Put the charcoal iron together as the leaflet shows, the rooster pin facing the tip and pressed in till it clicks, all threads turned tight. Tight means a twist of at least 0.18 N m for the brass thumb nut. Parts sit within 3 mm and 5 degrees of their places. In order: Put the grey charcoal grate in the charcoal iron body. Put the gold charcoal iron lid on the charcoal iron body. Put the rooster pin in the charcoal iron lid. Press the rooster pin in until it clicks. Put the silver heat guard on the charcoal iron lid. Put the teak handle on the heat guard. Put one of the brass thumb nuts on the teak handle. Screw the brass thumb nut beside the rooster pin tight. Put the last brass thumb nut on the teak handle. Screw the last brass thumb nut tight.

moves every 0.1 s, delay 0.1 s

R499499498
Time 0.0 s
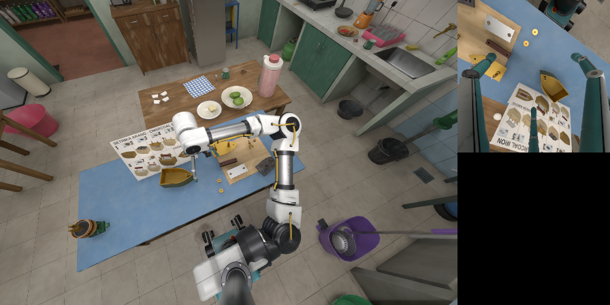C562 R467675329500600500409500458175t500404700i583548700m417548700e556618338

R500496498e500507503
R500488497e497513506
R500478498501500500500e494516508
R500470498e492511506
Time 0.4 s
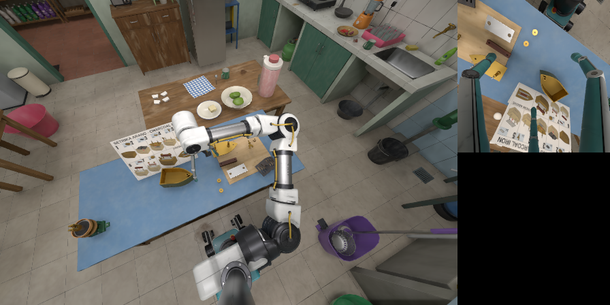C562 R467675330500600500409500458175t500404700i583548700m417548700e556620340

R499468498e491506504
R499469498e492501502
R499472499e492498501
R499477500e494499501
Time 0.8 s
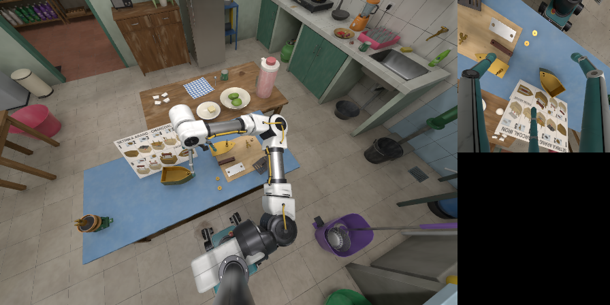C562 R463673336500600501409500458175t500404700i583548700m417548700e549631348

Re495505501
hold
hold
R499498499500500500500
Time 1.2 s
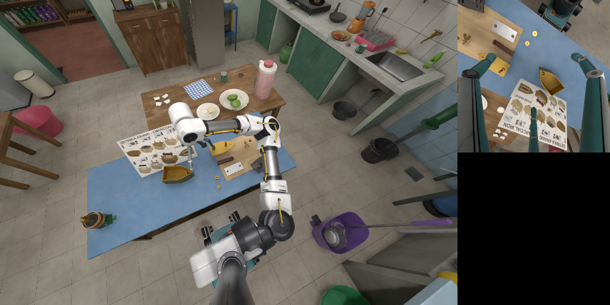C561 R462676341500600500409500458175t500404700i583548700m417548700e545638352

hold
hold
hold
B500502500
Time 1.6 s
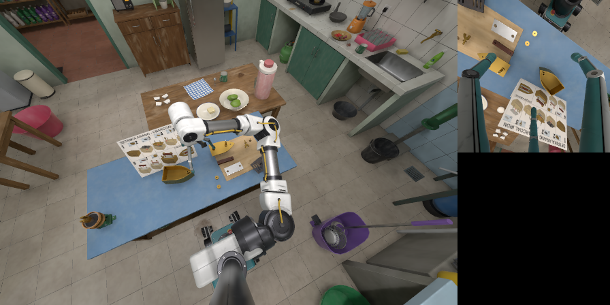C562 R462675340500600500409500458175t500404700i583548700m417548700e545638352

B502511500
B503522500
B504527500
R492499496500500499500 B503521500
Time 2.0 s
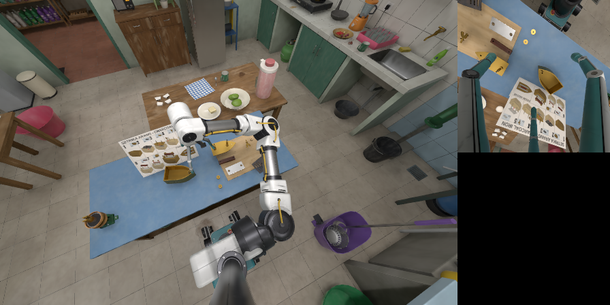C562 R459675339499600500409499458175t500404700i583548700m417548700e542638351

R497498497
hold
hold
hold
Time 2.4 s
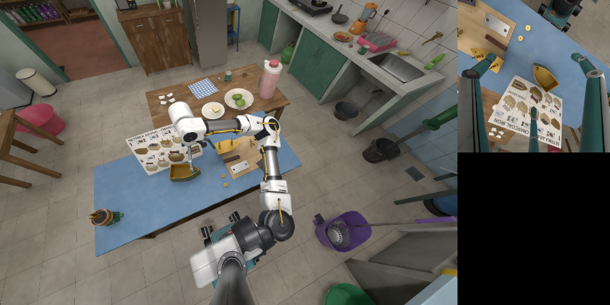C561 R463675341500600500409500458175t500404700i583548700m417548700e548638353

hold
hold
hold
hold
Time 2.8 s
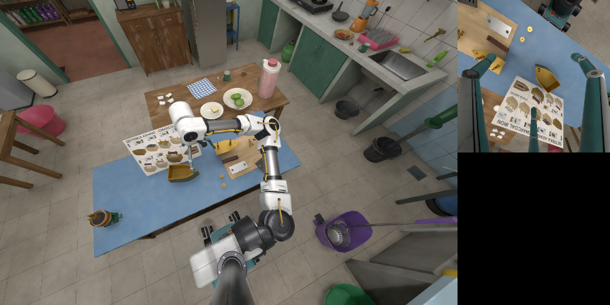C562 R462675340500600500409500458175t500404700i583548700m417548700e545639352

hold
hold
hold
R503501499t500503500i498499500m502499500e507498501
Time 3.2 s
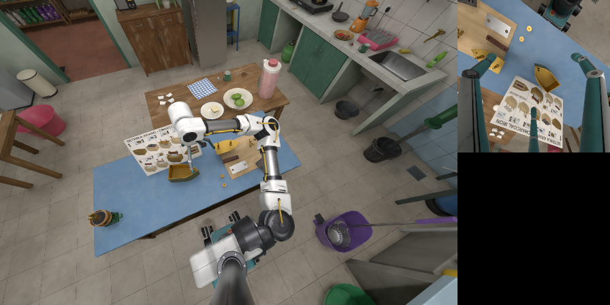C562 R462675340500600500409500458175t500404700i583548700m417548700e545638352

R505503499t500508500i493496500m507496500e512496499
R505502499t500512500i490494500m510494500e512497499
R503501499t500511500i490495500m510495500e506499500
R501499499t500511500i491495500m509495500
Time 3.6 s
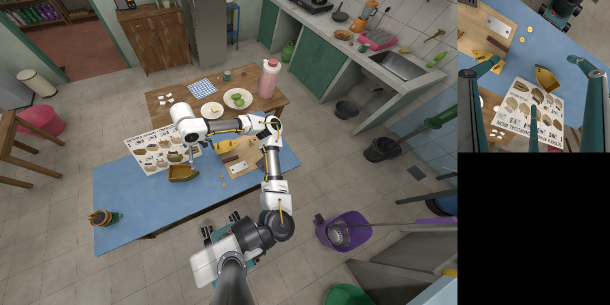C562 R463676341500600500409500458157t500415700i574543700m426543700e547637352

Rt500511500i491495500m509495500
Rt500511500i491494500m509494500
Rt500511500i491494500m509494500
Rt500511500i490494500m510494500
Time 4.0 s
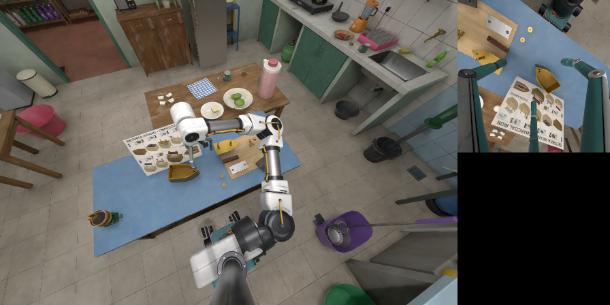C562 R463676341500600500409500458129t500430700i562536700m438536700e548637351

Rt500511500i490495500m510495500
R499498497t500511500i490495500m510495500
R498498497t500511500i490494500m510494500
Rt500511500i490494500m510494500
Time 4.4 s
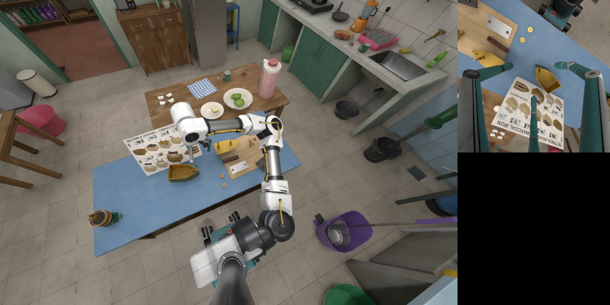C562 R463676340500600500409500458100t500445700i549529700m451529700e548637351

Rt500512500i490494500m510494500
Rt500512500i490494500m510494500
R500499498t500512500i490494500m510494500
Rt500512500i489494500m511494500
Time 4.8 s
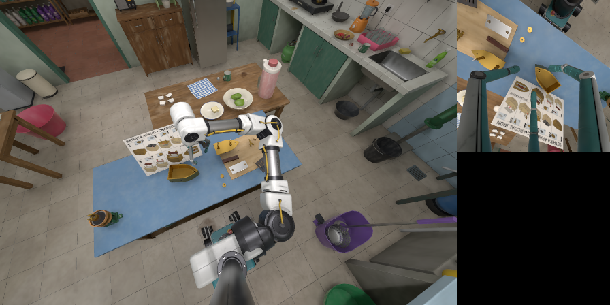C562 R463676340500600500409500458069t500461700i536521700m464521700e547636351

Rt500513500i489494500m511494500
Rt500511500i489494500m511494500
R499500499t500506500i495497500m505497500
R498501500500500501500i495497500m505497500
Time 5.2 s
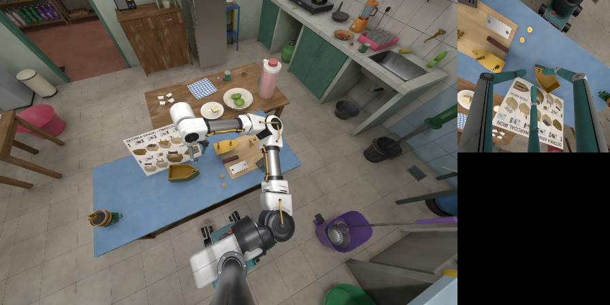C562 R463676340500600500409500458038t500476700i523513700m477513700e547636351

R496504502500499502500t500505498i494497498m506497498
R495507504501499504500t500501500i498499500m502499500e509504501
R493510507501499506500e514504500
R492513510501498508500e518506500
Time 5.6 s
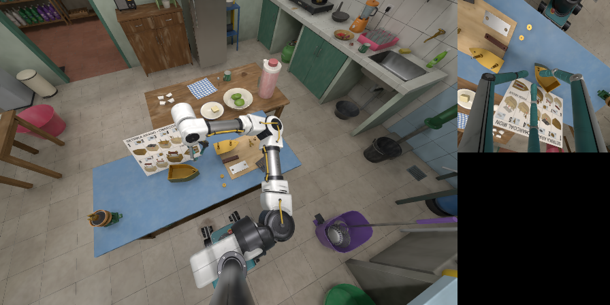C562 R462678341497600500410497457030t500479699i519511699m481511699e548638352

R490517512501497509500e519507500
R488520516502496511500e521511500
R487523518504495512500e525513500
R487524521505494514500e529514499
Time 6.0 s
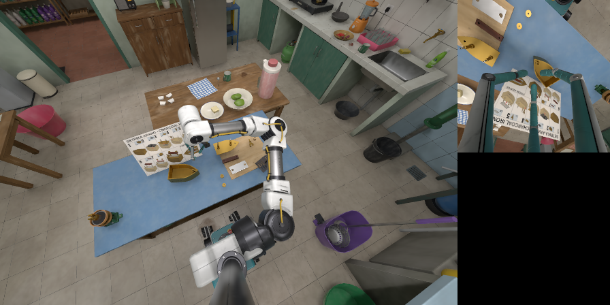C562 R458684347487599501412489454032t500478700i519511700m481511700e553639352

R488525523506493515500e532512497
R488526524507491516500e534513496
R489526525509490517500e538513494
R490526525511488519500e538518493
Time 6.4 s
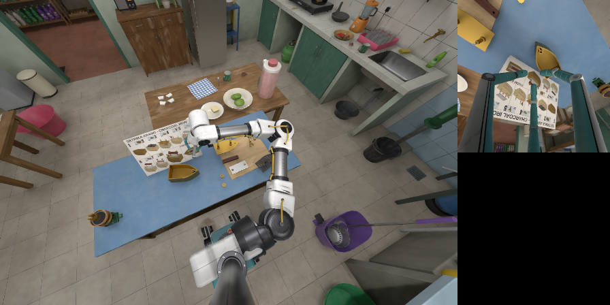C562 R452692355470595506419478446032t500478700i519511700m481511700e562643351

R491522527513487520500e541518491
R492516527516487521500e543519489
R494508528519487523500e544517486
R495497530522488524500e547514483
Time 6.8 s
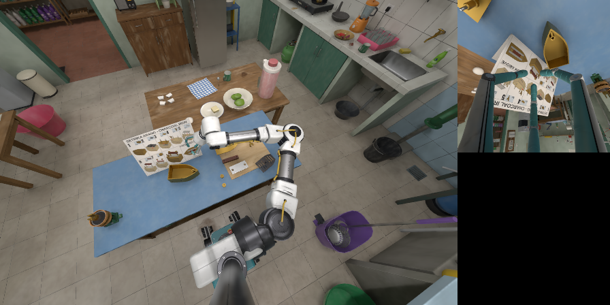C562 R448699365448585513434471431032t500478700i519511700m481511700e574648348

R498482533525489526500e545515481
R500465535528490527500e545514479
R504450534530492528500e542514478
R509437530531492527500e541511477
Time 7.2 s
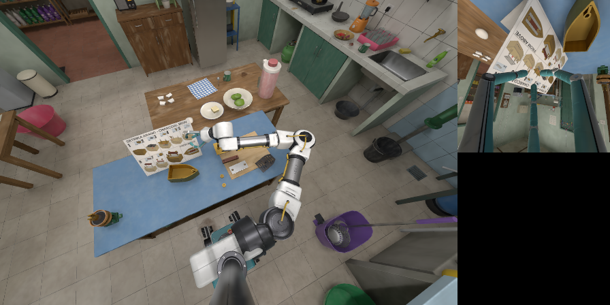C562 R445691378424560526452476416032t500478700i519511700m481511700e588653343

R514431522531492525500e537510477
R519429513531491522500e534508477
R522433501531490519500e534507476
R524444489531488515500e532507476
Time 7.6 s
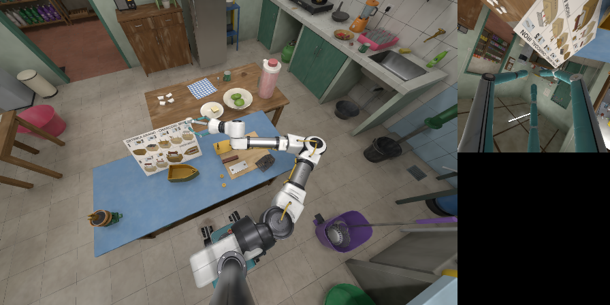C562 R449667386410526534464496407032t500478700i519511700m481511700e600656336

R526458479530485509500
R527475470529483503500
R528492464528482498500e528505474
R529510461527482492500e526507474
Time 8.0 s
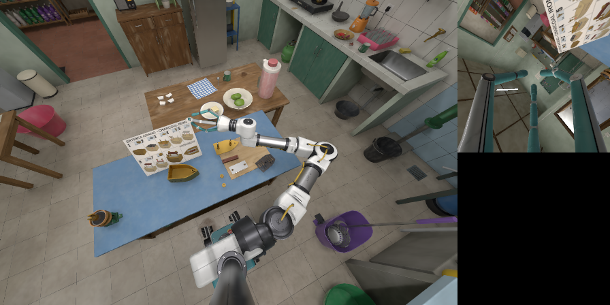C562 R457652378403507524479526406032t500478700i519511700m481511700e609656328

R532528462524482486500e525505474
R535544465522483481500e523502474
R540558469519484476500e522500474
R546568474516486472500e520499474
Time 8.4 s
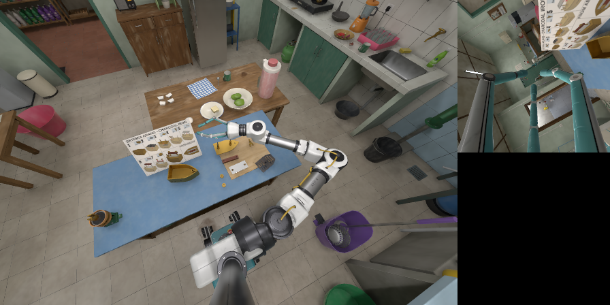C562 R468662365402517508503553415032t500478700i519511700m481511700e618657320

R553576481514488469500e518499475
R560579488511491467500
R567580494509493465500
R573577499507496465500
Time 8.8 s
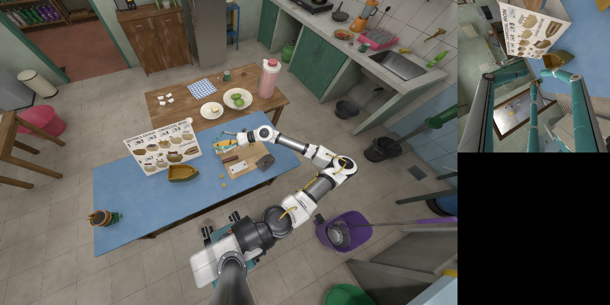C562 R486690359413549501532560427032t500478700i519511700m481511700e624657311

R578573502506498464500
R582566505505500465500
R584558506503502466500
R584550507502504467500
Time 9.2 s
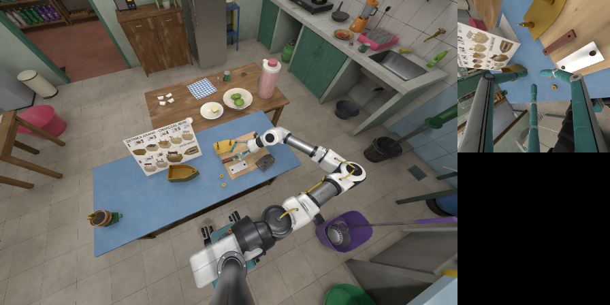C562 R514716360438578504555547431032t500478700i519511700m481511700e629655304

R583541506502505469500
R579533506501506472500
R573526504501506474500
R566520503501506477500
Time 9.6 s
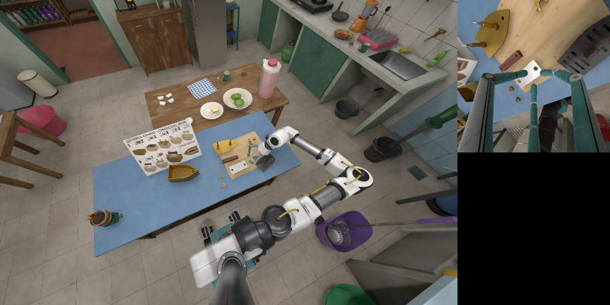C562 R543732363467594508564528428032t500478700i519511700m481511700e632654298

R558515502501505480500
R549511501500505483500
R540507500500504486500
R529503500500504490500
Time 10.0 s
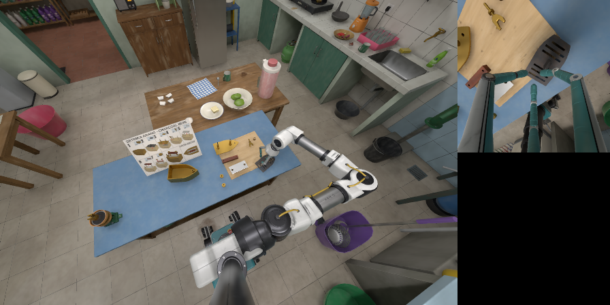C561 R564738364489599510564515425032t500478700i519511700m481511700e633653294

R519501499500503493500
hold
hold
R500499499
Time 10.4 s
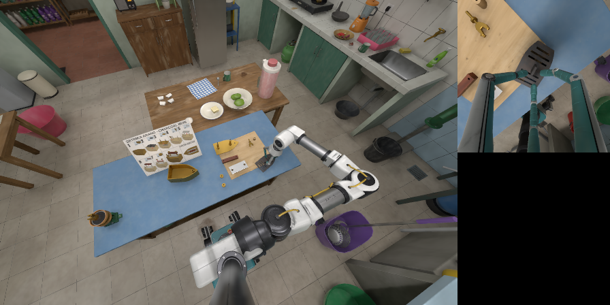C562 R571739364497599510563510423032t500478700i519511700m481511700e634652293

hold
hold
R500506500500499501500
R501513502
R501522502
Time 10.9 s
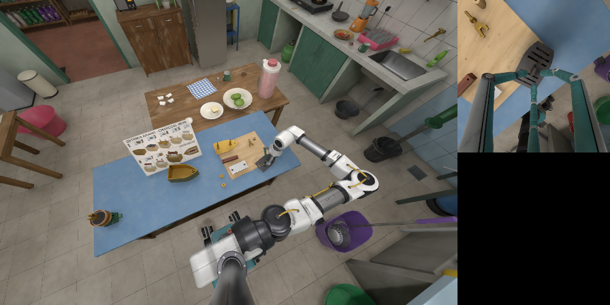C562 R572740365497599510563510423032t500478700i519511700m481511700e634652293

R500525502500500501500
R499523500
R499518499
hold
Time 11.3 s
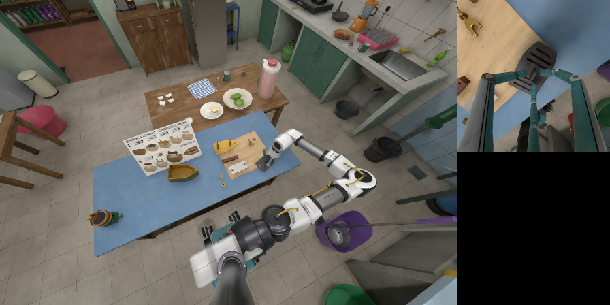C562 R572748365496599510563510423032t500478700i519511700m481511700e633653295

R500504499
hold
hold
hold
Rt500504500i497498500m503498500
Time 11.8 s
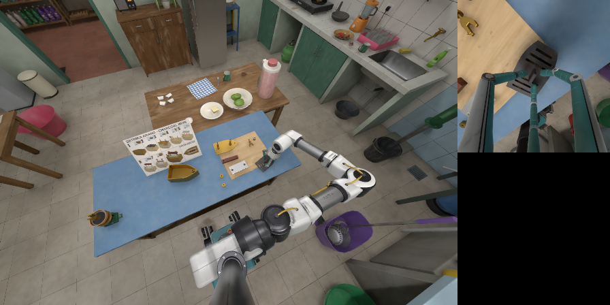C562 R572750365496599510563510423032t500478700i519511700m481511700e633653295

Rt500506500i495497500m505497500
Rt500506500
Rt500506500i495497500m505497500
Rt500506500i495497500m505497500
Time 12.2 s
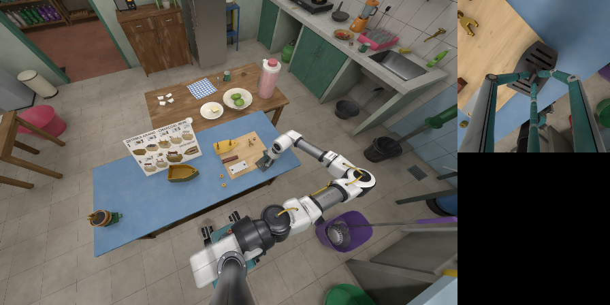C562 R572750365496599510563510423020t500484700i515509700m485509700e633653295

Rt500506500i495497500m505497500
Rt500501500i495497500m505497500
Rt500500499i499499499m505497499
Ri500499499m505496499
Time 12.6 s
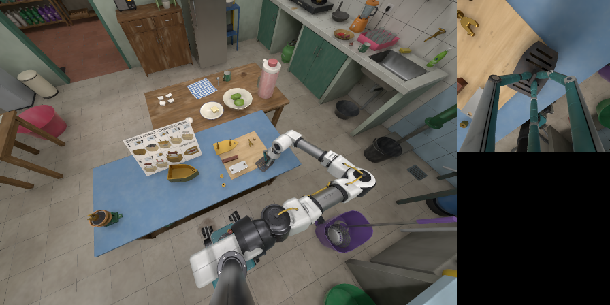C562 R572750365496599510563510423010t500487700i509506700m491506700e633653295

Rm505496499
hold
Rm501498499
Rt500509497i490494496m510493495
Rt500517493i481489491m519488490
Rt500522491i477486488m524484487
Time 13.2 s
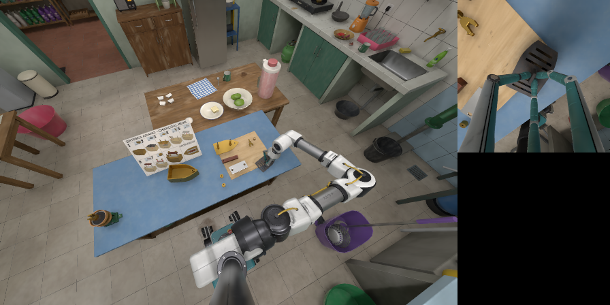C562 R572750365496599510563510423006t500487699i508505699m495505699e633653295

Ri480487490m522484488
Rt500519492i479487489
hold
hold
hold
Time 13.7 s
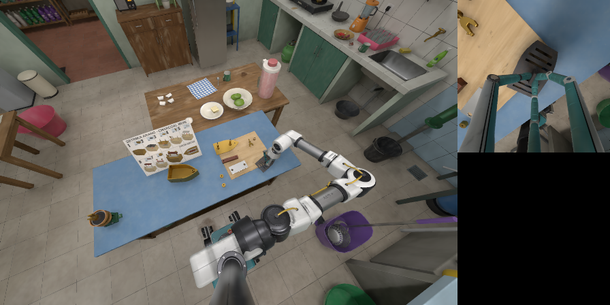C562 R572750365496599510563510423002t500489698i505504697m497504698e633653295

hold
R499497499
hold
Rt500519493i479487490m520483488
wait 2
R499491498
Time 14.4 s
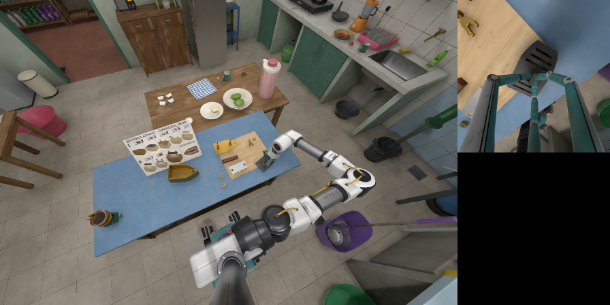C562 R572750365496599510563510423002t500489698i505504697m497504698e633653295

R498485498
R492476497500501500500
R481472496499502500500
R461473493499504500500
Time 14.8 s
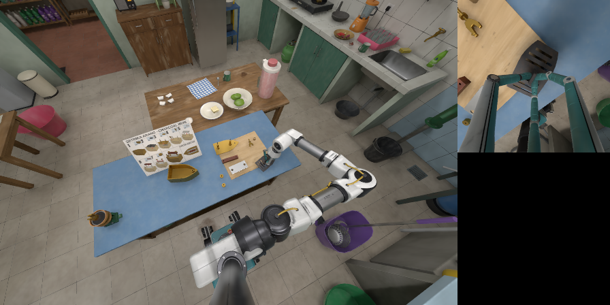C562 R571746365496599510563510423002t500489698i505504697m497504698e633653295

R442478491499506500500
R428483488498508500500
R421486487498509499500e467514555
R418486486498509500500m520482488e459512558
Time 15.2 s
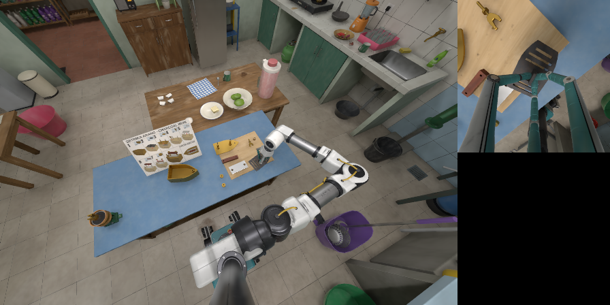C562 R555739363496600509558509419002t500489698i505504697m497504698e628655304

R417486486498509500500e453508559
R417486486498509500500e446509558
R417486486498509500500e440508556
R417486486499509500500e436507552
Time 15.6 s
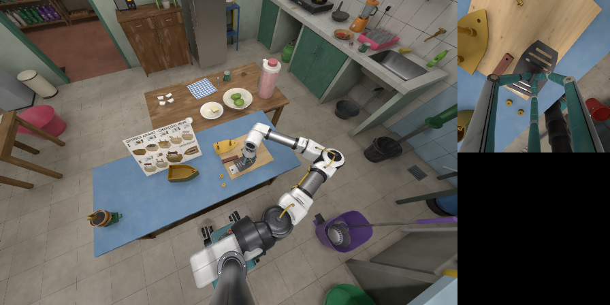C562 R528735359497600507549507413002t500489698i505504697m497504698e613659324

R417486486499509500500e430505548
R417486486499509500500e427503543
R417486486498509500500e424503537
R418487486498509500500e420500531
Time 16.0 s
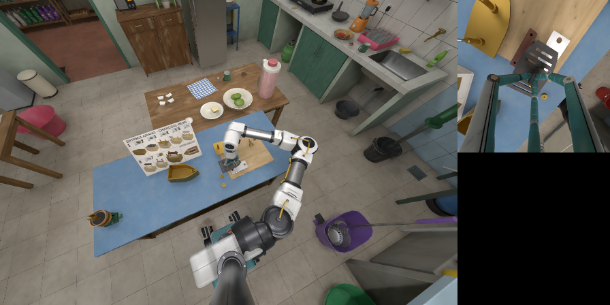C562 R501731354498600505540505408002t500489698i505504697m497504698e590661341

R417487486499509500500
R417488486499509500500
R417490485499509500500
R417491486499509500500
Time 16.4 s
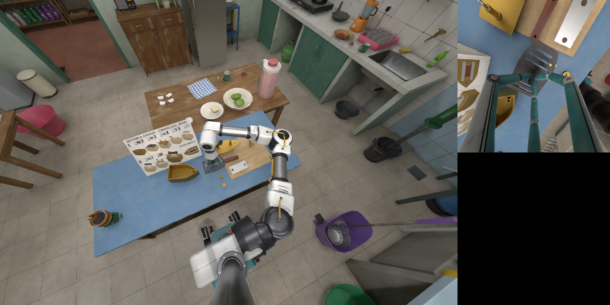C562 R474728350500600503530503405002t500489698i505504697m497504698e563661351

R417492486499509500500
R417493486499509500500
R419494486499509500500
R427495487500508500500
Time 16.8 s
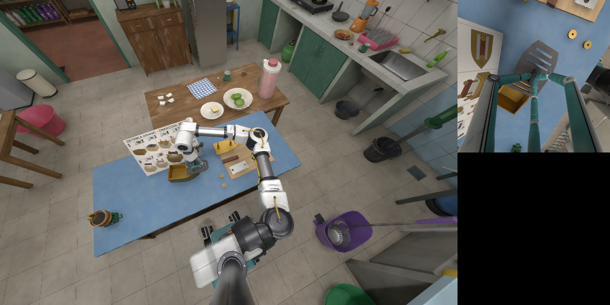C562 R447725346501600501520500402002t500489699i505504697m497504698e534660352

R437496488500507500500
R453496491500505501500m520481488
R468497494500504501500
R483497497
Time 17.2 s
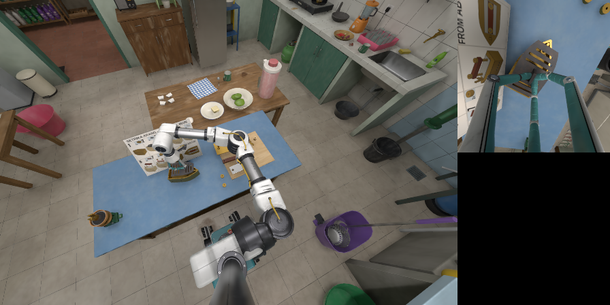C562 R426725342502600499511499401002t500489699i505504697m497504698e513659347

hold
hold
R499498498
hold
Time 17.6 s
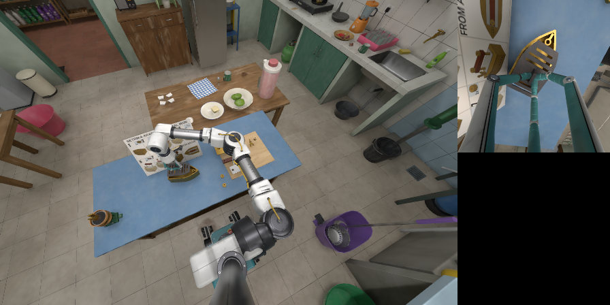C562 R422724342501600499509499400002t500488699i505504697m497503698e510659345

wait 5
R500499499
hold
hold
R500507499501501500500
R500516500501502500500
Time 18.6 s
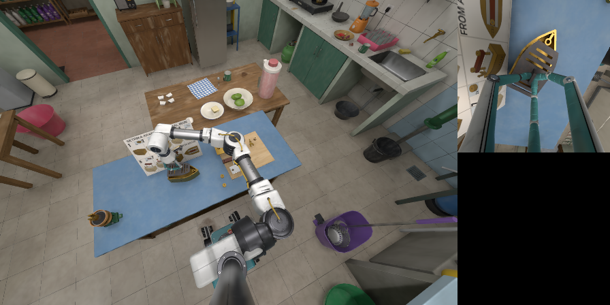C562 R421724342501600499509499400002t500488699i505504697m497503698e509659345

R500525500
R500529500501502501500
R499531500
R499532499
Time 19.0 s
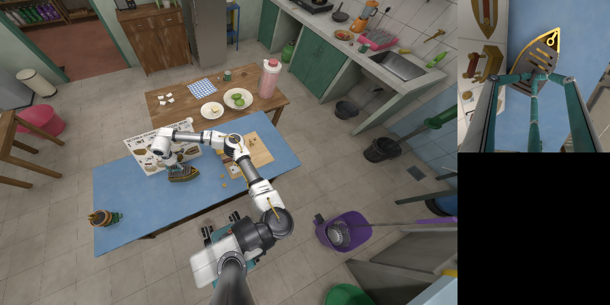C562 R421733343501600500507500400002t500488699i505504697m497503698e510662345

R499532499500500500500
R500532498
R500526498m519481488
R500520498
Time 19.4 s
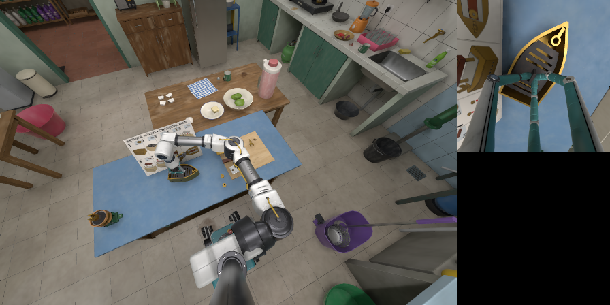C562 R421744343500600500507500400002t500488699i505504697m497503698e510668345

R500511499
hold
hold
hold
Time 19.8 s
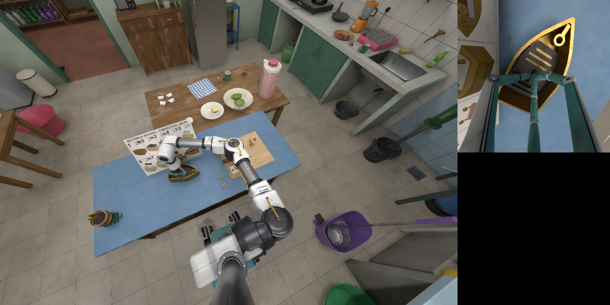C562 R421748343500600500507500400002t500488699i504504697m497503698e510671344

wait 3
R500499498t500510497i490493496m510490495
Rt500501500i500500501m500500501
Rt500499500i501500500m499500500
Rt500499499i501501499m499501499
Rt500499499i501501499m498501499
Rt500498500i502501500m498501500
R499499499t500494501i507503501m490505501
Ri508503502m491504501
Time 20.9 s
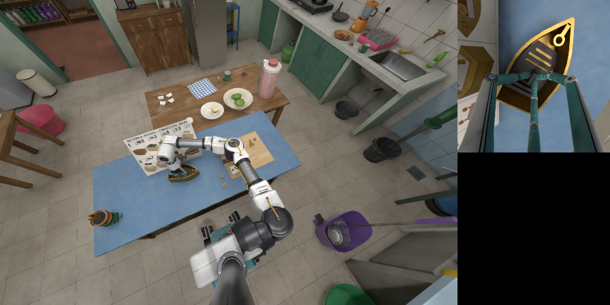C562 R421748343500600500507500400009t500485699i507506698m494505698e510671344

Rt500498500
Rt500501500i503502501m497501500
Ri502501500
Rm499500500
hold
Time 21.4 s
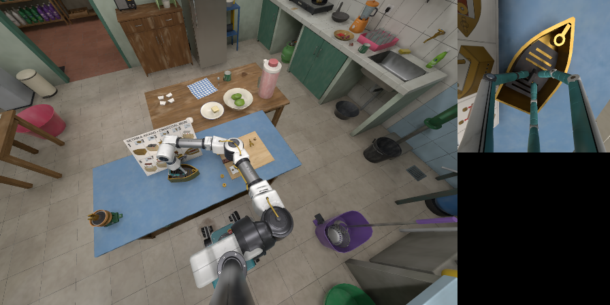C562 R421748343500600500507500400025t500481699i516509699m484510699e510671344

hold
R500493499
R500486499
R500476499
R501470499t500497500i503502500m497501500
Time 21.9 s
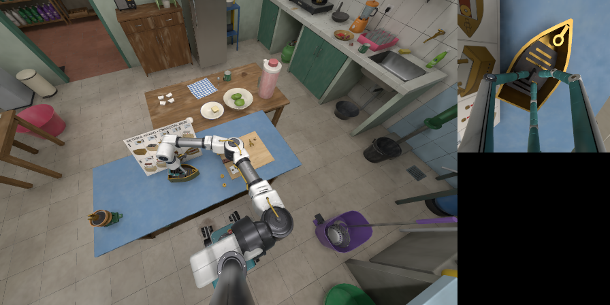C562 R421746343500600500507500400025t500481699i516509699m484509699e510670345

R506468504t500491500i508504500m492504500
R515469511500501500500t500487500i512507500m488507500
R530475522500503500500t500484500i514508500m486508500
R544480533500504500500t500484500i515509500m486509500
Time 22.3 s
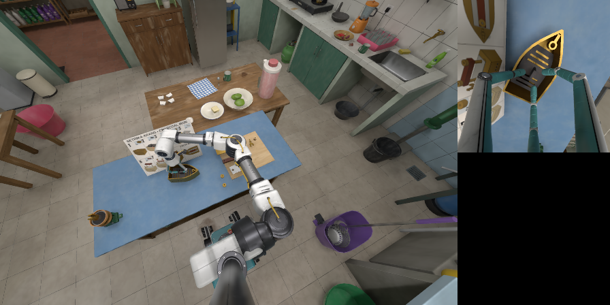C561 R424736345500600500506500400048t500469700i526515699m474515700e512665346

R555484541500505500500t500484500i515509500m485509500
R559487545500506500500t500484500i515509500m485509500
R561489546500506499500t500483500i515508500m485509500
R561490546500506499500t500483500i515508500m485508500
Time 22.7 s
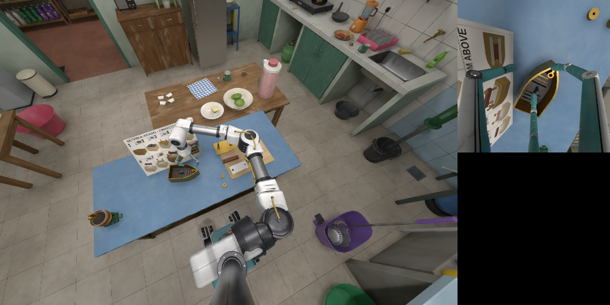C562 R442731359499600501500501400092t500447700i545526700m455526700e528663351

R561491546500506499500t500483500i515508500m485508500
R561491546500506500500t500484500i515509500m485508500
R561492546500505500500t500484500i514509500m485509500
R561494546500505500500t500484500i514509500m486509500
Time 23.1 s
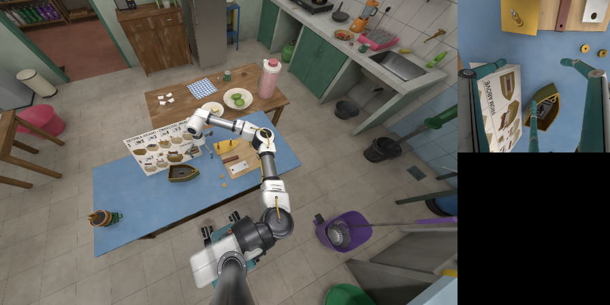C562 R462729374500600500494500400138t500424700i565538700m435537700e546661353

R561495546500506499500t500484500i514508500m486508500
R560497546500506499500t500488500i511506500m489506500
R557500543500506499500
R552503539500505500500
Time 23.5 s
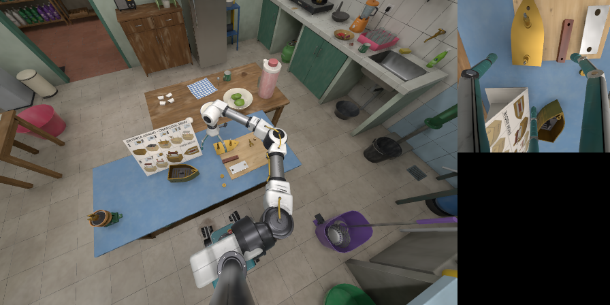C562 R482727390500600500487500401175t500405700i583548700m417548700e561660352

R541510530
R530515522501503500500
R517521511
R507522504
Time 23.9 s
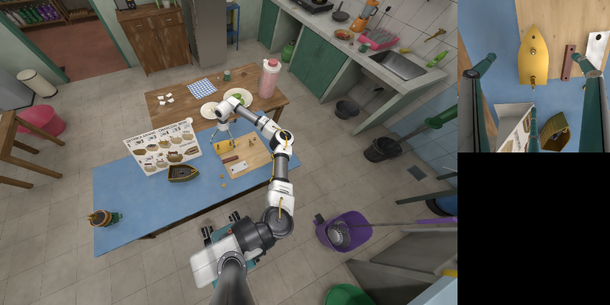C562 R495731400500600500483500401175t500404700i583548700m416548700e568661350

R501520500
R500514499
hold
hold
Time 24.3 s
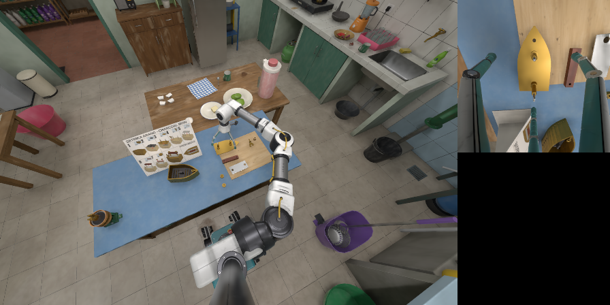C562 R496738401500600500482500402175t500404700i583548700m416548700e569664349

R499500499
hold
hold
hold
hold
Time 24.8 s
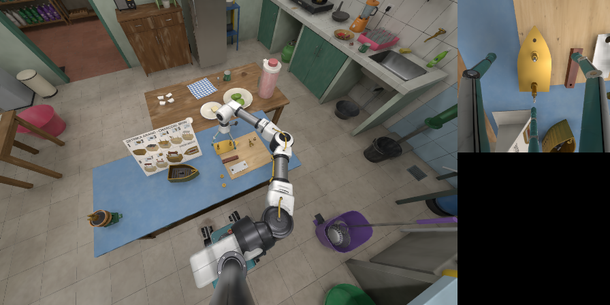C562 R496739401500600500482500402175t500404700i583548700m416548700e569664349

R500506498
R500515498
R501524497
R500529498
R500532498
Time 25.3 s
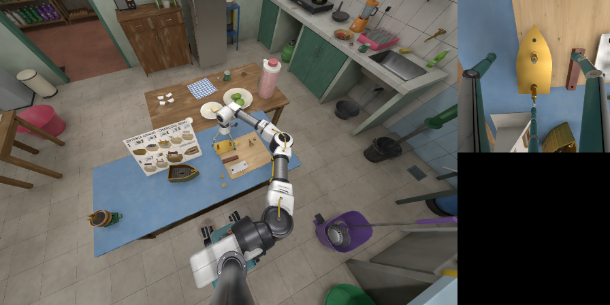C562 R496743401500600500482500402175t500404700i583548700m416548700e569666349

R500532498
R499527498
R500520499
R499511499
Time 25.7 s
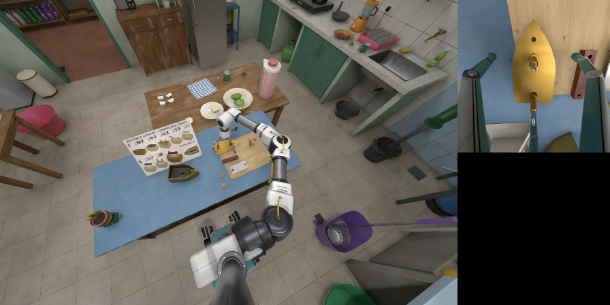C562 R496753401500600500482500402175t500404700i583548700m416548700e568671348

hold
hold
hold
hold
Rt500505500i496497500m505497500
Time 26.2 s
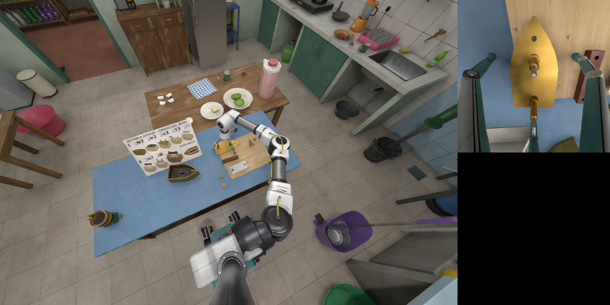C562 R496757401500600500482500402175t500404700i583548700m416548700e568672348

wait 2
Rt500504499i497499499m503499499
Rt500504500i497498500m503498500
Rt500505500i496498500m499500500
Rt500505500i496498500m499501500
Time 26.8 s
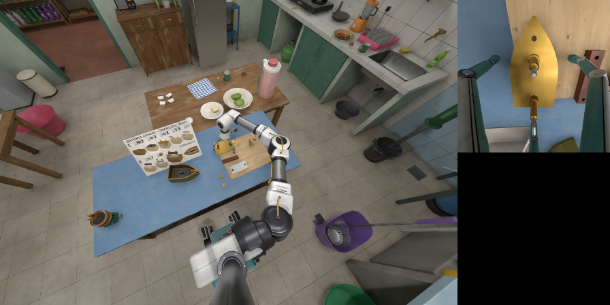C562 R496757401500600500482500402165t500412700i577544700m422545699e568672348

Rt500505500i496498500
Rt500505500i496498500
Rt500505500i496498500
Rt500505500i496498500
Rt500505500i496498500
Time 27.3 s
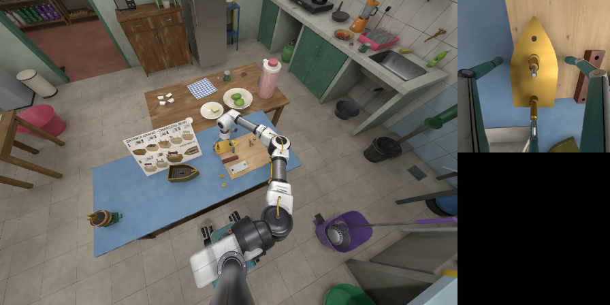C562 R496757401500600500482500402155t500420700i570541700m421546699e568672348

Rt500505500i496498500
Rt500505500i496498500
Rt500505500i496498500
Rt500505500i496498500
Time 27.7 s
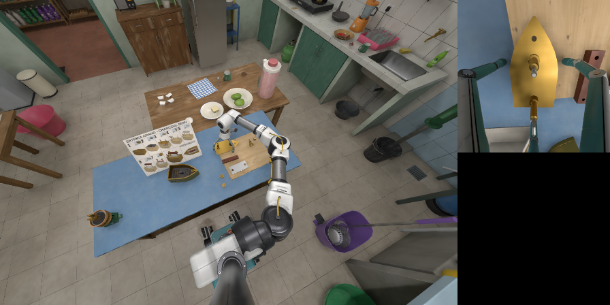C562 R496757401500600500482500402146t500428700i565538700m421546699e568672348

Rt500505500i496498500
Rt500505500i496497500
Rt500505500i496497500
Rt500505500i496497500
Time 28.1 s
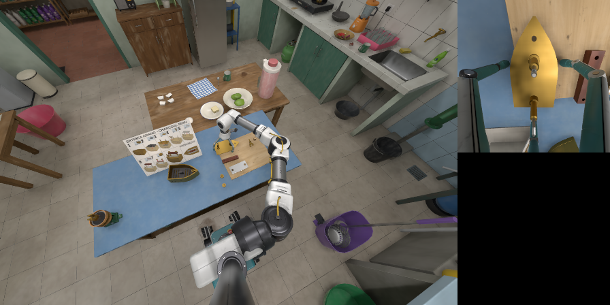C562 R496757401500600500482500402138t500435700i560535700m421546699e568672348

Rt500505500i496498500
Rt500501500i496498500
Ri496498500
R500498498t500499500i500499500
Rt500511500i488493500m514492504
Rt500523499i474485499m529483506
Rt500531497i464479496m539477505
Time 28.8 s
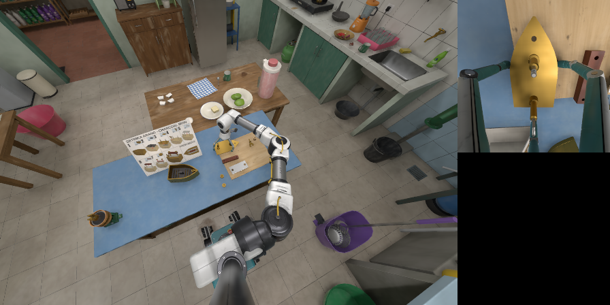C562 R496757401500600500482500402131t500437699i555531699m422545700e568672348

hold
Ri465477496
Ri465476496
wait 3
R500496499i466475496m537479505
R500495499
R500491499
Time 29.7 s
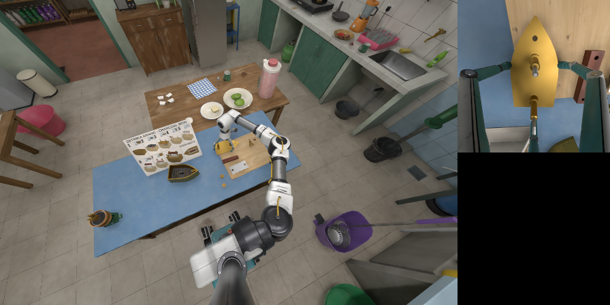C562 R496756401500600500482500402127t500440699i553533700m424544700e568672348

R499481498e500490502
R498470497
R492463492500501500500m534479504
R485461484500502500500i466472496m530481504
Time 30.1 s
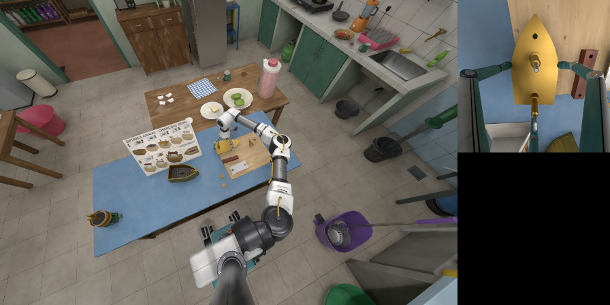C562 R496751400500600500482500402089t500457698i536520699m441535704e569670348

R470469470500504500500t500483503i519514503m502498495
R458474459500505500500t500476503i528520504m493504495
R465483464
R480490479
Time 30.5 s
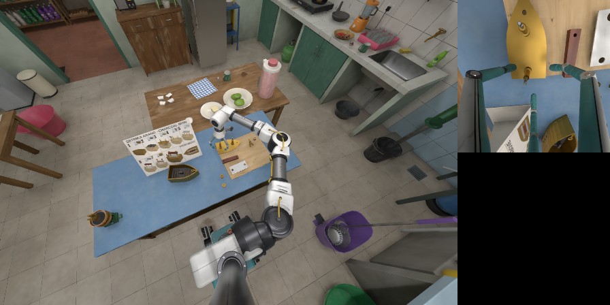C562 R486741391500600501478501402093t500447700i545525700m453527701e566665350

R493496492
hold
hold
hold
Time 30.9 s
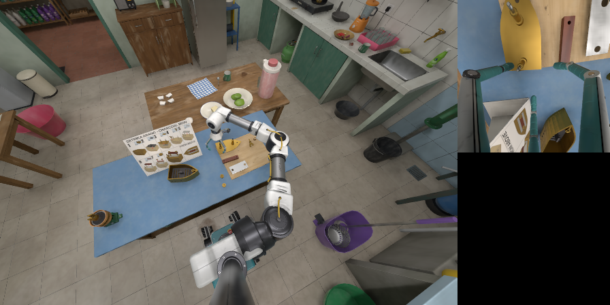C562 R483739388500600500477500403100t500444700i549528700m451528700e564665350

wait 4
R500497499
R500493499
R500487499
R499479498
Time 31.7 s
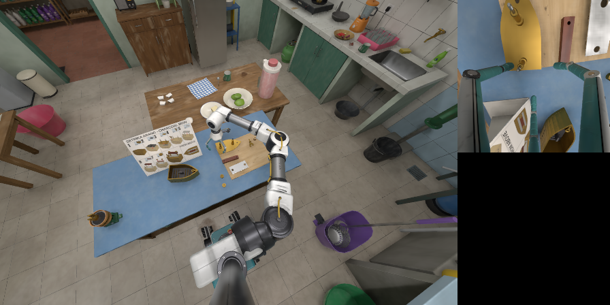C562 R483739388500600500477500403100t500444700i549528700m451528700e564665350

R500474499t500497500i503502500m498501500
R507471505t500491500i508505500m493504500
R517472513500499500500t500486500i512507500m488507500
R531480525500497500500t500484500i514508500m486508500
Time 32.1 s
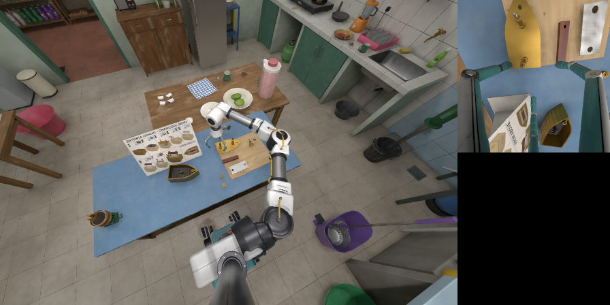C562 R485731389500600500477500403112t500437700i554531700m446531700e565662351

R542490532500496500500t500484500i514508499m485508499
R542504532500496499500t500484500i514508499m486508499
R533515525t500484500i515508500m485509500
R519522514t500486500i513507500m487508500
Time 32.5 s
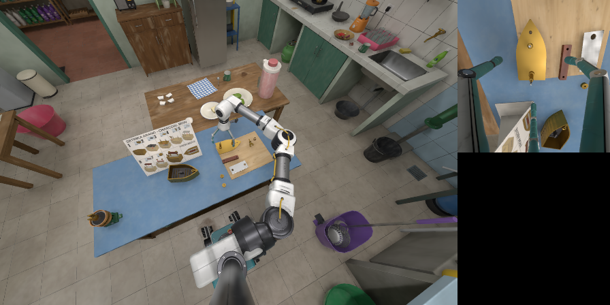C562 R497728400500600500481500402157t500415700i573542699m427542700e570660349

R508524506
R502520500i502502500m498501500
R500514499
R500507498
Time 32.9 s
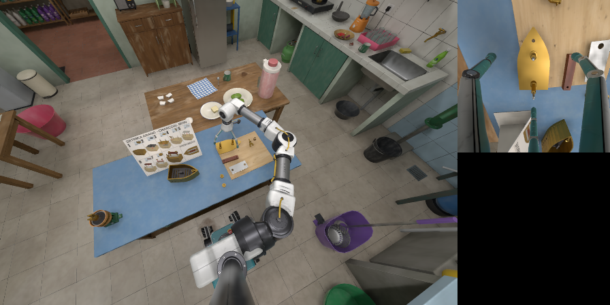C562 R500736402500600500482500402175t500404700i584548699m416548700e572663349

hold
hold
R499499499
R499499499
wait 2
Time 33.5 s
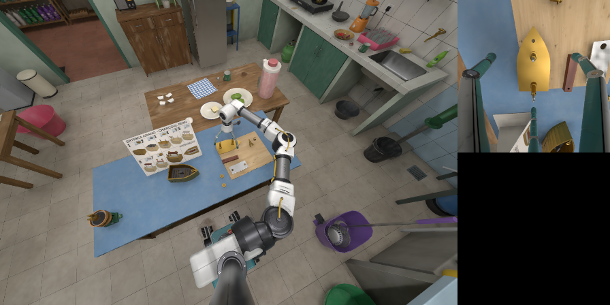C562 R500738402500600500482500402175t500404700i583548699m416548700e572664349

R499507499
R499516499
R499526499
R500530499
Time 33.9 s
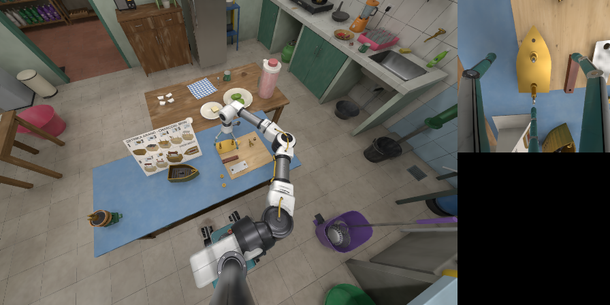C562 R500741402500600500482500402175t500404700i583548699m416548700e572665349

R499533498
R500532498
R499527499
R500520499
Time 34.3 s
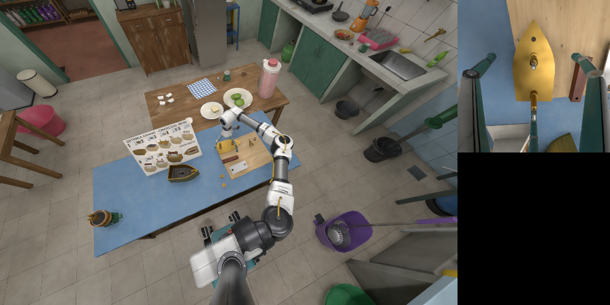C562 R500752402500600500482500402175t500404700i583548699m416548700e571669348

R500513499
R500507498
R500503499
R499501499
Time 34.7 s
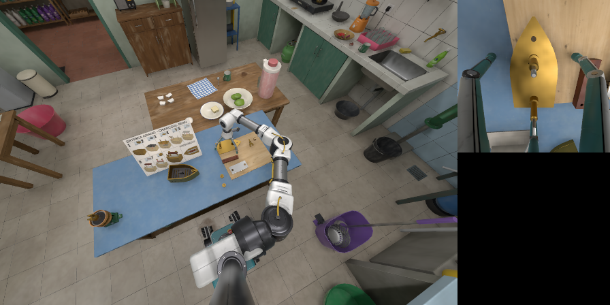C562 R500757402500600500482500402175t500404700i583548699m416548700e570672348

hold
hold
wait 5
R500498498t500505500i495497500m504498500
hold
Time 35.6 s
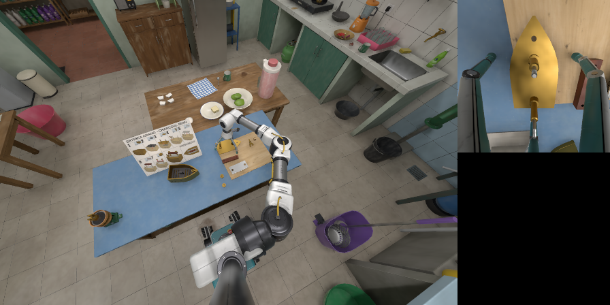C562 R500757402500600500482500402175t500404700i583548699m417548700e570672348

R500497499t500504500i495497500m504498500
Rt500504500i496497500m504498500
Rt500504500i496497500m504498500
Rt500504500i496497500m499500500
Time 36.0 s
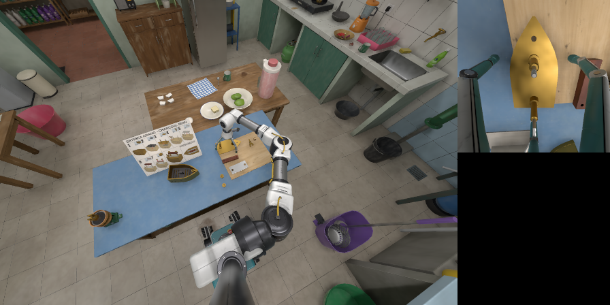C562 R500757402500600500482500402165t500411700i576544700m422546699e570672348

Rt500504500i496498500m499500500
Rt500504500i496498500
Rt500504499i496498500
Rt500504500i496498500
Rt500504500i496498500
Rt500505500i496498500
Rt500504500i496498500
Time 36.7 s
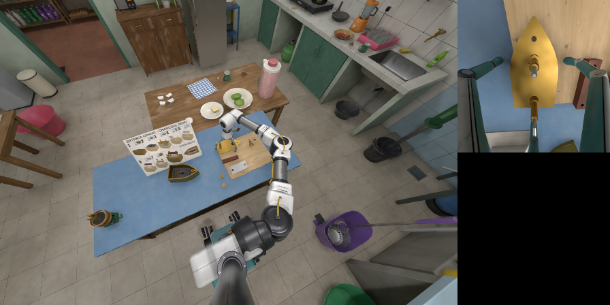C562 R500757402500600500482500402153t500420700i567539700m421546699e570672348

Rt500505500i496498500
Rt500505500i496497500
Rt500505500i496497500
Rt500505500i496497500
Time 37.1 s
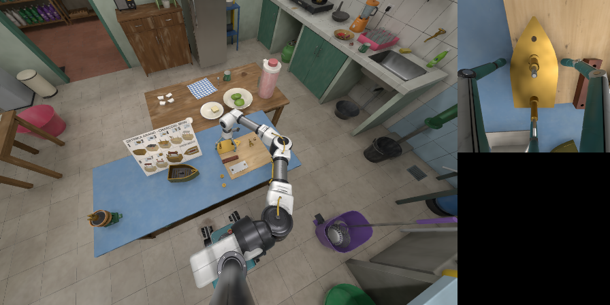C562 R500757402500600500482500402145t500427700i562536699m421546699e570672348

Rt500505500i495498500
Rt500505500i495498500
Rt500505500i495498500
Rt500505500i495497500
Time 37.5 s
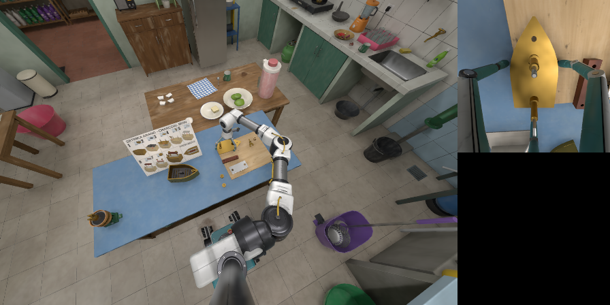C562 R500757402500600500482500402137t500433700i557533699m421546699e570672348

Rt500505500i495497500
Rt500505500i500499500
Rt500507500i491494500m510494503
Rt500517499i477486499m525486505
Rt500527498i463478496m538478506
Rt500529497i462477495m539478505
R500499498t500528498
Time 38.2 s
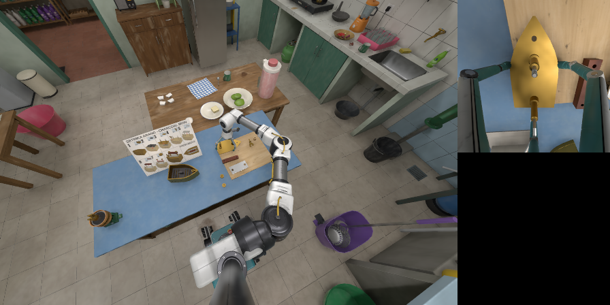C562 R500757402500600500482500402127t500440699i553532699m424544700e570672348

R500499498500500500500
Ri463476495
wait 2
R500498498
R500497498
R500496498i464475495m537480505
R500494498
R500493499
R499491499
R499490499
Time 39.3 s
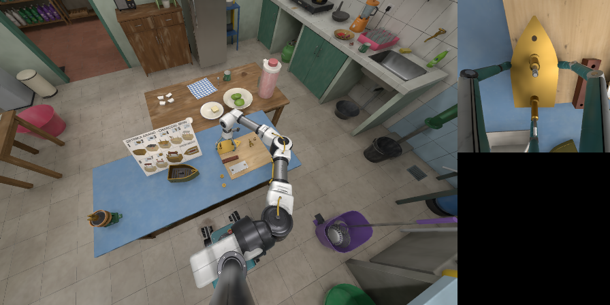C562 R500757402500600500482500402127t500440699i554532699m424545700e571672347

R499490499
R499492498
R499492498
hold
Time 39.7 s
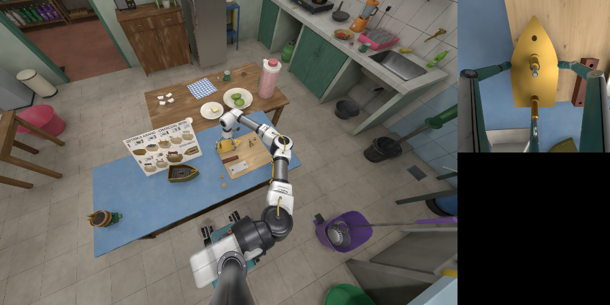C562 R500755402500600500482500402127t500440699i554532699m425544700e571671348

Ri464475495
hold
R500496499
Rm535480504
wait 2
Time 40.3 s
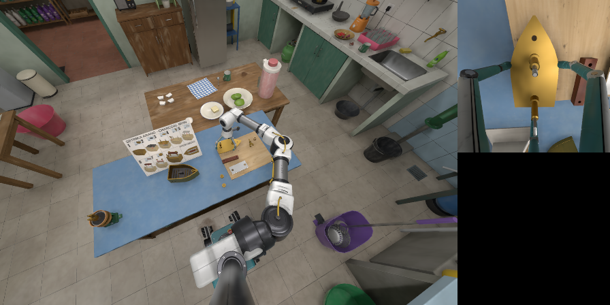C562 R500754402500600500482500402127t500440699i554532699m425544700e571671347

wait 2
R499495498
R499493498
R499489498
R499485497i464474496m534481505
R497480496
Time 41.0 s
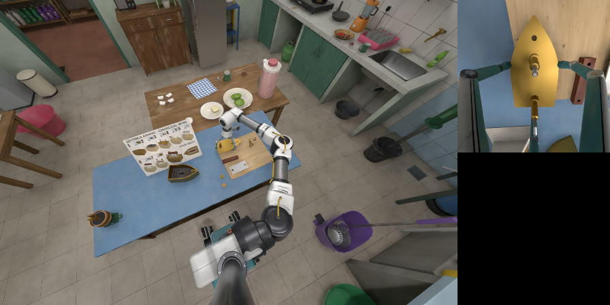C562 R500753402500600500482500402127t500440699i554532699m425544700e571670348

R494476493
R487473487500501500500
R481473480500502500500
R472475473500503500500t501528498i463475495m532480504
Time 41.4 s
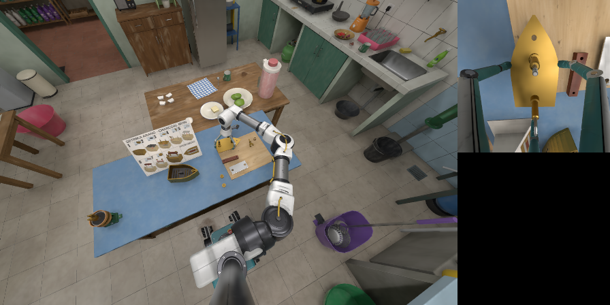C562 R498746400500600500481500402127t500440699i555531699m426545700e571668348

R465478466500504500500
R458480461500505500500e482494505
R453481457500505500500e476494506
R449481454499505500500t501528498m531481504e471495506
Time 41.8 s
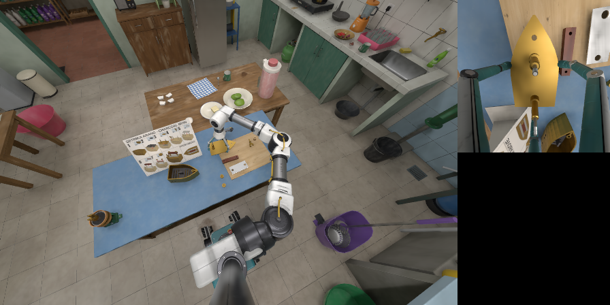C562 R486740389500600500476500403127t500440699i555531699m426545700e567666349

R445481452499506500500t501528498e465496506
R442482452499506500500t501528498i463476495m530481504
R440485451500506500500t501528498
R439488453500506501500t501528498i462475495
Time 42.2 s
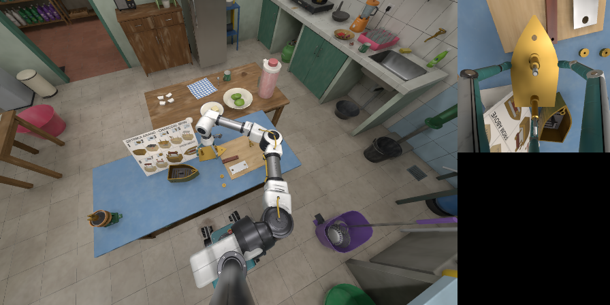C562 R468735374500600500470500405127t500440699i555532699m425544700e556664351

R439491454500506501500t501528498m530482504
R440493457500506501500t501528498
R442494460500506501500t501528498m529482504
R445495463500505501500t501528498m529483504
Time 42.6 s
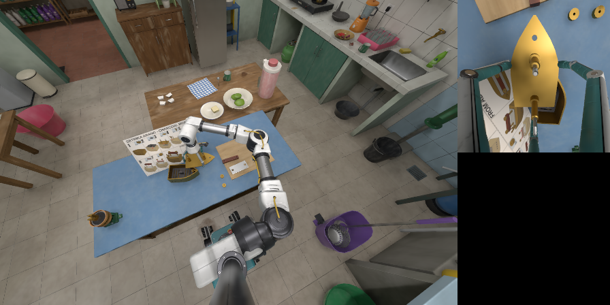C562 R448733360500600500463500407127t500440699i555532699m425544700e539664352

R449496467500505500500t501528498
R454498470500504500500t501528498
R460500474500504500500t501528498m528483504
R467503479500503501500t502528498
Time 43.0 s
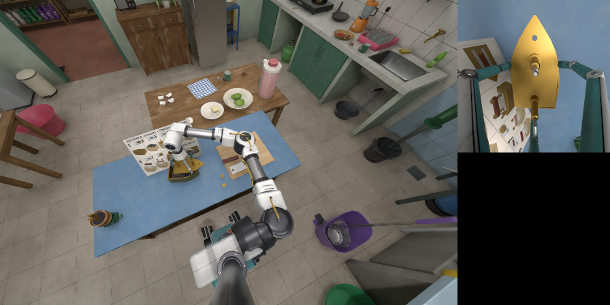C562 R432733349500600500458500409127t500440699i554532699m425544700e523664349

R475506483500503501500t502528498
R482507488t502528498i462474495m528484504
R488507491t502528499
R493505495t502528498i463474495
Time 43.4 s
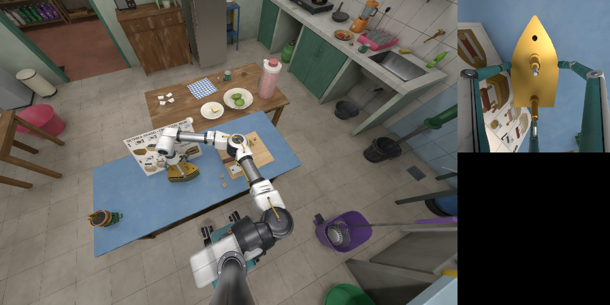C562 R424735344500600499455499410127t500440699i554532699m424544700e514665346

R496503496t502528498m528485504
Rt502528498
Rt502528498
Rt502528498i464474495
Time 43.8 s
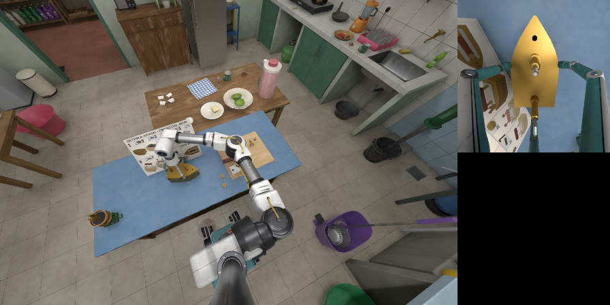C562 R423737343500600500455499411127t500441699i554532699m425545700e512667346

Rt502528498
Rt502528498
Rt502528498m527485504
Rt502528498
Rt502528498
Rt502528498
Rt502528498
Rt502528498
Rt502528498
R499498499t502528498
R499500500501500499500t502528498
R499503500t502528498
R499504499t502528498i464473495m526486504
R500504499t502528498
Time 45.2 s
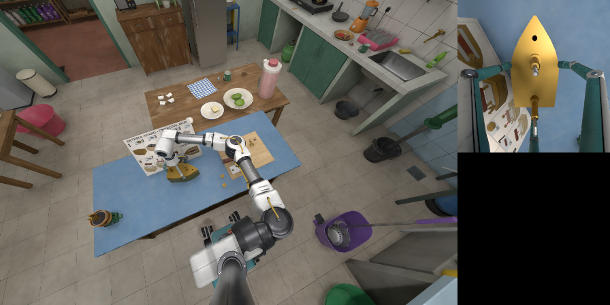C562 R422738344500600500455500411127t500441699i554532699m425545700e511667345

R500503499t502528498
R500503499t502528498
R500503499t502528498
R500502499t502528498
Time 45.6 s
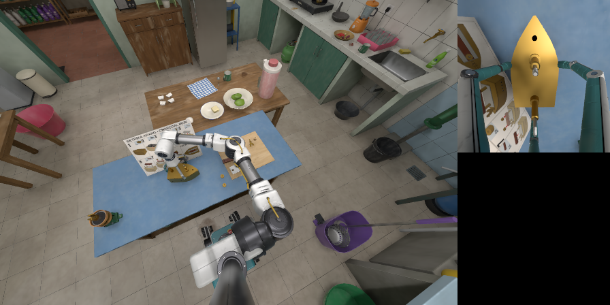C562 R422740344500600500455500411127t500441699i554532699m425545700e511668345

R500502499t502528498
R500501499t502528498
Rt502527498
Rt502527498
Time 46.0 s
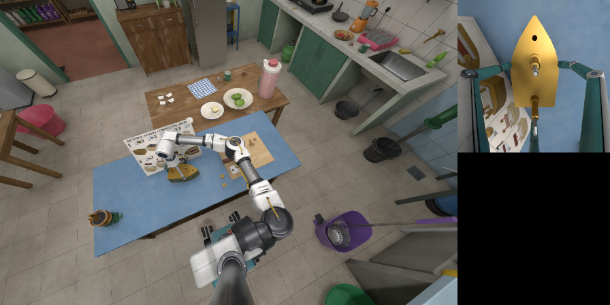C562 R422742344501600500455500411127t500441699i555532699m425545700e511668345

Rt502527498
R500497499t502527498
Rt502527498m525486504
Rt502527498
Rt502527498
Rt502527498
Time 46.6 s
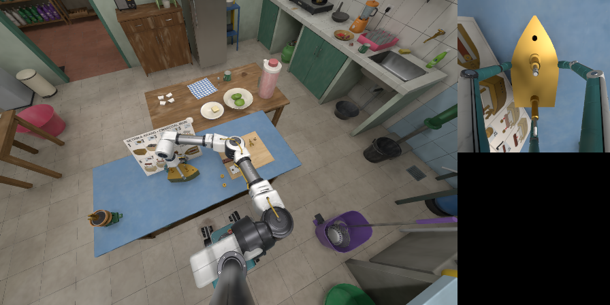C562 R423741344501600500455500411127t500441699i554532699m425545700e511668345

Rt502527498
R499500499500500500500t501517500i478484499m515492503
Rt500503500i496497500m502499501
Rt500499500i501500500m499500500
Rt500498500i501500500m499500500
R500499498t500498500i501500500m499501500
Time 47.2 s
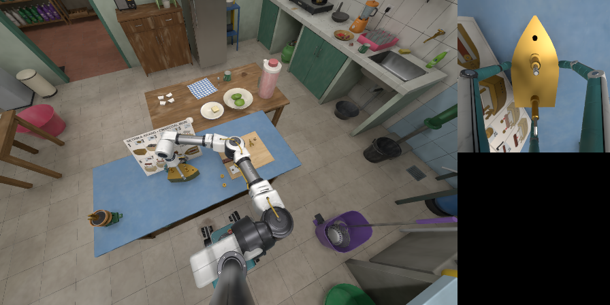C562 R422742344501600500455500411132t500439699i557534699m423546700e511668345

Rt500498500i501501500m498501500
Rt500490500i509505500m495502500
Rt500480500i514507500m495502500
Rt500478500i516508500
Rt500481500i515508500m499500500
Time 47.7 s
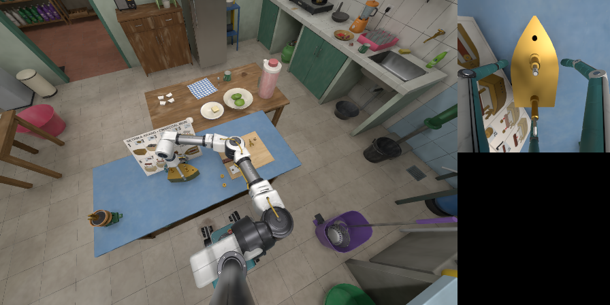C562 R422742344501600500455500411151t500426699i566539699m418549699e511669345

Rt500486500i512507500
Ri507504500
hold
hold
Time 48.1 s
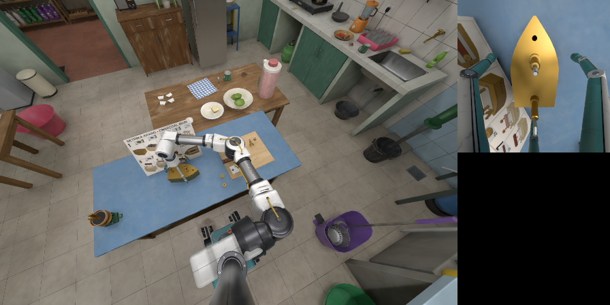C562 R422742344501600500455500411175t500404699i583548699m417549700e511669345

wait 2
R499488499
R499475499
R499459499
R500450498
R500445498
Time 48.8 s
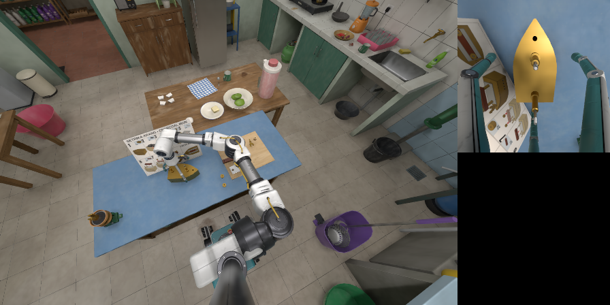C562 R422735344501600500455500411175t500404699i583548699m417549700e511665346

R501445499t500504500i497498500m502498500
R508453502500499500500t500509500i492496500m507495500
R518465507500497500500t500513500i490494500m510494500
R536478515500494500500t500512500i490494500m510494500
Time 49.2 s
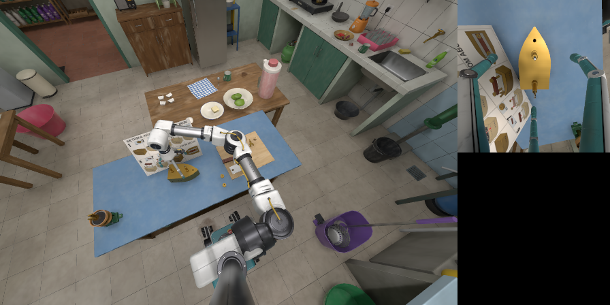C562 R423718345500600500455500410170t500409699i579546700m421546700e511656346

R553486522500492500500t500512500i490494500m510494500
R566494528500490499500t500512500i490494500m510494500
R571499530500490499500t500512500i490494500m510494500
R573505531499489499500t500512500i490494500m510494500
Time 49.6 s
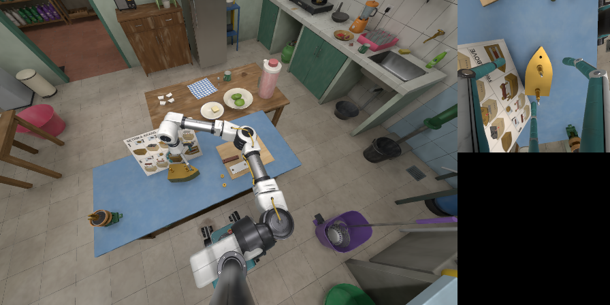C562 R438712351500600501463501407137t500426699i565538700m435538700e526654351

R572509530499489499500t500512500i490494500m510494500
R572514530500489500500t500512500i490494500m510494500
R571518530500489500500t500512500i490494500m510494500
R571521530500489499500t500512500i490494500m510494500
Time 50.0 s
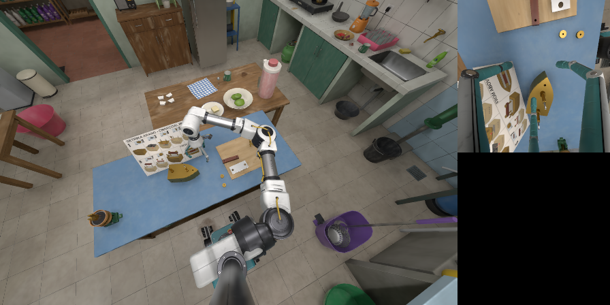C562 R462715362500600500475500403106t500442699i552530700m448530700e549657353

R570522530500489499500t500512500i490494500m510494500
R570522529500490499500t500512500i490494500m510494500
R570522529500490500500t500512500i489494500m511494500
R570522530500490500500t500512500i489494500m511494500
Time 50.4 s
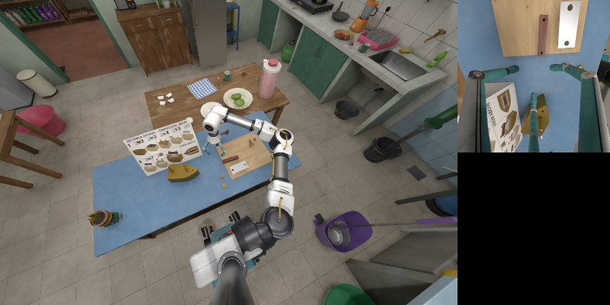C562 R485723372500600500487500401075t500459699i539522700m461522700e570660350

R570522530500489500500t500512500i489494500m511494500
R570522530500489499500t500505500i490494500m510494500
R570522529500489499500t500504500i495497500m505497500
R570522530501490500500
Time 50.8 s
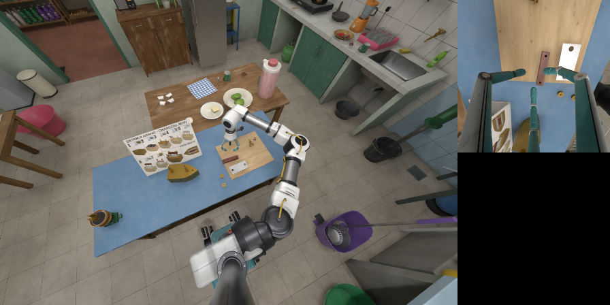C562 R508730383500600499500499400044t500473699i525515700m474515700e588663343

R571522530501490500500t500508499i493496498m507496498
R570522530501490500500t500501500i499499500m502499500e531499480
R568521528500489500500t500498500
R561519526500490500500
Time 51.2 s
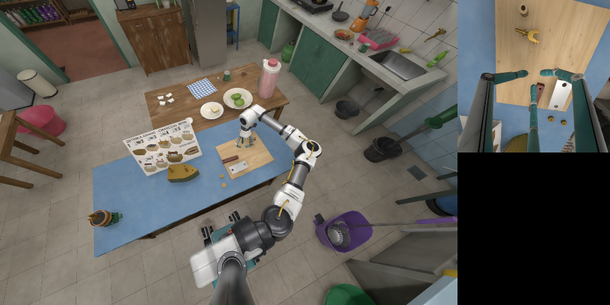C562 R531738393500600500511500401032t500478699i520511699m480511699e600664335

R552516522501492500500m499501500
R539512516501494499500
R526507510501496499500
R514503505
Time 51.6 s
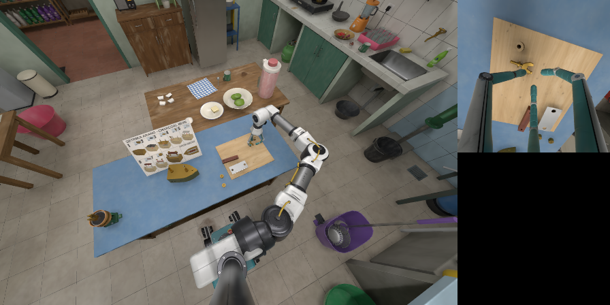C562 R550744401499600499521500402038t500474699i522512699m478513699e605663331

hold
hold
hold
hold
hold
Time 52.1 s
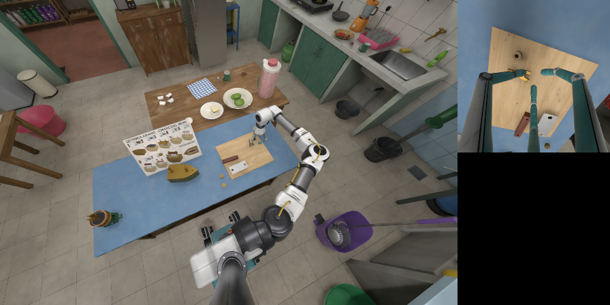C562 R553745403500600500523500403038t500474699i522512700m478513699e606664330

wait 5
R499498499500492500500i499500500m501499500
R498498500501483500500t500507498i490495497m509495497
R497498500501471500500t500502500i498499500m502499500
R496498500502462500500t500504500i494497499m506497499
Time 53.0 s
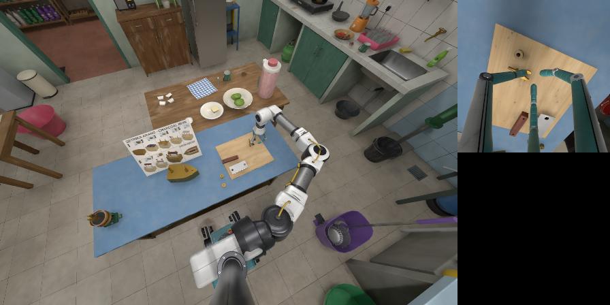C562 R553745403500600500534500406027t500478698i517510698m483510698e606664331

R496498500502456500500t500512497i486492495m515491495
R496498500502453500500t500500501i502501501m498501501
R496498500502452500500
R496498501502452500500t500492502
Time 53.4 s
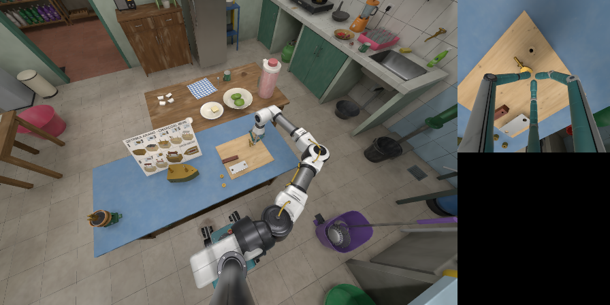C562 R552745404500600502575502434018t500482699i513507698m488507698e606664330

R496498501502453499500
R496498501502453499500
R496498500503453498500e500498500
R496498500503452498500e500497500
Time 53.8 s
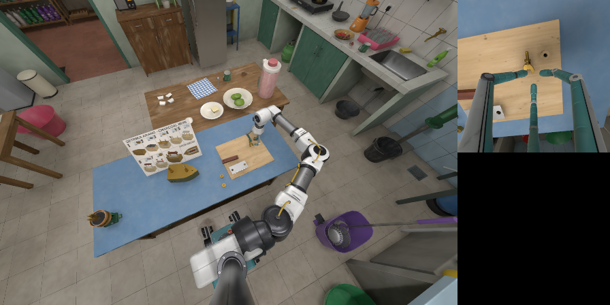C562 R551745405499600504598502482031t500478699i519511700m481511700e606664330

R496498500503452498500
R496498501502452498500
R496499501502453498500
R496499501503453498500
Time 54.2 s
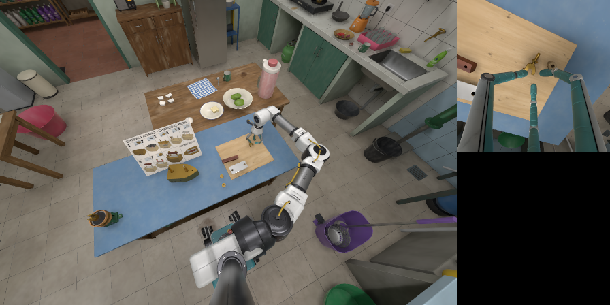C562 R550745406498600506593499537031t500478699i519511700m481511700e606663331

R496498500503453497500
R496498500503452497500
R496498500503452497500
R496498501503452497500
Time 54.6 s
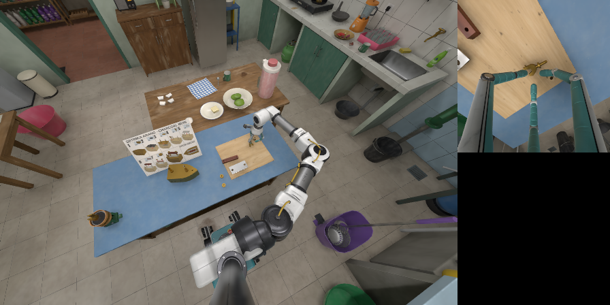C562 R548745406497600508560495579031t500478699i519511700m481511700e606664331

R496498501503453496500
R496498501504454496500
R496498501503456496500
R497498500503459496500
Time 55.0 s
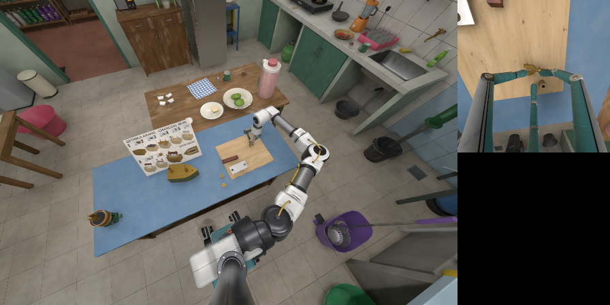C562 R547745407497599510511490599031t500478699i519511700m481511700e606664331

R497498500502468497500
R497499499502477497500e500498500
R498499499501487498500
hold
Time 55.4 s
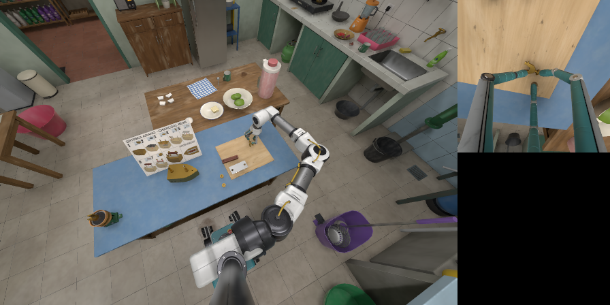C562 R546745408496599511475488596031t500478699i519511700m481511700e606664331

hold
hold
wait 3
R500506498
R500513498
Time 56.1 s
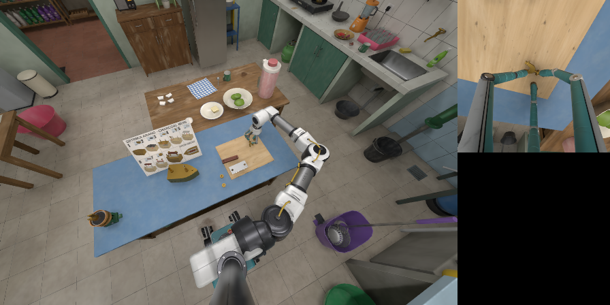C562 R546745408497599511472488595031t500478699i519511700m481511700e605663331

R500522498
R499525499
R499523498
R499518498
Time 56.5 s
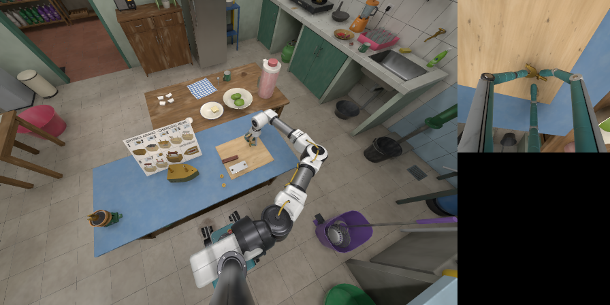C562 R546753408497599511472488595031t500478699i519511700m481511700e605665331

R500510498
hold
hold
hold
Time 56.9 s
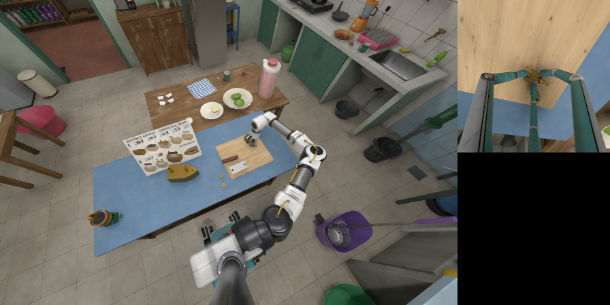C562 R546756408497599511472488595031t500478699i519511700m481511700e604667331

hold
Rt500504501i496497500m504497500
hold
Rt500504500i495498500m504497500
Rt500506500i495498500m505498500
Ri499500500m505498500
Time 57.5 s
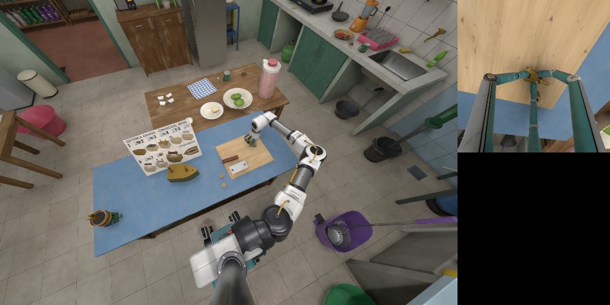C562 R546756408497599511472488595022t500481700i515508700m485508699e604667332

Rt500505500m505498500
Rt500506500m500500499
hold
Rt500502499i496497498m505497498
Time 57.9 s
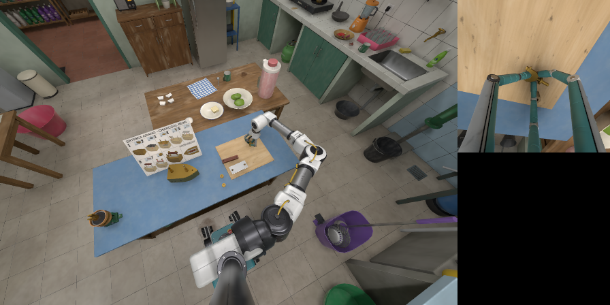C562 R546756408497599511472488595017t500487700i515509700m488507700e604667331

Rt500504498i490493497m511493497
Rt500508496i486491495m516491495
Rt500509496m514492495
Ri487493495m513493495
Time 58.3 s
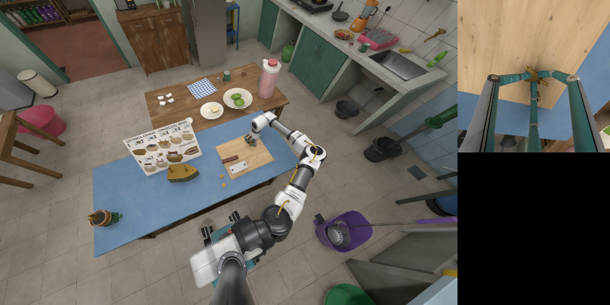C562 R546757408497599511472488595014t500488699i514508700m489506699e604667331

Rt500509497
hold
hold
R499489499
R499477498
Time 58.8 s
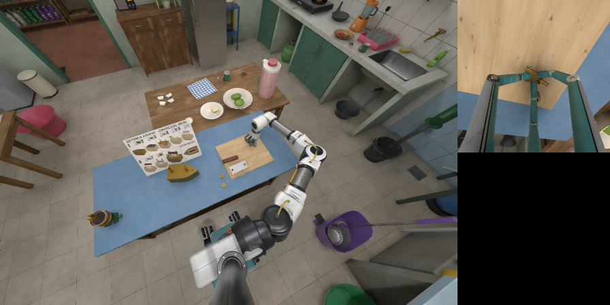C562 R546757407497599511472488595014t500488699i514508699m489506699e605667331

R495462496
R490451491501500501500
R482447484502506504500
R474449476504513508500
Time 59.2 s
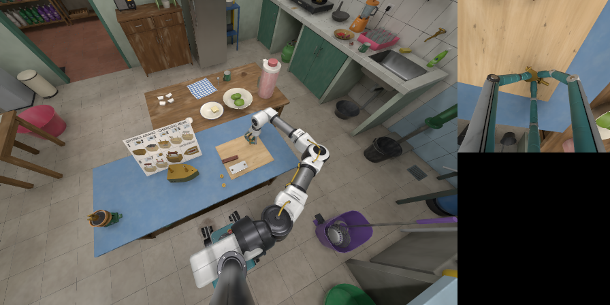C562 R545745406496599512472487595014t500488699i514508699m489506699e606664330

R465458467506523515500
R458469460507530520500
R455480456506535525500
R454488455505536528500
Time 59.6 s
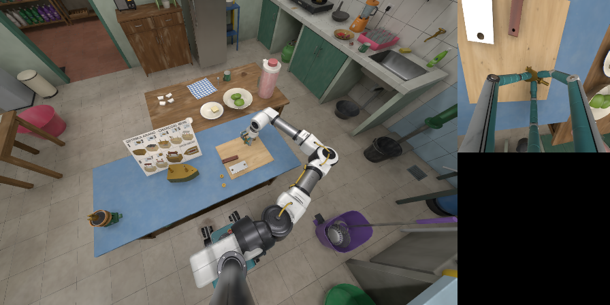C562 R532732397484596522501478598014t500488699i514508699m489506699e612661325

R454493456503536530500
R454496456502535532500i486494495
R454498457499534534500
R454499457498533535500
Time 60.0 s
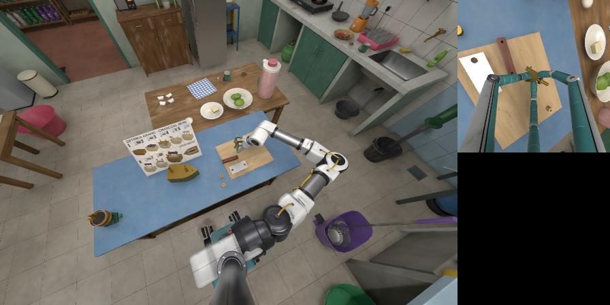C562 R516729384465586537547482586014t500488699i513508699m489506699e619660318

R455499457496531536500
R455499457495528536500
R455499457493526537500
R455499458492524538500
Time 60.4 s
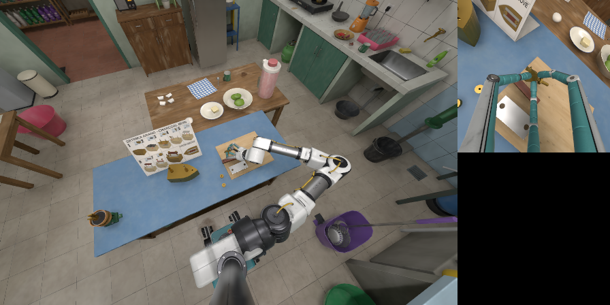C562 R500728371449570550576510564014t500488699i513508699m489506699e622661314

R465499468493518530500
R477498479495511520500
R488497489497506511500
R493498492498504507500
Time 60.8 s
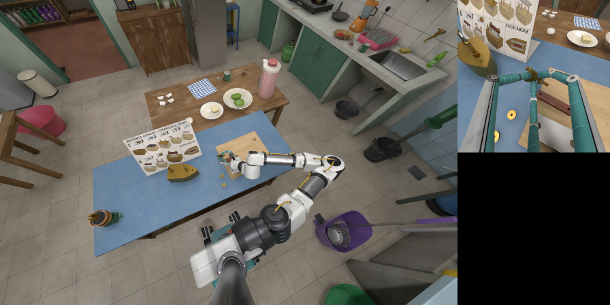C562 R489727362439556556579539547014t500488699i513509699m489506699e620666317

R494499494499503506500
R494499494499502505500
R494499494499502505500t500508498i487492495m514494495
R494498494499502505500
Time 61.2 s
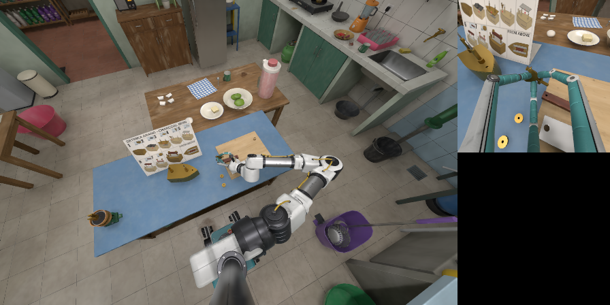C562 R487727361437552557577545544014t500488699i513509699m489506699e619667317

R494499494499503505500
R494499494499503505500
R493499493499503505500
R492499493498502505500e500508498
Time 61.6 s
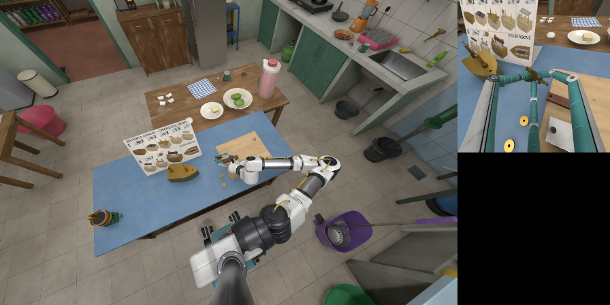C562 R485727359436549558576550541014t500488699i514508699m489507699e618669318

R489499491498501505500e500517495
R488498491499501505500e503527490
R491499491499502506500e503535483
R495499494499503506500e506539476
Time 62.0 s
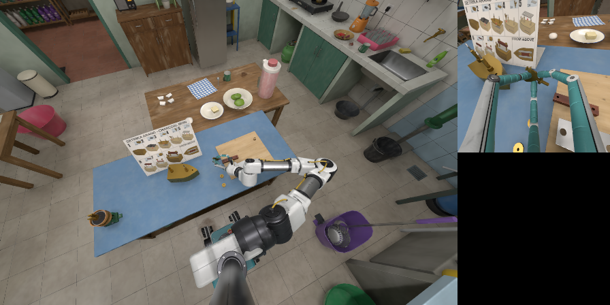C562 R481727357434547558573556539014t500488699i514508699m489507699e617675317

R494499493498503507500e505548468
R493499492498504508500e502557460
R491499491498504510500e498562453
R492499491498505510500e494561450
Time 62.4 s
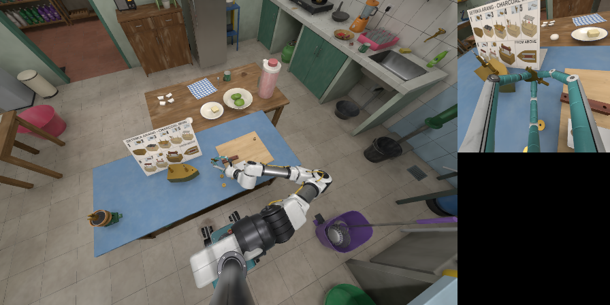C562 R479726354432543559570563535014t500488699i514508699m489507699e618691309

R491499491497505511500e490556450
R490500491497505510500e487551452
R489500490497505511500i486494495m513492495e485545454
R489500490498504511500e484539454
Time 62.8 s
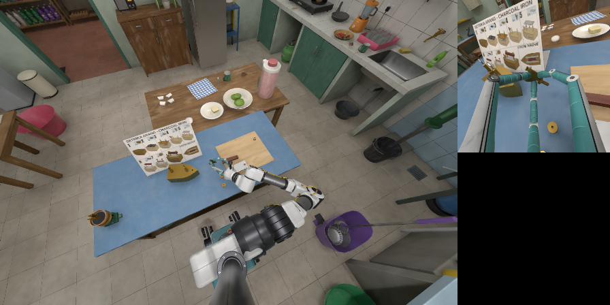C561 R476726352430537561563572529014t500488699i514508699m489507699e614711293

R482500484496505516500e476546443
R474500478493506523500e460556419
R466501473490507530500e444559399
R459501470488507535500e432550391
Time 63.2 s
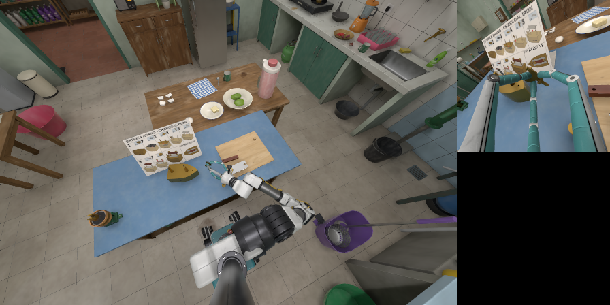C562 R469726347427527563549585521014t500488699i513509699m489506699e605728275

R454502471488506537500e429535401
R453502479489504534500e435523428
R455503489491502528500i487492495m514494495e445515459
R460505504494501518500e454513487
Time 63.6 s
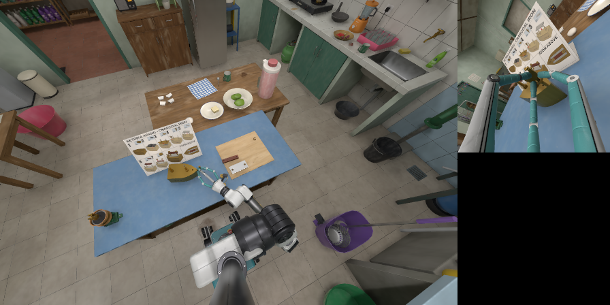C561 R455726339425506566513599506014t500488699i513509699m489506699e582743243

R466507514e462512504
R475509516499500504500e473510511
R483510512
R491508506
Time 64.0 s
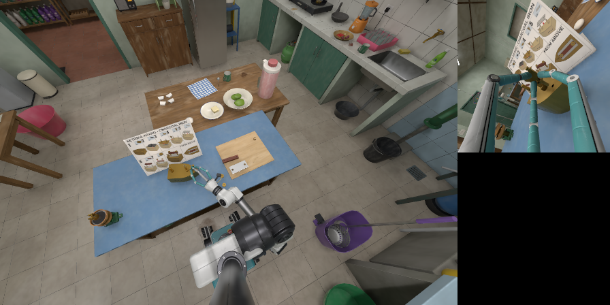C561 R445728343425500566501600502014t500488699i514508699m489507699e568747240

hold
hold
hold
hold
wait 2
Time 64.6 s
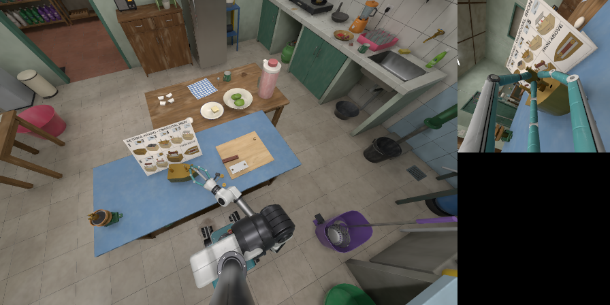C561 R443730345425499566500600502014t500488699i514508699m489507699e566748242

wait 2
R499500498
R500502498500500499500
Re500499497
R500502499
R500502499
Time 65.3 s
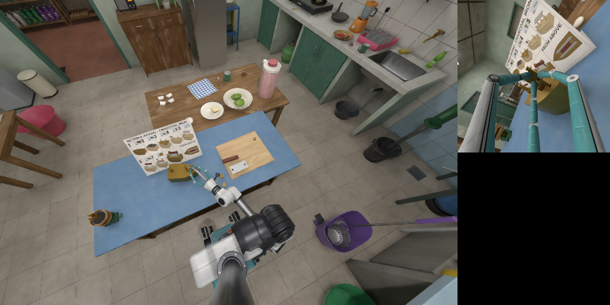C561 R443730344425500566501600501014t500488699i514508699m489507699e566748241

R499502499
R499502499
R499502499
R500503499
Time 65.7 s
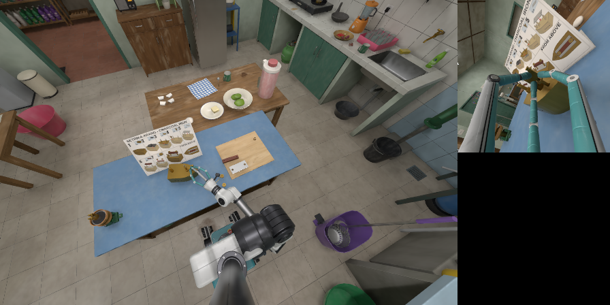C561 R443732344425500566501600501014t500488699i514508699m489507699e566747241

R500503499
R500503499
R499503499
hold
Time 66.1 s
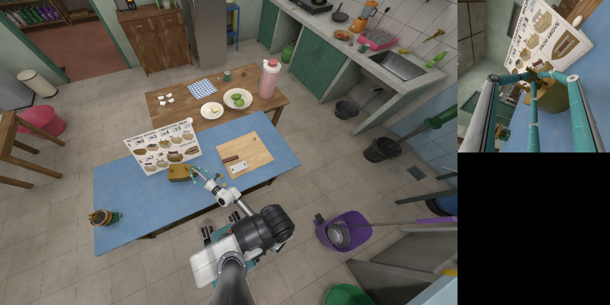C561 R443733345425500566501600501014t500488699i514508699m489507699e567747242

hold
hold
R500500498
hold
Ri486494495m513493495
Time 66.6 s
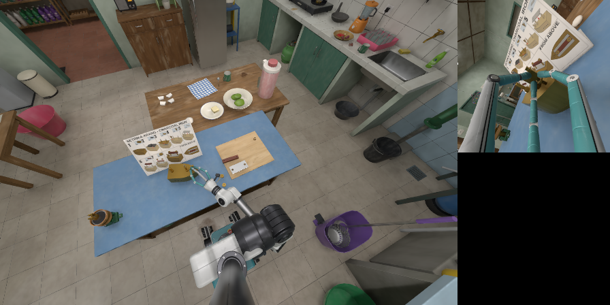C561 R443733345425500566501600502014t500488699i514508699m489507699e567747242

R499500499
hold
hold
Ri487495495m512493495
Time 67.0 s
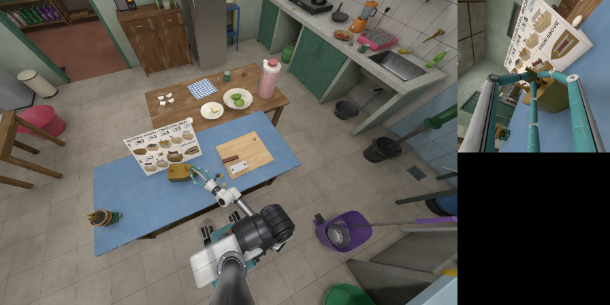C561 R443733345425500566501600502014t500488699i514508699m489506699e567747242

Rt500504499i494497498m506497498
Rt500499500i500500501m500501500
Ri501501500m499501500
Rt500499500i501501500m499501500
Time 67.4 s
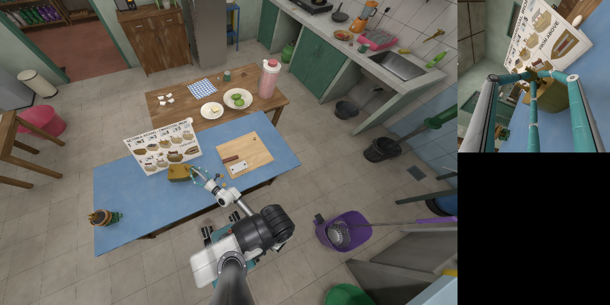C561 R443734344425500566501600501017t500486700i515508700m488507700e567747242

Rt500499500i502501500m498501500
Rt500497500i503502500m497502500
Rt500497500i502501500
Rt500497500i499500500
Rm498501500
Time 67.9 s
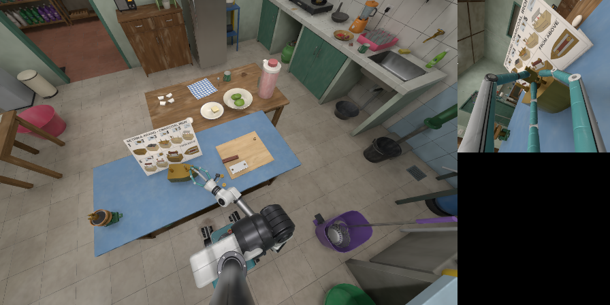C561 R443734344425500566501600501024t500482700i517510700m485509700e567747242

Ri499500500
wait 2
R506499493
R513499488500499500500
R521497487499494498500
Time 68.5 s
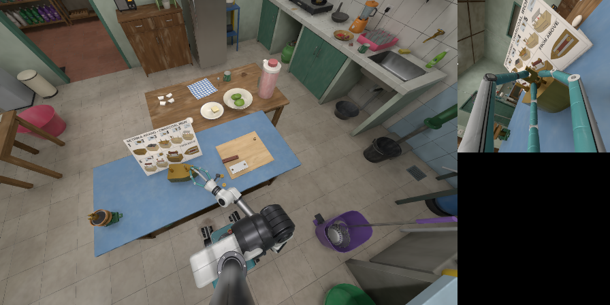C561 R444734343425500566501600501025t500481700i516509700m484510700e568747242

R524494490497488495500
R524485495493483488500
R520476497489482481500t500498500i502501500m498501500
R513468498486484475500t500497500e498502556
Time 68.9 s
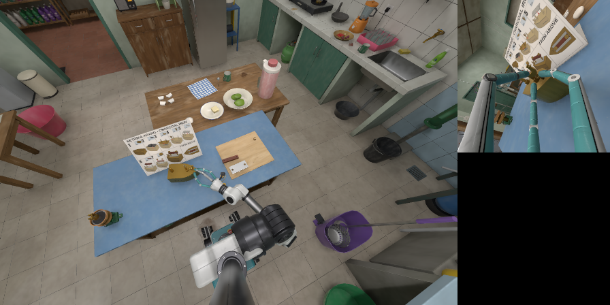C561 R451732340417509555509600497025t500481700i516510700m483510700e582744248

R506467499485488472500e483503583
R502469502484493470500e472496610
R499473506483496469500e453489621
R496476507481498469500e434479620
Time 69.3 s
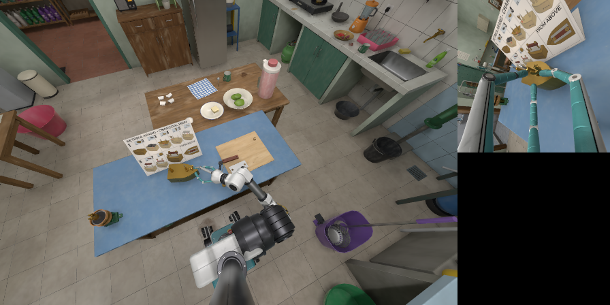C561 R453724339418542539539591484030t500478700i518510700m482511700e578744272

R491479507480500468500e418468611
R487483507478503467500e409458598
R483485506478505466500e420441592
R480489505479507467500e445421592
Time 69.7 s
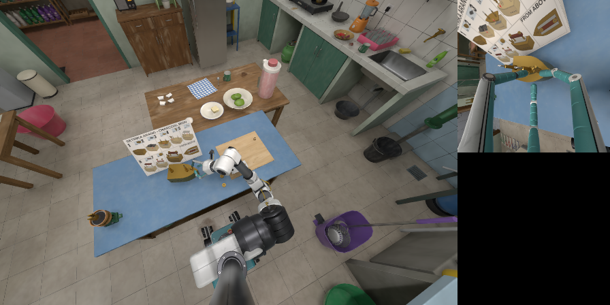C561 R451720341439575525567566465030t500478700i518510700m482511700e554736308

R480493507481509469500e467407586
R481498509483512470500e474404573
R480501510483514470500e468407555
R480502510486514472500e463417538
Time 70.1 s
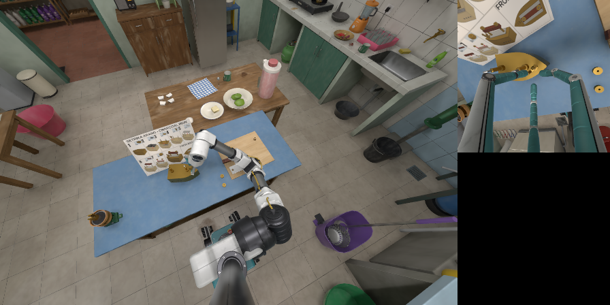C562 R447720342473596511579529447030t500478700i518510700m482511700e538709336

R483501508489512477500e467436522
R488500505493509485500e476458511
R494500502497505492500
hold
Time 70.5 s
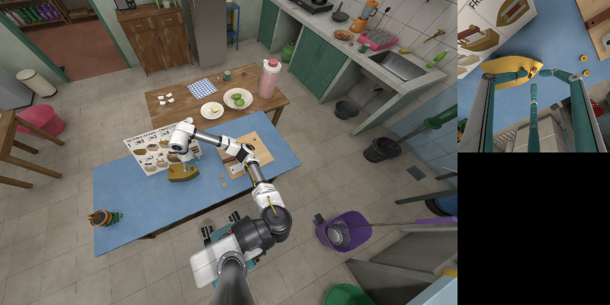C562 R444721344499600500575501434030t500478700i518510700m482511700e527685346

hold
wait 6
R500499498
R500500498
hold
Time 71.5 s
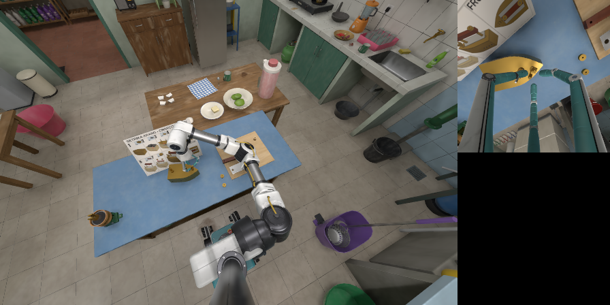C562 R443721344500600500575500434030t500478700i518510700m482511700e525683346

hold
hold
R499505498500502500500e504498502
R499513498500504500500e507496503
R499521499500505500500e510495504
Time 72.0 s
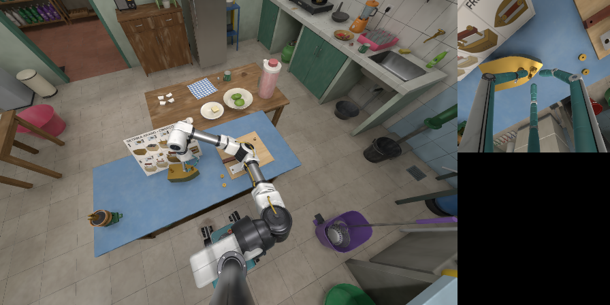C562 R443722344500600500575500433030t500478700i518510700m482511700e526683346

R499525499e511495504
R499523499e510496503
R500518499e508496503
R500510499
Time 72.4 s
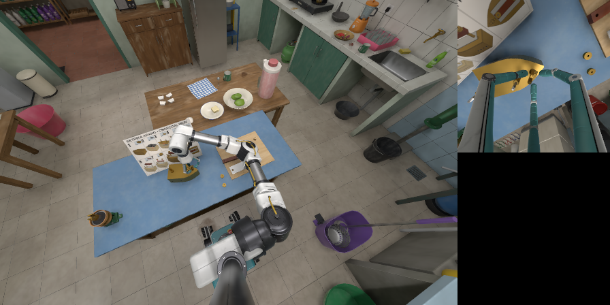C562 R443729344500600500572500430030t500478700i518510700m482511700e528681348

hold
hold
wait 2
Rt500506500i495497500m505497500
hold
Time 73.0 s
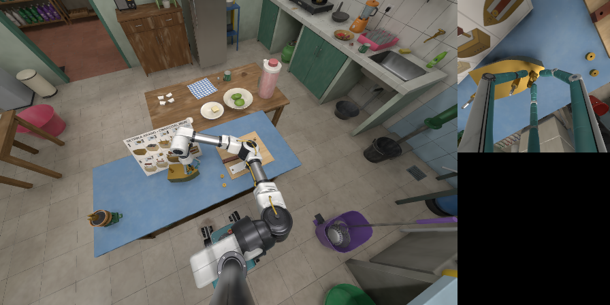C562 R443732344500600500572500430030t500478700i518510700m482511700e530681348

Rt500506500i495497500m505497500
Rt500506500i495497500m505497500
Rt500505500i495497500m505497500
Rt500506500i495497500m505497500
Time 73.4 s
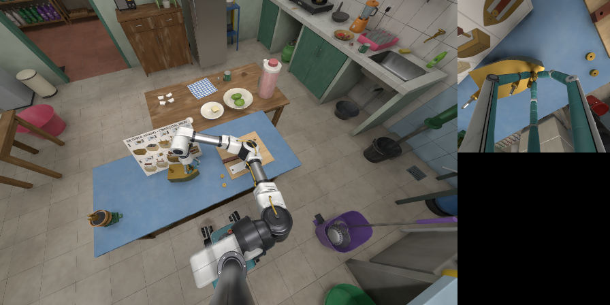C562 R443732344500600500572500430015t500486700i512507700m488507700e530681348

Rt500500499i499499499m505497499
Rt500500499m505496499
Rm505496499
Rm505496500
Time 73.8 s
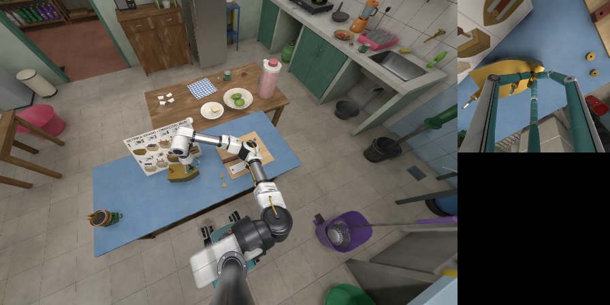C562 R443732344500600500572500430010t500487700i509506700m492505700e530681348

Ri499499500m501498499
Rt500508498i492495497m508494496
Rt500514495i484491493m515490492
Rt500518493i481489491m520487490
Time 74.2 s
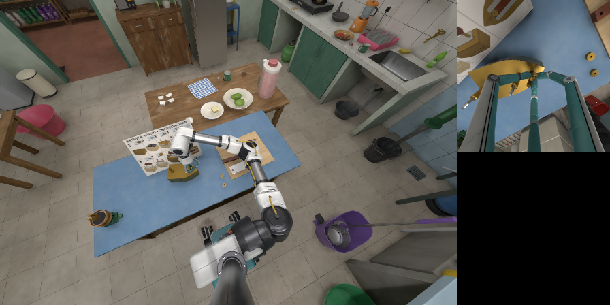C562 R443732344500600500572500430005t500487700i507504698m496504699e530681348

Ri484489492m518487490
hold
Rm518486490
hold
hold
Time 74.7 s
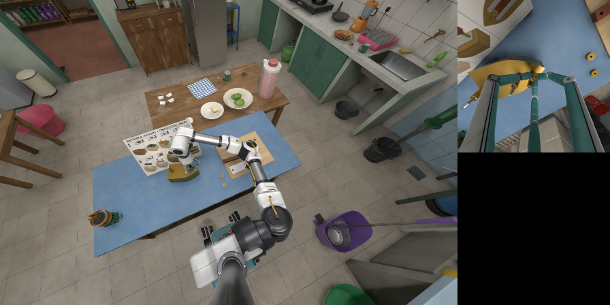C562 R443732344500600500572500430003t500489699i506504698m497504699e530681348

hold
hold
Rm517485491
R500498499
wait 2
R499499498500511500500e502492502
R499499498500522500500e503483505
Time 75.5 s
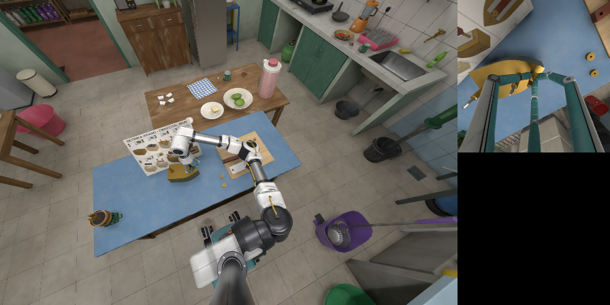C562 R443732344500600500572500430003t500489699i506504698m497504699e530681348

R499499499500530500500e503481505
R499499499500532500500e504480505
R499499499500533500500i485488493m516484491e503483504
R499499498500533500500
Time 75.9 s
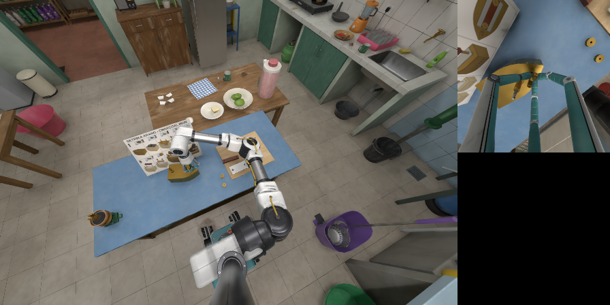C562 R443732344500600500549500413003t500489699i506504698m497504699e530675349

R498498498500533500500
R498499498500531500500
R498499499500522500500
R499499499500512500500
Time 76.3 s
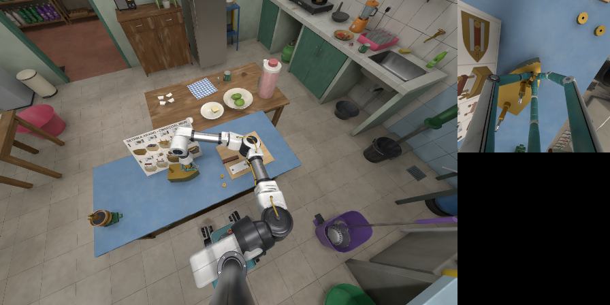C562 R443732344500600500514500401003t500488699i505504698m497504699e530673350

hold
hold
hold
Rm516483491
hold
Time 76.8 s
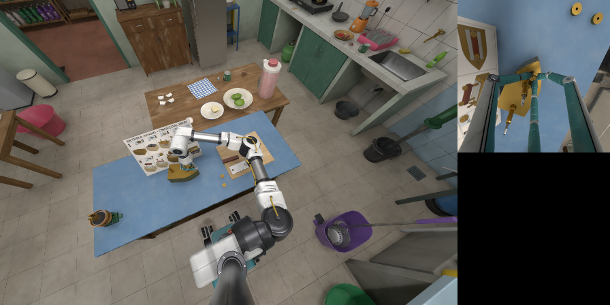C562 R443732344500600500503500400003t500488699i505504698m497504699e530674350

hold
R500500498t500525490i477484488m524479485
R500502498t500528488i474482485m527477482
R500505498500499500500m528477482
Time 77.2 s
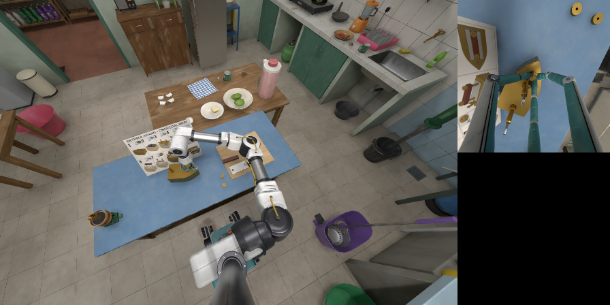C562 R443732344500600500503500400002t500488699i505503698m497503699e530674350

R499506498i474481485
R499508498m527476482
R499509498
R500509499
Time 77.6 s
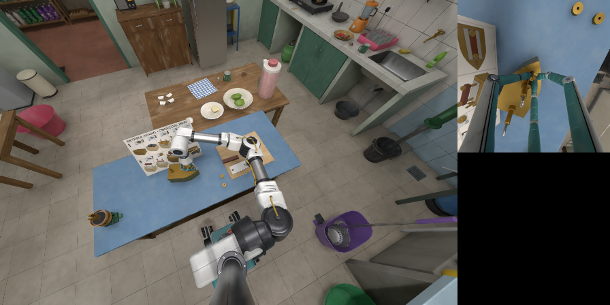C562 R442734344500600500504500400001t500488699i505503698m497503699e530674350

R500508499
R500510499
R500511499
R500513499
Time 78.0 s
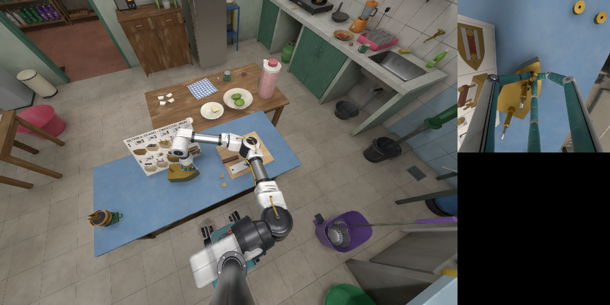C561 R442735344500600500504500400001t500488699i505503697m497503698e530675350

R500513499
R500511499
R500511499
R500512499i471483484m530481482
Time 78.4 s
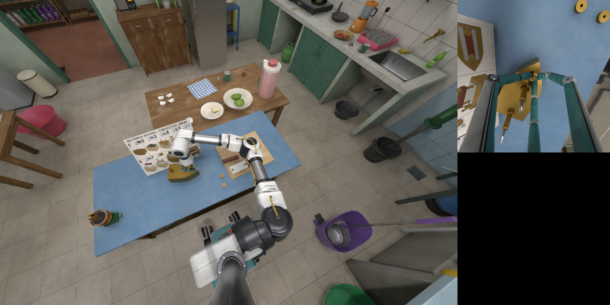C561 R442737345499600500504500400001t500488698i505503697m497503698e530676350

R500513499
R499500499500500500500
hold
hold
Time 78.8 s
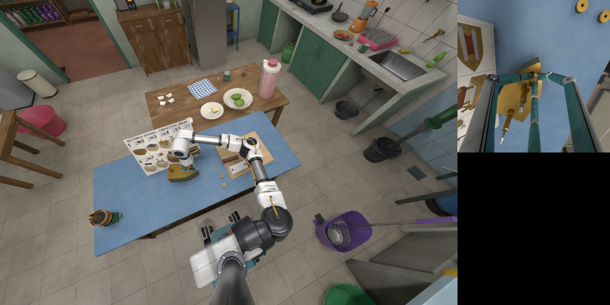C561 R442737345499600501504501400001t500489698i505504697m498504698e530676350

hold
hold
hold
R500500498499500499500
R500499498t500520492i478486488m523485487
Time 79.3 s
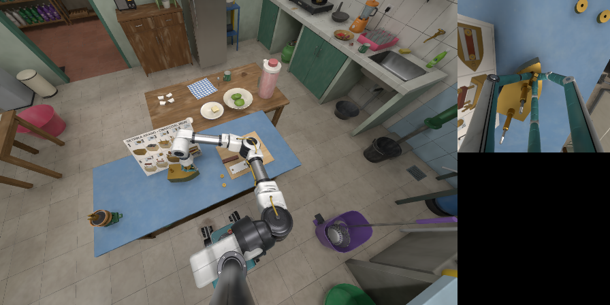C562 R442737344499600501504501400001t500489698i505504698m498504698e531676350

Rt500507498i492495497m508495497
Rt500499500i501500500m500501500
Rt500499500i501500500m499500500
Rt500499500i501501500m499500500
Rt500499500i501501500m499501500
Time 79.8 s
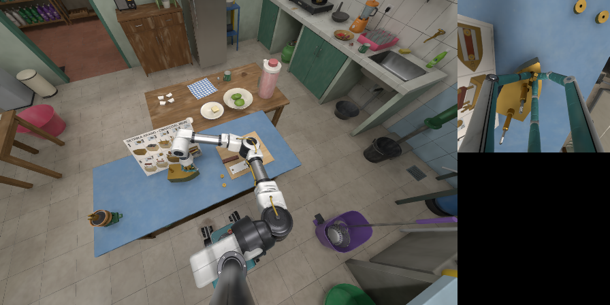C562 R443737344500600500504500400007t500486698i507505698m496505699e530676349

Rt500495500i506503500m494503500
Rt500492500i508504500m489504500
Rt500493501i507503501
Rt500498501i504502501m494502500
Rt500502501
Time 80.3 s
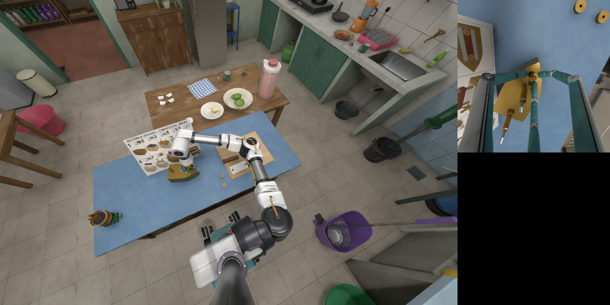C562 R443737344500600500504500400024t500479699i514509699m486509699e531676349

Ri501500500
Rm499500500
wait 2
R500491498
R500482498
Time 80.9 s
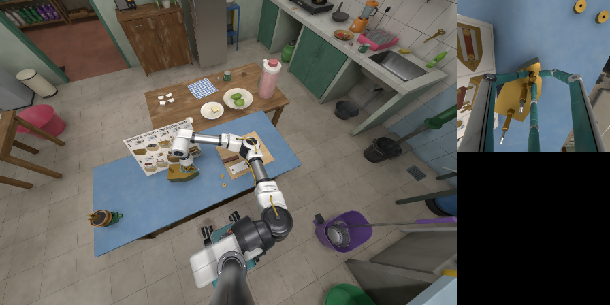C562 R443737344500600500504500400026t500480700i516509699m484510699e531676349

R499468499
R499460499e498474504
R499454499e498465505
R500454498t500497500i503502500m497501500e500459505
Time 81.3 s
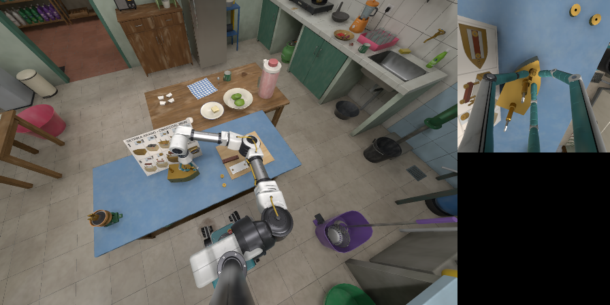C562 R443729344500600500504500400026t500481700i516509699m483510699e530672350

R505459499t500492500i508505500m492504500e506460505
R511467500500499500500t500487500i512507500m488507500e512464504
R525482502500496500500t500484500i514508500m486508500e528479505
R540496503500494500500t500483500i515508500m486508500
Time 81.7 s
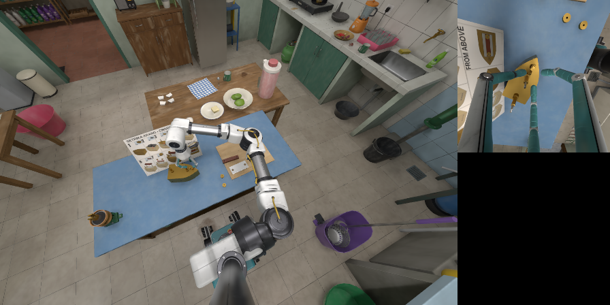C562 R444715344500600500504500400043t500472700i524514699m476514699e531658352

R555512505500492500500t500484500i515508500m485508500
R564521507500491500500t500484500i515509500m485509500
R569528507500490500500t500489500i511506500m489506500
R571530507500490499500
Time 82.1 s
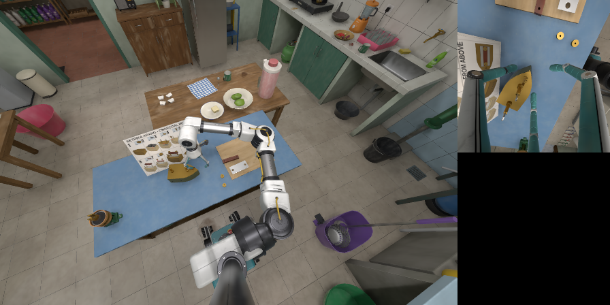C562 R460716346499600500512500401087t500450700i543525699m457525699e548657353

R571531507500490499500i502501500m498501500
R570531506500490499500
R570532506499490499500
R570531506500490499500
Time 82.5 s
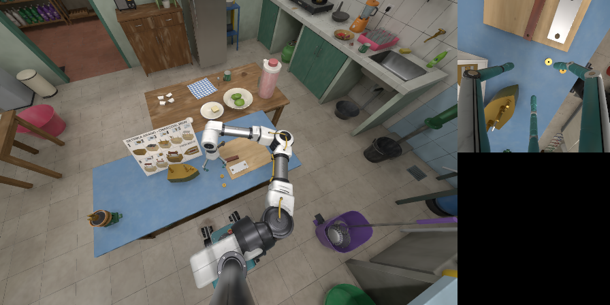C562 R483727349499600500524501403099t500444700i549528699m451528699e572663349

R570531507500490499500
R567529506500490500500
R560526506500491500500
R551522505500492500500
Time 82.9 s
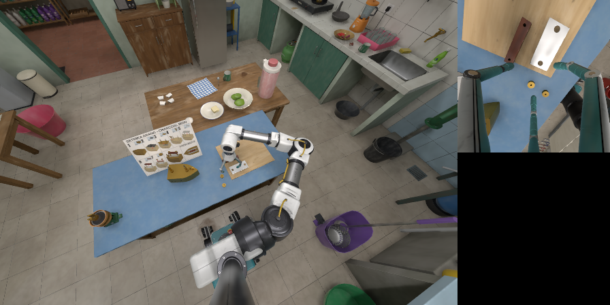C562 R506738351500600500535500406099t500444700i549528699m451528699e594665339

R538516503500494499500
R526511502500496499500
R514505500
hold
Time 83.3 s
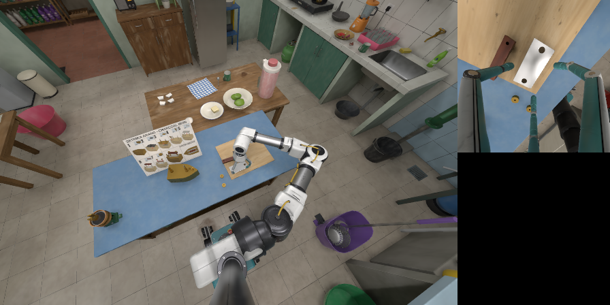C562 R520744353500600500542500409099t500444700i549528699m451528699e606665331

R501500499
hold
hold
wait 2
R500510499
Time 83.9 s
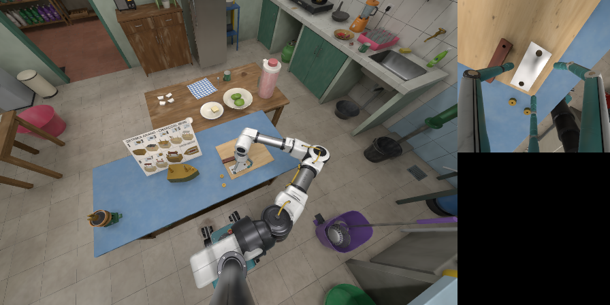C562 R522745353500600500543500410099t500444700i549528699m451528699e607665330

R500520500
R500527499
R500525499
R499516499
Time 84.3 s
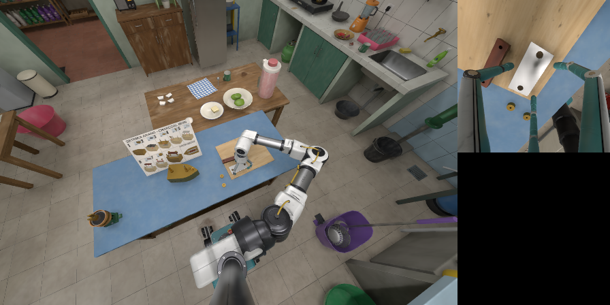C562 R522752353500600500543500410099t500444700i549528699m451528699e607667330

R499507499
hold
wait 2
Rt500504500i495498500m505498500
hold
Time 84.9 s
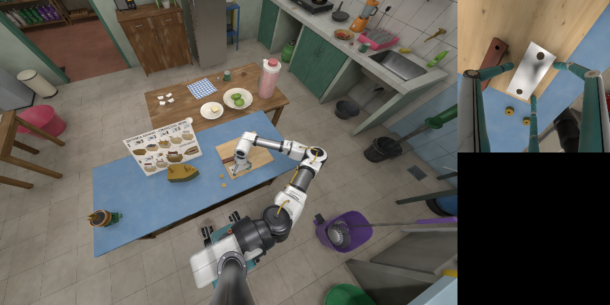C562 R522755353500600500543500410099t500444700i549528699m451528699e606668330

Rt500505500i495497500m504497500
Rt500505500i496497500m504497500
Rt500505500i496497500m504497500
Rt500505500i496497500m504498500
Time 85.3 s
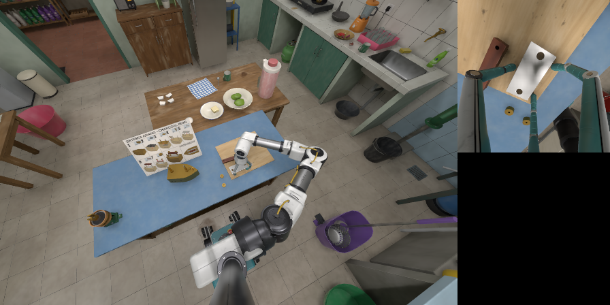C562 R522755353500600500543500410087t500450700i543525699m457525699e606668330

Rt500505500i496498500m504498500
Rt500500499i496498500m504498500
Ri501500500m504497500
Rt500499500i501500500m504497500
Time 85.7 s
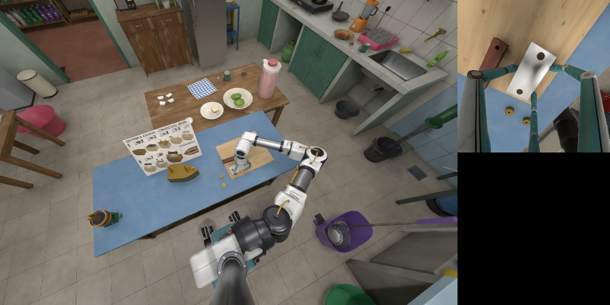C562 R522755353500600500543500410079t500452699i539523699m461523700e606668330

Ri500499500m500499500
Rt500506500i493496499m504497499
Rt500511498i487492498m510494498
Rt500512498i488492498m511492498
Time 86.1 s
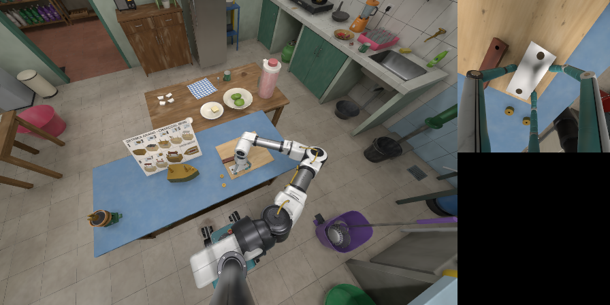C562 R522755353500600500543500410075t500452700i536522699m464522699e606668330

Rt500513499i492492499m511490499
Rt500512499i495491499m506491499
Ri497491499m504491499
Ri497490499m502491499
hold
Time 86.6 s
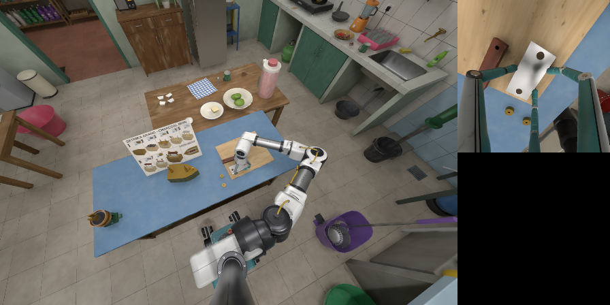C562 R522755353500600500543500410068t500453699i531521699m470521699e606668330

Ri498490499m502490499
hold
Rm501490499
R500498499
R500493499i499490499m500490499
R498486498
R490476497
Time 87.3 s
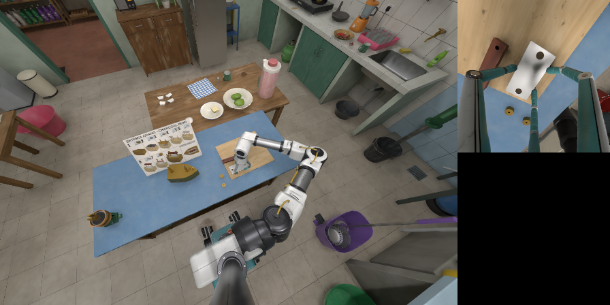C562 R522755353500600500543500410069t500452699i532520699m469519699e606668330

R479468496500502500500
R461463494500504500500
R446461492500506500500
R435461490500507500500e446496534
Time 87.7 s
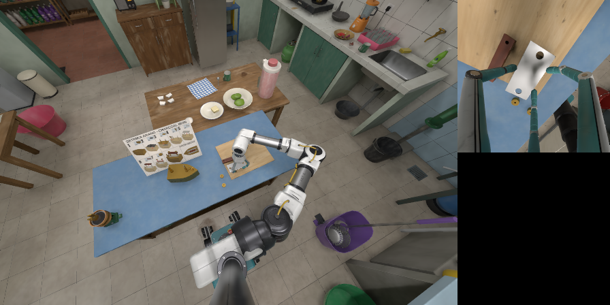C562 R516746353500600500541500409069t500452699i532519699m469519699e602667333

R431463489500507500500
R430464489500507500500
R429465489500507500500
R429465490501507500500
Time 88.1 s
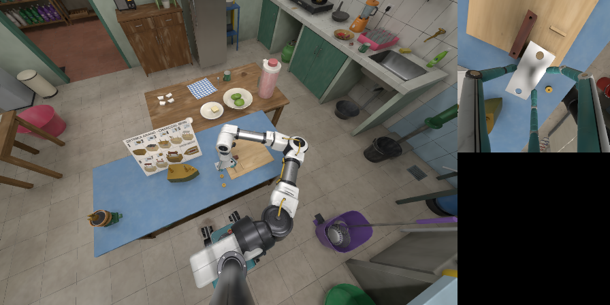C562 R495734350500600500533500406069t500452699i532519699m469519699e583666345

R429465489501507500500
R430465488501508500500
R431465489501508500500
R435469490500507500500
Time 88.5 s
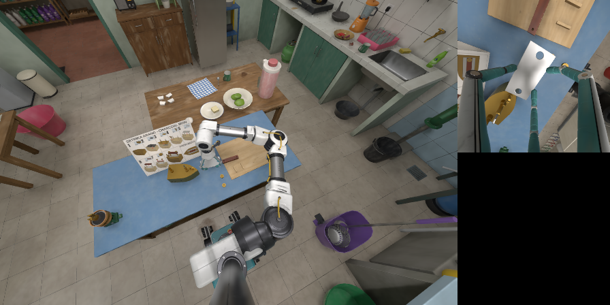C562 R472723347500600500525500403069t500452699i532519699m469519699e559663352

R441473491500506500500
R444481490500506501500
R445487491501506501500
R439493490501506501500
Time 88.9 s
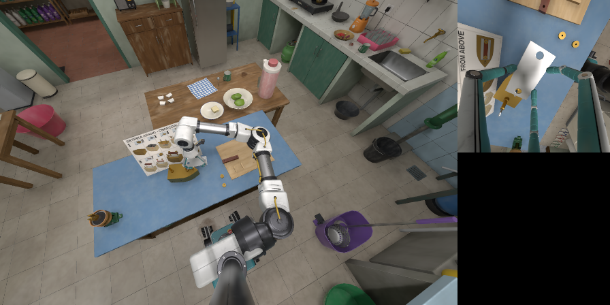C562 R452714344501600500518499402069t500452699i532519699m469519699e537658353

R434497490501507500500
R436502490501507500500
R445507491501506500500
R462511493501504501500
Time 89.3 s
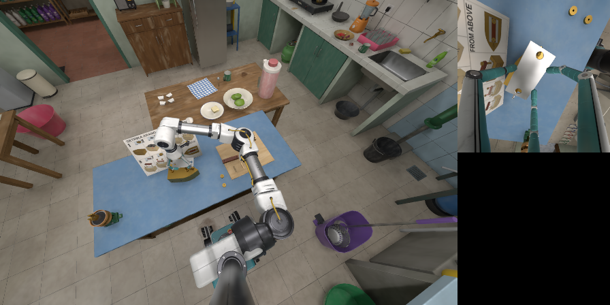C562 R431713341501600500510500401069t500452699i532519699m469519699e517656349

R478512495
R491509498
hold
R499501499
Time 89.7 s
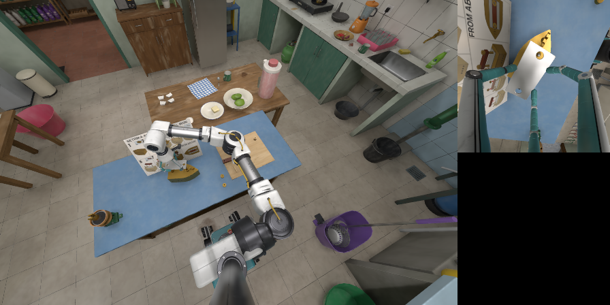C562 R422716340501600500507500400069t500452699i532519699m469519699e509657346

hold
hold
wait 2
R500501498
R499504497
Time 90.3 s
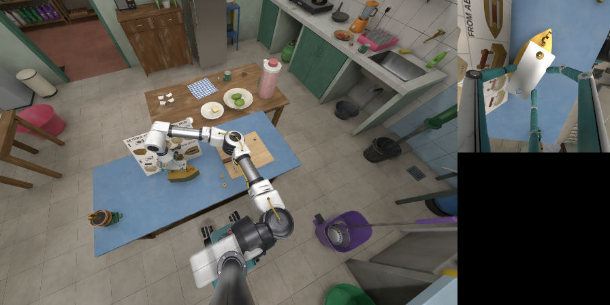C562 R421717340500600500507500400069t500452699i532519699m469519699e509657346

R500510497
R499515498
R500517499
R500516499
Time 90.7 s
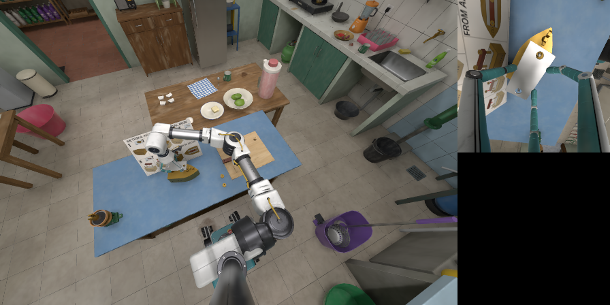C562 R421721340500600500507500400069t500452699i532519699m469519699e509659345

R500511498
hold
hold
hold
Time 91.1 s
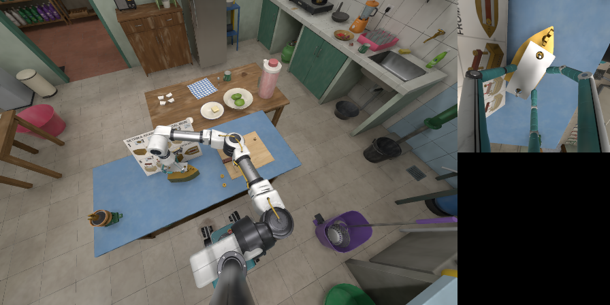C562 R421725340500600500507500400069t500452699i532519699m469519699e509661345

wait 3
R500499499
R500501500501500501500
R500502500
R500504499
R500505499
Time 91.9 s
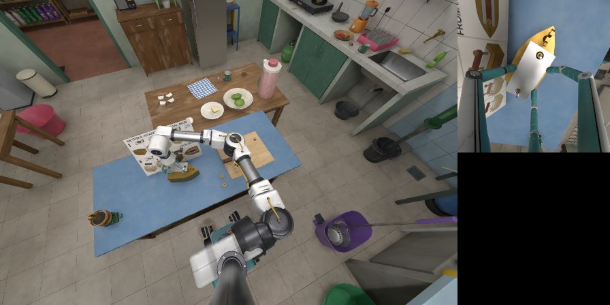C562 R421725340499600501507501400069t500452699i532519699m469519699e510662346

R499506498
R499509499
R499512498
R500515499
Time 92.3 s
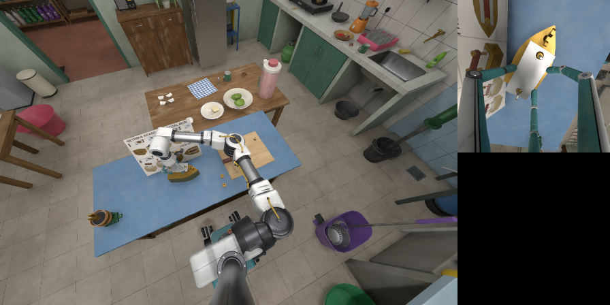C562 R421728340499600501507501400069t500452699i532519699m469519699e510663346

R500516499
R500516499
R500514499
R499510499
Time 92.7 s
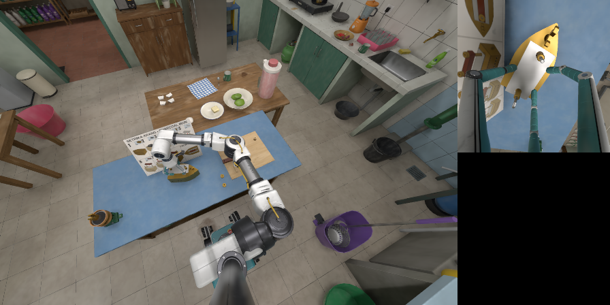C562 R421733340499600501507501400069t500452699i532519699m469519699e510666345

R499507499
hold
hold
hold
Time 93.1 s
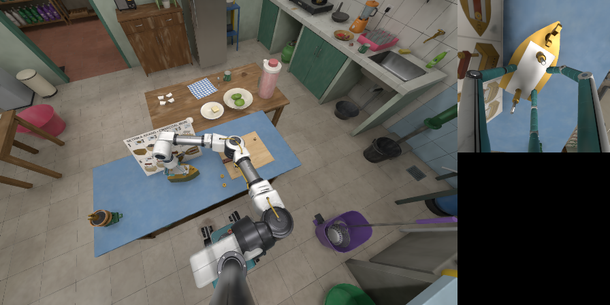C562 R421736340499600501507501400069t500452699i532520699m469519699e510667345

hold
R500499499
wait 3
Rt500510499i499494500m501493499
Rt500503500i500498500m500498500
Rt500499500i501500500m499500500
Rt500499500i501500500m499500500
Rt500498500i502500500m498500500
Rt500498500i503501500m497501500
Rt500495500i508503500m492503500
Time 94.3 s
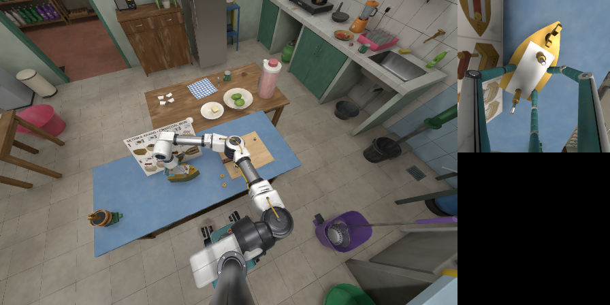C562 R421736340499600501507501400073t500449699i533521699m468521699e510667345

Rt500492500i516507500m483508500
Rt500495500i512506500m487506500
Rt500499500i506503500m493503500
Rt500503500
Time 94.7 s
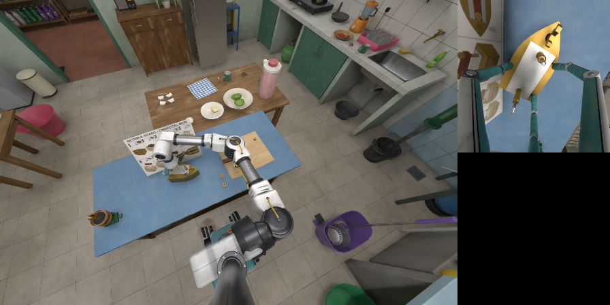C562 R421736340499600501507501400098t500442699i547527699m453528699e511667345

hold
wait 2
R500492498
R500483498
R500470498
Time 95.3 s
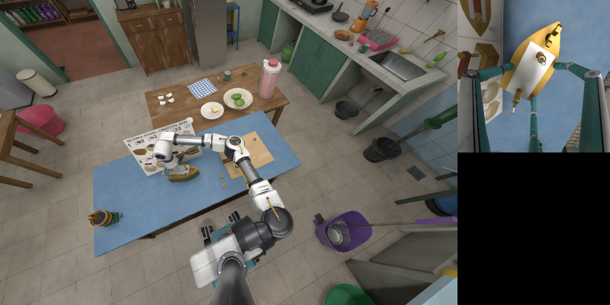C562 R421736340499600501507501400098t500445699i548528699m452528699e510667345

R499461499
R499456499
R501455499t500503500i497498500m503498500
R508461501500499499500t500509500i492496500m508496500
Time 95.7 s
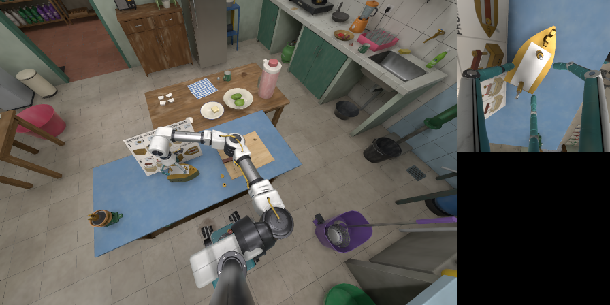C562 R421725340499600501507501400098t500445699i548528699m452528699e510661346

R519469505500498499500t500512500i489494500m511494500
R539479513500496499500t500512500i489494500m511494500
R557488520500495500500t500512500i490494500m510494500
R570499524499494500500t500512500i490494500m510494500
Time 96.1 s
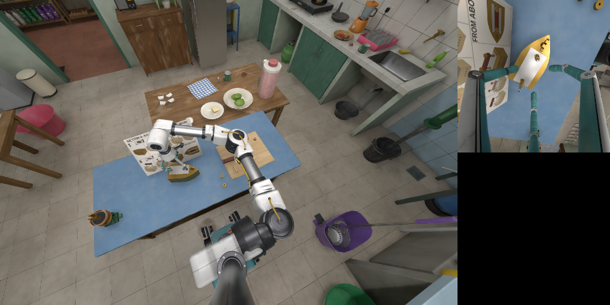C561 R427714342500600501509501400073t500458699i537522699m463522699e515656348

R575508525499493500500t500501500i498499500m502499500
R574519525499493499500t500505499i492495499m508495499
R572526524500493499500t500504500i497498500m503498500
R570532524500493499500t500504500i497498500m504498500
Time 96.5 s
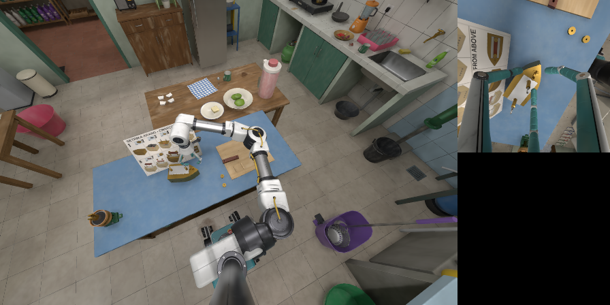C562 R450715351499600501516501401055t500466699i529517699m471517699e538658353

R569535523500493499500t500501500i498499500m503498500
R569537523499494499500t500506499i491495498m509495498
R569538522499494499500t500501500i498499500m501499500
R568538523500494499500t500499501i503502501m497502501
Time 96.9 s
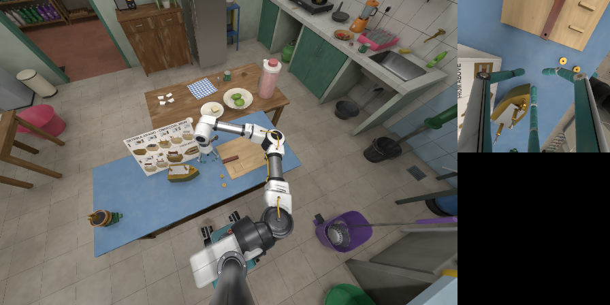C562 R473727359499600501524501403040t500472699i523513698m478513698e562664351

R566536522500494499500
R560533520500494500500
R552528517500495500500
R539521513500496500500e532501485
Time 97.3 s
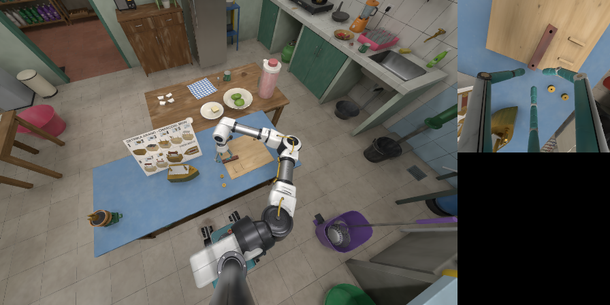C562 R495740367500600500530500405045t500471700i525515699m475515699e581668345

R527514509
R515507504
R506503501
hold
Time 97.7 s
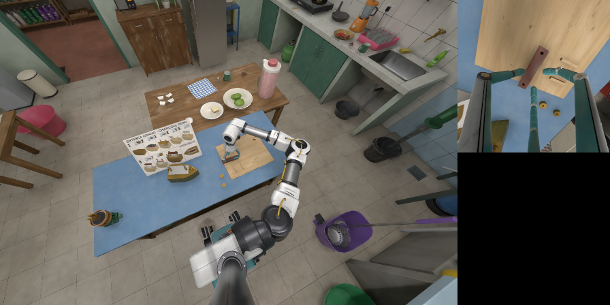C562 R506746371500600499534500406046t500471700i525515699m475515699e589669341

hold
hold
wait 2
R499509499
R499520499
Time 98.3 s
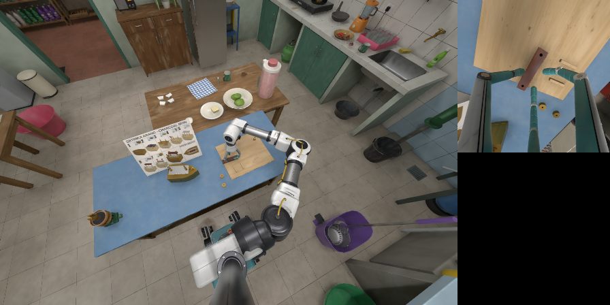C562 R506746371500600500534500406046t500471700i525515699m475515699e590669341

R499527499
R499524500
R500516499
hold
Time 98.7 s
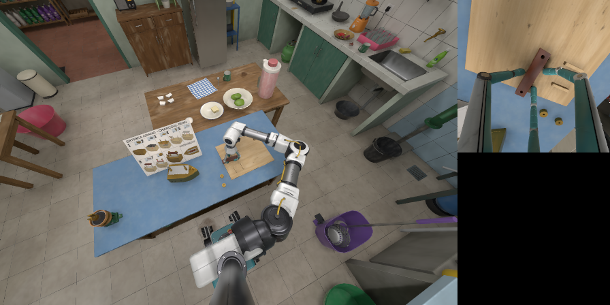C562 R506754371500600499534499406046t500471700i525515699m475515699e589672341

hold
hold
hold
Rt500505500i496498500m504497500
hold
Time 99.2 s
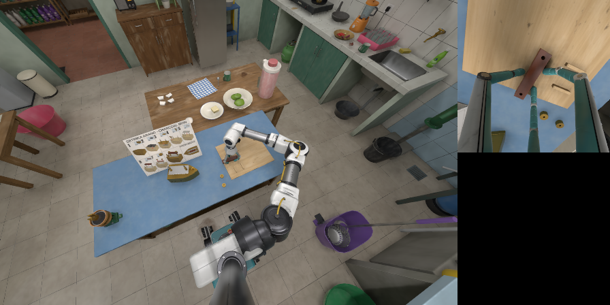C562 R506756371500600500534500406045t500471700i525515699m475515699e589672341

Rt500505500i496498500m504498500
Rt500506500i496497500m504498500
Rt500501500m504497500
Ri496497500m499500500
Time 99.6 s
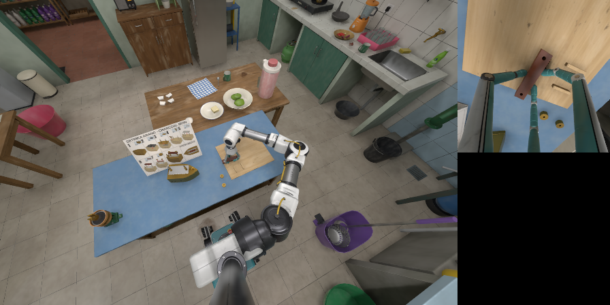C562 R506756371500600500534500406035t500476700i521513700m480512700e589672341

Rt500499499i496497500
Ri496497500
Ri495496500
Rt500506499i496497499m505497499
Rt500510498i493495497m511493497
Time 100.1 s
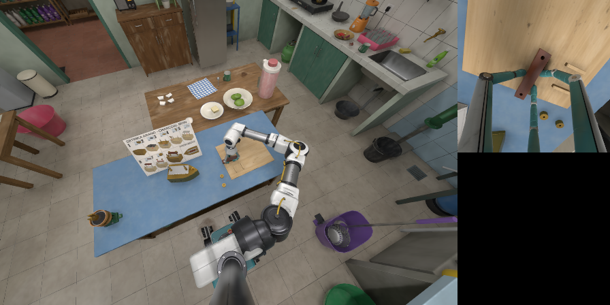C562 R506756371500600500534500406034t500474700i516510700m479513700e589672340

Rt500512497i491493496m512492496
Ri492491496m507493497
Rt500512497i494490497m503494499
Ri497490498m500493500
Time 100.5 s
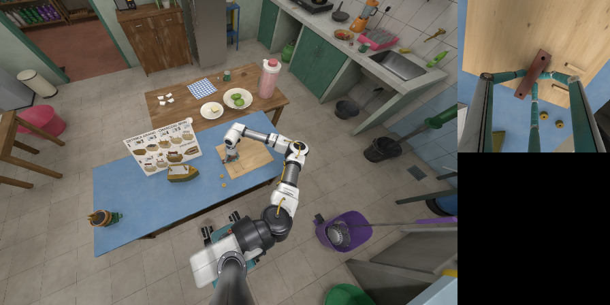C562 R506756371500600500534500406024t500476699i511510698m488510697e589672340

Ri498490498
hold
Ri498489498m500492499
hold
Ri499488498
R499498499t500512497i493493497m506494497
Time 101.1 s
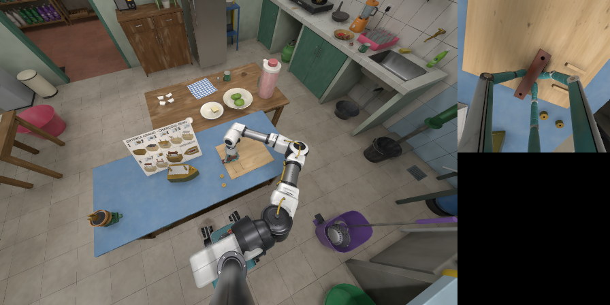C562 R506756371500600500534500406024t500476700i511509698m487510698e589672340

R499491499
R498482498
R490470495501501500500
R478461492500502500500
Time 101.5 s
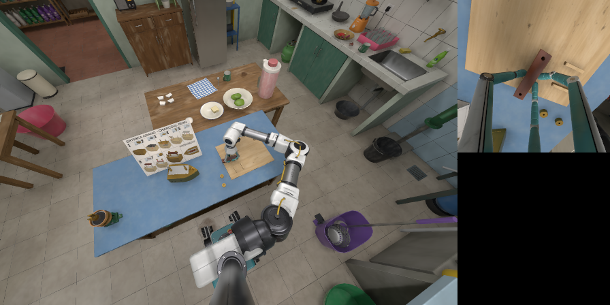C562 R506753371500600500534500406023t500476699i509510698m489510697e589672341

R460456486500504499500
R446454481500505499500i496491497
R436454477500506499500e447486522
R433455476500506500500
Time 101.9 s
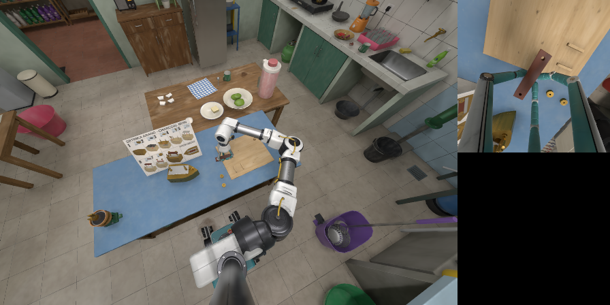C562 R493739366500600500529500404022t500476699i509510698m489510697e581669345

R432456475500506500500
R431456475500506500500
R431457475500506500500
R430458475500506500500i497491498m503493499
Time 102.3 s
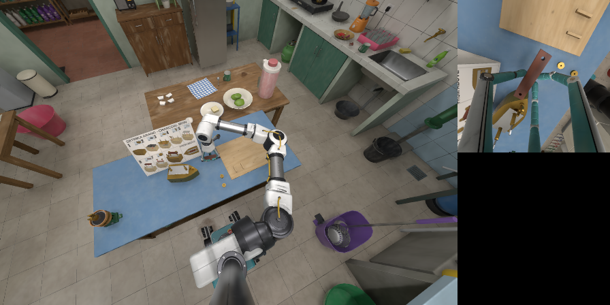C562 R471724359500600500523500403022t500476699i509510698m489510697e561663351

R429463474500506500500
R427469473500507501500
R425478472500507501500
R425486473500507501500
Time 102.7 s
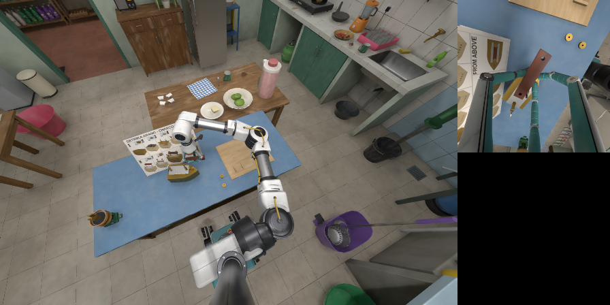C562 R447713351500600499515499401022t500476700i509510698m489510698e537657352

R431496475500506500500
R441503478500505500500
R459509484501504501500
R475512490
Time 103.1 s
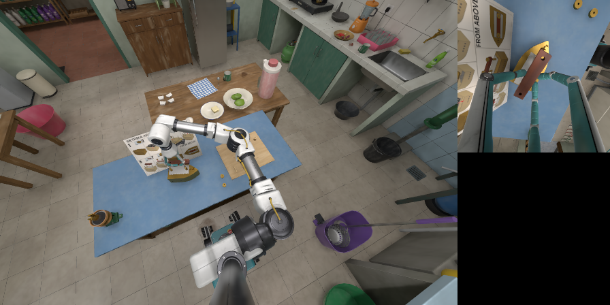C562 R426712343501600499509498400022t500476700i509510698m489510698e515655348

R489509495
Ri498490498m503492498
hold
hold
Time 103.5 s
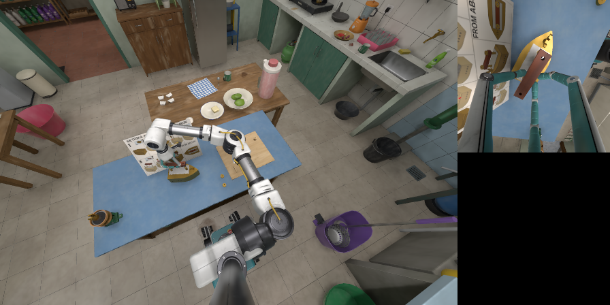C562 R422715342500600499507499400022t500476700i510509698m489510698e510656346

Ri494493497m504494498
hold
hold
R499500499
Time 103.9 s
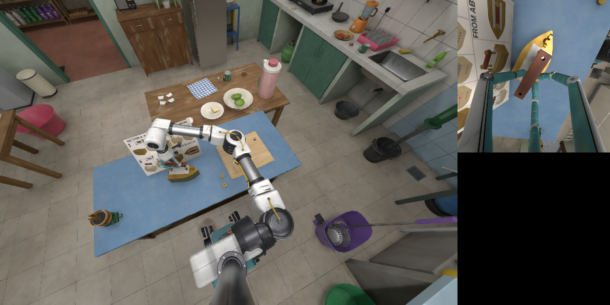C562 R421715342500600499507499400022t500476699i509510698m489510698e510656346

R500501498
R500502498
R500503498501501500500
R500504499i496492498
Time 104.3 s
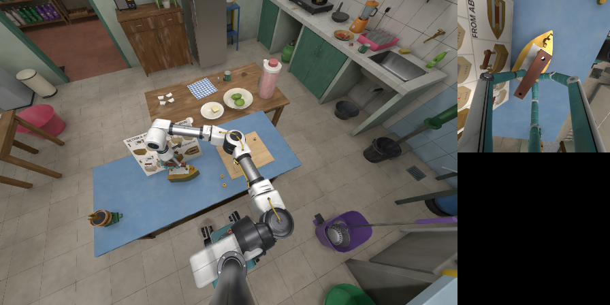C562 R421715342500600499507500400022t500476699i509510698m489510698e510656346

R500504499
R500504499500500500500
R500504498
R499504498
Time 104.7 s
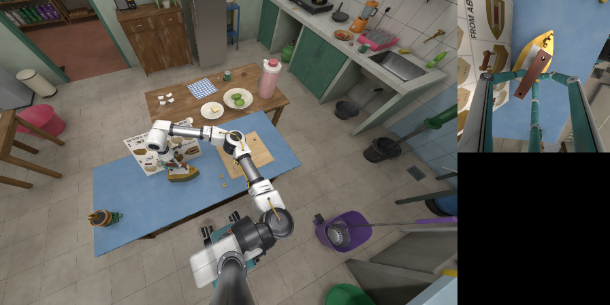C562 R421717342499600500506500400022t500476699i509510698m489510698e510657346

hold
hold
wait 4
Ri497491498
hold
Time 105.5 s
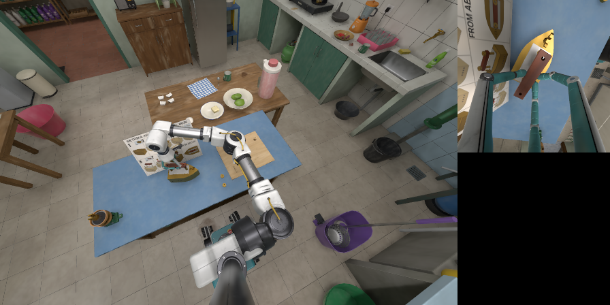C562 R421718342499600500506500400022t500476699i509510698m489510698e510658346

hold
R500499499
R501499499501499501500
R501500499501498502500
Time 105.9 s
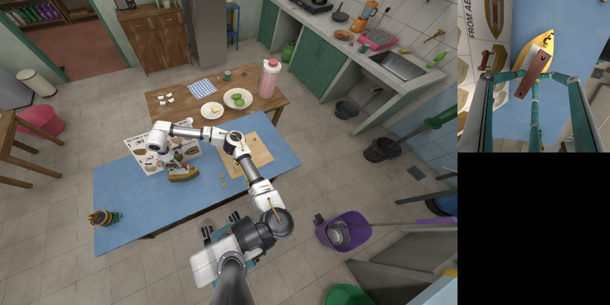C562 R421718342499600500506500400022t500476700i509510698m489510698e510658346

R501501499
R500502499
R500502499
R500503499
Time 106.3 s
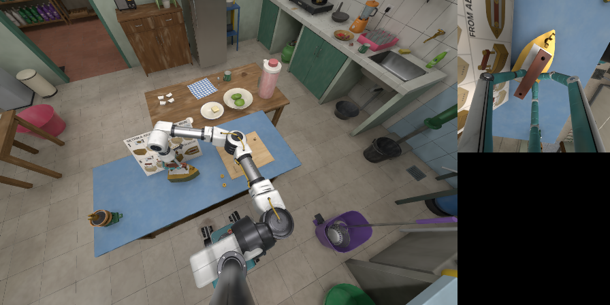C562 R421719342498600501508501400022t500476699i509510698m489510698e511658346

R500505499
R500506499
R500507499
R500499499
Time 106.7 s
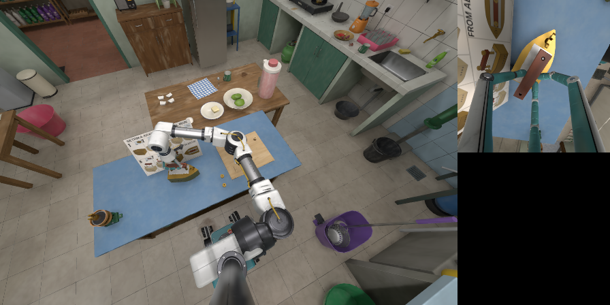C561 R421720342497600501508501400022t500476699i509510698m490510697e511659347

hold
hold
hold
Ri498490498m502493498
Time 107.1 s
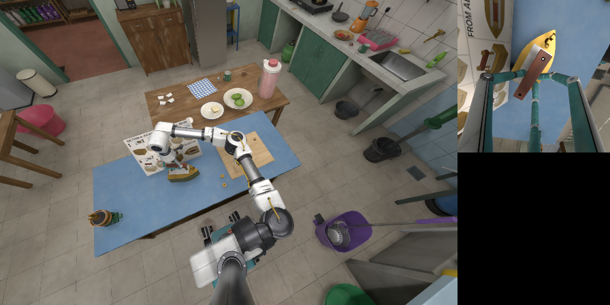C562 R422720342498600501508501400021t500476699i508510698m490510697e512659346

hold
R499498498500500499500
R499498498501500498500
hold
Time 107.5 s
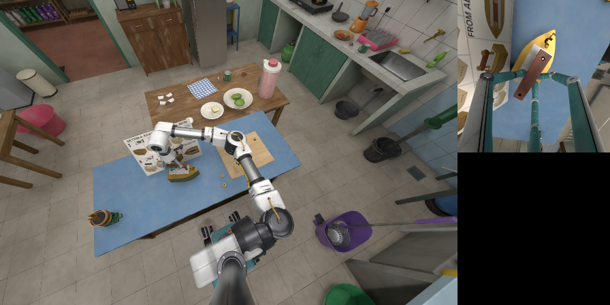C562 R422720342498600500508501400021t500476699i508510698m490510697e511659346

R499501498501499498500
R500504498
R500506498
R500507498
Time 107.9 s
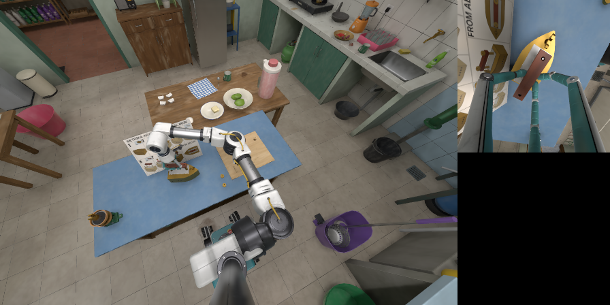C562 R422720342500600501509501400021t500476699i508510697m490510697e510658346

R500499499i499490498m501493499
hold
hold
hold
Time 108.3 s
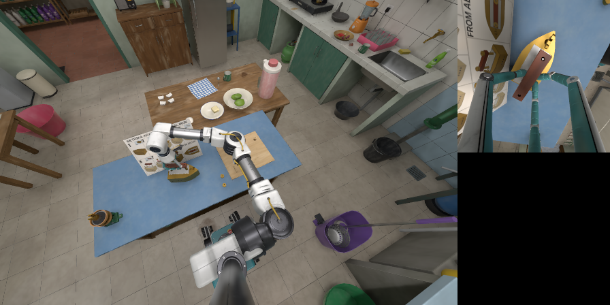C562 R422721342500600501509501400021t500475699i508509697m490509697e510658346

hold
Ri501490499m500494500
R499498498501500500500
R499497498501500499500
R499498498502500498500
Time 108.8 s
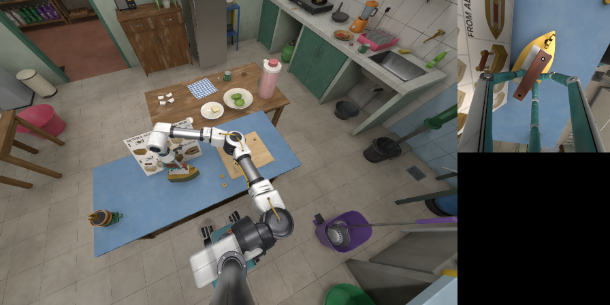C562 R422720342500600502509502400021t500475700i508509697m490509698e510658346

R500501498
R500504498
R500506499
R500507499
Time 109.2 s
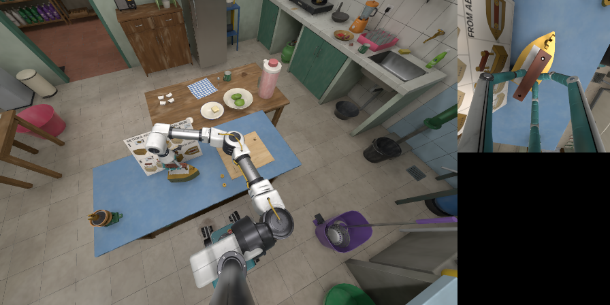C562 R422721342502600503509503400021t500475700i508509697m490509697e509658346

R500499499
hold
Rm499493499
hold
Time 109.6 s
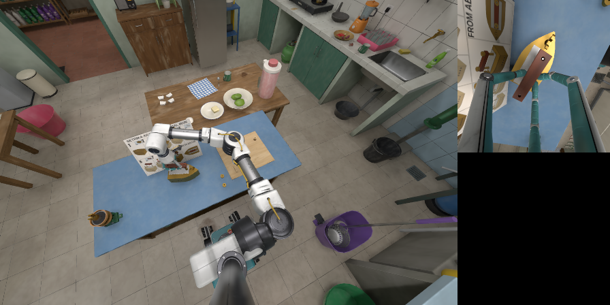C562 R422721342502600503509503400021t500475700i508509697m490509698e509658345

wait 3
R500498499500500499500
R500498499499500498500
R499500499
R500503498
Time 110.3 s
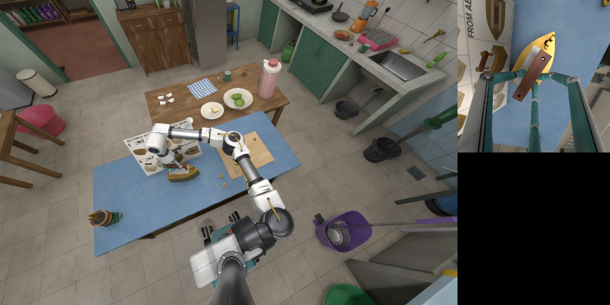C562 R422721342503600503509502400021t500475700i508509697m490509698e508658345

R500505498
R500507499
R500499499
Rt500513496i502490499m499493499
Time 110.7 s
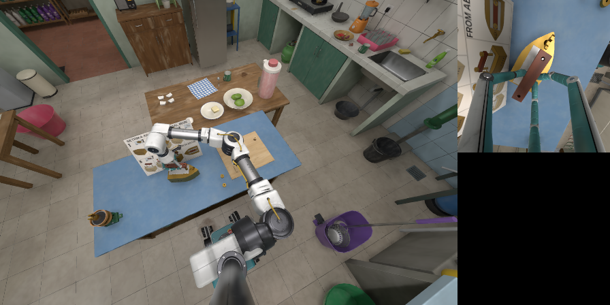C561 R422721342503600502509502400021t500475700i508509697m490509697e508658345

hold
hold
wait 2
R500498498
R499497498501500499500
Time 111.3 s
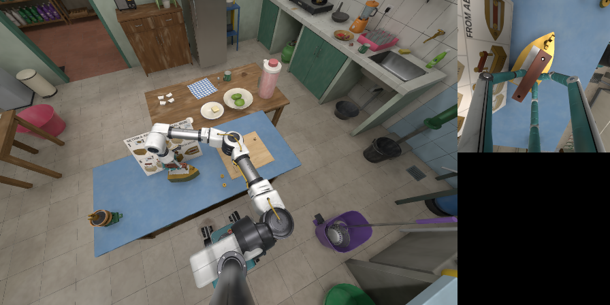C562 R422721342503600502509502400021t500475699i508509697m489509697e508658345

R499496498
hold
R500498498
R500500498
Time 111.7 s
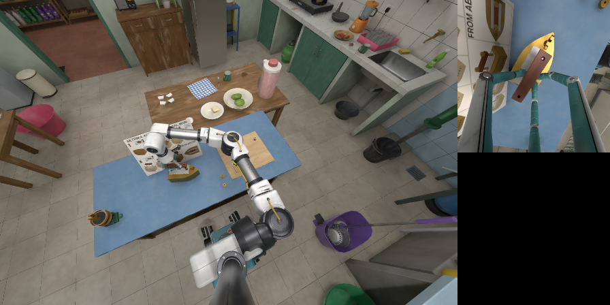C562 R422721342504600503509502400021t500475699i508509697m490509697e507657345

R500502498
R500503498
R500504498
R500504499
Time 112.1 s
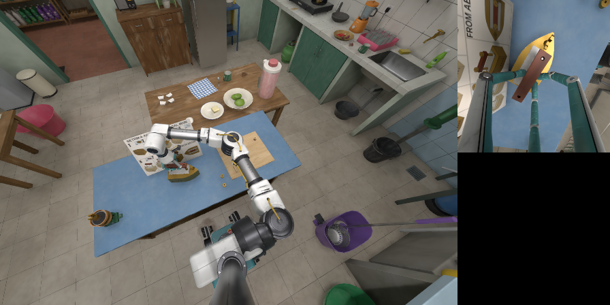C562 R422721342504600503509502400021t500475699i508509697m490509697e507658345

R500504499
R500499499i502491500m499492499
hold
hold
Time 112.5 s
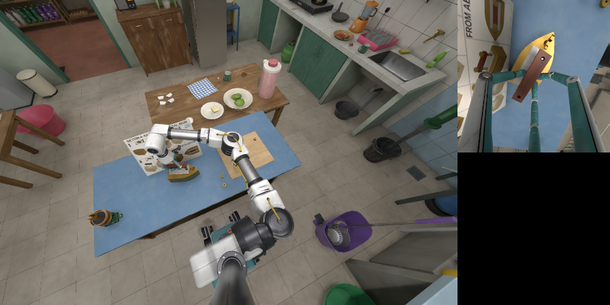C561 R422722342504600503509503400021t500475699i508509697m490509697e507658345

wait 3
R499498499
R499497499500500499500
R498496498
hold
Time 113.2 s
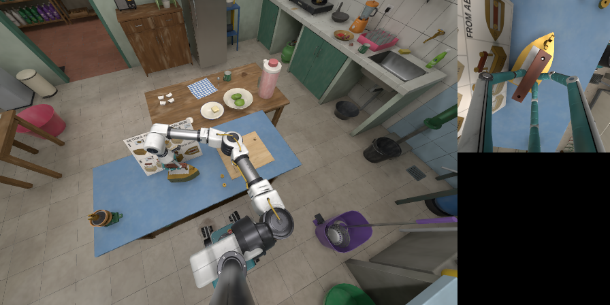C562 R422721342505600503509502400021t500475699i508509698m490509697e507658345

R499498498
R500501499
R500503499
hold
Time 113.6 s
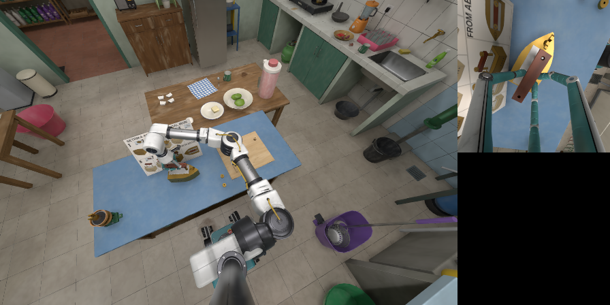C562 R422721342505600503509502400021t500475699i509509698m490509697e506657344

R499503498
R499503498
R499505498
R500505499
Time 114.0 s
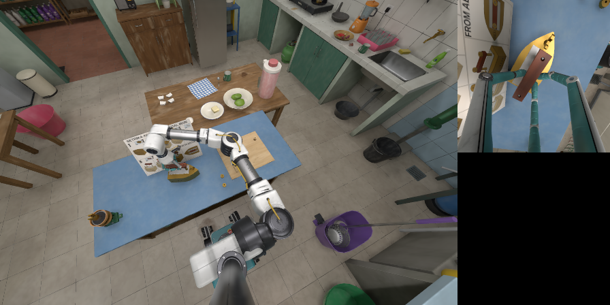C562 R421722342505600503509502400021t500475699i509509698m489509697e506658344

R500505499
R500504499
R500503499
R500502499
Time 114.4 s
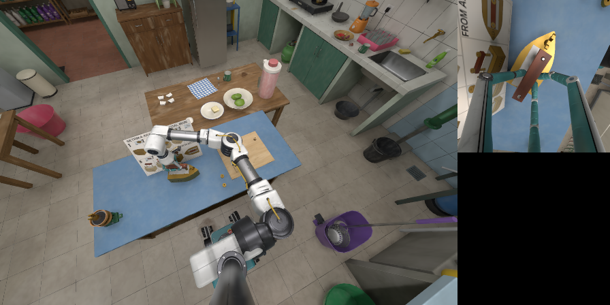C562 R422724342505600503509502400021t500475699i509509698m489509697e506659344

hold
hold
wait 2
Rt500513497i501490498m500493499
hold
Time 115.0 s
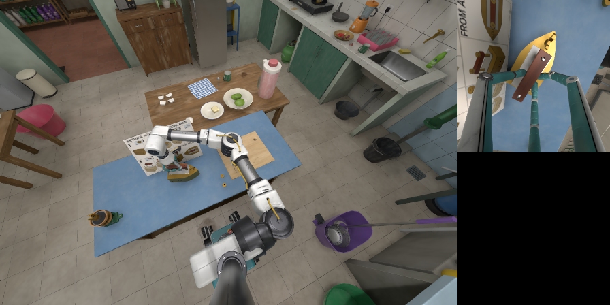C562 R422725342505600503509502400021t500475699i509509698m489509697e507659344

hold
hold
Rt500507499i500495500m500496500
Rt500501500i500500501m500500501
Rt500499500i501500500m499500500
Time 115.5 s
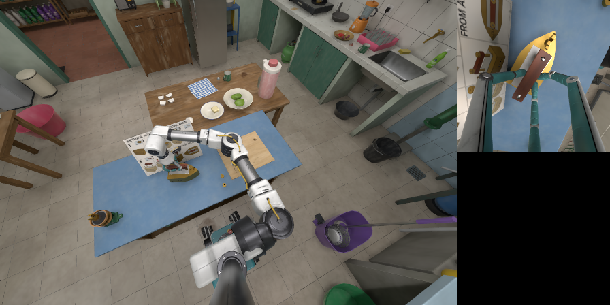C562 R422725342505600503509502400022t500474699i509509698m489509697e507659344

R499500498t500499500i502500500m498501500
Rt500498499i503500499m497501499
Rt500498500i503501500m497501500
Rt500491500i514506501m488505501
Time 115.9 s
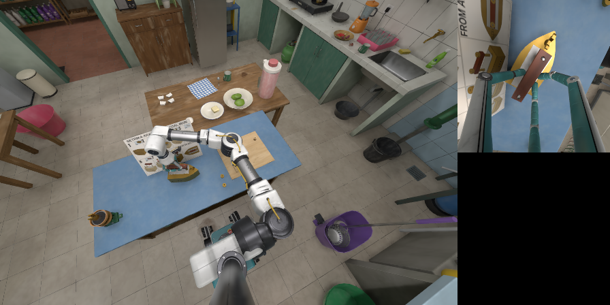C562 R422725342505600503509502400026t500472699i510510698m488510698e507659344

R500499499t500493500i515506501m487505501
Rt500497500i512504501m489504501
Rt500502500m495502501
Rt500503500i502500500
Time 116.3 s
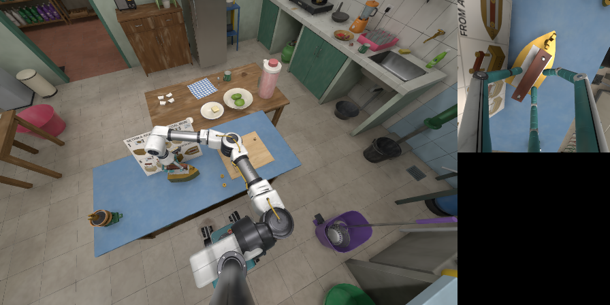C562 R422725342505600503509502400050t500465699i525516699m475515698e507660344

hold
Ri501500500m499500500
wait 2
R499486499
R500473498t500502500i498499500m502499500
R502463498500498500500t500505500i497498500m504498500
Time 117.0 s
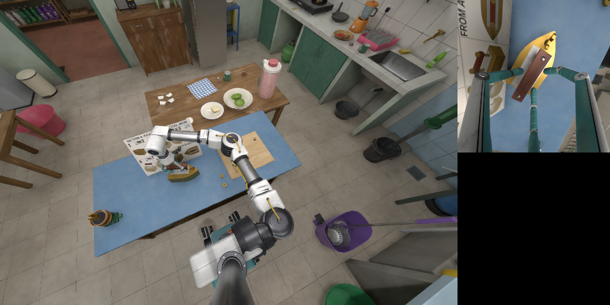C562 R422725342505600503509502400051t500467699i527516699m472516699e507659344

R507464498500494500500
R519475499499484499500t500503499i496497499m504498499
R531486499499474499500t500501500i499500500m501499500
R543495498498463500500t500503500i496498500m504498500e544495516
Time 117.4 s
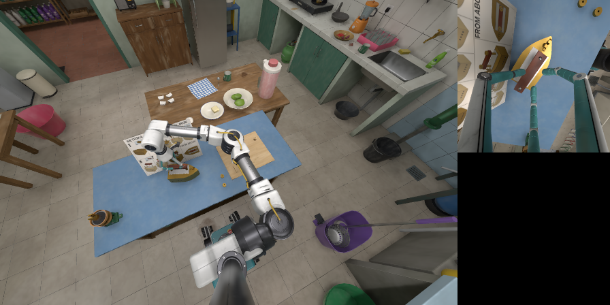C561 R424714342505600503516502401042t500472699i524513699m476514699e508653345

R551499498497457500500t500500501i501501501m499500501e553493517
R555505497497454500500
R556512497497453499500
R555521497497453499500
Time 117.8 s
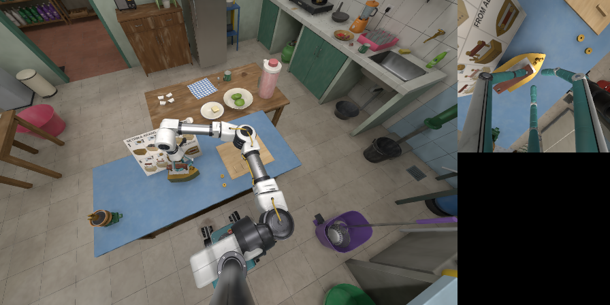C562 R439713341503600503557500418040t500473700i523513699m477513699e524651350

R555530498497453500500
R555536498498453500500
R555540497498453500500
R555541497498453500500
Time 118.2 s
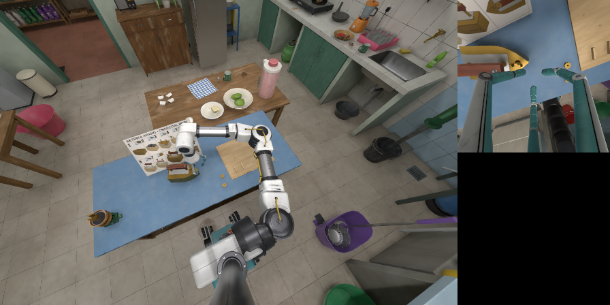C562 R458721341502600502592499460041t500473700i524514699m476513700e543657353

R554541497498453500500
R553540497499454500500
R551538498499456500500
R544534497499461501500
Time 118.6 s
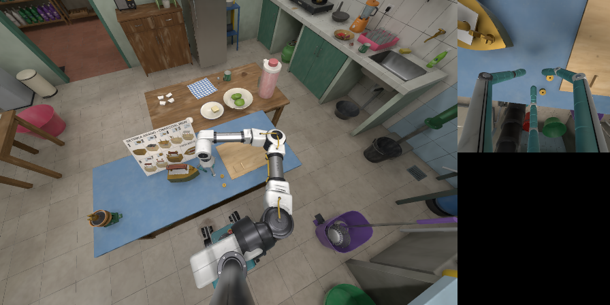C562 R475735340501600501599499513042t500473700i524514699m476513700e562663351

R537528498499467500500
R527520498499476500500
R518513498500484500500
R509507498500491500500
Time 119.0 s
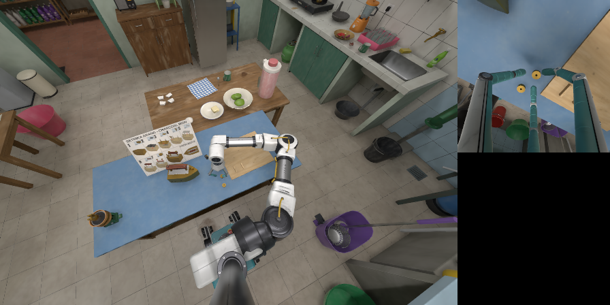C562 R488746340500600500586500551042t500473700i524514699m476513700e576667347

hold
R501500499
hold
R500499499
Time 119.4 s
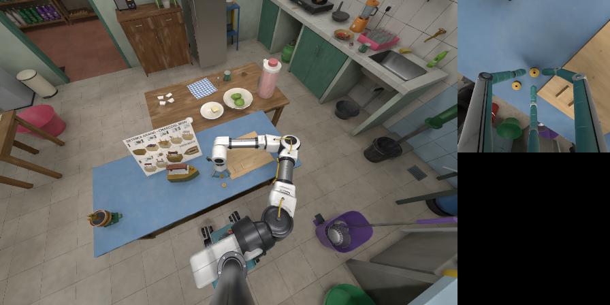C562 R491748340500600500582500557042t500473700i524514699m476513700e579668346

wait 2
R500506500
R500513500
R500520500
R500523499
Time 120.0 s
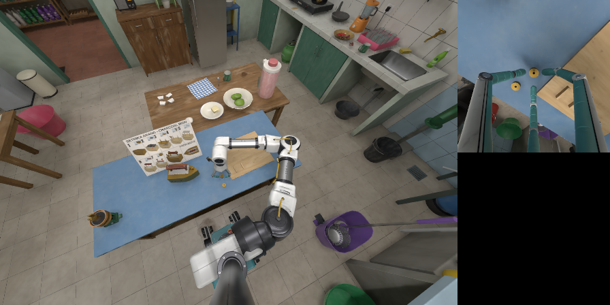C562 R491750340500600500582500557042t500473700i524514699m476513700e579668346

R499520499
R500515499
R500508499
hold
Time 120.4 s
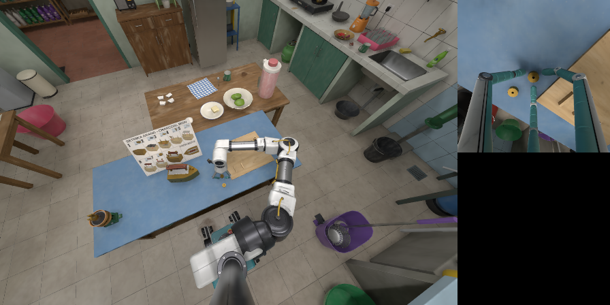C562 R491757340500600500582500557042t500473700i524514699m476513700e578672346

hold
hold
hold
Rt500505500i496497500m505498500
hold
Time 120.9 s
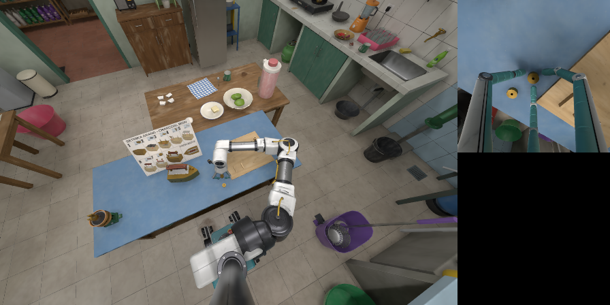C562 R491758340500600500582500557041t500473700i523514700m476513700e578672345

Rt500506500i496497500m505498500
Rt500505500i496498500m504497500
Rt500505500i496498500m504497500
Rt500506500i496498500m504497500
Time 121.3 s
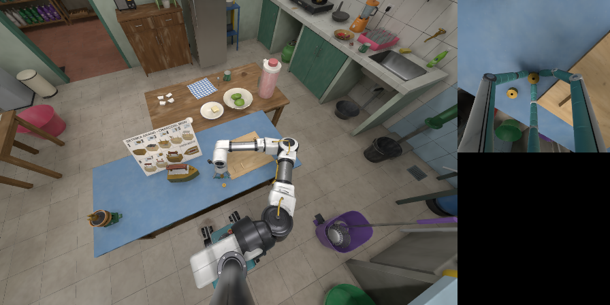C562 R491758340500600500582500557027t500481700i518510699m483510700e578672345

Rt500501500i496498500m501500500
Rt500503499i497498499m504498499
Rt500507497i492495497m509495497
Rt500509497i490494496m511493496
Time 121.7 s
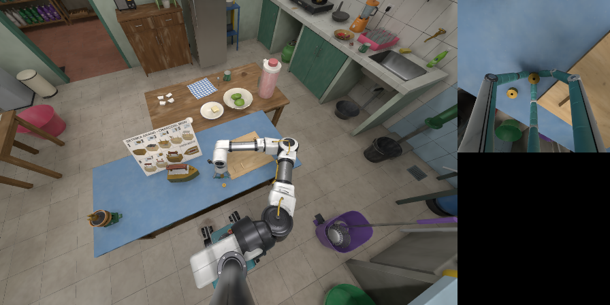C562 R491758340500600500582500557024t500483700i516509700m484509700e578672345

hold
hold
hold
hold
R499493499
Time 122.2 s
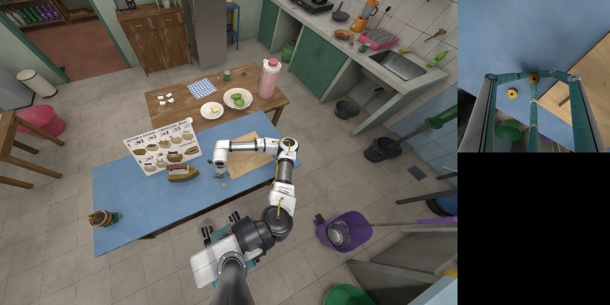C562 R491758340500600500582500557022t500484699i515509699m484509700e578672345

R498486499500499500500
R492475499500493500500
R484467499500484500500
R473461500500473500500
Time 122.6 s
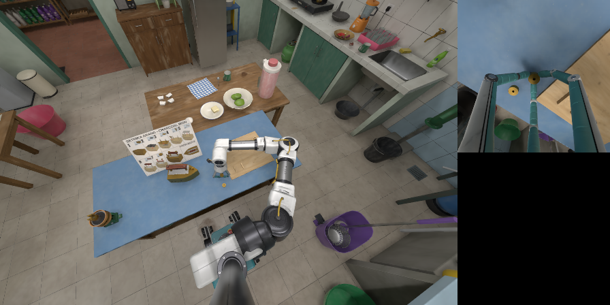C562 R490753340500600500580500560022t500484699i515509699m484509700e578671346

R464460501500464500500
R459461501500458500500
R456463501500455500500
R456465501500454500500
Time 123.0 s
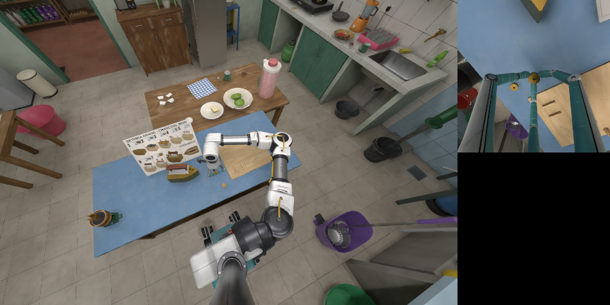C562 R479740341500600500549500587022t500484699i515509699m484509700e568666349

R456466502500454500500i490493496m512493495
R456466501500455500500m512494496
R456466501501455500500t500509497i489493496m513493495
R456465501501455501500t500508497i490494496m511494496
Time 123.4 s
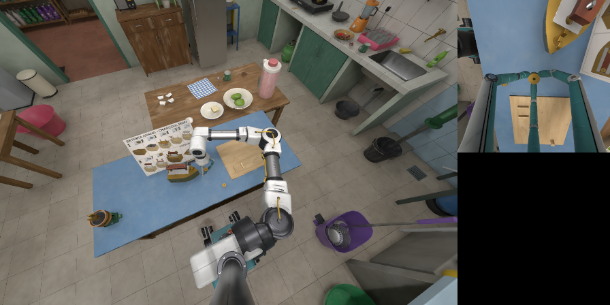C562 R464729342500600499499501600022t500484699i515509699m485509699e554661352

R456466501501454501500t500507498i491495497m510494497
R456466501500454500500t500508498i490494496m511493496
R456468501500454500500
R457471501500455500500
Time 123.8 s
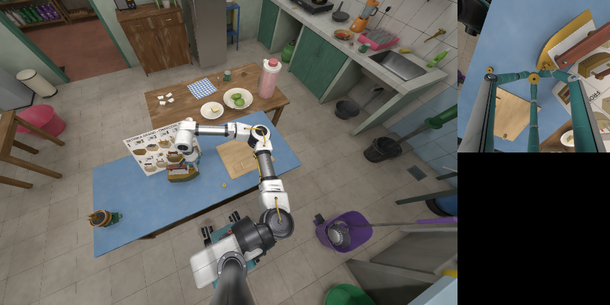C562 R450718343500600500449500586022t500483699i515509699m485509699e539655353

R458477501501457501500t500509497i489494496m512493495
R464487501501462501500t500508498i490494497m511494496
R471497501501469500500t500509497i489494496m512493495
R481507500501480500500t500507498i491495497m510494497
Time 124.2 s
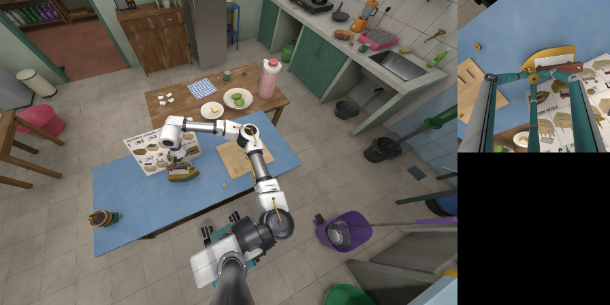C562 R437712344500600500415500552022t500483699i515509699m485509699e526651351

R490511499501489500500
R496510499
Ri491494497
hold
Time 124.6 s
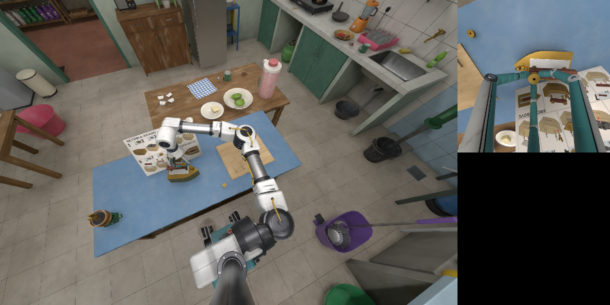C562 R434715344500600500408500540022t500484699i515509699m484509699e522652350

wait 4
R499499498
R499500498
R499501497
R500502498
R500503498
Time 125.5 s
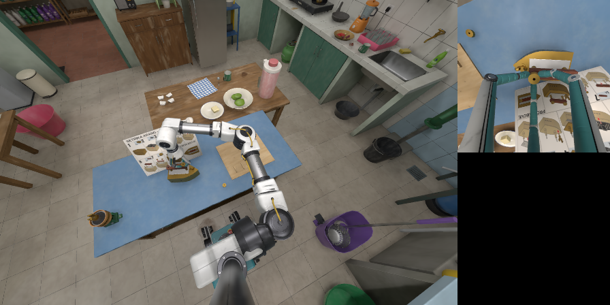C562 R433716344500600500408500540022t500484699i515509699m484509699e522652350

R500503499
R499503499
R499502499
R499501498
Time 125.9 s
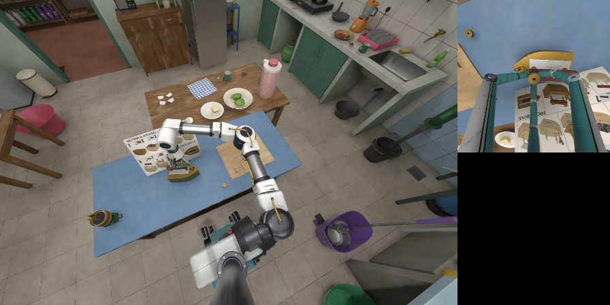C562 R433717344500600500408500540022t500484699i515509699m484509699e522653350

R500500498
hold
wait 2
R500499498499500500500
hold
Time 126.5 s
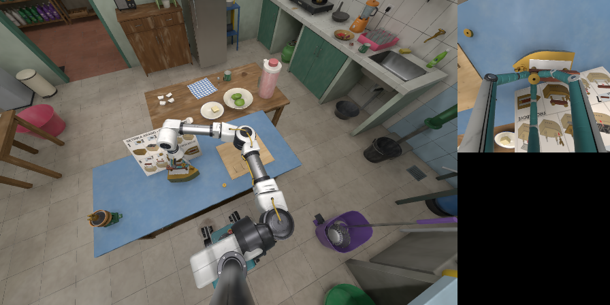C562 R433718344500600501408500540022t500484699i515509699m484509700e522653350

Rm512493495
Rt500508498i489493496m514492495
Rt500509497i488492495m515491494
Rt500510497i487491495m516491494
hold
R499499498500504500500t500511497i485490495m517490494
R499499498500524500500t500512497i484490494m519489493
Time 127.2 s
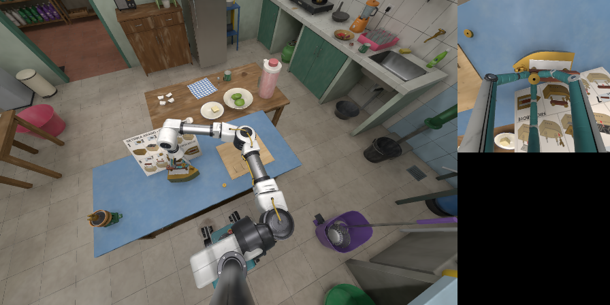C562 R434718344500600500408500540021t500484699i515509699m484509699e522653350

R499499498500546500500t500512496
R499499498500564500500
R499499498500571500500e500497500
R498499498500574500500t500508498i488493496m513491495
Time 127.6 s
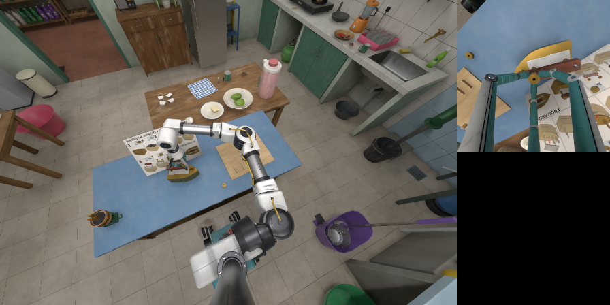C562 R433718344500600500432500573021t500484699i515508699m485509699e522653350

R498499498500575499500t500509497i487492495m514490494
R498499498500575499500t500511497i485491494m517489493
R499499499500575500500t500513496i483490493m519488492
R499499499500575500500
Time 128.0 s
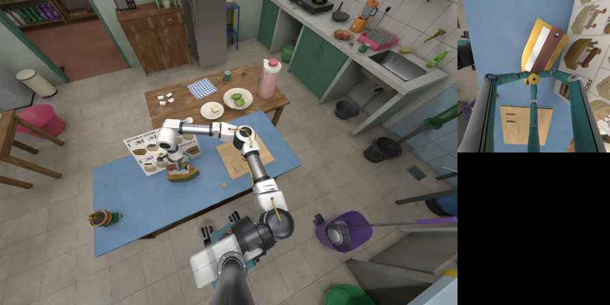C562 R433718344500600500511500599021t500484699i515508699m485509699e521652349

R499499499500575500500
R499499499500575500500i483491493m518488493
R499499499501575500500
R500498499501575500500
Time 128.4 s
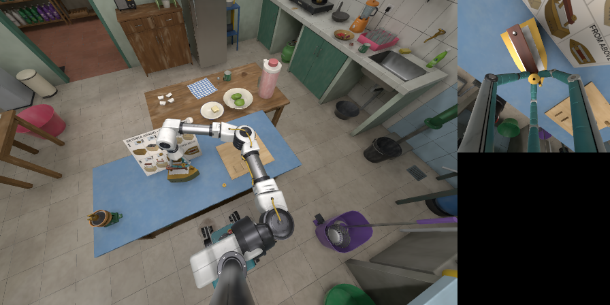C562 R433718344500600499582500557021t500484699i515508699m485509699e521653350

R500498499500575500500
R500499499500575500500
R500499499500575500500
R500498499500575500500
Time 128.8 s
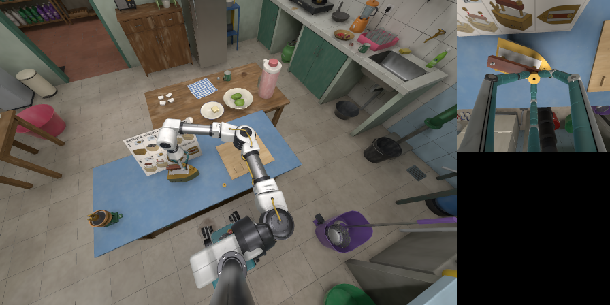C562 R433718344500600500597500475021t500484699i515508699m485509699e522653350

R500498499500575499500
R501498499500575500500
R501499499500575500500
R501498498500575500500
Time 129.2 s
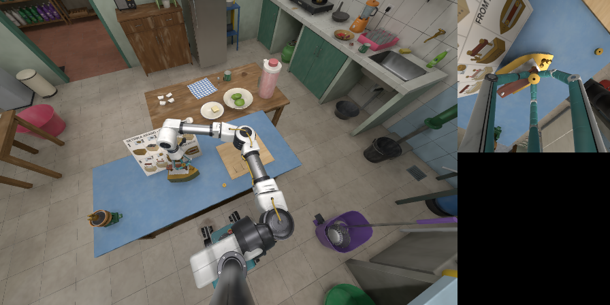C562 R433718344500600500544500410021t500484699i515508699m485509699e522653350

R501498498500575500500
R500498498500575499500
R500498498500575499500
R500498497500575500500
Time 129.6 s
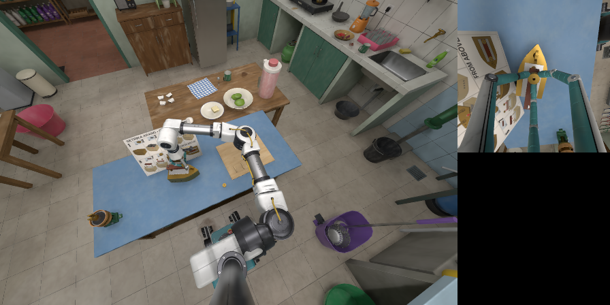C562 R434718344500600500461500408021t500484699i515509699m485509699e522653350

R500499497500571500500t500509498i488493496m514492495
R500498498500552500500t500503499i496498499m505497499
R500498498500526500500t500499500i501500500m499500500
R500499498500488500500t500499500i501501500m499500500
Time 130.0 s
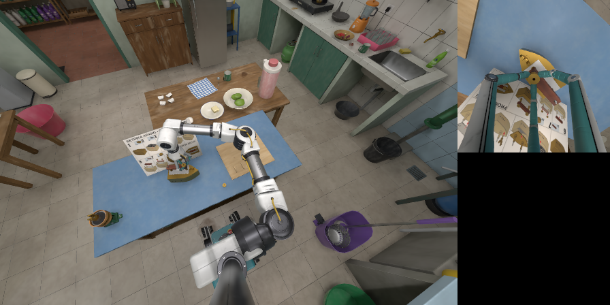C562 R434718344500600500407500463022t500483699i515509699m484509700e522654350

R500499499500457500500t500498500i501501500m499500500
R500499499500436500500t500498500i502501500m499501500
R499499500500428500500t500496500i503502500m497502500
R499499499500425500500m497502499
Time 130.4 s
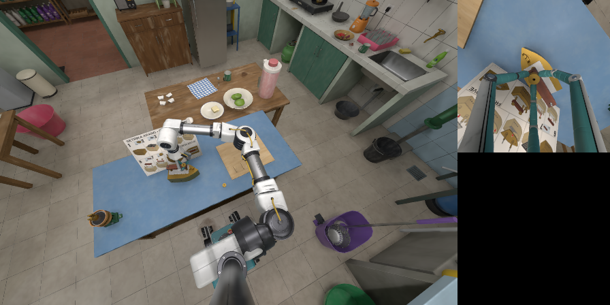C562 R434718344500600500423500437027t500481700i517510699m482510700e522653350

R499499499500425500500i501501500m499501500
R499499499500424500500t500499500i501500500
R499499499500424500500t500499500
R498499499500424500500i501500500
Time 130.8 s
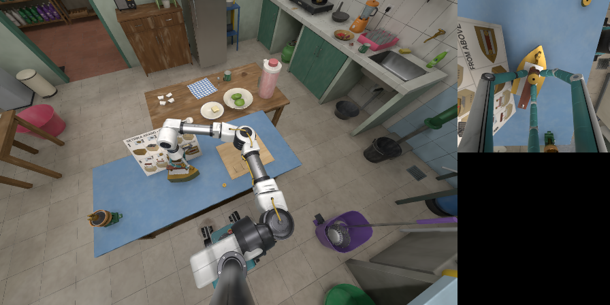C562 R433718344500600500497500400033t500478700i519512699m480512700e522653350

R498499499500425500500
R498499499500425500500
R499499498500425501500
R499499498500424501500
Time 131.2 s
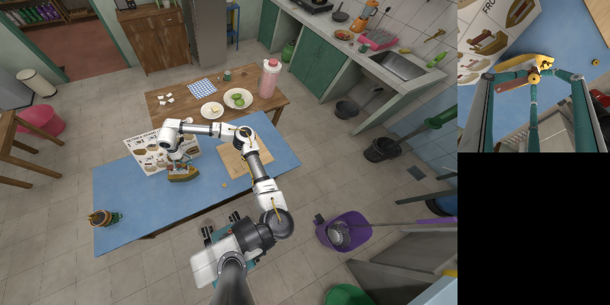C562 R433718344501600499574499433033t500477700i520511699m480512700e521653350

R499499498500424501500
R499499498501424500500
R499499498501425500500
R500499497500425500500
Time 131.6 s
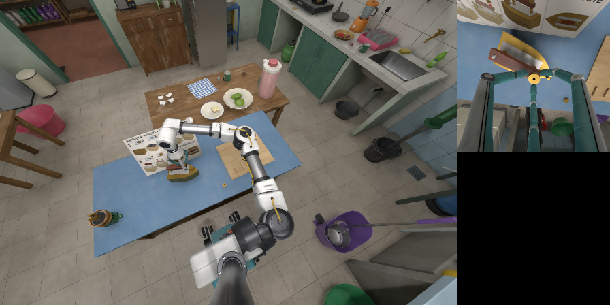C562 R433718344500600500599500514033t500477700i520512699m480512700e521653350

R500499497500425500500
R500499498500424500500
R500499498500424500500
R500499498500424500500
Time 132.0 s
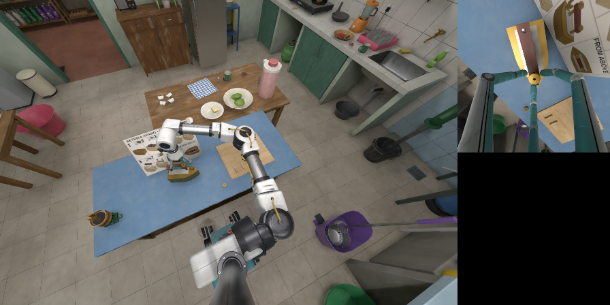C562 R433718344500600500554500584033t500477700i520512699m480512700e521653350

R501499498500424500500
R501499498500425500500
R501499499500425500500t500503500i498499500m503498500
R500499499500425500500t500505500i496498500m505497500
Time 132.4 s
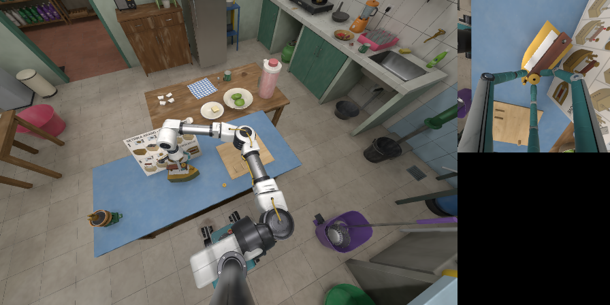C562 R433718344500600500470500595033t500477700i520512699m480512700e522653350

R500499499500428500500t500505500i496498500m505497500
R500499499500448500500t500505500i496498500m501500499
Rt500505500i496498500m501500499
Rt500501500i499499500m504499499
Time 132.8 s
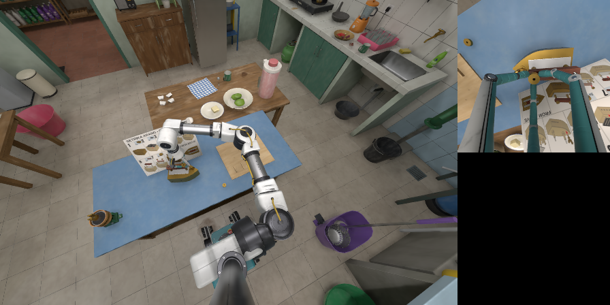C562 R433718344500600500411500545024t500483700i516510699m483509700e522653350

Rt500506498i493494497m512494497
Rt500510496i488491495m517491495
Rt500512495i486491494m518491494
R499499498500512500500m517491494
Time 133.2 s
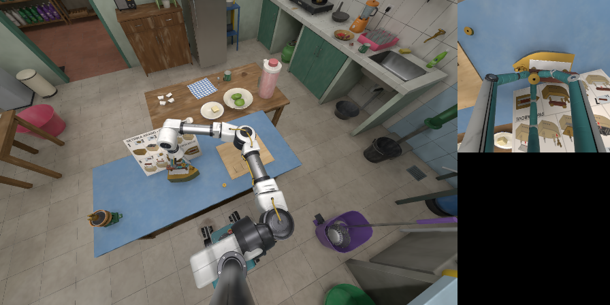C562 R433718344500600500407500537022t500484700i515509699m484509700e522653350

R499499498500535500500i486491494
R499499498500557500500
R499499498500570500500i484493494m516489493
R499499498500574499500
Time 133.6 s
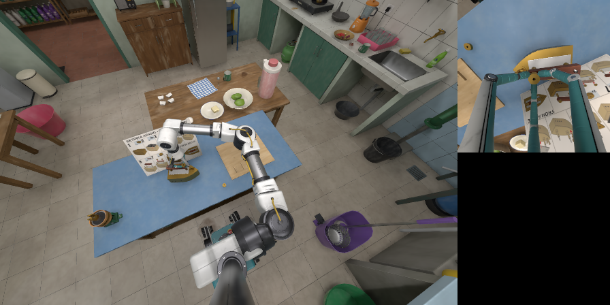C562 R433718344500600500423500564021t500484699i516508699m485510700e522653350

R498499498500575499500t500513496i482493493m516487493
R498498498500575500500
R499498499500575500500
R499498499500575500500m517488493
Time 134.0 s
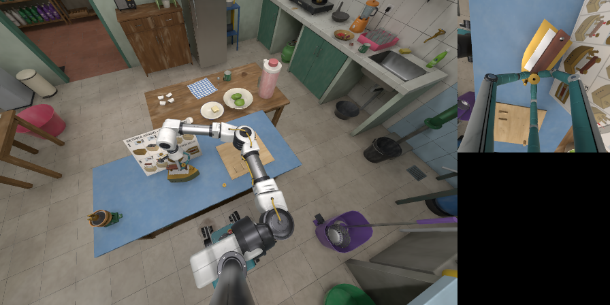C562 R433718344500600500497500600021t500484699i515509699m485509699e521653350

R499499499500576500500
R499499499501576500500
R500499499501576500500
R500499499500575500500
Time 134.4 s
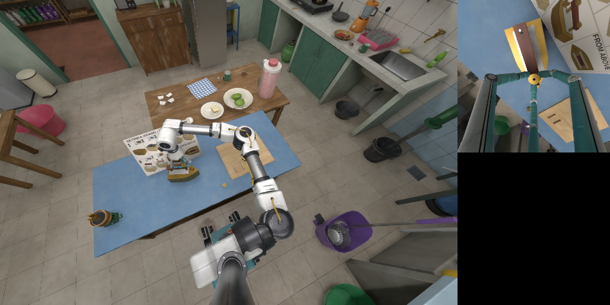C562 R433718344500600500574500567021t500484699i515509699m485509699e521653349

R500499499500575500500
R500499499500575500500
R500499499500575500500
R500499499500576500500
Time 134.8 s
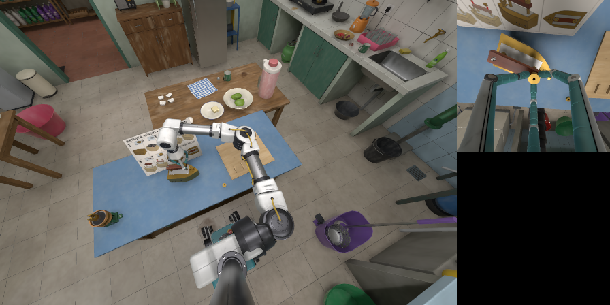C562 R433718344500600500599500487021t500484699i515509699m485509699e521654350

R501499499500576500500
R501499498500576500500
R501499498500575499500
R500499498500575499500i482493494m517487494
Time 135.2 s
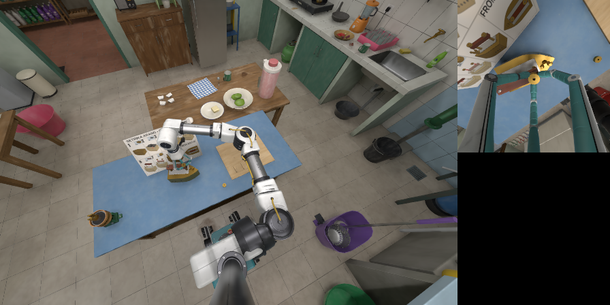C562 R433718344500600500554500416021t500484699i515509699m485509699e522654350

R500499498500575499500
R500499498500576500500e501498500
R500499498500576500500
R500499497500575500500
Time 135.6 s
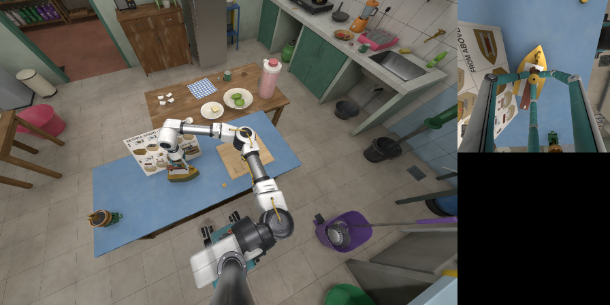C562 R433718344500600500471500404021t500484699i514509699m484508700e522654350

R500499497500575500500
R500499498500563500500t500506498i491496497m509494497
R499499498500541500500t500501500i501500500m501500500
R499499498500507500500t500499500m500501500
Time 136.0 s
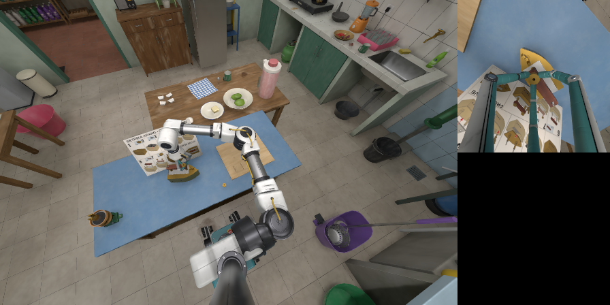C562 R433719344500600500410500457021t500484699i514509699m483508700e522654350

R500499499500471500500t500498500i501501500m499500500
R500499499500445500500t500498500i501501500m498500500
R500499500500431500500t500498500i502501500m498501500
R499499500500426500500t500497500i503502500m497502500
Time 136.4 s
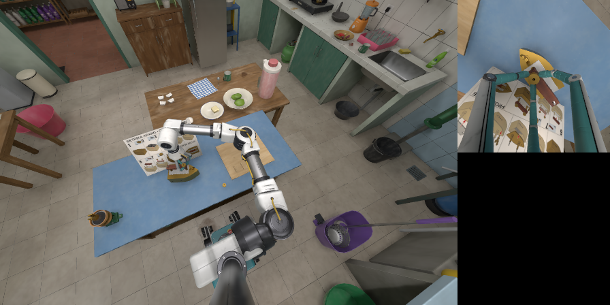C562 R433719344500600500417499445026t500481699i516510699m481509700e522654350

R499499499501425500500i502501500m498502499
R499499499501425500500t500498500i502501500
R499499499501425500500t500498500
R498499499500424500500m501501500
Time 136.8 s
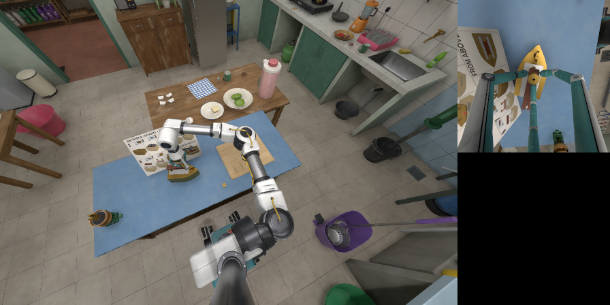C562 R433719344500600500486500401032t500478699i519512699m479511700e522654350

R498499499500424500500i501500500
R498499499500424500500
R499499498501424500500
R499499498501425500500
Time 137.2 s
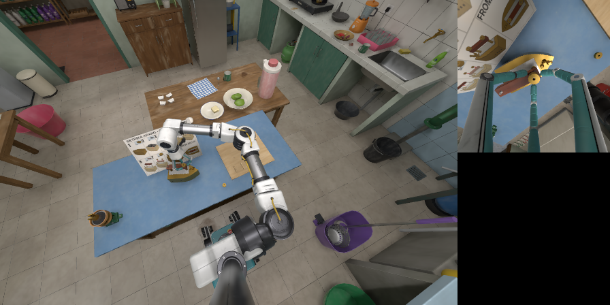C562 R433719345500600500567500426034t500477699i520512699m480512699e521654350

R499499498500425500500
R499498498500425500500
R499499498500424500500
R500499498500424500500
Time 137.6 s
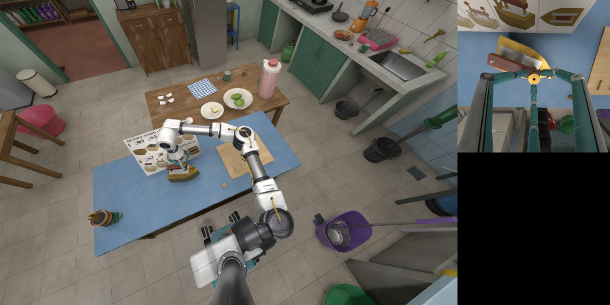C562 R433719344500600500600500503034t500477699i520512699m480512699e521654350

R500499498500424500500
R500499498500425500500
R500499498500425500500
R500499498500425500500
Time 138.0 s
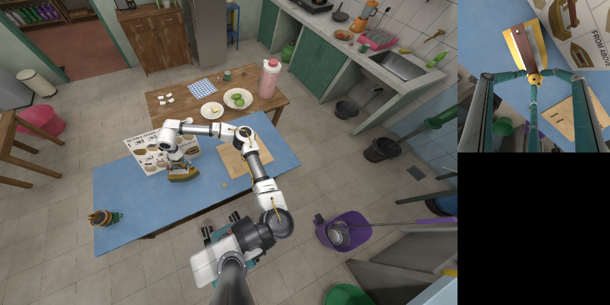C562 R433719344500600500562500578034t500477699i520512699m480512699e521653350

R500499498500424500500
R500499498500424500500
R501499498500424500500
R501499498500424500500t500504500i497498500m504497500
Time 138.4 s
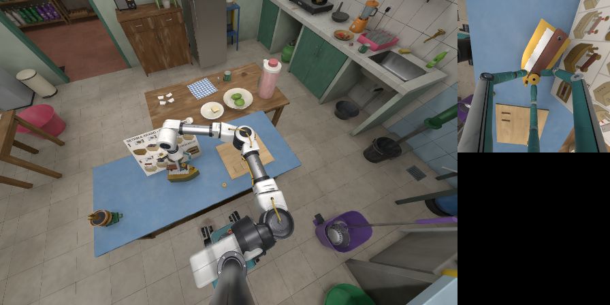C562 R433719344500600500481500598034t500477699i520512699m480512699e521653350

R501499499500425500500
R500499499500438500500t500504500i497498500m504497500
R500499499500461500500t500504500i497498500m501500500
Rt500504501i497498501m500501500
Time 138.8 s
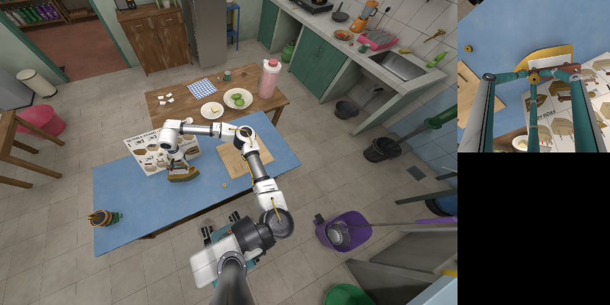C562 R433719344500600500414500551027t500481699i517510699m482509700e522653350

R499499498500494500500t500504500i496498500
Rt500502499i497498499m505498499
Rt500507497i491495496m512493496
Rt500512496i486491494m518490494
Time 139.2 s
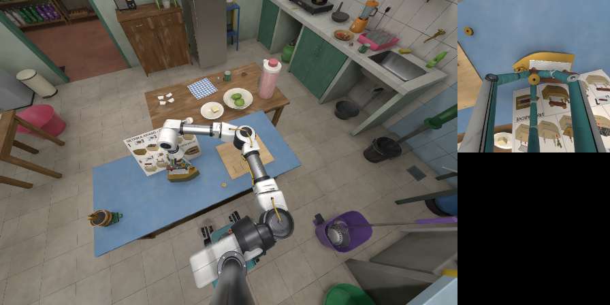C562 R433719344500600500407500537023t500483699i515509700m483510700e522653350

R500499498500504500500t500509497i489494496m513492495
R499498498500524500500
R499498498500547500500
R499499498500565499500
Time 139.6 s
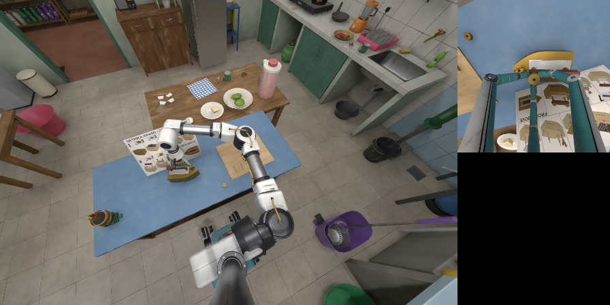C562 R433719344500600500413500549021t500484699i515508699m484509699e522653350

R499499498500572499500
R499499498500575500500
R499499499500575500500i488494495m513491495
R499499499501575500500t500510497i486493495m514490495
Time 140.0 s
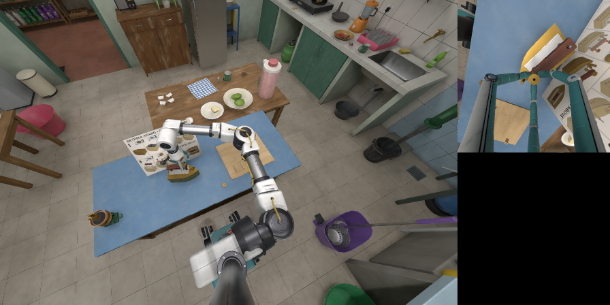C562 R433719344500600500476500597021t500484699i515509699m484509699e521653350

R499499499500575500500t500511496i484492494m516489494
R499499499500576500500t500512496i483491494m516488494
R499499499500576500500m516488493
R500498499500576500500
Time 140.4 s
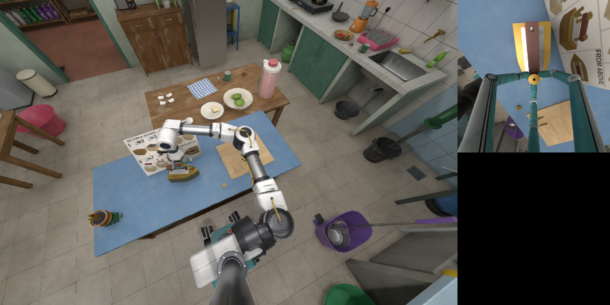C562 R433719344500600500558500581021t500485699i515509699m484509699e521654350

R500498499500575500500
R500499499500575500500
R500499499500575500500
R500499499500576499500
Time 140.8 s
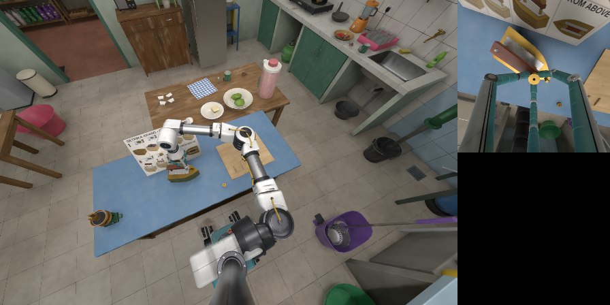C562 R433719344500600500600500509021t500484699i515508699m484509699e522654350

R500499499500576499500
R500499498500576500500
R500499498500575500500
R501498498500575500500
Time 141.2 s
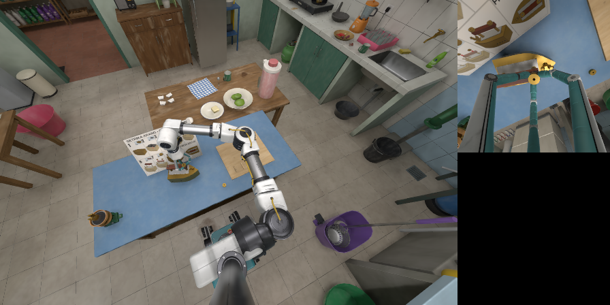C562 R433719345500600500571500429021t500484699i515508699m484509699e521654350

R500499498500575500500
R500499498500575500500
R500499498500576500500
R500499498500576499500
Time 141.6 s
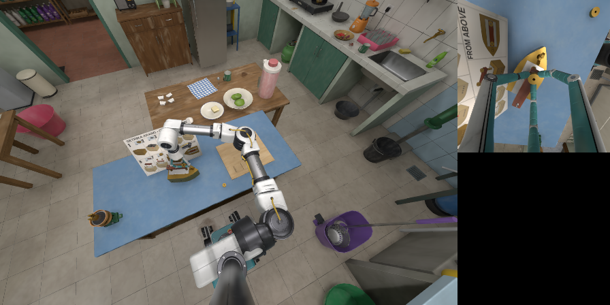C562 R433719344499600500493500400021t500484699i515508699m484508699e522655350

R500499498500576499500i483493494
R500499497500575499500e500498500
R500499497500571500500t500509497i487494496m512491496
R500498498500552500500t500503499i496498499m504497499
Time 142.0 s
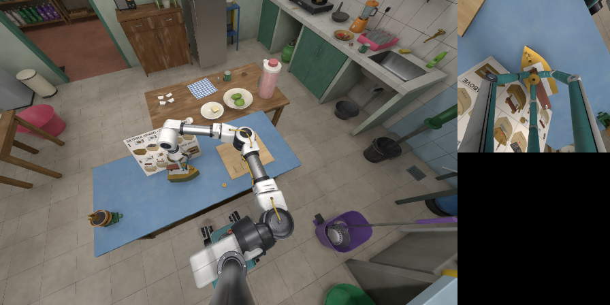C562 R433719344500600500419500441021t500484699i514509699m483508699e522655350

R499499498500526500500t500499500i501500500m500501500
R499499499500489500500t500499500i502500500m500501500
R499499499500457500500t500498500i502501500m499500500
R500499499500436500500t500498500i502501500m498501500
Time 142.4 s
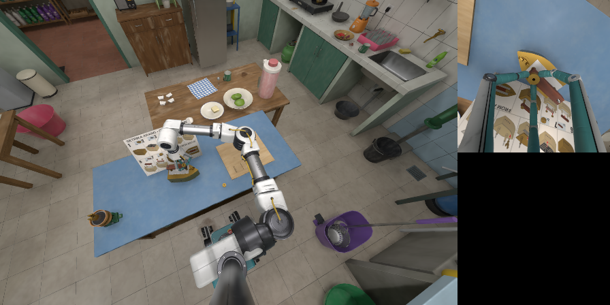C562 R433719344500600500408500461025t500482699i516509699m482509700e522655350

R500499499500427500500t500497500i503501500m497502500
R499499500500425500500
R499499500500425500500t500498500i502501500m500501500
R499499499500425500500t500498500
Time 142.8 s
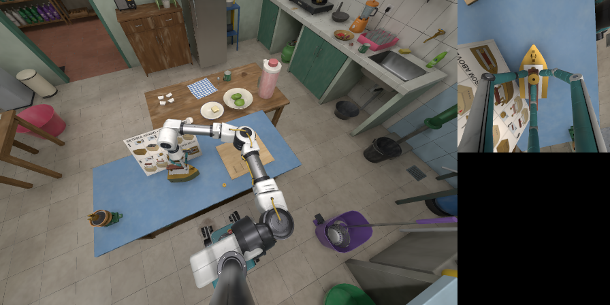C562 R433719344500600500466500406031t500479699i519510699m479511700e522654350

R499499499500425500500i501501500
R499499499500424501500
R498499499500424501500
R498499498500424501500
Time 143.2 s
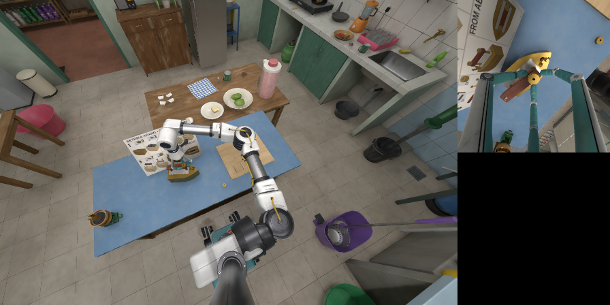C562 R433719345500600499549499413033t500477699i520511699m480511700e521654350

R499499498501425500500
R499499498501425500500t500499501
R499499498501424500500
R499499498500424500500
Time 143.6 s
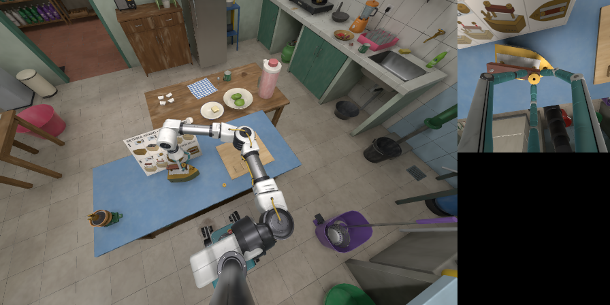C562 R433719344500600500598500481034t500476700i520511699m480511700e521654350

R499499498500424500500
R500499498500425500500
R500499498500425500500
R500499498500425500500
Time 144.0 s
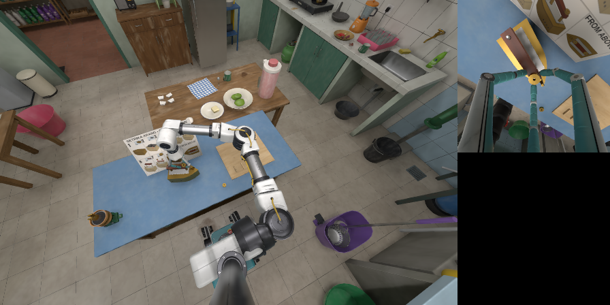C562 R433719344500600500578500563034t500476700i520511699m480511700e521654350

R500499498500424500500
R500499498500424500500
R501499498500424500500
R501498498500425500500
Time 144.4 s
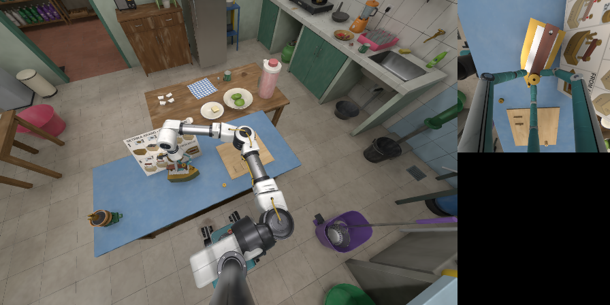C562 R433719344500600500502500600034t500476700i520511699m480511700e521653350

R501499498500425500500t500504500i498499500m503498500
R500499499500425500500t500506500i496498500m505497500
R500499499500428500500t500506500i496498500m505497500
R500499499500448500500t500506499i496498500m501500499
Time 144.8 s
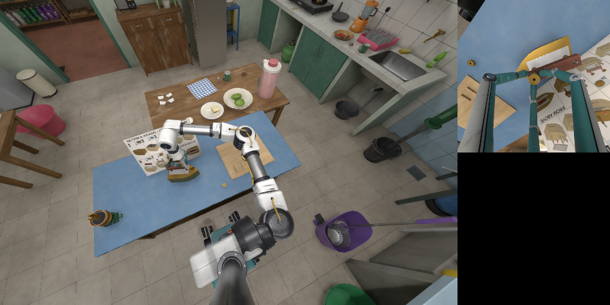C562 R433719344500600500426500567027t500481700i517510699m482509700e522653350

Rt500506499i496498500m500501499
Rt500503499i498498499m505498498
Rt500506498i493495497m513494497
Rt500509497i489493496m517491495
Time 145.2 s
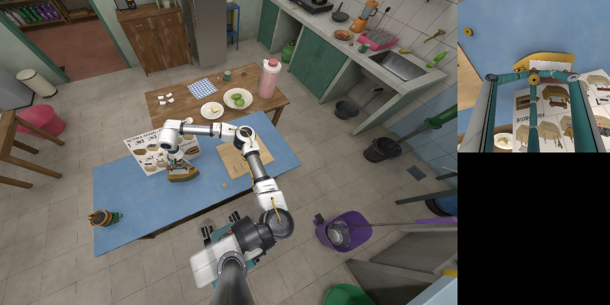C562 R433719344500600500407500538023t500484700i515509699m482509699e522653350

Rt500510497i488494496m516492495
R499499498500512500500i488495496m515493495
R499499498500535500500
R498499498500557500500i488496496
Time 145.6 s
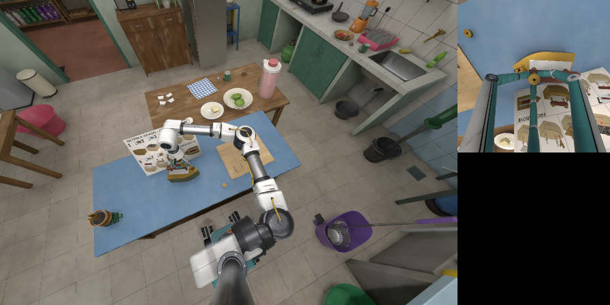C562 R433719344500600500410500544021t500485699i516508699m484509700e522653350

R498499498500569500500t500509497i487497496m514491495
R498499498500574500500
R498499499500575500500t500510496i485496495m515489494
R499499499500575500500t500511496i483495494m517489493
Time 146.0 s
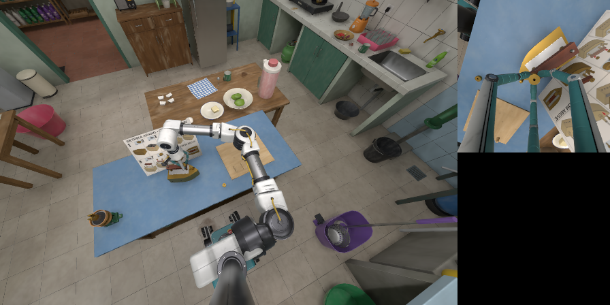C562 R433719344500600500466500594021t500485699i515508699m484509700e522654350

R499499499500575500500t500513496i482494494m519488493
R499499499500575500500
R500499500500576500500t500512496i482494494
R500499500500576499500i481495493m518488493
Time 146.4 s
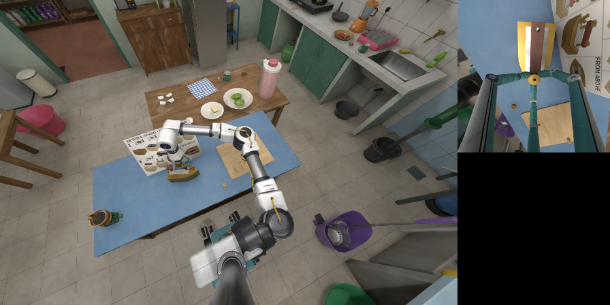C562 R433719344500600500549500587021t500485699i515508699m484509700e521654350

R500499500500576499500
R500499499500575500500
R501499499500575500500
R501499498500575500500
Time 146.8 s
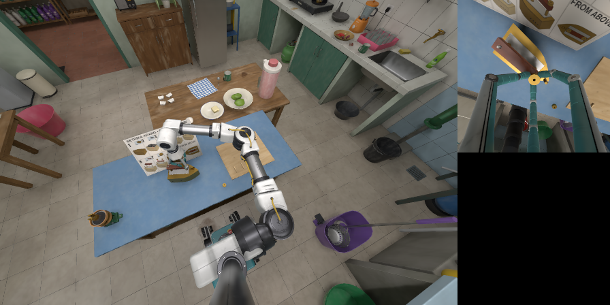C562 R433719344500600500598500519021t500485699i515509699m483508699e521654350

R501499498500575500500
R501499498500575500500
R501499497500575500500
R501499497500576500500
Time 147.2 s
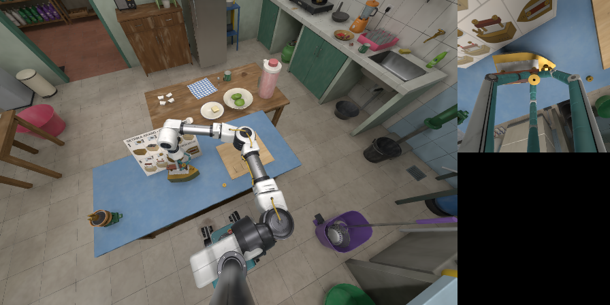C562 R433719345500600500578500438021t500485699i514508699m483508699e522655350

R500499497500576499500
R500499497500575499500i482496494m520490493
R500499497500575500500
R500499497500575500500e500498500
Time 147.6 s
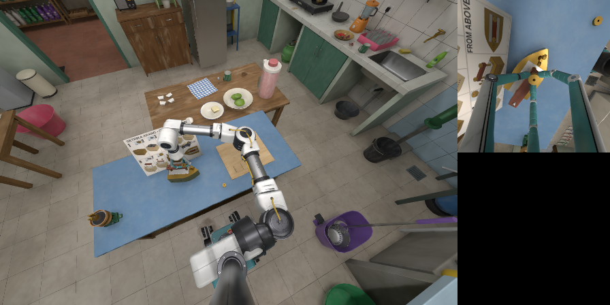C562 R434719345500600500504500400021t500485699i514509699m483508700e522655350

R500499497500575500500
R499499497500575500500
R499499497500575500500
R499499497500563500500t500506498i491498497m510495497
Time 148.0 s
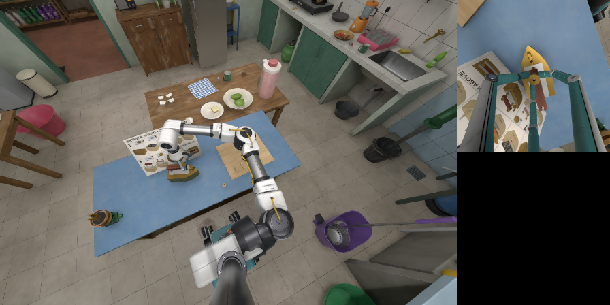C562 R434719344500600500427500432021t500485699i514509699m483508700e522655350

R498499498500541500500t500501500i499500500m500500501
R498499498500507500500t500499500i501501500m499500500
R499499499500472500500t500499500i501501500m499500500
R499499499500445500500t500498500i501502500m498501500
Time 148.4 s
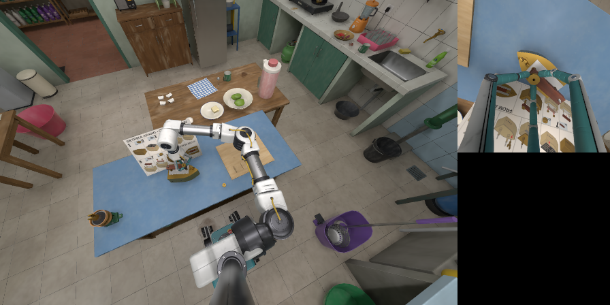C562 R433719344500600500406500466025t500483699i516509699m482509700e521655350

R499499500500431500500t500498500i502502500m498502500
R499499500500426500500t500497500m497502500
R499499499500425500500m498501500
R499499499500424500500t500498500i501500500m500501500
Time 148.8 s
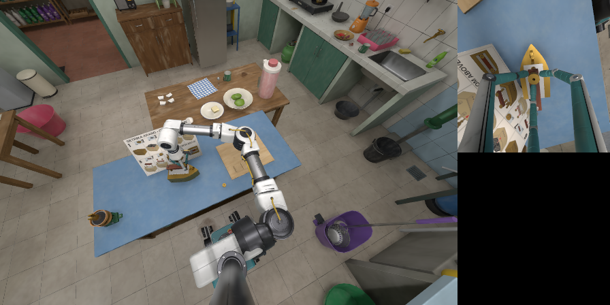C562 R433719344500600500456500410031t500480699i518511699m479511700e522655350

R499499499500424500500t500498500i502500500m501501499
R499499499500424500500
R499499499501425500500
R499499498501425500500t500499500
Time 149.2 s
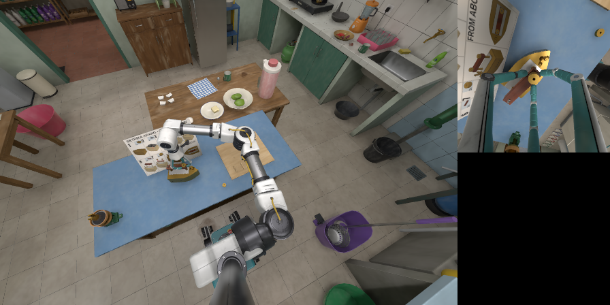C562 R433719345500600499540499408033t500477699i520511699m480512699e521654350

R499499498500425500500
R499499498500424500500
R499499498500424500500
R499499498500424500500
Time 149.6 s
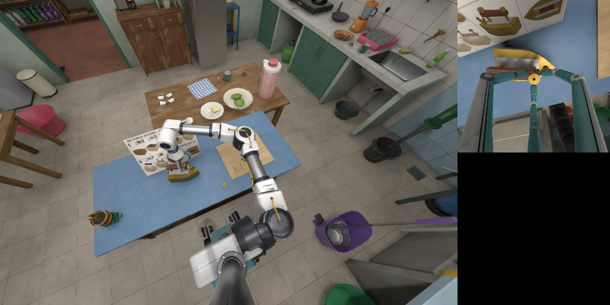C562 R433719344500600500596500471034t500477699i520511699m479512699e521654350

R499499498500425500500
R499499498500425500500
R500499498500425500500
R500499498500424500500
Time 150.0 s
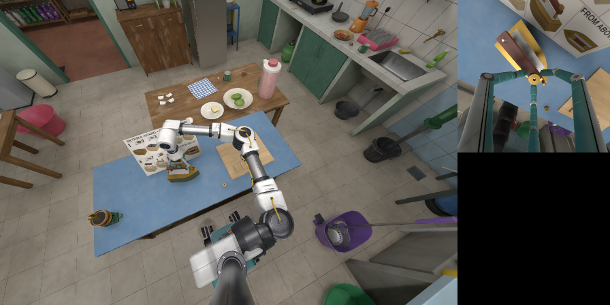C562 R433719344500600500584500554034t500477699i520511699m479512699e521654350

R500499498500424500500
R500499498500424500500
R500499498500425500500
R501498498500425500500
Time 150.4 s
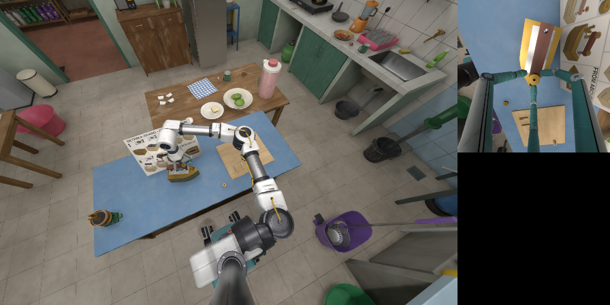C562 R433719344500600500513500599034t500477699i520511699m479512699e521654350

R501499498500425500500
R501499499500424500500t500505500i497498500m504498500
R500499499500424500500
R500499499500437500500t500505500i497498500m504498500
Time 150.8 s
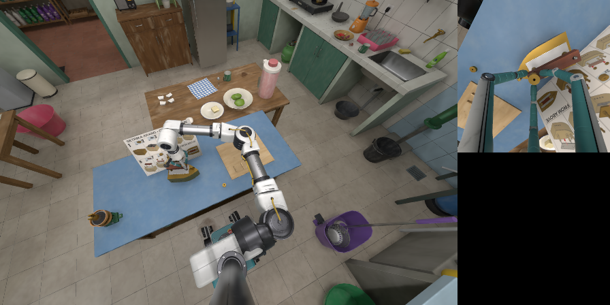C562 R433719344500600500433500574029t500479699i518510699m481511699e522653350

R500499499500460500500t500505500i497498500m500500501
Rt500505500i497498500m500501500
Rt500499500i496498501
Rt500503499i497498499m506497498
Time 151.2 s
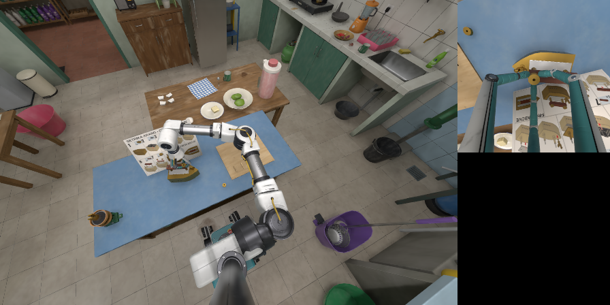C562 R433719344500600500407500537024t500484700i516509699m482511700e522653350

Rt500509497i491494496m512492496
Rt500511496i489493495m513492495
Rm512493496
R499499498500512500500t500513496i485491494m515491495
R499499498500533500500t500513496m516490494
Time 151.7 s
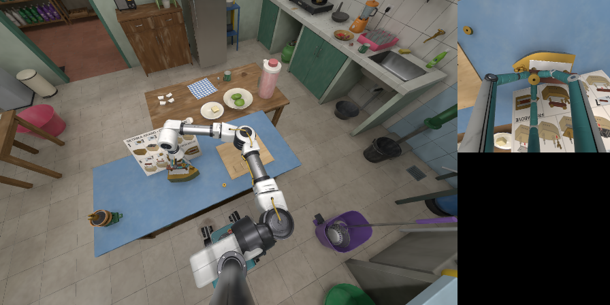C562 R433719344500600500407500537021t500484699i515508699m484510699e522654350

R499499498500553500500i484491494
R498499498500564500500
R498499498500568500500
R499499499500569500500
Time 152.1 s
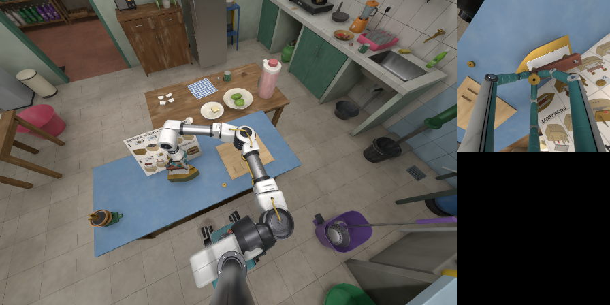C562 R433719344500600500442500582021t500485699i515508699m484510699e522654350

R499499499500569500500t500514495i483491493m517488493
R499499499500570500500t500516495i480489492m519486493
R499499499500570500500t500513496i484491494m515489494
R499499499500570500500
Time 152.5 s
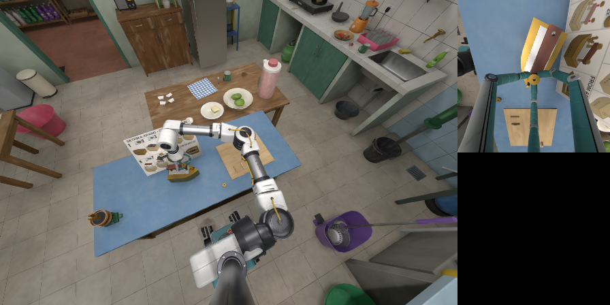C562 R433719344500600500518500598021t500485699i515508699m485510699e522654350

R499499499500569500500t500515495i481490492m517487493
R499499499500569500500t500513496i483491493m515488494
R500499499500569500500
R500499499500570500500
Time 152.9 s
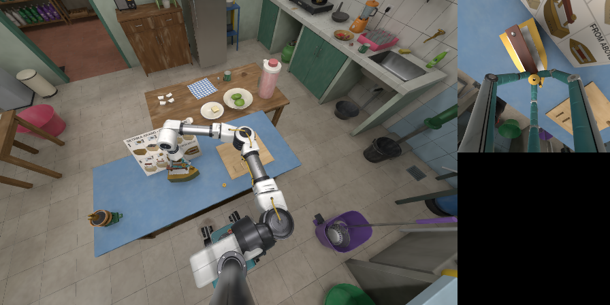C562 R433719344500600500583500556021t500485699i515508699m485510699e521654350

R500499499500570500500
R500499499500570500500
R500499499500562500500
R500499499500549500500
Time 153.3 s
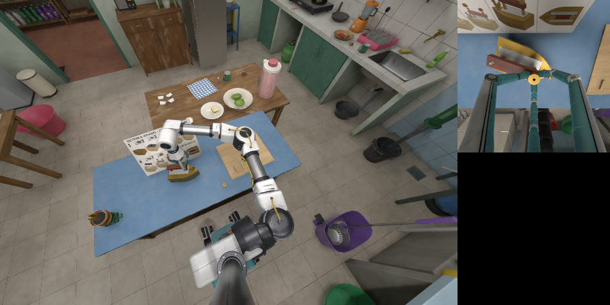C562 R433720345500600500598500480021t500485699i515507699m485510699e521655350

R500499498500537500500
R500499498500530500500
R500499498500527500500
R500499498500527500500i483492494m514488495
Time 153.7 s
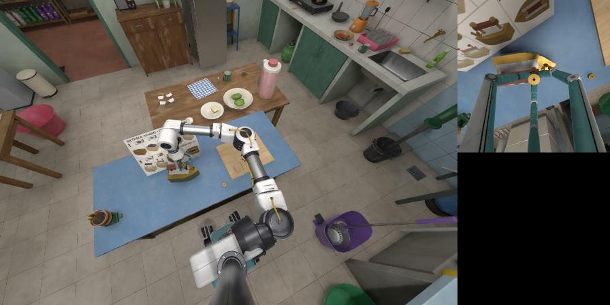C562 R433720345500600500580500440021t500484699i515507699m485510699e522655350

R500499499500527500500
R500499499500527500500
R500499499500526499500
R500499498500526499500i483493494m513487494
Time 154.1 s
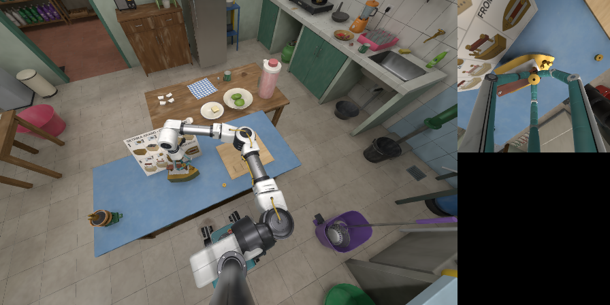C562 R433720345500600500557500418021t500484699i515507699m485510699e522655350

R500499498500526500500t500515495i480492492m516485493
R500499498500527500500t500517494i478490491m518484491
R500499498500527500500t500519493i475489489m520483490
R500499498500527500500i475490490
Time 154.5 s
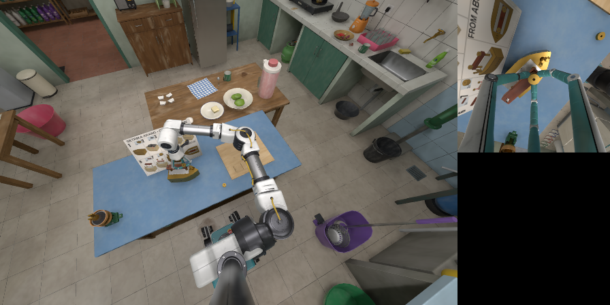C562 R433720345500600500530500405020t500484699i515506699m485510699e522655350

R500498499500523500500m519482491
R500498499500518500500
R500498499500513500500
R500499499500511500500t501518494i474492490m518480491
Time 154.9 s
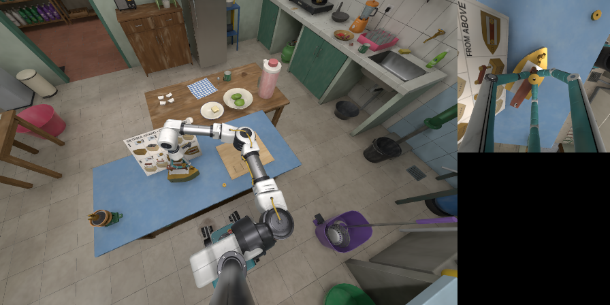C562 R433720345500600500506500400020t500485699i516506699m486511699e522656350

R500498498501510500500
R500498498501509500500t501518494i473493490m517478491
R499498498500509500500
R499499499500509500500t501519493i474495490m517476490
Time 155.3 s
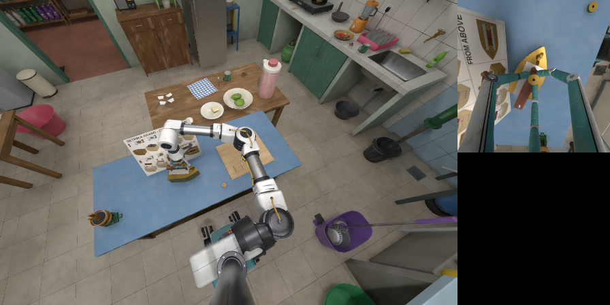C562 R433720345500600500495500400020t500485699i515505698m486512699e522656350

R498499499500509500500
R499499499500509500500
R498499499500510500500t501518494i474497491m517474490
R498498499500510500500
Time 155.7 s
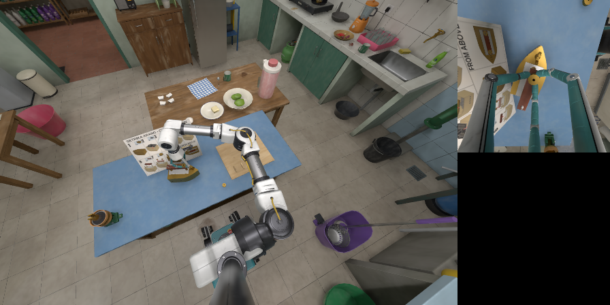C562 R433720345500600500485500401020t500485699i515504698m486512699e522656350

R498498499500510500500t501518493i473498490m516472489
R499499499500498500500
hold
Rt501518494i473499490m516472489
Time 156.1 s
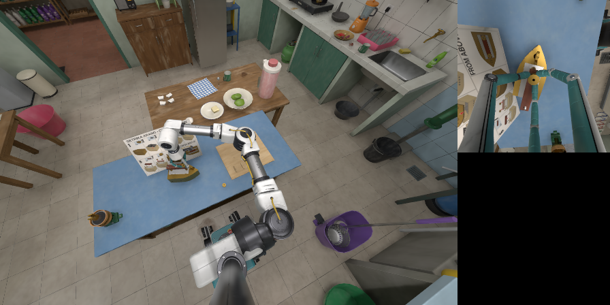C562 R433720344500600499480499402020t500485698i514505698m485511699e522656350

R499499499
hold
Rt501513496i483496494m514482493
Rt500504499i495500499m504494499
Rt500499500i500501500m499500500
Rt500499500i501501500m498500500
Rt500498500i501502500m498500500
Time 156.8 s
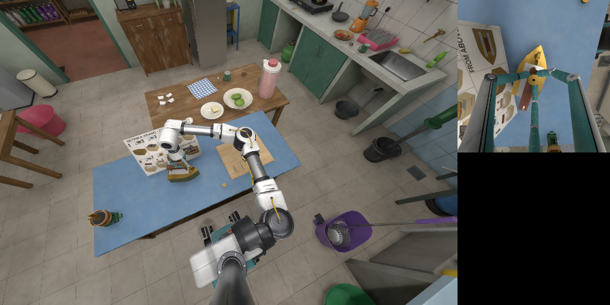C562 R433720345500600499483499401022t500483699i516505699m484513700e522656350

Rt500498500i501502500m498500500
Rt500494500i505505500m495502500
Rt500493500i506505500
Ri504504501m497500500
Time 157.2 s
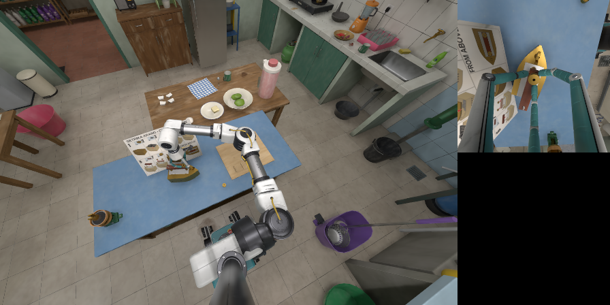C562 R433720345500600499483499402033t500478699i520509699m480514700e522656350

Rt500497501i502503501
Rm499499500
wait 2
R500491498
R501482498500499500500t500499500i501501500
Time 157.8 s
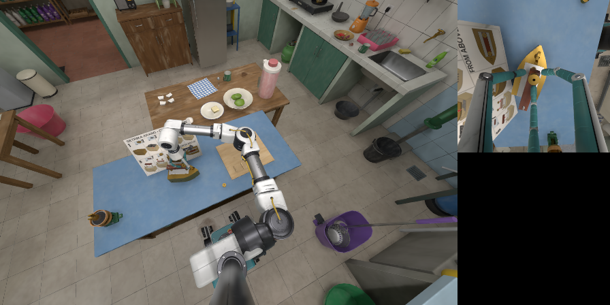C562 R433720345500600499483499402040t500474700i523513700m477513700e522656350

R506474496500494500500
R513474494500486500500
R525482490500475500500m499501500
R535493487501465500500
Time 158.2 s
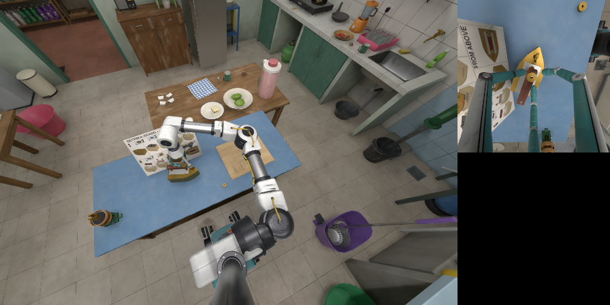C562 R436712344499600499492499400041t500473700i524514700m477513700e524653350

R542506485500458500500
R544516484500455499500
R545524484500454499500
R545528483500454499500
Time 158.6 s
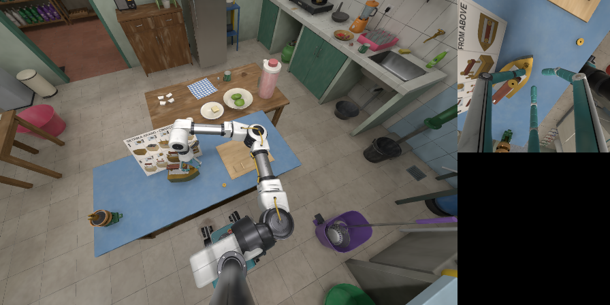C562 R450714339499600500538500408042t500473700i524514700m476514700e535654353

R545531483500454500500
R545532483500454500500
R545534483500454499500
R545534483500454499500
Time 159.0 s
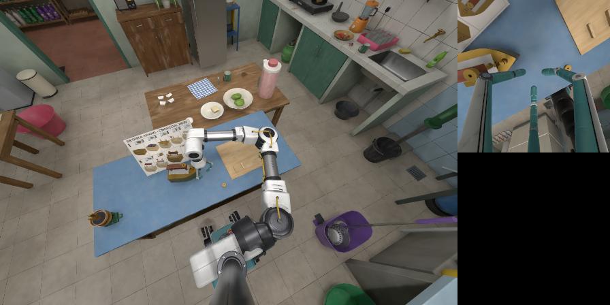C562 R465725334499600500580501440042t500473700i524514700m476514700e549660353

R545534483500454499500
R545533483500454500500
R544532484500455500500
R542532484500456500500
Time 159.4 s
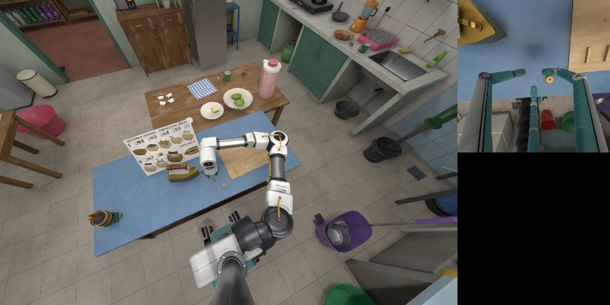C562 R480737329499600500599501488042t500473700i524514700m476514700e564665351

R537528486500461499500e537507488
R531523487500467499500e532502490
R523516490500476499500e525500492
R516511493499484500500
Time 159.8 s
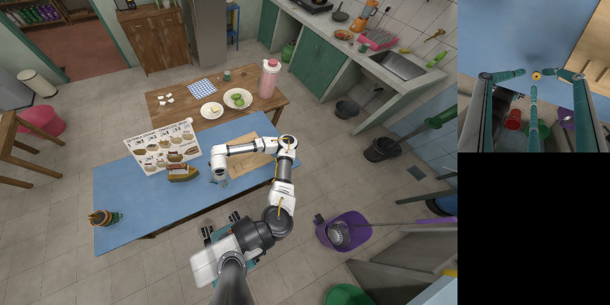C562 R491746325500600501595500532042t500473700i524514700m476514700e576668347

R508506496499491500500
hold
hold
hold
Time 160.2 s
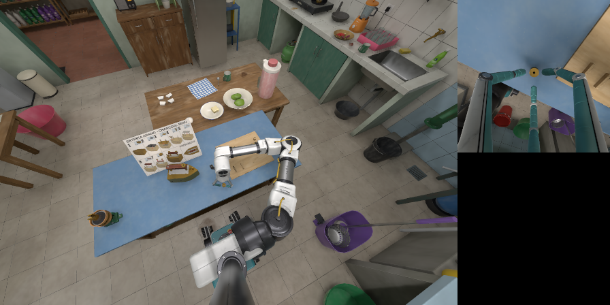C562 R495749324500600500591501542042t500473700i524514700m476514700e580668346

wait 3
R500505499
R500512499
R500520499
R500523500
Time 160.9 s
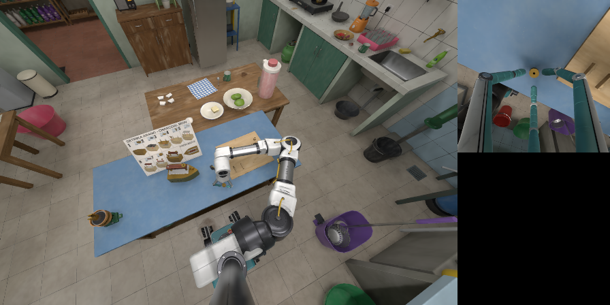C562 R495751324500600499591500542042t500473700i524514700m476514700e580669346

R499520499
R500515499
R500508498
hold
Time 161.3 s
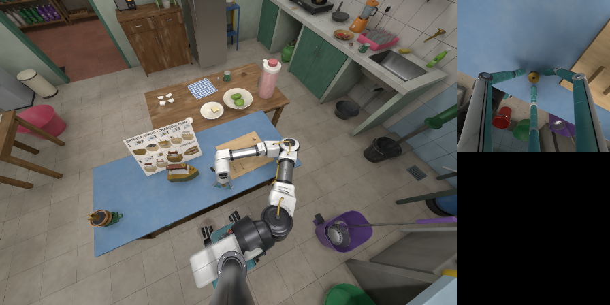C562 R495758324500600499591500542042t500473700i524514700m476514700e580672345

hold
hold
R499499499
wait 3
Rt500504500i497498500m503498500
Rt500506500i495497500m505497500
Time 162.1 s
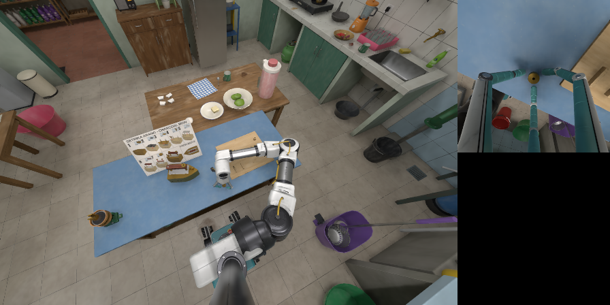C562 R495758324500600499591500542042t500473700i524514700m476514700e580673345

Rt500506500m505497500
Rt500506500i495497500m505497500
Rt500506500i495497500m505497500
Rt500506500i495497500m505497500
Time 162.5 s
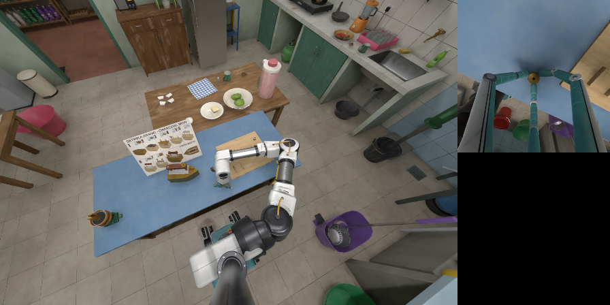C562 R495758324500600499591500542026t500481700i517510700m483510700e580673345

Rt500501500i499500500m501499500
Rt500505498i494496498m506496498
Rt500509496i489493495m511493495
Rt500512496i485491494m515491494
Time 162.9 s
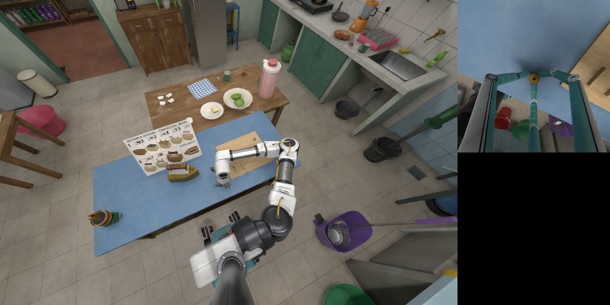C562 R495758324500600499591500542023t500483700i516509700m484509700e580673345

hold
hold
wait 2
R500493499
R498486499501499500500
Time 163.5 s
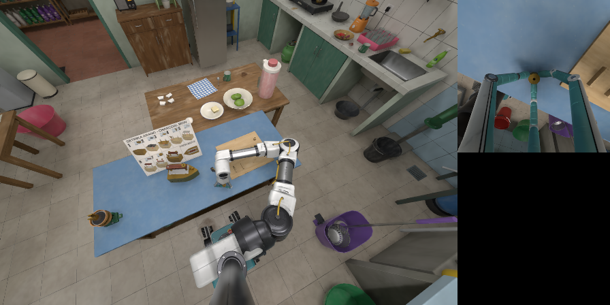C562 R495758324500600499591500542021t500484699i515509699m485509699e580673345

R491474501501494500500
R481465502500487500500
R465457506500476499500
R452453509500466499500
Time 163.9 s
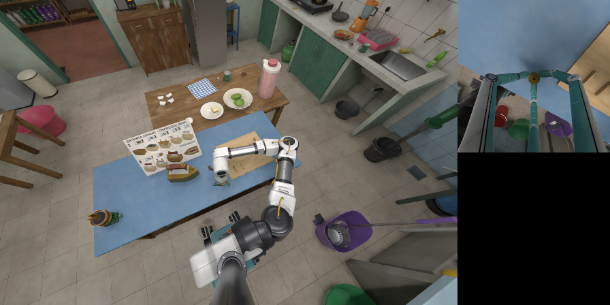C562 R491750325500600500587500550021t500484699i515509699m485509699e578670346

R442452512500459500500
R437452512500455500500
R435453512500454500500e441474510
R435453512500453500500
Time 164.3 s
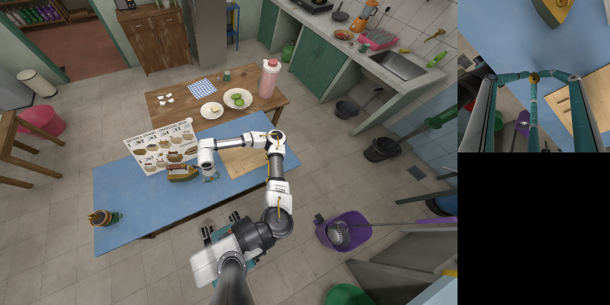C562 R473735329500600500555500583021t500484699i515509699m485509699e560663352

R435453512500454500500
R437454512500455501500
R443458511501458501500
R449463509501462501500
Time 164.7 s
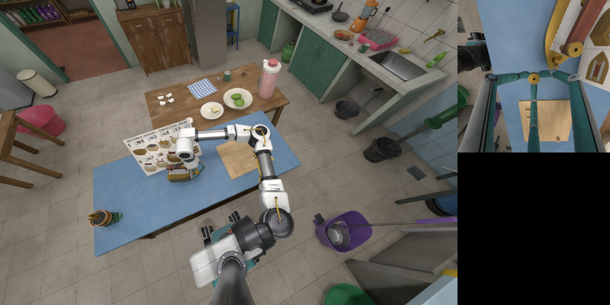C562 R452720333501600499506501600021t500484699i515509699m485509699e540655353

R455472508501467501500
R457480507500469501500
R453488509500467501500
R447494510500462500500
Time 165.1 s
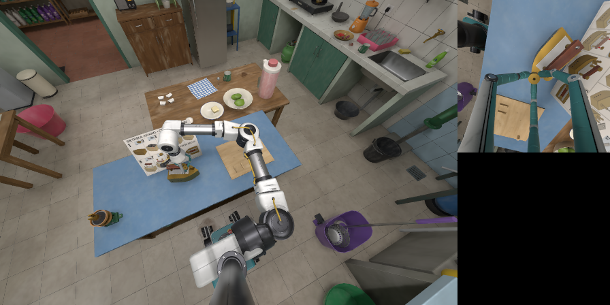C562 R437711337500600499467501595021t500484699i515509699m485509699e525649351

R443499511501459500500
R442502511501458501500
R449506509501463501500
R458510508501469501500
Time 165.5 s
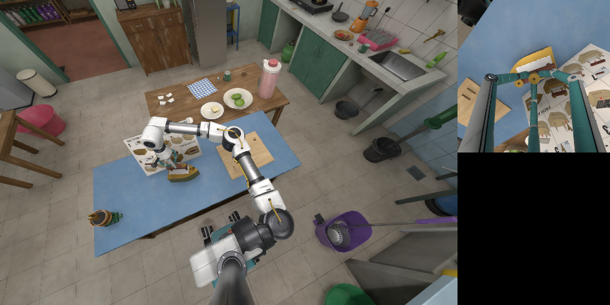C562 R418711341501600499429501570021t500484699i515509699m485509699e508648345

R472513505501479501500
R483514503501487501500
R492510500
hold
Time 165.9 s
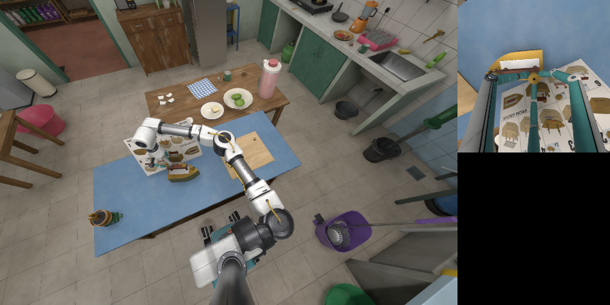C562 R409715343501600499414501551021t500484699i515509699m485509699e498650340

hold
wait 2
R500499499
hold
hold
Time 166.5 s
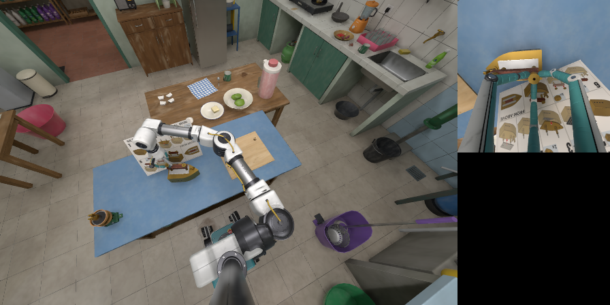C562 R409716343500600500414500550021t500484699i515509699m485509699e498650340

Rt500510497i485493495
R500500498
R500501498
R500503498
R499503499t500507498i490494496m510494496
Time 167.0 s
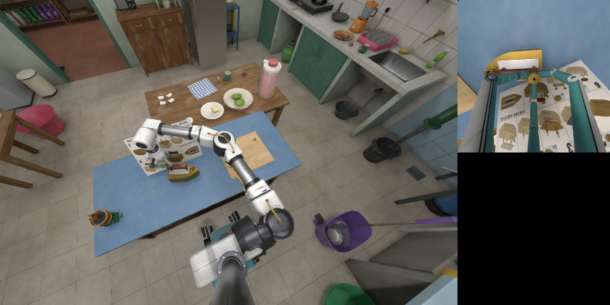C562 R409716343500600500414500550021t500484699i515509699m485509699e498650340

R499503499
R499502499
R500502498
R500502498
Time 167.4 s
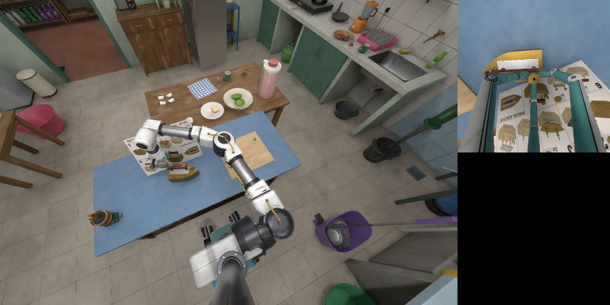C562 R409718343500600500414500550022t500484699i515509699m485509699e498651340

hold
hold
hold
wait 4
R499499498500524500500t500508498i487493496m512492496
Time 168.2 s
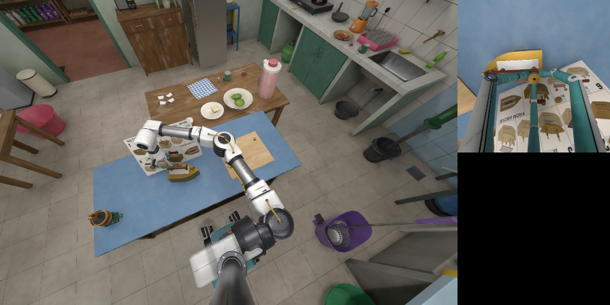C562 R409718343500600500414500550022t500484699i516509699m485509699e498651340

R499499498500548500500
R499499498500566500500
R499499498500572500500t500509497i486494495
R499499498500574500500m513491495
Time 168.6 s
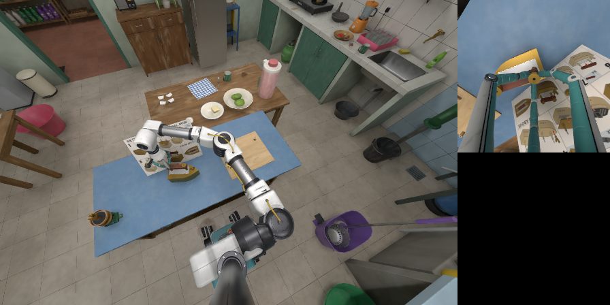C562 R409718343500600500441500581022t500484699i516509699m485509699e498651340

R499499499500575500500t500511496i484493494m514490494
R498499499500575500500t500512496i482491493m516489493
R498499499500575500500t500513496i481491493m517488493
R499498499500575500500
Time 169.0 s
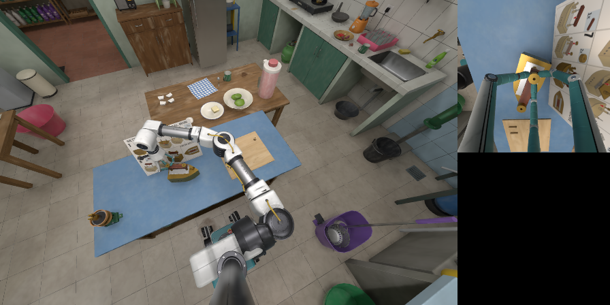C562 R408718343500600500522500598021t500484699i515509699m485509699e498652340

R499498500500575500500
R499498500500575500500
R499499500500575500500
R499499500501575500500
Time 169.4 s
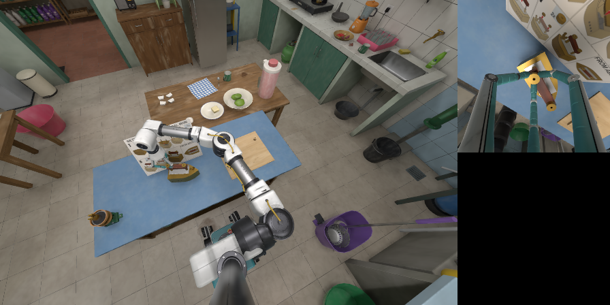C562 R408718343500600499588500547021t500484699i515509699m485509699e498652340

R500499500500575500500
R500498500500574499500
R500498500500574500500
R500498500500575499500
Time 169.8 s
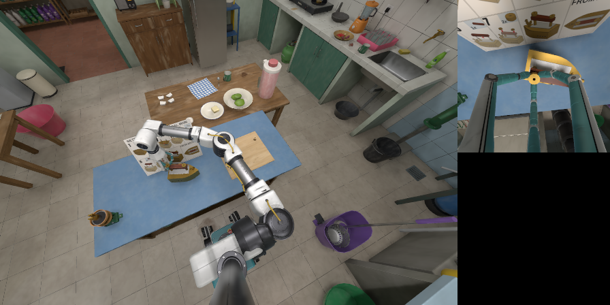C561 R408718344499600500593500464021t500484699i514509699m485509699e498652340

R501498499500575500500
R501498499500575500500
R501498499500575500500
R501498499500575499500
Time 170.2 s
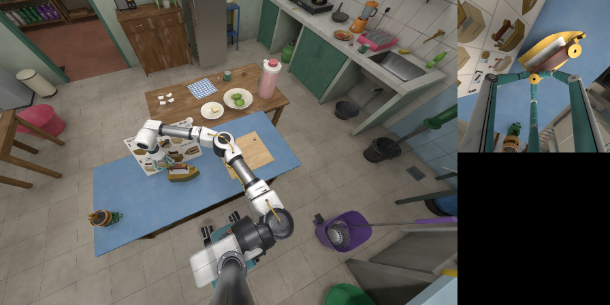C562 R409718344499600500534500406021t500485699i515509699m485509699e498652340

R501498499500575499500t500512496i482489493m518489493
R500498498500575499500
R501498498500575500500
R501498498500575500500
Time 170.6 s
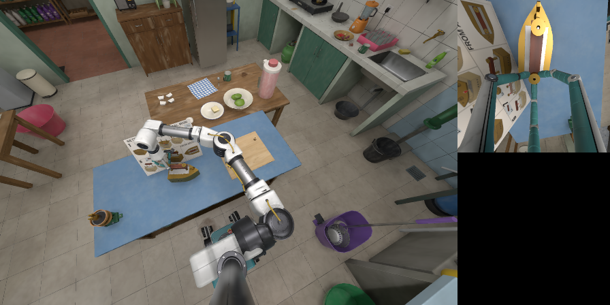C562 R409718344500600500451500413021t500485699i515509699m485510699e498652340

R501498498500571500500t500509497i486493495m513491495
R500498498500552500500t500503499i495498498m504497498
R500498498500526500500t500499500i501500500m499500500
R500498499500488500500t500499500i501500500m499500500
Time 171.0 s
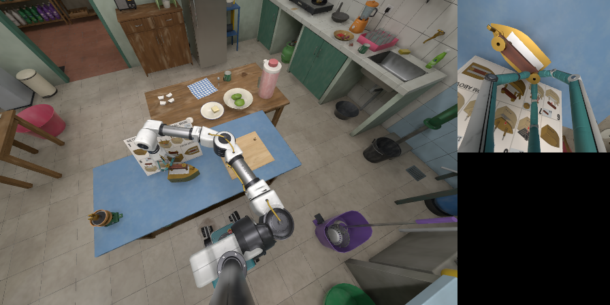C562 R409718343500600500404500474022t500484699i516509699m485510699e499652340

R500499499500456500500t500498500i501501500m498500500
R499499499500436500500t500498500i501501500m498501500
R499500499500428500500t500496500i503502500m497502500
R499499499501425500500i502501500
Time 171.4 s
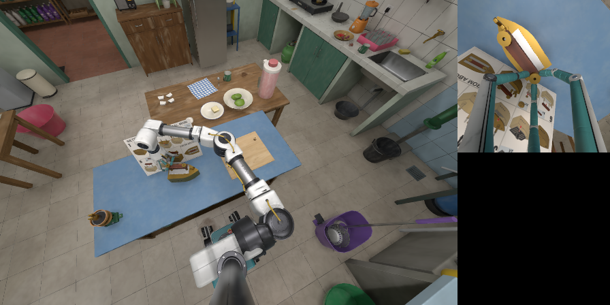C562 R409718344500600500416499445027t500482699i518510700m483511700e498651340

R499499499501424500500t500497500
R499499499501424500500m499500500
R499499499500425500500
R499499498500425500500t500499500
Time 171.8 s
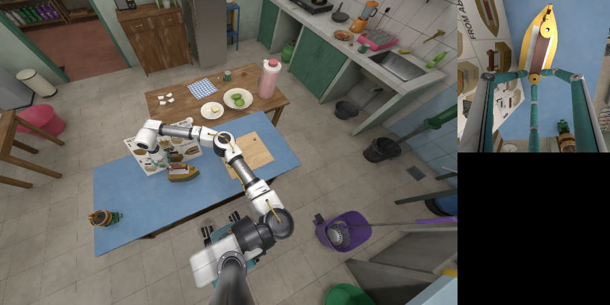C562 R409718344500600500487500401033t500478699i520511700m480512700e498651340

R499499498500425500500
R499499498500424500500
R499499498500424500500
R499499498500424500500
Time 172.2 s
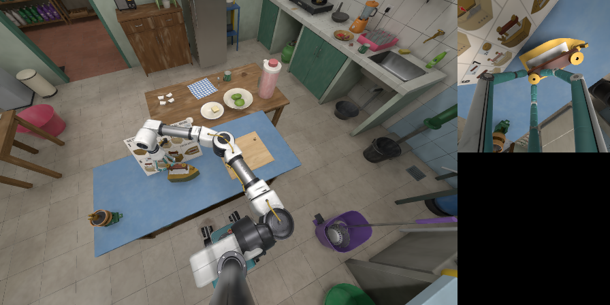C562 R409718344500600500567500426034t500477699i520511700m480512700e498651340

R499499498500425500500
R499499498500425501500
R499499497500424501500
R500499497500424501500
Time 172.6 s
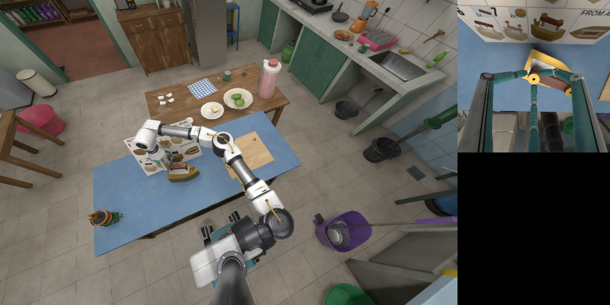C562 R408718344500600500600500503034t500477699i520511700m480512700e497651340

R500499498500424500500
R500499498501425500500
R500499498500425500500
R501499498500425500500
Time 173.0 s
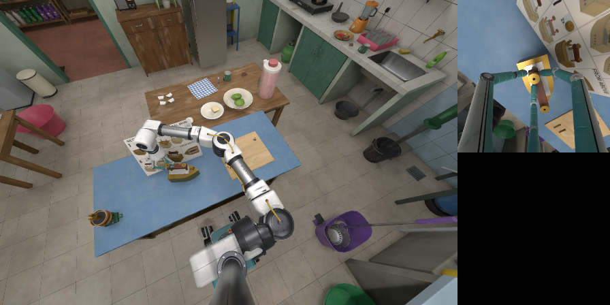C562 R408718343500600500562500578034t500477699i520511700m480512700e497651340

R501499499500424500500
R501499499500424500500
R500499499500424500500t500502500i497499500m502498500
R500499499500425500500t500504500i495498500m504497500
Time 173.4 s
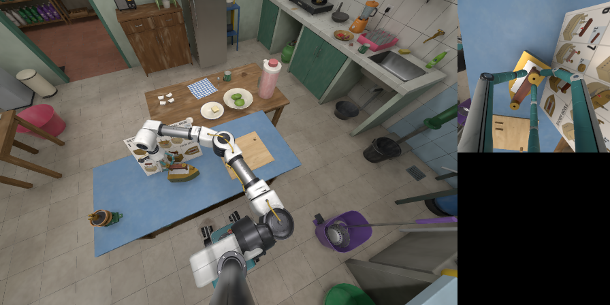C562 R409718343500600500480500598034t500477699i520511700m480512700e498651340

R500499499500429500500i495498500m504497500
R501499499500449500500t500504500i496497500m504497500
R501499498500471500500t500504501i500499500m504497500
R500499498m501500500
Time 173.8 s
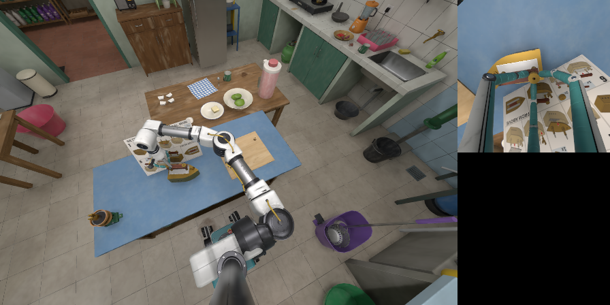C562 R409718343500600500416500555025t500481699i516511700m484509700e498651340

Rt500501499i495496498m505499498
Rt500505497i488493496m511495496
Rt500508497i484492495m515493495
R500499498500513500500t500508497i486493495
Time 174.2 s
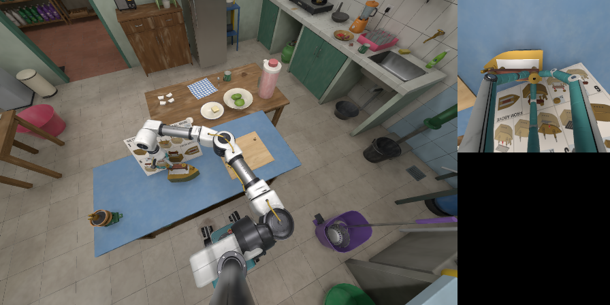C562 R409718343500600500411500546023t500483699i516510700m484508700e498651340

R500499498500536500500
R499499498500558500500
R499499498500570500500t500507498i485494495
R498499498500574500500
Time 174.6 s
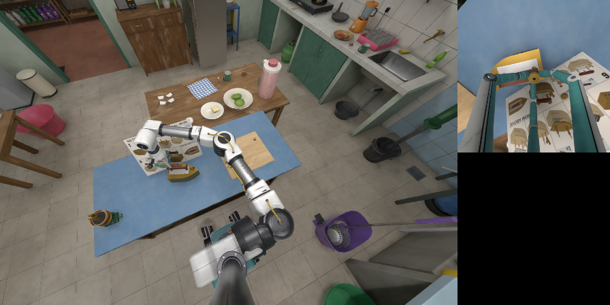C562 R409718343500600500430500572022t500484698i516509700m485508699e498651340

R498499498500575500500
R498499499500575500500t500510497i483493494m517492494
R498499499500575500500t500511496i482492493m519491493e497504499
R499499499500576500500t500512496i481491493m519490492
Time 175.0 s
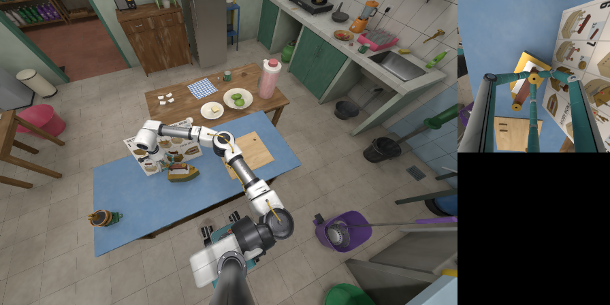C562 R408718343500600500508500600022t500484698i515510699m484508699e498651340

R499499499500576500500
R499499500500576500500t500511497m519490493
R499499500500575500500m519491493
R499499500500575500500
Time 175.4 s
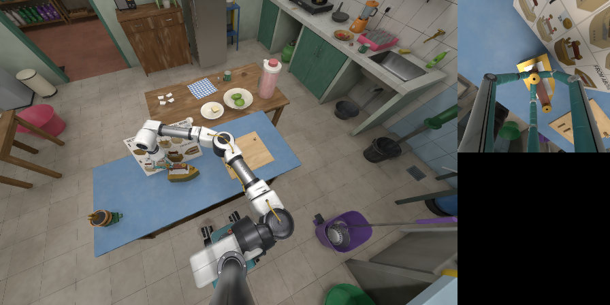C562 R408718343500600500581500559021t500484698i514510699m484508699e498651340

R499499500500575500500
R500499500500576499500
R500499500500576499500
R500499500500576499500
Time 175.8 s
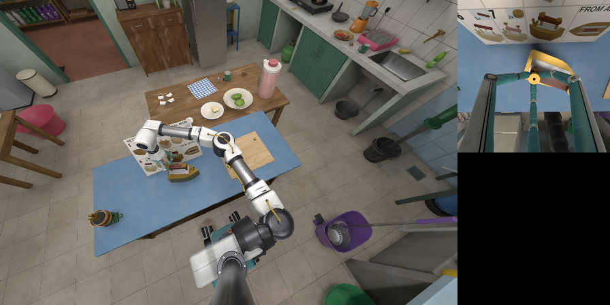C562 R408718343500600500597500477021t500484698i514510699m484508699e497651340

R501499500501575500500
R501499500501575500500
R501499499500575500500
R501499499500576500500
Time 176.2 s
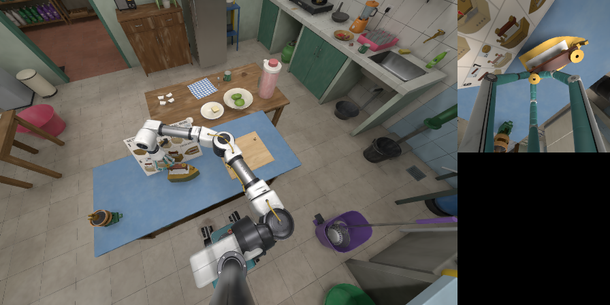C562 R408718344500600500545500411021t500484698i514510699m484508699e498651340

R501499499500576500500
R501499499500576499500
R501499498500575499500
R501499498500575500500
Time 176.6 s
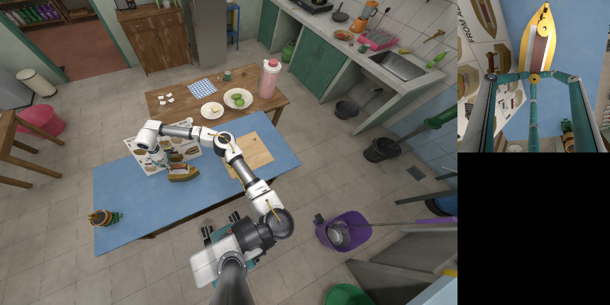C561 R409718344500600500461500408021t500485698i514510699m484508699e498651340

R500499498500575500500e500505500
R500499498500563500500t500505499i491495497m510495497
R500499498500541500500t500499500i499500500m500500501
R500499499500507500500i500501500m499500500
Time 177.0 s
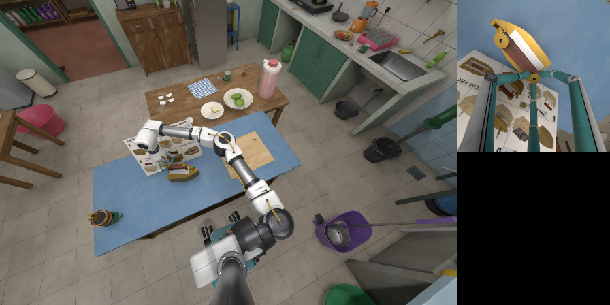C561 R409718343500600500406500467022t500484698i515510700m484508699e498652340

R500499499500472500500t500499500i500501500m498501500
R499499499500445500500t500498499i501501499m498501499
R499499499500431500500t500497500i502501500m498501500
R499499499500426500500i502501500m498501500
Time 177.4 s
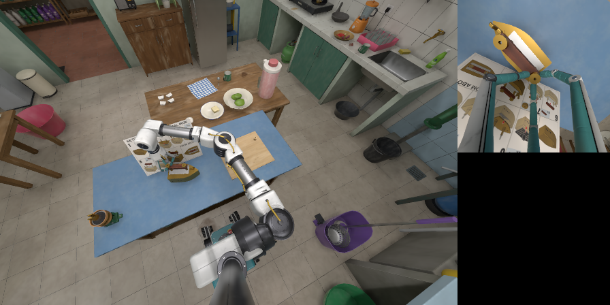C562 R409718343500600500411500455026t500482698i517512700m482509700e498652340

R499499499500425500500t500498501i502501500m498501500
R499499499501424500500t500498501i502500500m499501500
R499499499501424500500t500497501i501499500m499501500
R499499498501424500500i501499500m500501500
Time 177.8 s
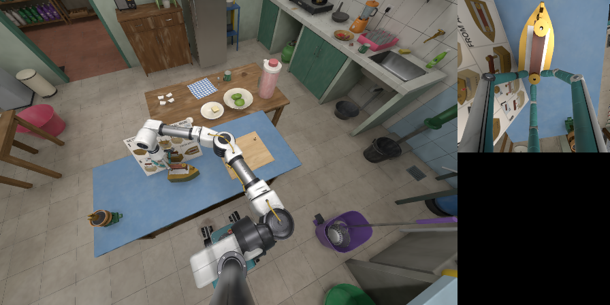C562 R409718343500600499476499403032t500479699i519513700m480511700e498652340

R499499498500425500500
R499499498500425500500
R499499499500425500500
R499499498500424500500
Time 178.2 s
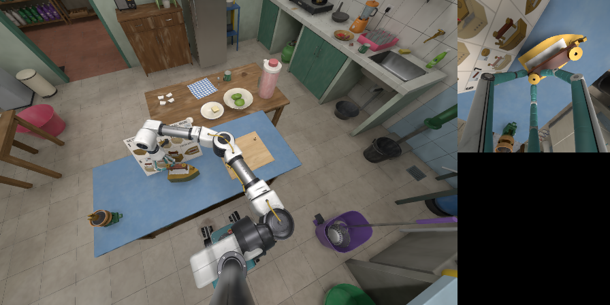C562 R409718343500600500558500419033t500477700i520512700m480512700e498651340

R499499498500424500500
R499499498500424500500
R499499498500425500500
R500499498500425501500
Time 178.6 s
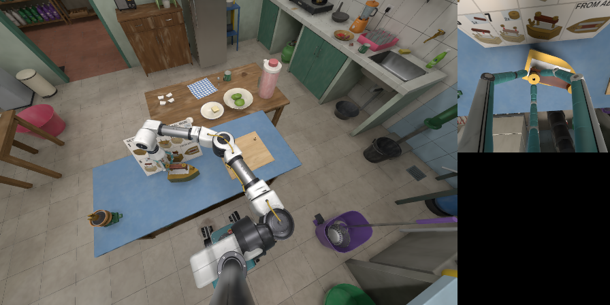C562 R409718343500600500600500492033t500477700i520512700m480512700e497651339

R500499497500425501500
R500499497500424500500
R500499498500424500500
R500499498500424500500
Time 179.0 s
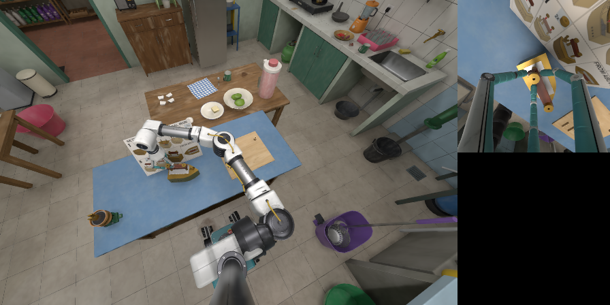C562 R408718343500600500571500571033t500477700i520512700m480512700e498651340

R501499498500425500500
R501499499500425500500
R501499499500425500500
R500499499500424500500t500505500i495497500m505497500
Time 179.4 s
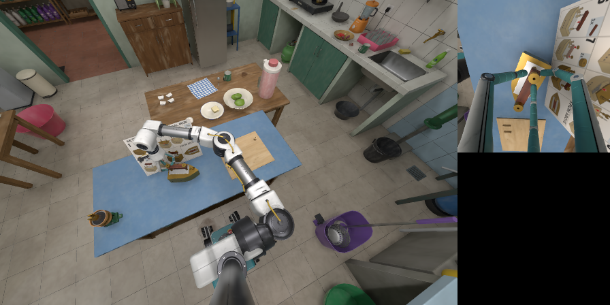C562 R409718343500600500492500600033t500477700i520512700m480512700e498651340

R500499499500424500500
R500499499500437500500t500505500i495497500m505497500
R500499498500460500500t500505500i499499500m505497500
Rt500501500i499499500m502499500
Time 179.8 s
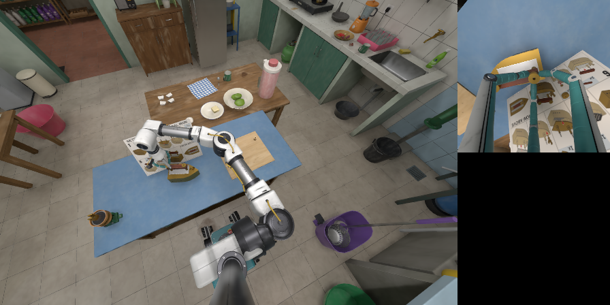C562 R409718343500600500420500560024t500482700i516510700m484509700e498651340

Rt500505498i492494497m508497497
Rt500509496i486490494m514493494
hold
R500499499500504500500t500509497i487491495m514494495
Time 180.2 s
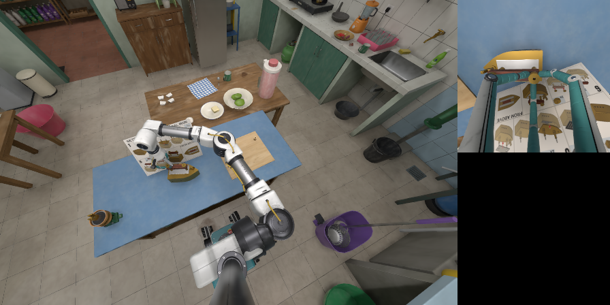C562 R409718343500600500412500547022t500484699i515510700m485508700e498651340

R500499498500524500500
R500499498500547500500
R499499498500565500500i487493496
R499499498500572500500
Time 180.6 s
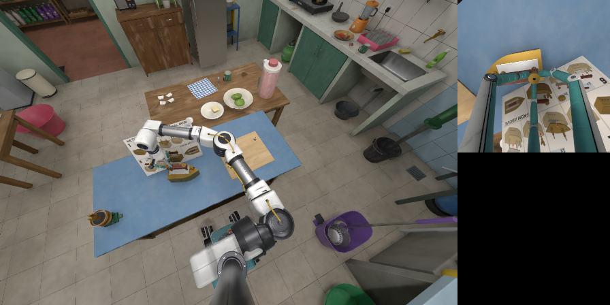C562 R409718343500600500424500565021t500484699i516508699m486509699e498651340

R498499498500575500500i485494495m512491495
R498499498500575500500t500510497i483493494m514490494
R498499499500575500500t500512496i481492493m516490493
R498499499500575500500t500513496i481491493m518490493
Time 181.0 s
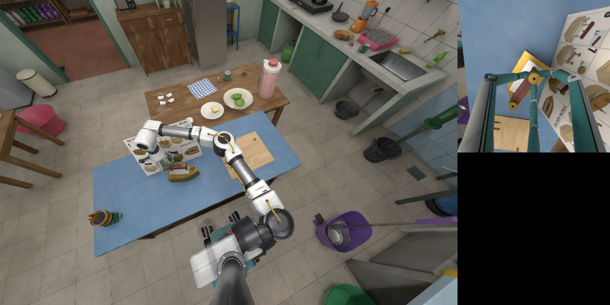C562 R409718343500600500497500600021t500484699i515509699m485508699e498651340

R498499500500576499500
R499499500500576499500
R499499500500576500500t500512496
R499499500501575500500
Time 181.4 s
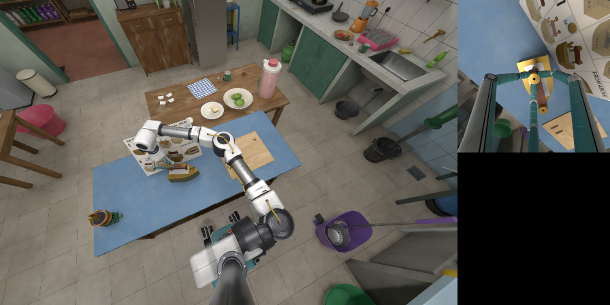C562 R408718343500600499574500567021t500484699i515509699m485508699e497651339

R500499500501575500500
R500499501500575500500
R500499501500576500500e500505500
R500499501500576500500
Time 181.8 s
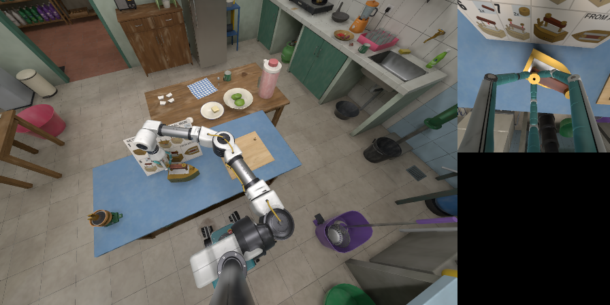C561 R408718343500600500599500487021t500484698i515509699m485509699e498651340

R500499500500576499500
R501499500500575499500
R501499500500575500500
R501499500500575500500
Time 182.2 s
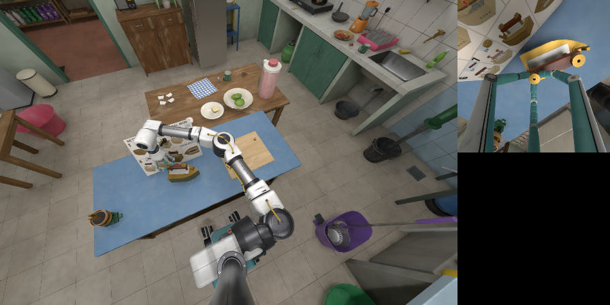C561 R408719343500600500554500416021t500484698i515509699m485509699e498652340

R501499499500576500500
R501499499500576499500
R501499499500576499500
R501499498500575499500
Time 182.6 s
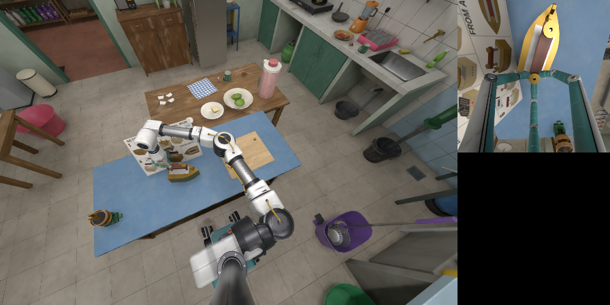C561 R409719344500600500471499404021t500485698i515509699m485509699e498652340

R501499498500575500500
R501499498500572500500t500508498i485494495m514491495
R500499498500553500500t500503499i495498498m505497498
R500499498500526500500t500499500i501500500m499500500
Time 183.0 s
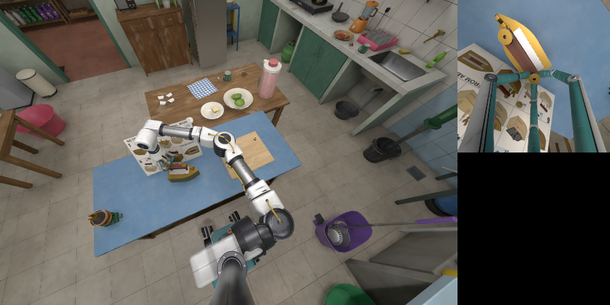C561 R409719343500600500409500459021t500484698i515509699m485509699e499652340

R500499498500488500500t500499500i501500500m499501500
R500499499500456500500t500498500i501501500m498500500
R500499499501436500500t500498500i501501500m498501500
R499499499501428500500t500497500i503501500m497502500
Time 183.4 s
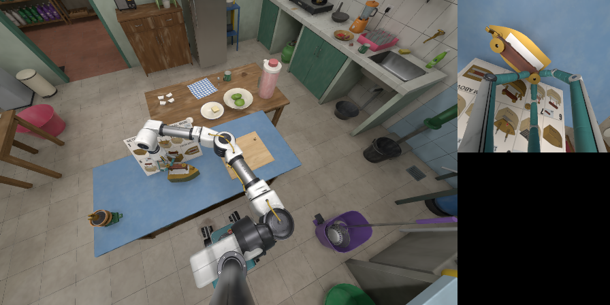C562 R409719343500600499407499463026t500483699i518511700m483510700e499652340

R499499499501425500500i502501500
R499499499500425500500t500498500
R499499499500424500500t500498501
R499499499500425500500t500498501
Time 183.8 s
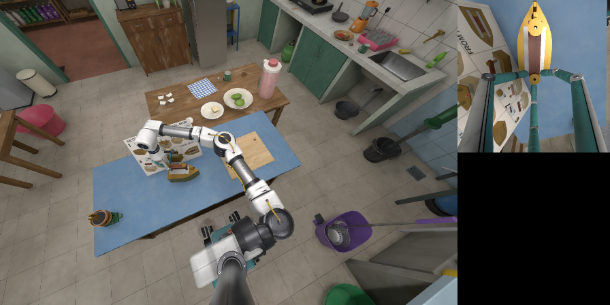C561 R409719344500600500466500406032t500479699i520512700m480512700e498652340

R498499498501424500500
R498499498501425500500t500499500
R499499498500424500500
R499499499500425500500
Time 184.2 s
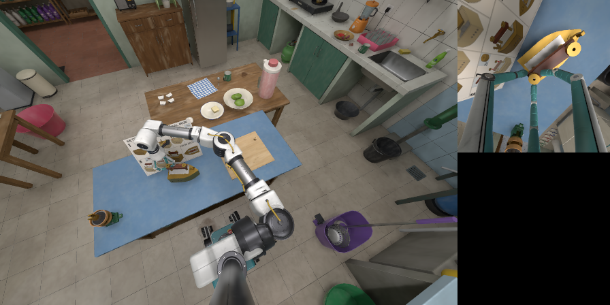C562 R409719343500600500549500413033t500477700i520512700m480512700e498651340

R499499498500424500500
R499499498500424500500
R500499497500424500500
R500499498500425500500
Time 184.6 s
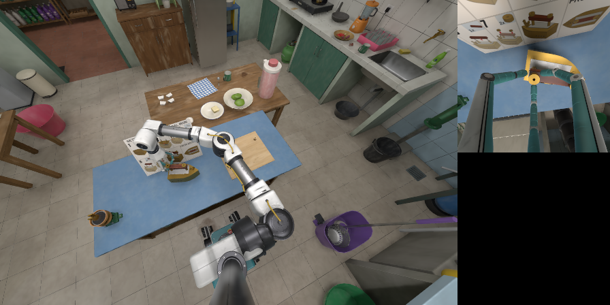C562 R408719343500600500598500482033t500477700i520512700m480512700e497651339

R500499498500425501500
R500499498500425501500
R500499498500424500500
R500499498500424500500
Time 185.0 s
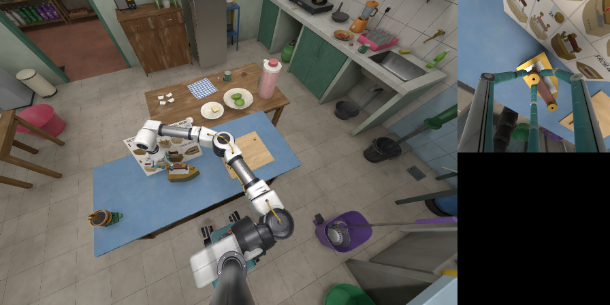C562 R408719343500600500578500563033t500477700i520512700m480512700e498651340

R500499498500424500500
R501499498500425500500
R501499498500425500500
R501499499500425500500t500503500i497498500m503498500
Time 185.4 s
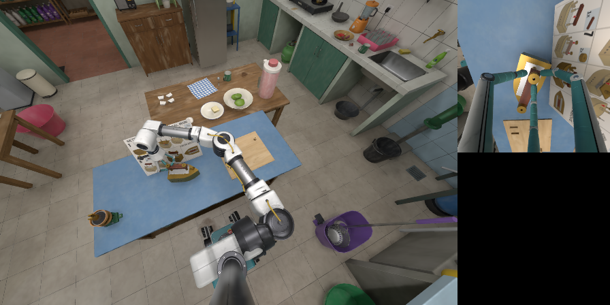C562 R409719343500600500502500600033t500477700i520512700m480512700e498651340

R500499499500424500500t500505500i495497500m505497500
R500499499500428500500t500505500
R500499499500448500500t500505500i495497500m505497500
Rt500505500i500499500m501499500
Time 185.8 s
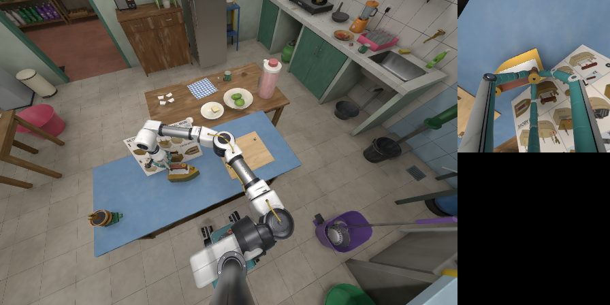C562 R409719343500600500426500567025t500481700i516510700m484509700e498651340

Rt500504498i493494497m507497497
Rt500509496i487490494m514494494
Ri486491495m515494495
Ri486492495m514495496
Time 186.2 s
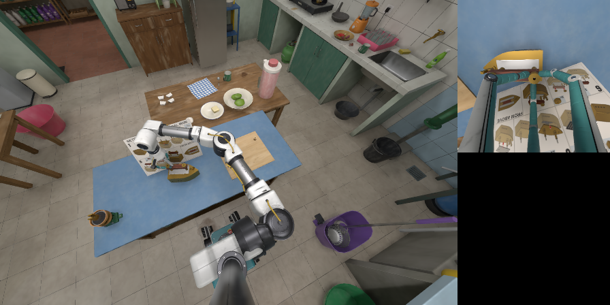C562 R409719343500600500412500547022t500483699i516510700m485508699e498651340

R500499498500513500500
R499499498500535500500m514496496
R499499498500557500500
R499499498500569500500
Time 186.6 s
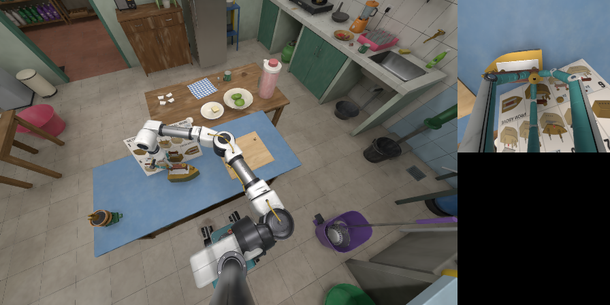C562 R409719343500600500419500559022t500484699i516509700m485508699e498651340

R498499498500574500500
R498499498500575500500i484494494m514494495
R498499499500575500500t500510497i482493494m516493495
R498499499501575500500t500511497i480492493m518493494
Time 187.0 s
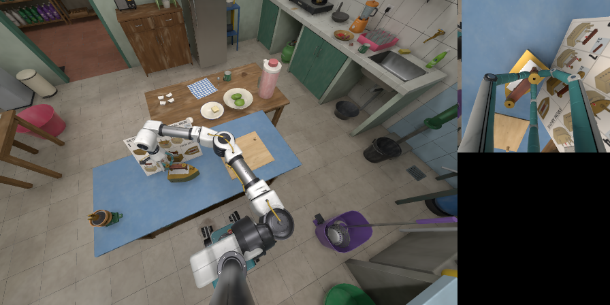C562 R409719343500600499487501599022t500484699i516509700m485508699e498651340

R498499500501575500500t500512496m519493493
R498499500500575500500i480491493
R499499501500576500500m520493493
R499499501500576500500
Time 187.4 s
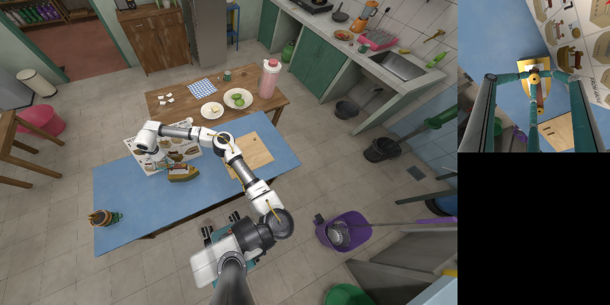C561 R408719343500600500566500575021t500484698i515509699m485508699e497651340

R499499501500576500500e497504499
R500499501500575500500
R500499501500575500500
R501499501500575499500
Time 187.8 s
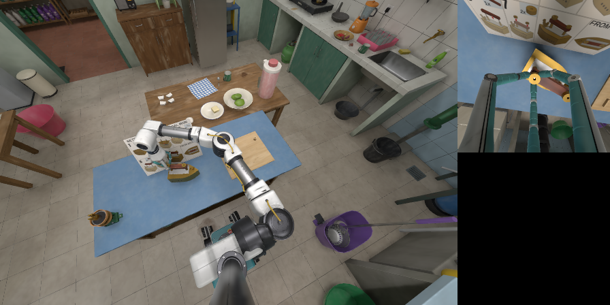C561 R408719343500600499600500498021t500485698i516510700m485509699e497652340

R501499501500576499500
R501499500501576499500
R502499500501576500500t500510497i480491493m520494493
R502499500501575500500
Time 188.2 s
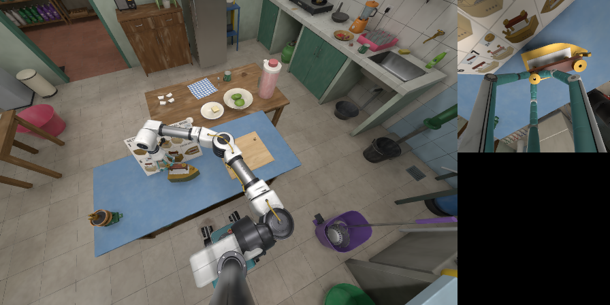C561 R408719344500600499563500423021t500485698i516510700m485509699e498652340

R502499499500575500500
R502499499500575500500
R502499498500576500500
R501499498500576500500
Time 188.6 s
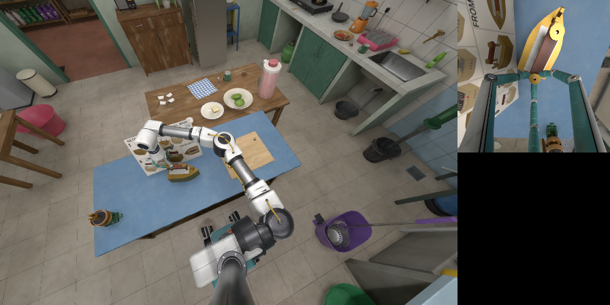C562 R409719344500600500482500402021t500485698i516510700m485509699e498652340

R501499498500575500500
R501499497499575500500
R500499497500563500500t500505499i489496497m510496497
R500499498500541500500t500499500i499500500m500499500
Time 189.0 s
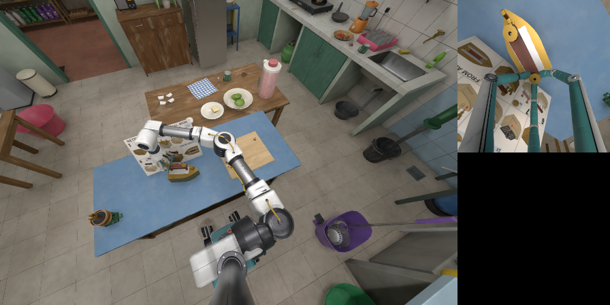C562 R409719344500600500414500450021t500485698i516510700m486509699e499652340

R500499498500507499500i501500500m499500500
R500499498500471500500t500499500i501501500m499501500
R499499499500445500500t500498500i501501500m499501500
R499499499500431500500t500497500i502501500m499502500
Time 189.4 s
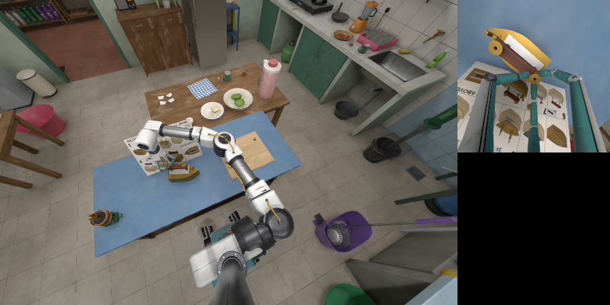C561 R409719344500600500405500470025t500483698i518511700m483510700e498652340

R499499499500426500500t500497500i503502500m498502500
R499499499500425500500
R499499500500424500500t500499500i501500499m498500499
R499499499501424500500t500498500
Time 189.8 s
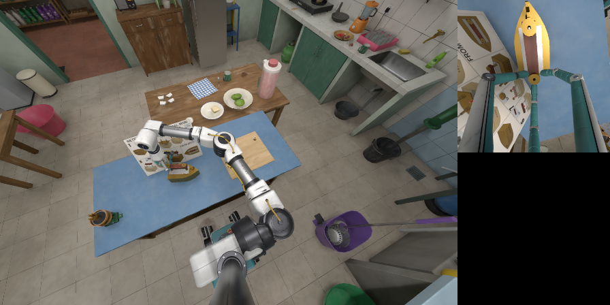C562 R409719344500600499456499410031t500480699i521513700m481512700e498652340

R499499499501424500500t500497501m499500500
R499499498501425500500
R499499499500425500500
R499499498500425500500
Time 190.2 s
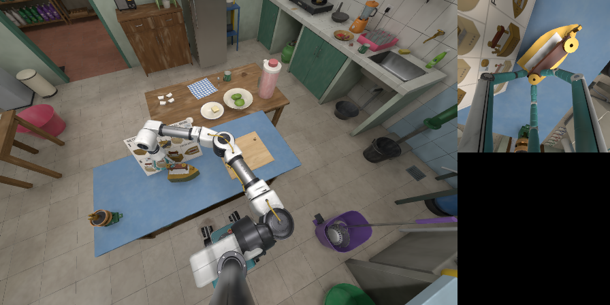C562 R409719344500600500540500408034t500477699i520512699m480512699e498652340

R499499498500424500500
R499499498500424500500
R499499498500424500500
R499499498500425500500
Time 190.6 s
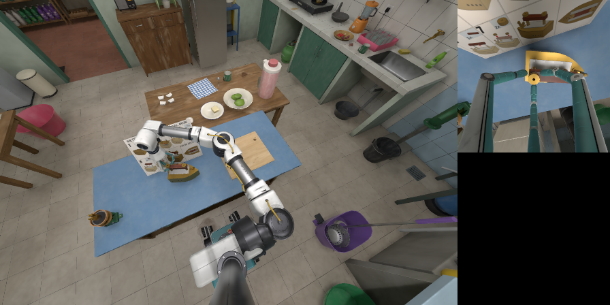C562 R408719344500600500596500471034t500477700i520512699m480512700e497651340

R500499498500425500500
R500499497500424500500
R500499497500424500500
R500499498500424500500
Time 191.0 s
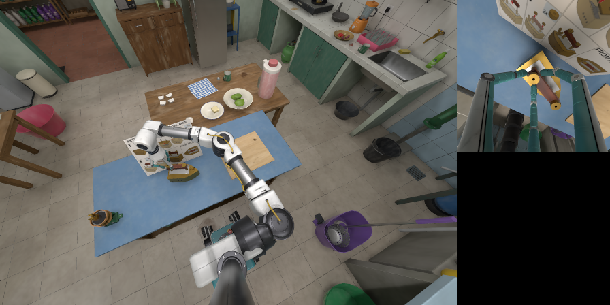C562 R408719343500600500584500554034t500477700i520512699m480512700e497651340

R500499498500425500500
R501499499500425500500
R501499498500425500500
R501499499500424500500
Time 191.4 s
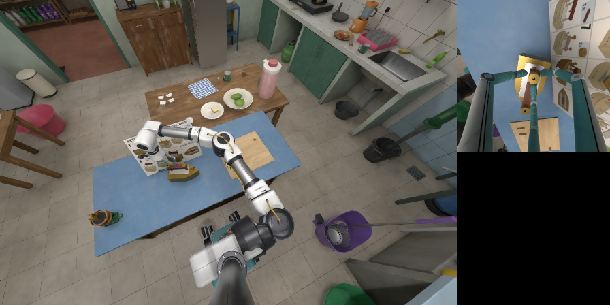C562 R408719343500600500513500599034t500477700i520512699m480512700e498651340

R500499499500424500500t500505500i496498500m504497500
R500499499500424500500
R500499499500437500500t500505500i496498500m504497500
R500499498500461500500t500505500i496498500m505497500
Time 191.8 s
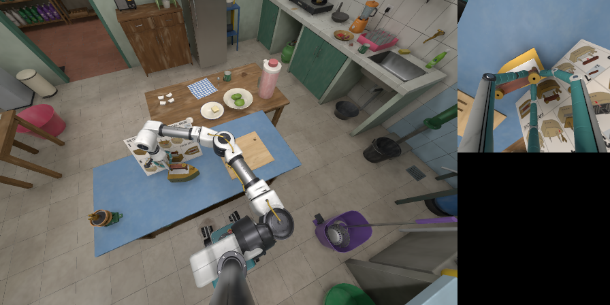C562 R409719343500600500432500574027t500481700i518510699m483510700e498651340

R500499498500482500500t500505500i496497500
Rt500502499i499498499m502499499
Rt500506497i493494497m509496496
Rt500511496i486490495m516492494
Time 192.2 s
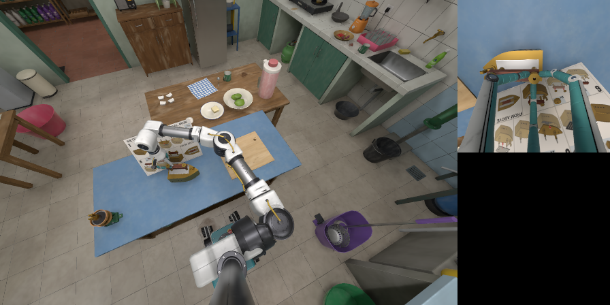C562 R409719343500600500411500546023t500483700i516511700m484508700e498651340

R500499499500504500500t500516494i480487492m522489491
R500499498500522500500t500518493i477485490m524487490
R499499498500544500500m525487490
R499499498500560500500i476486490
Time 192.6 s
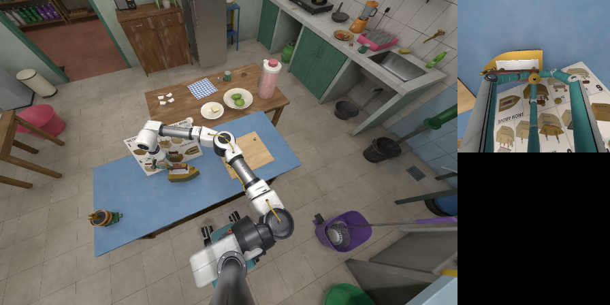C562 R409719343500600500415500552020t500485698i515509699m486509699e498651340

R498499498500567500500m523485490
R498499498500569500500t500518494
R498499499500569500500
R498499499500570500500
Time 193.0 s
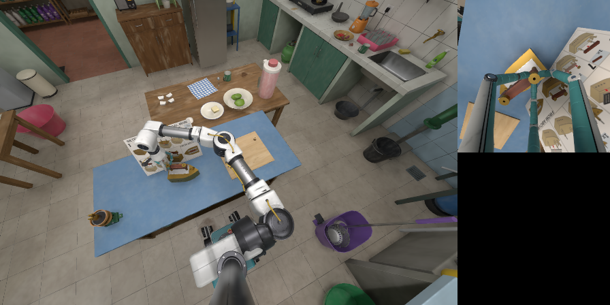C562 R409720343500600500470500595020t500484698i516509699m486508699e498651340

R498499499500570500500
R499499500500570500500e497505499
R499499500500570500500
R499499500500570500500
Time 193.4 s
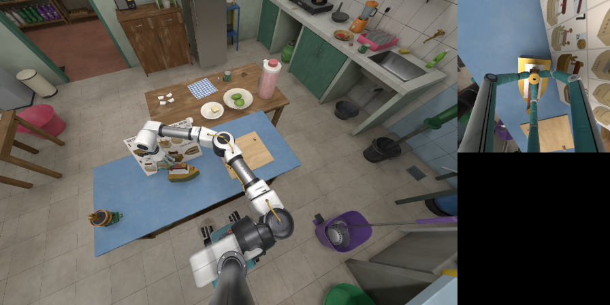C562 R408720343500600500547500588020t500484698i515509699m486508699e497651340

R499499500500570500500i476488490
R499499501500570500500
R499499501500570500500
R500499501500570500500
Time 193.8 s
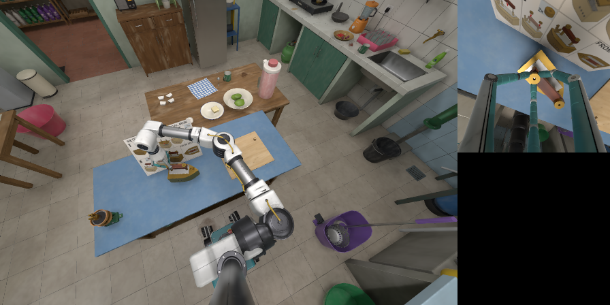C561 R408720343500600500596500528020t500485698i515509699m486508699e497653340

R500499500500567500500
R500499500500556500500
R501499500500543499500
R501499500500533499500
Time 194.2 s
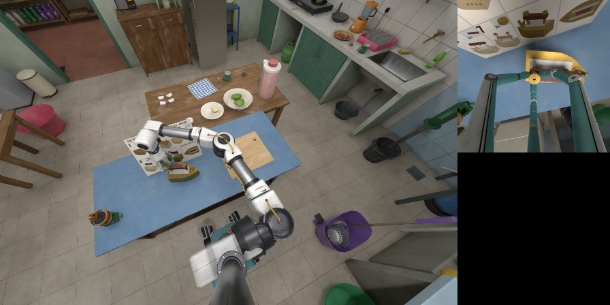C561 R408720344499600499589500454020t500485698i515510699m485508699e498653340

R501499500501528499500
R501499500501527500500
R501499500501526500500
R501499500500526500500
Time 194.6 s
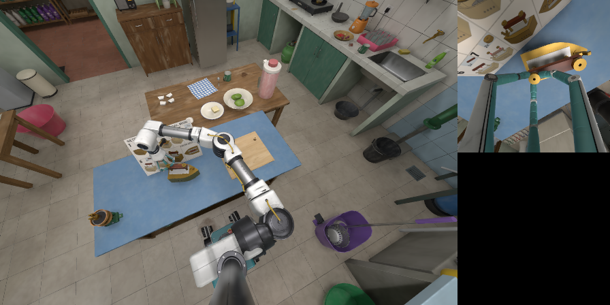C561 R408720344500600500567500425020t500485698i515510699m485508699e498653340

R501499500500526500500
R501499500500526500500
R501499499500527500500
R501499499500527500500
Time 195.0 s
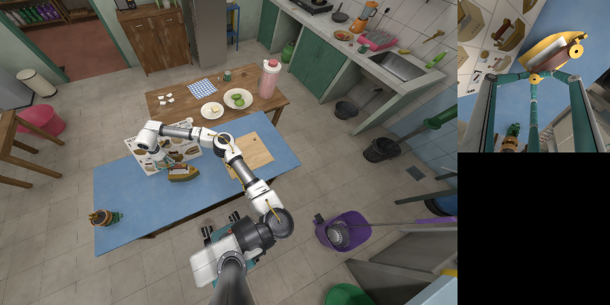C561 R409720344500600500542500409020t500485698i515510699m486509699e498653340

R501499499500527500500t500517495i476487490m524485489
R501499499500526499500
R501499499500526499500
R501499499500526499500
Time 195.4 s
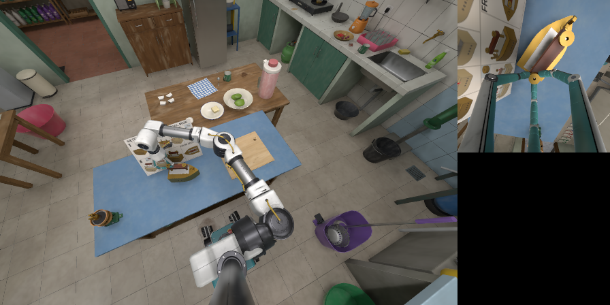C561 R409720344499600500512500401020t500485699i516509699m486509699e498653340

R502499499501526500500t500517494i474489489m523483489
R502499499501527500500
R502499499500526500500i473491489m522481489
R502499499500521500500
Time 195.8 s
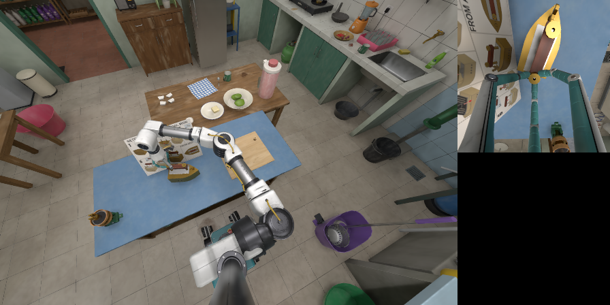C561 R409720344500600500482500402020t500485699i516508699m487510699e498653340

R501499499500515500500
R501499499500511500500i472493489m521479489
R501499498500510499500
R501499498500509499500i471494489m520478489
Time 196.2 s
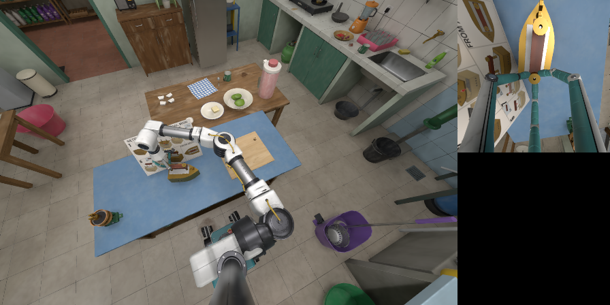C561 R409720344499600500462500407020t500485699i516507699m487511699e499653340

R501499498500509499500
R501499498500509500500i471495489m519477489
R500499499500500500500
hold
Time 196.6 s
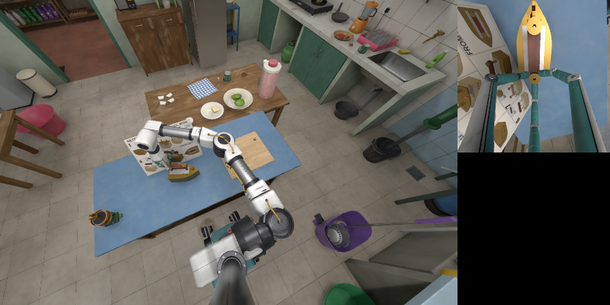C562 R409720344500600500453500412020t500485699i516507699m487511699e498653340

Ri470496489m519476488
hold
hold
Rt500516495i473493490m520479489
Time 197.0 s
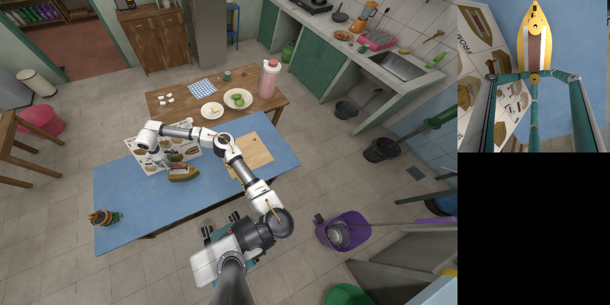C561 R409720344500600500456500410020t500485699i516508699m486510699e498653340

Rt500507498i486498496m509489496
Rt500499500i500501500m500500501
Ri501501500m499500500
R500499498t500498500i501501500m498500500
Rt500498500i501501500m498500499
Rt500497500i502502500m497500500
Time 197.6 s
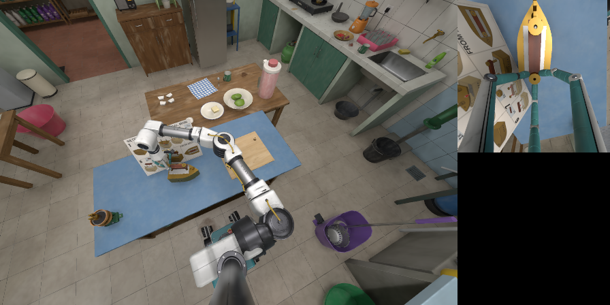C562 R409720344500600500456500410026t500482699i518509699m484512700e498653340

Rt500493500i505504500m494502500
Rt500493500i504503500
Rm496501500
hold
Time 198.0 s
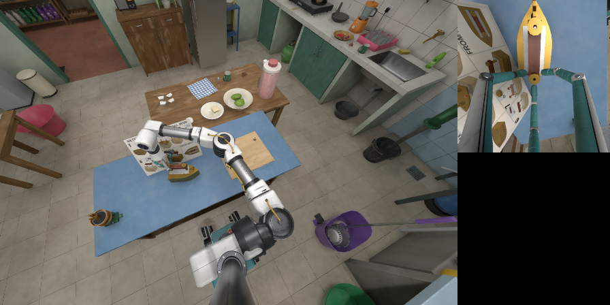C562 R409720344500600500455500411038t500475699i523513699m478514700e498653340

hold
R500488499
R501477498t500497501i503502500m497501500
R506466497t500491501i508505500m492504500
R514463495t500490500i508505500m492505500
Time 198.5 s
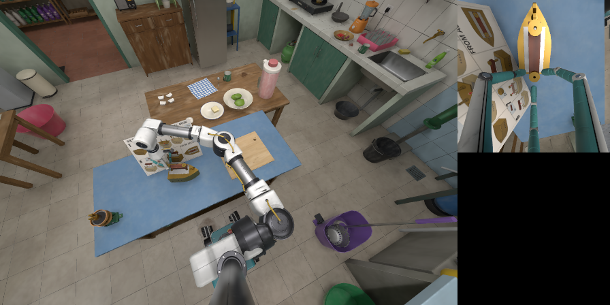C562 R409716344500600500455500411043t500472700i524514699m476514700e498651340

R529468493
R543477489
R554487487m499500500
R559494486
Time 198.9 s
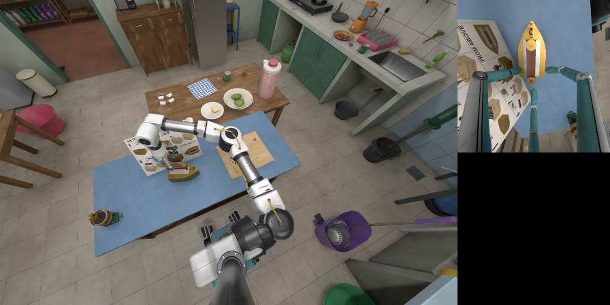C561 R419706342500600500455500411060t500463699i531518699m469518700e506646344

R557498486
R552499486
R541499489
R529499491
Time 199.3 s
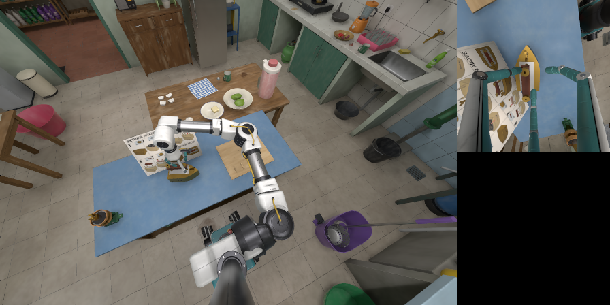C562 R437705337499600500455500411060t500463699i531518699m469518700e522647350

R516499495
hold
hold
hold
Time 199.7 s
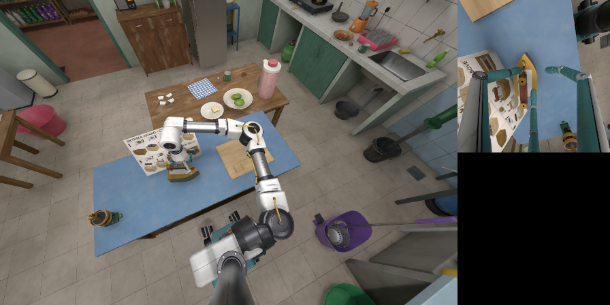C562 R443705336500600500455500410060t500463699i531518699m469518700e529647351

hold
hold
hold
hold
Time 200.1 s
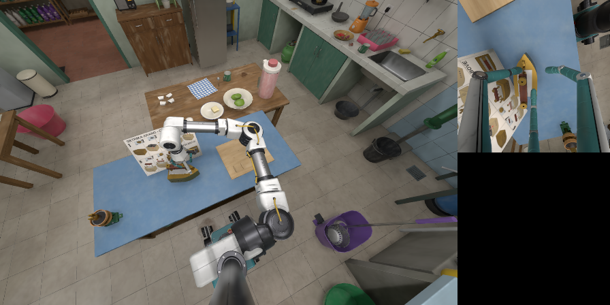C562 R443705336500600500455500411060t500463699i531518699m469518700e529647351

hold
hold
hold
hold
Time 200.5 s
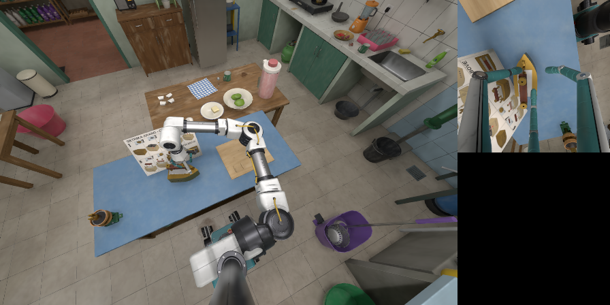C562 R443705336500600500455500411060t500463699i531518699m469518700e529647351

done
